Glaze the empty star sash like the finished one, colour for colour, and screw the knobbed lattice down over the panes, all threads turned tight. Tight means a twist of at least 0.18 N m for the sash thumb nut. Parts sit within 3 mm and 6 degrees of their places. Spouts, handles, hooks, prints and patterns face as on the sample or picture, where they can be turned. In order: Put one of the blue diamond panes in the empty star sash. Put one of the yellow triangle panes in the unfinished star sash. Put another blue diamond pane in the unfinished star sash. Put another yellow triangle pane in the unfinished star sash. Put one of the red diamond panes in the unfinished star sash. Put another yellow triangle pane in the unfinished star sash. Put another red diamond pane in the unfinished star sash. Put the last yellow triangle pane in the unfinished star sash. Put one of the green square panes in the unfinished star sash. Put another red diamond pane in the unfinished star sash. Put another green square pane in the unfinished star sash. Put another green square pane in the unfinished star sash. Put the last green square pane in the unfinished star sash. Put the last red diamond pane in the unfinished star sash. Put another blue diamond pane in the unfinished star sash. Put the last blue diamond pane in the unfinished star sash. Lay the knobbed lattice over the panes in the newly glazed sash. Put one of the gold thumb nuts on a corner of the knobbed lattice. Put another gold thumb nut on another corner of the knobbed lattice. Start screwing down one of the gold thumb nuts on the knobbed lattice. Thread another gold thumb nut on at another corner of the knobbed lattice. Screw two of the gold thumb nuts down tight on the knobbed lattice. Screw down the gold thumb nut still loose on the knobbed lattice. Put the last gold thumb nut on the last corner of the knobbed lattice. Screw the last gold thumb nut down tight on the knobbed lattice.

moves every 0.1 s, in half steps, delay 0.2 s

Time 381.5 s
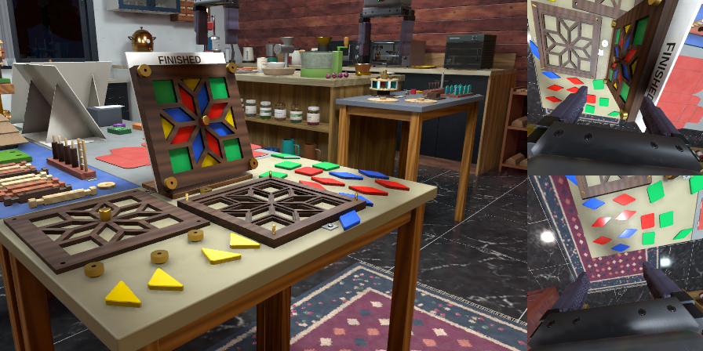C516 R570503513500600500430500571094e546444426 L474497512500600500430500571094e420454440

hold
R500502487 L498502494
R502506468 L493506485
R504514438500498500500 L487516471500502500500
R505518415500496500500 L483524459
R504522400500496500500 L480532450500502500500
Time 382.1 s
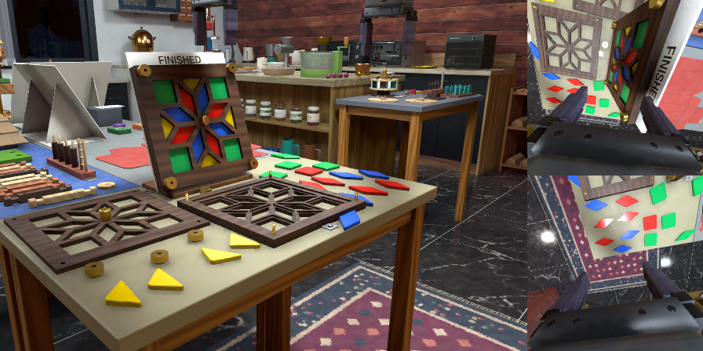C516 R570505507500600500429500571094e544449420 L472499509500600500430500572094e418452437

R506522398500496500500 L479538446500504500500
R503516424 L483530459
R502508466 L492512482
hold
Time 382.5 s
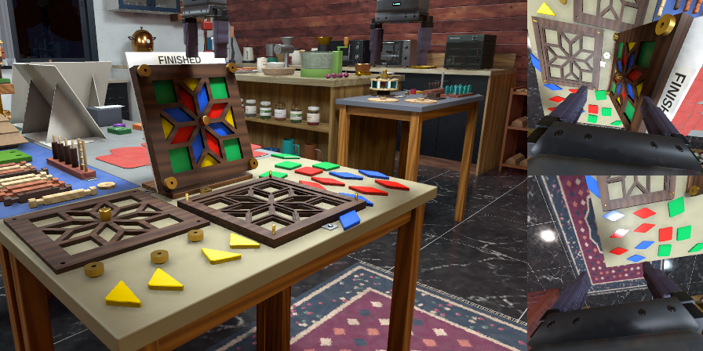C516 R571509486500600500428500569094e539457402 L468506498500600500432500573094e412445428

Re498496513
R499502490498500501460 L496506495500500500460
R503510451500498500460 L488522476500502500460
R504518413500496500460 L482540455500502500460
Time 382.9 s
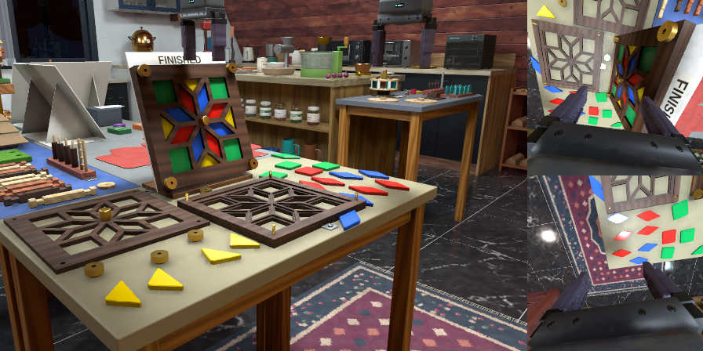C516 R572509485500600500428500569094e538457402 L468506498500600500432500573094e411445427

R504524392498496501460 L479550446500502500500
R505522396500496500469 L479552452500504500500
R506520398 L482552455500504500460
R507522395500498500500 L482552455500502500470
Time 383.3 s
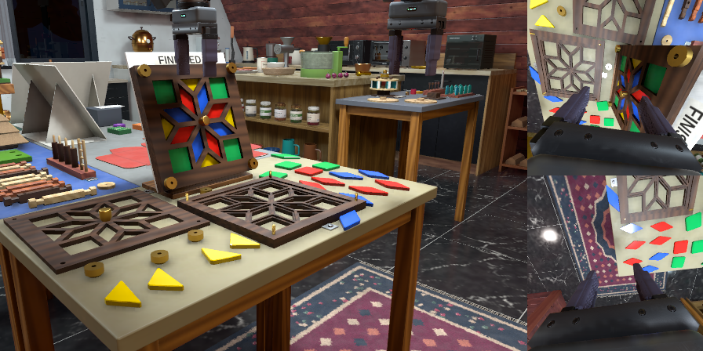C516 R573513464500600500425500567049e531461386 L463516488500600500434500575072e407439420

R505522396498496501500 L482546462500502500500
R506522398498496501500e454494447 L488538468
R506522398500496500500e453490452 L493528479500502500500
R506520398500496500500 L494518487
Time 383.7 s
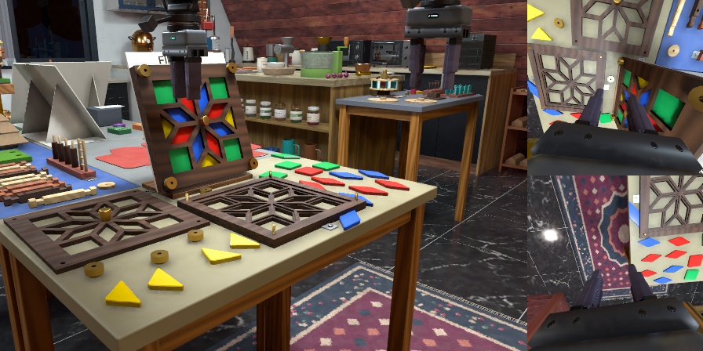C516 R574518441500600500424500565046e520460371 L460527479500600500435500576042e406435416

R506520398 L496510493
R506522398500496500500 L499504496
R506522398500496500500 L500502500
R505522396498496501500
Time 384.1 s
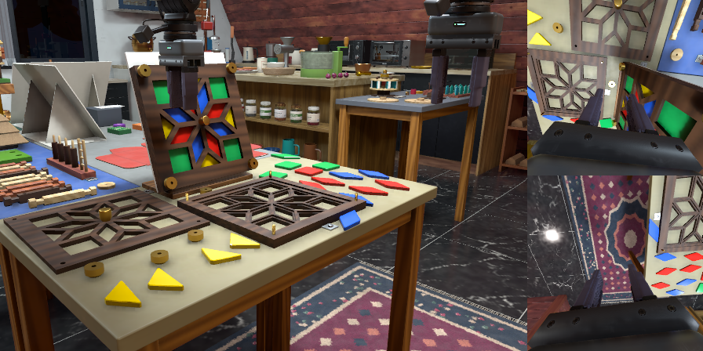C516 R575523418500600500422500563046e510457362 L459530477500600500435500576042e406434416

R507520397 L500500500
R506520400499496498500
R505518408
R503514424500498500500e491496492
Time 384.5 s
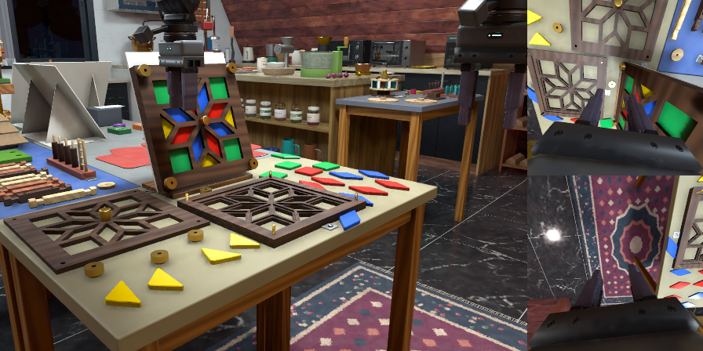C516 R577527396500600500420500560046e502454358 L459530477500600500435500576042e406434416

R504510453e499500496
R504506474
R500502487
hold
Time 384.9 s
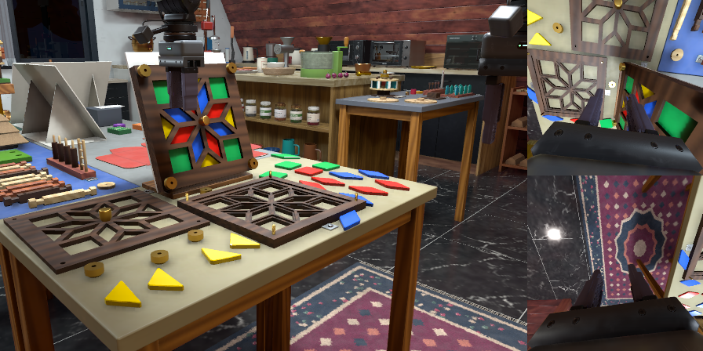C516 R578530384500600500420500559046e500453357 L459530477500600500435500576042e406434416

R499500498
hold
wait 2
B500499502
B500498507
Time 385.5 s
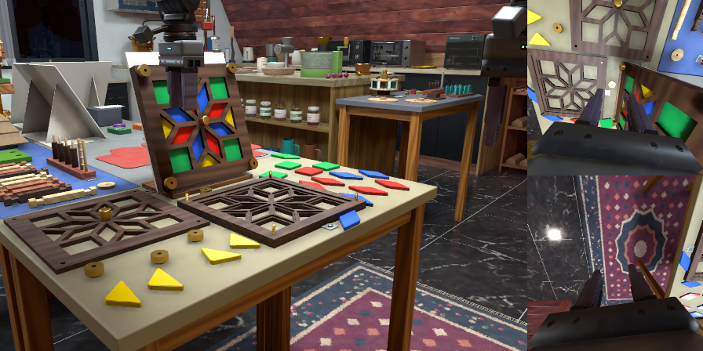C516 R577530383500600500420500560046e500453357 L459530477500600500435500576042e406434416

B501496513
B502495520
R503500501 B502493527
B502490533
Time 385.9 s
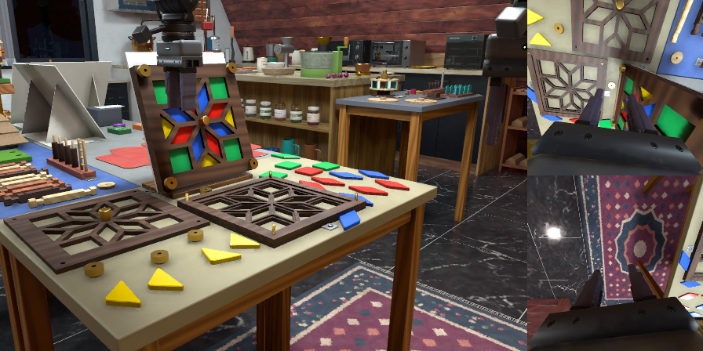C516 R580530386500600500417500556046e504453357 L458530475500600500432500574042e408434412

B502488539
B503487545
B504486551
B504485556
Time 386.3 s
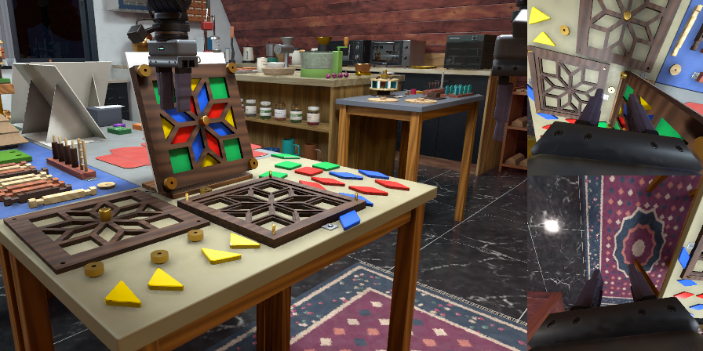C516 R587530395500600500411500546046e515453358 L455530470500600500424500565042e413434401

B505483560
B505482565
B505480569
B506479573
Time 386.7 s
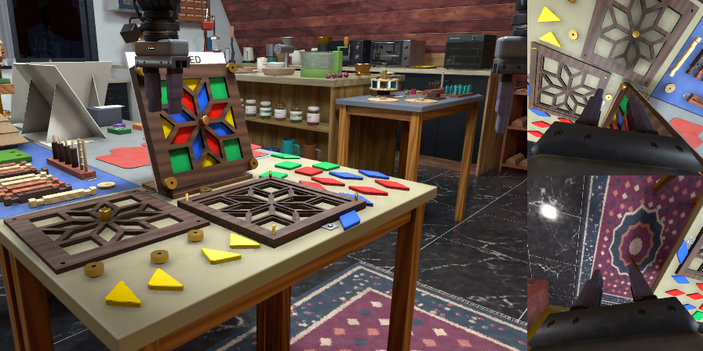C516 R595530411500600500404500529046e531453361 L452530461500600500414500550042e423434385

B506479576
B506478578
B506478580
B507477582
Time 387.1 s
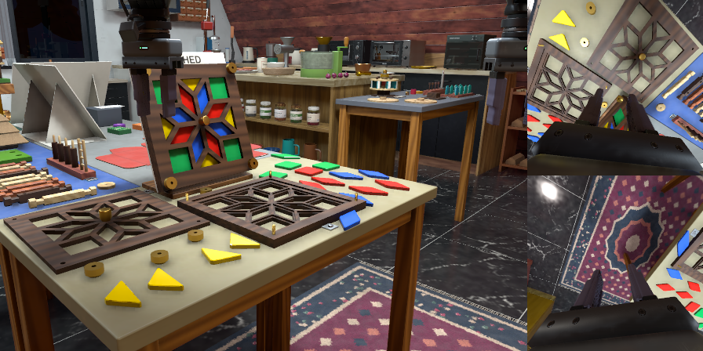C516 R601530433500600500400500507046e550453370 L451530448500600500404500529042e440434368

B507477583
B507477584
B507477584
B507476583
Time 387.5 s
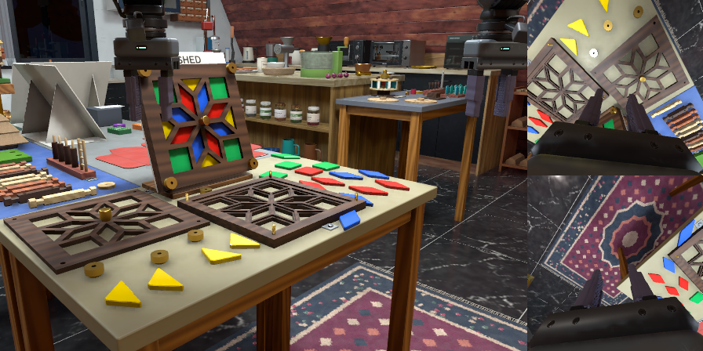C516 R602530458500600500402500481046e569453384 L453530435500600500400500504042e462434355

B506477581
B506478580
B506478578
B506479575
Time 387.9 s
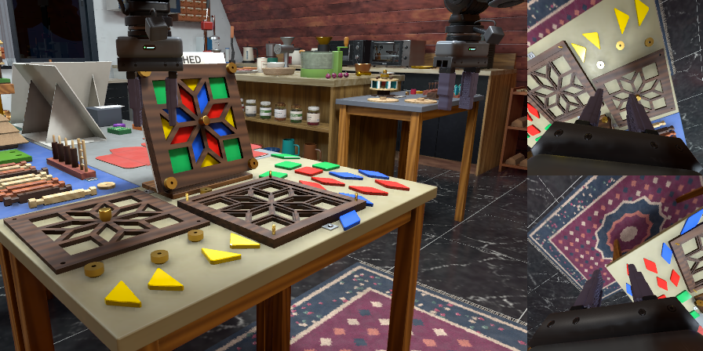C516 R597530482500600500410500457046e583453403 L458530422500600500402500479042e487434347

B506480572
B505481568
B505482564
B504483559
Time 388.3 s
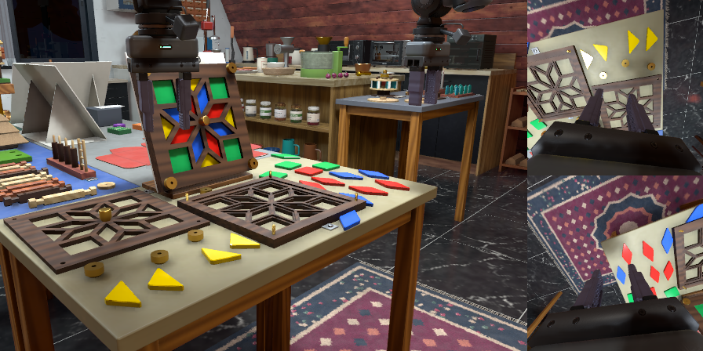C516 R587530502500600500421500438046e591453421 L465530413500600500409500458042e510434346

B504485554
B504486549
B503488543
B502489538
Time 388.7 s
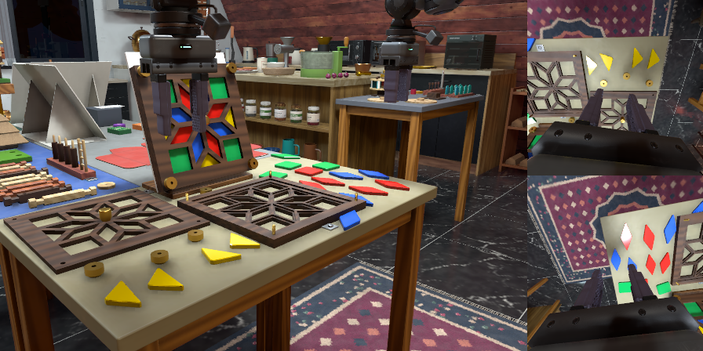C516 R577530516500600500433500426046e595453436 L471530407500600500418500443042e527434349

B502491532
B502493525
B501495518
B501497512
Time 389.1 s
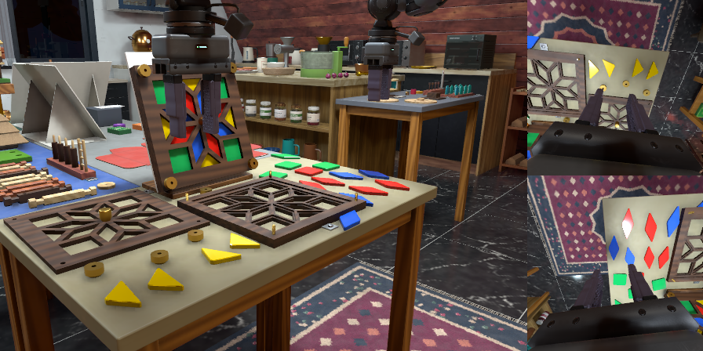C516 R570530523500600500441500420046e595453446 L476530404500600500424500435042e537434351

hold
hold
hold
hold
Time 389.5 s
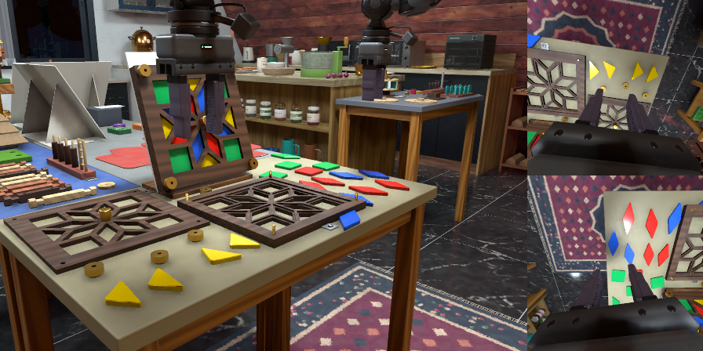C516 R568530524500600500442500418046e595453448 L476530403500600500425500433042e539434352

hold
hold
R500506500e500506500 L500506500
R500516500e500516500 L500516500e500516500
R500530500e498530501 L500530500e500530500
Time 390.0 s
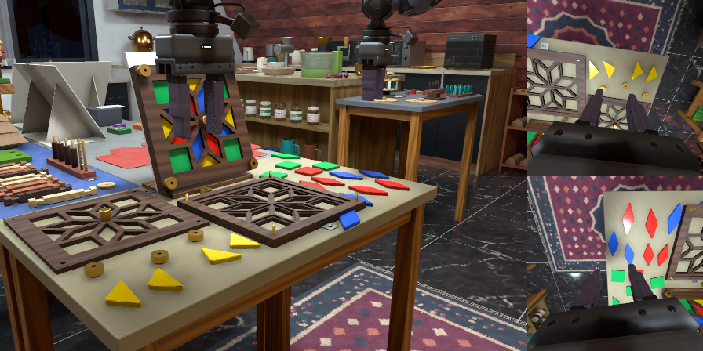C516 R568530524500600500442500418046e595453448 L477530403500600500425500434042e539435352

R500542500e505538503 L500542500e501540502
R500552500e516540505 L500552500e499546504
R500550500e514540504 L500550500e499544503
R500542500e503540501 L500542500e500542500
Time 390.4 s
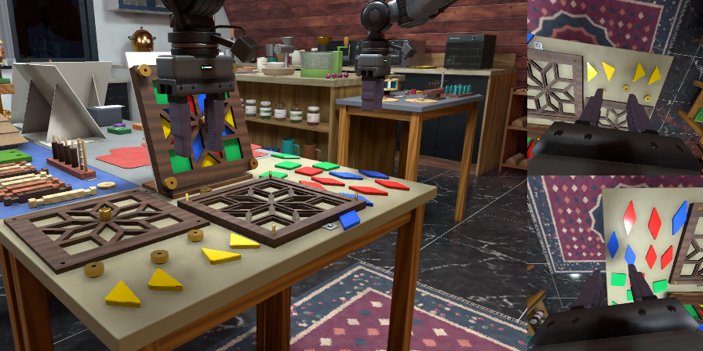C516 R568539524500600500442500418046e597461448 L476539403500600500425500434042e539443353

R499540498e497540499 L499538498e500540500
R500540500e497540499 L500538500e500540500
R502538499e499540498 L500538500e500540500
R500540500e502540499 L500540500e500540500
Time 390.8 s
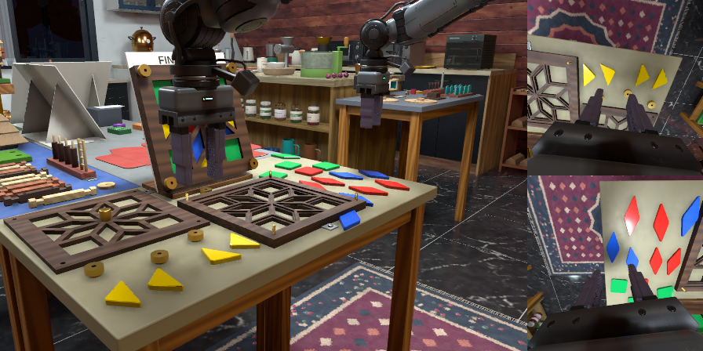C516 R568549524500600500442500418046e598470448 L477549403500600500425500434042e539452353

R500540500e497540499 L500540500e499540498
R500540500e500540500 L500540500e500540500
R500538500e498540501 L500538500e500540500
R500536500e495542497 L500536500e501538497
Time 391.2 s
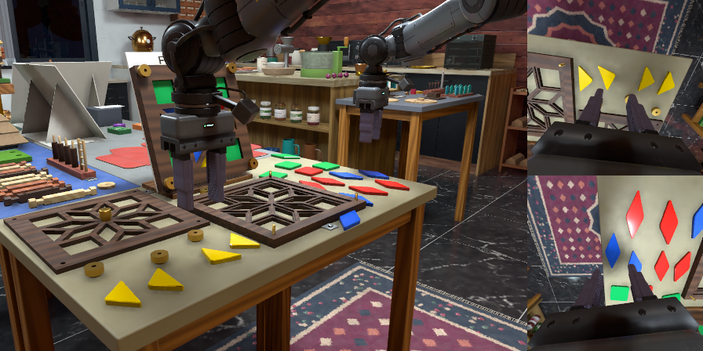C516 R568558524500600500442500418046e598479448 L476557403500600500425500434042e539461353

R500528500e481544493 L500528500e500536494
R500516500e483530493 L500516500e501524496
Re493510498
hold
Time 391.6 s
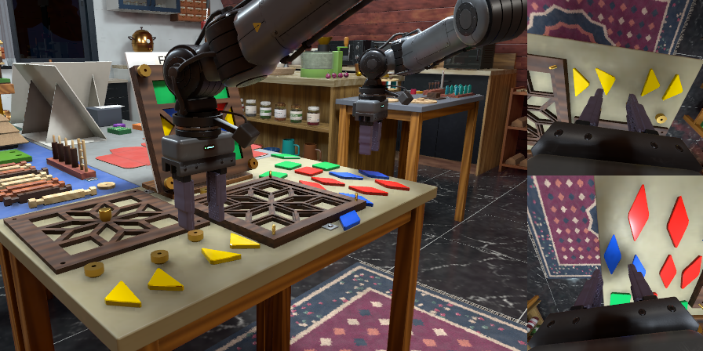C516 R568564524500600500442500418046e595487447 L476563403500600500425500434042e539468352

hold
hold
hold
Le493500490
R500500500 Le480500475
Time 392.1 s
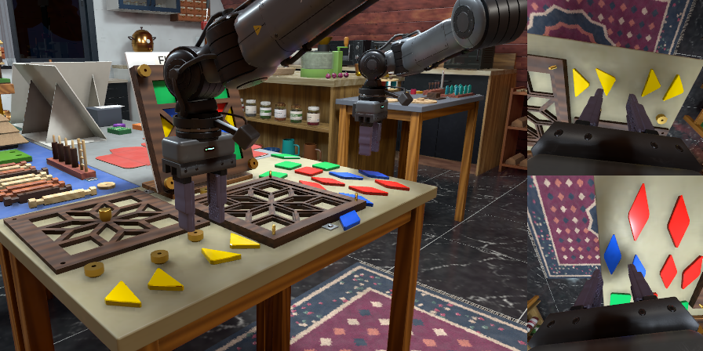C516 R568564524500600500442500418046e595487447 L477563403500600500425500434042e539468352

Le470500465
Le468500464
R500500500500498500500 L496500495e473500473
R506502498500492500500 L484502482500502500500e497500497
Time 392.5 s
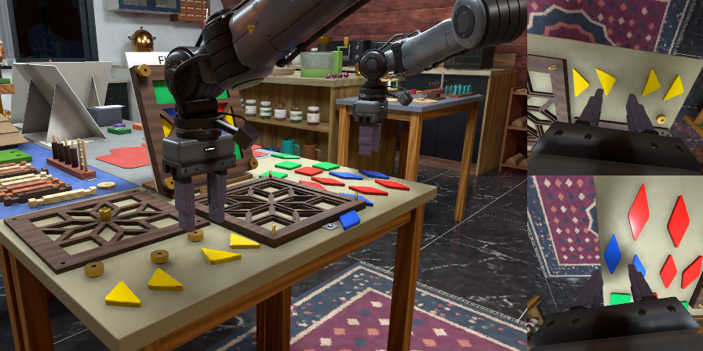C516 R568564524500600500442500418046e595487447 L476563403500600499425500434042e533468345

R511506494500488500500 L465504463500504500500e527502531
R515516493500484500500 L448504443502506499500e544514566
R515524493500484500500 L435506426502508499500e533528584
R509528495500488500500 L432506419500508500500e498540568
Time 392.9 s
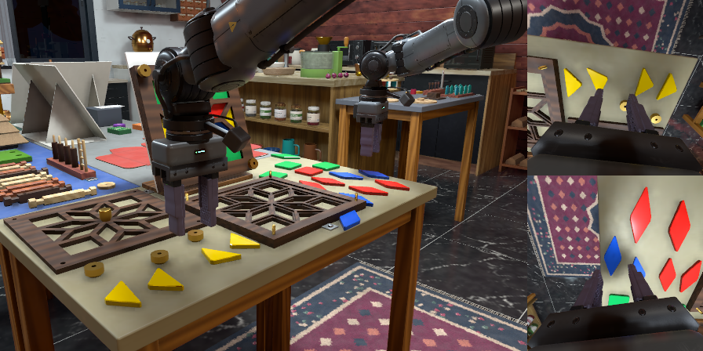C516 R569565523500600500448500415046e600486448 L471564397500600500424500435042e536469351

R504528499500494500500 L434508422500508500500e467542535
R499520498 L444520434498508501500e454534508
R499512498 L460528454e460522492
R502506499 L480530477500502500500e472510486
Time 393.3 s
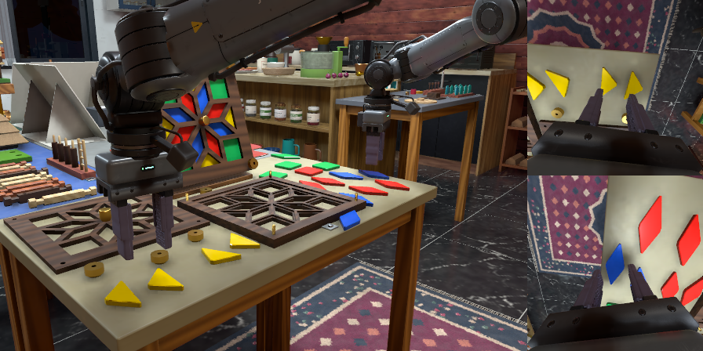C516 R571570523500600500455500411046e607484452 L456566381500600500420500439042e532477360

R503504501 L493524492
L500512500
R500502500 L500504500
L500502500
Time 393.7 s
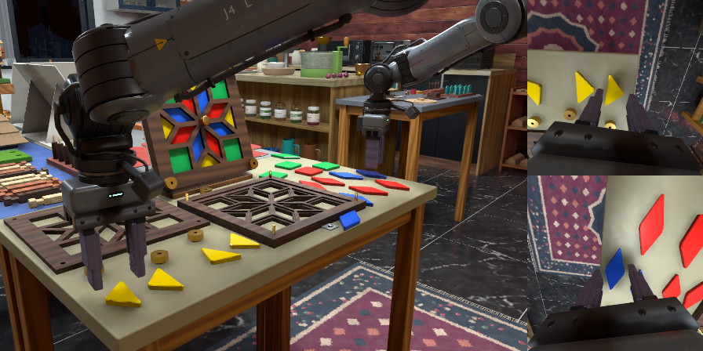C516 R571572522500600500454500411046e608484452 L453572376500600500419500441042e528479358

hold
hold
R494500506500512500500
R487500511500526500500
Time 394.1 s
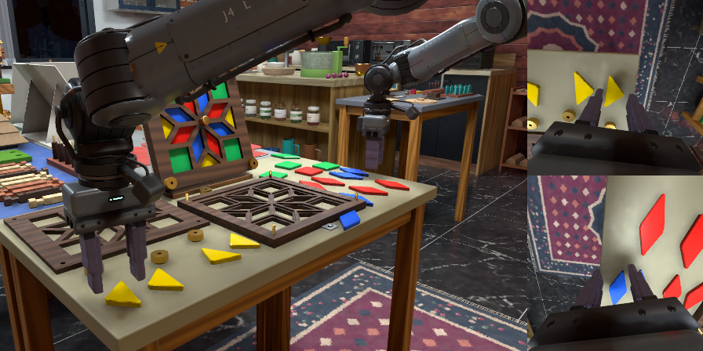C516 R571572522500600500454500411046e608484452 L453572376500600500419500441042e528479358

R481500512500532500500
R480500515500534500500
R481500514500536500500
R481500514500536500500
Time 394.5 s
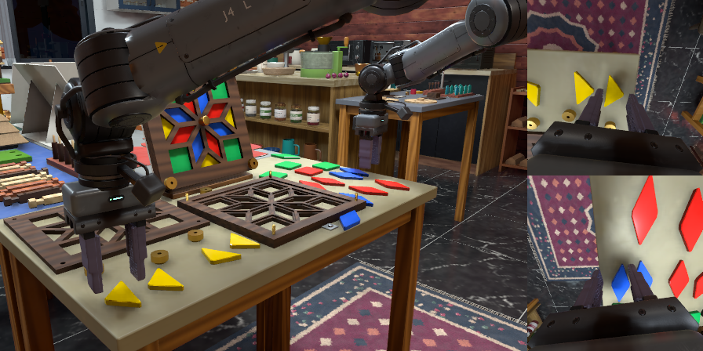C516 R568572525500600500436500423046e602486451 L453572376500600500419500441042e528479358

R481500514500534500500
R481500514500534500500
R481500514500534500500
R481500514500534500500
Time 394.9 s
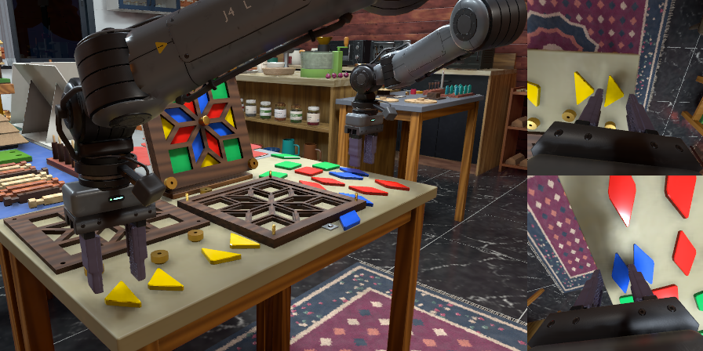C516 R564572528500600500418500443046e595488451 L453572376500600500419500441042e528479358

R481502514500534500500
R483506514502532499500
R490518507502520499500
R499528503500508500500
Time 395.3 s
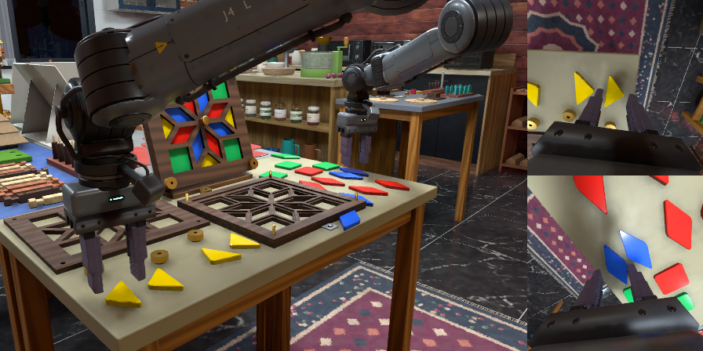C516 R559573531500600500406500466046e592490453 L453572376500600500419500441042e528479358

R500524500
R498514501
R500506500
hold
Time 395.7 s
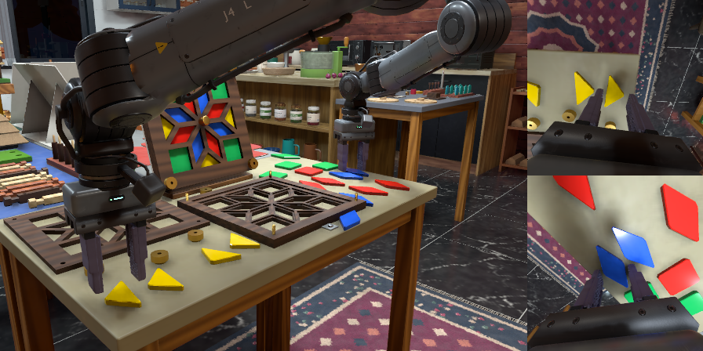C516 R559577531500600500405500470046e593490455 L453572376500600500419500441042e528479358

hold
R500500500500500500487
hold
hold
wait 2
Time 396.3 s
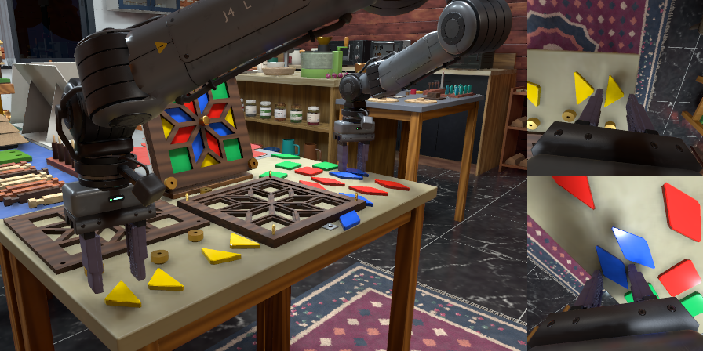C516 R559578531500600500405500470046e593490455 L453572376500600500419500441042e528479358

hold
R500496500
R500480500
R497462497
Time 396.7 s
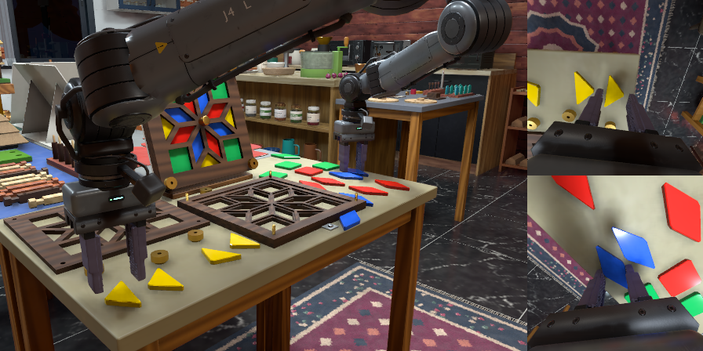C516 R559577531500600500405500470038e593490455 L453572376500600500419500441042e528479358

R481450485500502500500
R463448468500506500500
R443466451500508500500
R429488441500510500500
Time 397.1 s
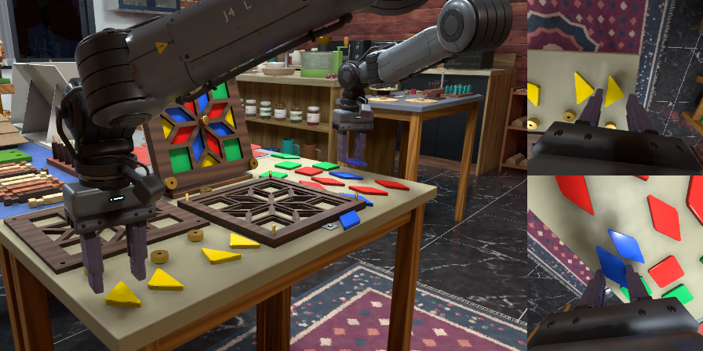C516 R555567528500600500404500472038e591489450 L453572376500600500419500441042e528479358

R423500434500512500500
R422500432500512500500
R422500432498510501500
R420500431499510503500
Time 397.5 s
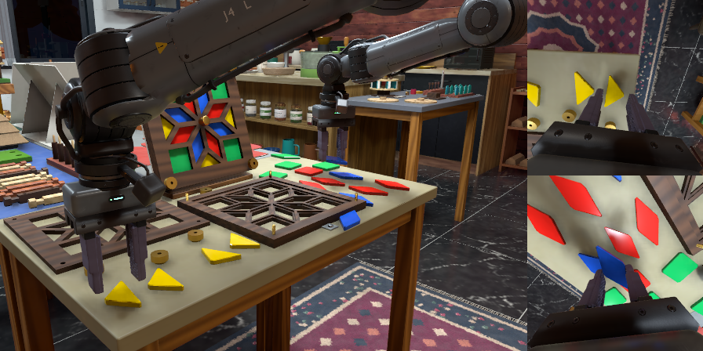C516 R539566514500600501402501480038e602487454 L453572376500600500419500441042e528479358

R420500431499512503500
R422500432500512500500
R422498432500512500500
R422498432498510501500
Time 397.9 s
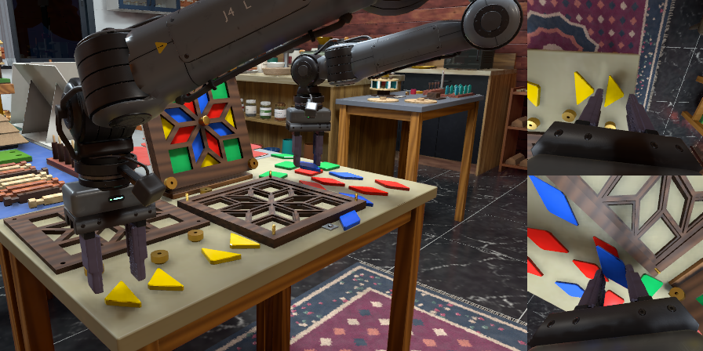C516 R522566499500600500401500489038e603489466 L453572376500600500419500441042e528479358

R421500430498510501500
R422502432500510500500
R437510446500508500500
R455520464498506501500
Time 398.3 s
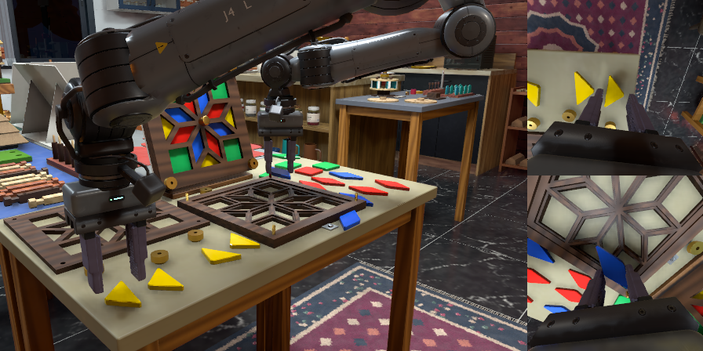C516 R505566484500600501400500497038e592493474 L453572376500600500419500441042e528479358

R476522478499504503500
R493518490
R500512500500500500500
R501506502
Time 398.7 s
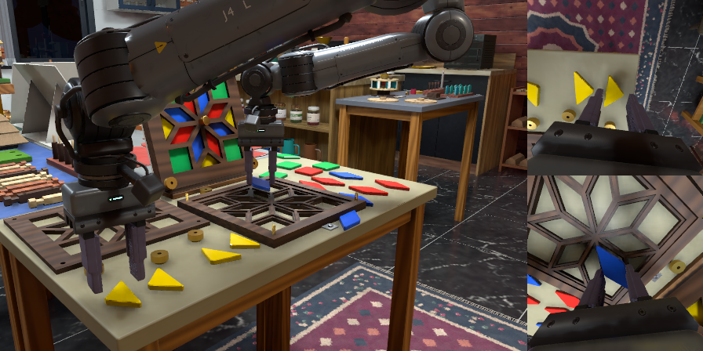C516 R499571478499600500400499500038e586494473 L453572376500600500419500441042e528479358

hold
hold
hold
R500506500500502500500 L499510503
R498514501 L498522501
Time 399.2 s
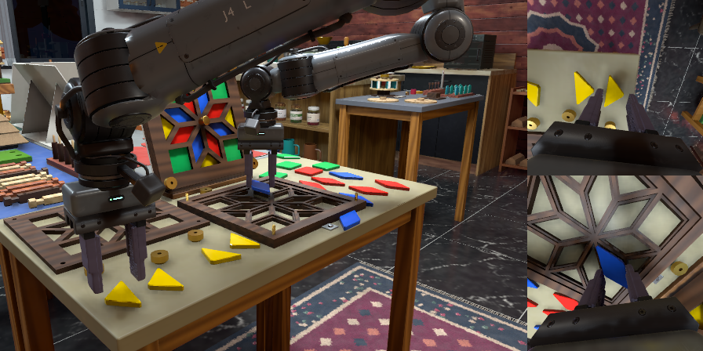C516 R499572479500600500400500500038e586494473 L453572376500600500419500441042e528479358

R498516501 L497522499
R498512501 L500518500
R501510502 L501512502
R501508502 L500508500
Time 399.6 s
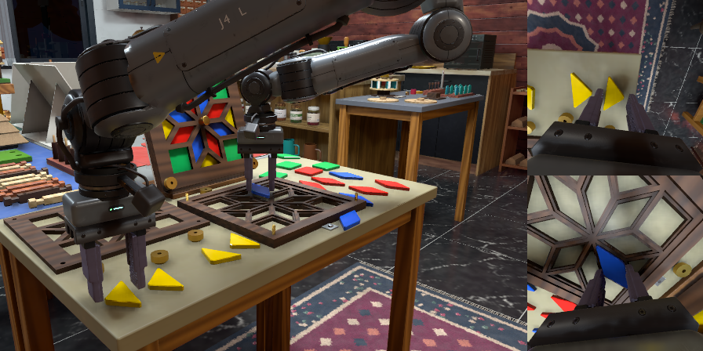C516 R498574479500600500400500501038e584494472 L452576376500600500419500441042e526479356

hold
L500500500499500498500
L500500500
R500500500500500500510 L498500501500500500487
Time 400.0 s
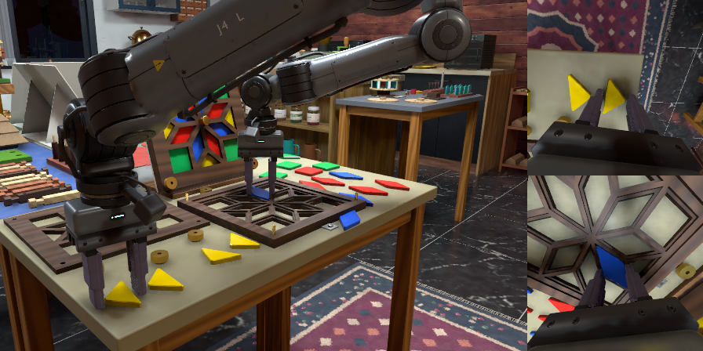C516 R499576479500600500400500501038e584494472 L453577376500600500419500441042e526479356

R499500498500500500503
hold
hold
hold
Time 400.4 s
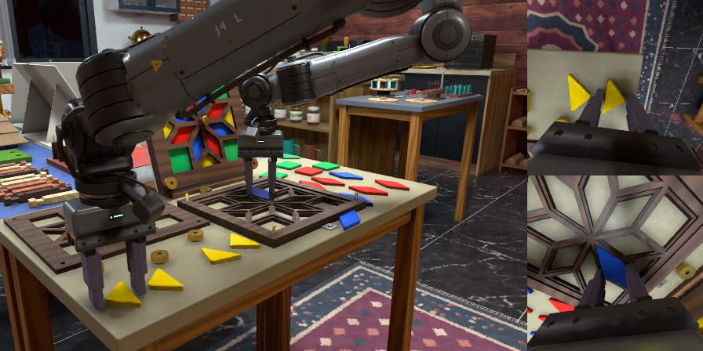C516 R499576479500600500400500501039e584494472 L452577376500600500419500441042e525479356

hold
hold
L500500500500500500496
R501494502 L500488500
R500484500 L501470502
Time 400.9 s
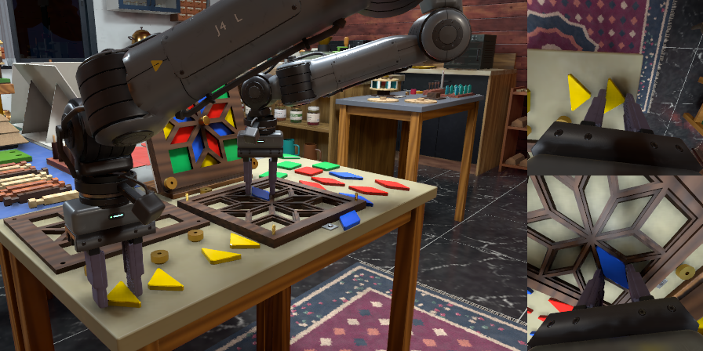C516 R498576479500600500400500501041e584494472 L452577376500600500419500441033e525479356

R503472503500500500506 L509456510500504500500
R509462508500498500500 L524448524500514500500
R522464516500494500500 L540458540500524500500
R536474527500490500500 L552482553500532500500
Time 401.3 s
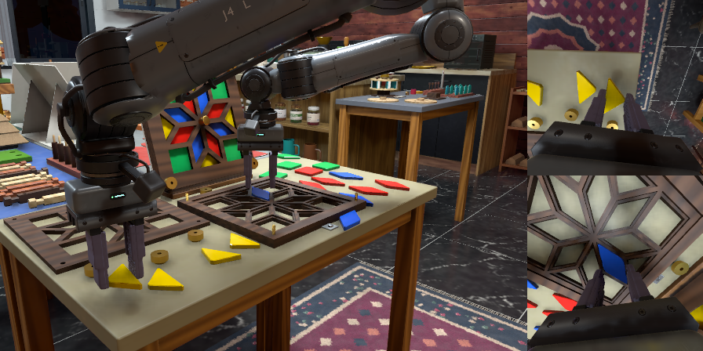C516 R499570479500600500400500501045e587494473 L455568379500600500417500445033e530478358

R548488533500486500500 L558496559500536500500
R554496538500482500500 L560500563500536500500
R557500543500482500500 L560500563500536500500
R558500545500482500500 L560500563502536499500
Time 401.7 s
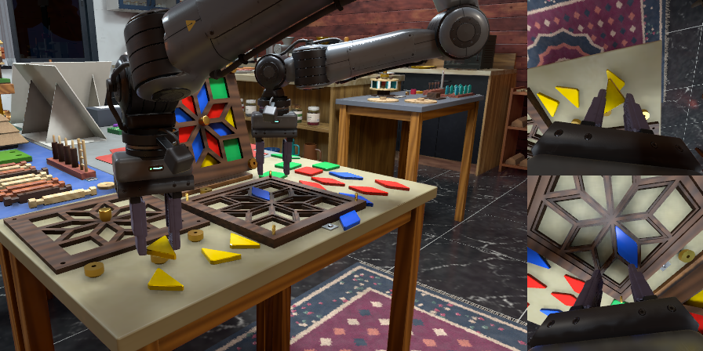C516 R509566486500600500400500490047e596492472 L467566392500600499405500468033e530470345

R558500545500482500500 L562500562502536499500
R558500545500484500500 L562500564502536499500
R557500543502484499500 L560500565500536500500
R557502543502482499500 L560500565499536498500
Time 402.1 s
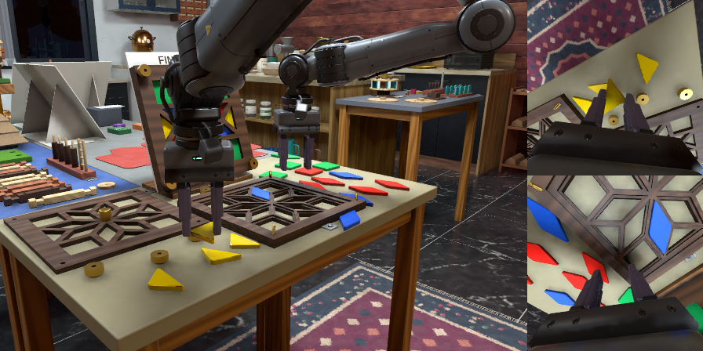C516 R522566496499600500403499477047e604489465 L480566405500600500400500495033e512468332

R556502545500482500500 L563500562501536497500
R558500545500482500500e501490464 L565500561501536497500
R558500545500482500500 L562500562500536500500
R559500547500482500500 L562500564500536500500
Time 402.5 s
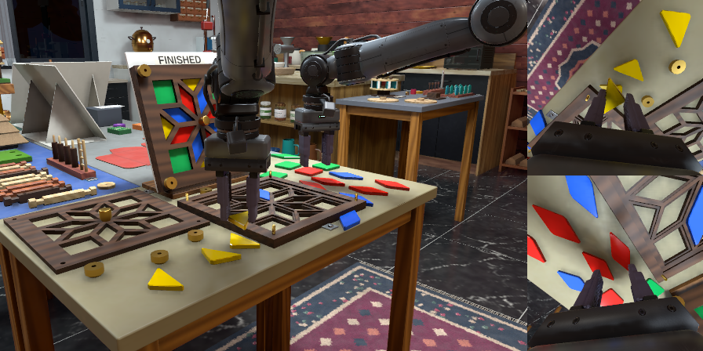C516 R534566506499600500407499464047e606486457 L493566418500600500403500522033e491476335

R557500543500484500500 L562498562499538498500
R556500539501484497500 L565498561501538497500
R551506536501486497500 L566500563501536497500
R539516530500490500500 L562500564499536498500
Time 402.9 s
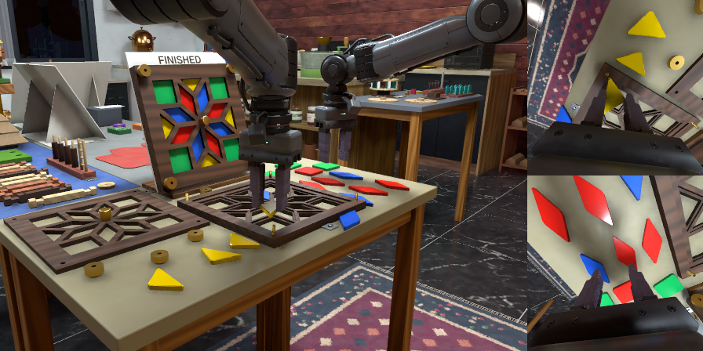C516 R547566515500600500412500452047e603485450 L506566432500600500413500549033e479485351

R522522516500494500500 L555504556500532500500
R511522507500496500500 L545514544500528500500
R503516503 L530522530499520498500
R500510500 L515522514
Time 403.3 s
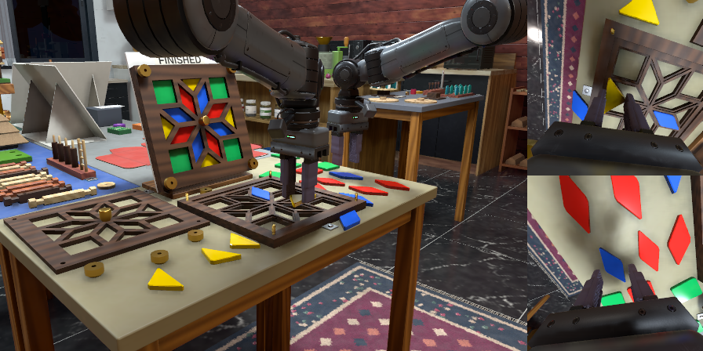C516 R553570520500600500415500447047e601486450 L518568445500600500427500569033e479491366

R498506501 L505516503
R497504499 L499508498
L500504500
hold
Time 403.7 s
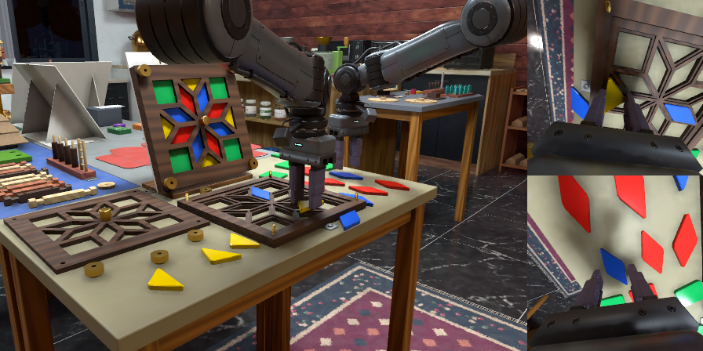C516 R553572520499600500415499447047e601486451 L520571446500600499430501571033e482492368

hold
hold
R500510500 L499506503500502500500
R503522501500498500500 L499512503
R503524501 L501512502
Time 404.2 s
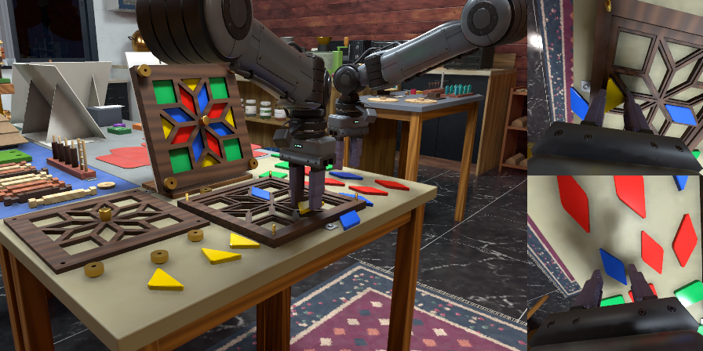C516 R553572520499600500415499447047e602486452 L520572447500600499430501571033e482492368

R500518500 L502508499
R499512498 L500506500
R500508500 L500506500
hold
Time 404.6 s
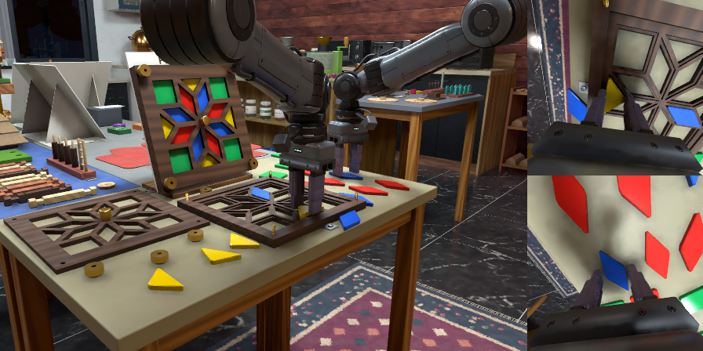C516 R553577520500600500416499446047e603487454 L520574447500600499430501572033e483492369

hold
R500500500500500500487 L500500500500500500510
L498500501500500500503
hold
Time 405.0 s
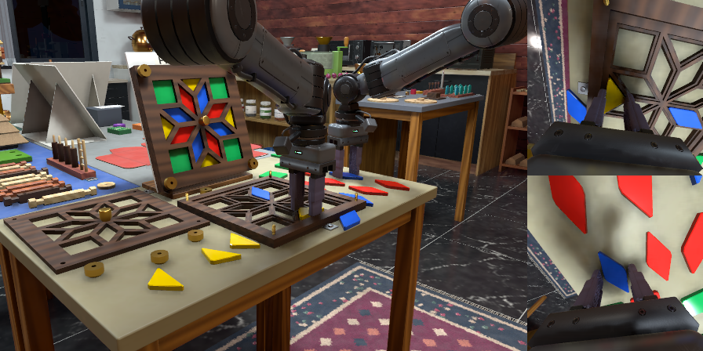C516 R553578520500600500416499446047e603487455 L520575447500600499430501572033e483492369

hold
R502496499 L505496494500502500500
R501480497 L501478496
R496462495500498500495 L494460494500504500506
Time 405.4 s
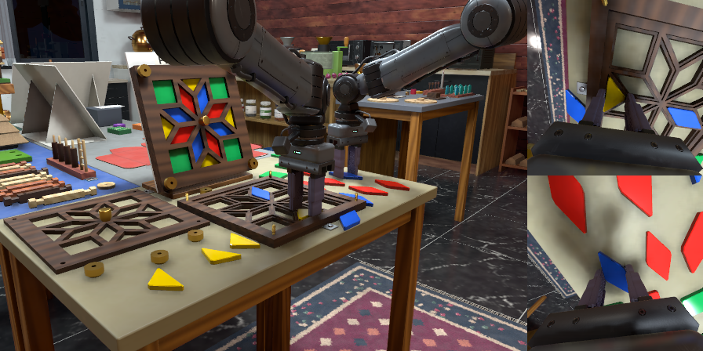C516 R553577520500600500416500446038e603487455 L520574447500600500431500572036e483492369

R486450481500490500500 L479460481500516500500
R475450468500480500500 L468472464500528500500
R465468450500472500500 L460486454500534500500
R458488440500468500500 L455496451500536500500
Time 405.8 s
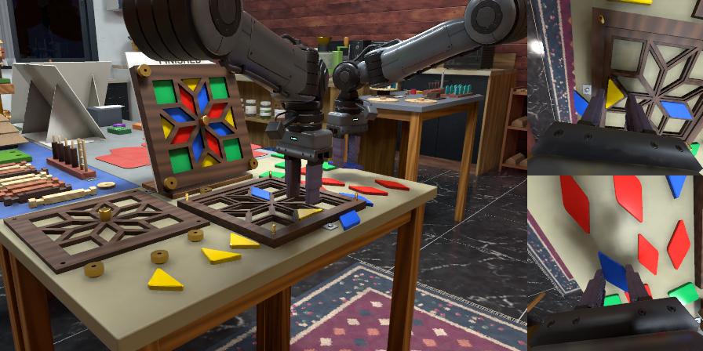C516 R550567516499600500420500440038e603485450 L516567443500600500440500580042e478490363

R457498436500464500500 L456500453500538500500
R455500437500464500500 L455500451500538500500
R454502435500464500500 L455500451500538500500
R454500435498464501500 L453500450500538500500
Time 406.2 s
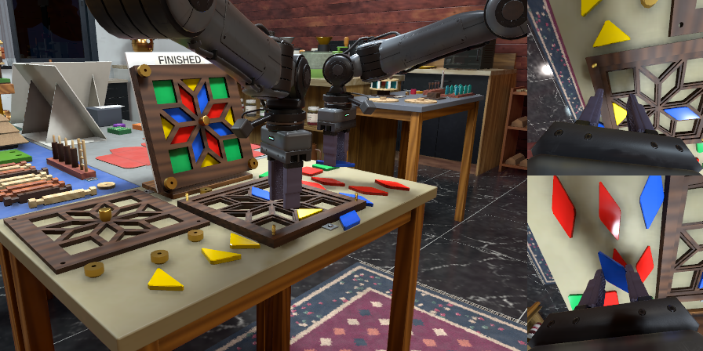C516 R541566502500600500439500421038e615483460 L506566432500600500465500594042e473485351

R454500435498466501500 L453500452500538500500
R454500435500466500500 L455500451500538500500
R457500436500464500500 L455502451500536500500e473466462
R455500437498464501500 L456500453500536500500e470464465
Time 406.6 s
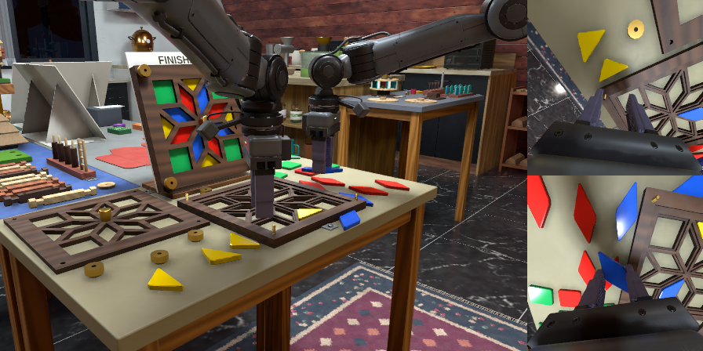C516 R531566488500600501462501408038e616484474 L496566421500600500493500600042e469478342

R454500433498464501500 L455500449500538500500e462462472
R457502436500466500500 L455502451500538500500e453462477
R463510449500470500500 L459510456500534500500e453466485
R471520461498478501500 L467520462500528500500e462472493
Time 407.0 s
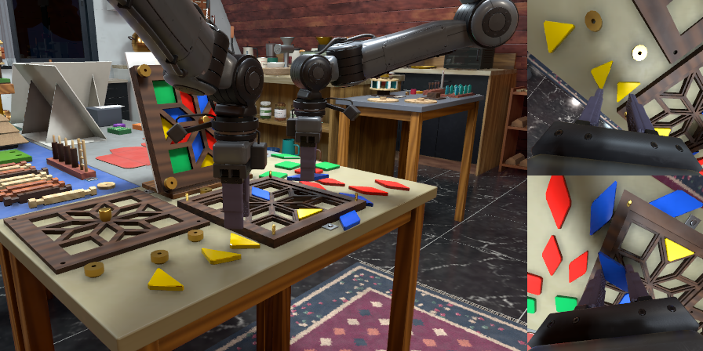C516 R522566473500600501488501401038e608488484 L486566410500600500522500598042e460469335

R484522476498488501500 L480526477500518500500
R495518491 L493524492
R500512500 L500516500
L500506500500500500500
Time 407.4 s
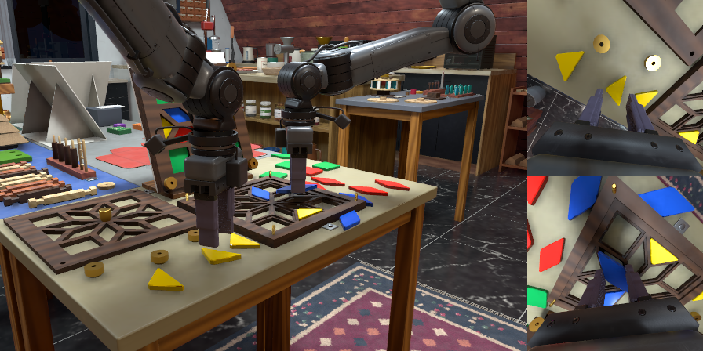C516 R517571468500600500499500400038e602490487 L481571404500600500536500593042e455466335

L500502500
R500500500
hold
hold
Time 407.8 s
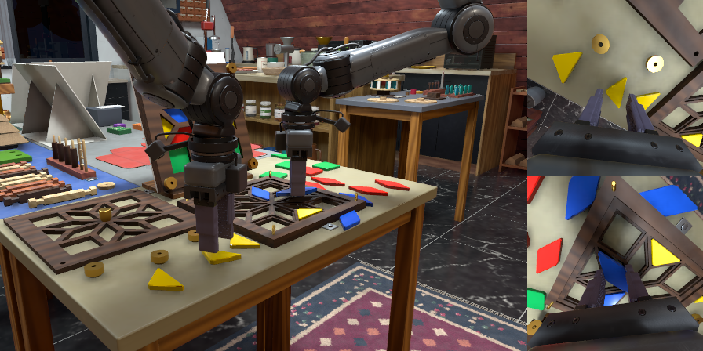C516 R517571468500600500499500400038e602490487 L481572405500600500536500593042e455467335

R500506500500498500500 L499510498
R500514500500496500500 L497520499500498500500
R501516502 L498524501
R501512502 L501520502
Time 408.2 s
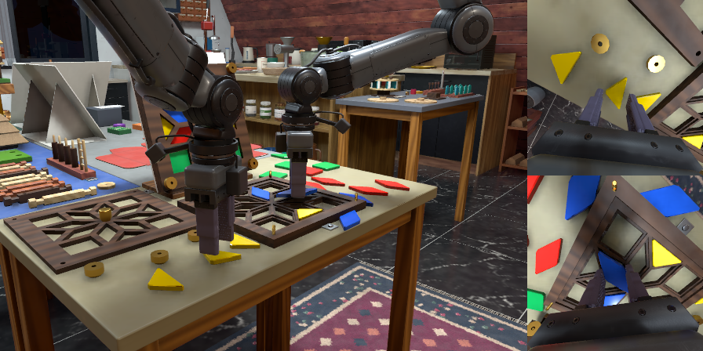C516 R518573468500600500500500400038e601490487 L481574404500600500535500594042e456467336

R500508500 L500514500
R499508498 L500506500
L499502498
R500500500
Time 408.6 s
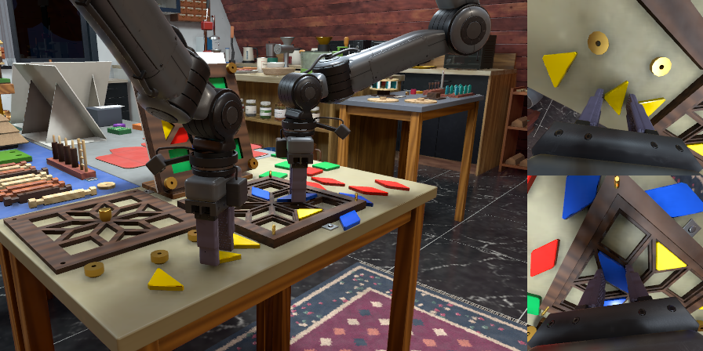C516 R518576468500600500501500400038e600490488 L481577405500600500535500594042e456469337

hold
R500500500500500500510 L500500500500500500487
R500500500500500500503
hold
hold
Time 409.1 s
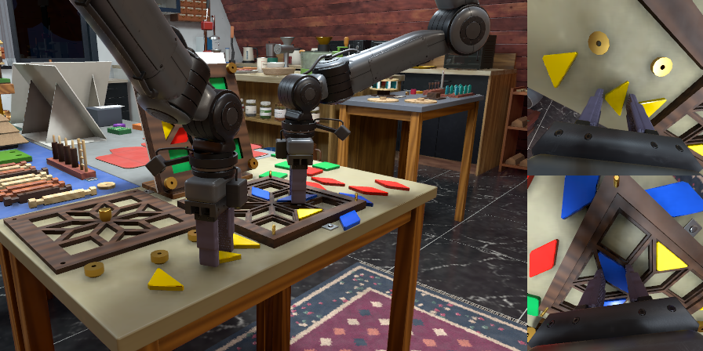C516 R518576468500600500500500400038e600490488 L481577404500600500535500594042e456469337

hold
hold
R500498500 L500496500
R500488500 L500478500500498500500
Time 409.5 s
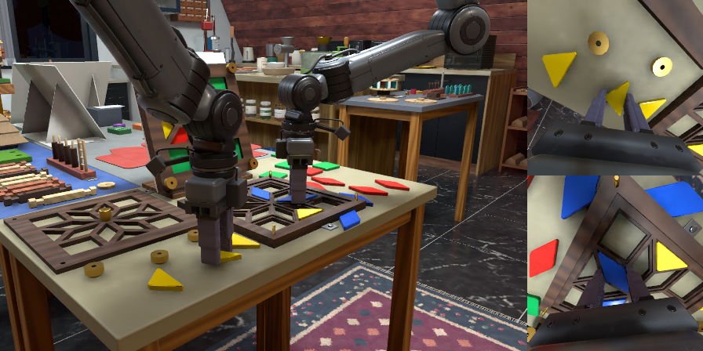C516 R518576468500600500500500400041e600490488 L481577404500600500535500594033e456469337

R503476501500500500506 L501460502500496500500
R509464503500502500500 L500452508500484500500
R520460510500504500500 L503456516500472500500
R538470520500508500500 L504472520500466500500
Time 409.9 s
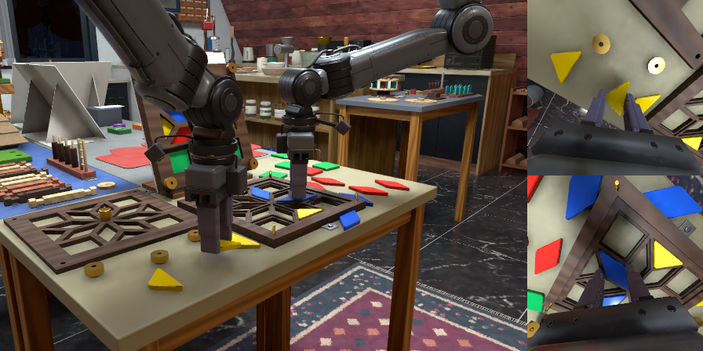C516 R518571468500600500500500400041e603490487 L481570405500600500529500596033e456466335

R553484529500512500500 L505488522500464500500
R563494533500514500500 L505496522500464500500
R566500536500514500500 L505498522500464500500
R566500538500516500500 L504500520498462501500
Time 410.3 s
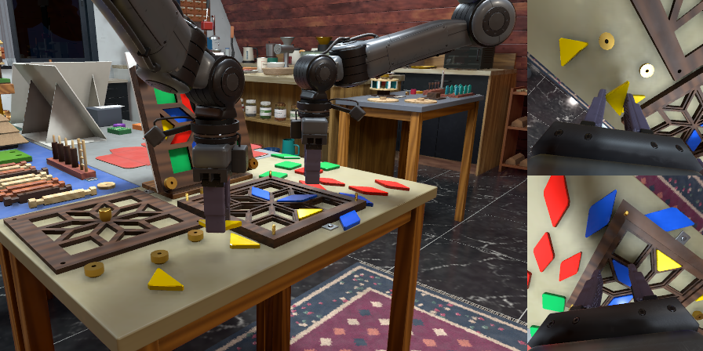C516 R529566474500600500492500400047e614485485 L482566410500600500503500600033e462469334

R568500537500516500500e556464497 L504500520500462500500e547520502
R570500535502516499500e554464498 L504500520500464500500
R568502537502516499500e551462488 L502500520500464500500
R568500535500514500500e545462482 L502500520500462500500
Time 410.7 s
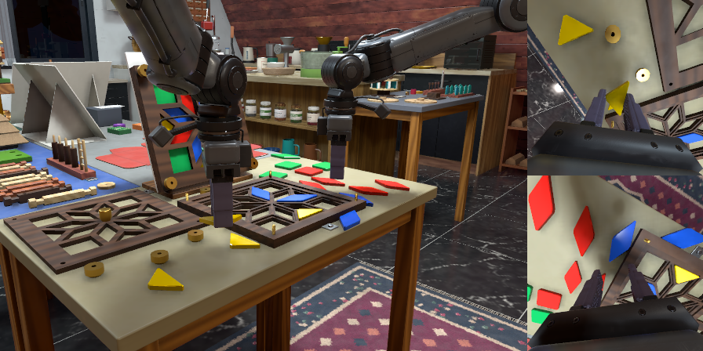C516 R544566482500600500480500402047e627477483 L483566414500600500475500597033e471473335

R568500537500514500500 L502500520500462500500
R568500537500516500500 L505500522500464500500
R568500535500516500500 L505500522500464500500
R566502536500516500500 L502500520501462502500
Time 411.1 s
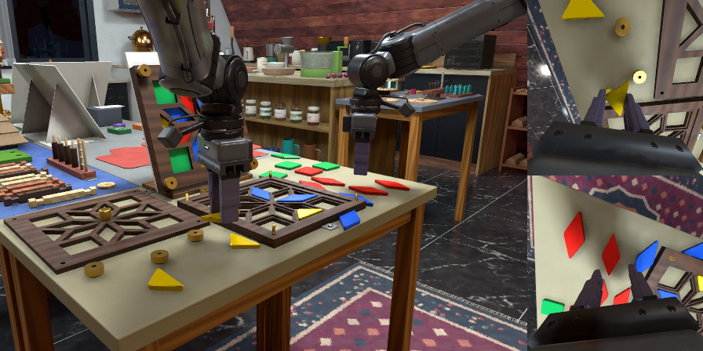C516 R559566490500600500469500405047e637468479 L484566419501600500449500586033e480476337

R564502537500514500500 L502500520499462503500
R555508529500512500500 L502500520500464500500
R543516524500510500500 L502500520500464500500
R525522513500506500500 L503498518500464500500
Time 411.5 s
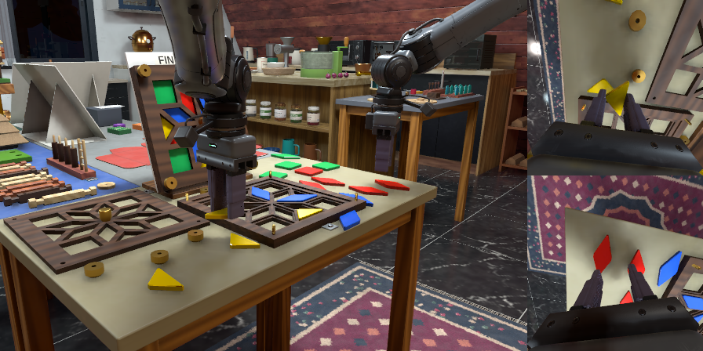C516 R573567498499600500459499409047e643461477 L484566423500600500426500568033e485479339

R510522505 L502498520500464500500
R501516502 L502500520500462500500
R500510500 L503500522500462500500
R500506500 L502500520500464500500
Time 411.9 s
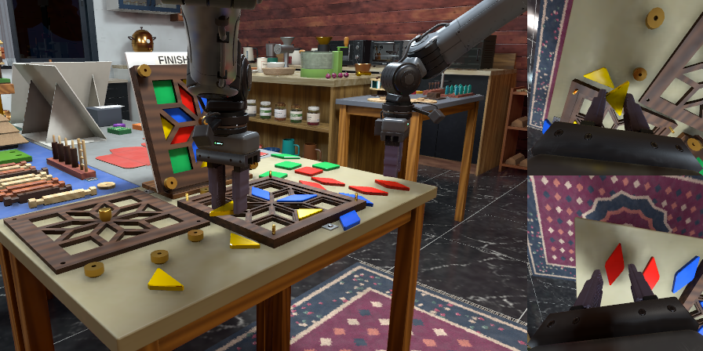C516 R576571500499600500456499410047e643461478 L485566428500600500410500544033e490481342

L502500520500464500500
L504500520500464500500
L505500522500464500500
L504500520500462500500
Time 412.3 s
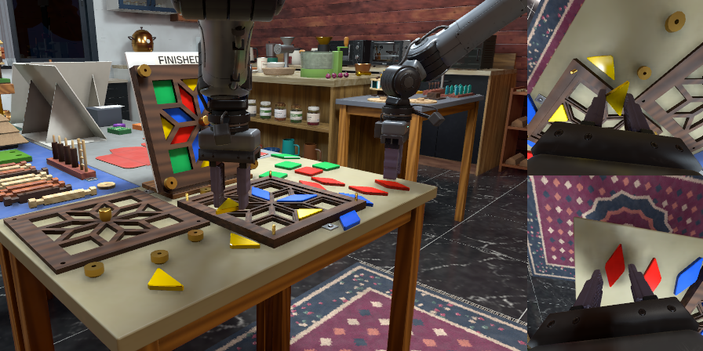C516 R576572500499600500456499410047e642462478 L486566432500600500402500517033e492483346

L502500520500462500500
L505500522500464500500
L503500522500464500500
L502500520500464500500
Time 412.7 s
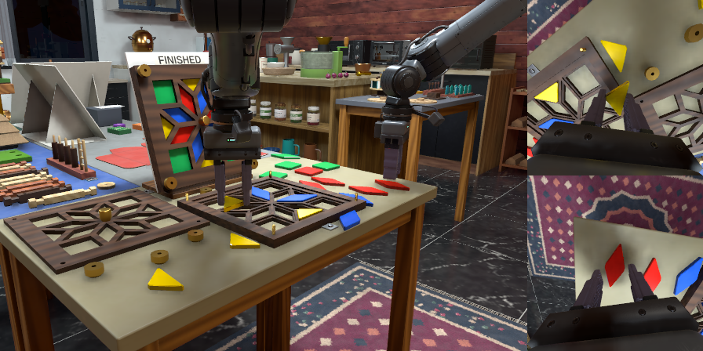C516 R576572500499600500456499410047e642462478 L487566437500600500401500489033e493486350

L504498520500462500500
L504498520500462500500
L504500520500464500500
L502500520500464500500
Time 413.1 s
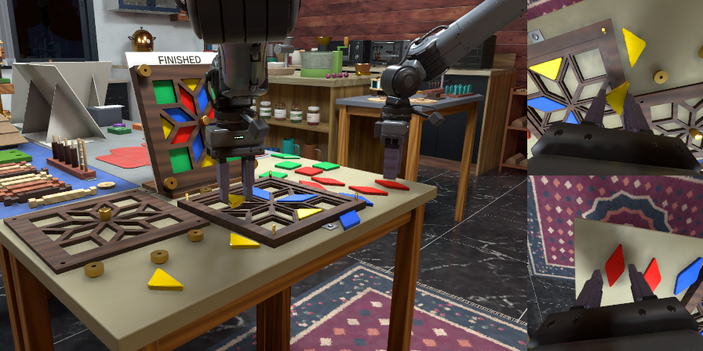C516 R576572500499600500456499410047e642462478 L487566441501600500408501461033e494488354

L502502520500464500500
L504510520500464500500
L503518518500468500500
L501522510500480500500
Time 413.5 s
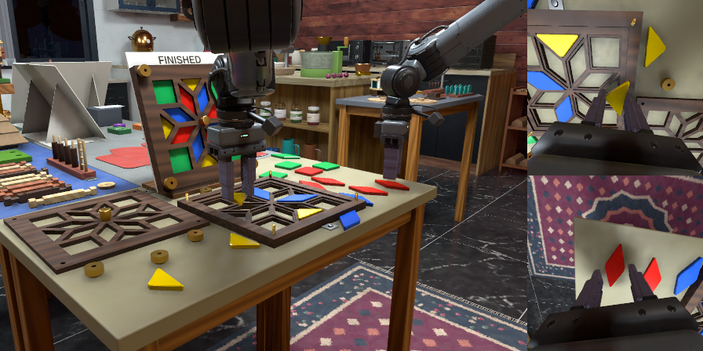C516 R576572500499600500456499410047e642462478 L488567446501600500422501437033e495490359

L501522504500492500500
L500514500
L500506500
hold
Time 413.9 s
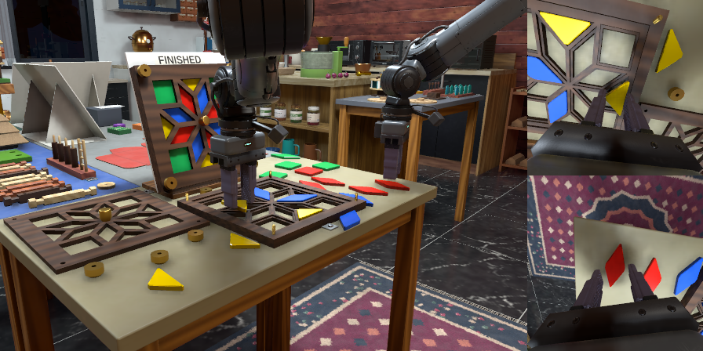C516 R576572500499600500456499410047e642462478 L488571447501600500428500430033e498490362

hold
hold
R502516499500502500500 L500508500500498500500
R501530497500504500500 L500516500
R499526498 L500516500
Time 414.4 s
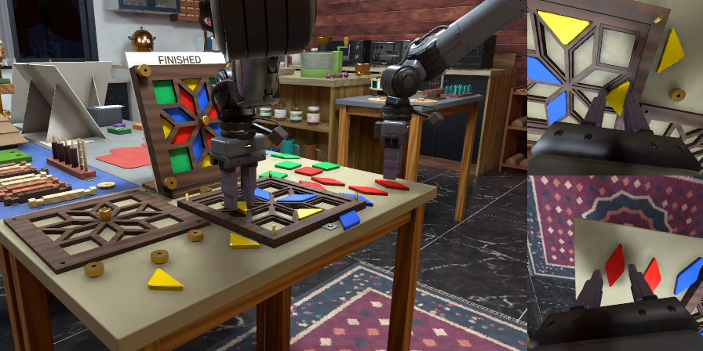C516 R576572500499600500456500410047e642462478 L488572447501600500428501430033e499490362

R500516500 L498510501
hold
R500502500
R500500500500500500487 L500500500500500500510
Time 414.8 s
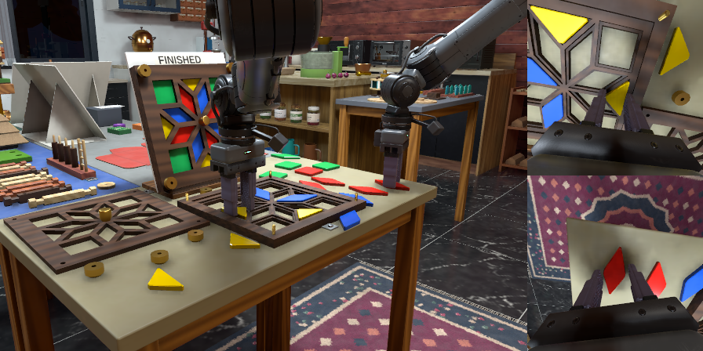C516 R576577499499600500455499411047e640464478 L488575447501600500429501430033e500490363

L500500500500500500503
hold
hold
hold
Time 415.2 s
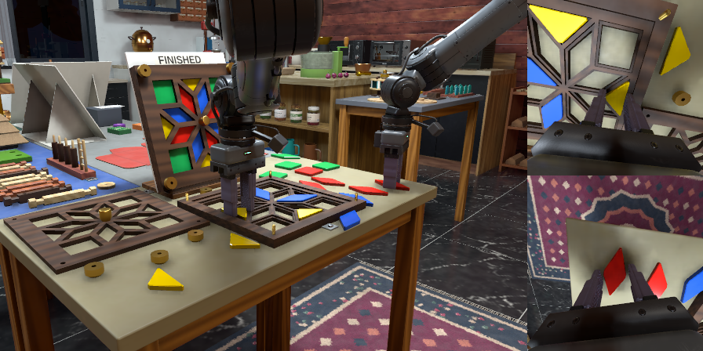C516 R576577499499600500455499411038e640464478 L488575447501600500429501430033e500490363

hold
R497500497500500500495
hold
R500496500 L500498500
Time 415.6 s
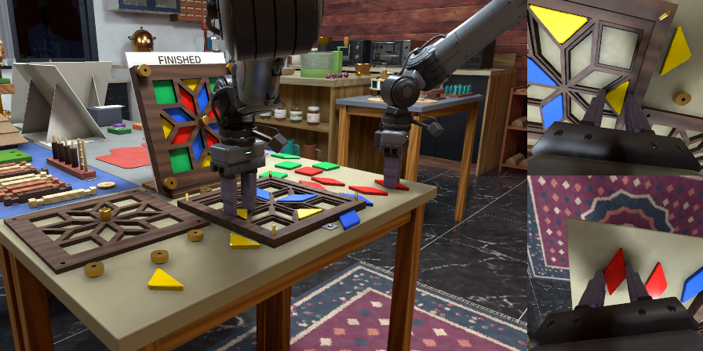C516 R576577499499600500455500411037e640464478 L488575447501600500429501430036e500490363

R500480500 L500486500
R497460497500502500500 L499472498500500500506
R481450487500508500500 L494464487
R461452475500516500500 L488464470
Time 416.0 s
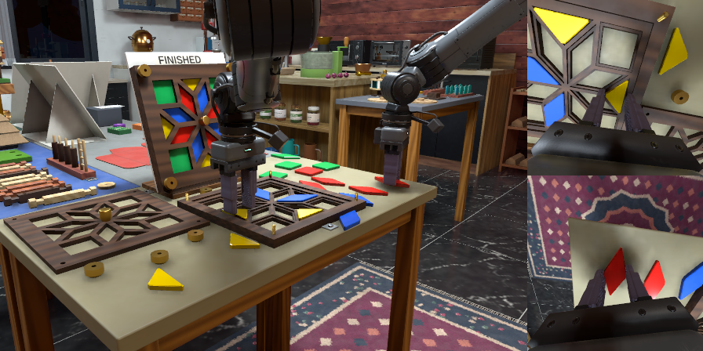C516 R576573499499600500454500411037e642462477 L488572447501600500429501430036e499490362

R436470455499526498500 L478476450498502501500
R418490446499532498500 L473490433
R411498442500534500500 L468498426500502500500
R411498444501536502500 L470500424
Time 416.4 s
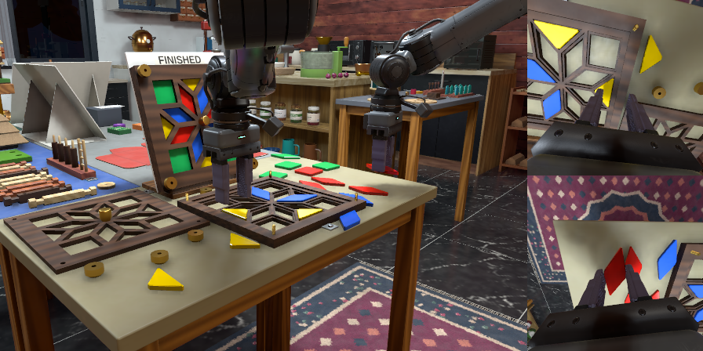C516 R563566491500600500439500421037e638467469 L484566437501600500428500430042e499486353

R414500445500536500500 L470500425501502502500
R413500443500536500500 L468500424501504502500
R411500442501536502500 L465500423
R414500445500534500500 L470500424500502500500
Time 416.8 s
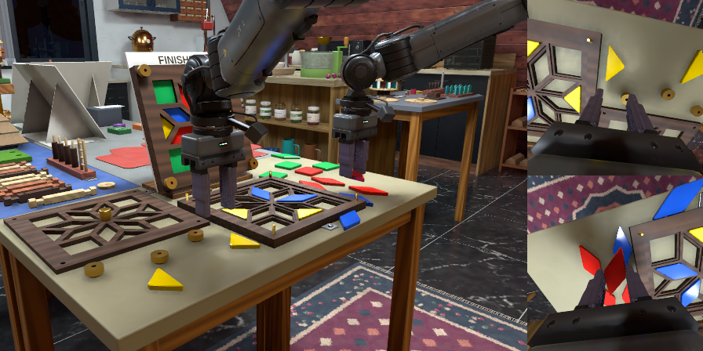C516 R544566478500600500420500441037e627477474 L477566420500600500427500432042e514478344

R411498444498536501500 L470502424498502501500
R411498442498536501500 L467500422498502501500
R410498440500536500500 L465500421500502500500
R413498443500534500500 L470502424500502500500
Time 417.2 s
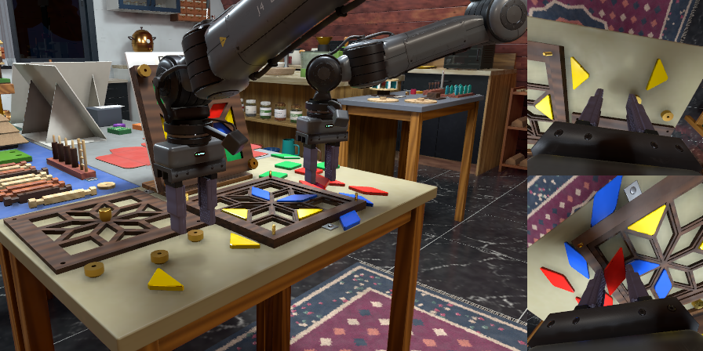C516 R524566466500600500406500465037e610488480 L470566403500600500426500433042e531472348

R414500445500534500500 L472506431
R416502445500534500500 L475510441498502501500
R429510453501528502500 L484518461
R448518468499520503500 L491524480500502500500
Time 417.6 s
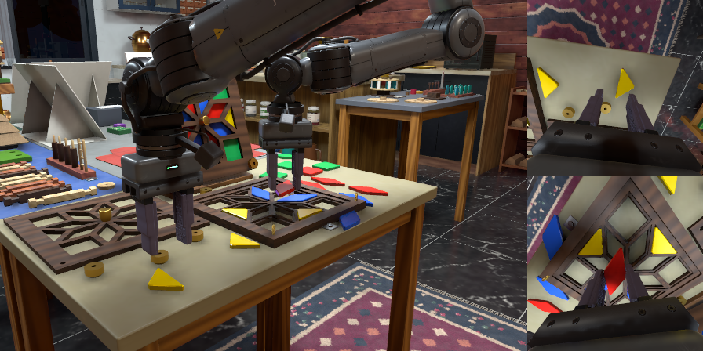C516 R506566453500600500400500490037e588494477 L465567388500600500425500434042e538472358

R476522484498512501500 L498520492
R494520494 L500512500
R500512500 L503506501
R500506500 L500504500
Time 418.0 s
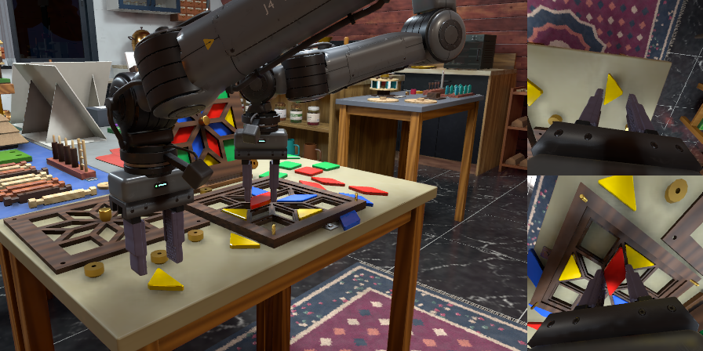C516 R498571449500600500400500501037e581495471 L463571386500600500424500435042e536474357

R500502500 L500502500
hold
hold
hold
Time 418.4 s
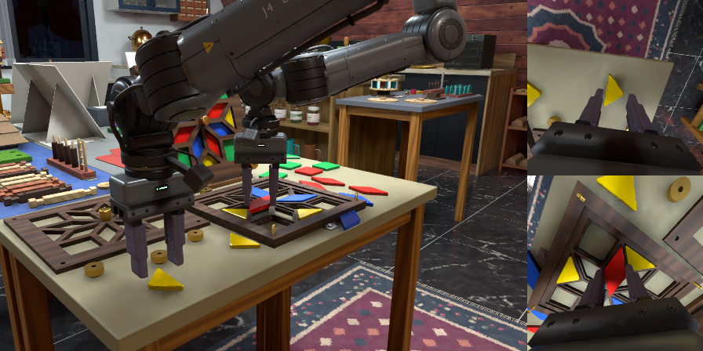C516 R498571449500600500400500501037e581495470 L464572386500600500424500435042e535474357

R500508500 L502516499
R501516502 L502530499
R500514500 L500526500
R500508500 L500516500
L500508500
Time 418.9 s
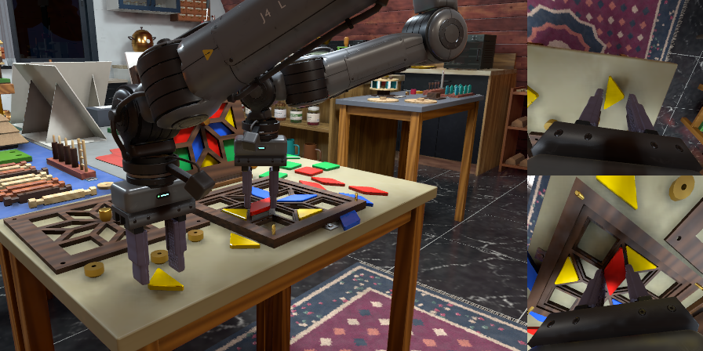C516 R498574449500600500400500501037e581495469 L464576386501600500424500435042e533474355

hold
hold
R500500500500500500510 L500500500500500500487
R500500500500500500503
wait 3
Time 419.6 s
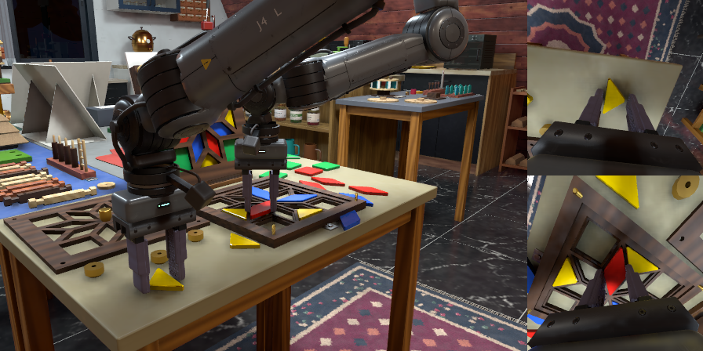C516 R498574449500600500400500500037e581495468 L464577386500600500424500435042e533475355

hold
hold
hold
R500496500 L500488500
R500484500 L501468502
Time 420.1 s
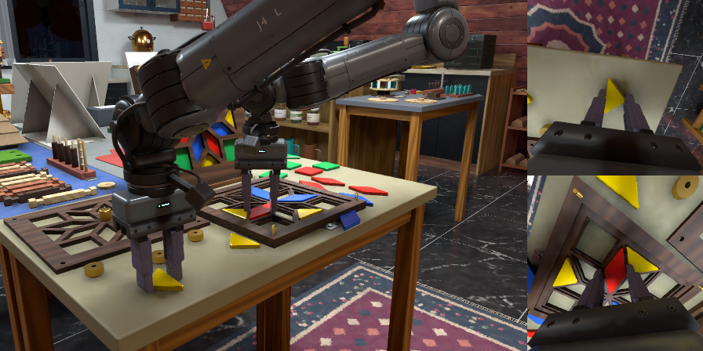C516 R498574449500600500400500500040e581495468 L464577386500600500424500435033e533475355

R500482500 L501464502
Le494492481
L500496500e474492456
Le468492451
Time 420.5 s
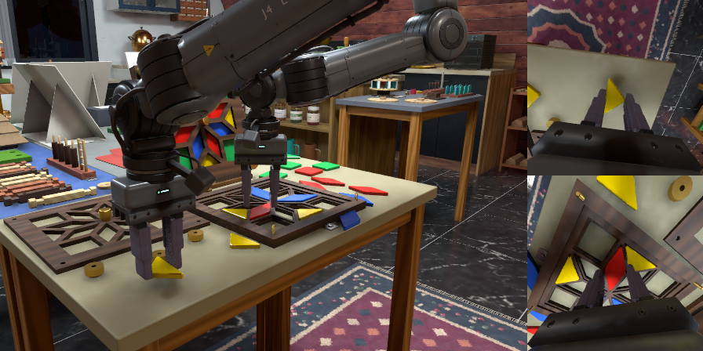C516 R498572449500600500400500500040e581495470 L464572386500600500424500435033e534473354

R500500500500500500506 Le468494458
R506488505 L505486517500492500500e490494480
R511470509500498500500 L509464537500480500500e516496512
R527470519502494499500 L517466560502472499500e521500521
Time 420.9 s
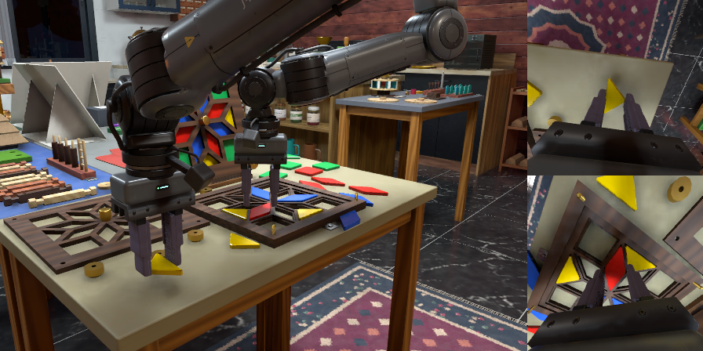C516 R499571449500600500400500501040e582495471 L464571386500600499425500434033e529471346

R540482527502490499500 L518486570500466500500
R549492531500486500500 L519498574500462500500e477512493
R554498533498484501500 L521500573500462500500
R559502536500484500500 L520500571500464500500
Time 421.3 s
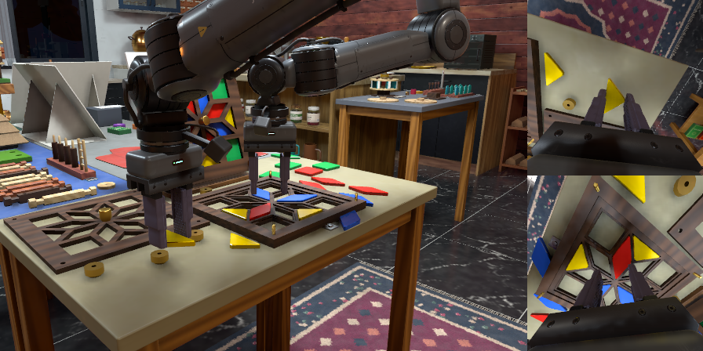C516 R505566453499600500400500495046e590494477 L467566399500600500442500419033e529473348

R560502538500484500500 L521500573500464500500
R558500538500482500500 L520500576500464500500
R560500538499484498500 L519500574500464500500
R560500538502484499500 L520500571500462500500
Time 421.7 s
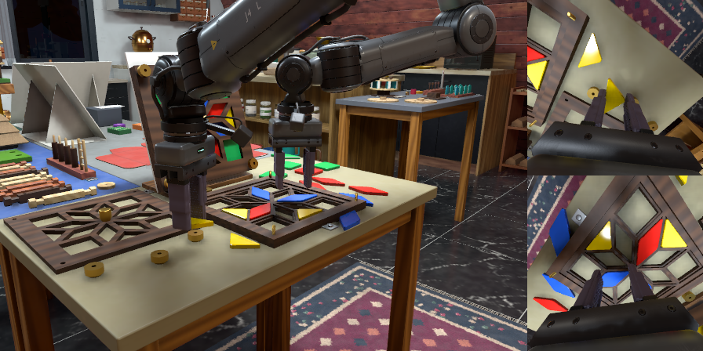C516 R518566462499600500402499482046e604490479 L472566415500600500467500406033e519478347

R560500538502484499500 L520500571500462500500
R560502538500484500500e561468487 L519500574502464499500
R558502538500484500500e558466478 L519498574502464499500
R560500538500484500500e552464471 L521498575500462500500
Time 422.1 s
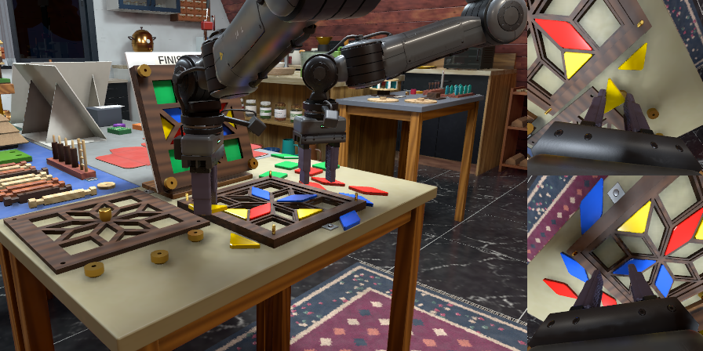C516 R531566470500600500405500470046e618483477 L476566431500600500495500400033e508485354

R560500538500482500500e547464464 L521500573500464500500
R558502538500484500500e541464462 L519500574500464500500
R558500538500484500500e534466460 L521500573500462500500
R558500536500484500500e528468462 L519498574500462500500
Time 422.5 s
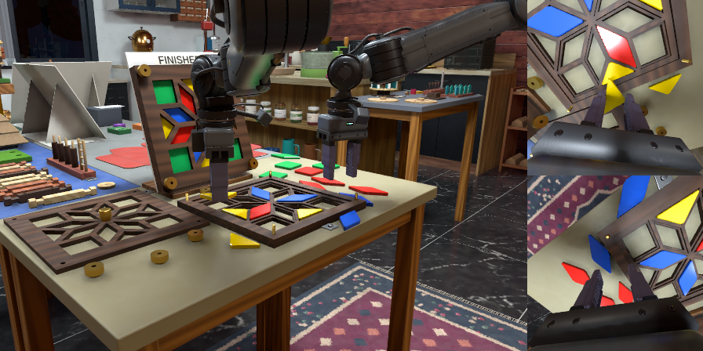C516 R544566478500600500409500458046e628475469 L480566447500600500523500403033e500491367

R555502535500486500500e523472466 L519498574500464500500
R544510528502488499500e514482477 L521500573500464500500
R532520521502490499500e506492492 L521500573502464499500
R518522511e501500502 L518506565502466499500
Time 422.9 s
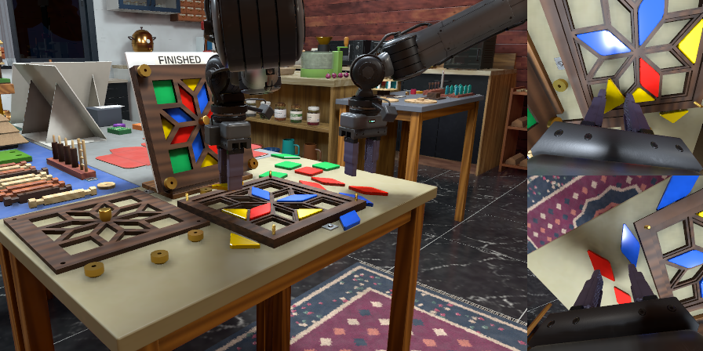C516 R556566486499600500415499448046e633470462 L485566464500600500549500413033e497495383

R508520506e498504507 L516516558500472500500
R501514502e495506506 L510522539500482500500
R497508499e497504503 L503522516500492500500
R499504496e499502503 L500518500
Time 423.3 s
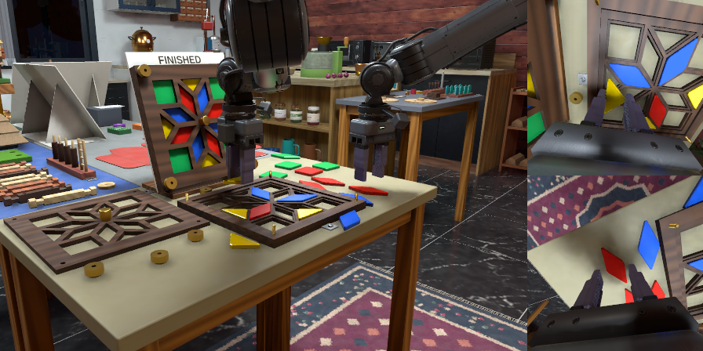C516 R560571488500600500417500445046e633470462 L489569478500600500568500427033e502494397

R501504497e499500503
L500502500
hold
hold
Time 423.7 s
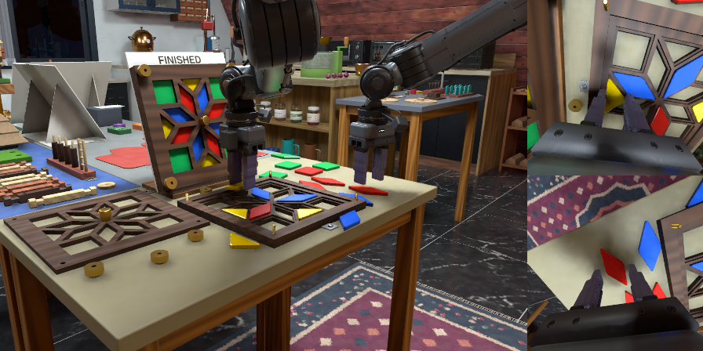C516 R560572488500600500416500445046e633470463 L489571478500600500570500428033e504493398

R499514498 L502508499
R500530500 L503514501
R501528502 L503514501500498500500
R498516501 L501508502
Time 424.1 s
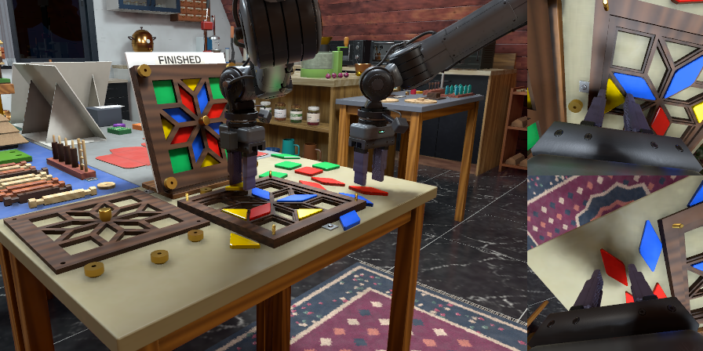C516 R560574488500600500417500445046e632471463 L489573478500600500570500428033e505493399

hold
hold
R500500500500500500487 L500500500500500500510
L500500500500500500503
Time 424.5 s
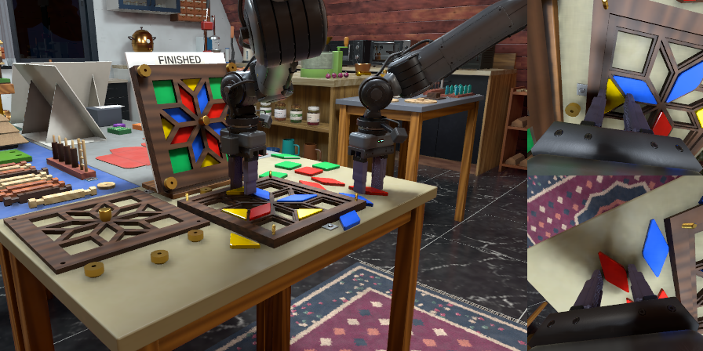C516 R560577488500600500417500445046e631472464 L489574479500600500570500429033e506493399

hold
hold
hold
hold
R500500500500500500495 L500498500
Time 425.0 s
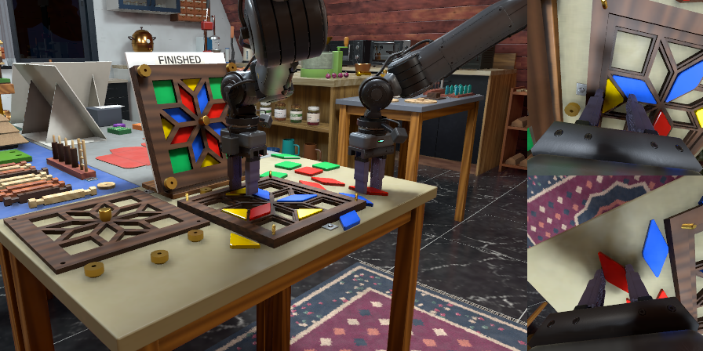C516 R560577488500600500416500445038e631472464 L489574478500600500570500429036e506493399

L499480498500502500500
R500498500 L498462494500506500505
R500488500 L498460480500516500500
R500476500 L499470463500528500500
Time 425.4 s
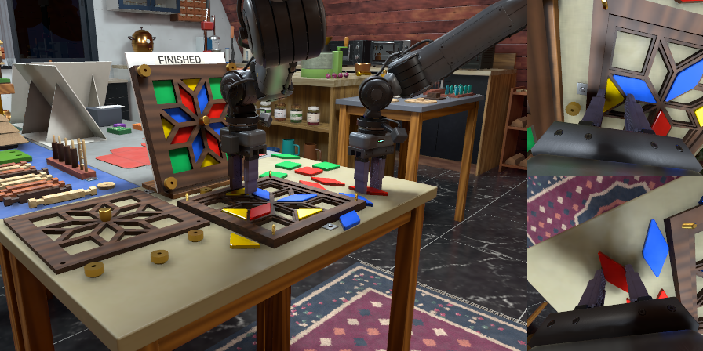C516 R560577488500600500417500445038e631472464 L489571478500600500569500428036e503493397

R496464495 L501486451500534500500
R488454489 L501496449500536500500
R473460481500496500500 L499500450500538500500
R459472471500494500500 L497500451500538500500
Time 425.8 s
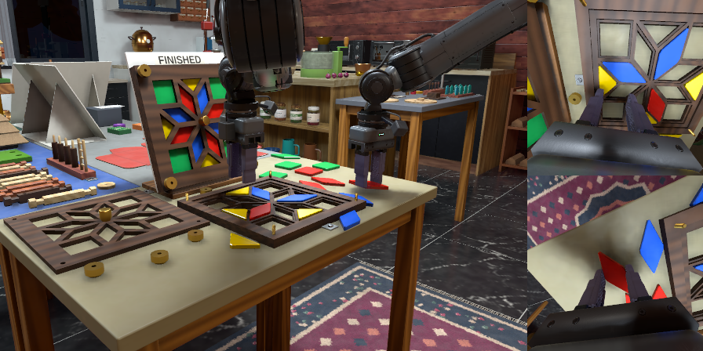C516 R559571488500600500417500445038e633470462 L489566470500600500553500415041e498494385

R449486464500494500500 L496500449500536500500
R443496459500492500500 L499500450500536500500
R440500456500492500500 L499502450498536501500
R440500456498492501500 L497500451500536500500
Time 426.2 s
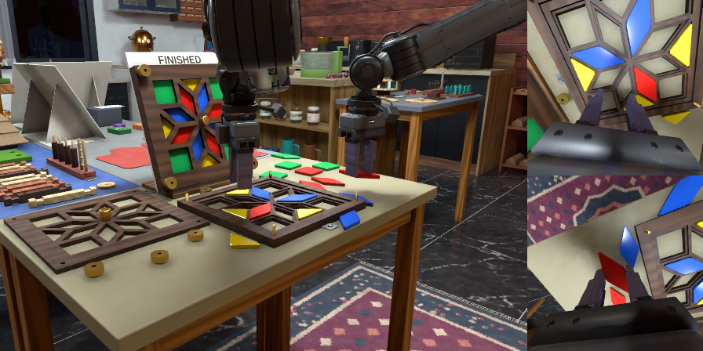C516 R550566481500600500419500442038e630474471 L488566459500600501527501404041e497493373

R440500456498492501500 L497500451499538498500
R441498453500492500500 L501500449500538500500
R443498457500492500500 L499500450500536500500
R441500458500492500500 L497500451500536500500
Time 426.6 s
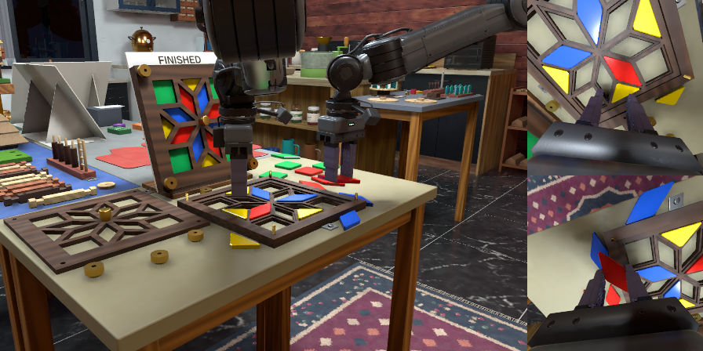C516 R537566471500600500423500437038e620482481 L488566448500600500498500400041e497490361

R441500453498492501500 L499502450500536500500
R443500457498492501500 L499500450500536500500
R453508464500494500500 L499500450500538500500
R467516475500496500500 L499500450500538500500
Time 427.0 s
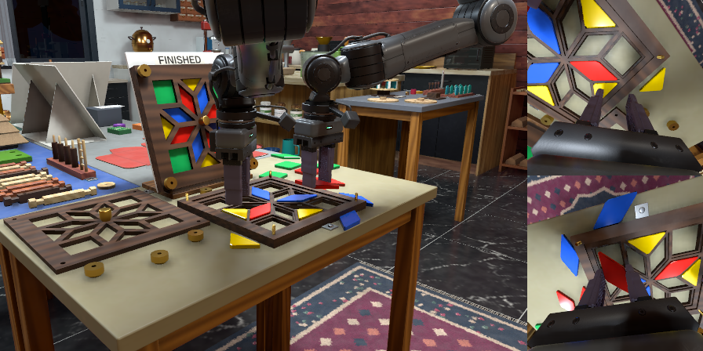C516 R524566462499600500427499432038e607489484 L488566437500600500470500404041e498485351

R483520486 L499500450500536500500
R494518494500498500500 L501502451500536500500
R497514499 L500512454500534500500e497476465
R499508503 L498522461500528500500e498482473
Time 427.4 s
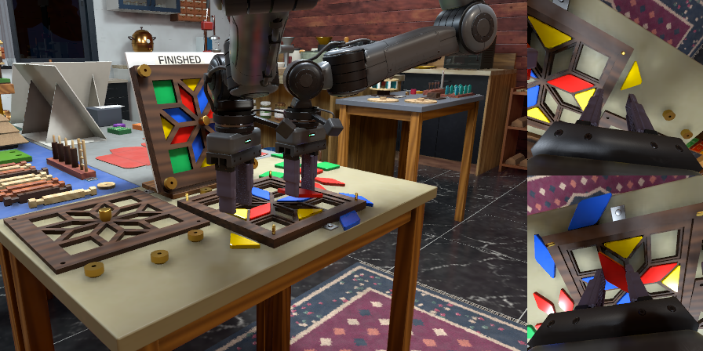C516 R518570457500600500428500430038e600491482 L488566426500600500445500417041e499479341

R501504502 L499524475500518500500
L501522491
L500514500
L499506503
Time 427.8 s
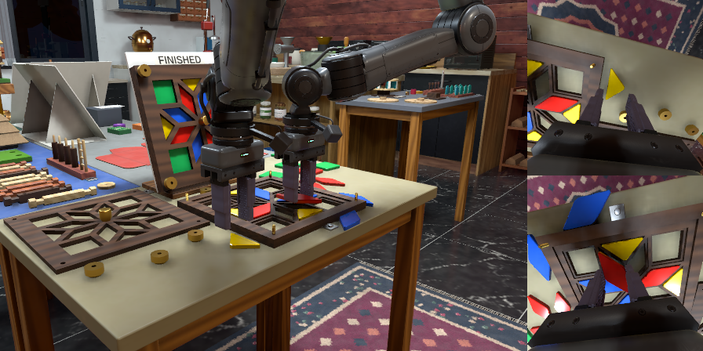C516 R518571457500600500429500430038e600491482 L488570419500600500430500428041e499477338

L500502500
hold
R500500500
hold
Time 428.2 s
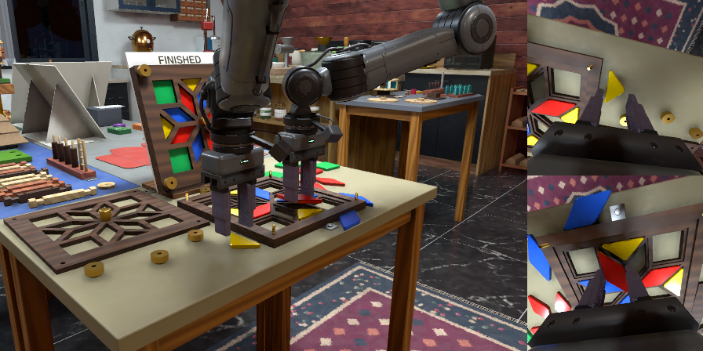C516 R518571457500600500429500430038e600491482 L488572419500600500431500428041e499477338

L500502500
R500506500 L505508494
R500510500 L510516491500498500500
R500510500 L508522491
R500510500 L505522496
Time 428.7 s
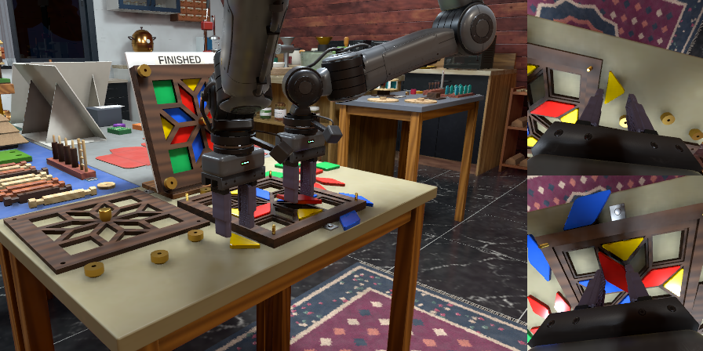C516 R518572457500600500429500430038e600491481 L488573418500600500431500428041e499477338

R500508500 L500516500
R499504498 L499510498
hold
R500500500
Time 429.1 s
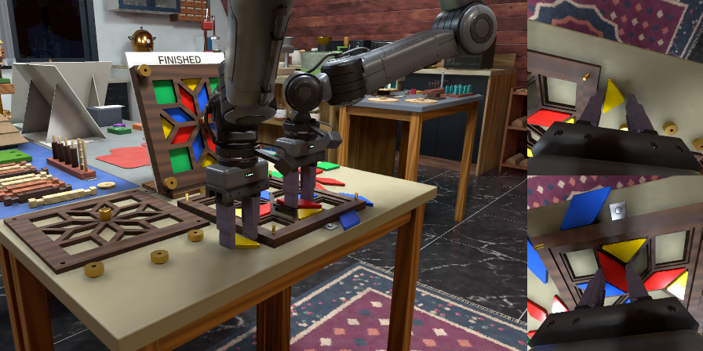C516 R518574457500600500429500430038e600491480 L489577417500600500431500427041e500478339

R501500502500498500510 L501500502500500500488
R500500500500498500503
L500500500
hold
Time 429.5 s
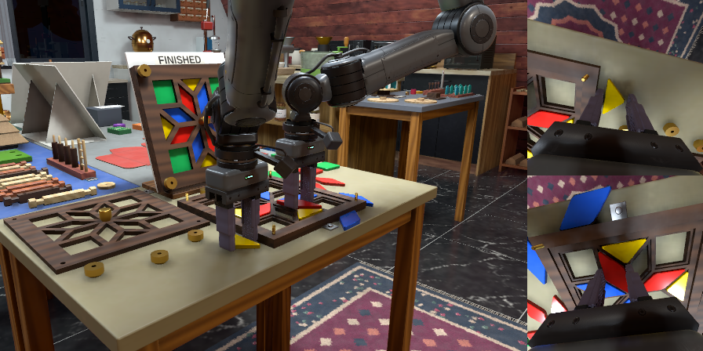C516 R518574457500600500430500429038e600491481 L489577417500600500431500427041e500478339

hold
hold
R501496502 L500496500
R501478504 L500482500
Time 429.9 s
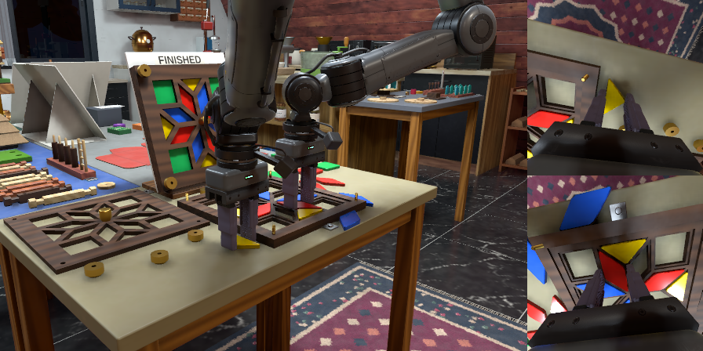C516 R518574457500600500430500429041e600491481 L489577417500600500431500427033e500478339

R503460510500502500524 L501466504
R511462536 L507454515
R520474565 L517450533
R528486588500502500500 L528466556500502500500
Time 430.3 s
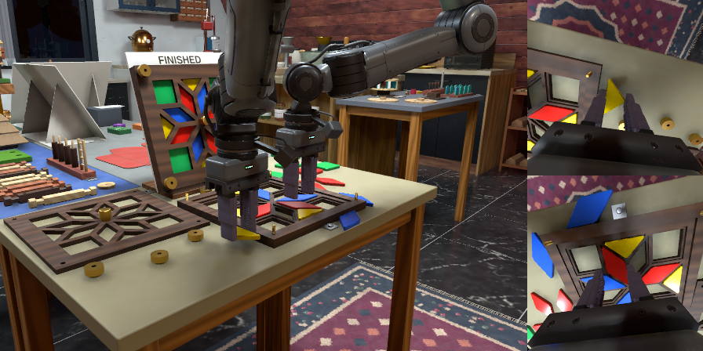C516 R518568460499600500429500430041e603490483 L490571418500600500431500427033e498477337

R530496602500504500500 L535486573
R529500606 L540496582
R532500607500502500500 L543498585
R532500609502504499500 L543500585500502500500
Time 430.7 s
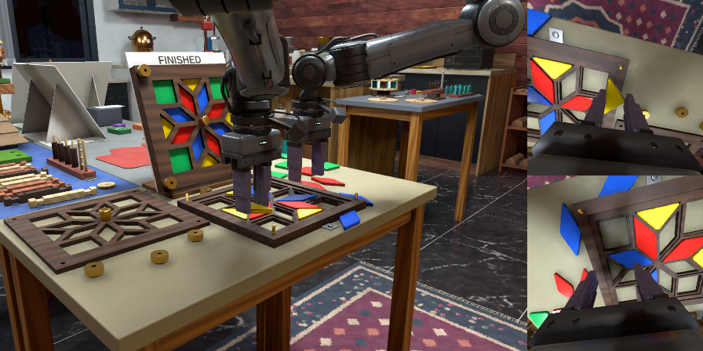C516 R525566481499600500428499431065e611487472 L497566433500600500431500428033e488484348

R532500609502504499500 L543500583
R532500609502504499500 L543498583
R534502607 L543498583501502497500
R532500609502504499500 L543500583
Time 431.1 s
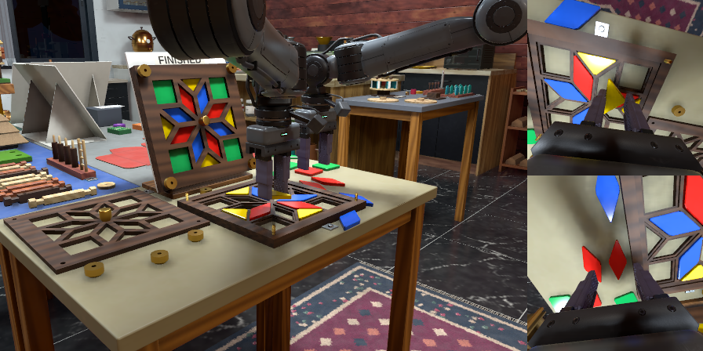C516 R532566505499600500426499433065e606487458 L506566451500600500430499428033e486492367

R532498609 L541500584500502500500
R532500607500504500500 L538498582
R530502604500504500500 L539502576
R528510590 L530514556
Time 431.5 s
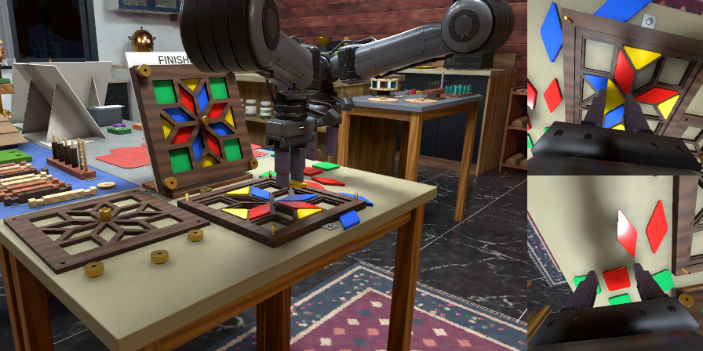C516 R539566528499600500424499434065e591491457 L515566469500600500429500430033e491495385

R524518570501502497500 L519524534
R513522540 L508524512
R505524515 L503516501
R501516502 L499510498500502500500
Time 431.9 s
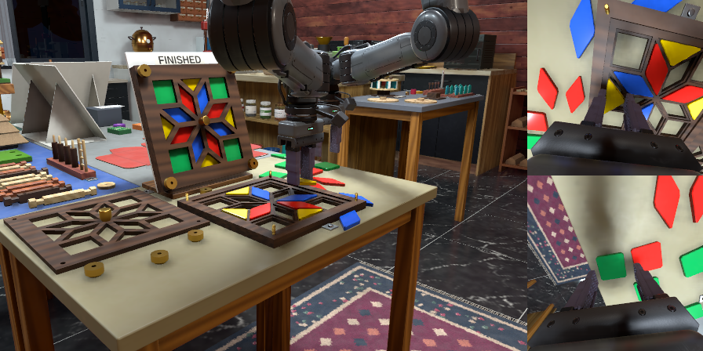C516 R543570544500600500424500435065e584494466 L520570478500600500429500430033e497495394

R500506500
R500502500
hold
hold
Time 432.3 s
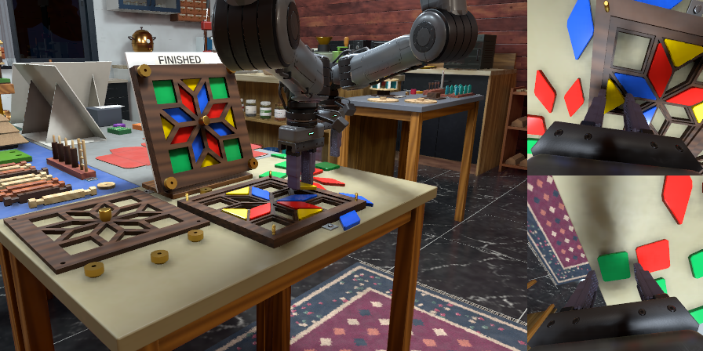C516 R544572544500600500424500436065e585494468 L520572478500600500428500430033e497495395

hold
R497510503e504500511 L500506500
R493520504e506502519 L499512498500502500500
R495522506 L501512497
R499520503 L500508500
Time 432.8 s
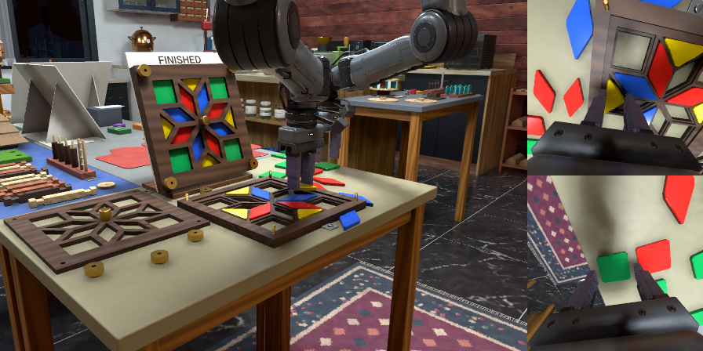C516 R543574544500600500424500436065e585494470 L520573478500600500428500431033e497495395

R500514500 L500506500
R500508500 L500504500
hold
hold
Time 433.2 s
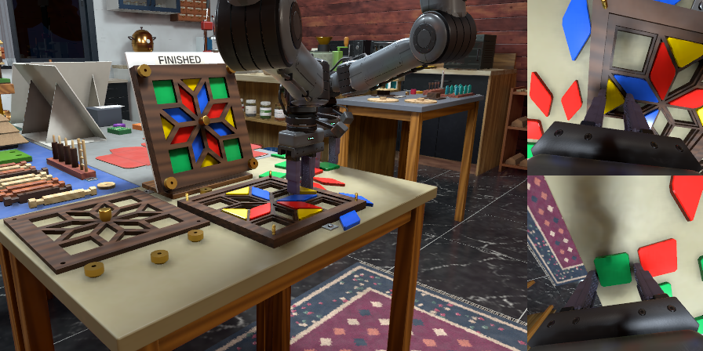C516 R543577545500600500424500436065e586494471 L520574478500600500428500431033e498495395

R500500500500500500487 L500500500500500500510
L500500500500500500503
hold
hold
hold
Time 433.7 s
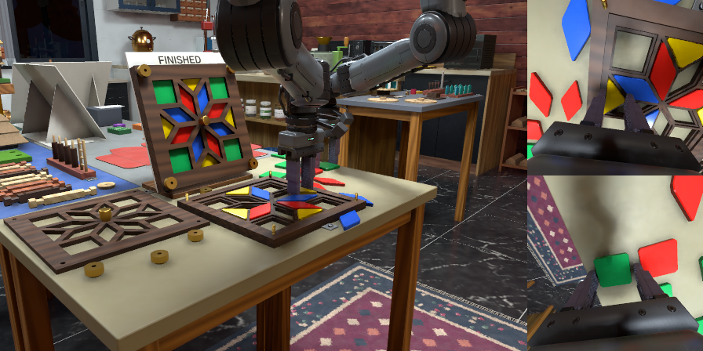C516 R543577545500600500424500436057e586494471 L520574478500600500428500431043e498495395

hold
R500496500 L500498500
R500482500 L500480500
R499466496 L497456499
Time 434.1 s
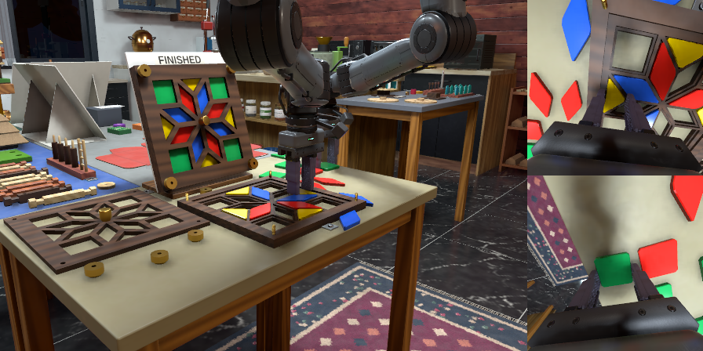C516 R543577545500600500424500436056e586494471 L520574478500600500428500431036e498495395

R496452480 L488434489500502500500
R494448462 L476424472500506500500
R490466436500498500500 L460442446500510500500
R486488414 L446468427500512500500
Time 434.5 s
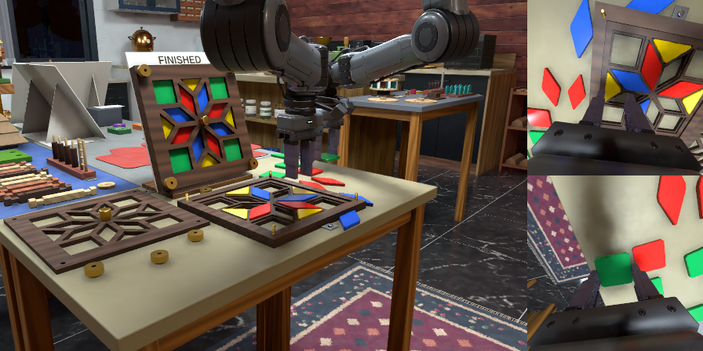C516 R542568541500600500424500436056e586494465 L517561475500600500426500432036e491495390

R485498404500498500500 L440488416498514501500
R487500406 L438498415498514501500
R486500408498496501500 L436502417500514500500
R485500406 L436502415500514500500
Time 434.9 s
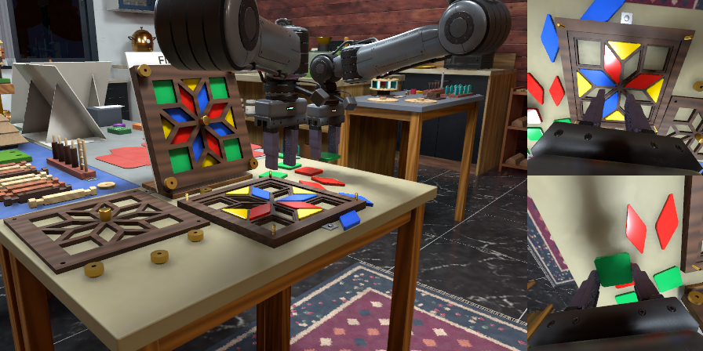C516 R539566521500600501425501434056e598489456 L505557458500600500420500440036e483493372

R485500404 L436502415500516500500
R485500406501498502500 L436500415500516500500
R485500406500496500500 L436500417500514500500
R483500407500496500500 L435500420501514502500
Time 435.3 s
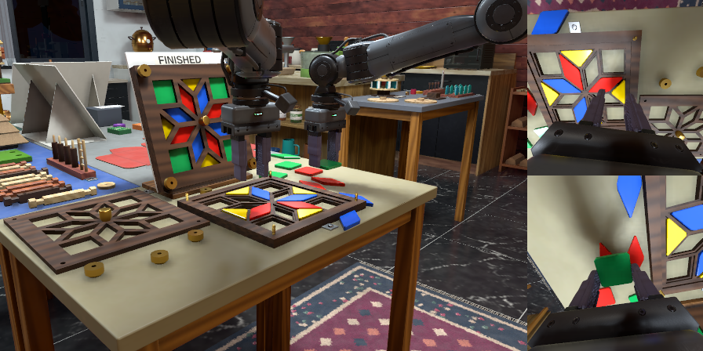C516 R536566500500600500426500433056e612484459 L491557439501600500413501450036e489486351

R483500405 L435500420501514502500
R485498404498496501500 L434502418499514503500
R487498406 L434502416498514501500
R484502411 L432500419500514500500
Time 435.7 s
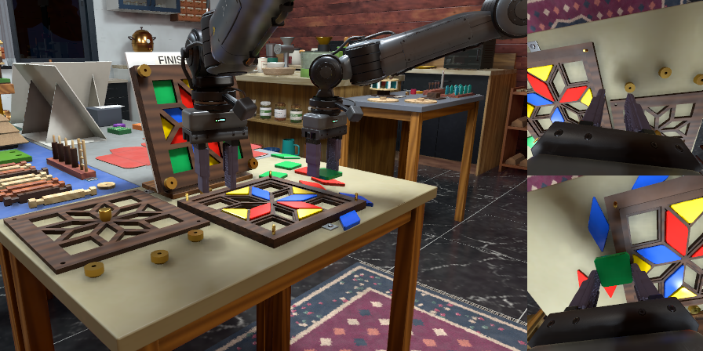C516 R533566479500600501428500431056e618483474 L477557421501600500408501460036e510477341

R490514434500498500500 L441504424501512502500
R494524456 L450508436499510503500
R497524476498498501500 L468512458498508501500
R497516490 L484514482
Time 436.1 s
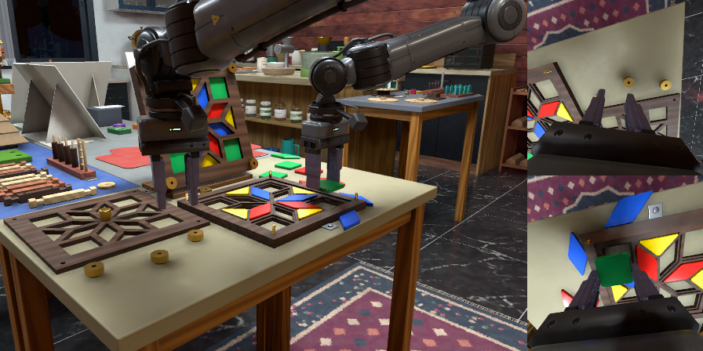C516 R531569465500600501428501430056e614486483 L464558404500600500405501469036e535474356

R499508498 L494510495
R500504500 L498506501
hold
hold
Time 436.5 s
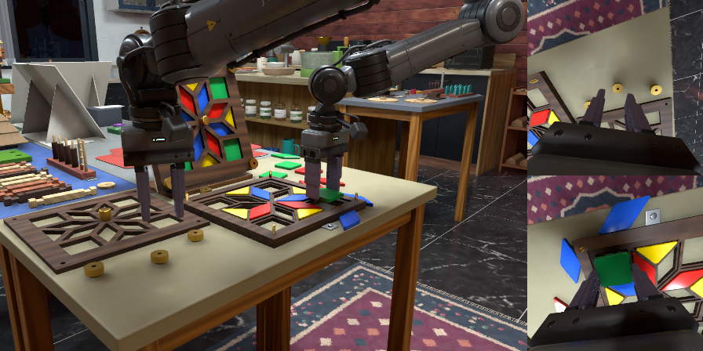C516 R530572463500600500429500430056e613486482 L462560402501600500404500471036e535475359

hold
R500506500
R500514500
R500514500
R500508500500500500510
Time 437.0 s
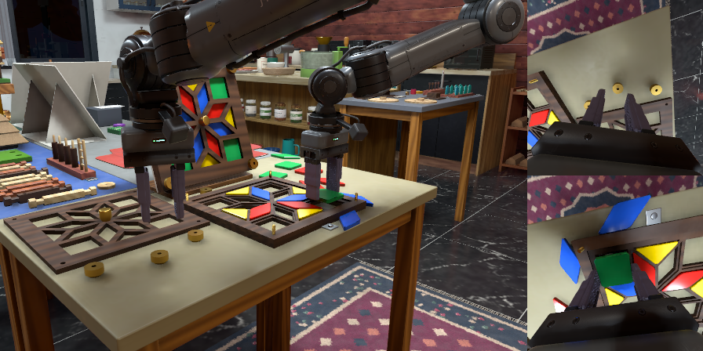C516 R530573463500600500429500430056e613486481 L462560402500600500404500471036e535475359

R500504500500500500503
R498498501
R501480502
R502464508500500500479
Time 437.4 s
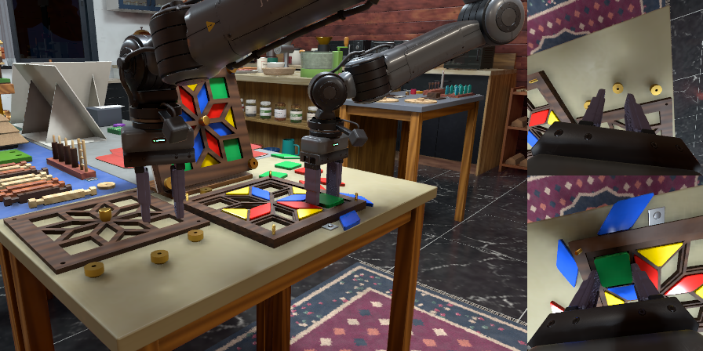C516 R530574463500600500429500430062e612486480 L462560402500600500404500471036e535475359

R506462527500504500500
R511470549500510500500
R515482573500514500500
R517494589500516500500
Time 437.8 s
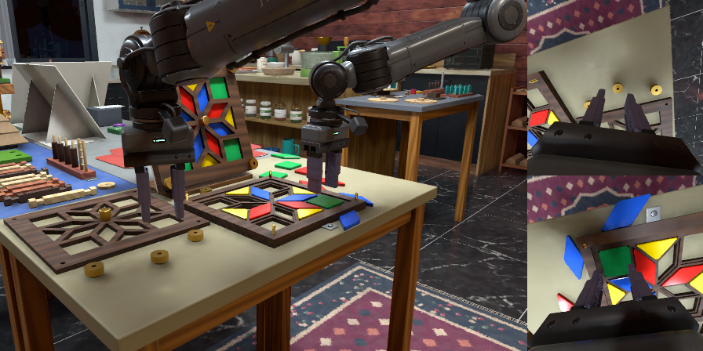C516 R531567468499600500427500431045e617484480 L462560402500600500404500471036e535475359

R520500596500518500500
R520500598500520500500
R523500600502518499500
R521504594502518499500
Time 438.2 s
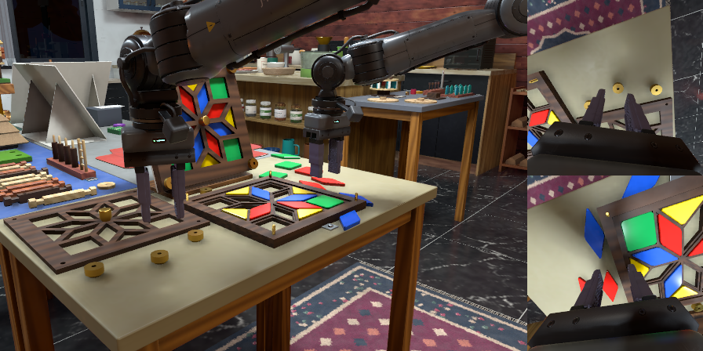C516 R535566487499600499419499441045e617482461 L462560402500600500404500470036e535475359

R517514574502514499500
R511524549502510499500
R506524525
R503520510
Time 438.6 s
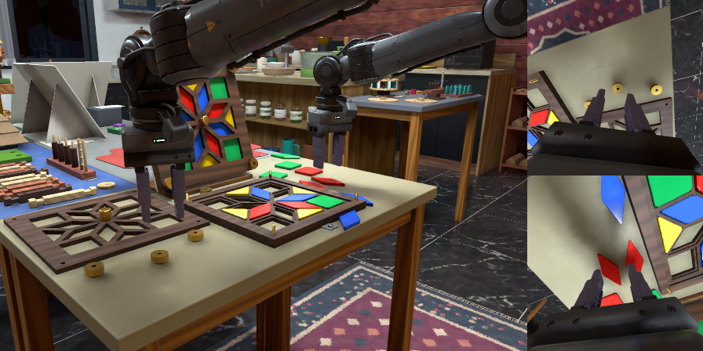C516 R539568504499600500413499451045e607485453 L462560402500600500404500470036e535475359

R499512503500500500500
R498504501
hold
hold
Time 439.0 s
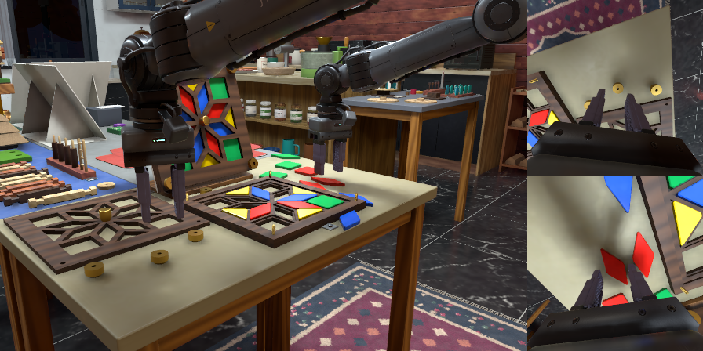C516 R539572507500600500412500452045e606486454 L462560402500600500404500471036e535475359

R500512500500498500500
R498522501
R498522501500498500500
R500518500500498500500
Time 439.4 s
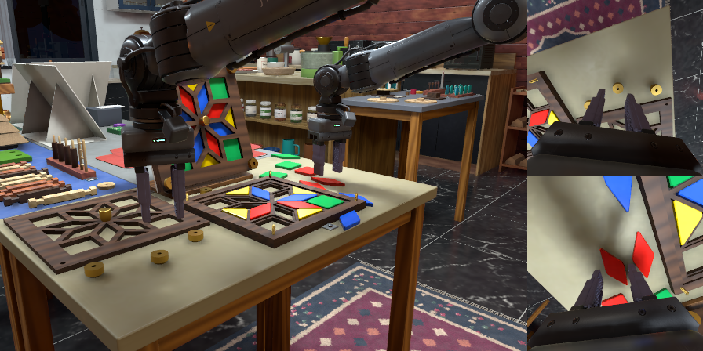C516 R539574507500600500413500451045e606486455 L462560402500600500404500470036e535475359

R500514500
R500508500
hold
hold
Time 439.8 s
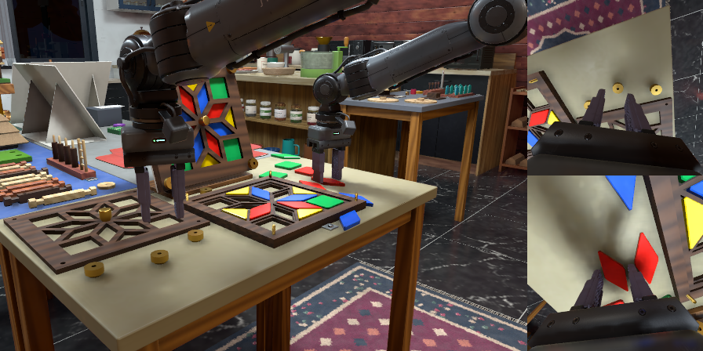C516 R539577507500600500413500451045e605487456 L462560402500600500404500470036e535475359

R500500500500500500488
hold
hold
hold
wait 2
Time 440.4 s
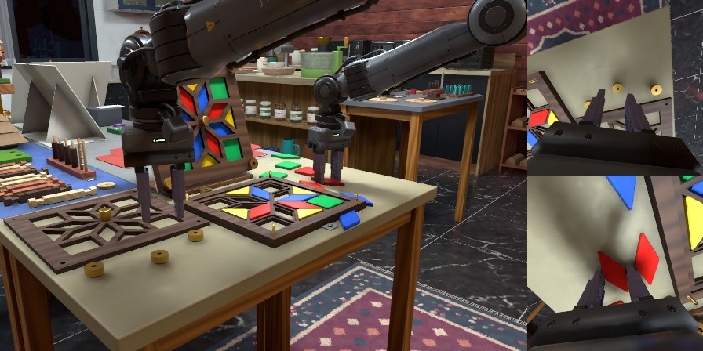C516 R539577507500600500413500451038e605487456 L462560402500600500404500471036e535475359

R500496500500500500495
R500478500
R495460497
R478450482500496500500
R456452466500492500500
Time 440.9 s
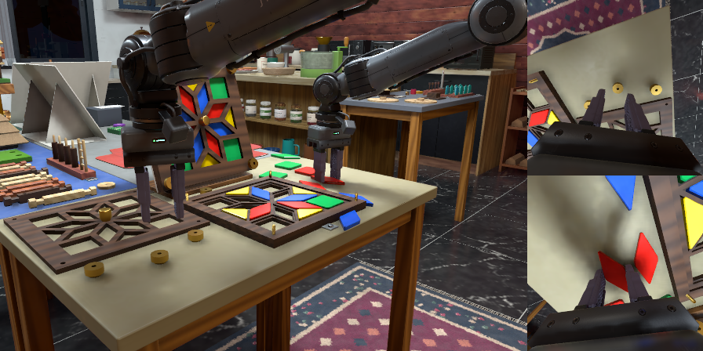C516 R539574507499600500413500451037e606486455 L462560402500600500404500471036e535475359

R436470451500490500500
R420490439500488500500
R416498434500488500500
R416500434500488500500
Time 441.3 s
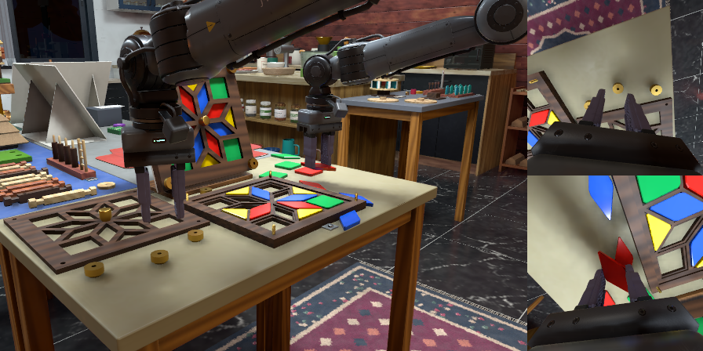C516 R528566498500600500416500445037e608488465 L463560402500600500404500470036e535475359

R416500432498486501500
R414500433498486501500
R414498433498488501500
R416500434500488500500
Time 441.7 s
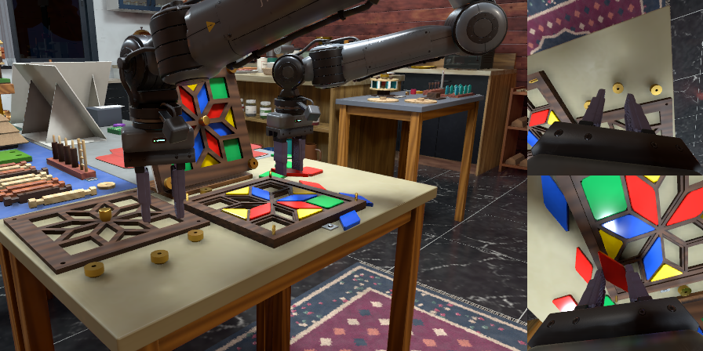C516 R510566483500600500422500437037e596493476 L462560402500600500404500470036e535475359

R430508444500488500500
R445518459498492501500
R469522476498496501500
R491520490
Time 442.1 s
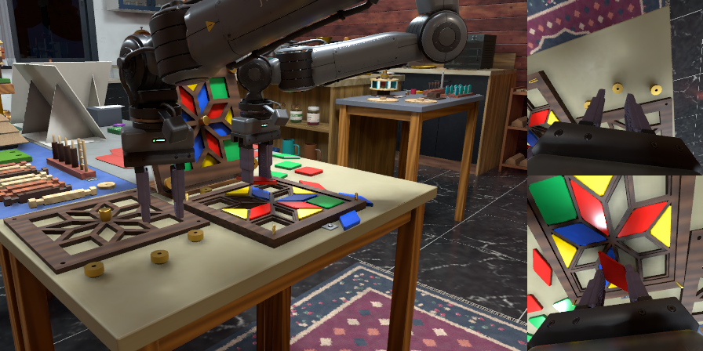C516 R493567470500600500428500431037e580495477 L462560402500600500404500470036e535475359

R499514498
R500506500
hold
hold
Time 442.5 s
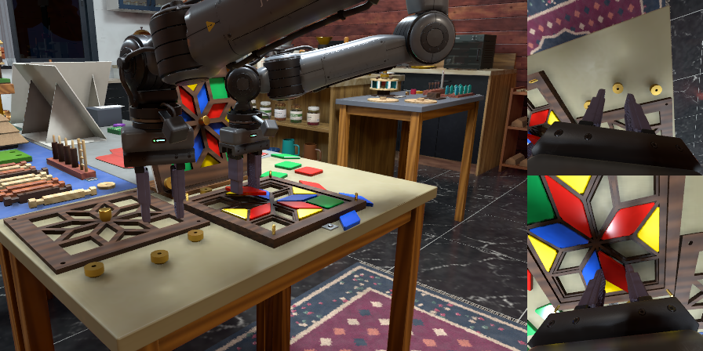C516 R491571468500600500429500430037e578495476 L463560402500600500404500471036e535475359

hold
R499508503500498500500
R497516503
R498514501
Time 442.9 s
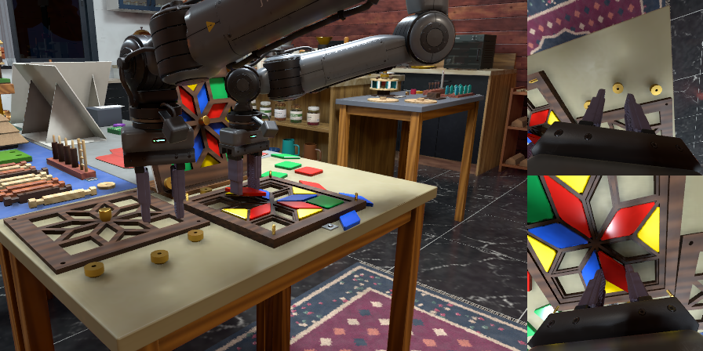C516 R491572468500600500429500430037e578495476 L462560402500600500404500471036e535475359

R500510500500500500510
R500504500500500500503
R500498500
R501480502
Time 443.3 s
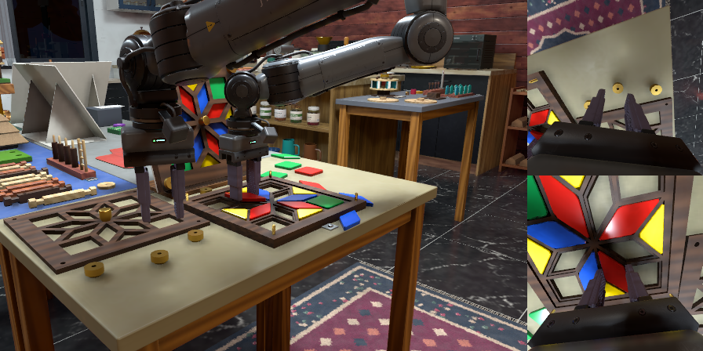C516 R490574469500600500429500429037e577495475 L462560402500600500404500470036e535475359

R502464508500500500527
R512462530
R519470555500498500500
R528484577
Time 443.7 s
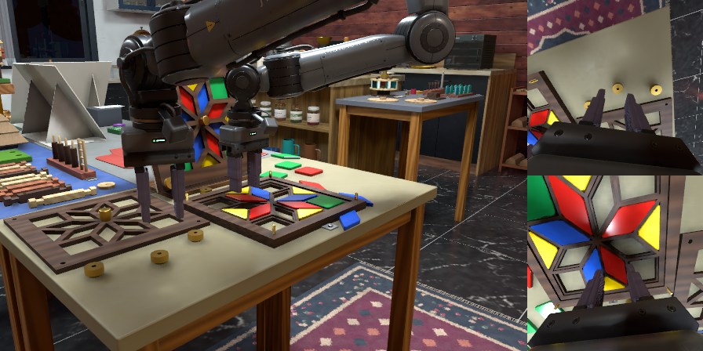C516 R491568471500600500429500429041e580495476 L462560402500600500404500470036e535475359

R535496592500498500500
R535500598500496500500
R534500596
R534500596502498499500
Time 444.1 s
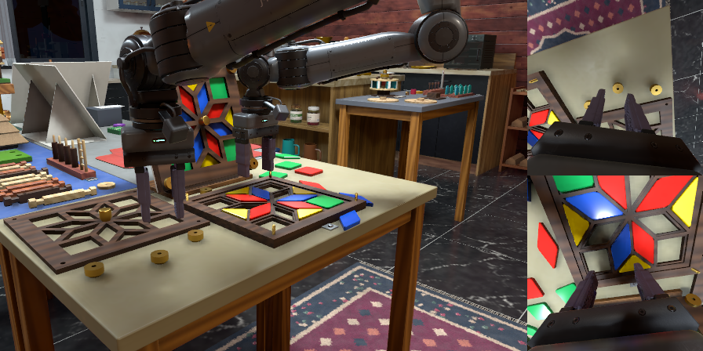C516 R498566490500600499431499428065e586494475 L463560402501600500404500471036e535475359

R535500598502498499500
R535500598500496500500
R534500596
R535500598502498499500
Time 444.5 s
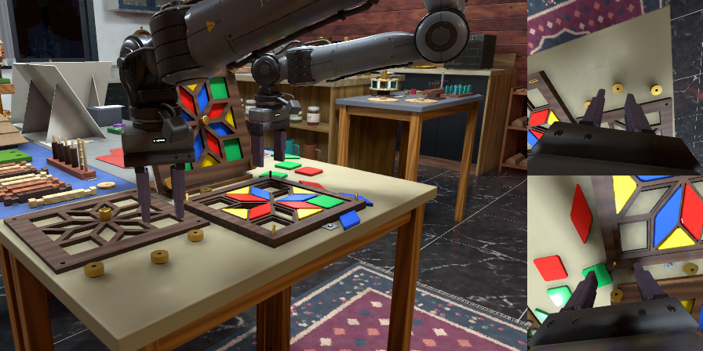C516 R506566512500600500433499426065e585494472 L462560402500600500404500470036e535475359

R533500599502498499500
R535500598500498500500
R531502593500498500500
R526512576502498499500
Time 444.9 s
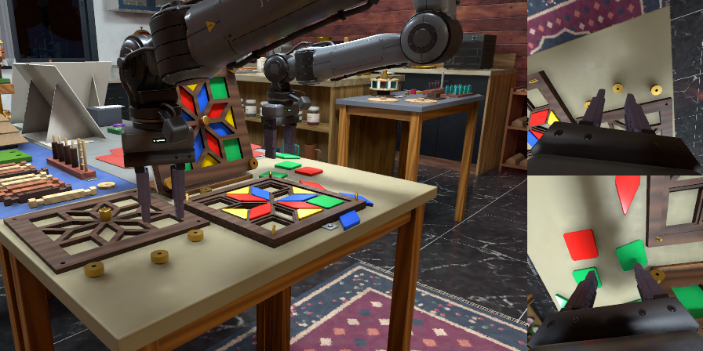C516 R513566533500600499434499425065e579495474 L462560402500600500404500470036e535475359

R520522557502498499500
R513524529
R503520510
R500514500
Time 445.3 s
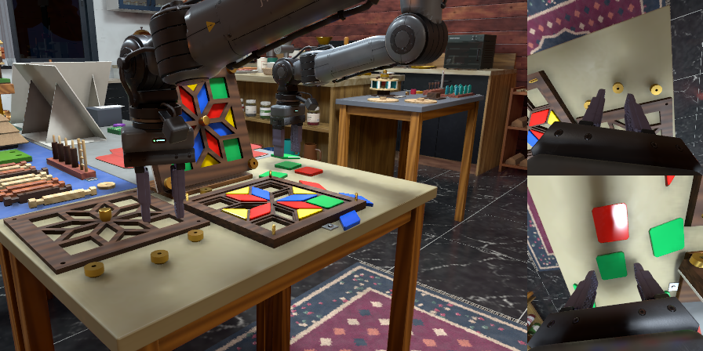C516 R518570546500600500435500424065e576495480 L462560402500600500404500470036e535475359

hold
hold
hold
R500512500
R502522499e504498513
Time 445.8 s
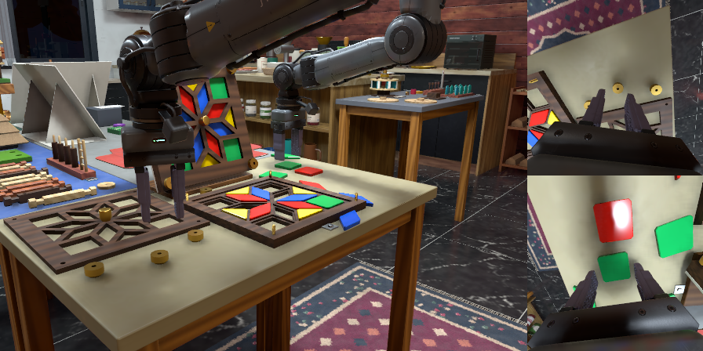C516 R518572546500600500435500424065e576495481 L462560402500600500404500471036e535475359

R502522499
R502518499
R499514498
R499508498
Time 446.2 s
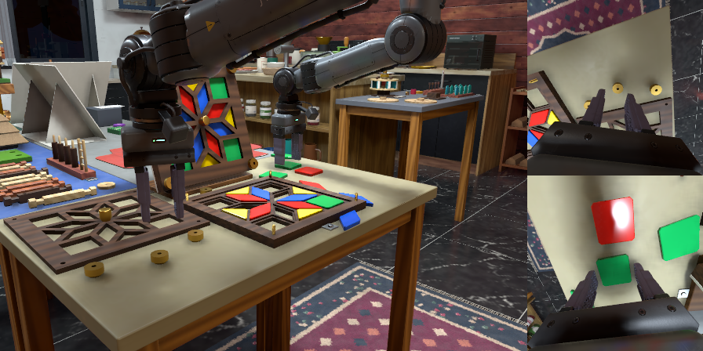C516 R518576546500600500435500424065e577495483 L462560402500600500404500470036e535475359

R500504500
hold
hold
R500500500500500500487
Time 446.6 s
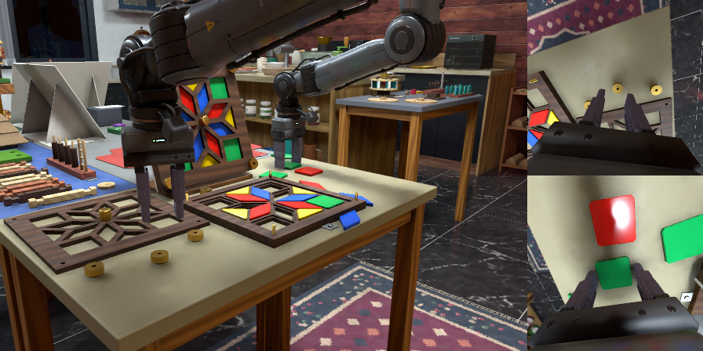C516 R518578546500600500435500424065e577495484 L462560402500600500404500471036e535475359

hold
hold
hold
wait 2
R500496500
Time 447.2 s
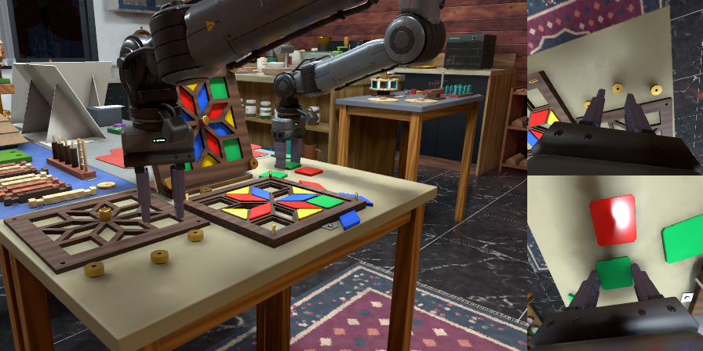C516 R518578546500600500435500424056e577495484 L462560402500600500404500470036e535475359

R499480498500500500495
R498460494
R495450477
R488450456500502500500
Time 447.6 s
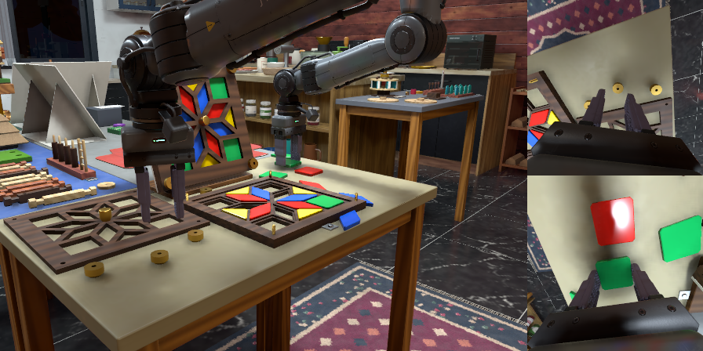C516 R518573545500600500435500424056e577495482 L462560402500600500404500471036e535475359

R481470426
R477488407500504500500
R477498400
R477500400498504501500
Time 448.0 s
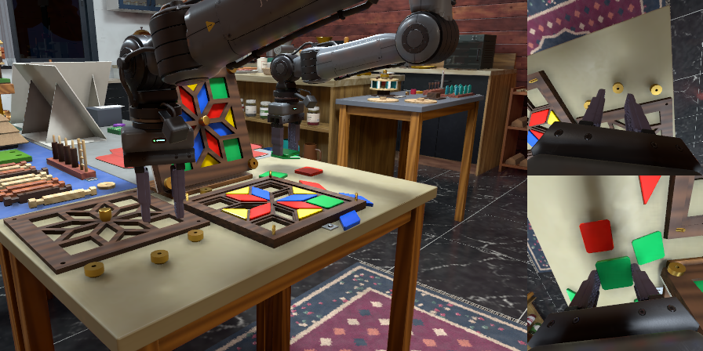C516 R514566531500600501433500426056e582495474 L462560402500600500404500470036e535475359

R475502401498506501500
R473500400
R475500401500504500500
R476502405500504500500
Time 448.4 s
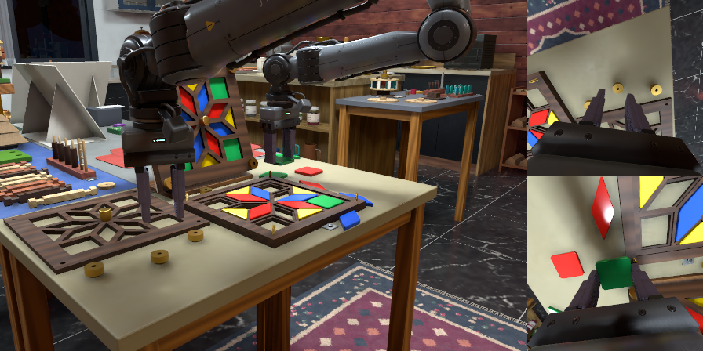C516 R509566508500600500431500428056e590493471 L462560402500600500404500470036e535475359

R482512422
R485520444498502501500
R490522469
R496520489
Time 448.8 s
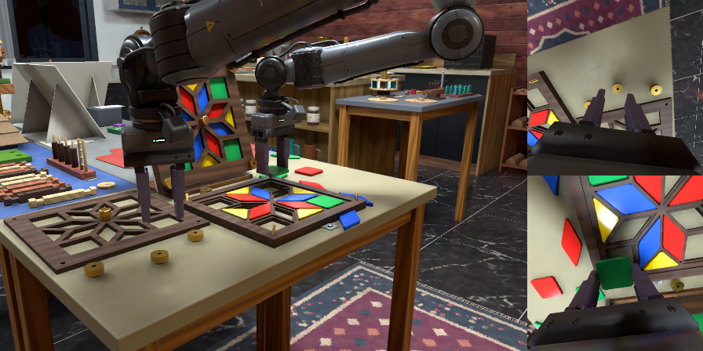C516 R505569491500600500429500429056e592493474 L462560402500600500404500470036e535475359

R499512498500500500500
R500504500
R500502500
hold
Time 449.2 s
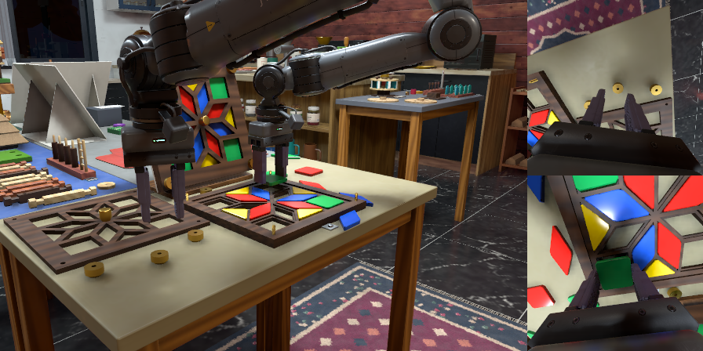C516 R504571490500600500429500430056e591493474 L462560402500600500404500471036e535475359

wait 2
R500506500
R502514499
R500514500
R498508501500500500510
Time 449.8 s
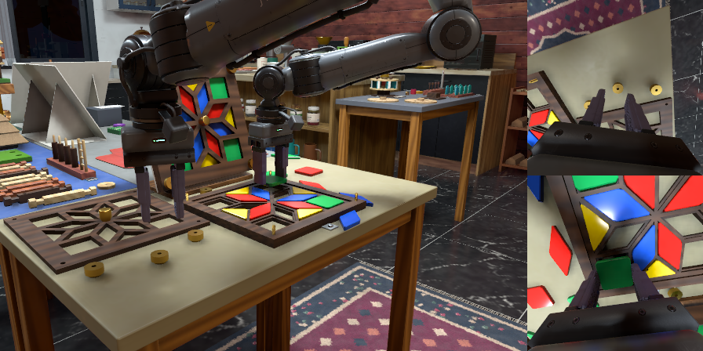C516 R504573490500600500429500430056e590494474 L462560402500600500404500470036e535475359

R500504500500500500503
R501498502
R501482502
R502466506500498500500
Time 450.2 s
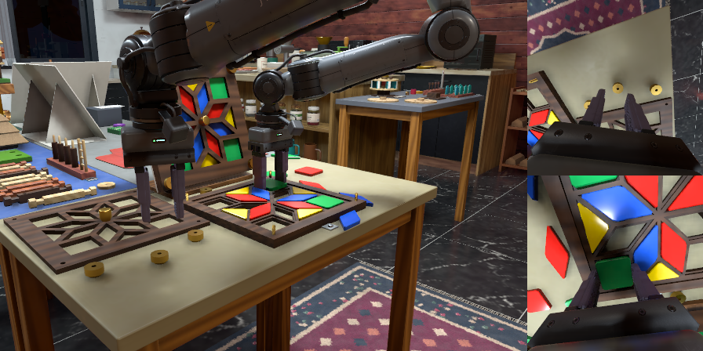C516 R504574490500600500429500430065e590494474 L462560402500600500404500470036e535475359

R501462525500494500506
R502468547500490500500
R499482571500484500500
R498494589500480500500
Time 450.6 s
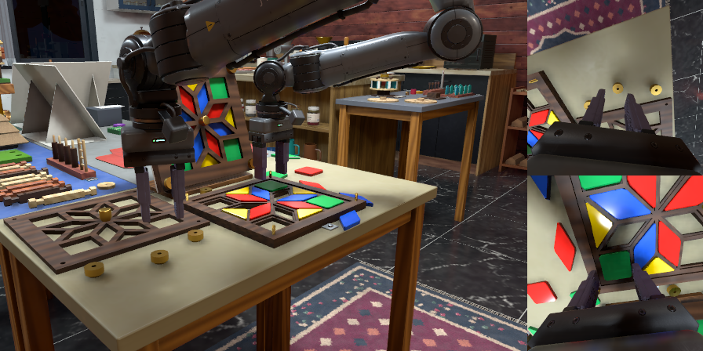C516 R505568494500600500431500427059e591493474 L462560402500600500404500471036e535475359

R501500596500478500500
R502502592500480500500
R501514569502484499500
R499526544502490499500
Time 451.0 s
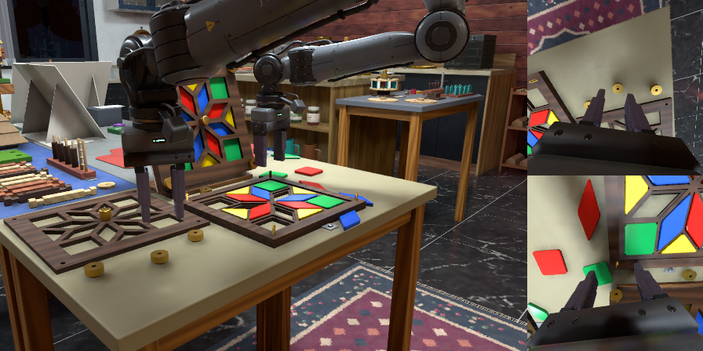C516 R505566513499600500443499418065e583495474 L462560402500600500404500470036e535475359

R500526521
R500518506500498500500
R500510500
R500504500
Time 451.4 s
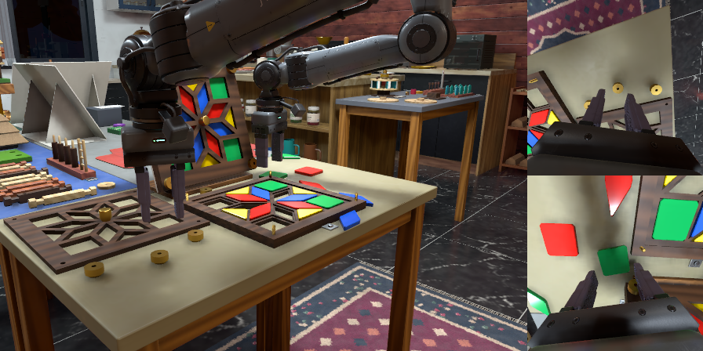C516 R505571521500600500448500414065e580495478 L462560402500600500404500471036e535475359

hold
hold
R502500499500486500500
R503500501500472500500
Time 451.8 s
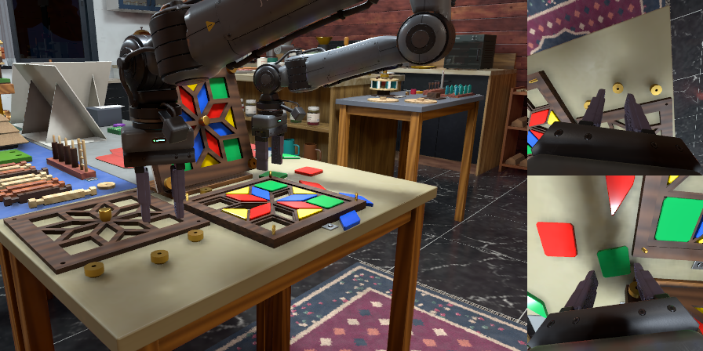C516 R505572521500600500449500414065e581495478 L462560402500600500404500471036e535475359

R503500501500466500500
R503500501500464500500
R504500501500464500500
R504500501500464500500
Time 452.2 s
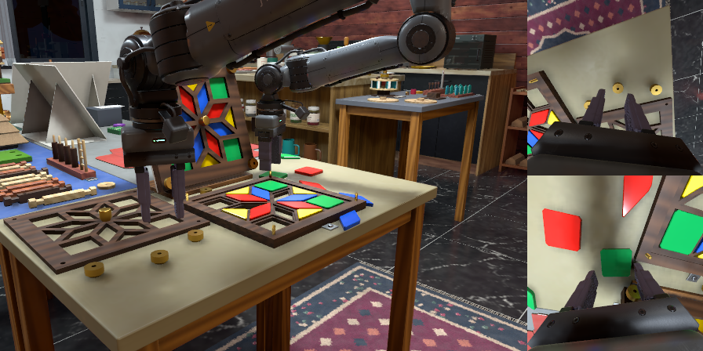C516 R505572521500600500471500404065e581495479 L462560402500600500404500470036e535475359

R503500501500462500500
R503500501500462500500
R502500499500464500500
R504500499500464500500
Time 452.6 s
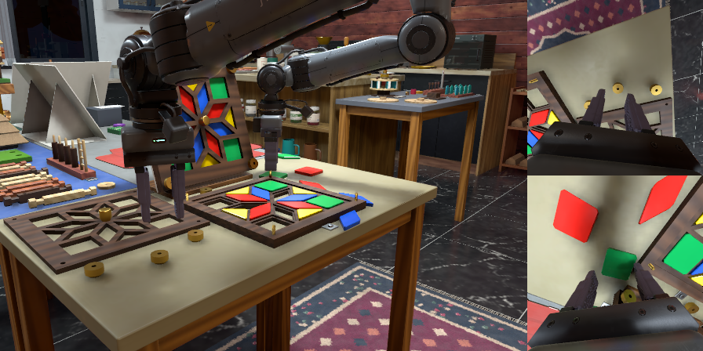C516 R506572521500600500499500400065e582495482 L462560402500600500404500470036e535475359

R504500501500464500500
R503500501500464500500
R503500501500462500500
R503500501500462500500
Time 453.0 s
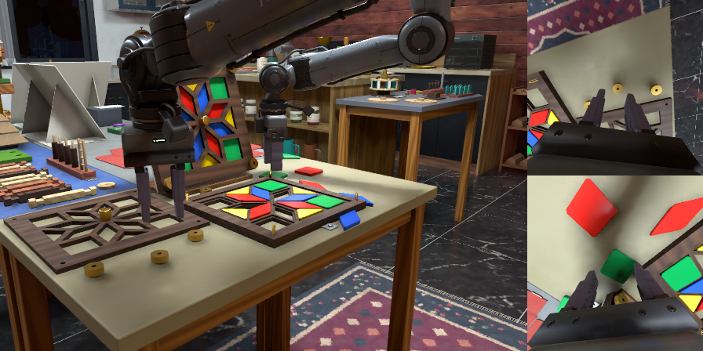C516 R507572521500600500527500404065e583494484 L462560402500600500404500471036e535475359

R503500501500464500500
R503500501500464500500
R504500501500464500500
R504500501500464500500
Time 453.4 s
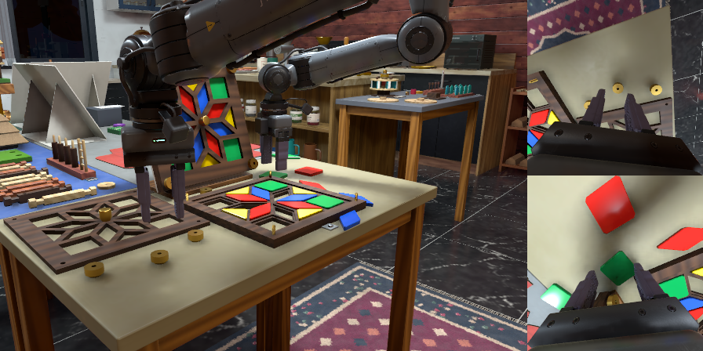C516 R507572522500600500553501415065e583494488 L462560402500600500404500470036e535475359

R502500499500464500500
R502500499500462500500
R504502501498462501500
R504504501500466500500
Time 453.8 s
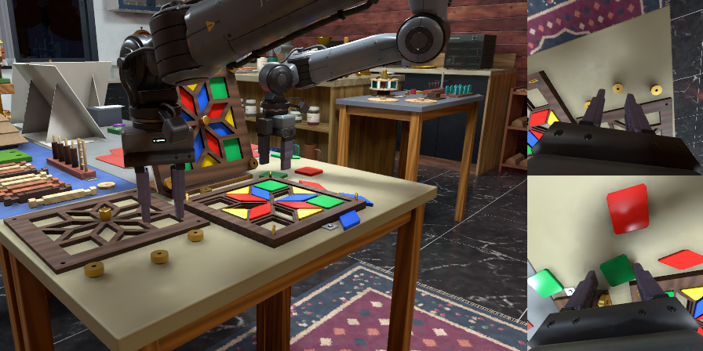C516 R508572522500600501575501433065e584493492 L462560402500600500404500470036e535475359

R501516502500478500500
R500528500500490500500
R500526500500496500500
R500516500
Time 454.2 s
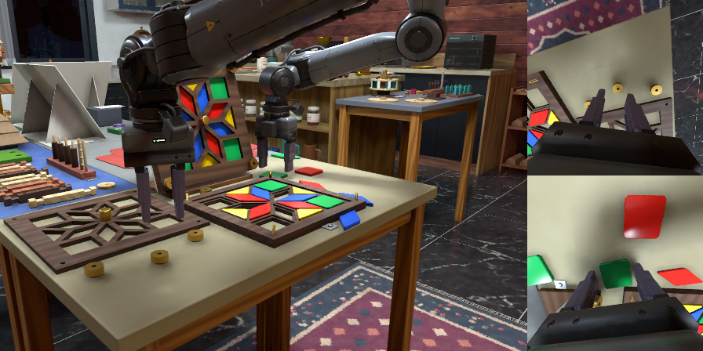C516 R508575522500600500585500448065e585492498 L462560402500600500404500470036e535475359

hold
hold
R500500500500500500487
hold
hold
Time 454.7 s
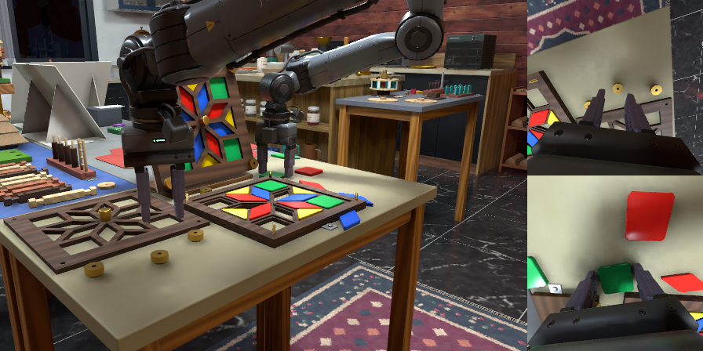C516 R508577522500600500586501448065e585492499 L462560402500600500404500471036e535475359

hold
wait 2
R502496499500500500495
R501478497
R503458495
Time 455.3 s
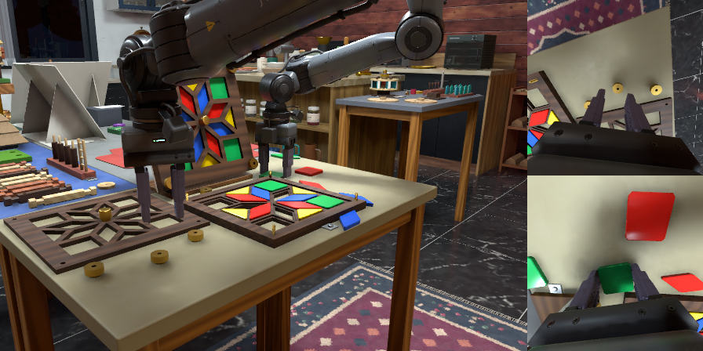C516 R508577522500600500586501448056e585492499 L462560402500600500404500471036e535475359

R515448483500502500500
R527452466499506498500
R526472444499508498500
R508492426500510500500
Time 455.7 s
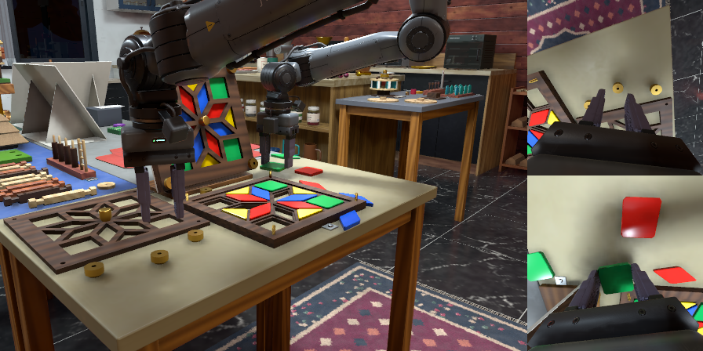C516 R511568519499600500585501447056e587493489 L462560402500600500404500471036e535475359

R478500417500510500500
R450500415500510500500
R431498413498510501500
R429500413498510501500
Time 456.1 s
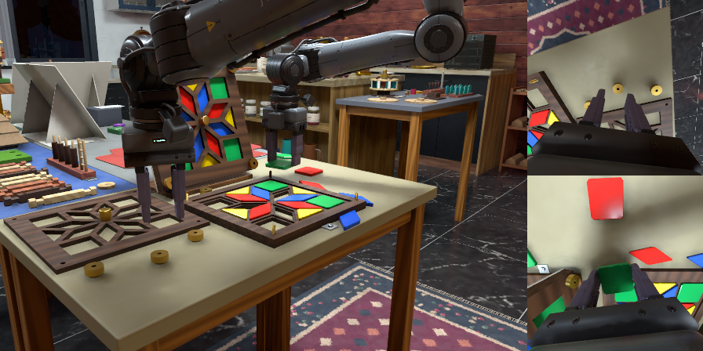C516 R510566503500600500581500441056e589494484 L463560402501600500404501470036e535475359

R432500417500510500500
R432498419500510500500
R432498417498510501500
R434500416499510503500
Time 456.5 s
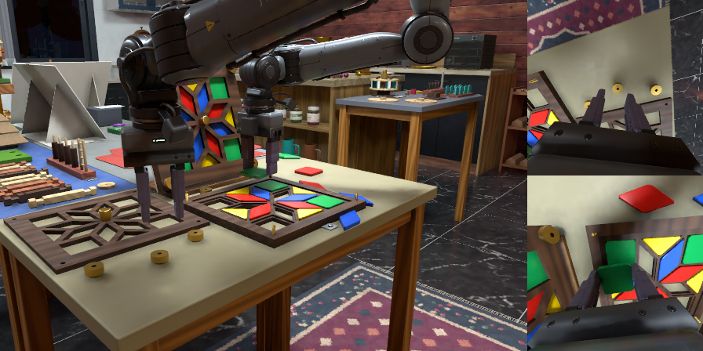C516 R495566484500600500576500435056e578495484 L462560402500600500404500470036e535475359

R444510428501510502500
R456518447500508500500
R474522470
R490520488
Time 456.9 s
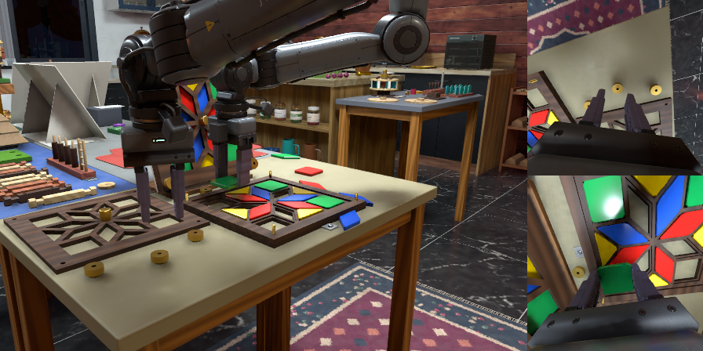C516 R481568467500600500571500430056e565494483 L462560402500600500404500470036e535475359

R499514498
hold
R500502500
hold
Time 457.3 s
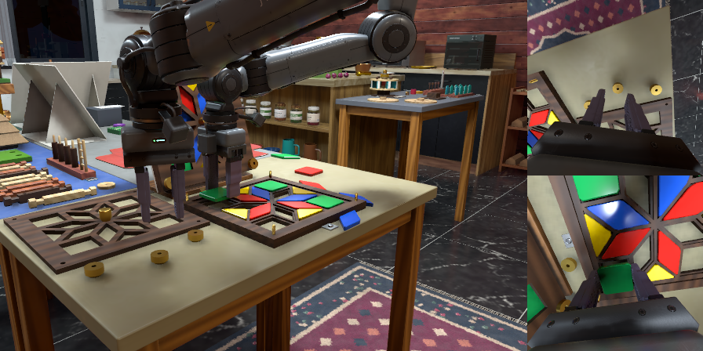C516 R479571465500600500570500429056e562494484 L463560402500600500404500471036e535475359

hold
hold
R500508500500502500500
R500516500
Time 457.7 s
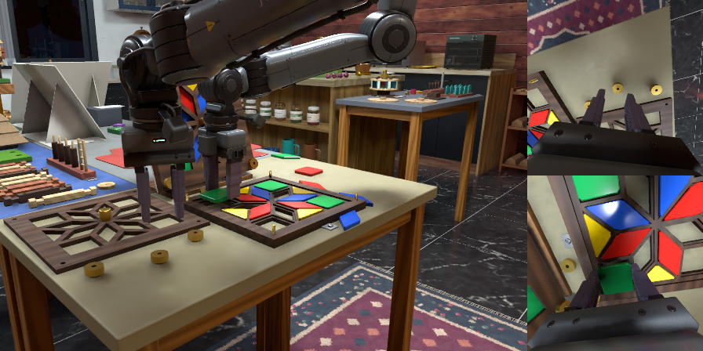C516 R479571465500600500570500429056e562494484 L462560402500600500404500471036e535475359

R500514500
R500508500500502500510
R500504500500502500503
R500498500
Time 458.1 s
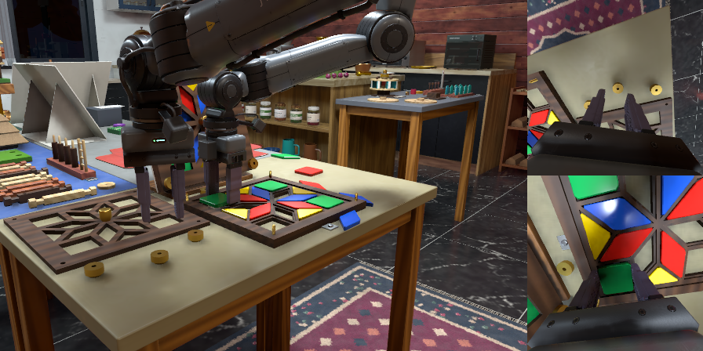C516 R479574465500600500569500428056e561494485 L462560402500600500404500470036e535475359

R501478502
R507458508500498500509
R524460530500496500500
R544474553500494500500
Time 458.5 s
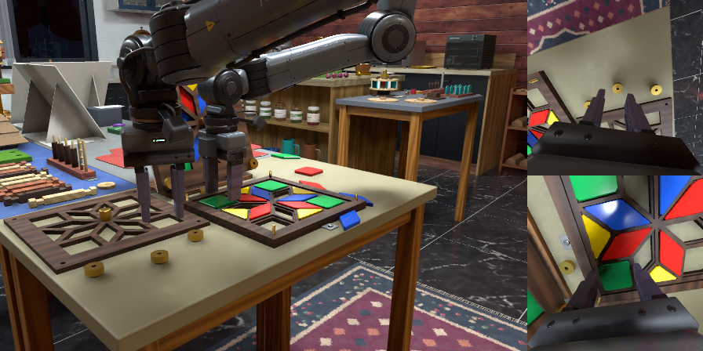C516 R480570465500600500570500428059e564494484 L462560402500600500404500471036e535475359

R559488574500492500500
R566496584500492500500
R569500587500490500500
R569500587500490500500
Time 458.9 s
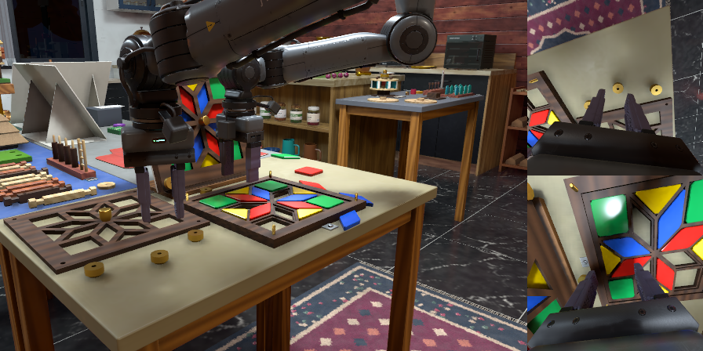C516 R491566480499600500573500432065e577495484 L462560402501600500404500471036e535475359

R569502587502490499500
R569502587501490497500
R569500587499492498500
R567500586500492500500
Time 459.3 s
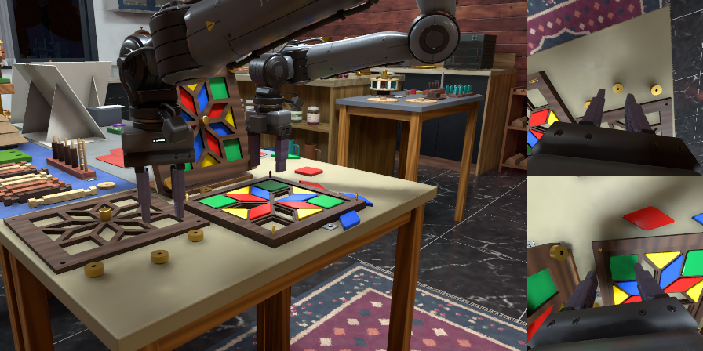C516 R507566500500600500578500438065e588494484 L462560402501600500404500470036e535475359

R564500589500490500500
R553500595502490499500e506496527
R518500597502492499500e479500546
R481500598500494500500e450500560
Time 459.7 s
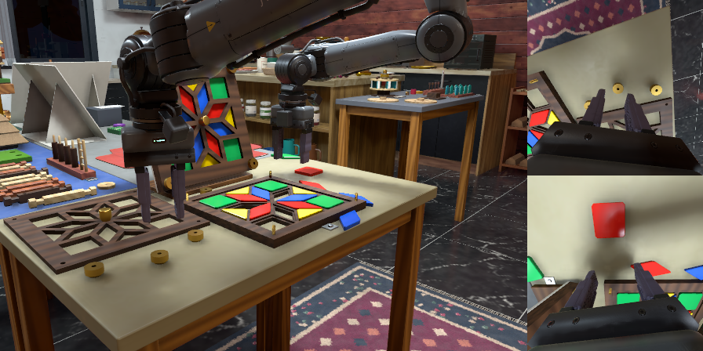C516 R520566519499600500583500444065e592493486 L463560402501600500404500470036e535475359

R445500593500496500500e429496568
R428500584
R422498579500498500500
R422498577500496500500
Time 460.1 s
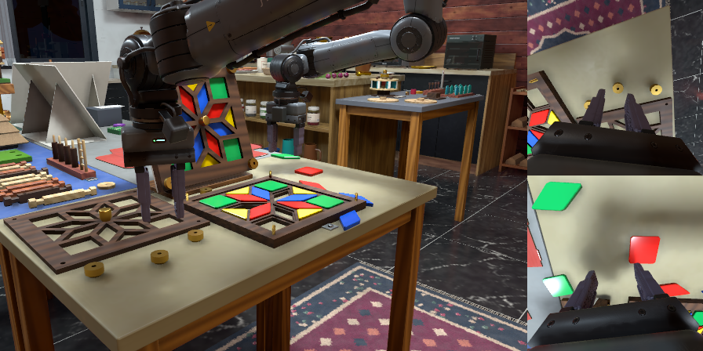C516 R511566540499600500585500447065e578492500 L462560402500600500404500470036e535475359

R415498569
R412500553502498499500
R417508524
R433518500
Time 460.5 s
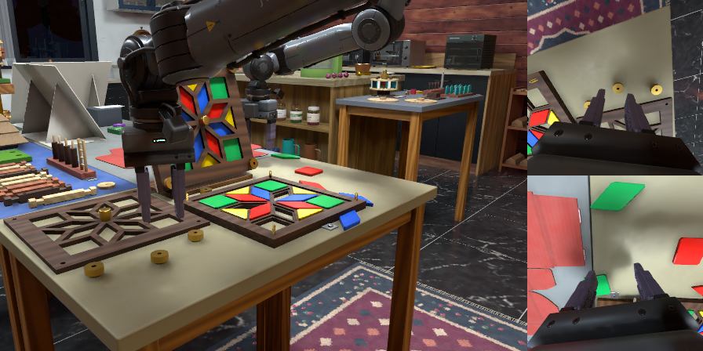C516 R492566554500600500586500449065e560485515 L462560402500600500404500470036e535475359

R461526489
R486526494
R497516499
R500506500
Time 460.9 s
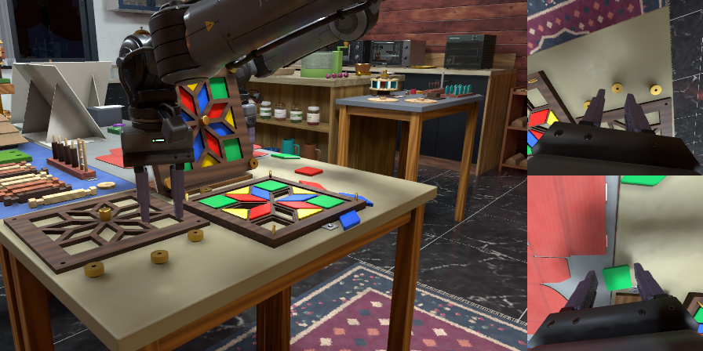C516 R483571554500600500586500449065e551481518 L462560402500600500404500471036e535475359

hold
hold
hold
hold
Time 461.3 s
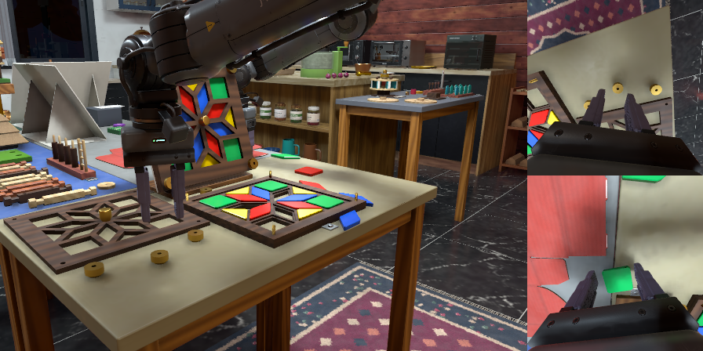C516 R483572554500600500586500449065e551481518 L462560402500600500404500471036e535475359

R499512498
R499522498500498500500
R500522500
R501518502
R500512500
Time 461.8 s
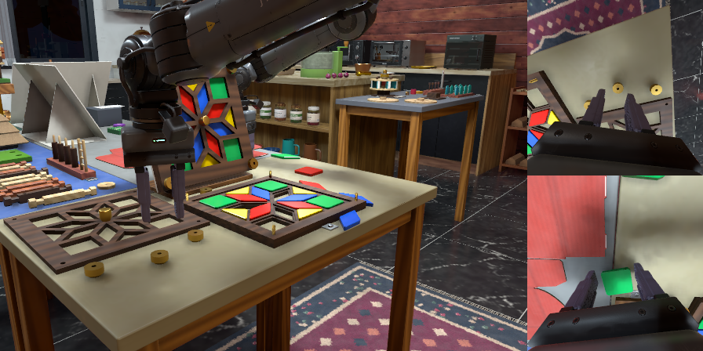C516 R483575554500600500586500449065e550481518 L462560402500600500404500470036e535475359

R499508498
hold
hold
R501500502500500500487
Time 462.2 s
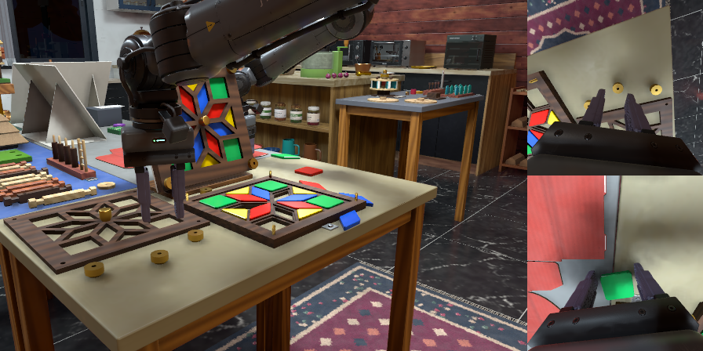C516 R483577554500600500586500449065e549480518 L462560402500600500404500470036e535475359

hold
hold
hold
hold
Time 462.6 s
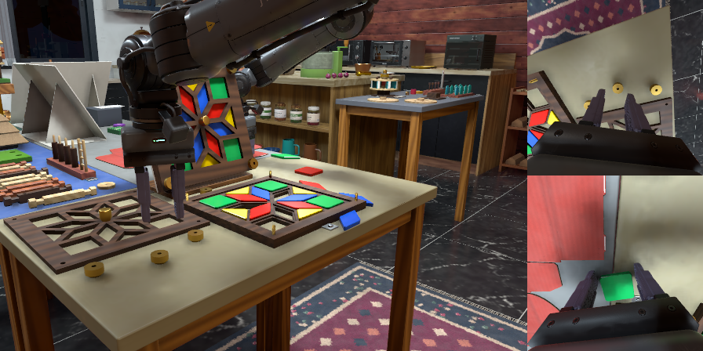C516 R483577554500600500586500449065e549480519 L462560402500600500404500471036e535475359

hold
R499496498 L498500501
R499478498500498500495 L494500506500498500500
R504460499 L488500514500496500500
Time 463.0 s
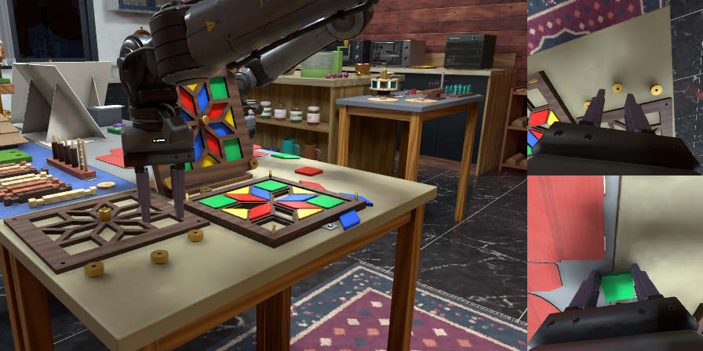C516 R483577554500600500586500449056e550480518 L462560402500600500404500470036e535475359

R521450506 L479502526500492500500
R540450508 L469504535500490500500
R564468497500502500500e559528473 L463504541500488500500
R581490479e569532459 L460502546500486500500
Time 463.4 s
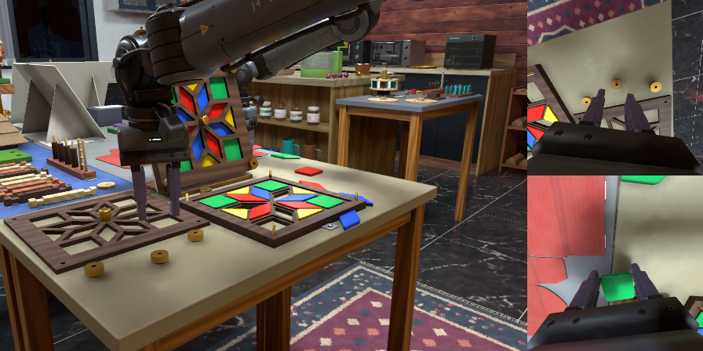C516 R486569554500600500587500450056e557483517 L459560406500600500406500466036e530479361

R586504452497502499500 L458502547500486500500
R580502435 L457504549500486500500
R575502426500504500500 L455504550500486500500
R575502424 L457502549500486500500
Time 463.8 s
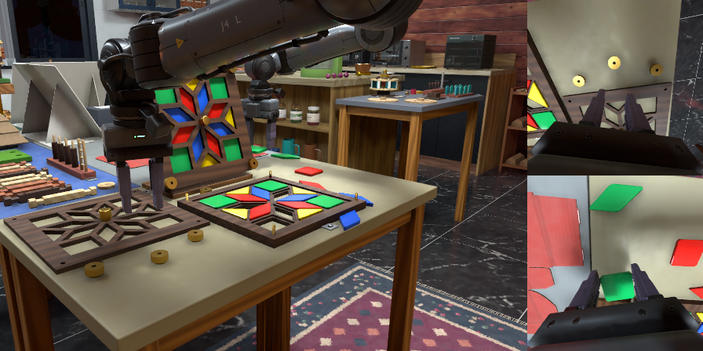C516 R503566548500600500586500449056e573490506 L450561416501600500410500457036e520486367

R572502421 L457502549500486500500
R563500419498504501500 L457504549500486500500
R545502410498506501500 L455504550501486502500
R525502400499506498500 L456502547501486502500
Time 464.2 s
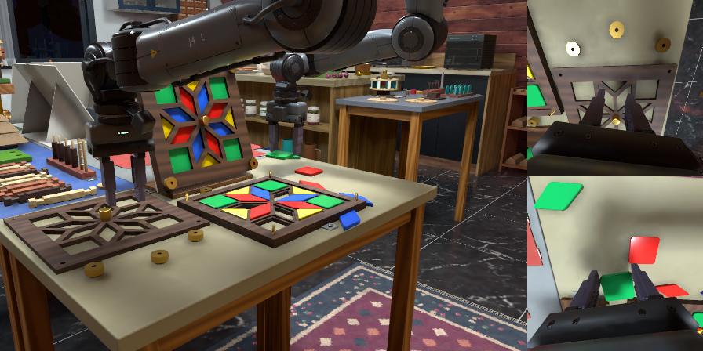C516 R519566531499600501585501447056e590493492 L440562427501600500415501447036e509491374

R503500396499506498500 L457502545500488500500
R487500397500508500500 L463506541500488500500
R480500397500508500500 L471514534500490500500
R480500397498508501500 L484520522500494500500
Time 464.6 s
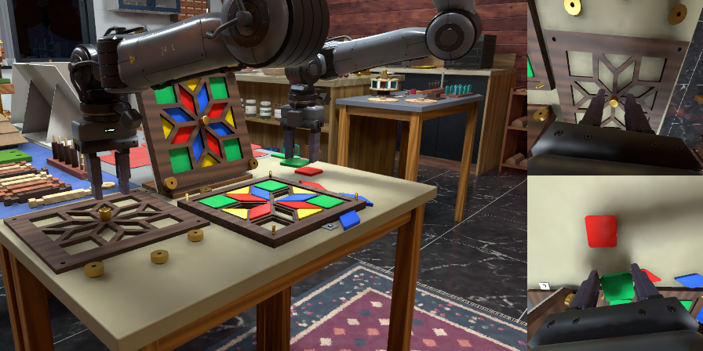C516 R523566509500600500582500443056e599491484 L430563437501600500421500439036e498494381

R478500396498508501500 L490518509
R478500396500508500500 L497514503
R478500396501508502500 L498510501
R480500397499508503500 L500506500
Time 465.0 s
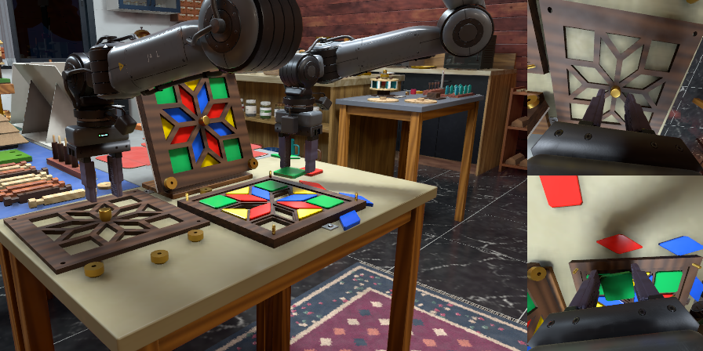C516 R518566486500600500578500438056e601491485 L427566441501600500423500436036e495495384

R480500397498506501500
R478500396498506501500
R478500396498508501500 L499502498
R479500400500508500500
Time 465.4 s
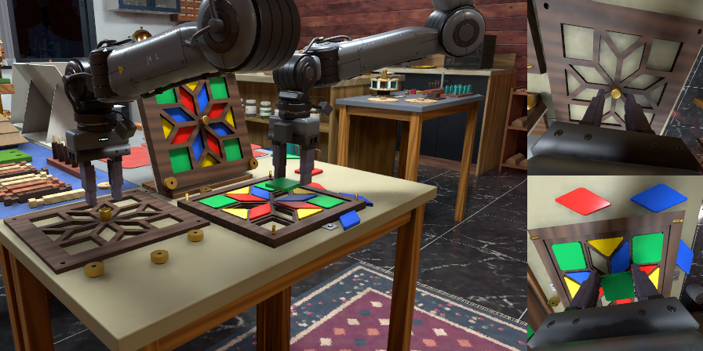C516 R514566463500600501575500433056e595492489 L427567442500600500423500436036e495495384

R484510415500506500500
R487520437498504501500
R494522466
R498518488
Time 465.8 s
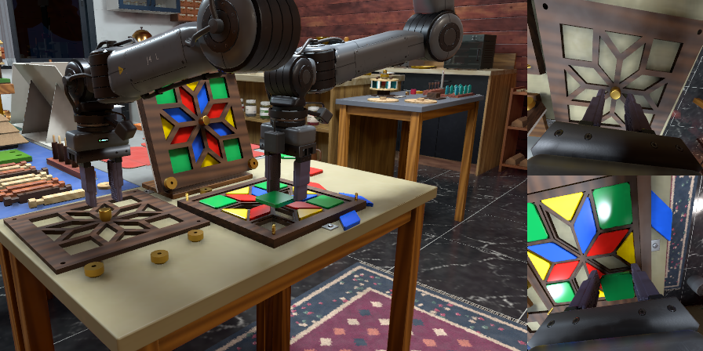C516 R510568443500600501571501429056e584494488 L427568441500600500423500436036e495495384

R499512498
R500506500
hold
hold
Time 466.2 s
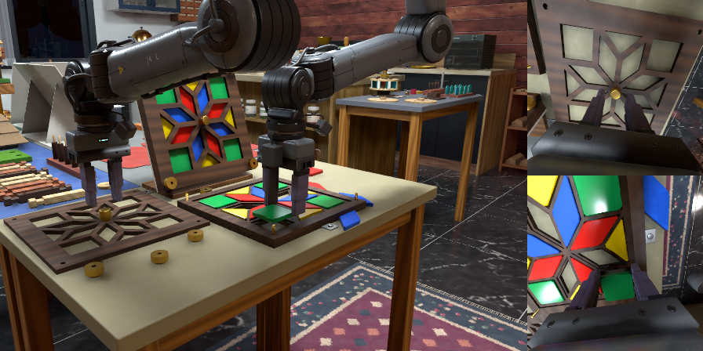C516 R509571440500600500571500429056e582494488 L427568442500600500423500436036e495495384

hold
R498508501
R500514500
R500514500
R500510500500500500510
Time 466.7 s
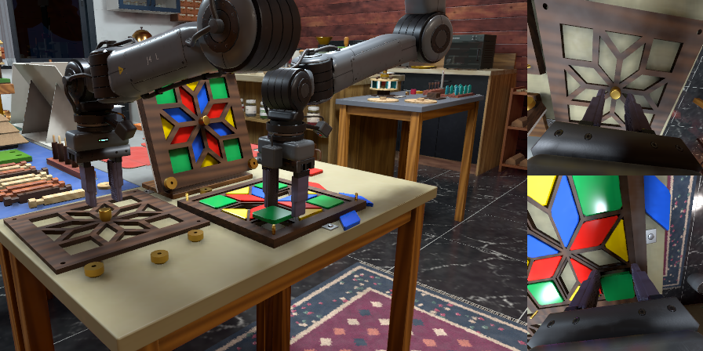C516 R509573440500600500571500429056e581494488 L427568441500600500423500436036e495495384

R500504500500500500503
R500496500
R501480502
R502464508500496500490
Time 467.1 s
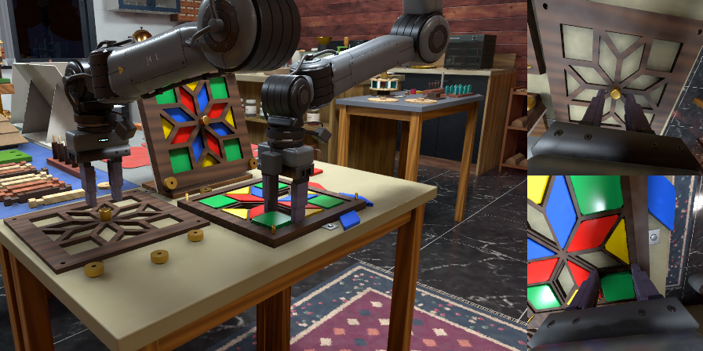C516 R509574441500600500571500429056e581494488 L427568441500600500423500436036e495495384

R510462524500488500478
R516470545500478500500
R522484562500470500500
R522496571502466499500
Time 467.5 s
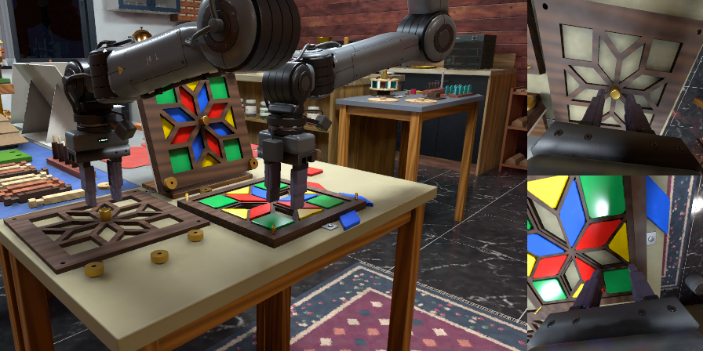C516 R510567444499600500575500434044e587493489 L427568441500600500423500436036e495495384

R523500573502466499500
R523500573500466500500
R525500572500464500500
R525500574500464500500
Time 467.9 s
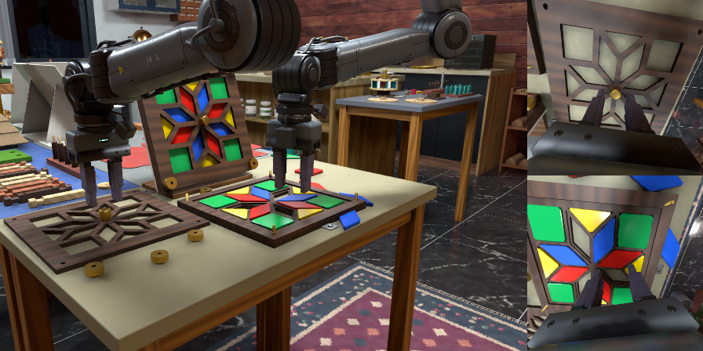C516 R515566460499600500589501455044e596491492 L427568441500600500423500436036e495495384

R523500573500464500500
R523502573502464499500
R523502573502466499500
R523500574500466500500
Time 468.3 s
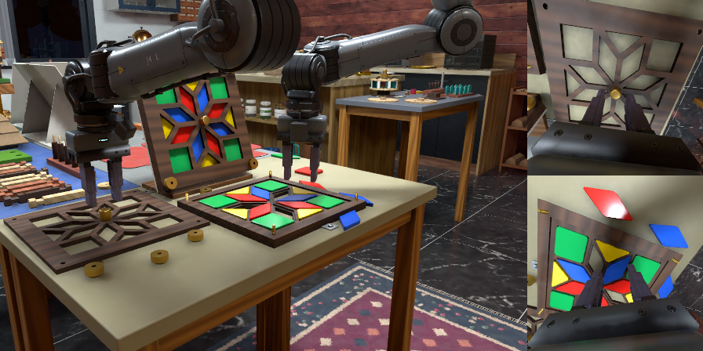C516 R521566475499600500598501481044e601489496 L427568441500600500423500436036e495495384

R523500574499464498500e511486534
R524502570499466498500e511484541
R520514557500472500500e511480547
R514524546500478500500
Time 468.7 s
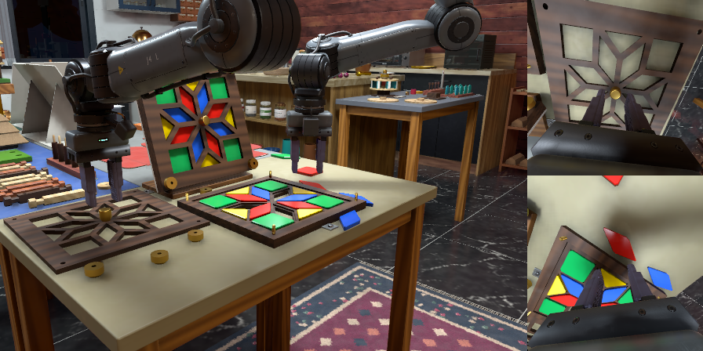C516 R526566492500600500600500508044e603485505 L427568442500600500423500436036e495495384

R508524525500486500500
R501520510
R500514500
hold
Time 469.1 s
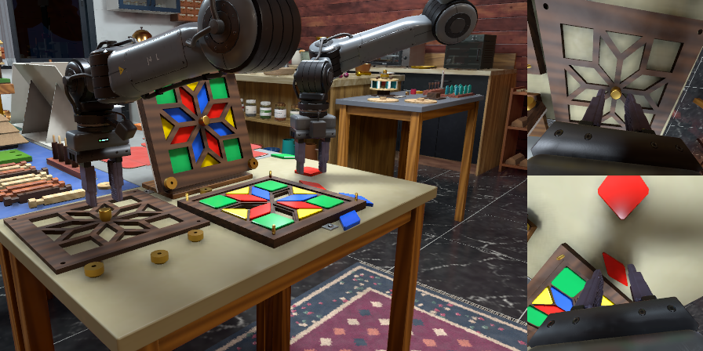C516 R528571500500600500597500522044e604483511 L427568442500600500423500436036e495495384

hold
R500500500
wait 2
R500516500
R500530500
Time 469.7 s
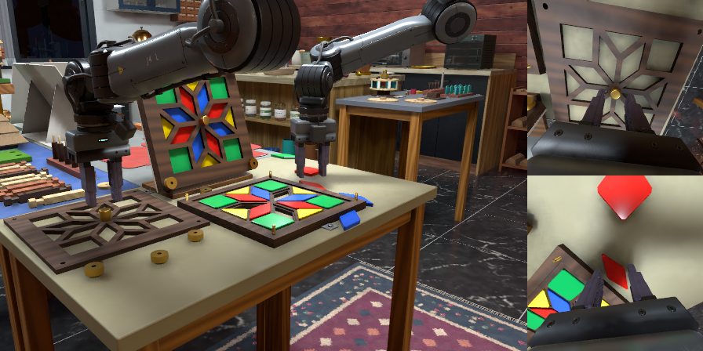C516 R528572500500600500598500522044e604483511 L427568441500600500423500436036e495495384

R500526500500498500500
R500516500
R500508500
hold
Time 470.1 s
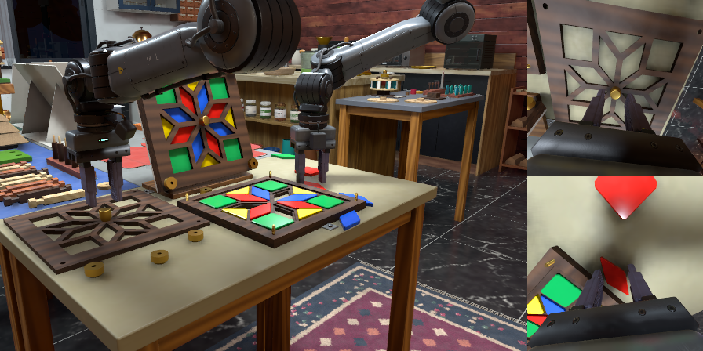C516 R528577500500600500597500523044e603483512 L427568441500600500423500436036e495495384

hold
R500500500500500500489
hold
hold
hold
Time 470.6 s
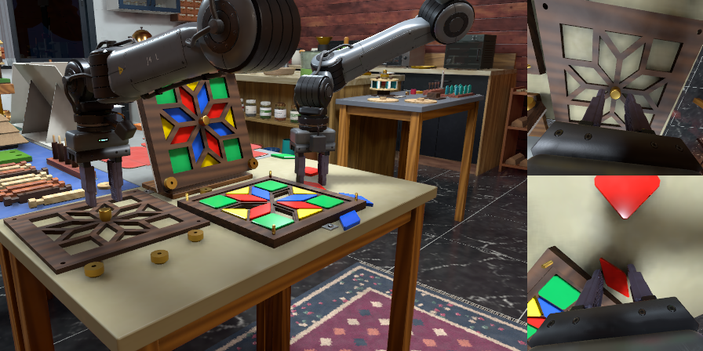C516 R529578500500600500597500523044e603483512 L427568441500600500423500436036e495495384

hold
hold
R500496500500500500495
R499476498500502500500
R497456497500504500500
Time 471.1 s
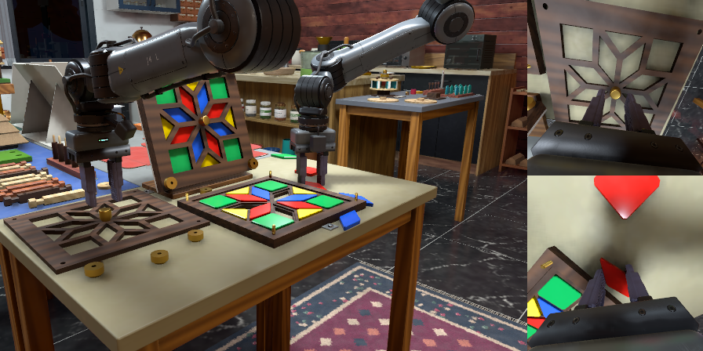C516 R529577500500600500597500523038e603483512 L427568441500600500423500436036e495495384

R492450488500516500500
R485456480500528500500
R479472473500536500500
R476490472500538500500
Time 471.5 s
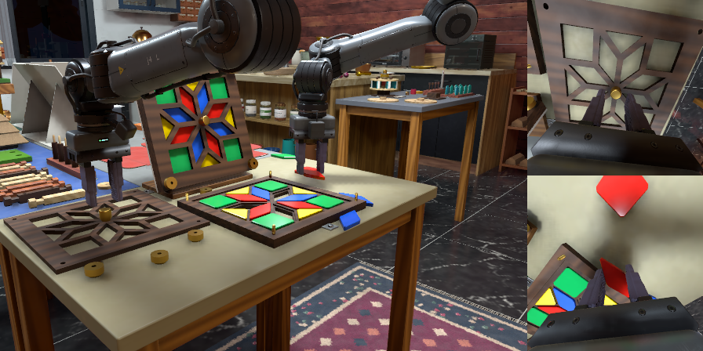C516 R527567497499600500599501511038e604485507 L427568442500600500423500436036e495495384

R478498471499538498500
R479500473500538500500
R478500471500538500500
R478500471500538500500
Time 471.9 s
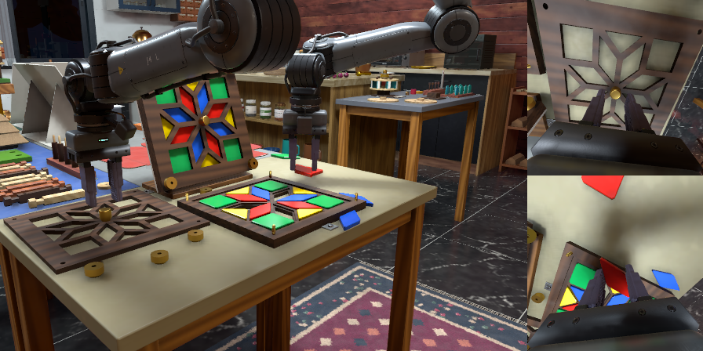C516 R522566491500600500598500482038e600489497 L427568441500600500423500436036e495495384

R478500471500538500500
R478500471500538500500
R478498471500538500500
R478500471500536500500
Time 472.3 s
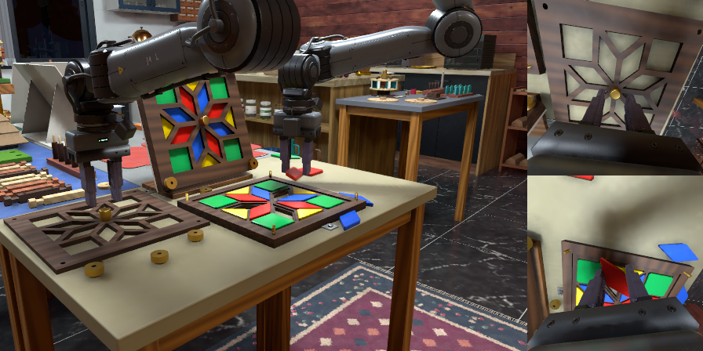C516 R517566485500600500589500454038e598491490 L427568441500600500423500436036e495495384

R479508473500536500500
R480518477501532502500
R487522485501522502500
R496522495
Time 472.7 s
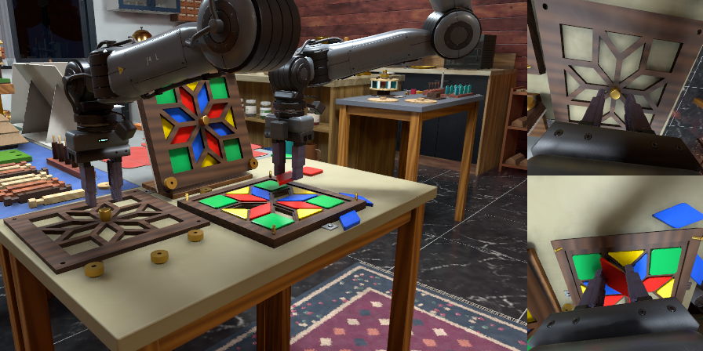C516 R512568479500600500573500432038e596492489 L427568441500600500423500436036e495495384

R499514498
R499506498
hold
R500500500
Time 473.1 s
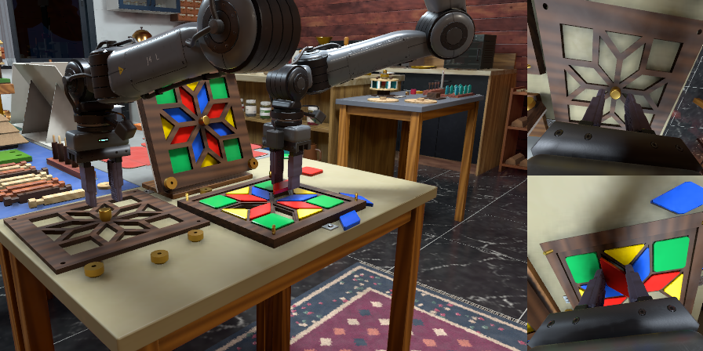C516 R512572478500600500571501429038e594492492 L427568441500600500423500436036e495495384

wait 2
R500508500
R500514500
R501514502
R501510502500498500510
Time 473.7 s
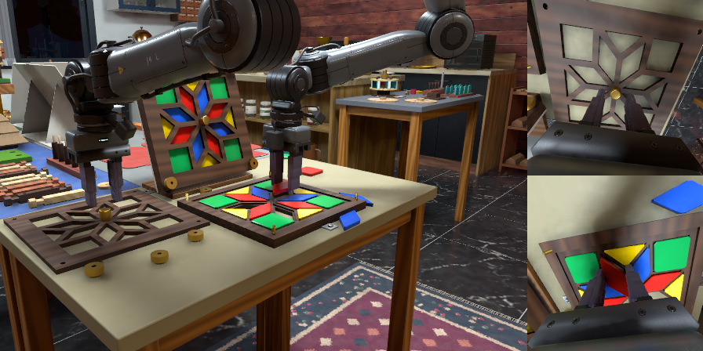C516 R512573478500600500571500429038e594492493 L427568441500600500423500436036e495495384

R500504500500498500503
R500498500
R501478497500502500500
R506460498500506500460
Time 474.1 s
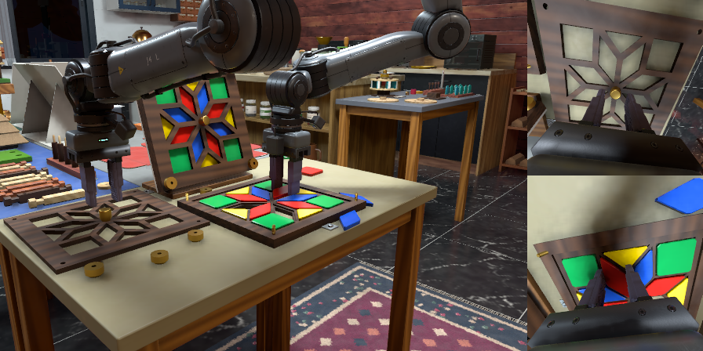C516 R512574478500600500571501430046e593492494 L427568442500600500423500436036e495495384

R518462498500518500500
R530472497500530500500
R537486497500536500500
R537496497500538500500
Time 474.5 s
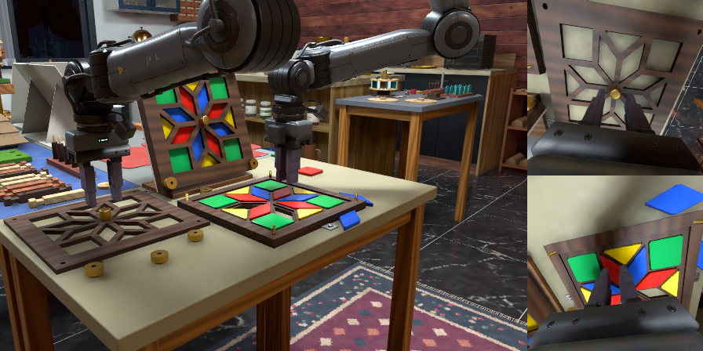C516 R515567478499600500564500423006e600491487 L427568441500600500423500436036e495495384

R538500494500540500500
R538500494500538500500
R538500494500538500500
R537500497500538500500
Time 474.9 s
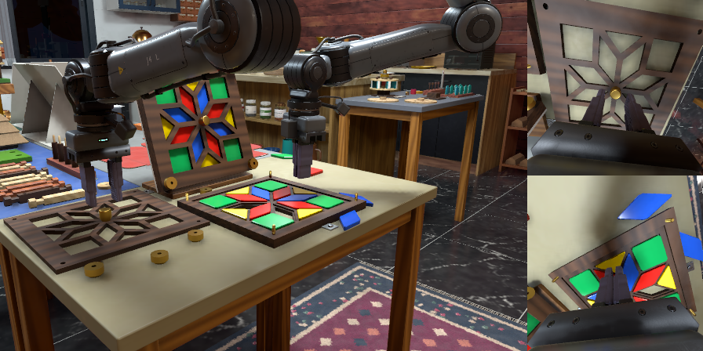C516 R523566477499600500539500408005e609487487 L427568441500600500423500436036e495495384

R536500495500538500500
R538502494500538500500
R538500494500538500500
R539500496500538500500
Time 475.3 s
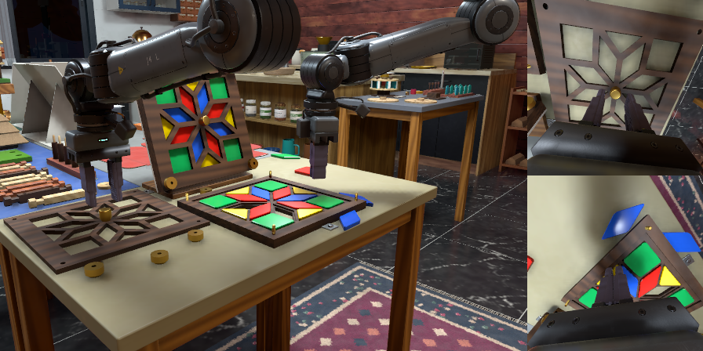C516 R531566476500600500511500401005e617483488 L427568441500600500423500436036e495495384

R537500497500538500500
R538500494500538500500
R538500494500538500500
R537502497500536500500
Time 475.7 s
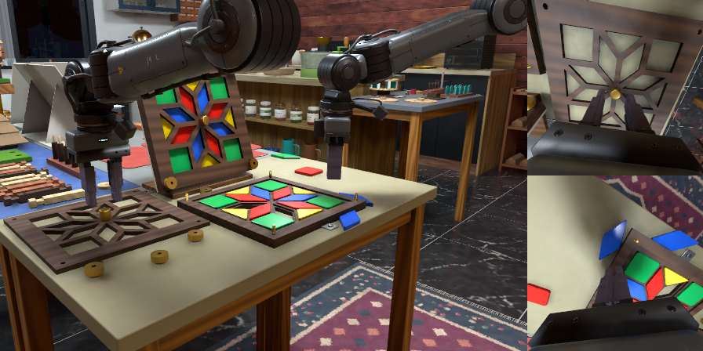C516 R539566475500600500481500402005e624479488 L427568441500600500423500436036e495495384

R537510497500536500500
R532520496500532500500
R520526498500520500500
R506524500500508500500
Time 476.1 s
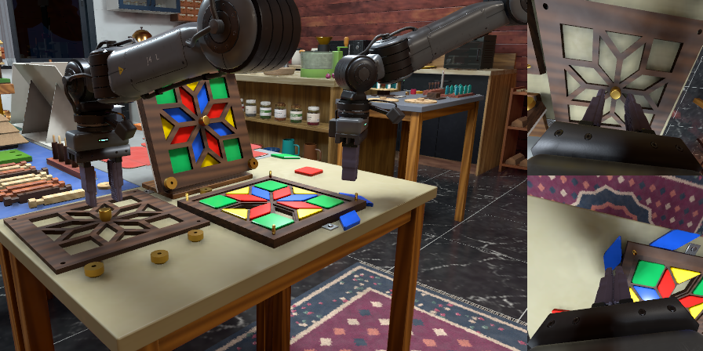C516 R548568474500600500455500411005e629475487 L427568441500600500423500436036e495495384

R500514500
R500506500
hold
hold
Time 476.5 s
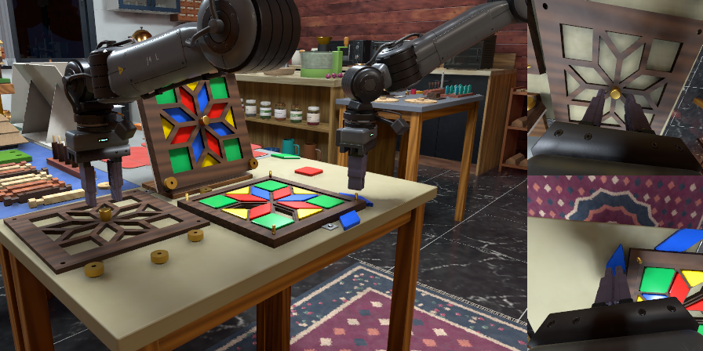C516 R549572474500600500449500414005e629475486 L427568441500600500423500436036e495495384

hold
R501514497
R501528496
R499526496
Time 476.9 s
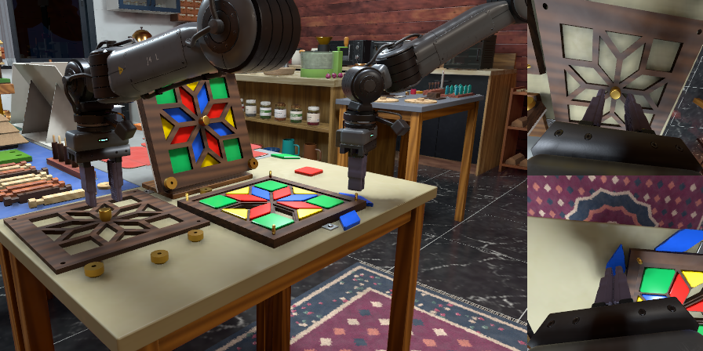C516 R550573474500600500449500414005e629475486 L427568442500600500423500436036e495495384

R500516500
R509506508
R515504514
R517504514
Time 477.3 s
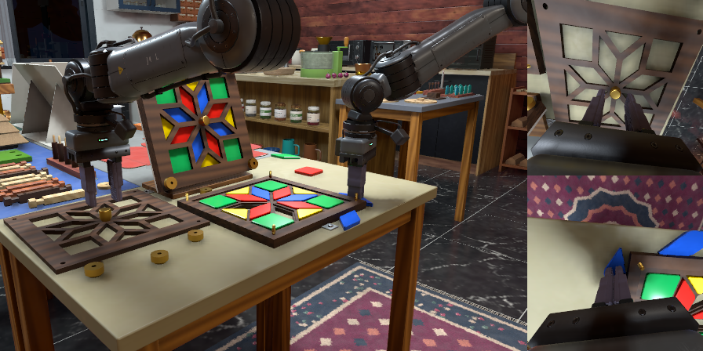C516 R550577474500600500449500414005e628476485 L427568441500600500423500436036e495495384

R514500512
R508490506
R503478503500500500540
R501478502500500500540
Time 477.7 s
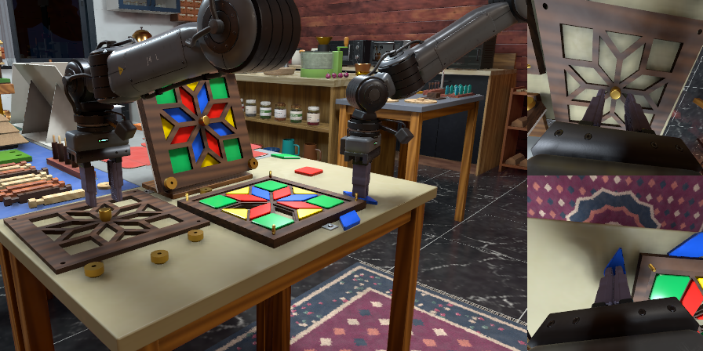C516 R553576476500600500450500414005e630474485 L427568441500600500423500436036e495495384

R500486500500500500540
R500492500500500500540
R500496500500500500537
R500498500
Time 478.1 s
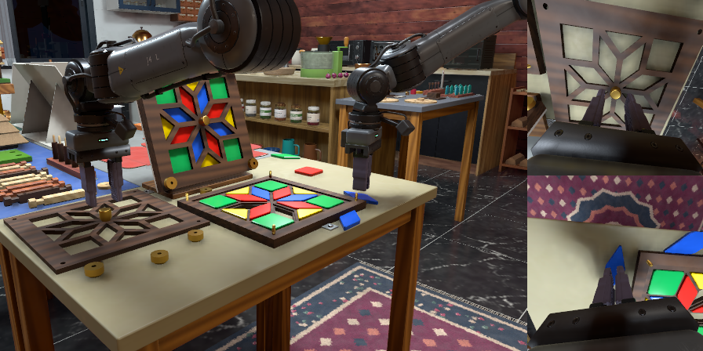C516 R553572476500600500450500414024e631473485 L427568441500600500423500436036e495495384

hold
hold
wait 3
R500516500
R500530500500498500500
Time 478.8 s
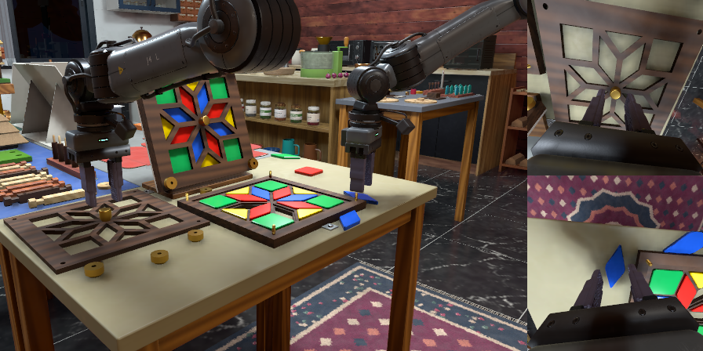C516 R553572476500600500450500414046e631473485 L427568441500600500423500436036e495495384

R499528498
R500516500
R500506500
R500502500
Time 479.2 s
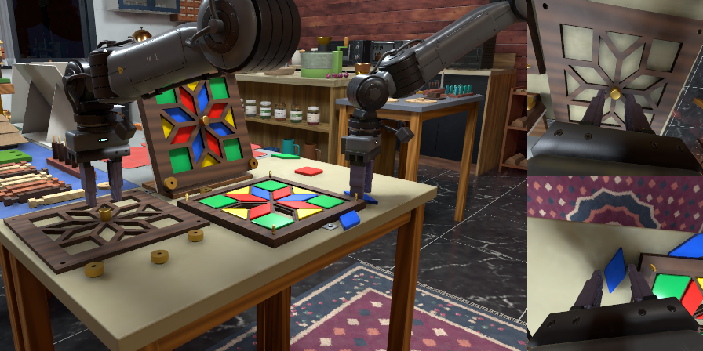C516 R553577476500600500450500413046e629475485 L427568441500600500423500436036e495495384

R500500500500500500487
R500500500
hold
hold
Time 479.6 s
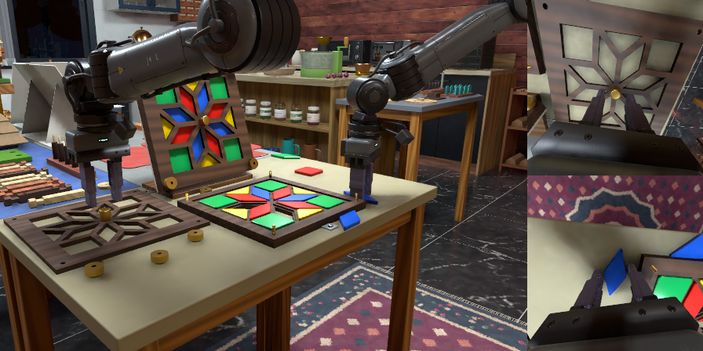C516 R553577476500600500450500413044e629475485 L427568441500600500423500436036e495495384

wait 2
R500496500500500500495
R500478500
R495458497500502500500
R476450484500504500500
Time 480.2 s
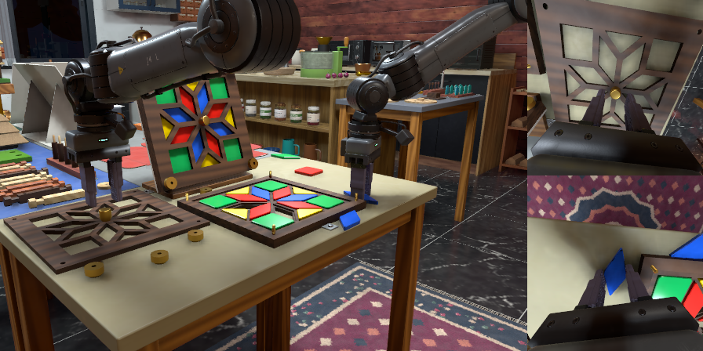C516 R553577476500600500450500413038e630474485 L427568441500600500423500436036e495495384

R453452471500508500500
R427470456500512500500
R412490446500516500500
R406498441500516500500
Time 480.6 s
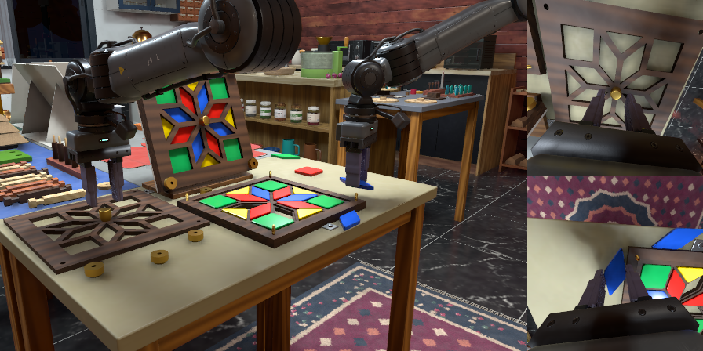C516 R546566472500600500446500416038e626478486 L427568441500600500423500436036e495495384

R408498441500516500500
R409500443500516500500
R411502444498516501500
R424508451498514501500
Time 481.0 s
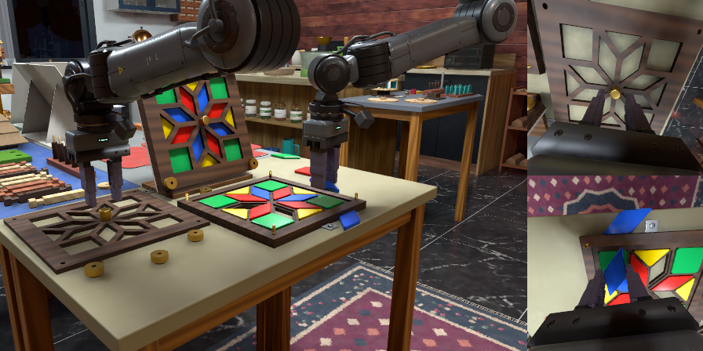C516 R526566459500600501436500423038e605489487 L427568441500600500423500436036e495495384

R442516462500510500500
R466522479500506500500
R487522493
R500514500
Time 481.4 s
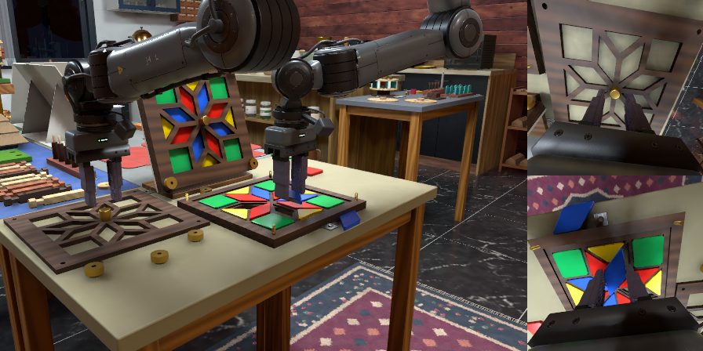C516 R510569449500600500429500429038e591494481 L427568441500600500423500436036e495495384

R503506501
hold
hold
R500500500
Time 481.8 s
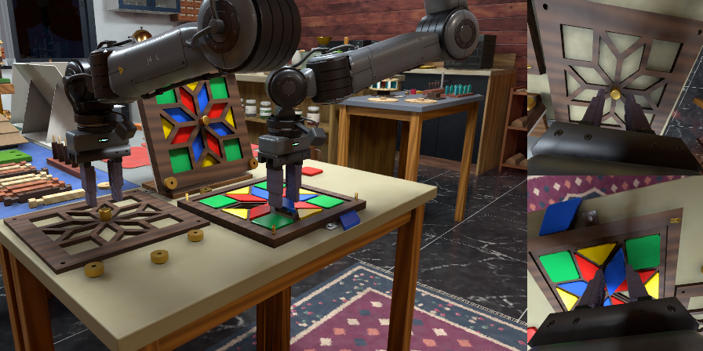C516 R510571449500600500429500430038e591494479 L427568441500600500423500436036e495495384

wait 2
R500508500
R502514499
R502512499500498500500
R500508500500498500510
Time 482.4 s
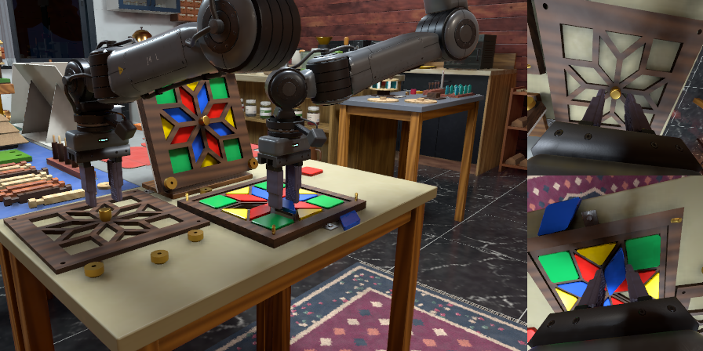C516 R510573449500600500429500430038e591494479 L427568442500600500423500436036e495495384

R500506500500500500503
R499498498
R502478499500498500500
R504462501500494500462
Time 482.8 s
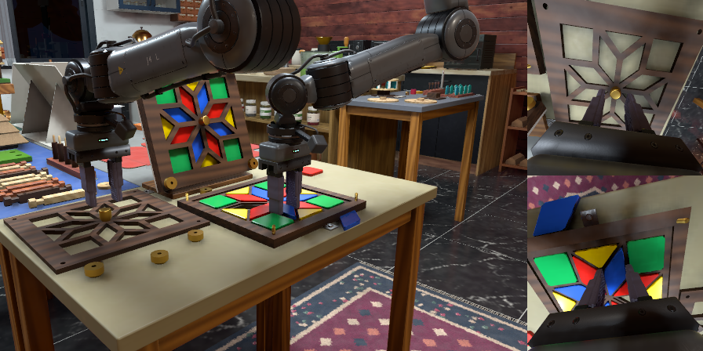C516 R510574449500600500429500429047e591494478 L427568441500600500423500436036e495495384

R513462500500482500500
R522472495500470500500
R525486494500464500500
R525494494500462500500
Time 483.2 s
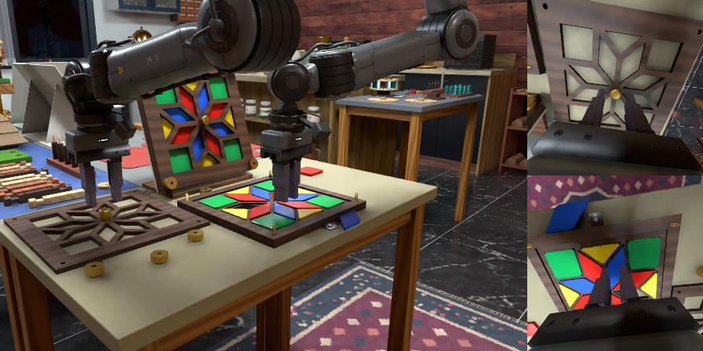C516 R512567449500600500437500423005e593493483 L427568442500600500423500436036e495495384

R524500497500462500500
R524500497500462500500
R526500496500462500500
R525500494500462500500
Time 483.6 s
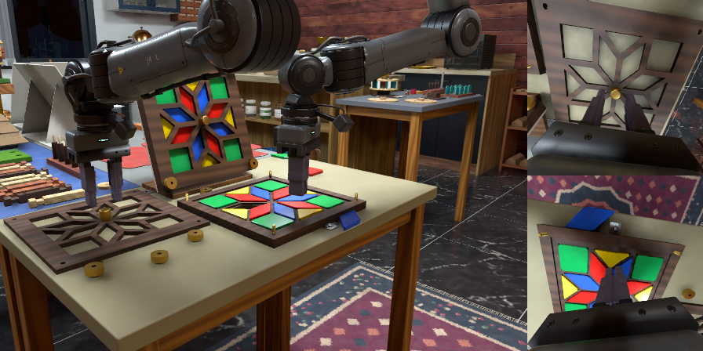C516 R517566448500600500461500408004e597492488 L427568441500600500423500436036e495495384

R525500494500464500500
R526500496500464500500
R526500496500462500500
R523500495500462500500
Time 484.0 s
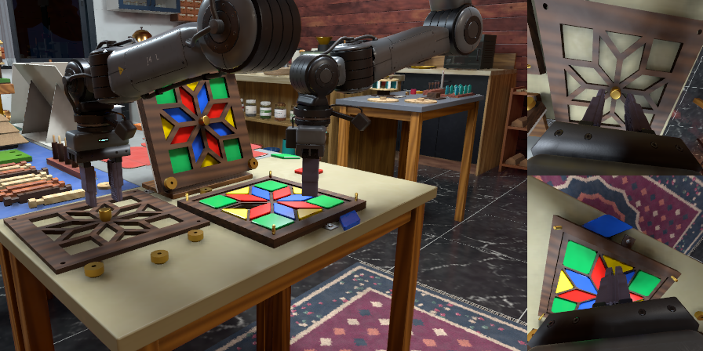C516 R523566446499600500489500401004e599490492 L427568441500600500423500436036e495495384

R523502495500464500500
R524500497500464500500
R526500496499462498500
R525500494499462498500
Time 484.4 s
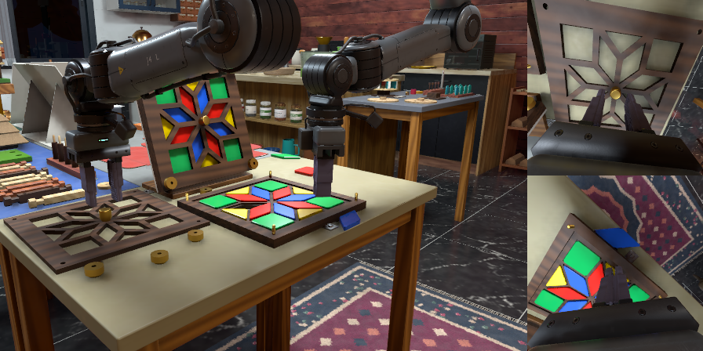C516 R528566445499600500518500402004e600489497 L427568441500600500423500436036e495495384

R525500494500462500500
R526500496500464500500
R526500496500464500500
R525502494500462500500
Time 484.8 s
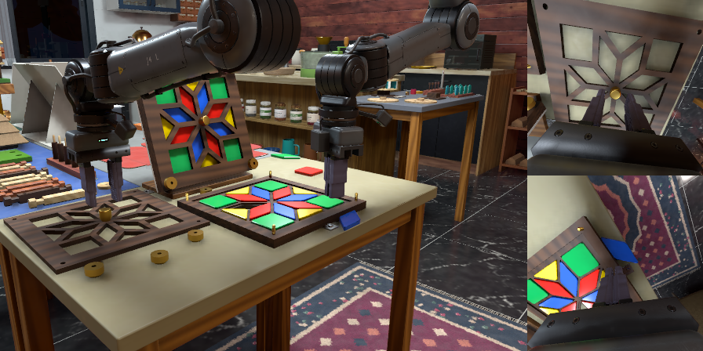C516 R534566444500600500545500411004e601487502 L427568441500600500423500436036e495495384

R523512495500464500500
R520520498500468500500
R515524500500480500500
R506524498500492500500
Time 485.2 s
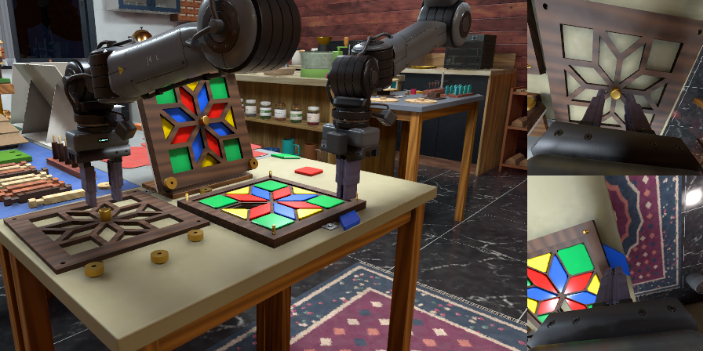C516 R540568443500600500568500427004e598486507 L427568441500600500423500436036e495495384

R499514498
R499506498
hold
hold
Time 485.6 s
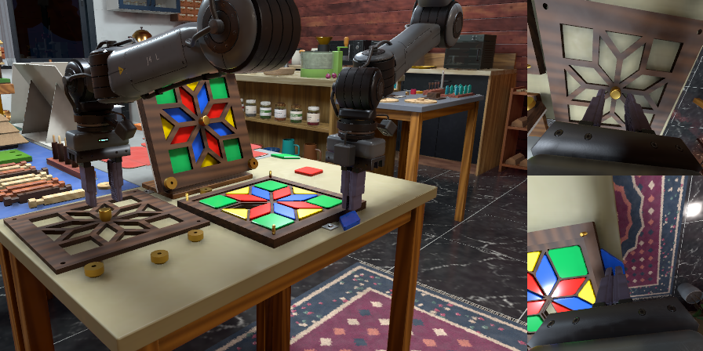C516 R541572443499600500573501431004e596487508 L427568441500600500423500436036e495495384

hold
R498514501
R498528501
R497526499
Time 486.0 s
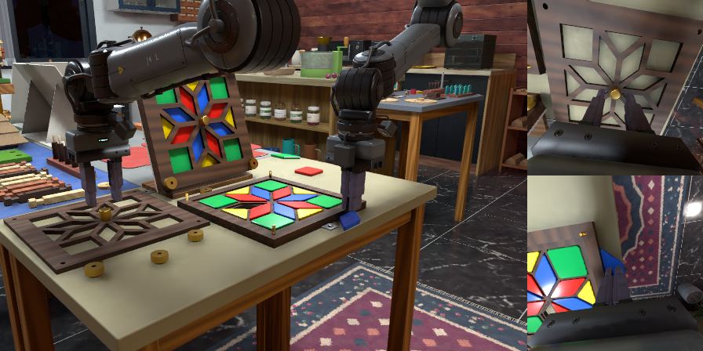C516 R541573443500600500572500431004e596487508 L427568441500600500423500436036e495495384

R500514500
R509506508
R517504515e505492517
R521504519e507490521
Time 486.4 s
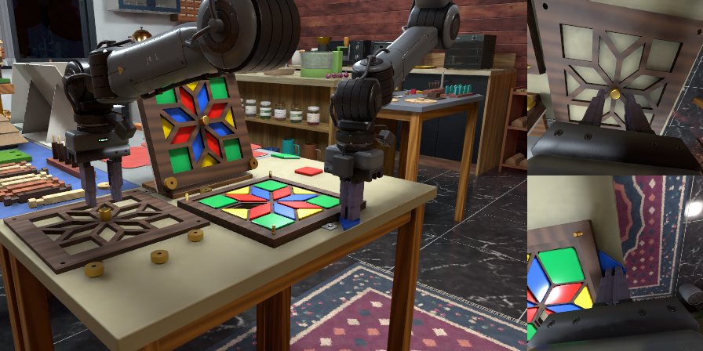C516 R541577444500600500572500431004e595487508 L427568441500600500423500436036e495495384

R519504519e509488520
R519504521e510488520
R521504521e510488520
R521504521e510488518
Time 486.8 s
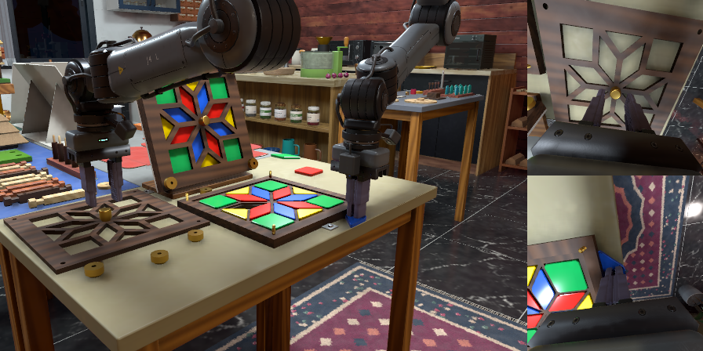C516 R545577447500600500572500431004e597485512 L427568441500600500423500436036e495495384

R519504519e510488518
R519504521e510488518
R521504521e510486518
R521504521e510486518
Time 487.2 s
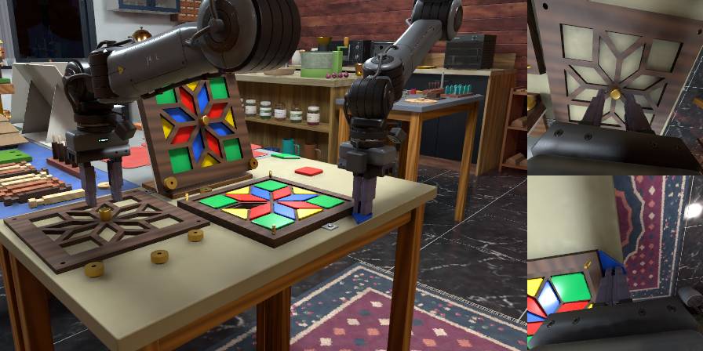C516 R549577452500600500572500431004e600482516 L427568441500600500423500436036e495495384

R521504519e510488518
R521504519e509488516
R519504521e509486516
R519504521e509486516
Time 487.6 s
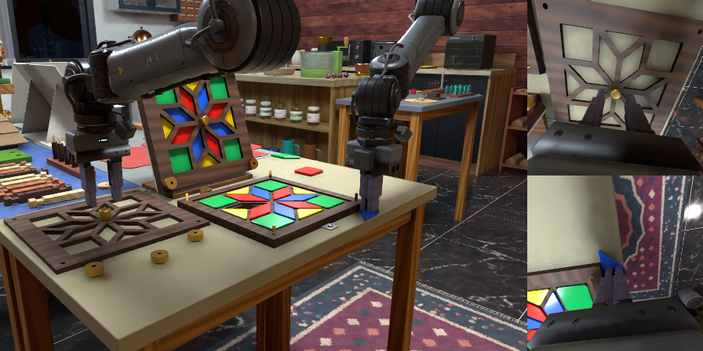C516 R553577456500600500572500431004e602479519 L427568441500600500423500436036e495495384

R519504521e509486516
R521504519e509486514
R521502519e509486514
R513494515e508488512
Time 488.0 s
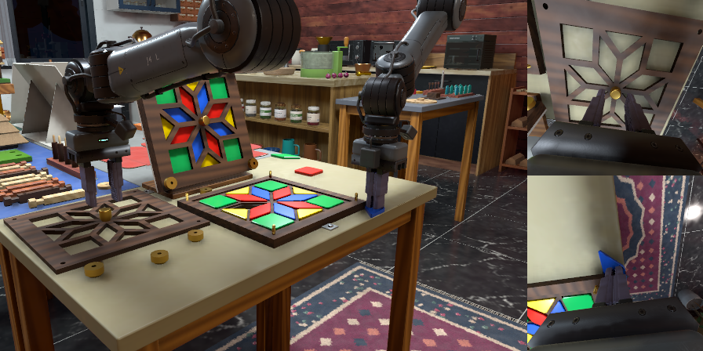C516 R557577460500600500572500431004e604476522 L427568441500600500423500436036e495495384

R507484508500500500540e507490510
R503478501500502500540
R500480500500504500540
R500488500500502500540
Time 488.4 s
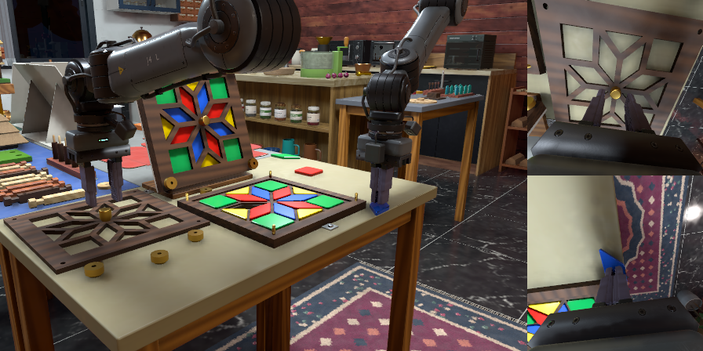C516 R559574462500600500572500431004e606474525 L427568441500600500423500436036e495495384

R500496500500500500528
R500498500
hold
hold
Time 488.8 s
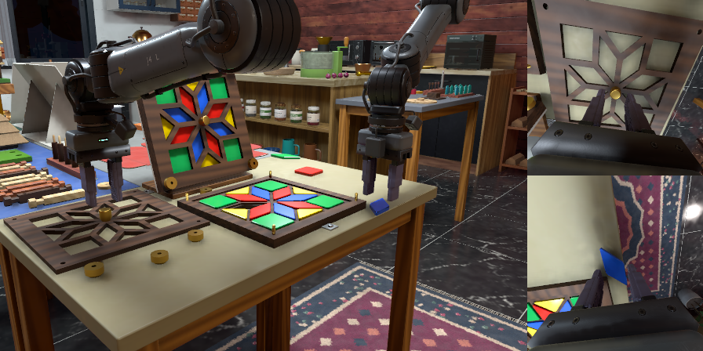C516 R559572462500600500571500430044e607473525 L427568441500600500423500436036e495495384

hold
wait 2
R500516500
R499530503500498500500
R498528501
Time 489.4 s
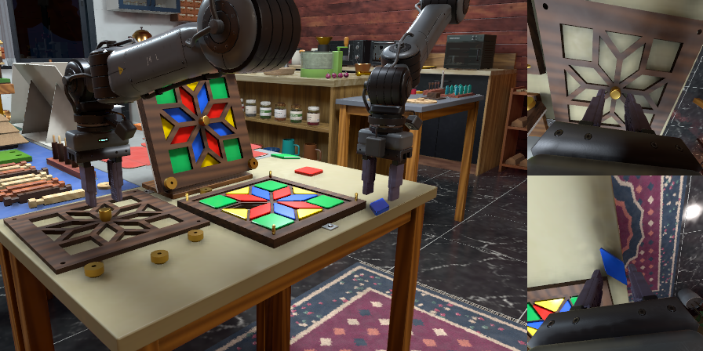C516 R559573462500600500571500430046e606473525 L427568442500600500423500436036e495495384

R501516502
R502508499
hold
R500500500
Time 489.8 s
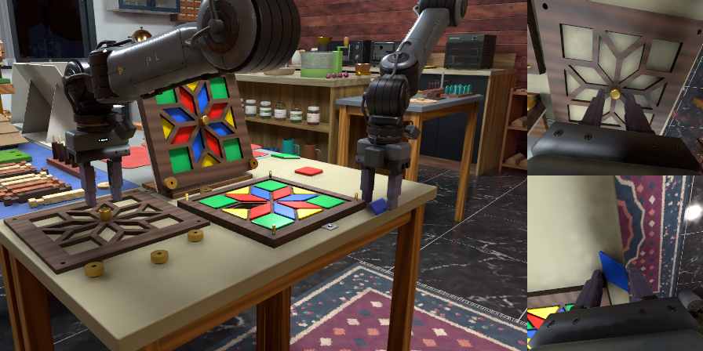C516 R559577462500600500572500431046e605475524 L427568441500600500423500436036e495495384

R500498500500500500487
hold
R500500500
hold
hold
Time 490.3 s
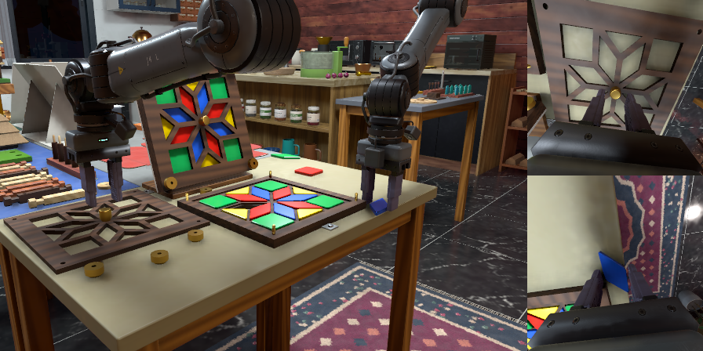C516 R559577462500600500572500431046e605475524 L427568441500600500423500436036e495495384

hold
R500498500
R500480500500500500495
R496460499500502500500
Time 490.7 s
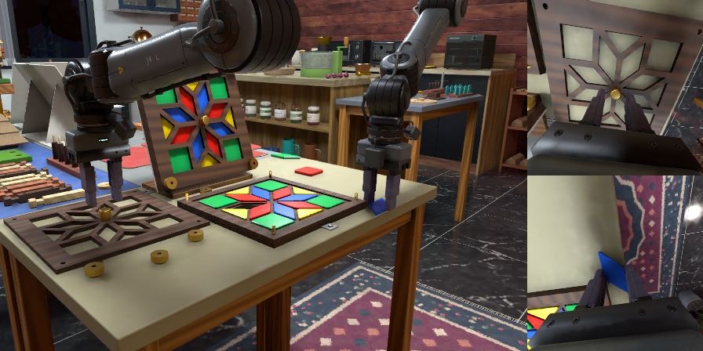C516 R559577462500600500572500431038e605475524 L427568441500600500423500436036e495495384

R477450499500508500500
R453452496500516500500
R424468492500524500500
R405488492500532500500
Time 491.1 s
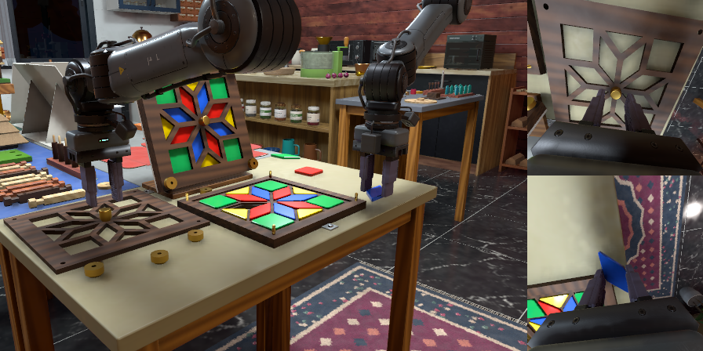C516 R554568462500600500567500426037e609474522 L427568442500600500423500436036e495495384

R397498493500534500500
R396500495500536500500
R394500498500536500500
R394498496500536500500
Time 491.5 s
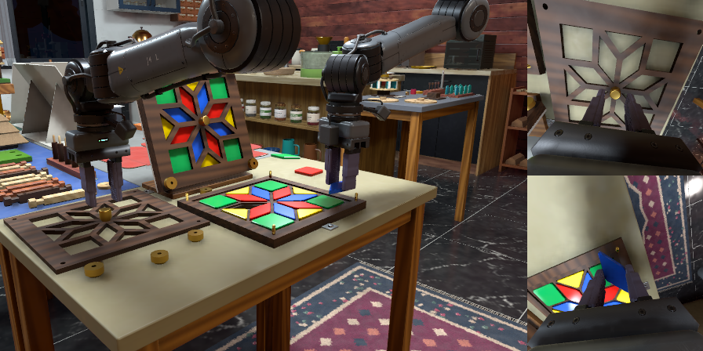C516 R533566460500600500547500412037e607485501 L427568441500600500423500436036e495495384

R393498494503534501500
R395498493503534501500
R396498495500534500500
R401500493500534500500
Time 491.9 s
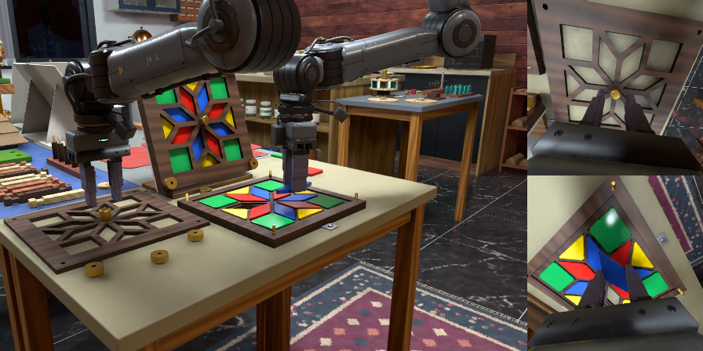C516 R510566458500600500522500402037e592493487 L427568441500600500423500436036e495495384

R419510494501528502500
R442520497501520502500
R471522501
R491518499
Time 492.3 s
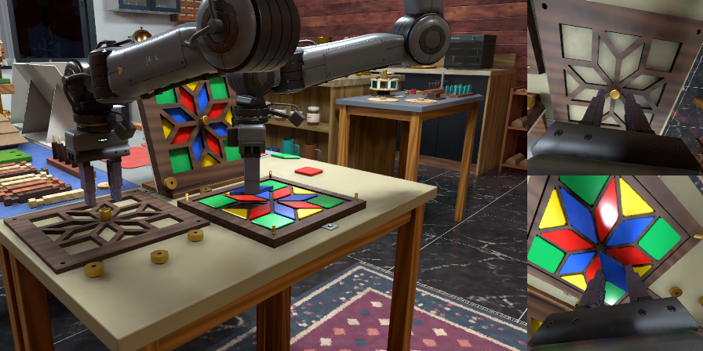C516 R492568457500600500501500400037e576495482 L427568441500600500423500436036e495495384

R500512500500502500500
R501506502
R500502500
hold
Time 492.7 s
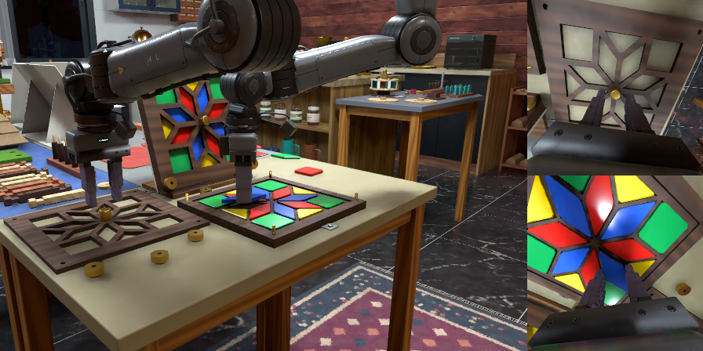C516 R490571457500600500499500400037e574495482 L427568441500600500423500436036e495495384

hold
hold
R498506501500498500500 L500514500
R498510501500496500500 L498530501
R500510500 L498536501
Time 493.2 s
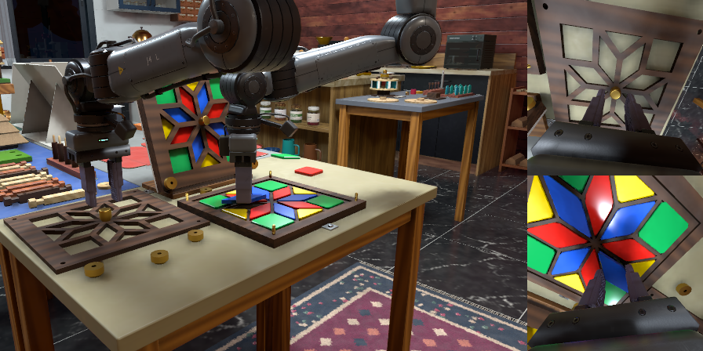C516 R490572457500600500499500400037e574495482 L427569441500600500423500436036e495495384

R502510499 L498532501
R502508499 L500522500
R499504498 L500512500
hold
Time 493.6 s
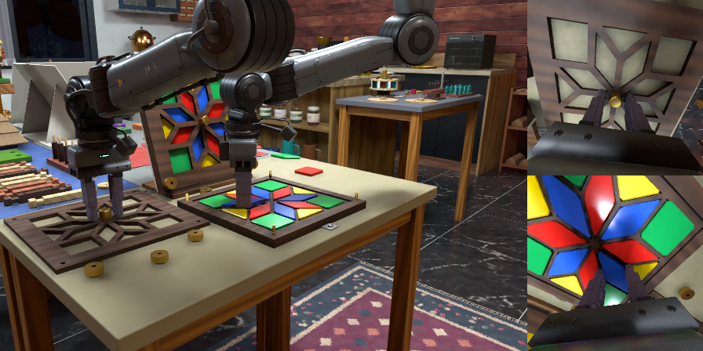C516 R490574457500600500501500400037e573495483 L427576442500600500423500436036e493495385

hold
R500500500500500500510 L500500500500500500473
R500500500500500500503
hold
hold
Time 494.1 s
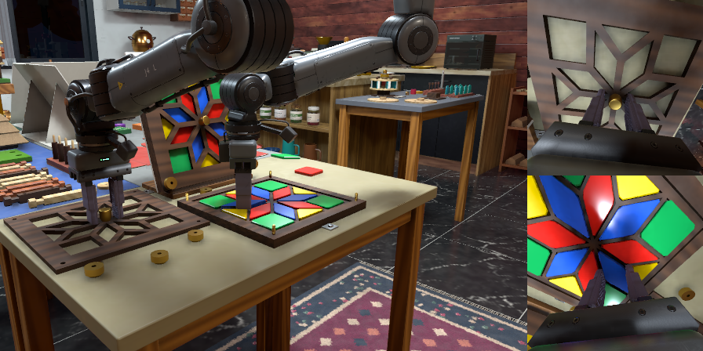C516 R490574457500600500501500400037e573495483 L427576442500600500423500436035e493495385

hold
hold
hold
hold
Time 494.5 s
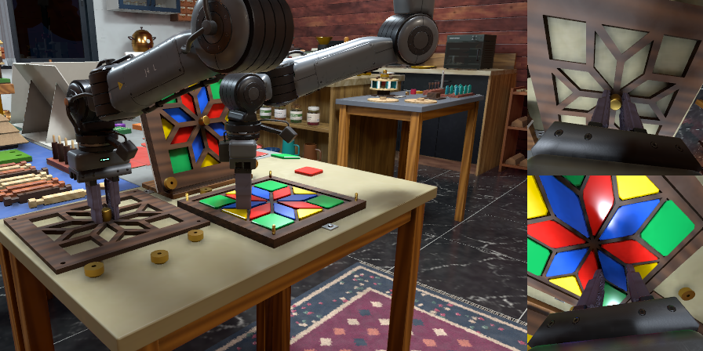C516 R490574457500600500501500400040e573495483 L427576442500600500423500436020e493495385

R501498502 L500496500
R501488502 L500484500
R500476500 L498470501
R499470498 L497460499
R500472500 L497456499
R499482503 L497466499
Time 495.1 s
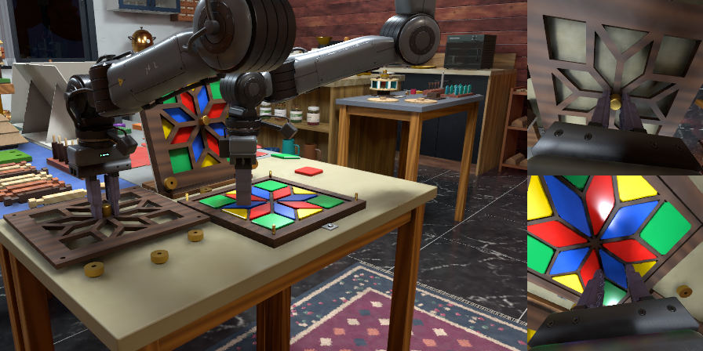C516 R490571457500600500501500400040e574495482 L427572441500600500423500436020e494495385

R498490501 L498480501
L500490500
R499498498 L500494500
hold
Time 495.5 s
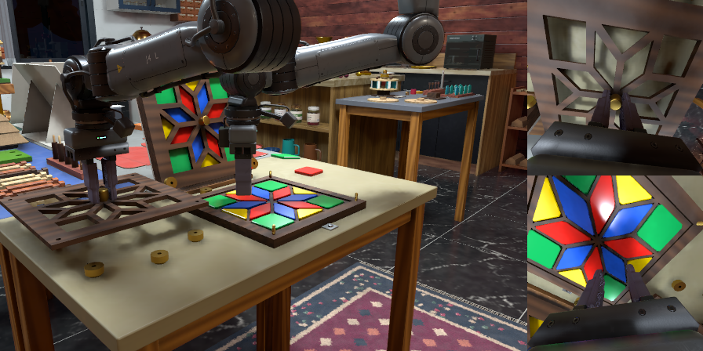C516 R490567457500600500501500400040e575495481 L426566441500600500423500436020e495495384

hold
hold
R501482502 L513498481
R505462503 L528498462
R520456510500502500500 L546500439
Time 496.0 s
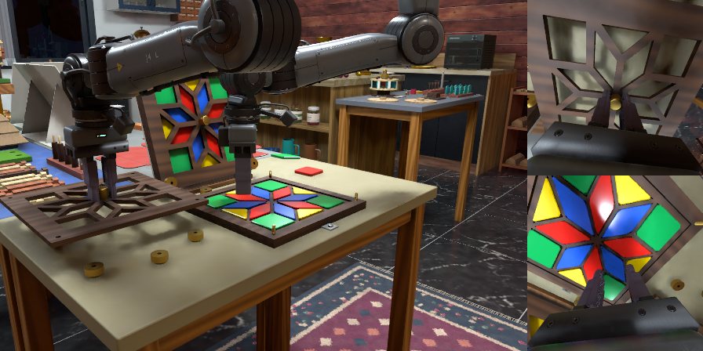C516 R490567457500600500501500400040e575495480 L427566441500600500423500436020e496495383

R537458524500504500500 L555500428500498500500
R559472540500506500500 L562498424
R574490548500508500500 L564498432
R581500552500508500500 L573498460
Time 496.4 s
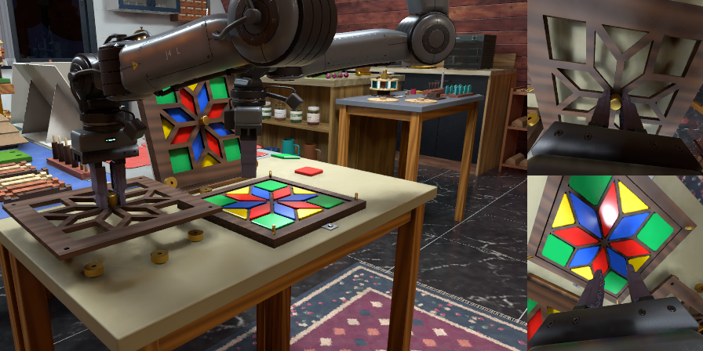C516 R496557461499600500499500400040e586495479 L437566427500600500424500435020e511491373

R580502555500508500500 L580498496500498500500
R581502556500510500500 L579498530
R580500555502510499500 L576500554
R578500555502508499500 L575498565
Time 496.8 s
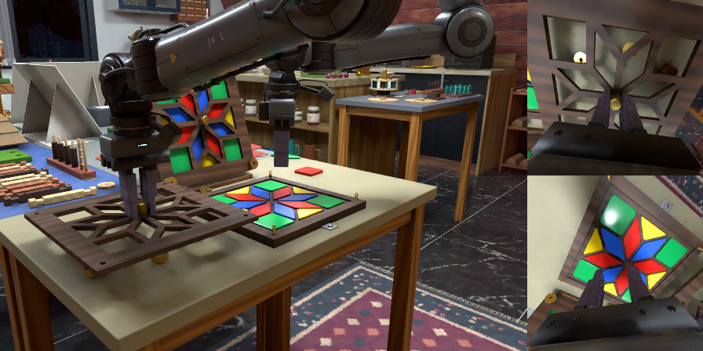C516 R514557472499600500492499400040e605490477 L454565421500600500425500434020e517485361

R579500557500508500500 L575498565
R582502554500508500500 L576498562
R579502553500510500500 L576498562
R578500555500510500500e526470437 L575498565
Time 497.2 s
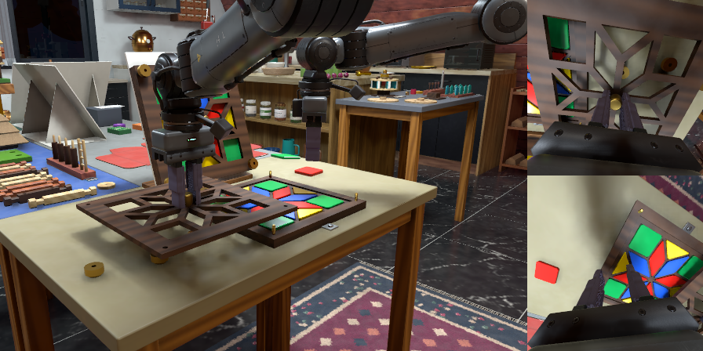C516 R531557485499600500486500401040e619482469 L470566435500600500425500434020e504487355

R578500555502508499500e508474432 L575498565
R581500556502508499500e491482425 L577498564
R579500553501508497500e470492424 L576498562
R569504545501508497500e464498446 L571496559499500498500
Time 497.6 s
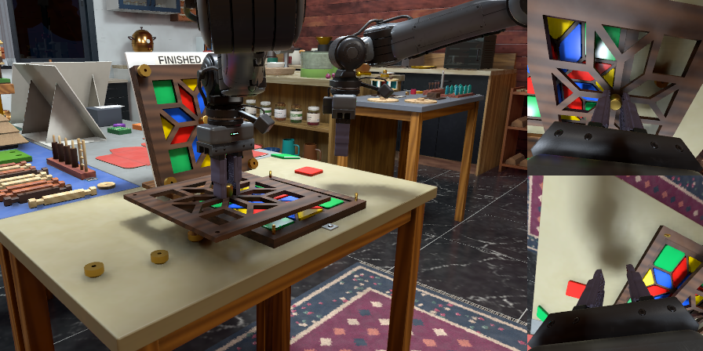C516 R549557497499600500479500402040e621477452 L487566449500600500425500434020e492491363

R554510538500506500500e473502473 L564498555
R533512525500504500500e493502498 L546500540502500499500
R514512510e510500512 L528502523
Re512500511 L511504507
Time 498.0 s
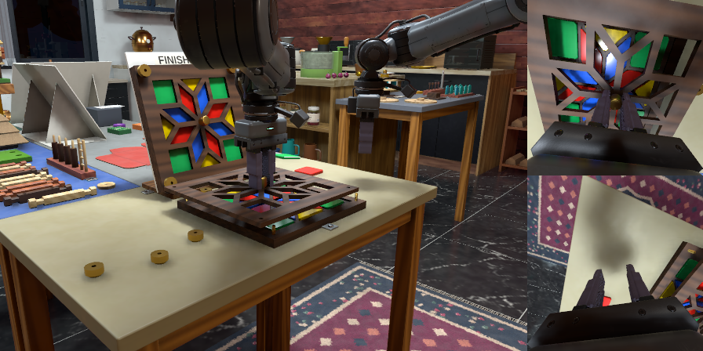C516 R563558506499600500474499403040e615477445 L502566461500600499425500434020e490494375

R498504501 L503502501
hold
hold
hold
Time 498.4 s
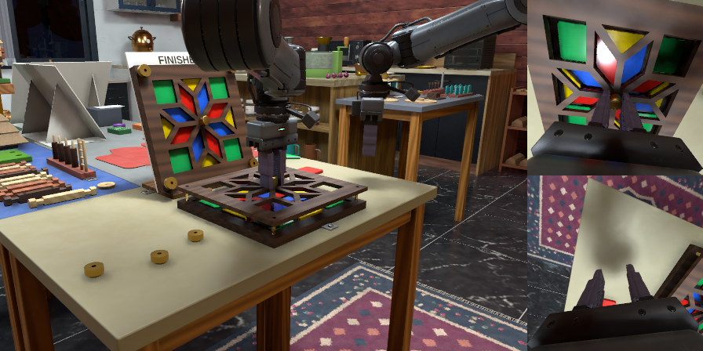C516 R563560506500600500474500403040e617477446 L504567462500600500425500434020e491494376

L498504501
L498508501500498500500
L500508500
L500506500
hold
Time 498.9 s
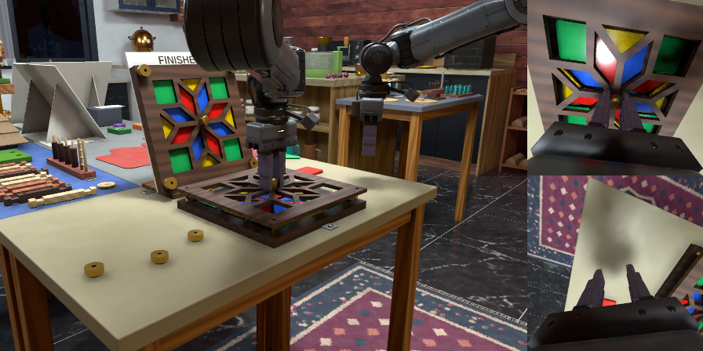C516 R563560506500600500474500403040e617477446 L504568463500600500425500433020e492494376

L500500500
hold
hold
L500506500
L500514500
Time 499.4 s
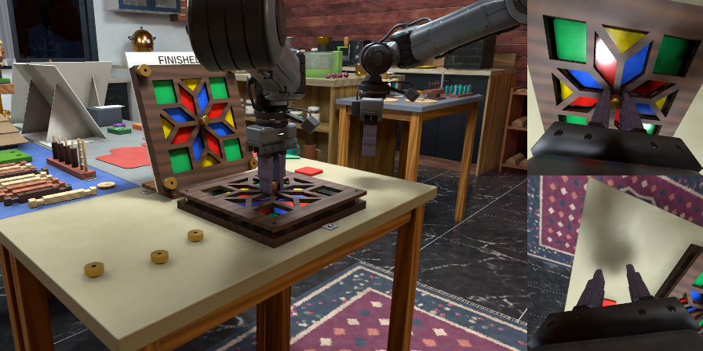C516 R563560506500600500474500403040e617477446 L504569463500600500425500433020e492494376

L500514500
L500510500
hold
L500500500
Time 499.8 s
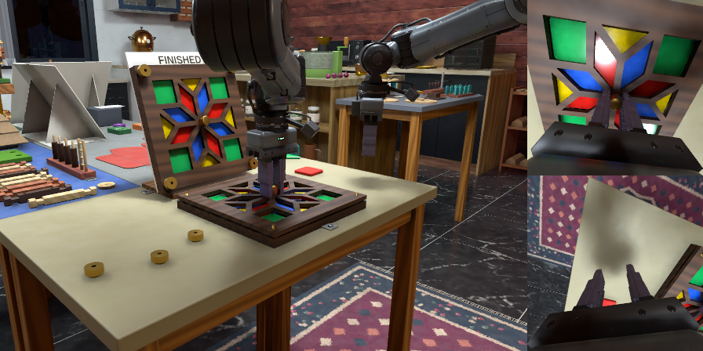C516 R563560506500600500474500403040e617477446 L504572463500600500425500433020e494494377

hold
hold
L500500500
hold
hold
L500502500500500500514
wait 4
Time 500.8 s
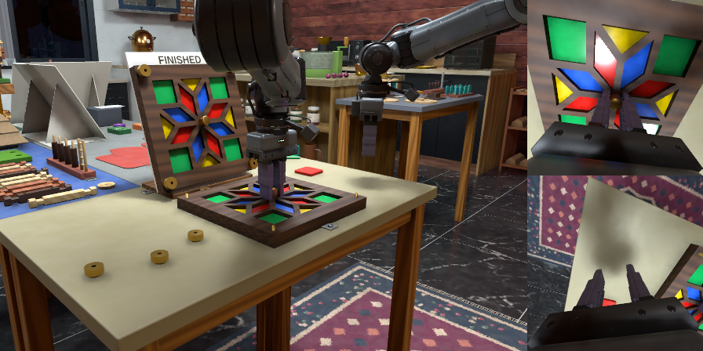C516 R563560506500600500474500403040e617477446 L504572463500600500425500433020e494494377

hold
L500498500
L498478501
L491458505
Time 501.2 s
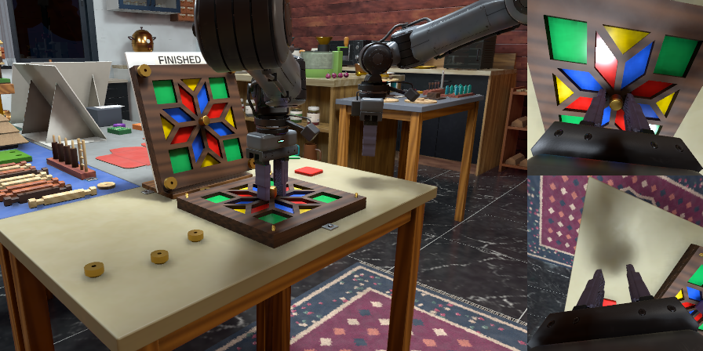C516 R563560506500600500474500403040e617477446 L504572463500600500425500433034e494494377

L468456518
R500500500 L443466533500498500500
L423480547500496500500
R500500500 L410494555500496500500
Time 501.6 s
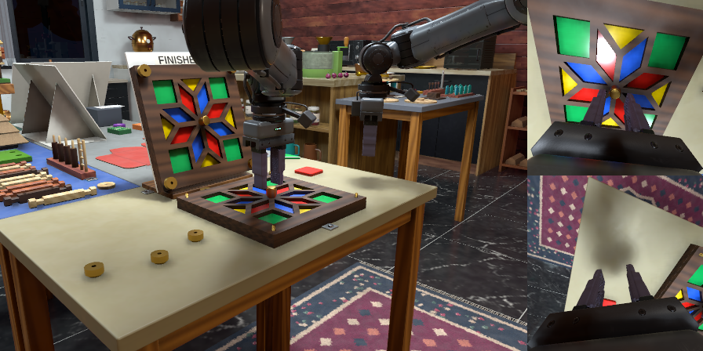C516 R563560506500600500474500403040e617477446 L499565465500600500425500433034e490494379

L405500557500496500500
L406502555500496500500
L420516546
L442530535500498500500
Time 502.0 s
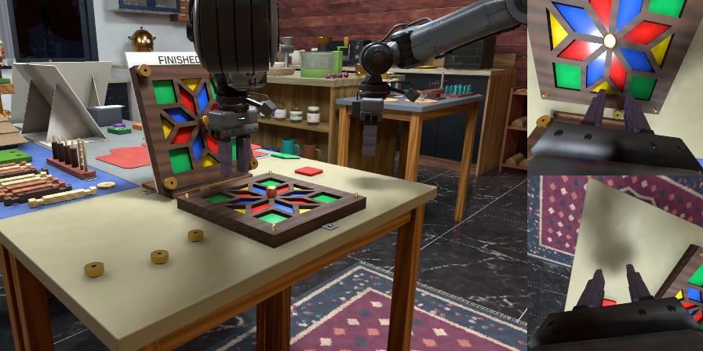C516 R563560506500600500474500403040e617477446 L480563477500600500428500431034e491495391

L468532518
L489528506
L497518499
hold
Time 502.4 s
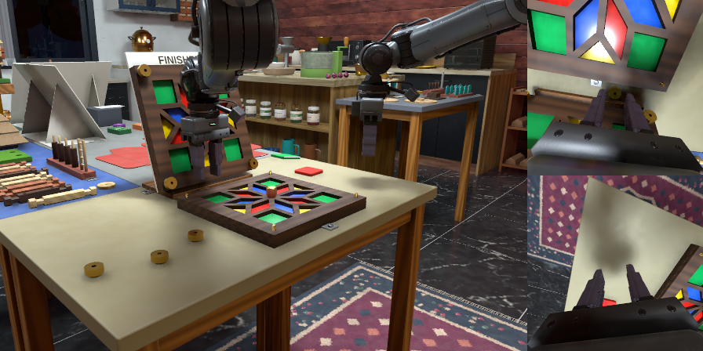C516 R563560506500600500474500403040e617477446 L469569483501600500429500430034e491495399

hold
L500500500
hold
hold
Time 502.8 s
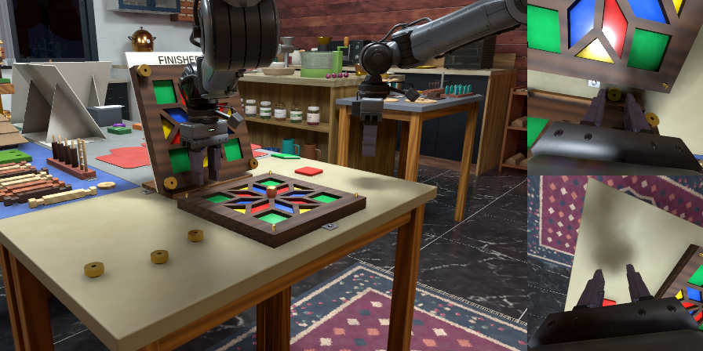C516 R563560506500600500474500403040e617477446 L468571483501600500428500430034e491495399

L501514502
L501526502
L501528502
L501524502500500500487
L500516500
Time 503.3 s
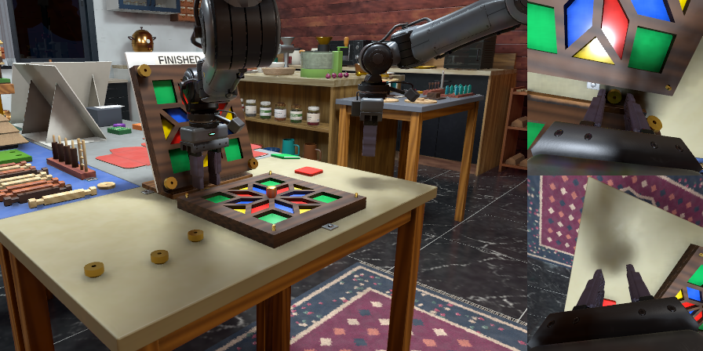C516 R563560506500600500474500403040e617477446 L469574483501600500429500430034e492494400

L498508501
hold
hold
hold
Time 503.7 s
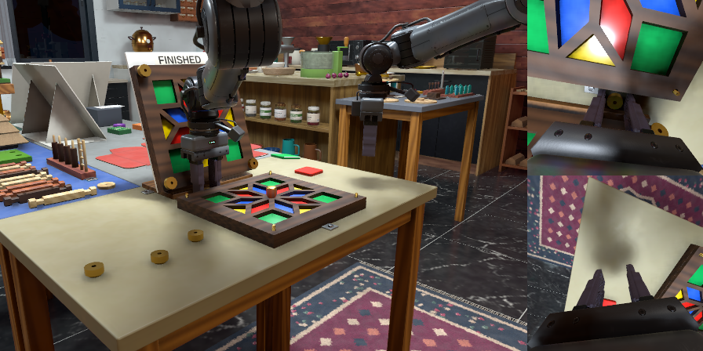C516 R563560506500600500474500403040e617477446 L468577484501600500429500430033e492494401

L500496500
L502480499500500500495
L504460499
L519442494
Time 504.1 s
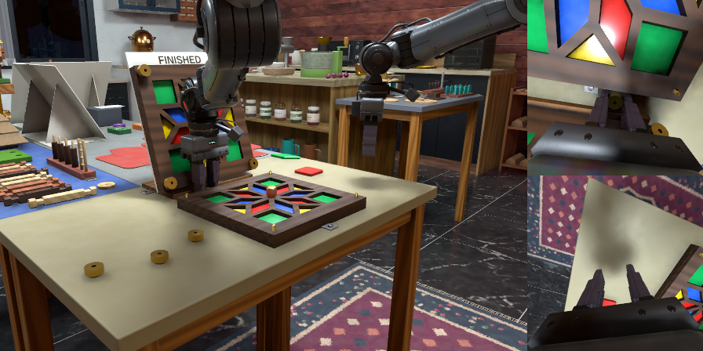C516 R563560506500600500474500403040e617477446 L468577484501600500429500430026e492494401

L539436490
L567456481
L590480474
L600494471500498500500
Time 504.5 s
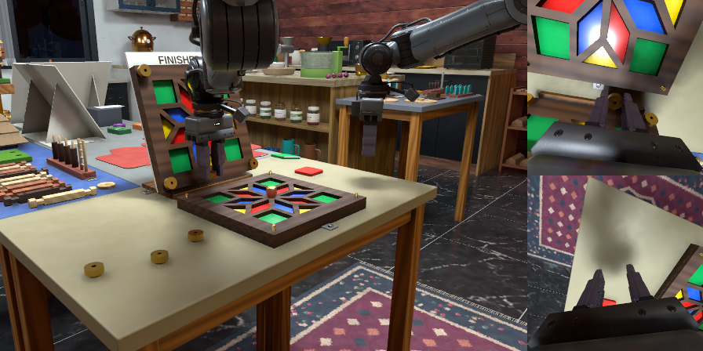C516 R563560506500600500474500403040e617477446 L475564482500600500429500430026e491495394

L600500473
L600500473
L600500473
L600500473
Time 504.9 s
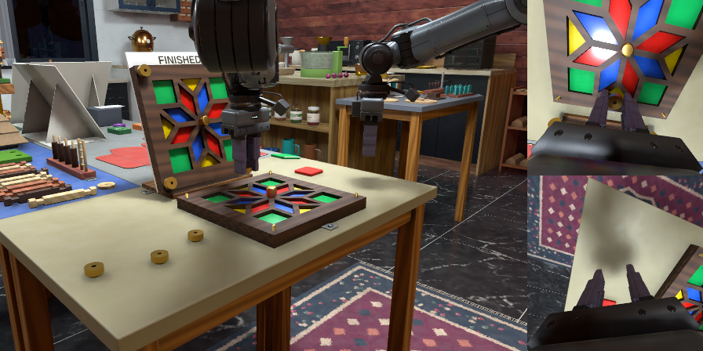C516 R563560506500600500474500403040e617477446 L496563476500600500429500429026e491495387

L600500471
L600498471499498498500
L600498473
L600500473
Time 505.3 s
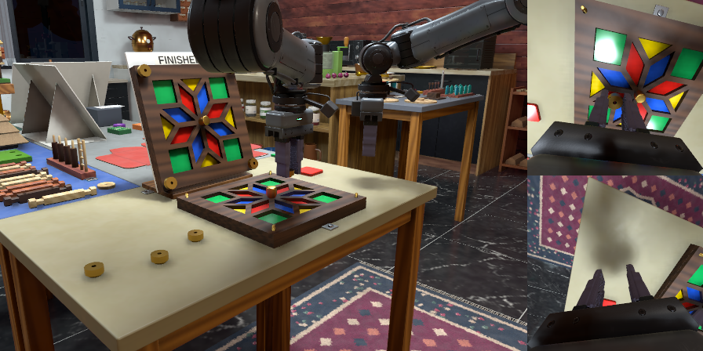C516 R563560506500600500474500403040e617477446 L519563469500600500429500429026e492495387

L597500474500500500500
L587506477
L571512480
L542516487
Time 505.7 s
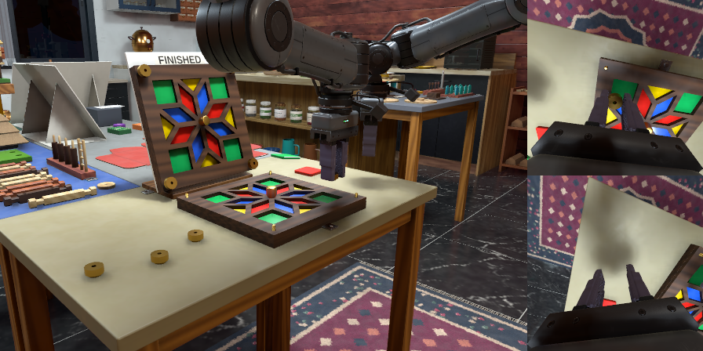C516 R563560506500600500474500403040e617477446 L540563464500600500430500429026e496495391

L515516495
L502512499
hold
L500502500
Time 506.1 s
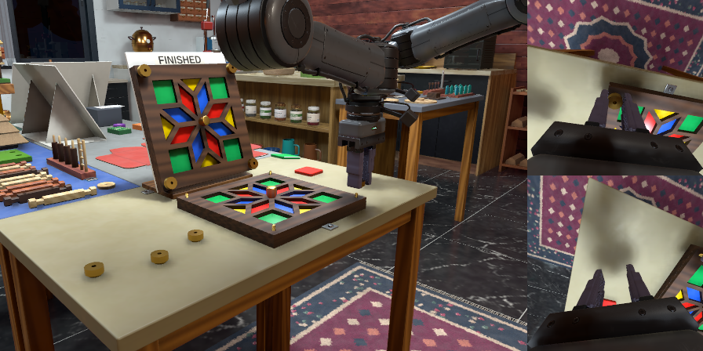C516 R563560506500600500474500403040e617477446 L548567461500600500430500429026e500494391

hold
hold
hold
L500508500
L500516500500500500510
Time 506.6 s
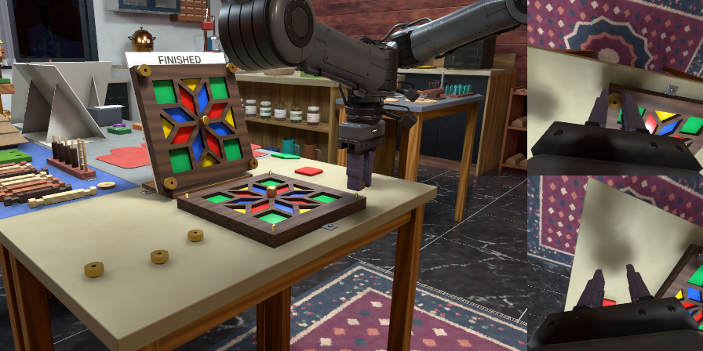C516 R563560506500600500474500403040e617477446 L548567461500600500430500429026e500494390

L500516500500500500509
L498510501
L498508501
L498506501
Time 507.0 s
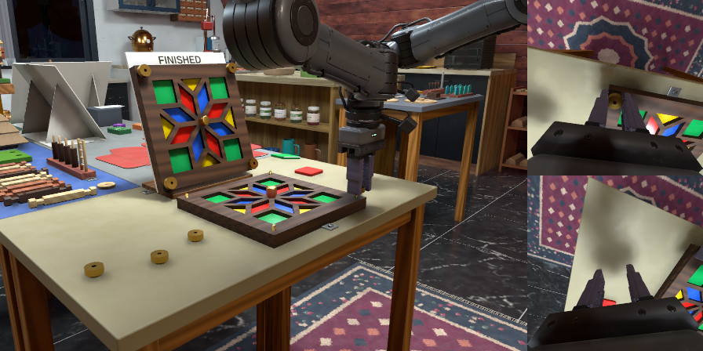C516 R563560506500600500474500403040e617477446 L548569461500600500430500429026e502494390

L498482501
L490462495
L465464484
L440476471
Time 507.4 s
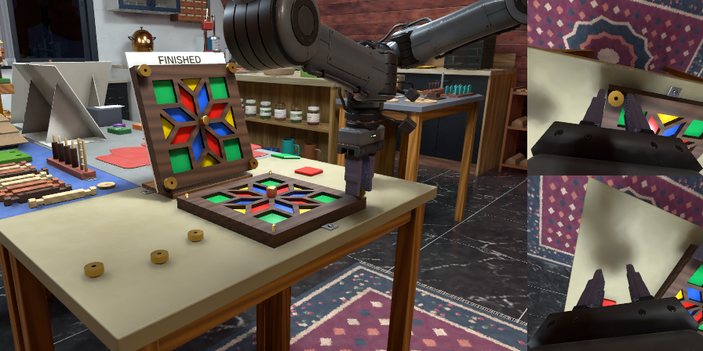C516 R563560506500600500474500403040e617477446 L548567461500600500430500429035e499494390

L420490458
L408498454
L403500453
L403500453
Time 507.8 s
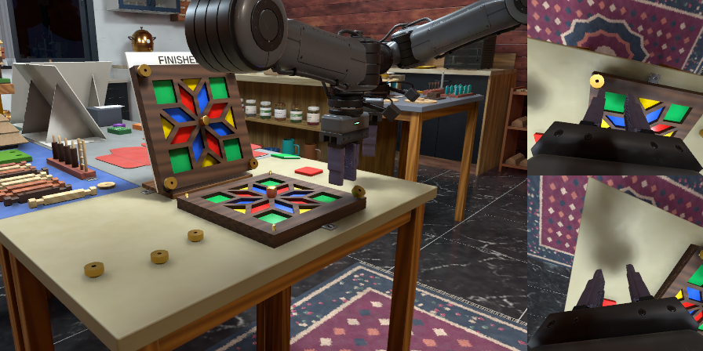C516 R563560506500600500474500403040e617477446 L533563454500600500430500429035e487494379

L403502453
L405502452500502500500
L405502452
L404502455
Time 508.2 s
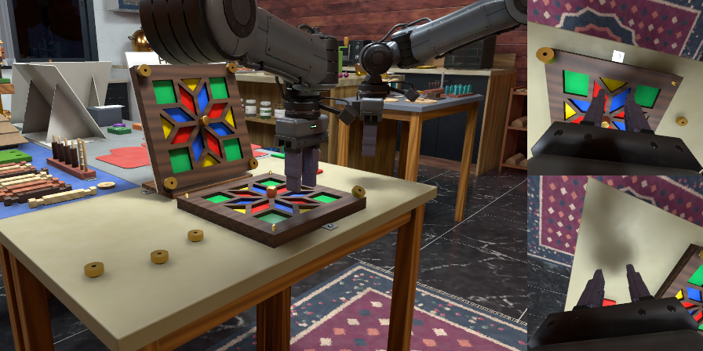C516 R563560506500600500474500403040e617477446 L512563444501600500430501429035e484490360

L402500455501500502500
L401500453
L401502453501502502500
L406506454
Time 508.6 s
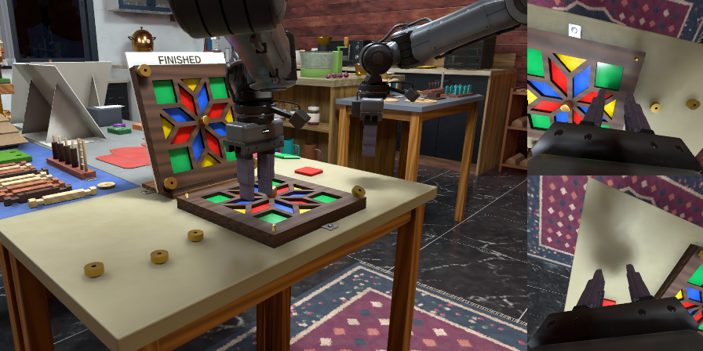C516 R563560506500600500474500403040e617477446 L491563433501600500429501430035e498483346

L422518464499500503500
L444532474
L469534487
L490526495
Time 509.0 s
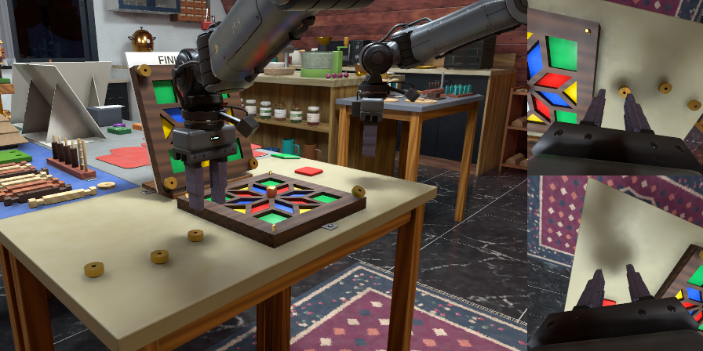C516 R563560506500600500474500403040e617477446 L473566424501600500428500430035e514481350

L497514499
L500506500
hold
hold
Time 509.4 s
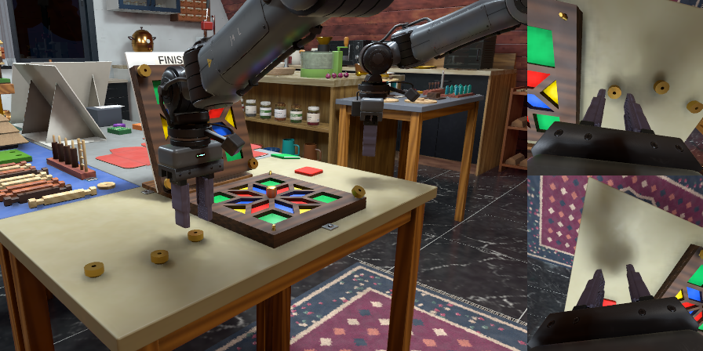C516 R563560506500600500474500403040e617477446 L470570423500600500428500430035e514482351

hold
R493500483500490500500 L501514502
R487502464500480500494 L503526501
R482502449500472500500 L503528501
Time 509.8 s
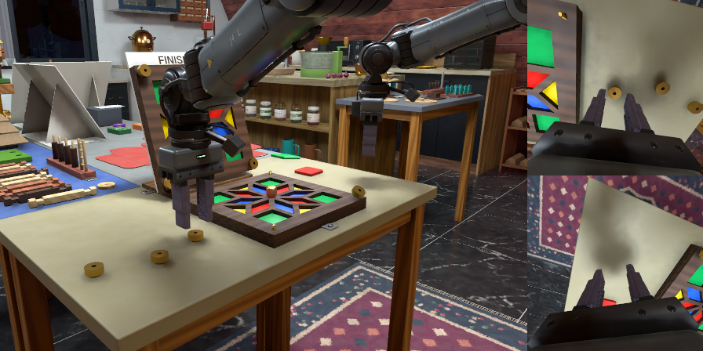C516 R562560505500600500477500403040e619476447 L470572423500600500428500430035e514482352

R477504440500466500500 L503524501500500500480
R473504435501464502500 L500516500
R475502433501462502500 L498508501
R477502432500462500500 L500504500
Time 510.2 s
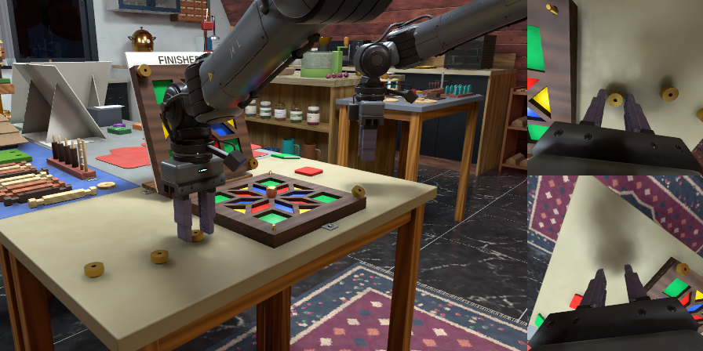C516 R558561492500600500501500400034e634470463 L471577423500600500428500430034e513483353

R475504433500464500500
R475504433498464501500
R477504432498462501500 L500498500
R476504430498462501500 L502480499
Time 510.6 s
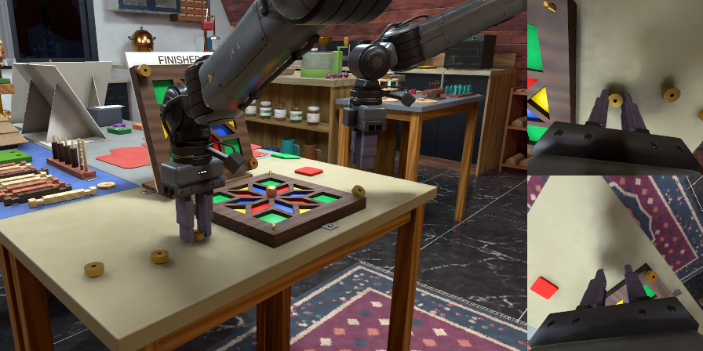C516 R553561478500600501529501404034e635470486 L471577423500600500428500430025e514483354

R477506434500464500500 L501456504
R481514445498472501500 L509440522
R488526462498480501500 L516436545
R495532477498482501500 L530456575
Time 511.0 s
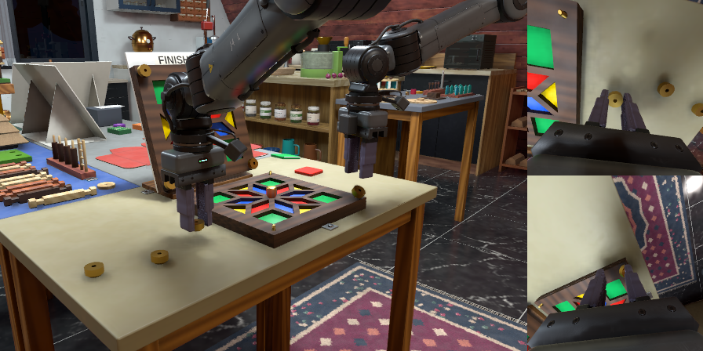C516 R548563465500600501552501415034e624475500 L472569425500600500428500430025e512482351

R498534492500482500500 L538482593
R500526500500486500500 L541496603502498499500
R503514501500484500500 L543500604
R502504499500450500500 L544500601
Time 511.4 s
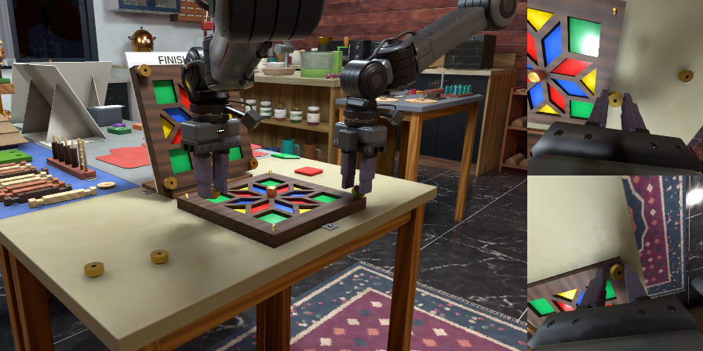C516 R547570462500600500562501422035e620478502 L479563444499600500429499430025e496489358

R500502500500412500500 L543500604
R499500503500396500500 L541498604
R499500503500394500500 L543498602499498498500
R498500501500392500500 L543498602
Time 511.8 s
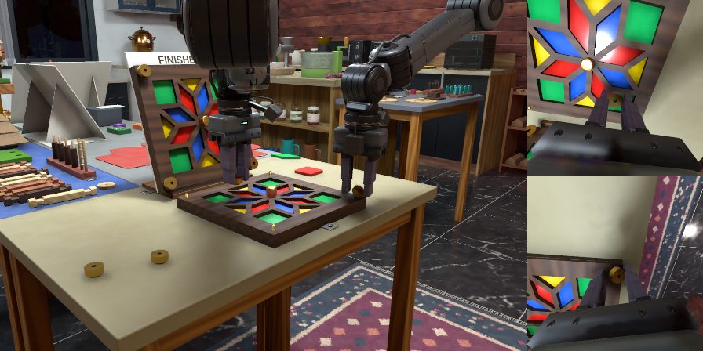C516 R547571462500600500594500467035e614478510 L488563466500600500429500429025e490494378

R498500501500400500500 L538498595
R498500501500438500500 L522498558
R497500499500478500500 L508500518e495500510
Le486502490
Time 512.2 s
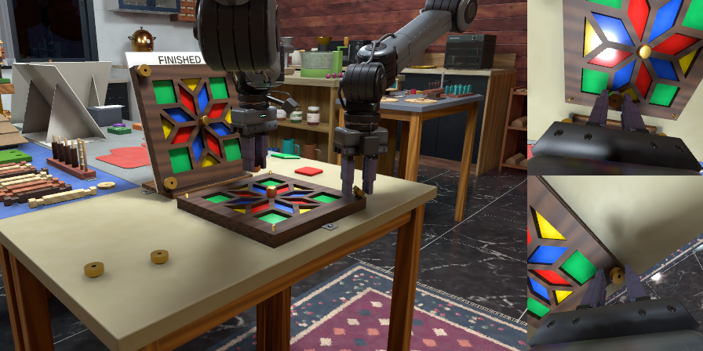C516 R547571463500600501594500533034e606478518 L496563486500600500430500429025e492495397

hold
Le491500497
hold
Le489500504
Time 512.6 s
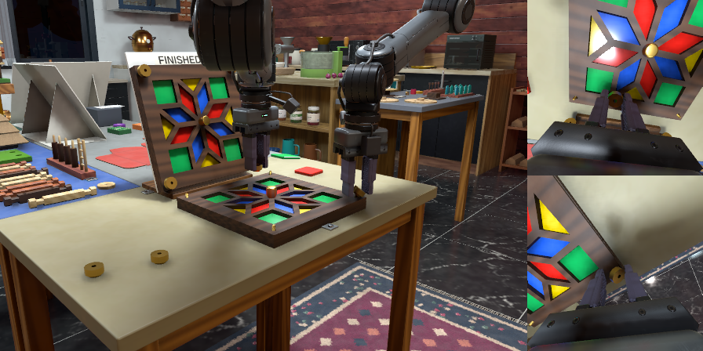C516 R547571462500600501594500534035e606478518 L497563485500600500430500429025e490495396

hold
Le487498511
Le485498517
R498500501 Le485498519
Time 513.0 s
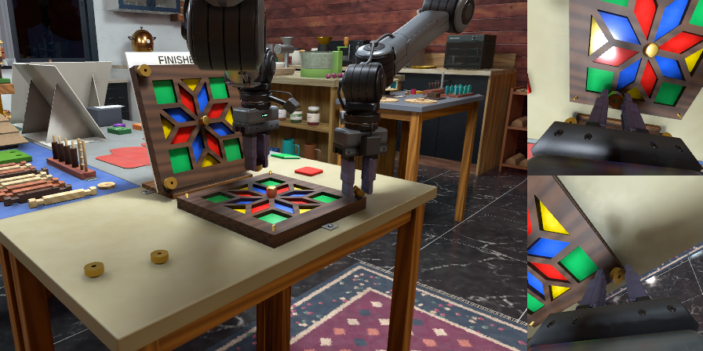C516 R547571462500600500594500534035e606478518 L496563485500600500430500429025e487495397

L500500500e487496519
Le484496522
Le481496525
Le477494528
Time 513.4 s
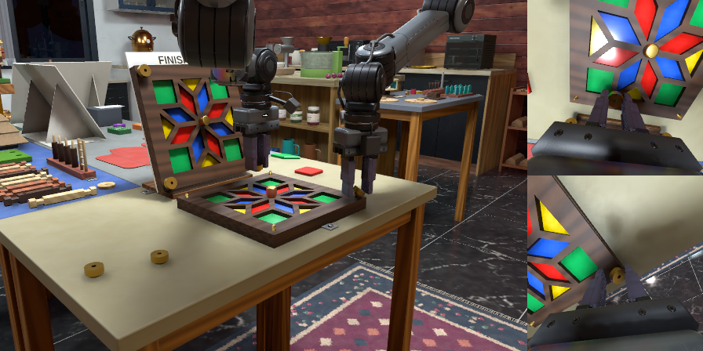C516 R547571462500600500594500534035e606478518 L496563485500600500430500429025e483494401

Le474492529
Le468490531
R498500501498498501480 L502500508e468486539
R498500501498494501500 L519500546e487480565
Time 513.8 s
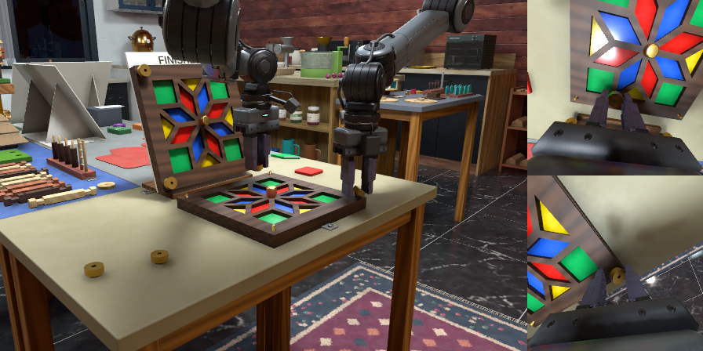C516 R547571462500600500594500534035e606478518 L496563485500600500430500429025e477492408

R498500501500492500500 L535500583e507472588
R494500500 L540502592e514466592
R491502499501510502500 L526510576500498500500e509464581
R491500499501550502500 L516516543e504474551
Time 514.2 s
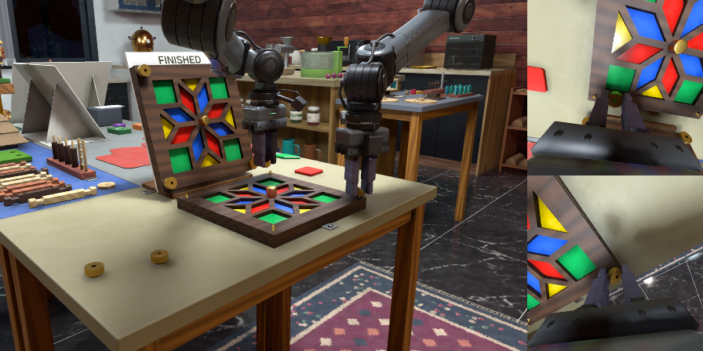C516 R548571462501600500592499538026e606478518 L503564500500600499430500429025e477486425

R489500499499590503500 L505518517502500499500
R490502501501608502500 L499514503
R490500503501600502500 L496506501
R491502505501560502500
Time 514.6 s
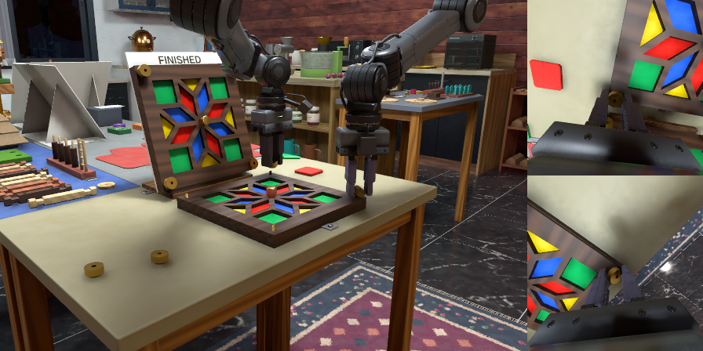C516 R548571462501600500599499483026e613478511 L505567505500600500430500428025e477483432

R491502505501522502500
R494502506
hold
hold
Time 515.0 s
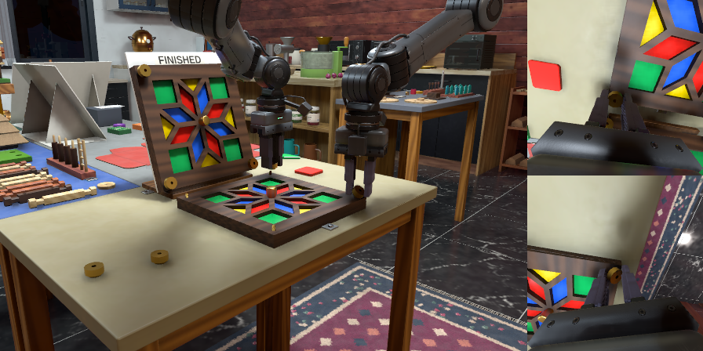C516 R548571461500600499591499458026e616478508 L505568505500600500430500428025e477483432

hold
L497498503
hold
L497498503
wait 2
R494500506501546502500 L498508501
R492500507501592502500 L496516501500500500510
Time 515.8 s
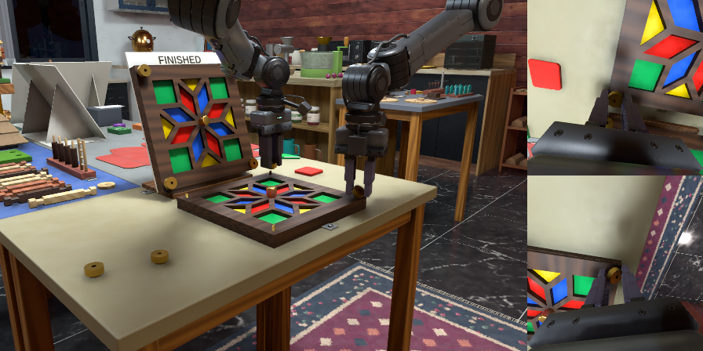C516 R548571461500600499591499458026e616478508 L505567506500600500430500428025e477483432

R494500506502610499500 L499514503500500500509
R494500508502610499500e529502432 L501510502
R497502509502610499500e526500429 L501506502
R499500509502612499500 L501498502
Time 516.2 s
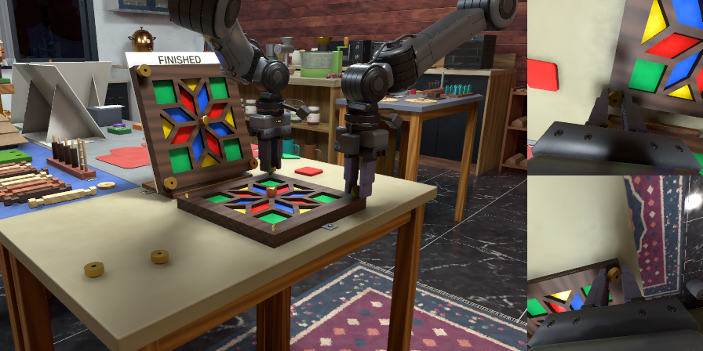C516 R547571461500600499547499412026e622478495 L504570506500600500430500428025e477482433

R500500508502612499500 L498480501
R503502510502610499500 L496462493500496500500
R505502509500610500500 L488464468500488500500
R506502506500610500500 L476476443500478500500
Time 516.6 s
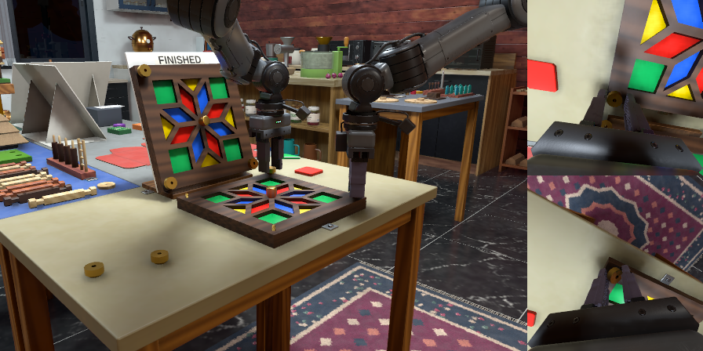C516 R546571461499600499467499406026e626478479 L504568505500600500430500428034e477483431

R506502506501610497500 L463490417500470500500e494538408
R508502504501608496500 L458498406500466500500
R509500501499610496500 L456502399498464501500
R508500500499610498500 L457502398498462501500
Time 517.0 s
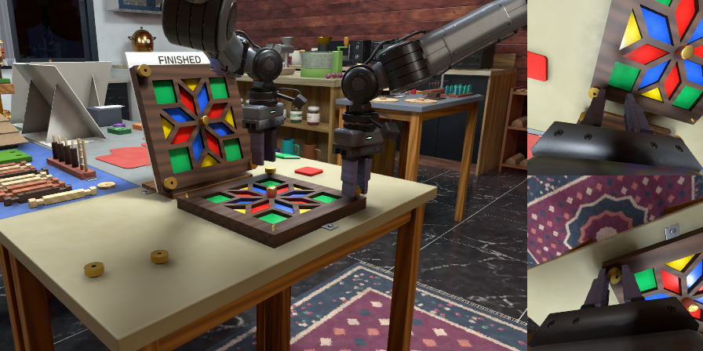C516 R546571462499600500408499460026e625476457 L498563491500600500444501417034e476491411

R508502498499610498500e459476396 L457502398498462501500
R508502498499610498500e450474402 L457502398500464500500
R507502496497610499500e440470403 L457502398500464500500
R506502494497608499500e444472423 L457502398498464501500e513490393
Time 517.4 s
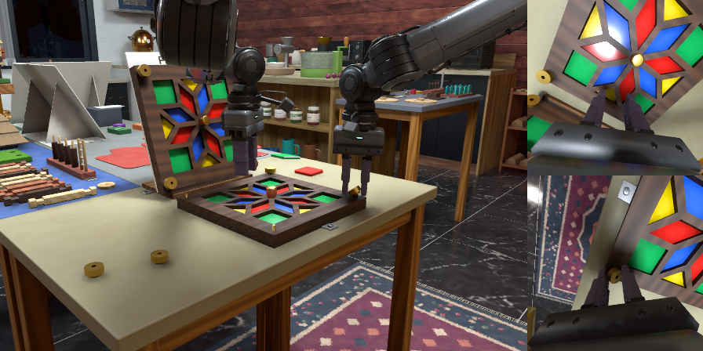C516 R546571463499600501409499541026e616471434 L488563469501600500470500405034e480495387

R506502492497608499500e463482455 L458502400498464501500
R503502491497602499510e484494484 L457502398500464500500
R501502491497568499509e501502502 L456500399500464500500
R499502490497524499500e511506513 L455500397498464501500
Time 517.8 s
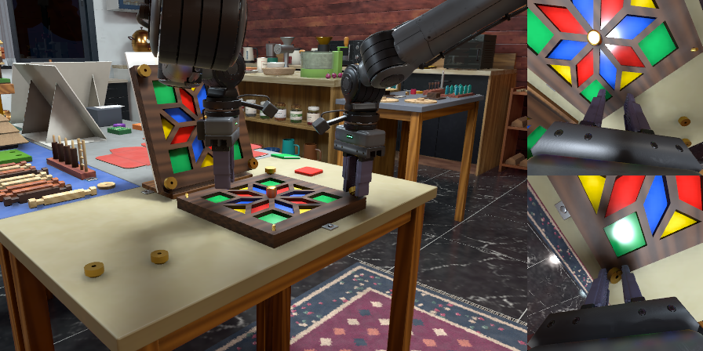C516 R547571463499600501467499595026e608467424 L479563447501600500497500400034e481491364

R497500490498464501500e534516542 L457500398498464501500
R497500490498414501500e557524574 L456500399500464500500
R502500499500394500500e559530595 L457502402500466500500
R502502499500392500500 L457504404500466500500
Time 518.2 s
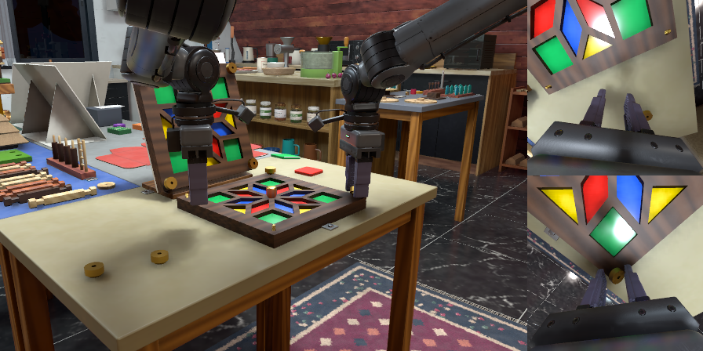C516 R547571462500600501467499594035e615470433 L469563424501600500525500403034e480482344

R499500498498392501500e541524604 L465516421501472502500
R499500498497392499500 L476532443501480502500
R501500504500392500500 L487534473500490500500
R501500502500392500500 L498526492
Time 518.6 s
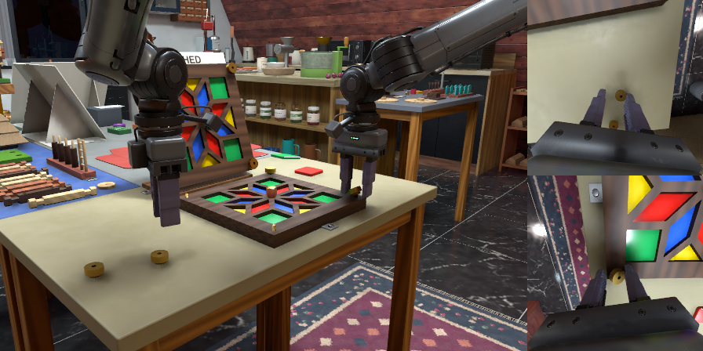C516 R547571462500600500408500539035e624476456 L461566405500600500546500411034e478471331

R500500500500392500500 L500516500
R500500500500400500500
R499500498498438501500
L500500500
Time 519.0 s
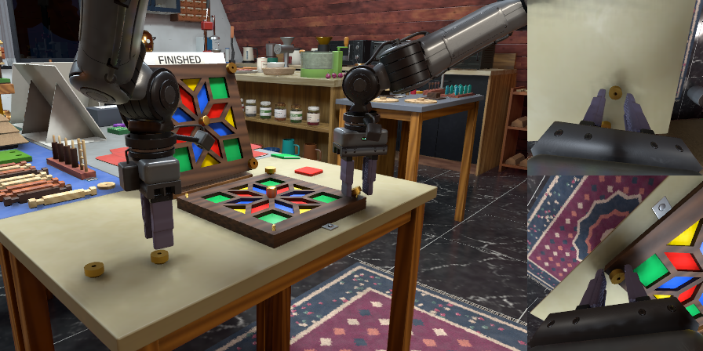C516 R547571462500600501409500459035e626478477 L460571403500600500549500413034e478471331

hold
hold
hold
hold
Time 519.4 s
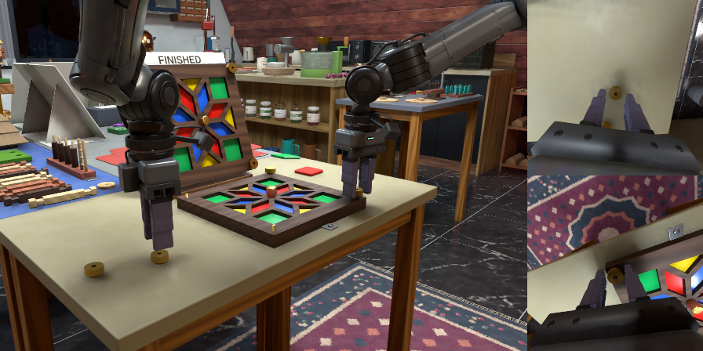C516 R547571462500600500417500444035e626478478 L460571403500600500549500413034e478471331

R500500500500500500500 L502500499
hold
hold
hold
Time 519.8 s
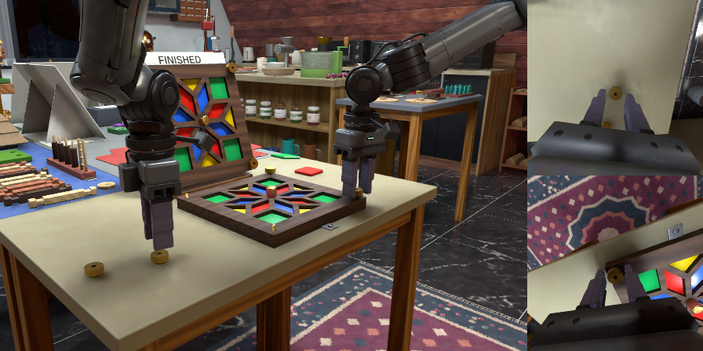C516 R547571462500600500417500444035e626478478 L460571403500600500549500413034e478471331

R498500501500454500500e494502546 L499514498
R498498501500408500500 L499526496
R500498506503392501500 L499528503
R500500500500390500500 L500524500500500500480
R501502497499392498500 L499516498
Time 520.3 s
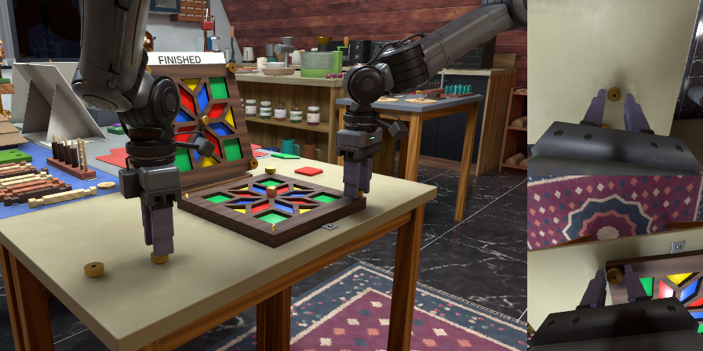C516 R547571463500600500449500414035e624478492 L460574403500600500549500413034e477472332

R499500498500392500500 L500508500
R500500500500392500500 L500504500
R500500500500392500500
R502500499499392498500
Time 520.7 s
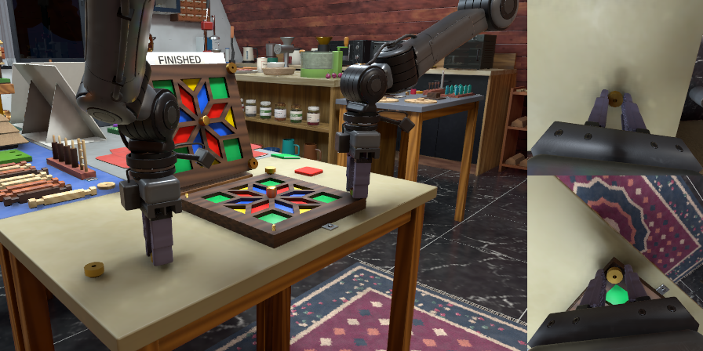C516 R547571462499600501530501405035e617478505 L460577403500600500549500413025e477473333

R500500500499394498500 L500500500
R500500500500394500500 L500484500e496494495
R500500500500392500500 L503462501500498500500e501490489
R500500500499392498500 L514442506500492500500e519492488
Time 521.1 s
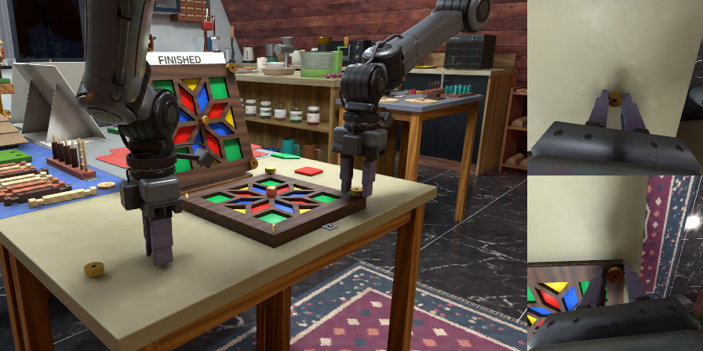C516 R547571462500600501590501457035e608478516 L460577403500600500549500413025e477472332

R501500497499400498480 L533436511498484501500e555500493
R502500499500434500500 L556454518498476501500e584508501
R503502501500480500500 L571478526500468500500e574504502
R503502497497538499500 L576494529500464500500e530496497
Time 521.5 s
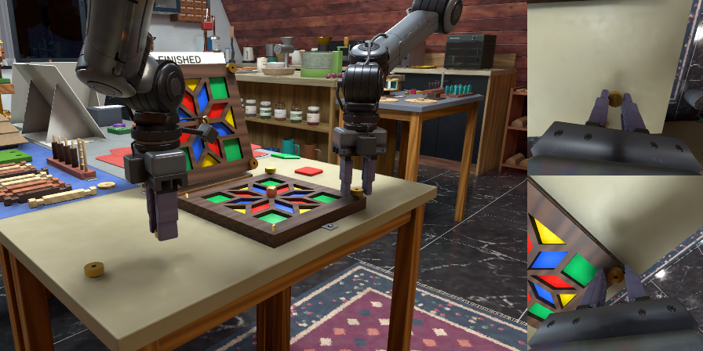C516 R547571462500600501595500532035e598477524 L464565405500600500556500417025e488472331

R499500496498586501500 L574498529500464500500e501494496
R499500498500606500500 L574500529500466500500e485498498
R500500500500610500500 L579500530500466500500e475506506
R500500500500610500500 L575500527501464502500e467514515
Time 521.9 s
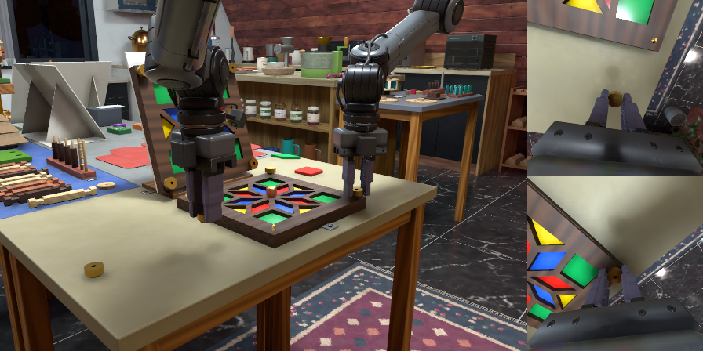C516 R547571462500600500600500496025e606478518 L481563411501600500576499435025e491471330

R500500500500610500500 L573500525501464502500e469524527
R500500500500610500500 L566506523500470500500e477528534
R500500500500612500500 L552514519500476500500e496528535
R500500500500612500500 L531518511500484500500
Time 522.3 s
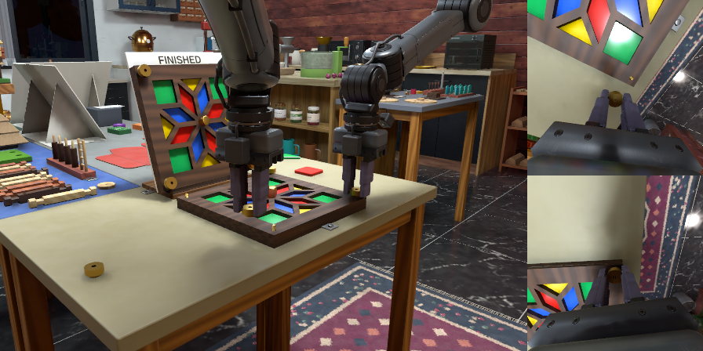C516 R547571462500600500565500424025e616478508 L498563417500600500590500457025e485476336

R500500500500610500500 L516516505
R500500500500610500500 L501510502
R500500500498602501500 L501506502
R500500500500564500500 L500502500
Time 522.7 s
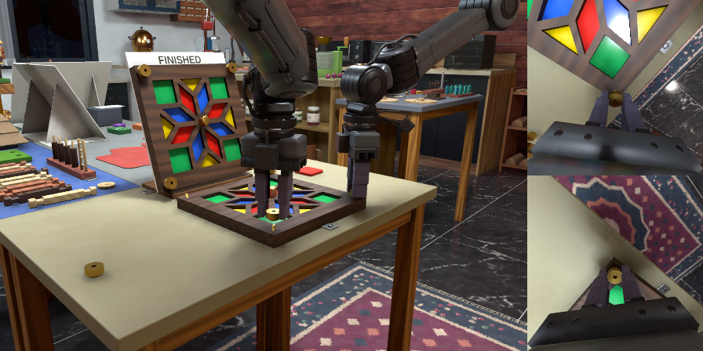C516 R547571462500600500487500401025e623478495 L504567420500600500594500465025e487479339

hold
hold
hold
R500500500498546501500 L500500500500474500500e533498498
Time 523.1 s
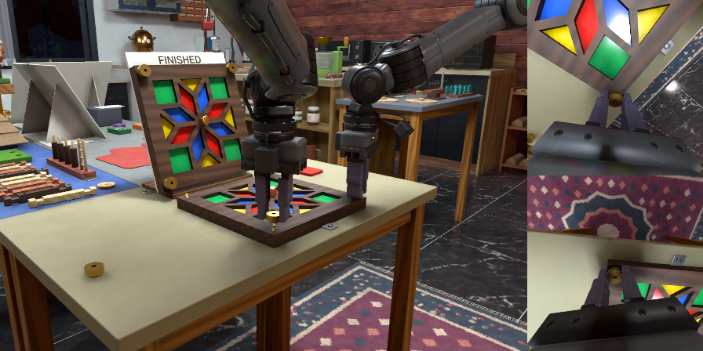C516 R547571462500600500451500413025e624478489 L504567420500600500594500465025e487479339

R500500500498592501500 L500502500500452500500
R500500500500608500500 L503508497500464500500
R500500500500610500500 L498516501
R500500500498610501500e501490403 L498516501
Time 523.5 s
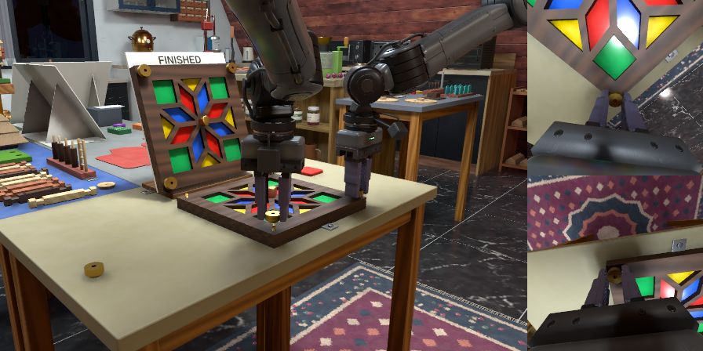C516 R547571462500600500418500442025e626478477 L504568419501600500599499486025e495478339

R500500500498608501500 L500512500500508500500
R498498501500608500500 L501506502500546500500
R498498501500610500500 L501504502500586500500
R498498501499610503500 L501504502500606500500
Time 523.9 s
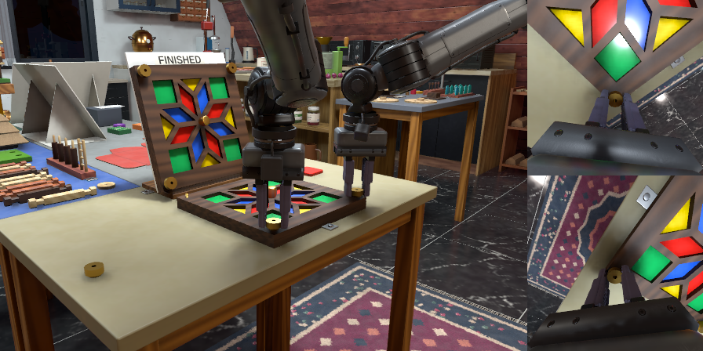C516 R547571462500600500402500521025e624476456 L504570419500600500598500482025e494479339

R498498501501608502500e456474394 L501502502500610500500
R498498501500608500500 L501502502500610500500
R500498500500600500510 L501502502500610500500e430500518
R500498500500566500500 L501502502502612499500
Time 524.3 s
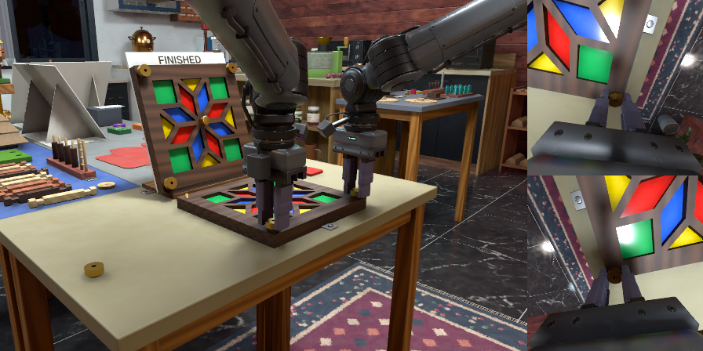C516 R547571462500600500450500587025e614470432 L504570419500600500557500418025e478479341

R500498500500522500500 L503502501502612499500
R500498500500462500500e527512533 L503502501500610500500e439502532
R500498500500414500500 L503502501500610500500
R501500504500394500500e562530596 L503502501502610499500
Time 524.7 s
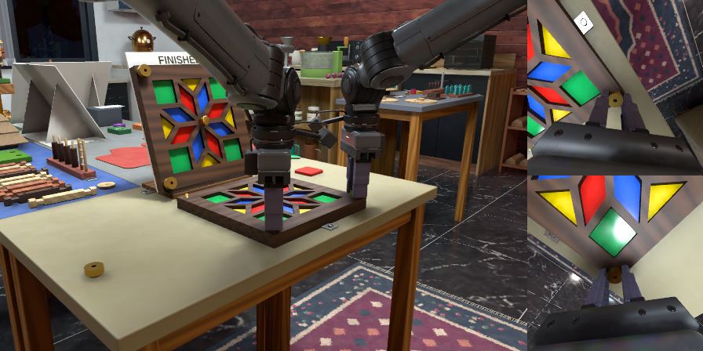C516 R547571462500600500483500599031e611468428 L503570420500600500478500402025e465479346

R500500500500392500500 L503502501502610499500
R501500502500392500500 L503502501502610499500
R500500500500392500500e535520606 L502502499502610499500
R500500500500392500500 L502502499502610499500
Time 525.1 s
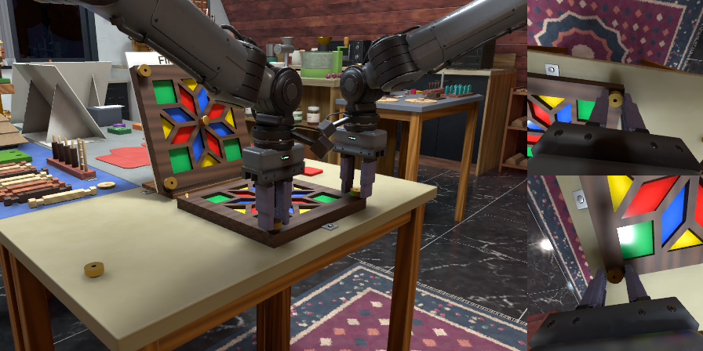C516 R547571462500600501418500557035e622474449 L503571420500600500413500450025e454479354

R502500499498392501500 L502502499502610499500e450496562
R501500497498392501500 L502502499501610497500
R500500500500392500500 L502502499501612497500
R498500501500394500500 L502502499501610497500e458490572
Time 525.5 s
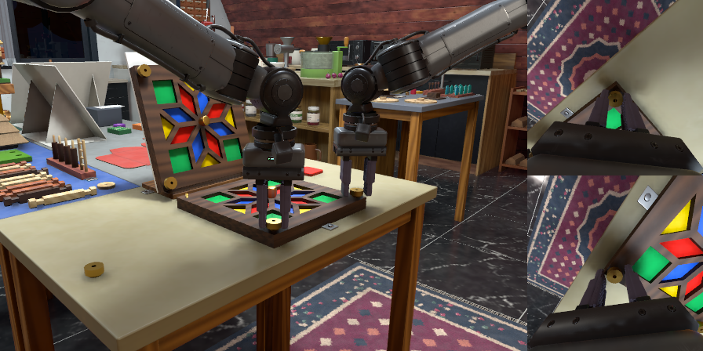C516 R547571462500600500402500478035e626477472 L503571420500600500405500530025e444479366

R500500500500394500500 L502502499501610497500
R501498497500392500500 L502502499499610498500
R499498498499392498500 L502502499500610500500e471482582
R500500500499394498500e476498562 L502502499500610500500
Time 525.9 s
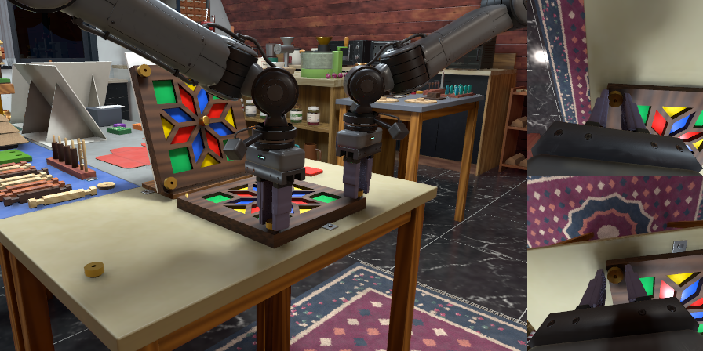C516 R547571462499600501450500413035e624478491 L503571420500600500458500591025e436477382

R500500500498394501500 L502502499499602498510
R501500497498394501500 L502502499500568500500
R501500497500392500500 L502502499500522500500
R500500500500392500500 L502502499499462498500
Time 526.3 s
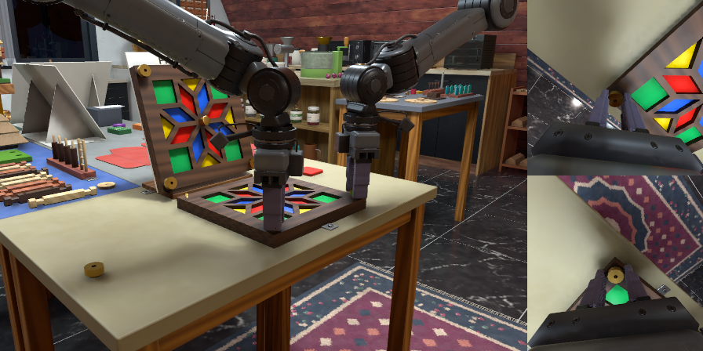C516 R547571462499600500530500405035e618478505 L503571420500600500532500595025e432473397

R500500500499394498500 L502500499500416500500
R499500496499394498500 L499500498500396500500e520520423
R499500498500392500500 L500500500500390500500
R500500500500392500500 L499500503500390500500
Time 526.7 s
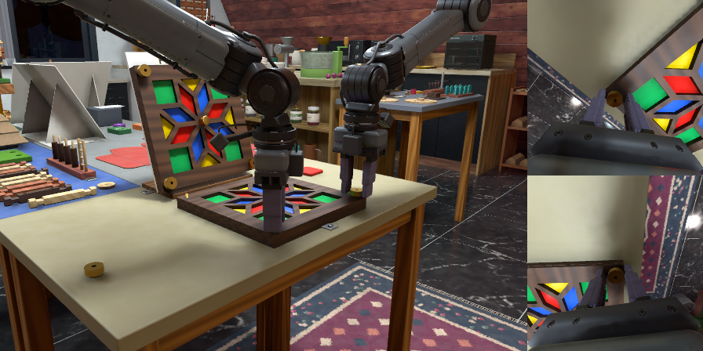C516 R547571462500600500590500457035e609478515 L504571420500600500497500600035e435476386

R501500502500400500479 L500500500500392500500e531510432
R501502497500434500500 L500500500500392500500
R500502500500480500500 L501500502500392500500
R501502497499538498500 L502500499500392500500
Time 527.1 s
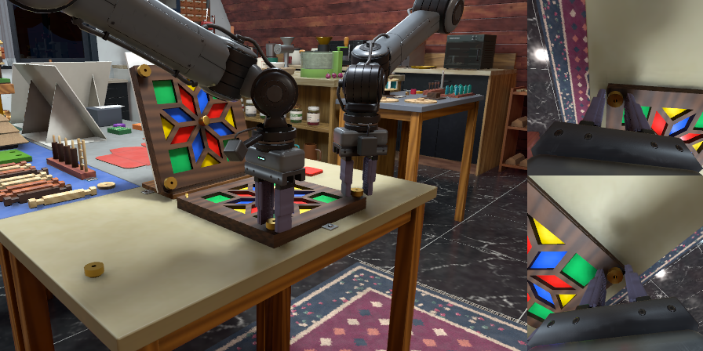C516 R547571462499600500595501532035e599477524 L504571419500600500424500565035e442478370

R501500497499586498500 L502500499500392500500e540502446
R499500498498606501500 L500498500500392500500
R499500498498610501500 L498500501500394500500
R499500498500610500500 L499500498498394501500e544500459
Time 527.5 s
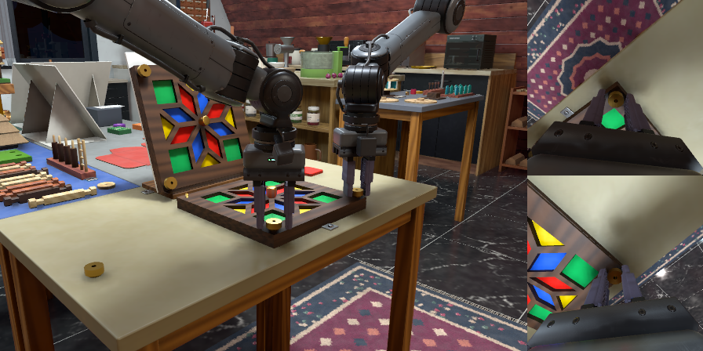C516 R547571463500600500600500495025e607478518 L504571420501600500401501487035e452479357

R499500498500610500500 L498500501500392500500
R499500498500610500500 L498500501501392502500
R497500499500612500500 L500500500500392500500
R497500499500612500500 L501498502500394500500
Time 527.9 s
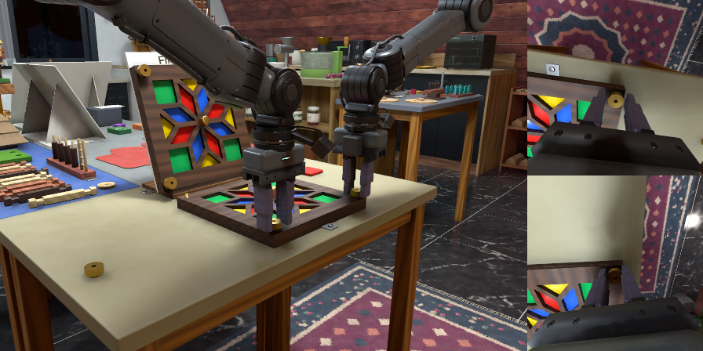C516 R547571462500600500565500424025e616478507 L503571420501600500442500418035e462479348

R497500499500610500500 L498498501501394502500e547500477
R497500499500610500500 L498500501501392502500
R497500499500610500500e521500435 L498500501500392500500e556500485
R498500501500610500500 L500500500500394500500
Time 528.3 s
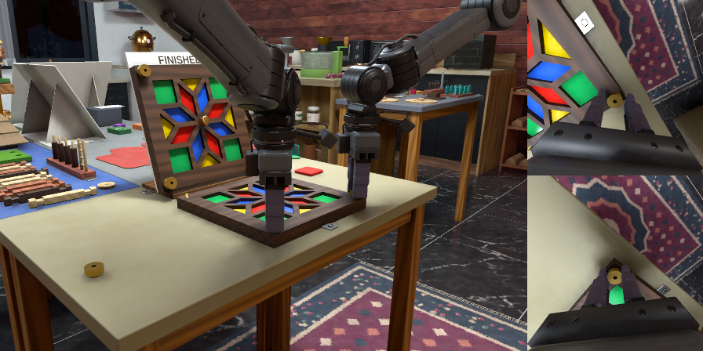C516 R547571462500600500487500401025e623478494 L504571420500600500521500402035e476479342

R498500501500610500500 L497500503501394502500
R498500501500610500500 L500500500500392500500e572500496
R498500501500610500500 L500500500500400500479
R499500503500610500500 L498502501499434503500
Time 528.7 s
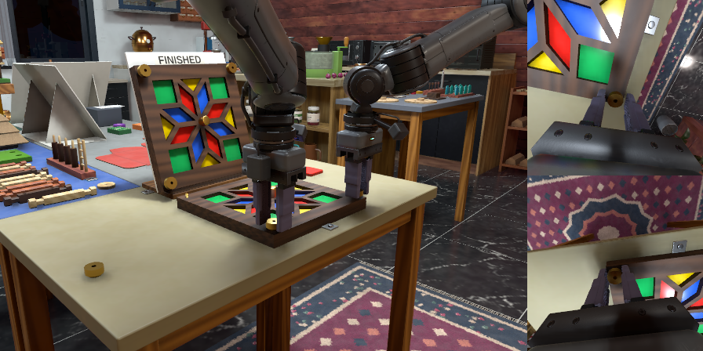C516 R547571462500600500418500442025e626478477 L504571420501600500586499449035e491479339

R499500503500604500500e493488406 L498502501499472503500
R501500502500566500500
hold
hold
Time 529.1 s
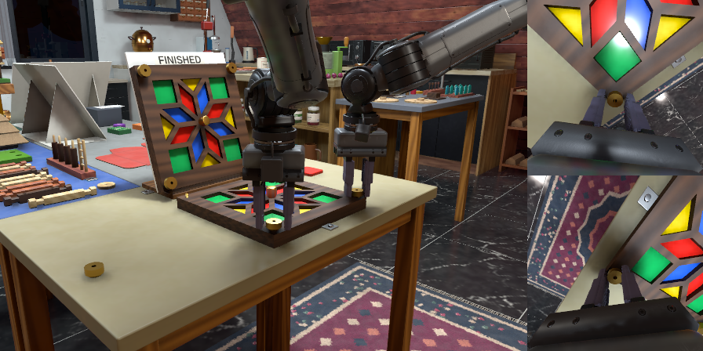C516 R547571462500600500401500515025e625476459 L503571419500600500599500488033e498479340

hold
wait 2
R501498502500546500500 L499500504502546499500
R499498503500592500500 L499500504502592499500e429504499
R499498503500608500500 L501500504502608499500
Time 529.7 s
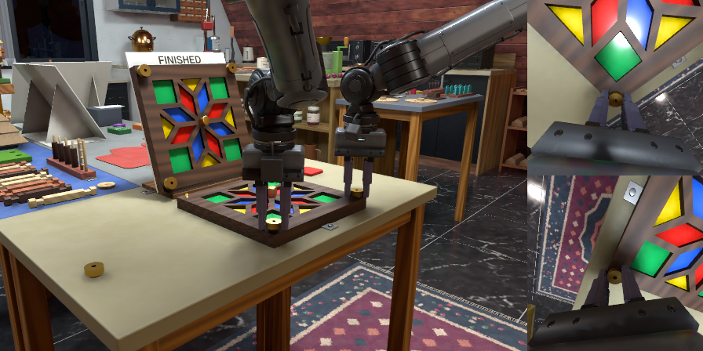C516 R547571462500600500403500523025e624476455 L504571419500600499599500484025e495479340

R501498502500608500500e454472395 L501500504502610499500
R501498502500608500500 L501500504502612499500
R501498502500600500510e443470411 L503500503502612499500e430500516
R503498501500566500509 L503500503502610499500
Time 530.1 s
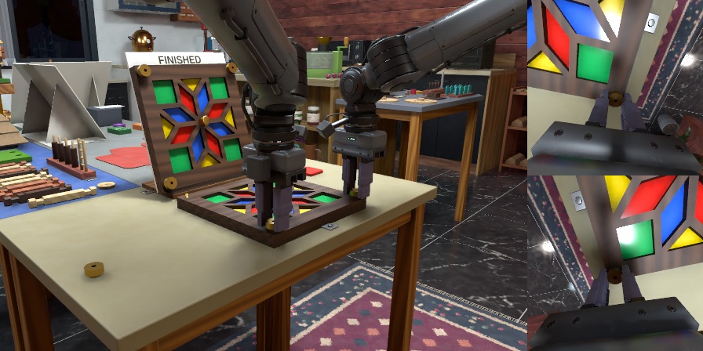C516 R547571462500600500450500587025e614470432 L503571419500600499557500418025e478479341

R503498501500522500500 L503500503502610499500
R503498501500464500500 L504500501501612497500e440500529
R501498502501414502500 L504500501501612497500
R499500503501392502500e564528597 L504500501501612497500
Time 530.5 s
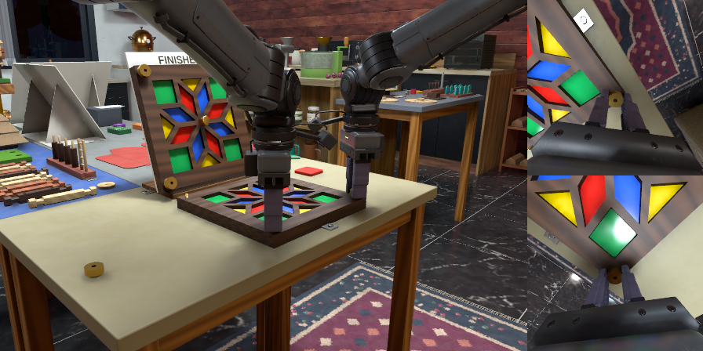C516 R547571462500600500484500599031e611468427 L503571420500600500478499402025e465480347

R499500498500390500500 L504500501501610497500
R502500499500392500500 L504500499501610497500
R502500499500392500500e534522607 L504500499501610497500
R500500500500392500500 L504500499501610497500
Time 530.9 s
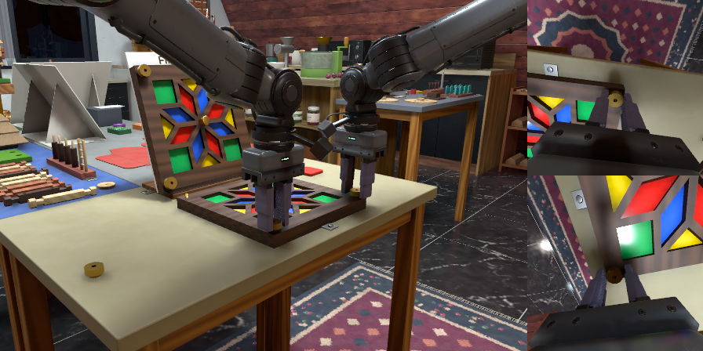C516 R547571462500600501418499558034e623474449 L503571420500600500413499450025e454480355

R500500500500392500500 L503500497501608497500e453494557
R501500496499392498500 L503500497501608497500
R499500498499392498500 L501500497499608498500
R499500498498392501500 L501500497499608498500e462490566
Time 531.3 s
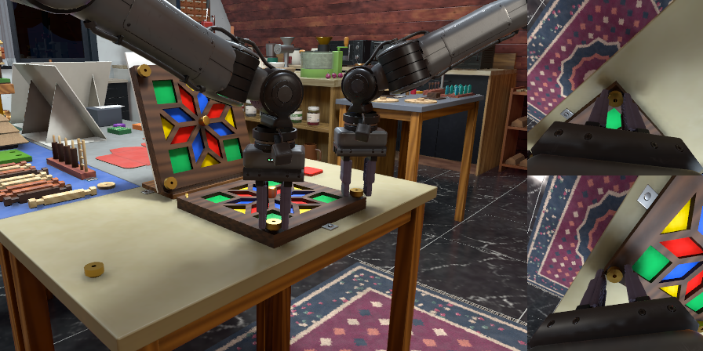C516 R547571463500600501402500479034e626478472 L503571420499600500405499531025e444479368

R501500497498392501500 L501498497499608498500
R499500498498394501500 L501498497499608498500
R497500497500394500500 L499498498499608498500e472484578
R499500496500392500500 L500498500499608498500
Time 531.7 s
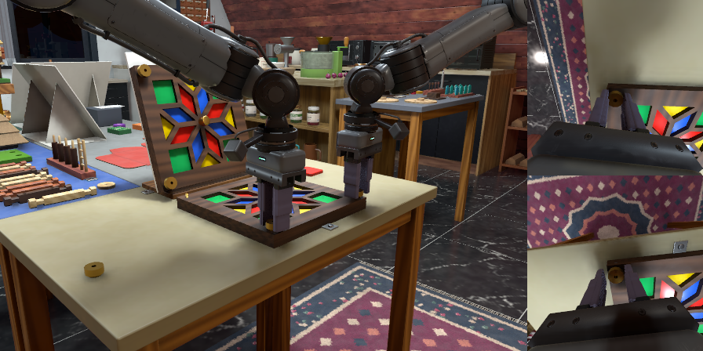C516 R547571463500600500450500413034e624478490 L504571420500600500459500591025e436476383

R498500501500392500500 L500498500499600498510
R499498498497394499500 L500498500499566498509
R499500498499392498500 L500498500500522500500
R499500498500392500500 L500498500500462500500e505506475
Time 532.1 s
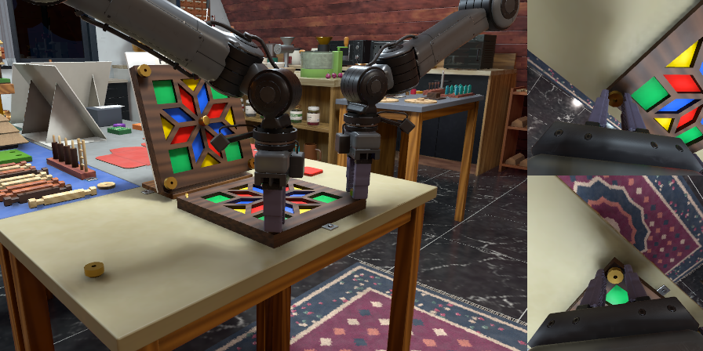C516 R547571463500600501530501405034e618478504 L504571420500600500533500594025e432473398

R498500501500394500500 L501498502499414498500
R499500498498394501500 L500500500499394498500
R501500497500392500500e449498550 L499502498498390501500
R502500499500392500500 L500500500498390501500
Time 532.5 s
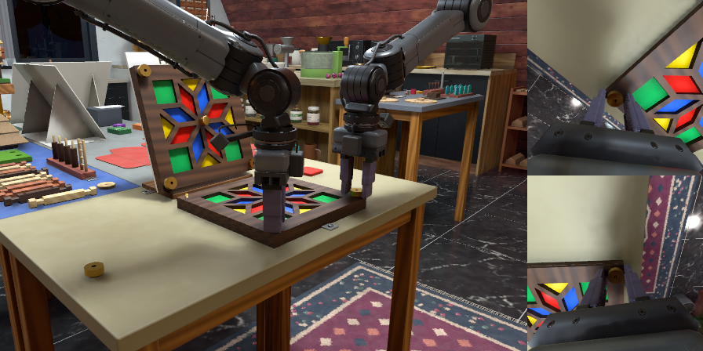C516 R547571462500600500590501457034e609478515 L504571420501600500497500600034e434475386

R501500502499400498480 L499500503500390500500e529512432
R500502500499434498500 L498500501501392502500
L500500500501392502500
R501502497500524500500 L502500499500392500500
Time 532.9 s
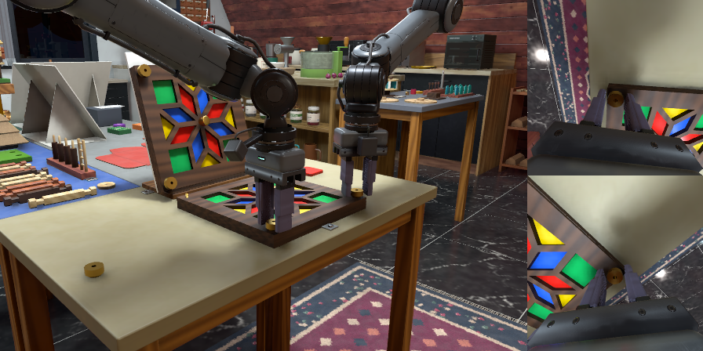C516 R547571463500600500595500532034e599478524 L503571420500600500424501564034e442478371

R501500497500560500500 L502500499500392500500
R499500498500574500500 L500500500500394500500e539502452
R499500498500578500500 L500498500500394500500
R499500498500578500500 L499498503500392500500
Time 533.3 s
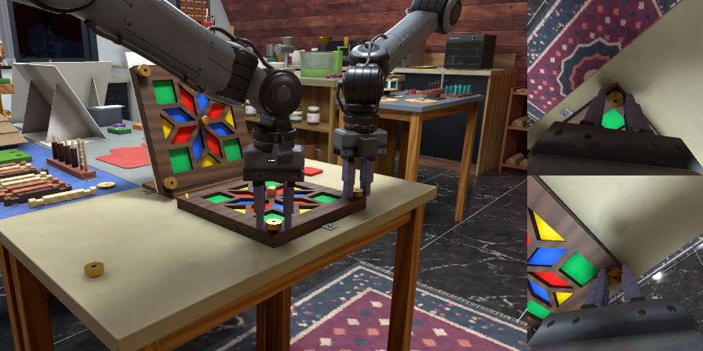C516 R547571462500600500600500509026e604478520 L504571419500600499401500487034e451480357

R499500498500578500500 L500500500500392500500
R499500498500580500500 L500500500501392502500
R499500498500582500500 L498500501501392502500e542498472
R499500498500576500500 L500500500500394500500
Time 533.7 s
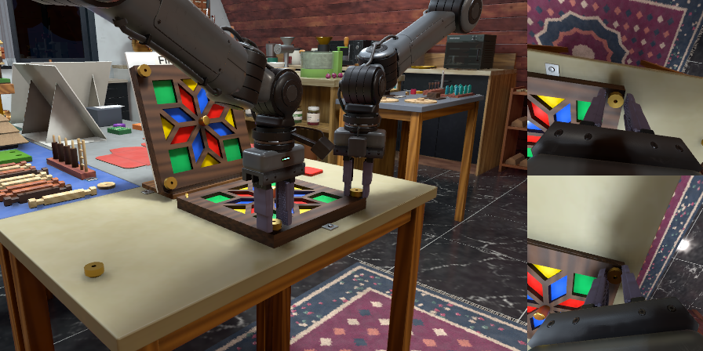C516 R547572462500600500588500453026e612478512 L504571420501600500442500418034e463480348

R500500500500562500500 L498500501500402500500
R500500500500536500500 L500500500500438500500
L498500501501480502500
hold
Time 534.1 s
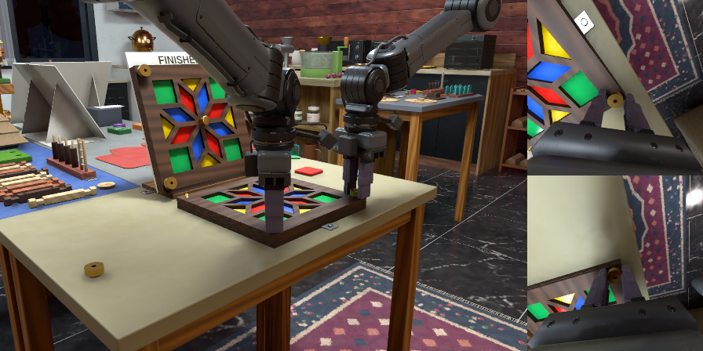C516 R547572462500600500554500416026e616478506 L504571419501600499514499401034e474479342

hold
R499500498500540500500 L502500499500456500500e521500493
R499500498500582500500 L500500500500408500500
R497500499500596500500 L502500499500392500500e564500484
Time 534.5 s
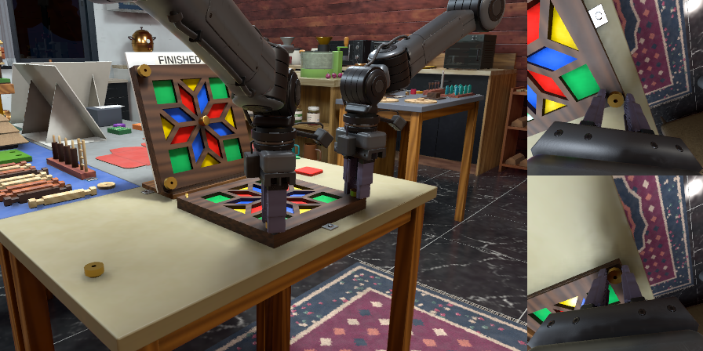C516 R547572462500600500549500413026e618478504 L503571420500600500522500402034e475479342

R498500501500598500500 L500500500500392500500
R498500501500598500500 L498500501500392500500e572498494
R498500501500598500500 L499500498498400501480
R498500501500598500500e516498438 L498500501499436503500
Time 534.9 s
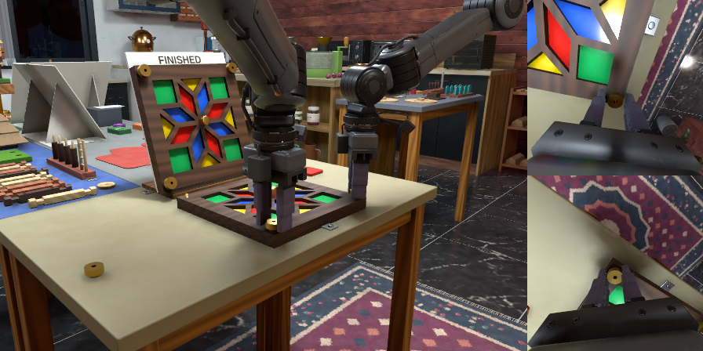C516 R547572462500600500479500402026e623478492 L504571420501600500586499449034e491479339

R498500501501598502500 L498502501501480502500e530498503
R498498501501598502500 L496502501501538502500
R498498501500598500500 L501500502500586500500
R498498501500596500500 L501500502500606500500
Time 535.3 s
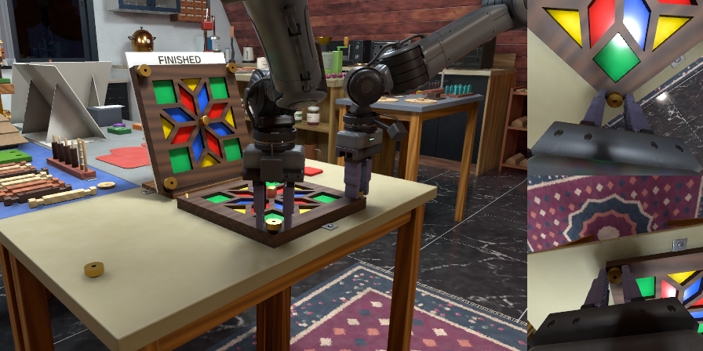C516 R547572462500600500418500442026e626478477 L504571420500600500598500482025e496479340

R498498501501596502500 L501500502502610499500
R498498501501596502500 L501500502502612499500e423500509
R498498501500596500500 L501500502500610500500
R500498500500592500500e476482409 L501500502500610500500
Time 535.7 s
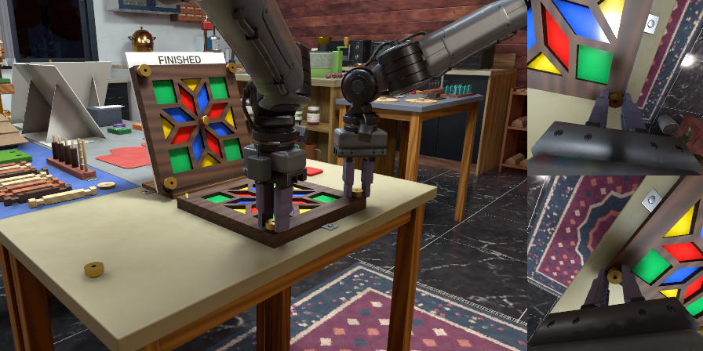C516 R547572462500600500401500513026e624476457 L504571419500600500557500418025e480479341

R500498500501586502500 L501500502502612499500
R500498500500574500500 L501500502502612499500
R501498502500558500500e475486447 L501500502502602499500e442500529
R501498502500532500500 L500500500502564499500
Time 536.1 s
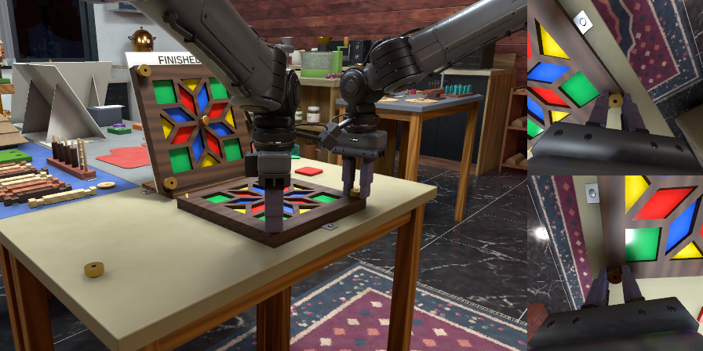C516 R547572462500600500431500572026e618472439 L504571419500600500478500403025e467480345

R501498502500510500500
hold
hold
R500498500500544500500 L501500502502546499500
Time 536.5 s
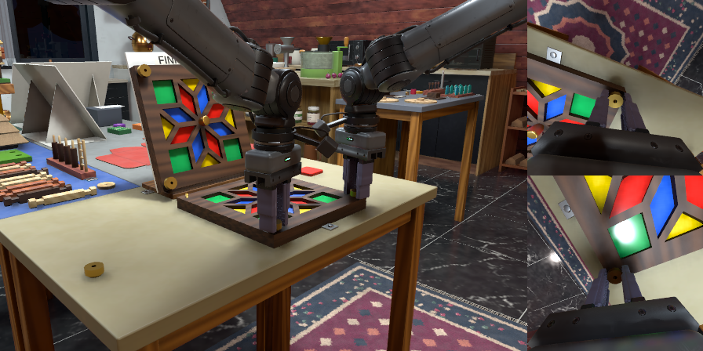C516 R547572462500600500448500585026e616471435 L503571419500600499443500418025e463480348

R500498500500584500510e450474428 L503498501502592499500
R500498500500566500509 L503498501502608499500
R500498500500522500500 L503498501502610499500
R500498500501462502500 L503498501502608499500e447498552
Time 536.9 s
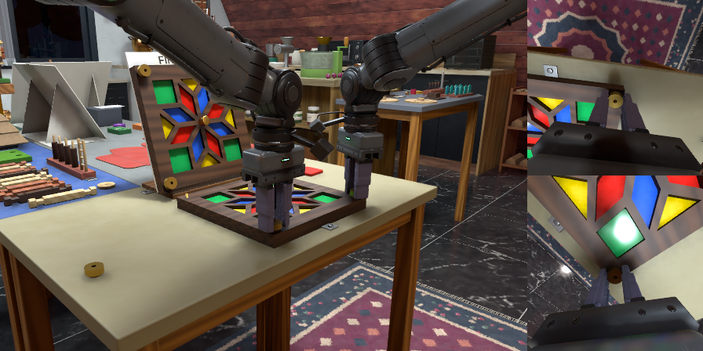C516 R547572462500600500483500599026e609467425 L503571420500600499413499451025e455480354

R500500500500414500500 L503498501501608497500
R503500501500394500500e559530595 L503498501501608497500
R500500500500390500500 L503498501501608497500
R500500500500392500500 L503498501501608497500e456490566
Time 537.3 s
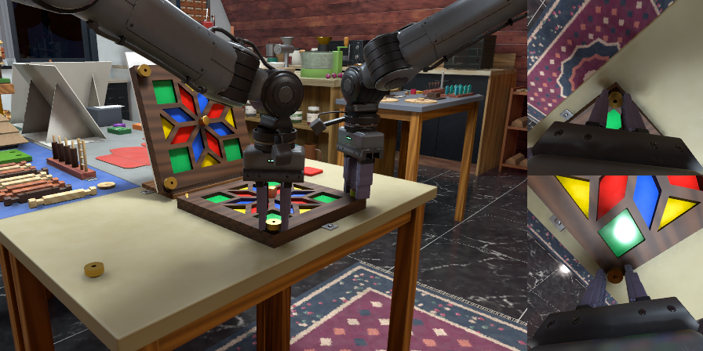C516 R547571462500600500448500586035e618472438 L503571420499600499405499531025e445479366

R500500500500392500500 L503498501501608497500
R500500500500392500500e525516607 L503498501501608497500
R499500498498392501500 L502498499499608498500
R500500500498392501500 L502498499499606498500
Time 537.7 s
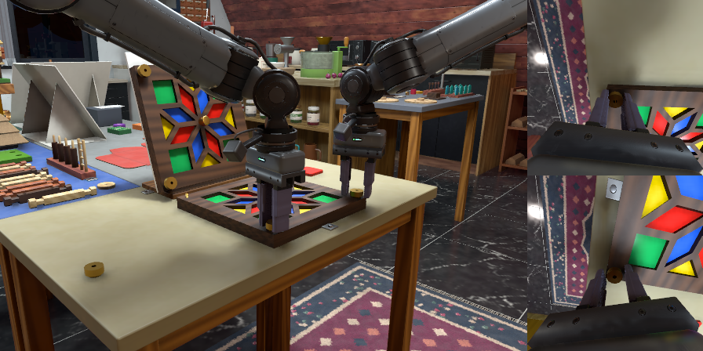C516 R547571462500600501402500519035e625476461 L503571420499600500459500591025e437477381

R501500497500392500500 L502498499499600498510e478482578
R499500498500394500500 L502498499499566498500
R498500501500394500500 L502498499499522498500
R499500496499392498500 L502498499499462498500
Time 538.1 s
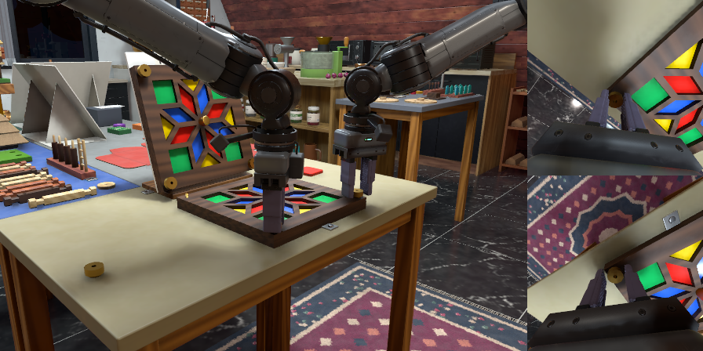C516 R547572462500600501420500441035e626478482 L503571420499600500533500594025e432473396

R499500498500392500500 L500500500499414498500
R499500498498394501500 L499500498498394501500
R501500497497394499500 L500500500498390501500e527516426
R499498498499392498500 L500500500500392500500
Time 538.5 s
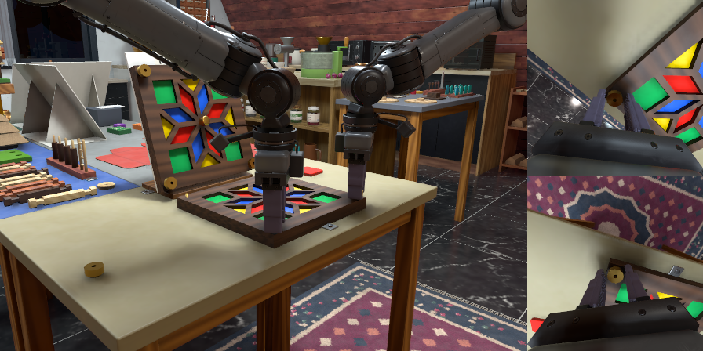C516 R547572462499600501489501401035e621478498 L503571420500600500497500600035e436476384

R498500501500392500500 L499500503500392500500
R498500501500394500500 L498500501500390500500
R502500499500394500500 L500500500500392500500
R499500498500392500500 L500500500500392500500
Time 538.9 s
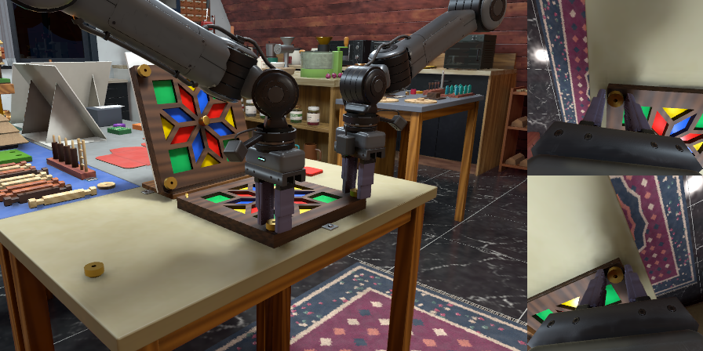C516 R547572462500600500566500425035e614478510 L503571420501600500424501565035e443479368

R500500500500392500500 L501500502500392500500e539504450
R500500500499394498500 L501500502501394502500
R500500500499400498480e446498540 L499500503500394500500
R499502498500434500500 L499500498500392500500
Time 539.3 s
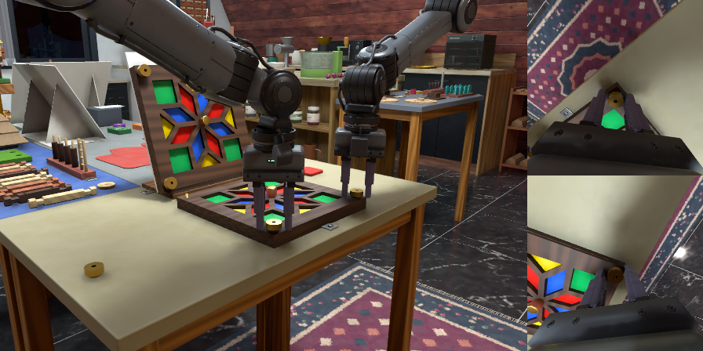C516 R547571462499600501600501497035e603478520 L504571420501600500401501487035e452480356

R500502500500478500500 L499500498498392501500
R504500499497534499500 L501500502500392500500
R502500499498578501500 L503500501500392500500e545498471
R501500497500596500500 L500498500501394502500
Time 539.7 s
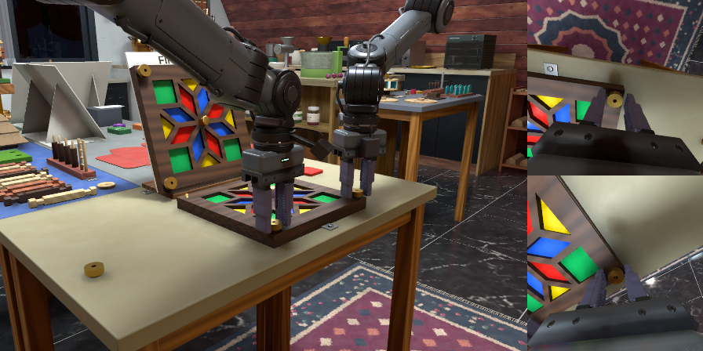C516 R547572462500600500595500532035e600478523 L503571419501600499442500418035e465480346

R498500501500598500500 L498498501501394502500
R501500502500598500500 L500500500500394500500
R501500502500598500500 L501500502500392500500
R501500502500598500500 L501500502501392502500e562500491
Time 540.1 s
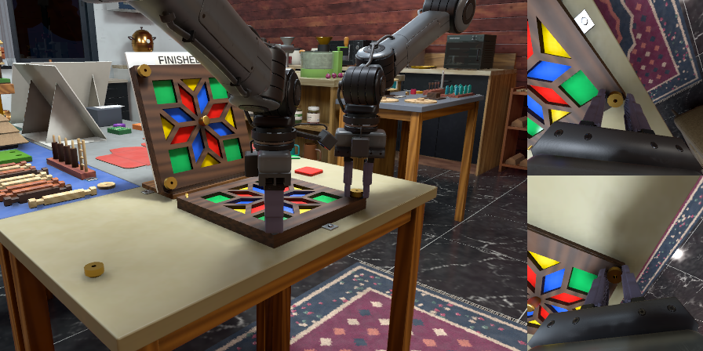C516 R547572462500600500593500463026e610478514 L503571419500600500521500402035e477479341

R501500502500600500500 L501500502501394502500e563500495
R501500502499600498500 L498502501500394500500e573498498
R500500500499598498500 L500502500500400500479
R502500499500598500500 L500500500501434502500
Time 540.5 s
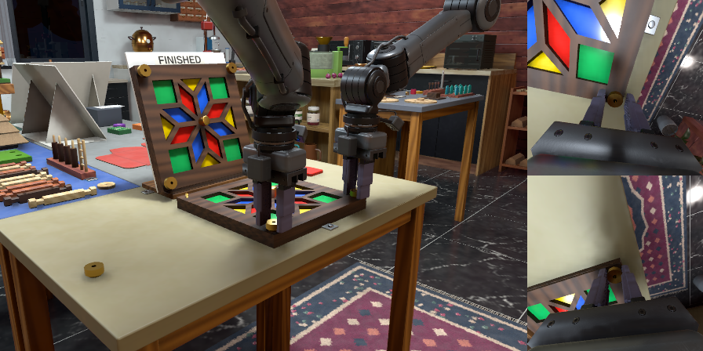C516 R547572462499600500542500409026e618478504 L504571420501600500586500449035e494479339

R502500499500598500500 L501500502500480500500
R502500499497594499500 L499502503500536500500
R502500499498586501500 L501500502500582500500e427508500
R502500499498574501500 L501500502501604502500
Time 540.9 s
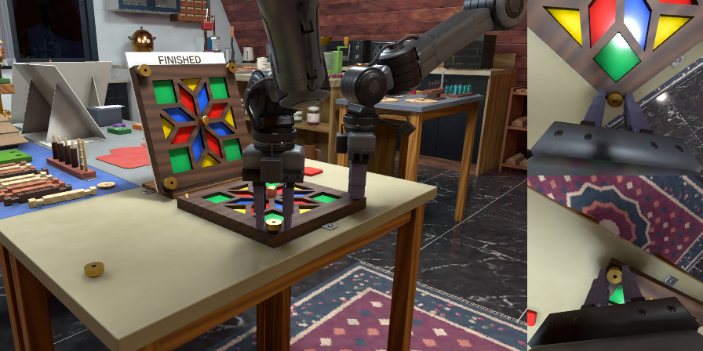C516 R547572462499600500470500405026e623478492 L504571419501600500598499482026e498478340

R502500499498560501500 L501500502501602502500
R502498499498534501500 L501500502500564500500
L500500500500524500500
hold
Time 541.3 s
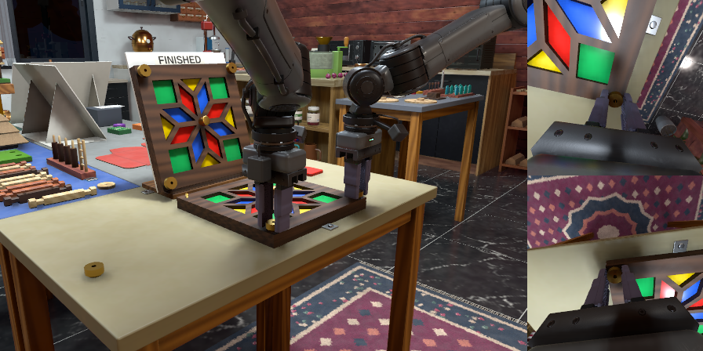C516 R547572462500600501427500431026e625478483 L504571419500600500564499424025e484480340

R501498497498500501500
hold
R501498497498506501500 L501500502500508500500
R501498497498538501500 L501500502500546500500e463500508
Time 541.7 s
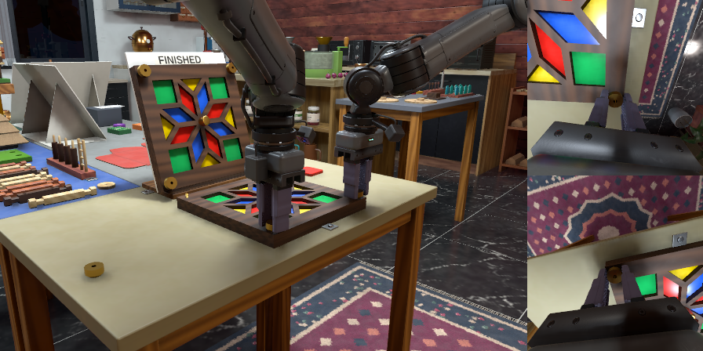C516 R547572462500600501426500433026e625478482 L504571419500600500561499421025e484479340

R501498497498574501500 L501500502502588499500
R499498498498592501500 L501500502502606499500
R499498498498594501500 L501500502502610499500
R499498498498594501500e494488408 L503500501502610499500
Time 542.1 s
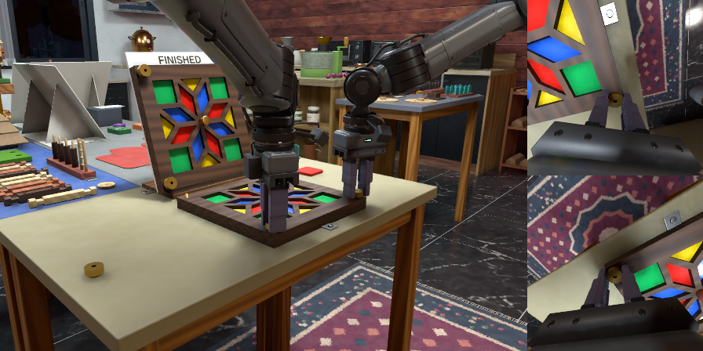C516 R547572463500600501403500474026e626478471 L503571419500600499511499401025e474479343

R499498498498598501500 L503500501502612499500
R498498501500600500500 L503500501502612499500e436500537
R499498498500598500500 L503500501502610499500
R498498501501600502500e462478405 L503500501502610499500
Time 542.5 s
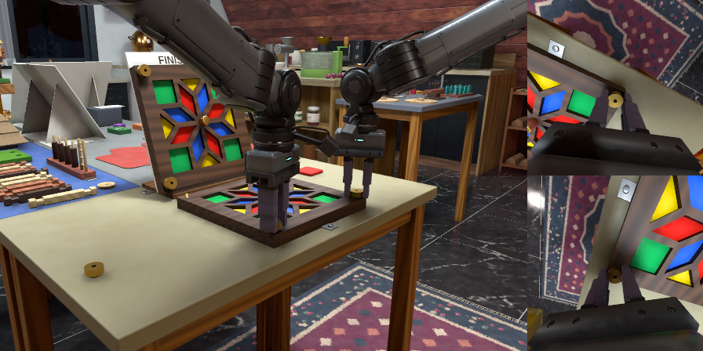C516 R547572462500600500410500543025e623475451 L503571420500600499433499425025e461480349

R498498501500600500500 L503500501501610497500
R500498500500600500500 L502500499501610497500e447494552
R498498501502594499509 L502500499501610497500
R500498500502564499500e460484452 L502500499501610497500
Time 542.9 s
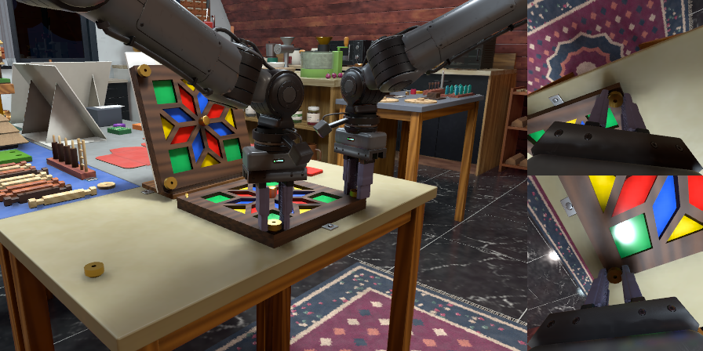C516 R547572462499600499460500592025e613469431 L503571420499600500400499498025e450479360

R500498500500524500500 L502500499501612497500
R500498500500468500500 L503500503500612500500e461492569
R500498500500418500500 L504500501500614500500
R503500503500396500500e561530594 L505500503500616500500
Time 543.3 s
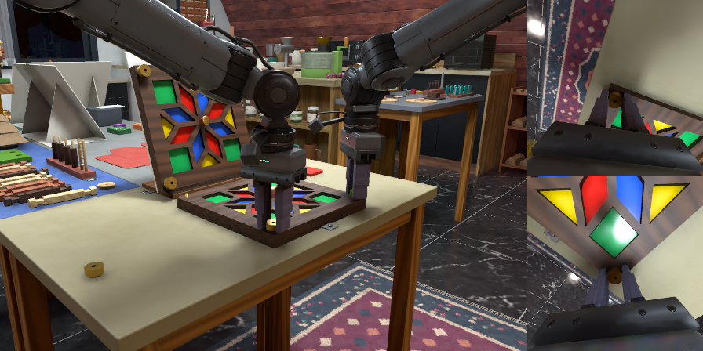C516 R547572462500600500475500597035e611468427 L503571419500600500430500571026e440478373

R501500502500392500500 L504500501499614498500
R500500500500392500500 L502500499499614498500e474482586
R499500498500392500500 L499500498500608500510
R500500500500392500500e525516605 L498500501500570500509
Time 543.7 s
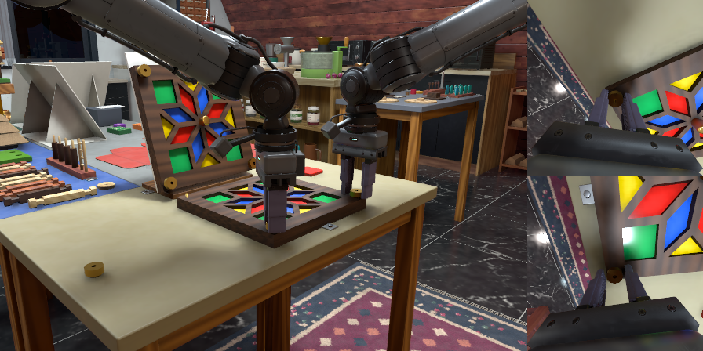C516 R547572462500600501412499548035e622474449 L504572420501600500507500600026e434475390

R499500498497392499500 L500500500500526500500
R499500498497394499500 L503500501500466500500
R499500498500394500500 L500498500500416500500
R501500497500392500500e498504593 L501500497500396500500e520516423
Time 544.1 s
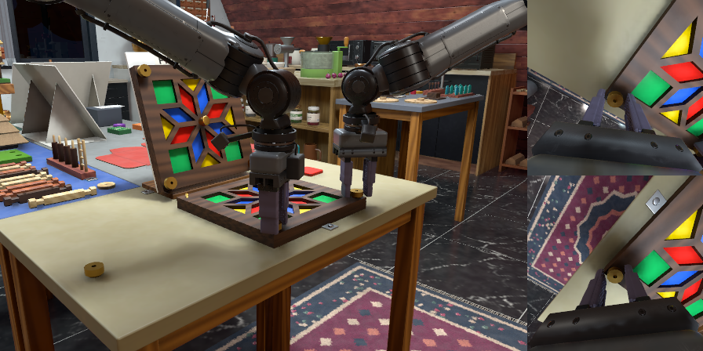C516 R547572463500600500405500469035e626478471 L504571420500600500525500597035e433474393

R499500498498392501500 L500500500500392500500
R498500501498392501500 L499500503500392500500
R497500499500394500500 L498500501498392501500e533512431
R499500498500394500500 L500500500498392501500
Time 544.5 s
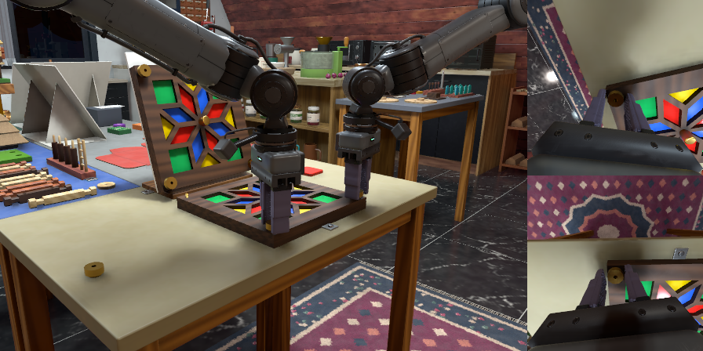C516 R547572462500600500459500409035e624478490 L504571420501600500447500585035e439477376

R500500500500394500500 L501500502500392500500
R500498500498392501500 L500500500500392500500
R499500498500392500500 L497500499501392502500
R500500500500392500500 L501498502501392502500e538502454
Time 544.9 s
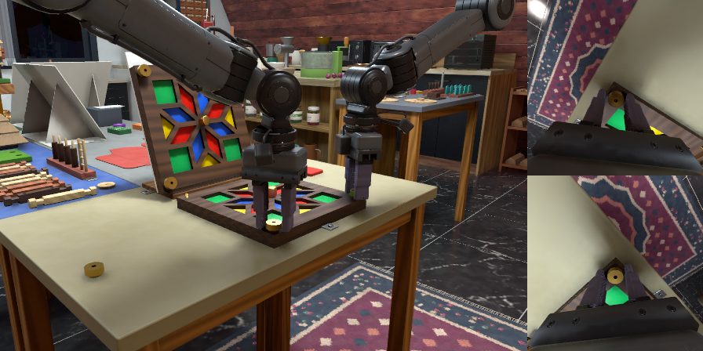C516 R547572462499600500539500408035e618478504 L504572419501600499402501518035e448479362

R500500500499394498500 L501498502500394500500
R500500500499394498500 L499500503500394500500
R499500498500392500500 L500500500500392500500
R500500500500392500500 L500500500500392500500e544500467
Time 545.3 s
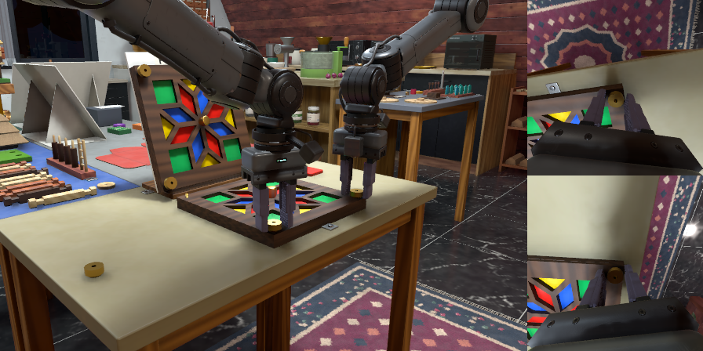C516 R547572462500600500594500467035e609478515 L504571420500600499420500440035e458480351

R500500500500400500480 L501500502500394500500
R500500500500436500500 L499500503501394502500
L500500500501392502500
R503502497499518498500 L502500499500392500500
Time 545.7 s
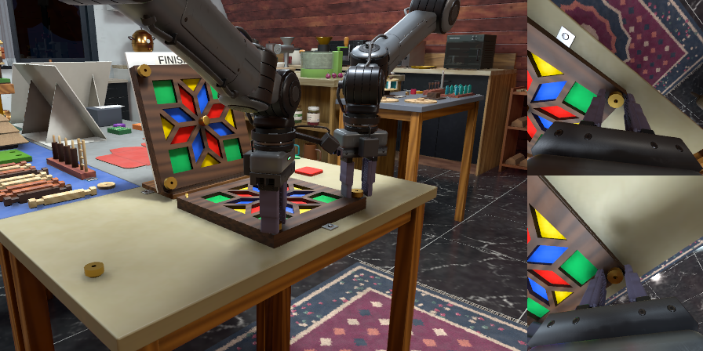C516 R547572463499600501594501534031e599478524 L503571420500600500490500401035e470480344

R501500497497548499500 L499500498500394500500
R501500497498566501500 L499500498500394500500e562498489
R500500500500572500500 L500500500501394502500
R499500503500580500500 L498500501499392503500
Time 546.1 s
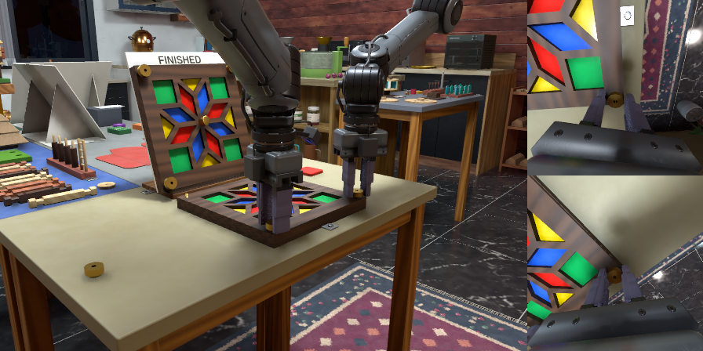C516 R547572462500600500600500509026e603478521 L504571419501600500566499425035e485479340

R500500500500584500500 L500500500498400501480e578496503
R500500500500580500500 L500502500500436500500
R500500500500566500500 L498502501501472502500
R501500502500538500500
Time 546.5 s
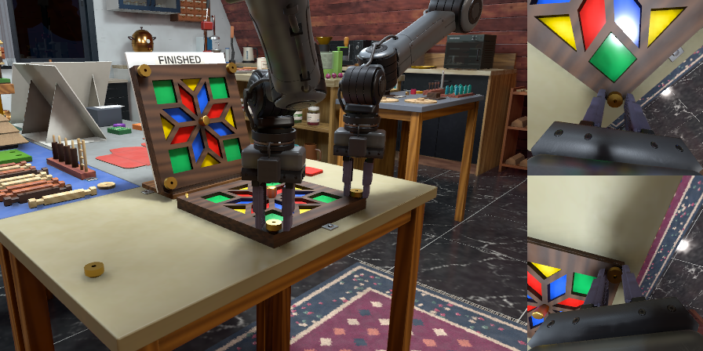C516 R547572462500600500589500455026e611478513 L504571419501600500599499484035e500478340

R501500502502514499500
hold
hold
R500500500500504500500
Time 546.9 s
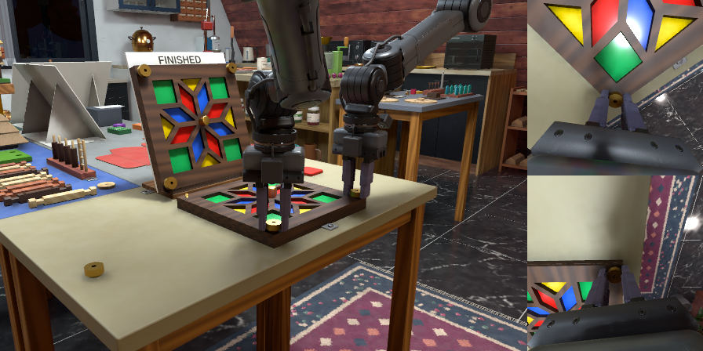C516 R547572462500600500581500441025e612478512 L504572419500600500599500488025e501478340

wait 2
R500500500500506500510 L499500503500546500500e459504496
R500500500500508500500 L499500503502592499500
R500500500500508500500 L500500500500614500500e410504499
R500496500 L499500498500616500500
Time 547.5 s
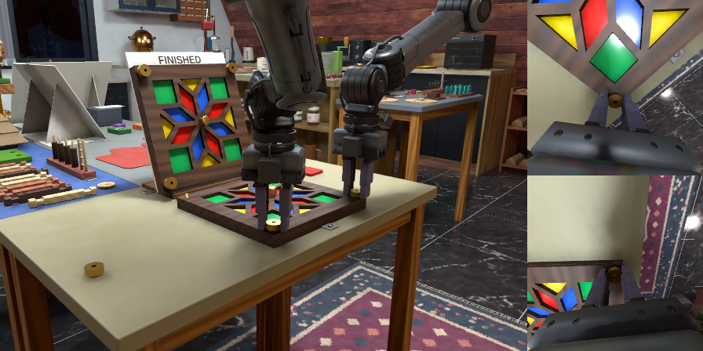C516 R547572462500600500580500440025e613478511 L504572420500600500591500458026e494479340

R499478503 L498500501500616500500
R494458506500502500500 L500500500500616500500e421500516
R476446524500490500500 L501500502500614500500
R461454544500478500500 L503500501502616499500
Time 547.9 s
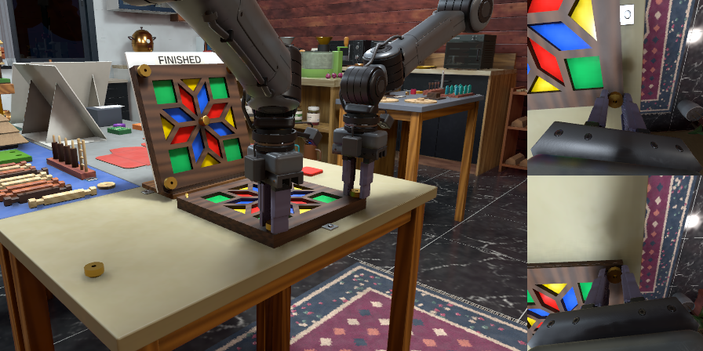C516 R546569462499600500580500439034e614478511 L503572419500600500531500405026e476480342

R449484552500470500500 L498500501502614499500
R441496560502464499500 L498500501500614500500e441502533
R439500565502462499500 L501500502502616499500
R438500563500462500500 L499500503502614499500
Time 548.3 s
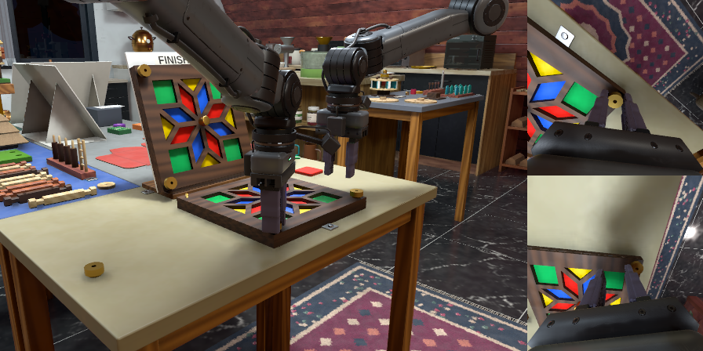C516 R536563473499600500591501458035e614482500 L504572419500600499450499413026e463480348

R438500563500462500500 L501500502500614500500e447502546
R441500565502462499500e424532486 L501500502502614499500
R439498565502462499500e419526502 L501500504499612498500
R439498565500462500500e422520497 L503500501500614500500
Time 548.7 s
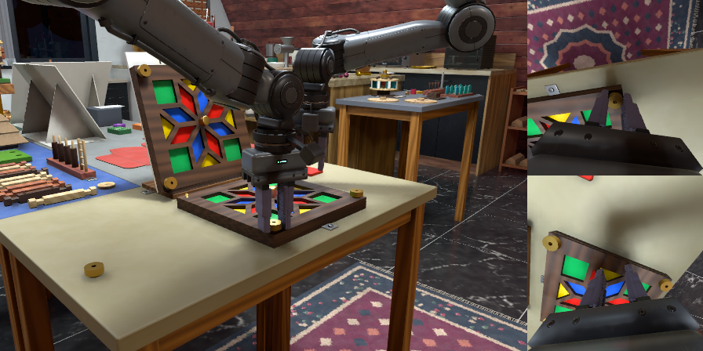C516 R522563487499600500599501486035e601490493 L503572419500600500402500478026e451479357

R439500561500462500500e428516485 L503500501499612498500
R442502556500464500500e434512489 L502500499499612498500
R452508549502470499500e451504509 L502500499500614500500
R465516536502476499500e471498528 L503500501501612497500
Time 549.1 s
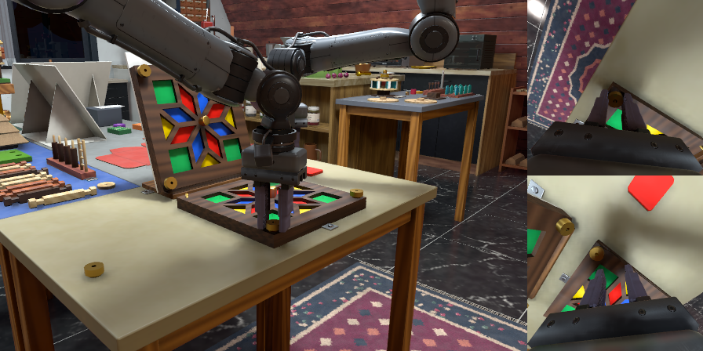C516 R509563501500600499599500514035e585493491 L503572420500600500418500557025e442479370

R485526519500480500500e494492542 L502498499499612498500
R495532506500482500500 L502498499500612500500
R503526501500488500500 L502498499500614500500e476482585
R502514499501492502480 L502500499500606500510
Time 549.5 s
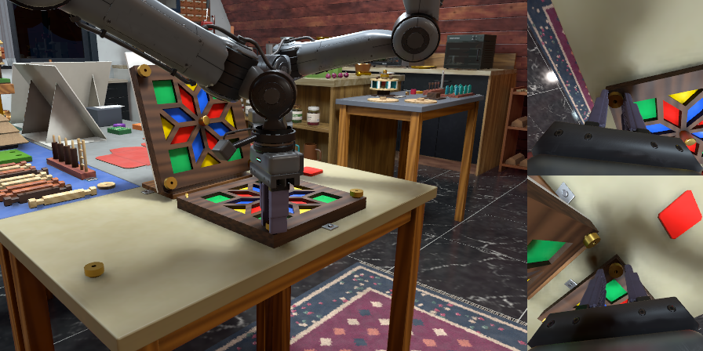C516 R504569506500600500595500531035e582492499 L504572420500600500486500599026e435476385

R500506500501492502500 L500500500500570500509
R499502498500490500500 L500500500500526500500
L500500500500466500500
R499500498500506500500 L500500500500418500500
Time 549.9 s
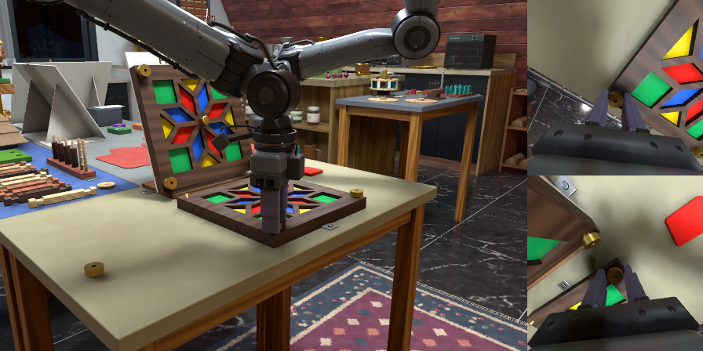C516 R505571506500600500593500537026e582491502 L504572420500600500536500593025e432473396

R499500498500546500500 L501500497500396500500e518518425
R497500499500586500500 L501498502500392500500
R497500499500606500500 L501498502500392500500
R497500499500610500500 L497500499500392500500
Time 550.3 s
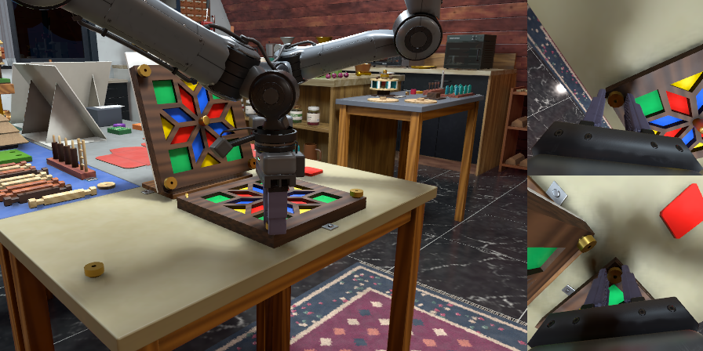C516 R505571506500600500600500506025e583493496 L504572420500600500466500594035e437477381

R497500499498610501500 L496500501500392500500e533508437
R497500499498610501500 L498500501500392500500
R497500499500610500500 L499500503500392500500
R497500499501610502500 L498500501500392500500
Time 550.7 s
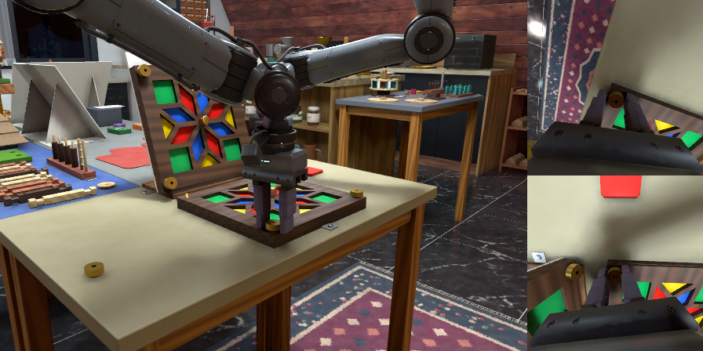C516 R505571506500600500572500430025e586494484 L504572420501600500408501538035e445479366

R497500499499610503500 L499498503501392502500
R497500499498610501500 L498498501500394500500e543500457
R497500499500610500500 L498500501500394500500
R497500499501610502500 L497500503500392500500
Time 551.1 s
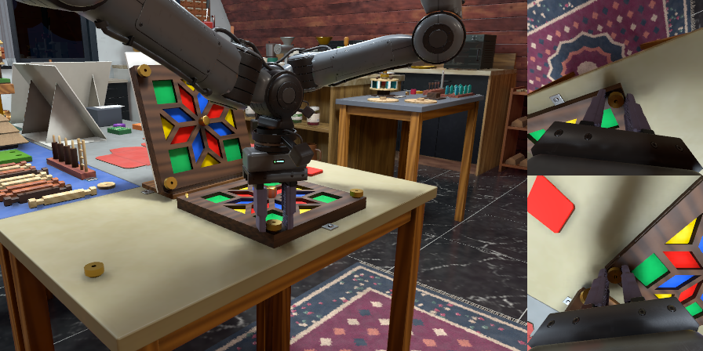C516 R505571506500600500497500400025e587494477 L504572419501600500409501458035e455480354

R498500501501610502500 L500500500500392500500
R498500501500610500500 L500500500500392500500e547500470
R498500501500610500500 L499500503501394502500
R498500501501610502500 L499500504501394502500
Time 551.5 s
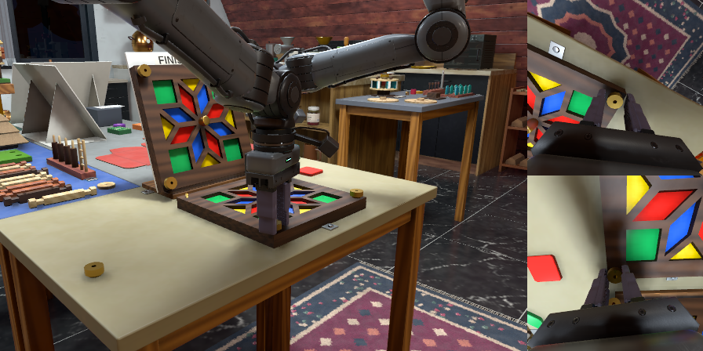C516 R505571506500600500425500434025e586494472 L504572419501600500470500405035e467480345

R498500501501610502500 L501500502500392500500
R498500501500610500500 L500500500500392500500
R498500501500610500500 L500500500500394500500e562498489
R498500501501610502500 L498500501500394500500
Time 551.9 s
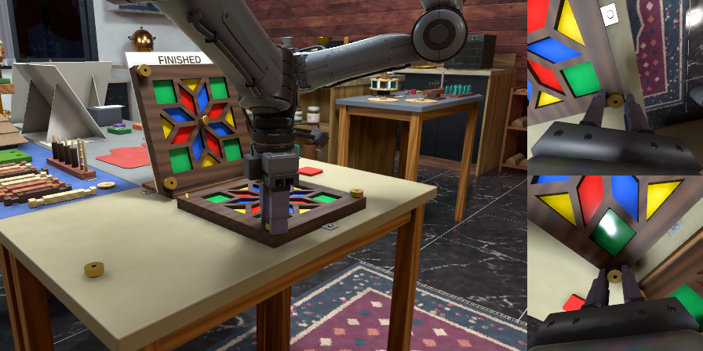C516 R505571506500600500401500511025e582494468 L504572419501600500550500413035e481479340

R498500501501608502500 L498500501499392503500
R498500501500608500500 L502500499498400501480e573498504
R498500501501610502500 L501500502500434500500
R500500500501604502510e464492472
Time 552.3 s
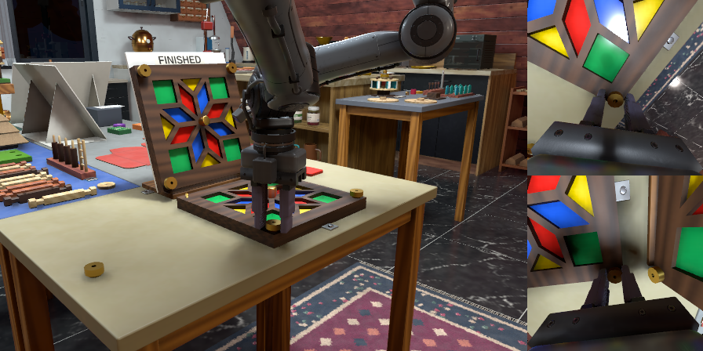C516 R504571506500600500441500581025e573494462 L504572419501600500597499475035e497479340

R500500500500568500509e488498489 L499500503501520502500
R500498500501522502500e507502502 L501500502501550502500
R498498501501462502500 L500500500500562500500
R500500500500414500500e548508533 L502500499499566498500
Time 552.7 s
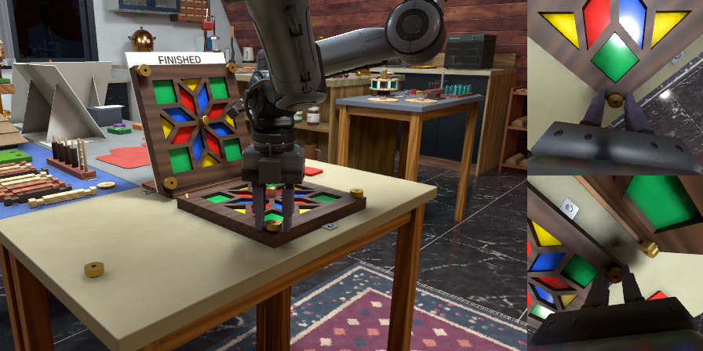C516 R504571506500600500487500599032e569493459 L503572420500600500595500469032e494479340

R500500500500394500500 L501500502500574500500
R500500500500390500500 L501500502502582499500
R500500500500392500500 L500500500500578500500
R500500500500400500500 L498500501500564500500e452500509
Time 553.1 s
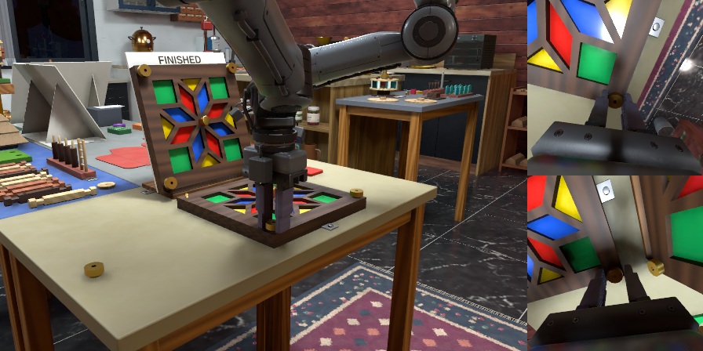C516 R504571506500600500424500565034e579494466 L504572420500600500566500425026e484479340

R500500500498438501500 L500500500500540500500
R500500500498478501500
hold
R500500500
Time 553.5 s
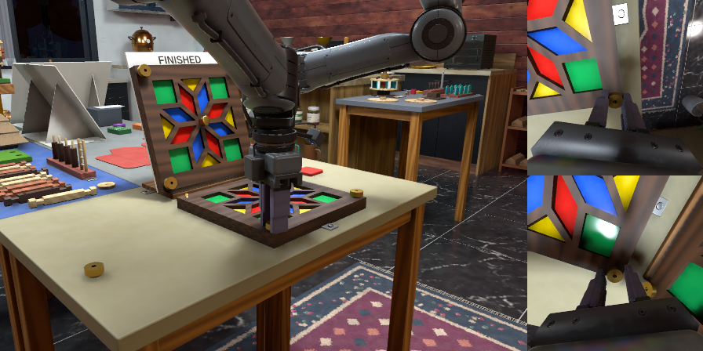C516 R504571506500600500402500522034e582494468 L504572420500600500542500409025e478480342

R500500500500494500500 L500500500500504500510
R500500500500456500500 L500500500500506500500
R498500501501414502500 L500500500500510500500
R500500500501396502500
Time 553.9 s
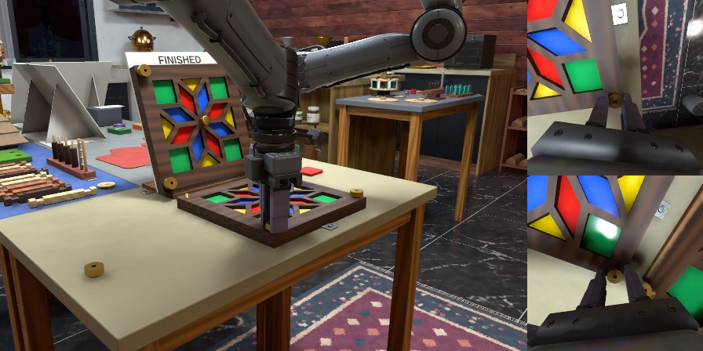C516 R504571505500600500400500508034e583494469 L504572420500600500542500409025e478480342

R500500500500392500500 L498496501
R501500502500392500500 L496480501
R501500502500392500500 L491462499
R499500498500392500500 L471460488500500500500
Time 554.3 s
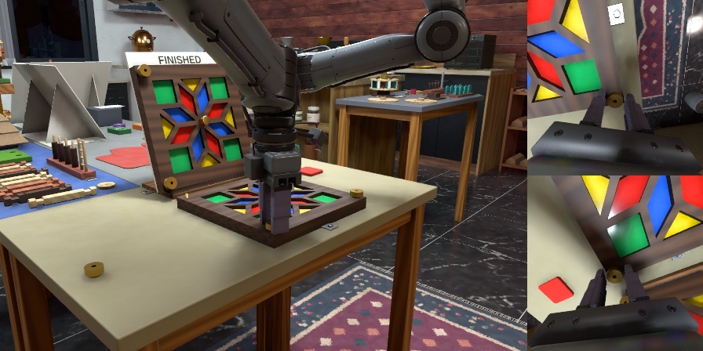C516 R504571506500600500426500433034e586494473 L503570420500600500538500408035e477479341

R499500498500394500500 L447470479500498500500
R499500498500396500500 L426484473500496500500
R500500500500396500500 L415494468500494500500
R501500502500394500500 L407500464500494500500e603482480
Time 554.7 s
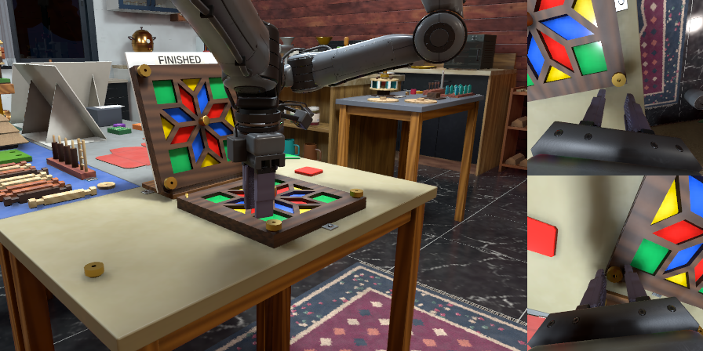C516 R504571505500600500498500400034e587494479 L493563416500600500540500408035e483473333

R500500500500394500500 L399502460e600496504
R500500500500394500500e488496550 L395500460501496502500e591512530
R500500500500392500500 L397500459499494503500e575526552
R499500503500392500500 L399500460498494501500e551538568
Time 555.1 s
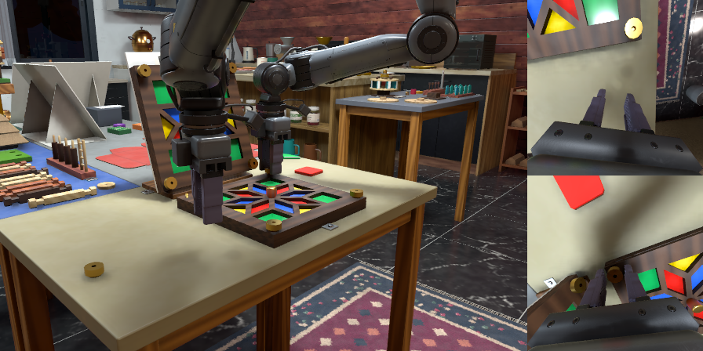C516 R504571505499600500571501430034e586494488 L472563407501600501543500410035e505472333

R500500500499392498500 L400500462498494501500e521546575
R498500501499392498500 L400500462498494501500e493548571
R500500500500398500480 L406502462500494500500e469544560
R500500500498432501500 L426516471e456526526
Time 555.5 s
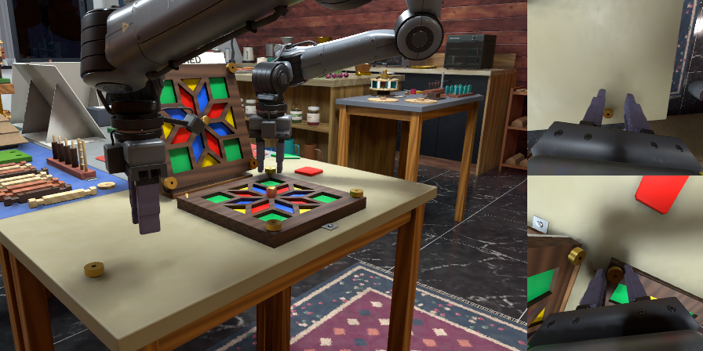C516 R504571506500600501600500506034e582491503 L451563399500600500547500412035e511481349

R502502499498474501500 L449534478498498501500
R499502496500532500500 L473534488
R499502496500582500500 L492524494
R499502496498606501500e515522426 L499512498
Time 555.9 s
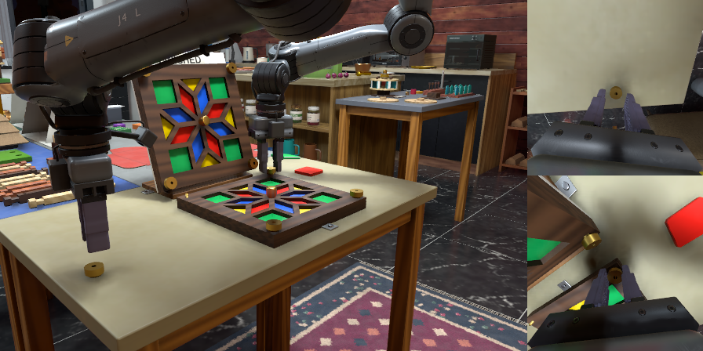C516 R504571506500600500597500526025e581489507 L439569394500600500549500413035e503485351

R499502496498606501500 L499504498
R499502496500570500500
R499502496498528501500 L498500501
R497502497498508501500
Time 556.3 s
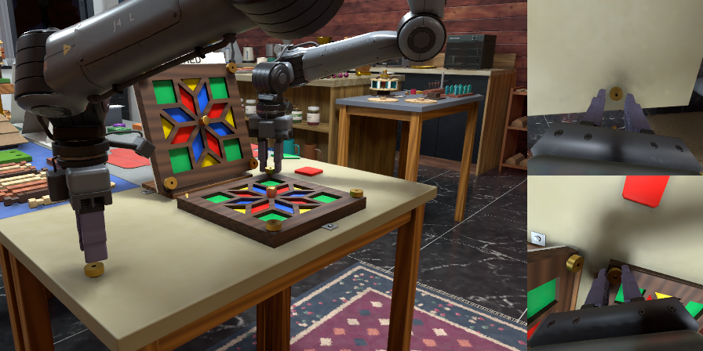C516 R505571506500600500592500461025e584493495 L439571394500600500549500413035e502484350

hold
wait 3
L497500497
hold
hold
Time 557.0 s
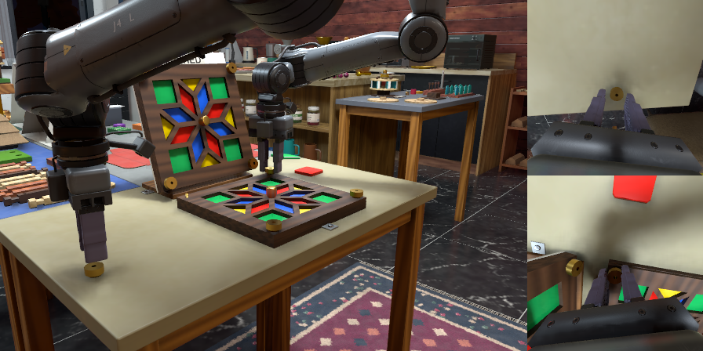C516 R505571506500600500591500459025e584493494 L439571394500600500549500413035e502484350

hold
R497502497500548500500 L498510494
R497502497498594501500 L497522490
R497502497498610501500 L497526490
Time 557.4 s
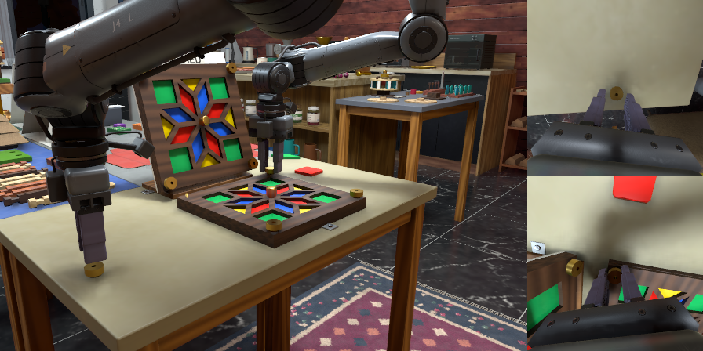C516 R505571506500600500585500447025e585493492 L439572394500600500549500413035e502484349

R495502497498612501500 L495524497500500500480
R495502497499612503500 L498518501
R495502497499612503500 L496508501
R496502499499614503500
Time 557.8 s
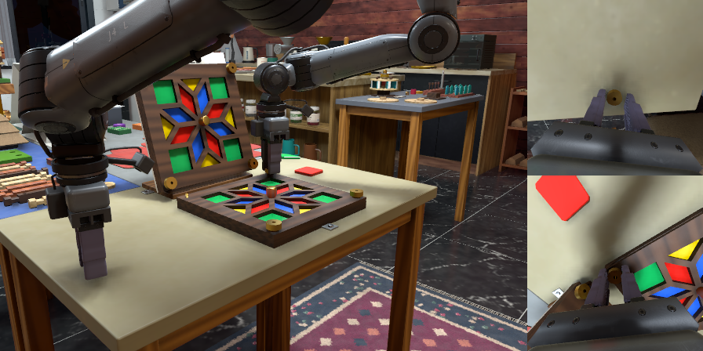C516 R505571506500600500519500402025e587494482 L439577393501600500549499413034e500484348

R496502499501614502500
R494502500501612502500
R494502502501612502500 L498496501
R496502501501612502500 L498478501
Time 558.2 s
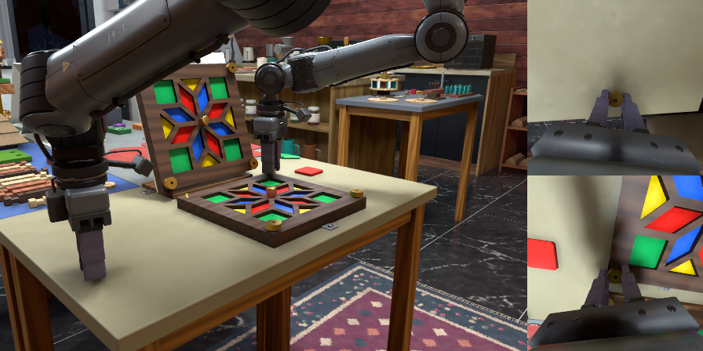C516 R505571505500600500440500420025e587494475 L438577393501600500549499413025e499484348

R496500501501614502500 L497456505500498500500
R497500503501612502500 L505440523500490500500
R497500503501612502500 L514436546500482500500
R497500503501612502500 L523458574500474500500e533524571
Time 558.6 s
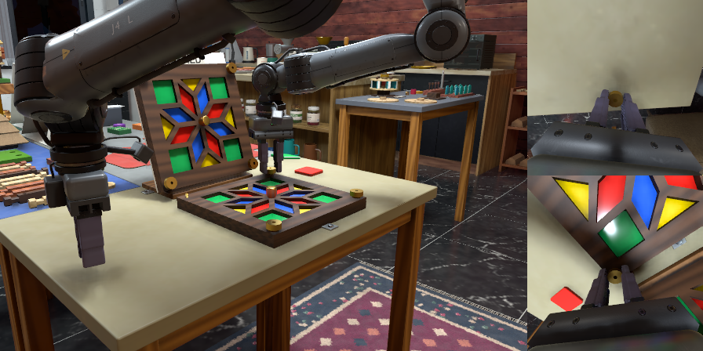C516 R505571505500600500401500489025e584494470 L439569394500600500552500414025e504485352

R499500503500612500500 L527484594500466500500e518514549
R499500503500614500500 L530496602500462500500e504508526
R499500503500614500500 L532498603500460500500e491504511
R501500502500612500500 L532498601500462500500
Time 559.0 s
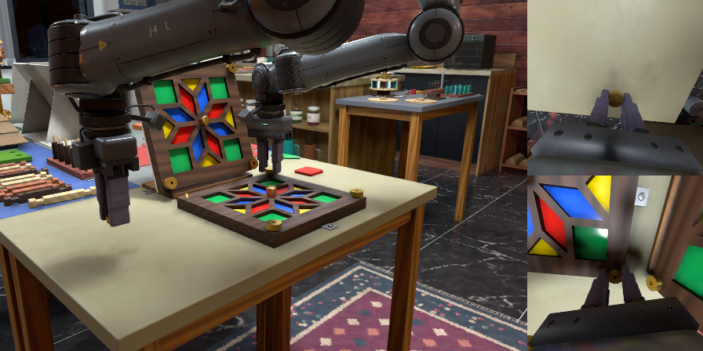C516 R504571505500600500425500566025e579494466 L445563413500600500571500429025e509489364

R501500502500606500510 L534500601502462499500
R503500501500572500500 L534500601502462499500
R503500501500526500500 L534500601500462500500
R502500499500466500500 L534500602501462502500
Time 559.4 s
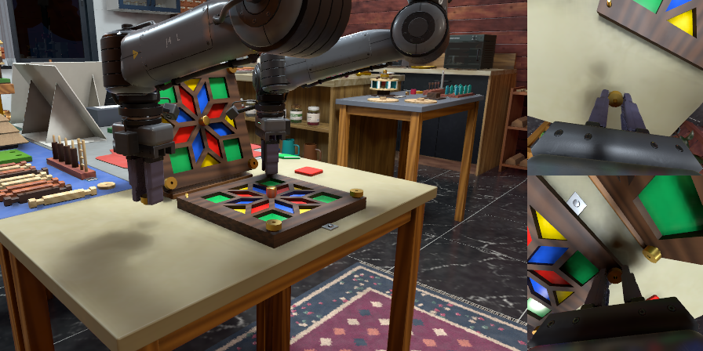C516 R504571506500600500485500599026e570493460 L452563435501600500588499453025e503491366

R500500500501416502500 L531500599501462502500
R502500499500396500500 L530504589502466499500e475512546
R502500499500394500500 L526510578502472499500e485510547
R502502499500392500500 L518516549500482500500
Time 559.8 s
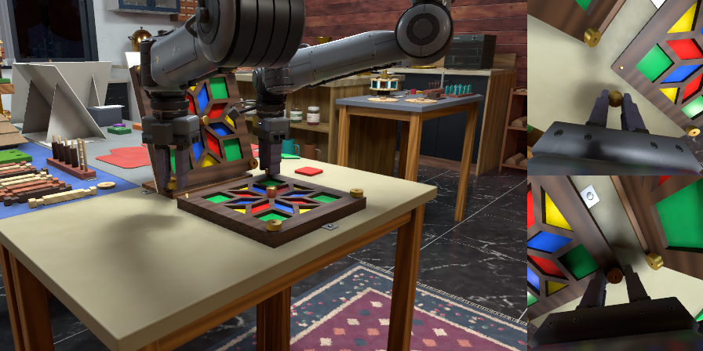C516 R504571506500600500439500579035e576494464 L459564456500600500598500479025e495494375

R501500497498392501500 L506520519500492500500
R499500498498394501500 L499516503
R499500498500400500500
R501500502500438500500 L500500500
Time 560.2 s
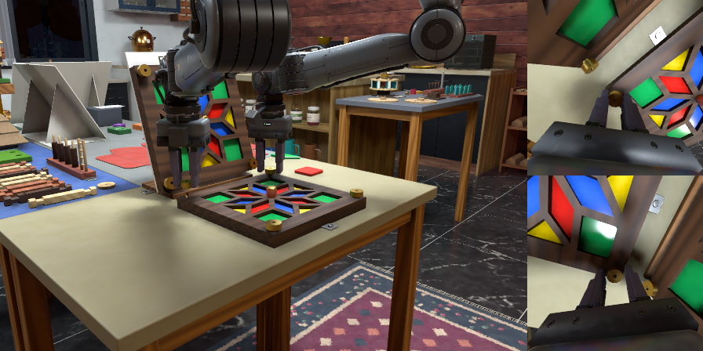C516 R504571505500600500400500509035e583494469 L461567463500600500599500488025e493495380

hold
R497500499499498503500
hold
hold
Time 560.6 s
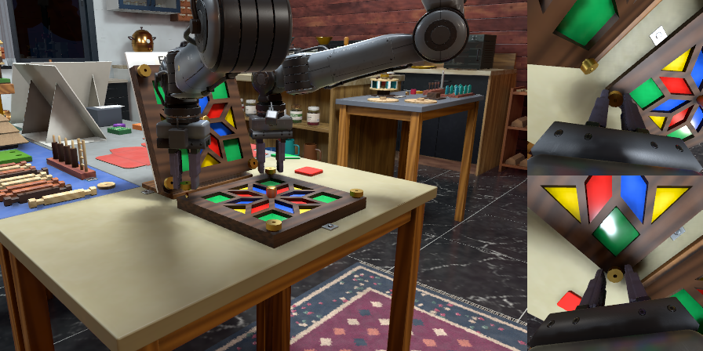C516 R504571506500600500402500481035e584494470 L461567463500600500599500488025e493495380

hold
hold
L501500502
hold
hold
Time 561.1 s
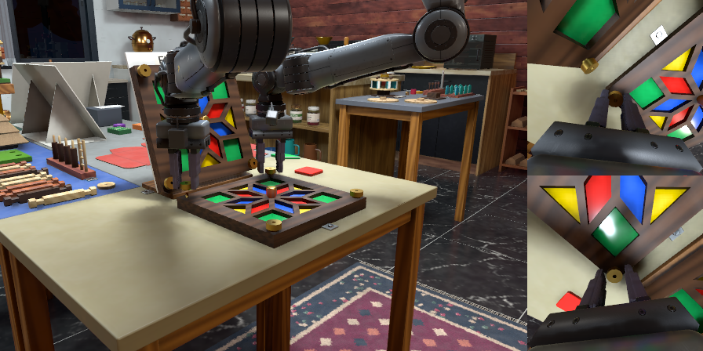C516 R504571506499600500402499482035e584494470 L461567463500600500599500488025e493495380

hold
R500500500500454500500 L500510500
R500500500502408499500 L500518500
R501500502502392499500 L502516499
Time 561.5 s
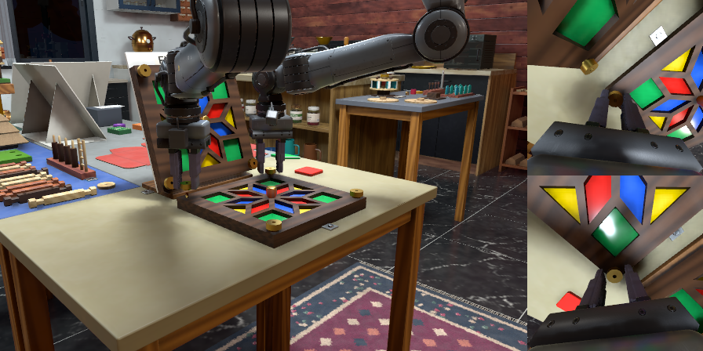C516 R504571505499600500405499468035e585494470 L461568463500600500599500488025e493495380

R500500500500392500500 L501510502500506500500
R500500500500392500500 L501506502500544500500
R501500502500392500500 L501502504500586500500
R501500504500394500500e496500533 L501502504500606500500
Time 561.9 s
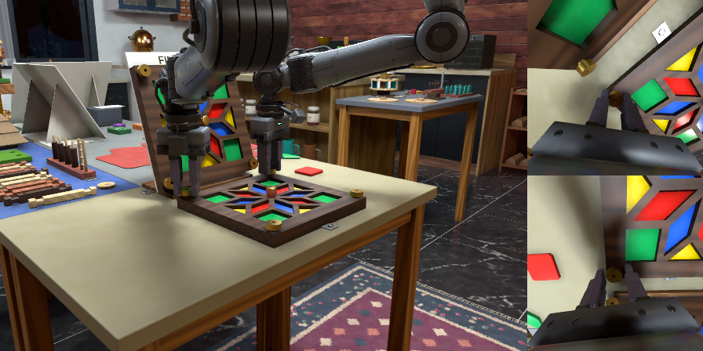C516 R504571505500600500459500409035e587494476 L461571463500600500597500474025e492495380

R501500502500394500500 L501502504502610499500
R503500501500392500500 L503502503502610499500
R500500500499392498500 L503502503502610499500
R501500502499392498500 L503502503502610499500
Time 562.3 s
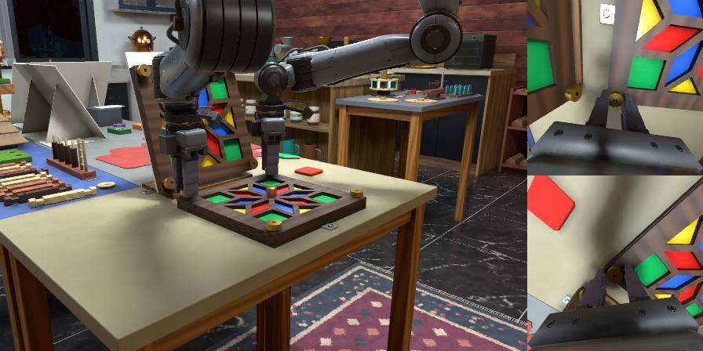C516 R504571505499600500539501408035e587494484 L461571463500600500548499412025e487495380

R501498502500392500500 L504502501502610499500e454496508
R502500499500392500500 L504502501502610499500
R502500499500394500500 L504502501502610499500
R504500499499394498500 L504502501502610499500
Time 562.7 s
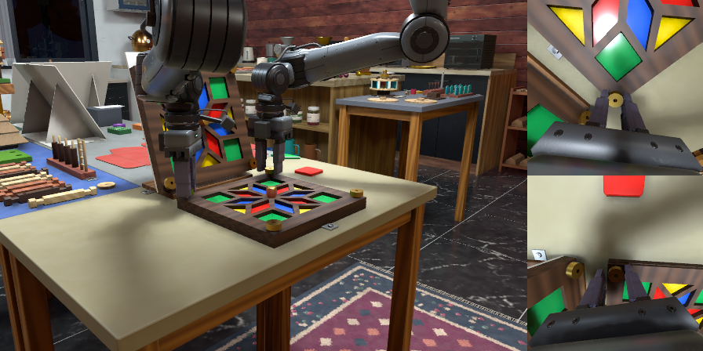C516 R504571506499600501594501467035e584492496 L461571463500600499468499405025e478494382

R504500501499400498479 L504502501502608499500
R502502499498434501500e491488537 L504502499501608497500
R502504499498480501500 L504502499501608497500
R501502497500538500500 L504502499501608497500
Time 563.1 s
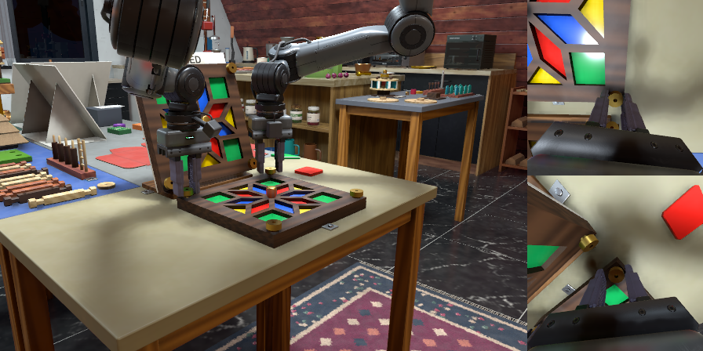C516 R504571506500600500594500535031e581489509 L461571463500600499408499460025e465492385

R499500496500586500500 L504502499501608497500
R499500496498608501500 L504502499501608497500
R499500496498612501500 L504500499499608498500
R497500497498612501500 L502500499499608498500
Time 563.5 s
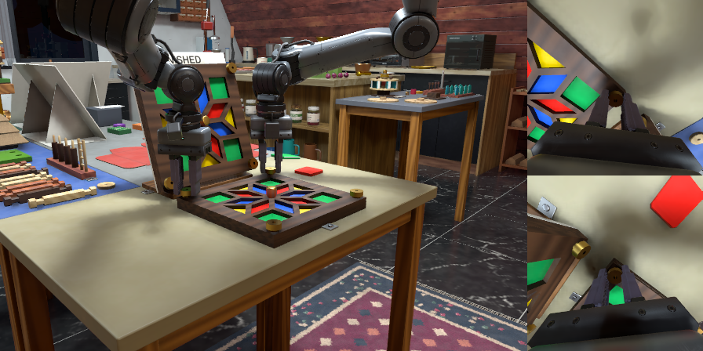C516 R505571506500600500599500486026e583492500 L461571463500600500409500541025e451486388

R497500497498612501500 L502500499499608498500
R497500497498612501500 L502500499499608498500
R497500497498612501500 L502500499499608498500
R495500497499614503500 L502500499499608498500
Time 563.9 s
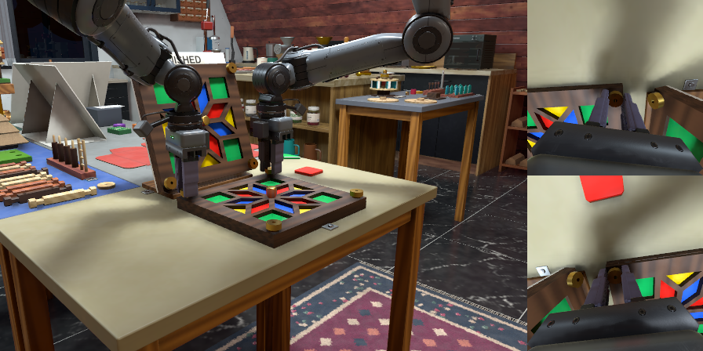C516 R505571506500600500557500418026e586494487 L461571463500600500468500595025e441481393

R496500499499614503500 L502500499499602498510
R496500499499612503500 L500500500499566498500
R496500499499612503500 L501500502500520500500
R496500499501612502500 L501500502500462500500
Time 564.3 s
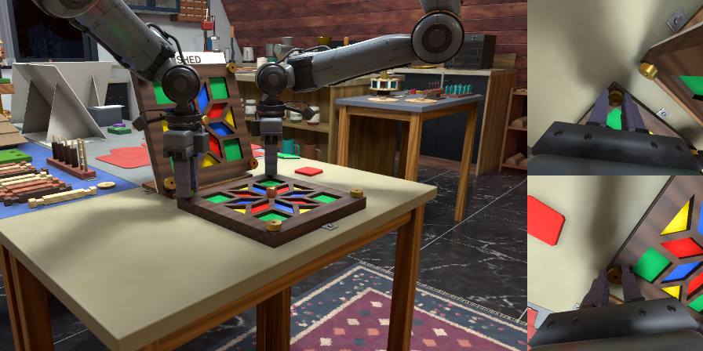C516 R505571506500600500478500402026e587494478 L461571463500600500536500593025e435476397

R496500501501614502500 L501500502499416498500
R496500501501614502500 L498500501499394498500
R496500501501612502500 L496500501500390500500
R497500503501612502500 L497500503498392501500
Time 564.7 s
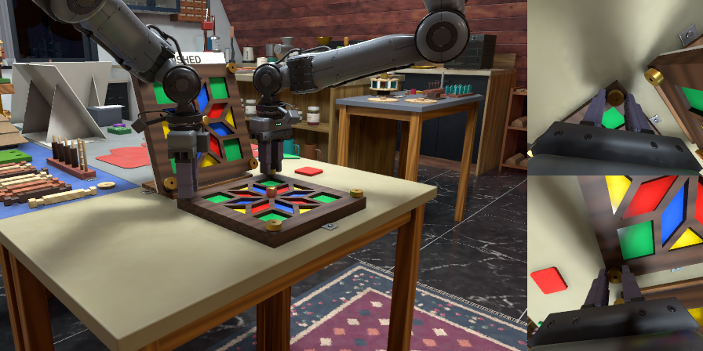C516 R505571505500600500413500450026e586494473 L461571463501600500486500599035e440479394

R497500503501612502500 L499500503498392501500
R499500503501614502500 L499500503501390502500
R499500503501614502500 L498500501501392502500
R499500503501612502500 L499498503500392500500
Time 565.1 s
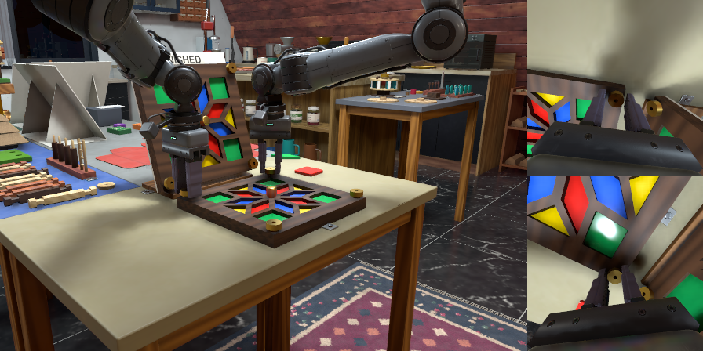C516 R504571505500600500405500530026e582494468 L461571463500600500418500557035e449485389

R499500503501612502500 L501500502500392500500e552522486
R501500502500612500500 L500500500498392501500
R501500502500606500510 L498500501500392500500
R501500502500572500509 L501500502500392500500
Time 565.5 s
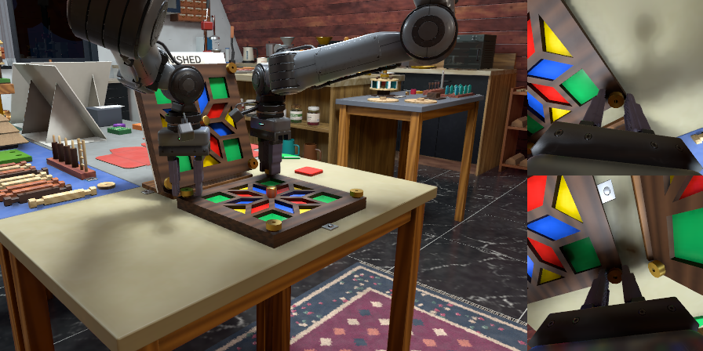C516 R504571505500600500457500590026e574494462 L461571463500600500402500478035e461490386

R500500500500526500500 L500500500498392501500
R500500500500468500500 L501500502500392500500
R502500499500418500500 L500500500501392502500
R504500499500396500500 L500500500499392503500
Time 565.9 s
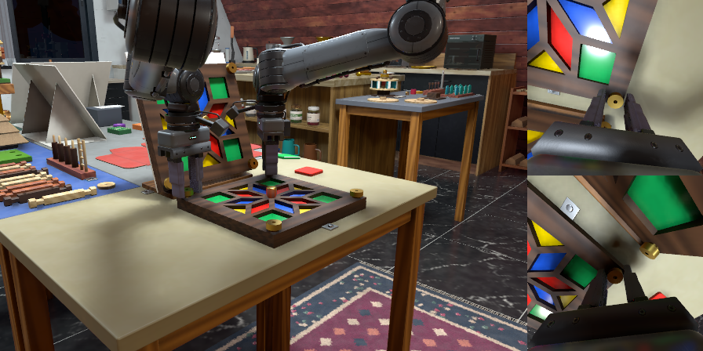C516 R504571506500600500475500597036e571493460 L461571463501600500451500413035e476494383

R502500499501394502500 L501500502500394500500e535502491
R501500502501392502500 L499500503500394500500
R500500500500392500500 L498500501501392502500
R500500500500392500500 L500500500501392502500
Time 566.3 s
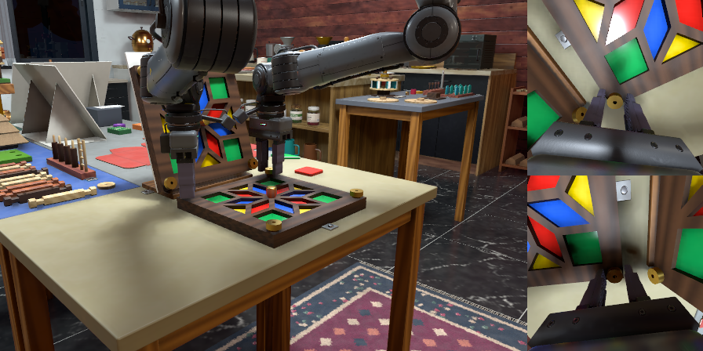C516 R504571506500600500412499548035e580494466 L461571463501600500530499405035e485495381

R500500500500392500500 L500500500500392500500
R500500500500394500500 L500500500500392500500
R500500500498394501500 L498500501499400503479
R500500500498392501500 L500500500499436503500
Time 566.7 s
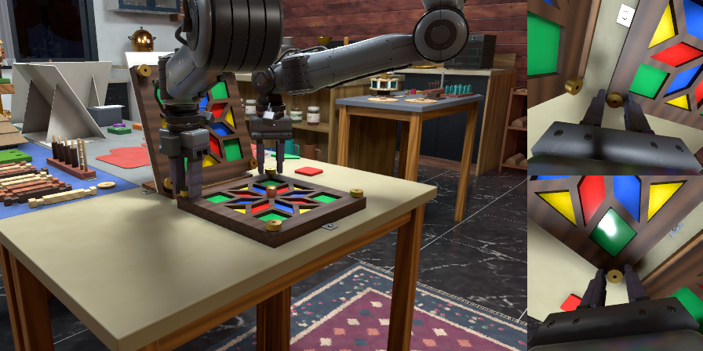C516 R504571506500600501405500468035e585494471 L461571463501600500591499458035e492495381

R498500501500400500500 L498500501500472500500
R500500500500438500500 L498500501500492500500
R499500498
hold
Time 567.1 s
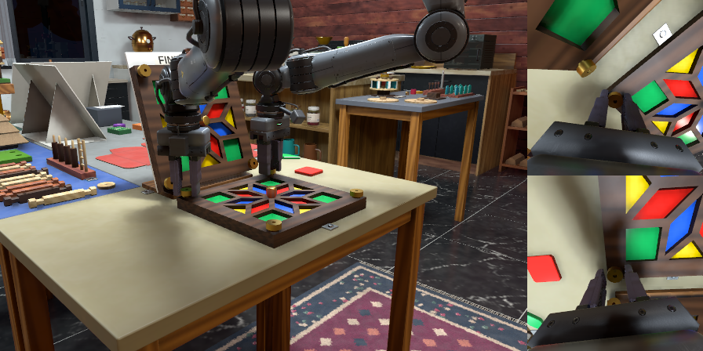C516 R504571506500600500446500416035e587494475 L461571463500600500599500488025e494495381

hold
R501500502500500500500
hold
hold
hold
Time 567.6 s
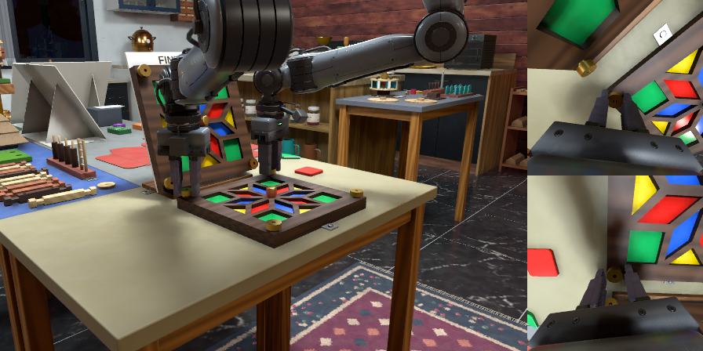C516 R504571506500600500447500415035e587494475 L461571463500600500599500488025e494495381

R500500500500454500500 L500500500500546500500
R500500500500408500500 L500500500500592500500
R501500502500394500500 L500500500500608500500
R500500500500392500500 L500500500500608500500e469500495
R500500500500392500500e495500544 L500500500500608500500
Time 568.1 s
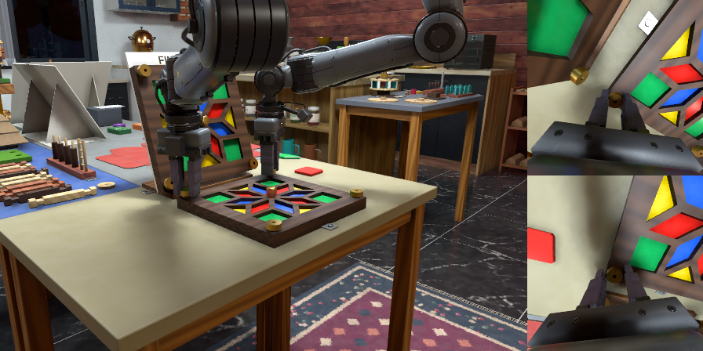C516 R504571506500600500488500401035e587494479 L461571463500600500585499447025e491495380

R498500501500392500500 L500500500502610499500
R500500500500392500500 L500500500502610499500
R501500497500392500500 L501500502502610499500
R502500499500392500500 L501500502502610499500e451496509
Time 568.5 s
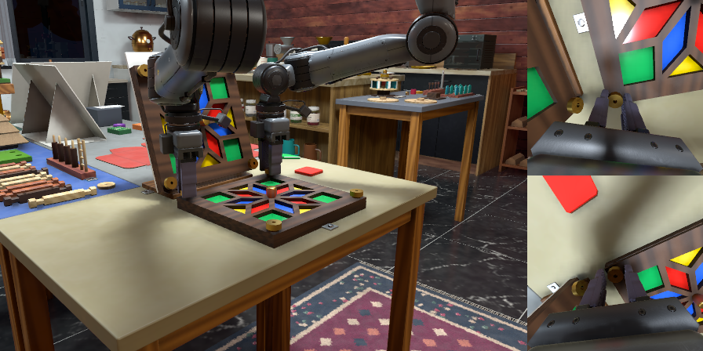C516 R504571506500600501565501424035e585494489 L461571463500600499519499402025e484495381

R500500500499394498500 L503500501502610499500
R498500501499394498500 L503500501502610499500
R500500500498400501480 L503500501502610499500
R503502501498434501500 L503500501502608499500
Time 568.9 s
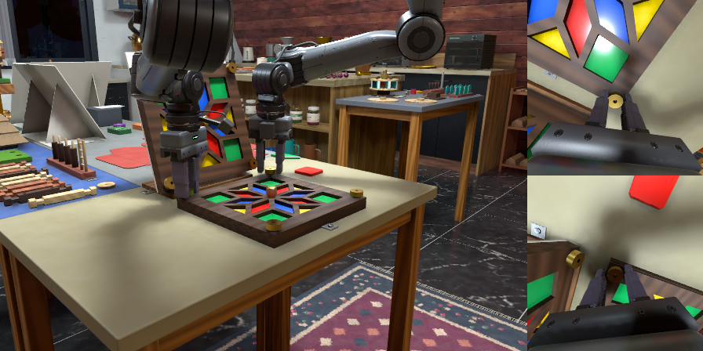C516 R504571505500600501600500497035e582491504 L461571463500600499440499420025e473493383

R503502501499478498500 L503500501502608499500e425478515
R502500499500538500500e506510471 L503500501501608497500
R500500500500586500500 L503500501501608497500
R497500499498606501500 L503500501501608497500
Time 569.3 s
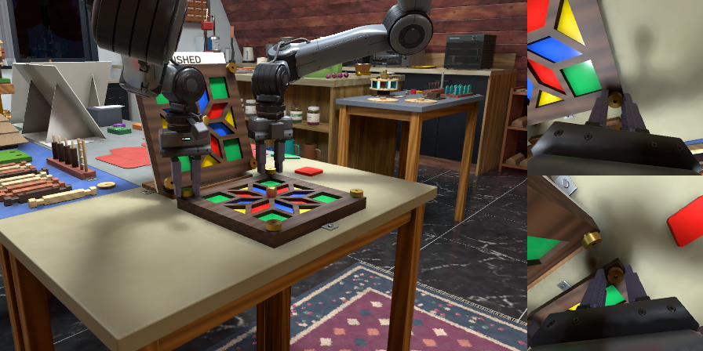C516 R505571506500600500595500532025e581490507 L461571463499600499400499490025e457489387

R497500499499612503500 L503500501501608497500
R497500499501612502500 L504500501501610497500
R497500499500612500500 L504500501501608497500
R497500499501612502500 L504500501501608497500
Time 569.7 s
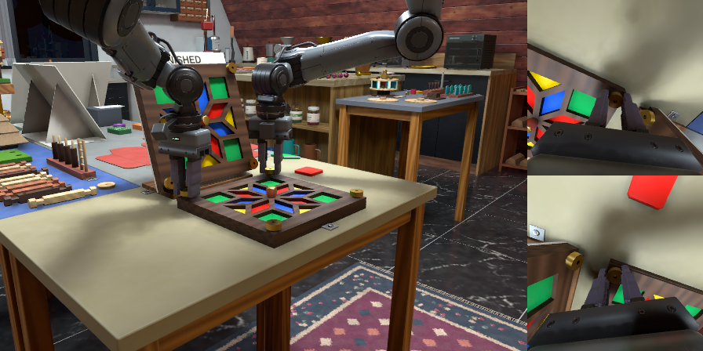C516 R505571506500600500590500456025e584493493 L461571463499600500425499566025e446483391

R497500499501610502500 L504500501499608498500
R497500499501610502500 L504500501499608498500
R497500499501610502500 L504500501499602498510
R497500499501612502500 L504500501499568498509
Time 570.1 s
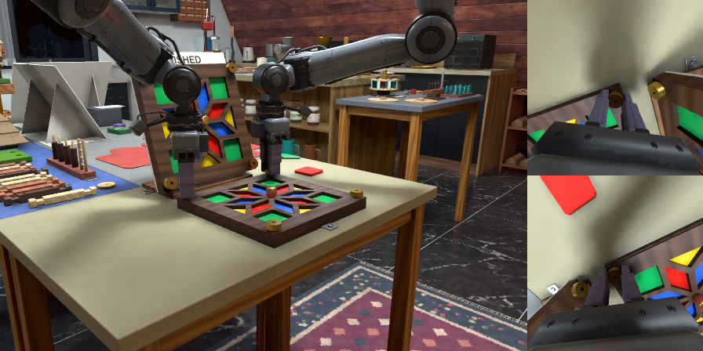C516 R505571506500600500528500404025e586494482 L461571463499600500498500600025e437477395

R498500501501612502500 L504500501499522498500
R498500501501612502500 L503498501499462498500
R498500501501612502500 L498498501500414500500
R498500501501610502500 L500500500498394501500
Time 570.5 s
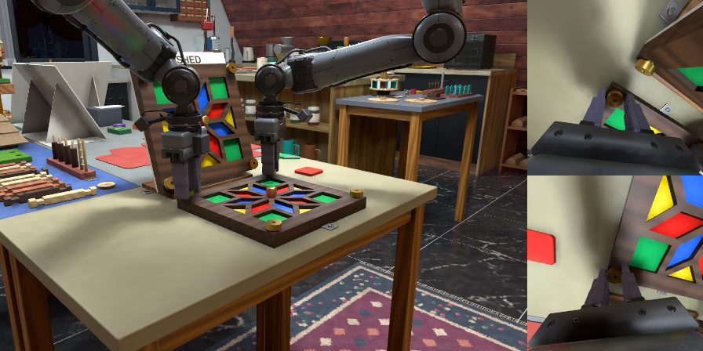C516 R505571506500600500449500414025e587494475 L461571463500600500533500594034e436476396

R498498501500610500500 L498500501498390501500
R498498501500614500500 L497500503500390500500
R498498501500616500500 L498500501500392500500
R498498501501616502500 L501500502500392500500
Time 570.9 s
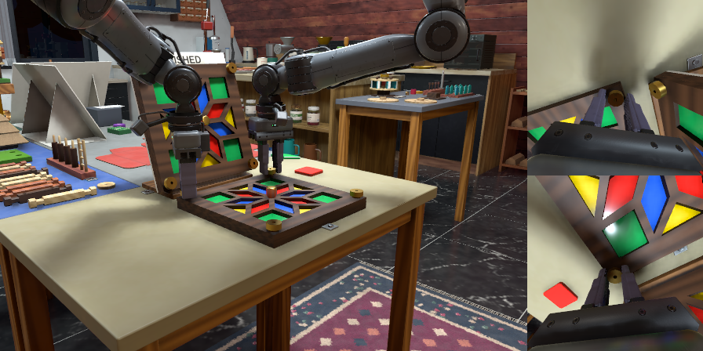C516 R505571506500600500403500477025e584494471 L461571463500600500456500590034e443482392

R498500501501618502500 L500500500500392500500
R497500499500616500500 L499500498498392501500
R498500501500616500500 L498500501498392501500
R498500501501618502500 L501500502500392500500
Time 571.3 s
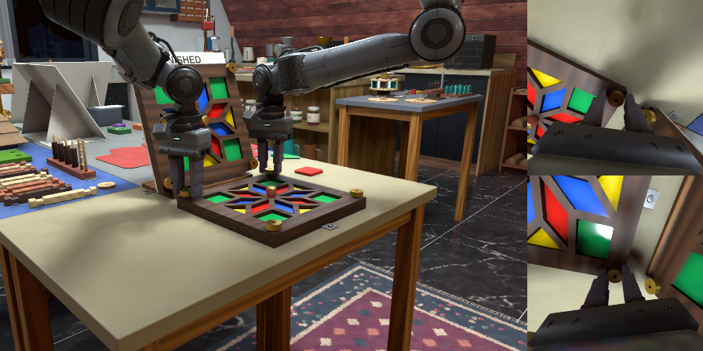C516 R504571505500600500417500556027e579494466 L461571463500600500404500529034e454488388

R497500499500608500510 L498500501500392500500
R500500500500576500508 L497500499500392500500
R503500501500530500500 L500500500501392502500
R503500501500468500500 L502500499499392503500
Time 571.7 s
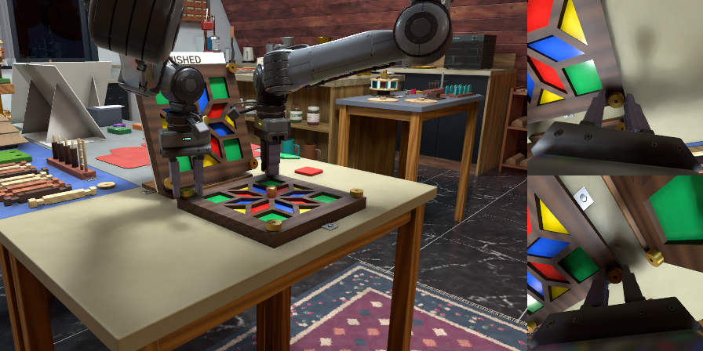C516 R504571505499600500480500598026e570493458 L461571463501600500414501449034e468493384

R503500501502420499500 L501500502498394501500
R503500501502396499500 L501500504500394500500
R500500500500392500500 L501500502501392502500
R499500498500392500500 L497500499501392502500
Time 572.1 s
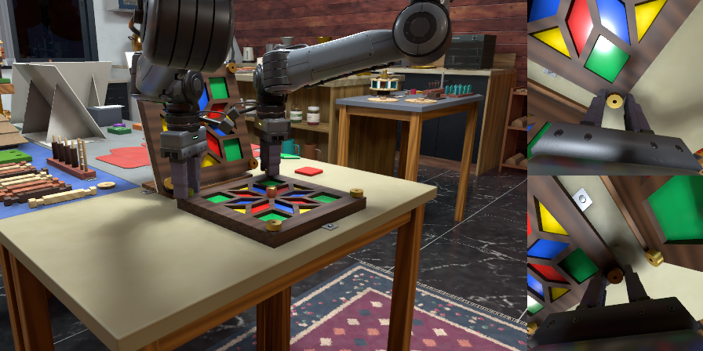C516 R504571506500600501448499586035e576494463 L461571463501600499479500402034e482495382

R499500498500392500500 L498500501501394502500
R500500500500392500500 L500500500500394500500
R498498501500394500500 L500500500500392500500e518500498
R500498500498394501500 L498500501499392503500
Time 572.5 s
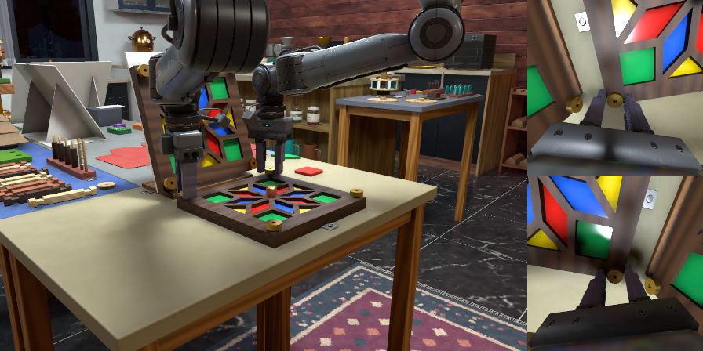C516 R504572505500600501402500519035e583494469 L461571463501600500558500419034e490495380

R498500501498392501500 L496498501499400503480
R500500500500392500500 L501500502500434500500
R502500499500392500500 L502502499500480500500
R500500500500392500500 L499502498501538502500
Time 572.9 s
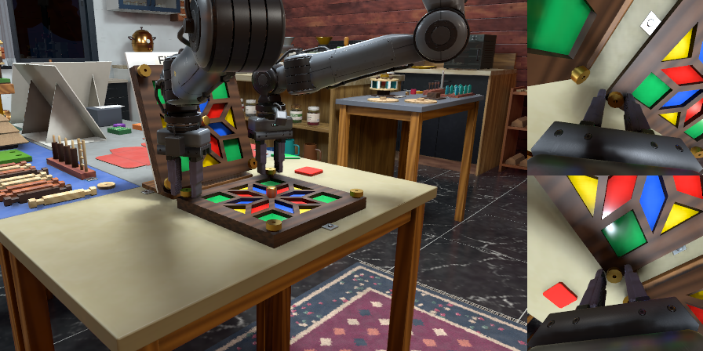C516 R504571506500600500419500441035e586494473 L461571463500600500598499481034e493495381

R497500499500394500500 L498500501500586500500
R500500500500394500500e498500534 L500500500500606500500
R500500500500392500500 L500500500500610500500
R501500502500392500500 L500500500500610500500
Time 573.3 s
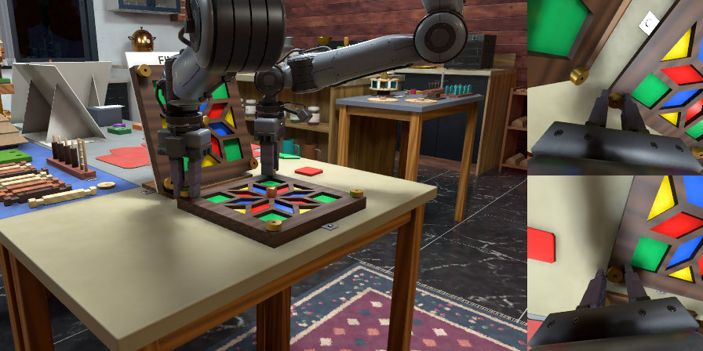C516 R504571505500600500488500401035e587494480 L461571463500600500585500448025e490495380

R499502498498392501500 L500500500500612500500e466498504
R500500500499392498500 L500500500500612500500
R500500500500394500500 L500500500500610500500
R500500500500394500500 L500500500500610500500e451496511
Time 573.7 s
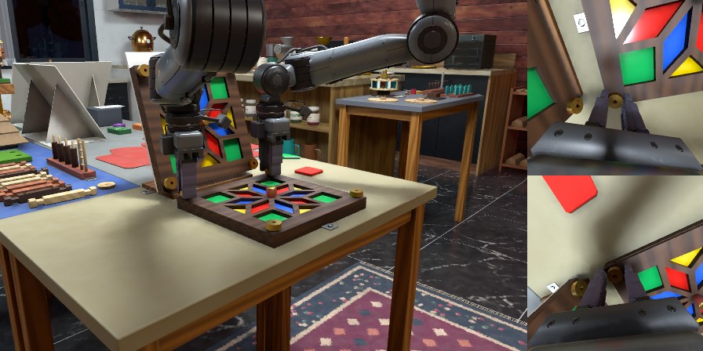C516 R504571505499600500566501425035e585493490 L461571463500600500519500402025e483494381

R500500500499392498500 L501498502500612500500
R498500501499392498500 L501498502502612499500
R502500499498400501480 L501498502502610499500e432486517
R503502501498434501500 L503498501502610499500
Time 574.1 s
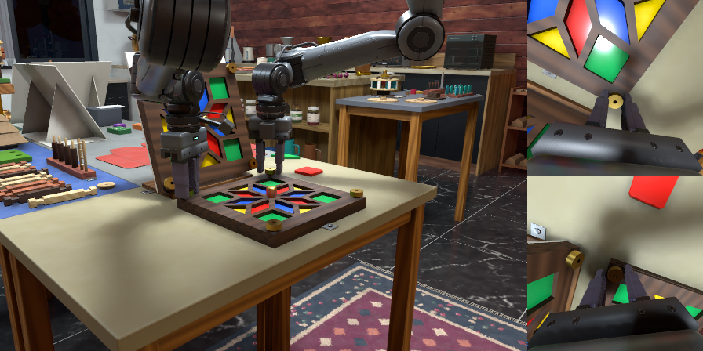C516 R504571506500600501600500497035e582490504 L461571463500600500441500420025e472493383

R501502502500480500500 L503498501502612499500
R500502500500538500500 L503498501501612497500
R499500498500586500500 L503498501502610499500
R499500496498610501500 L503498501501610497500
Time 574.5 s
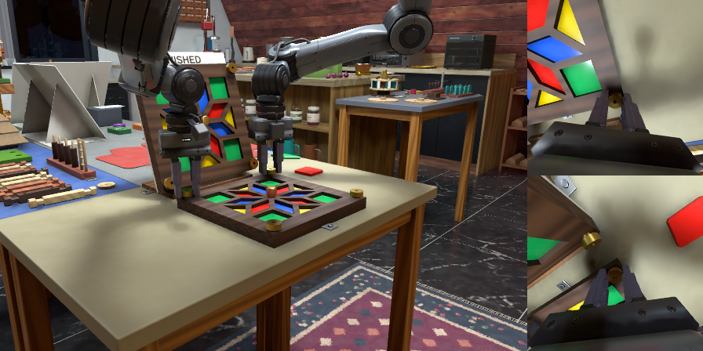C516 R504572506500600500595500532026e581489508 L461572463500600500401500490025e457489387

R497500499498616501500e515520422 L503498501499610498500
R497500499500616500500 L504498501500608500500
R497500499500616500500 L504498501501608497500
R498500501500618500500 L504498501499608498500
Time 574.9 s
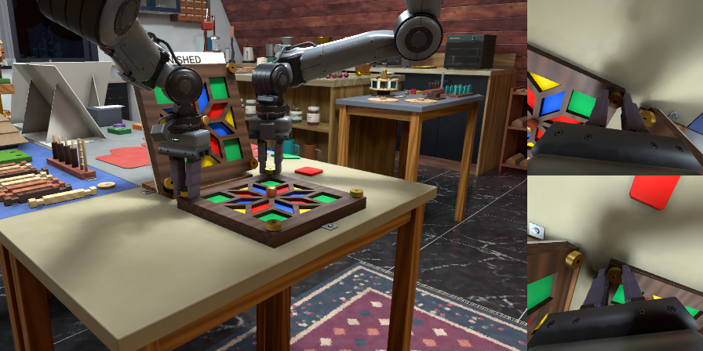C516 R505572506500600499591500458026e584493493 L461572463500600500425500567025e445483391

R501500502500618500500 L504498501500608500500
R501500502500616500500 L504498501500608500500
R503500503499616498500 L504498501499602498510
R503500501499614498500 L504498501499568498509
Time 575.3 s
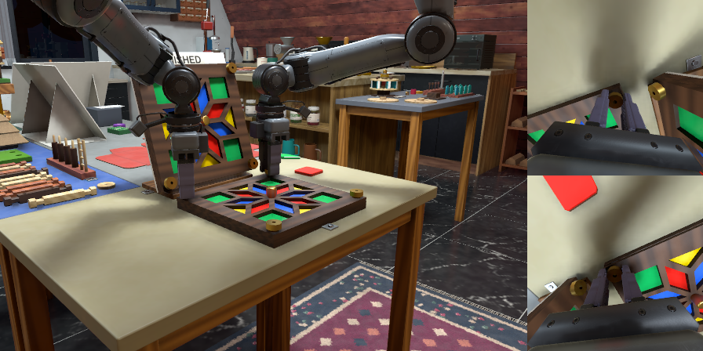C516 R504572505499600500530500405027e586494482 L461572463500600500498500600025e437477396

R504500499499608498500 L504498501502530499500
R504500499500568500500
R503500497500526500500
L502498499500500500500
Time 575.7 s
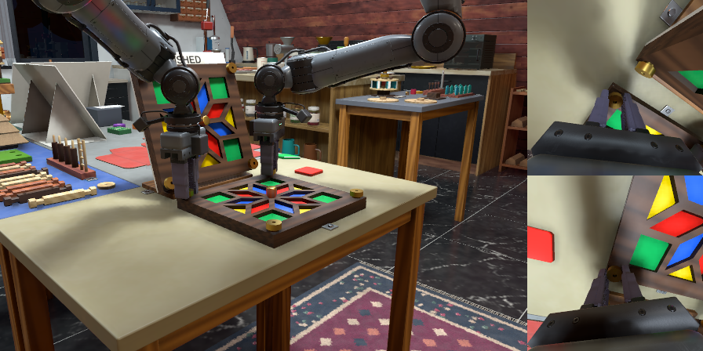C516 R504572506500600501456500410026e587494477 L461572463500600500540500592026e434475398

hold
hold
hold
R501500497497506499510 L500500500500454500500
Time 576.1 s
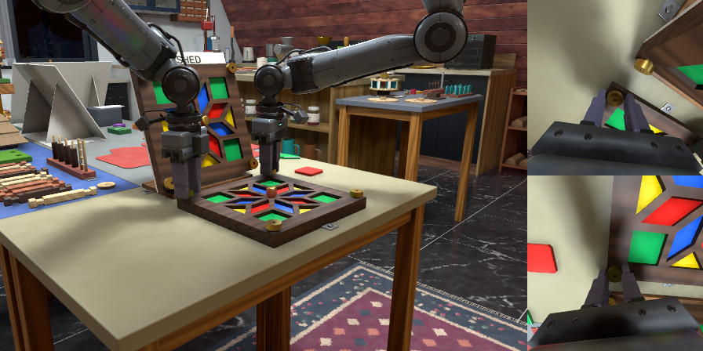C516 R504572506499600501451500413025e587494477 L461571463500600500540500592034e434475398

R501500497497508499509 L500500500500408500500
R501500497500508500500 L501502497499392498500
R501496497 L499502498500392500500
R500478500 L500500500498390501500
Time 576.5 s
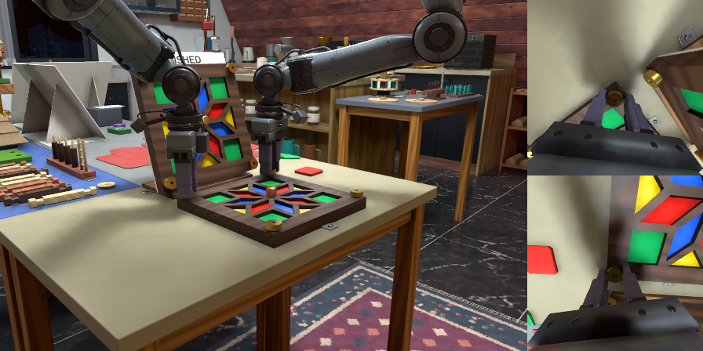C516 R504572506500600500449500414035e587494476 L461571463501600500486500599034e439479394

R503454501 L501500502498390501500
R511428507 L500500500500392500500
R525414513 L499500498500392500500
R548424527500498500500 L500500500498392501500
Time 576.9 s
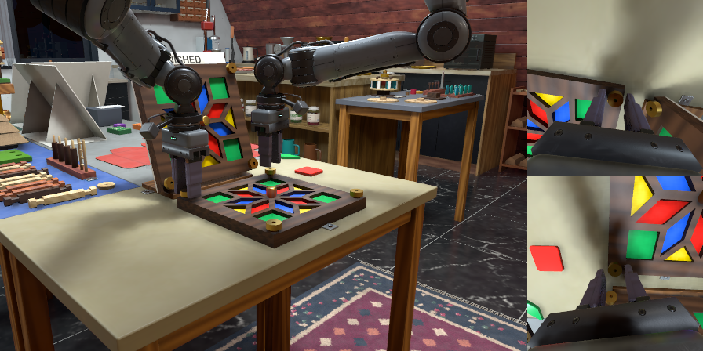C516 R505562506499600500448500415034e588494473 L461571463500600500418500557034e448484390

R571446540 L503500501498392501500
R590472552499498498500 L503500501500392500500
R591492551499496498536 L500500500500392500500
R585502549 L497500499501392502500
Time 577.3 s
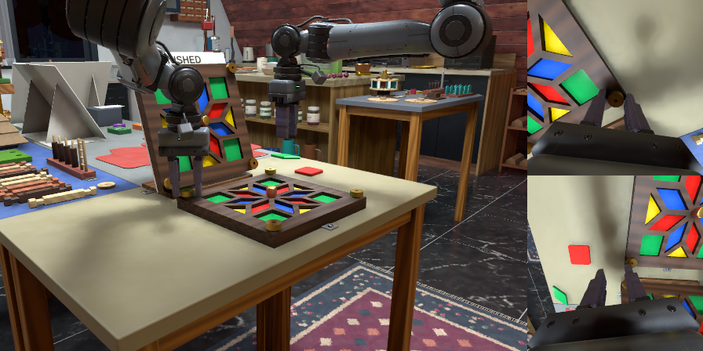C516 R520549515499600500448500414034e592492461 L461571463501600500403501478034e460490386

R575506544 L500500500499392503500
R551512528 L500500500500392500500
R523516514 L501500502500394500500
R506512505 L498500501500394500500
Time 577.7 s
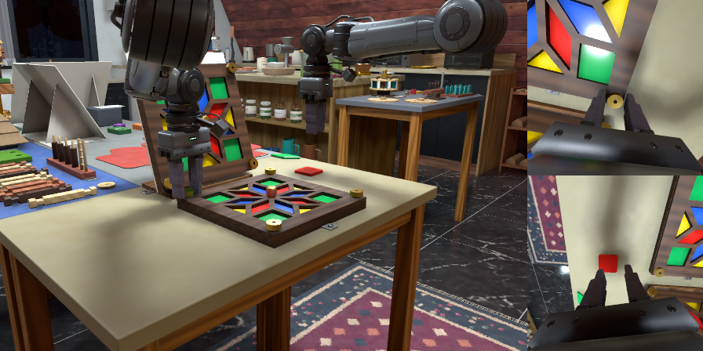C516 R535551523500600500450500414044e590490452 L461571463501600500451500413034e475494383

R501506504 L499500503501400502500
L500500500499438503500e513500494
hold
hold
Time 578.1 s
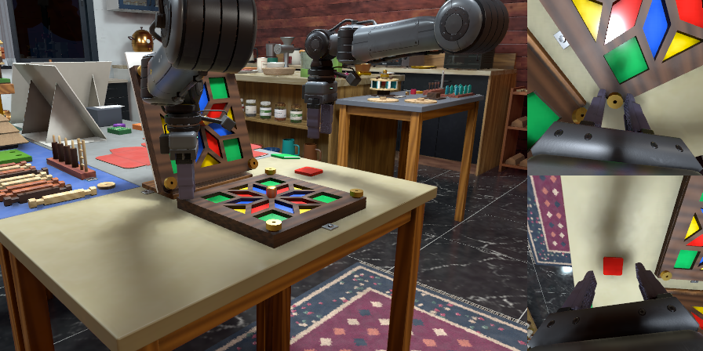C516 R536552524500600500450500414070e590490453 L462571463501600499517499401034e484494381

hold
L500500500502454499500
L498500501500408500500
L502500499500394500500
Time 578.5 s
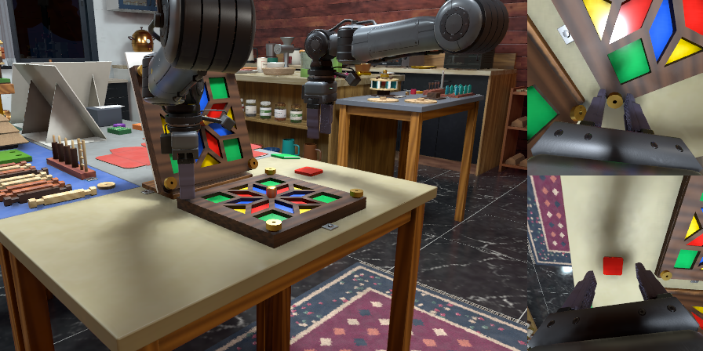C516 R536552524500600500450500414070e591490453 L461571463500600500531500405034e485494380

R500500500 L501500502500392500500
L500500500500392500500
L500500500499400503480
L500500500499434503500
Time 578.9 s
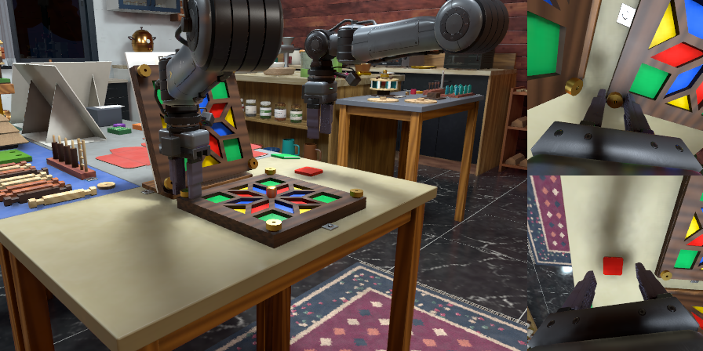C516 R536552524500600500450500414070e591490453 L461571463501600500591499458034e492495381

L499502498500478500500
L500500500500538500500
L500500500500586500500
L501500502500606500500
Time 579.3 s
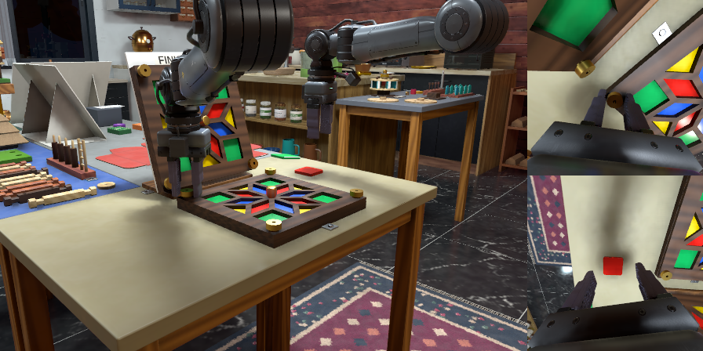C516 R536552524500600500450500414070e591490453 L461572463500600500597500474025e493495381

L501500502500610500500
R500500500500498500500 L501500502502610499500
L503500501502608499500e465500501
R503500501500500500500 L503498501502608499500
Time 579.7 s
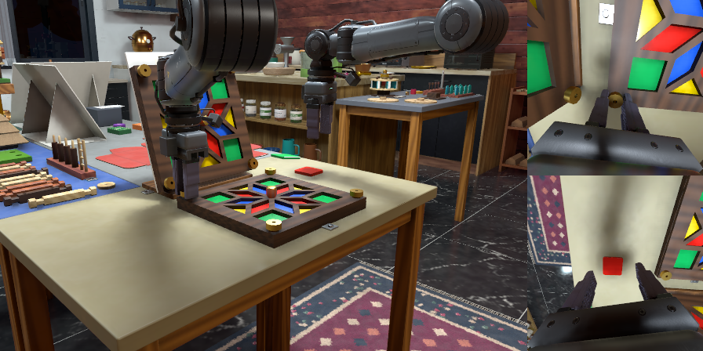C516 R536552524500600500450500413070e591490453 L461572463500600500547500412025e488495380

L503498501502608499500
R502500499 L503498501502608499500
L503498501502608499500
L503498501502608499500e441492512
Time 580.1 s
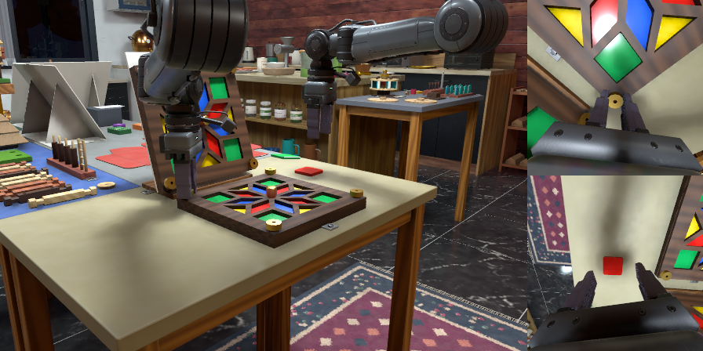C516 R536552524500600500450500413070e590490453 L461572463500600499467500406025e479494382

L503498501502608499500
L503498501502608499500
L503498501502608499500
L503498501502608499500
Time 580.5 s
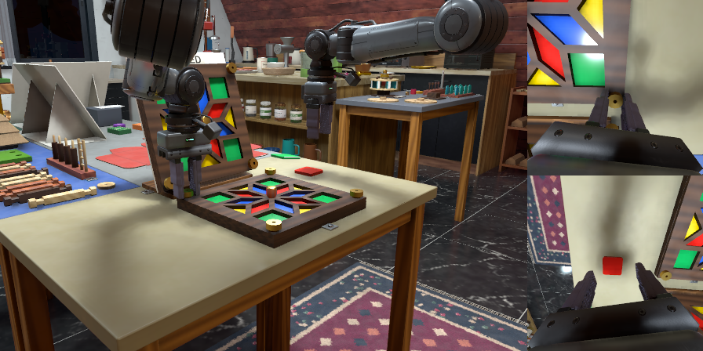C516 R536552524500600500450500413070e590490453 L461572463500600499408500461025e466492385

L503498501501608497500
L503498501501608497500
L503498501500610500500
L502498499500612500500
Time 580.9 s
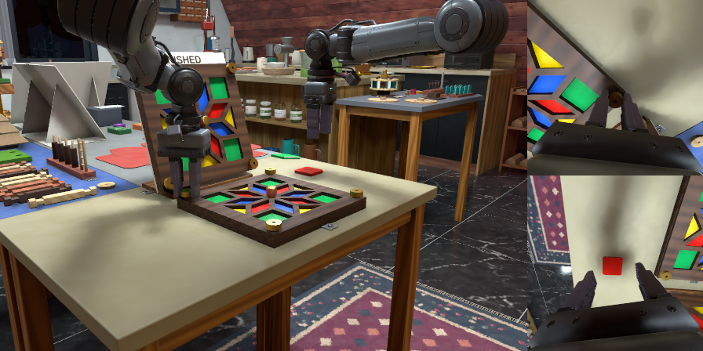C516 R536552524500600500450500413070e590490453 L461572463500600500408500539025e452487388

L502498499500614500500
L502498499502614499500
L500498500499612498500
L500498500500614500500
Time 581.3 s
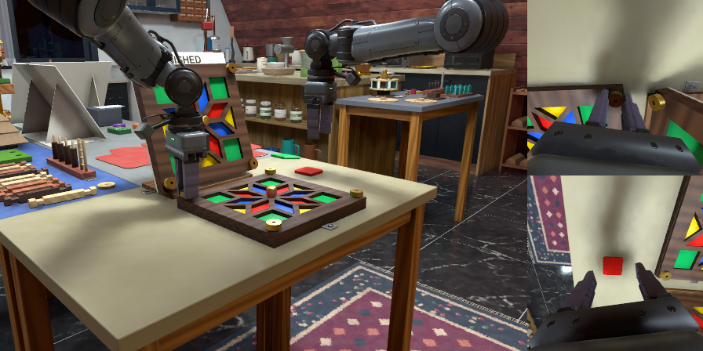C516 R536552524500600500450500413070e590490453 L461572463500600500465500594026e442481392

L500498500502606499510
L498498501500574500508
L498498501500528500500
L501498502500470500500
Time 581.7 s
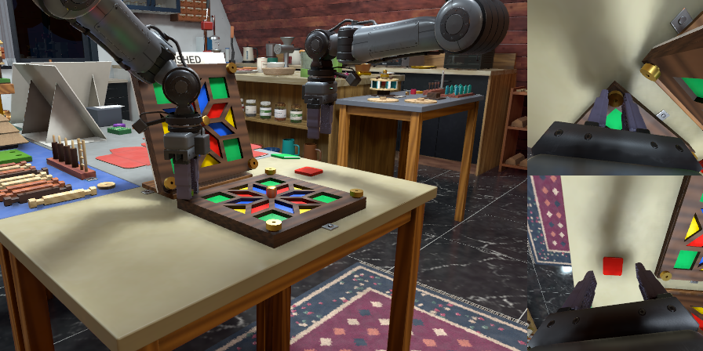C516 R536552524500600500450500413070e590490453 L461572463500600500534500594026e436476397

L501498502500422500500
L502500499500402500500
L500500500500398500500
L500500500500396500500
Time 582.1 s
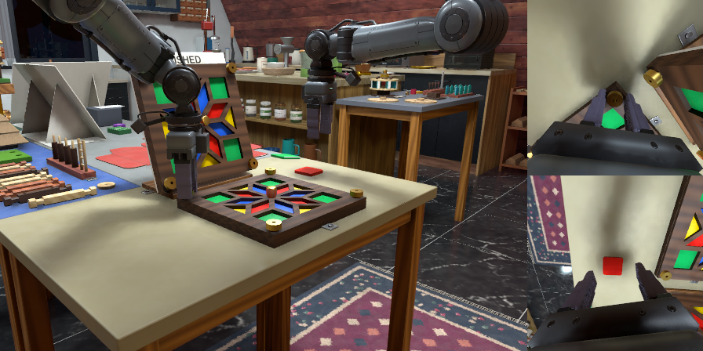C516 R536552524500600500450500413070e590490453 L461571463500600500489500599034e440479394

L500500500500396500500
L500502500500398500500
L500500500498398501500
L500500500498396501500
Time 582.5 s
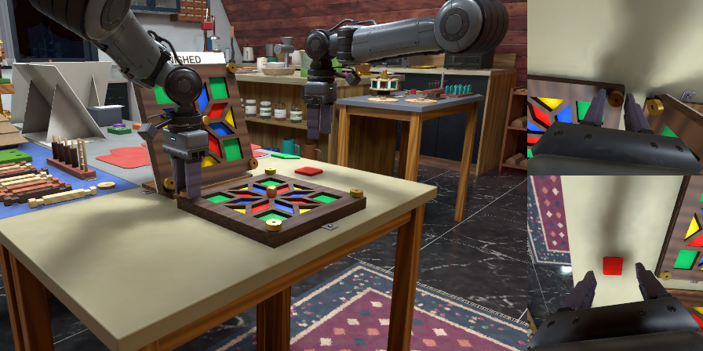C516 R536552524500600500450500413070e590490453 L461572463500600500422500562034e448485389

L500500500500396500500
L500500500500398500500
L500500500500398500500
L501500502500398500500
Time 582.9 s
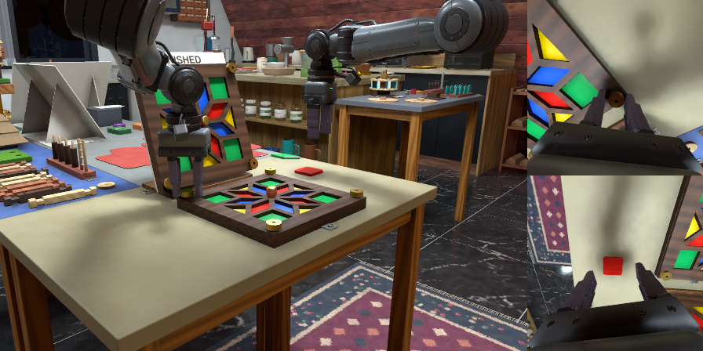C516 R536552524500600500450500413070e590490453 L461571463501600500401501488034e460490386

L500500500498398501500
L500500500498398501500
L500500500501404502480
L500500500501438502500
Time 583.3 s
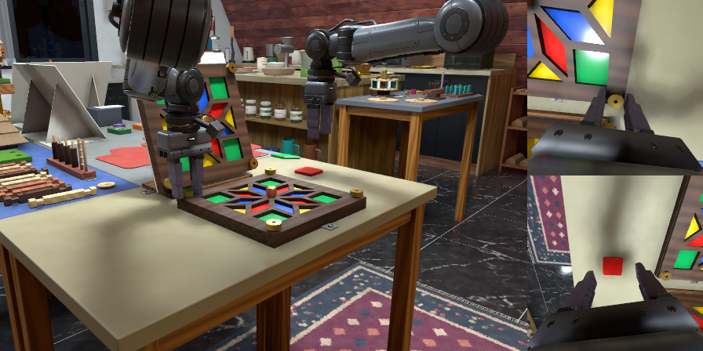C516 R536552524500600500450500413070e590490453 L461572463501600499438500422034e474494383

L497502499
L499500503500536500500
L501500502500586500500e449492510
L501500502502606499500
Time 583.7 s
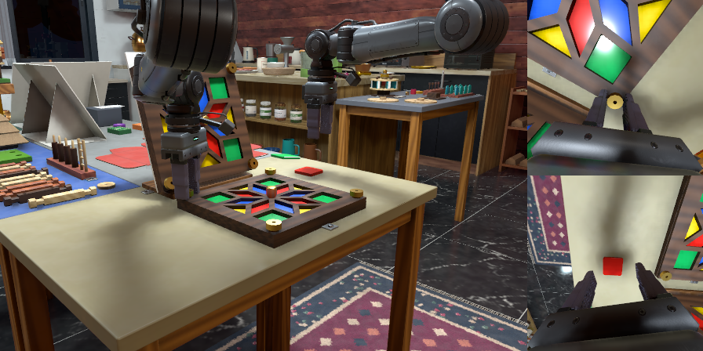C516 R536552524500600500450500413070e590490453 L461572463500600499452500412026e477494382

L499500503502612499500
L501498502502612499500
L503498501499612498500
L503498501499612498500
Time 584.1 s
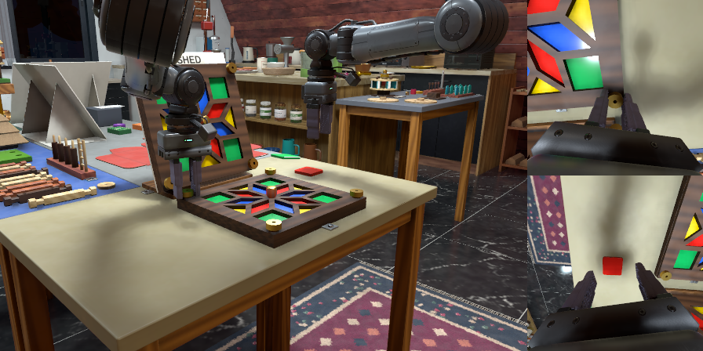C516 R536552524500600500450500413070e591490453 L461572463500600500404500472026e462491385

L503498501502610499500
L504498499502612499500
L502498499499610498500
L503498501500602500500
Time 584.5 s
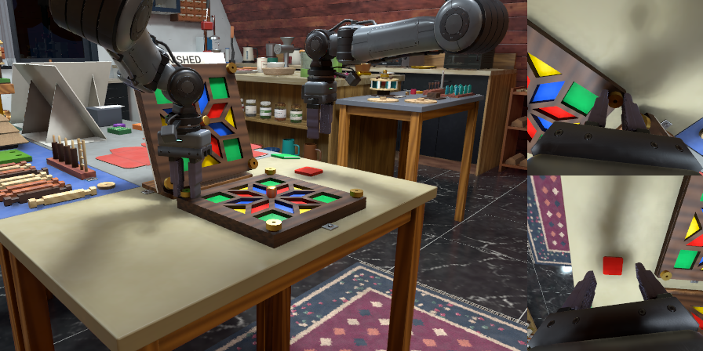C516 R536552524500600500450500413070e591490453 L461572463500600500414500551026e450485389

L503498501500594500500
L502500499500580500500
L499500498500564500500
L499500498500540500500
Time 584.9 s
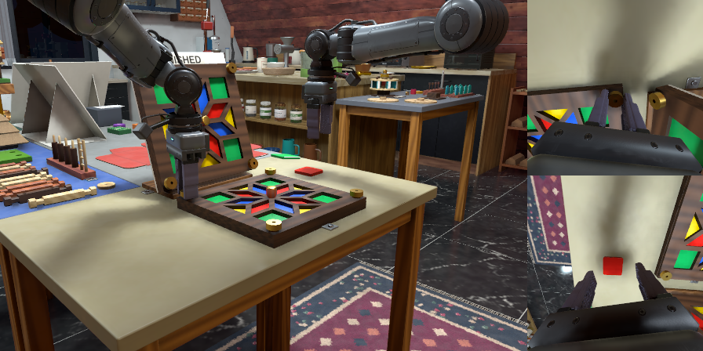C516 R536552524500600500450500413070e591490453 L461572463500600500464500593026e442481393

hold
hold
L502500499500506500510
L502500499500508500509
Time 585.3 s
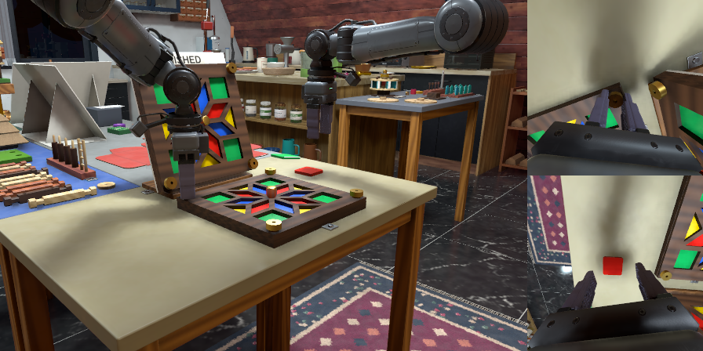C516 R536552524500600500450500413070e590490453 L461572463500600500480500598025e440480394

L502500499500508500500
L500496500
L498476501
L497454499
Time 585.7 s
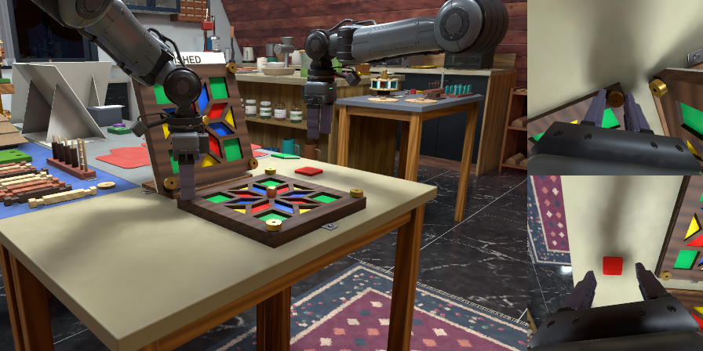C516 R536552524500600500450500413070e590490453 L461572463500600500483500599035e440479394

L493428492e470478499
L486412477e444456501
L470422451500498500500e428436479
L458446425e428426451
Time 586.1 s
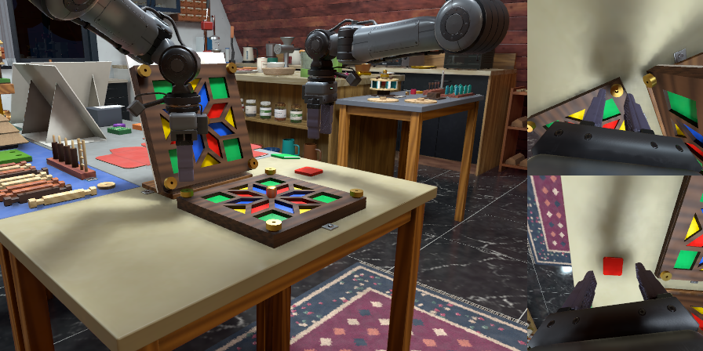C516 R536552524500600500450500413070e590490453 L460557461500600501484499599034e433474393

L452472408497498499500e435420434
L452492406497496499536e453428423
L454502414e474446416
L460506425
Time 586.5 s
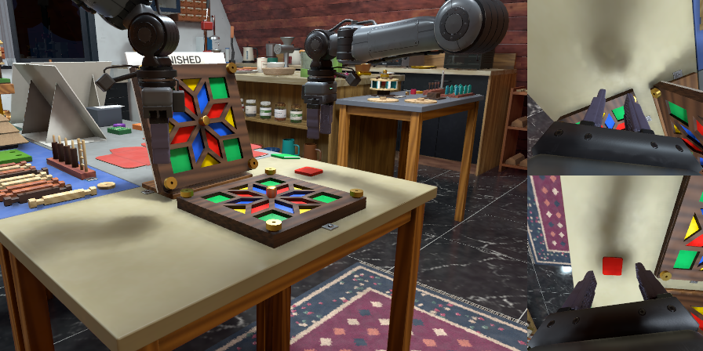C516 R536552524500600500450500413070e590490453 L450549443500600500482500598034e420458379

L474510451
L487514479
L496512495
L499508498
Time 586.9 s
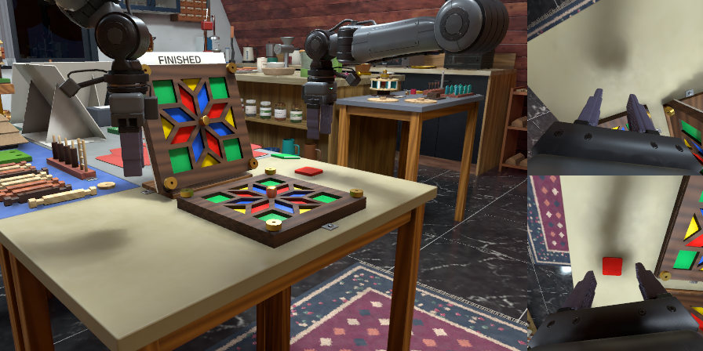C516 R536552524500600500450500413070e590490453 L444552431500600500481500598058e419453368

L499504498500498500500
L500500500
hold
hold
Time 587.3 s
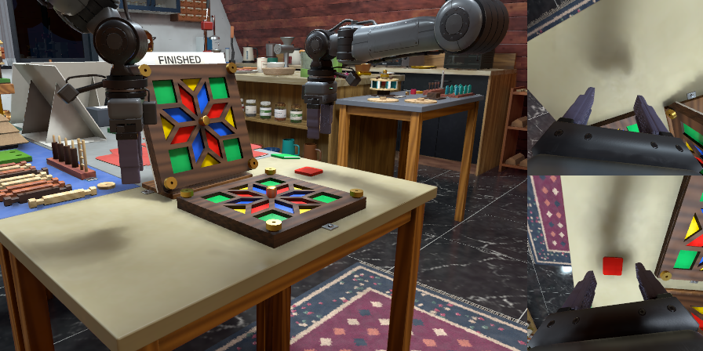C516 R536552524500600500450500413070e590490453 L444553431500600500480500598070e419453367

hold
hold
hold
hold
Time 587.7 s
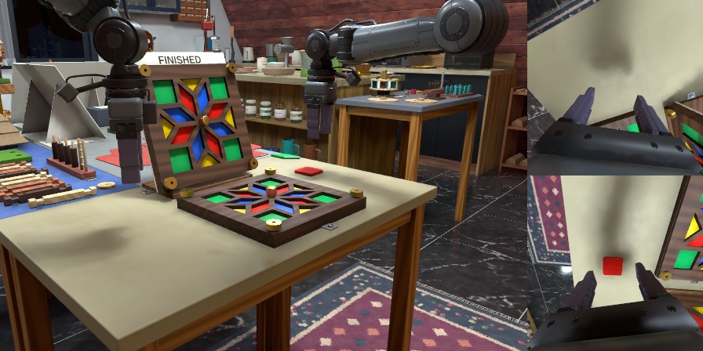C516 R536552524500600500450500413070e590490453 L444552431500600500480500598070e419453367

hold
hold
hold
hold
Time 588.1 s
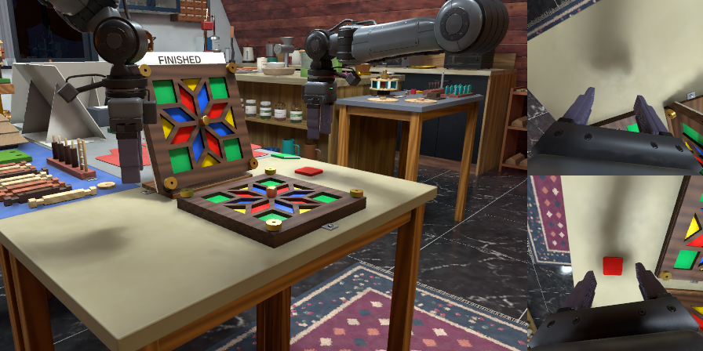C516 R536552524500600500450500413070e590490453 L444552431500600500480500598070e419453367

done
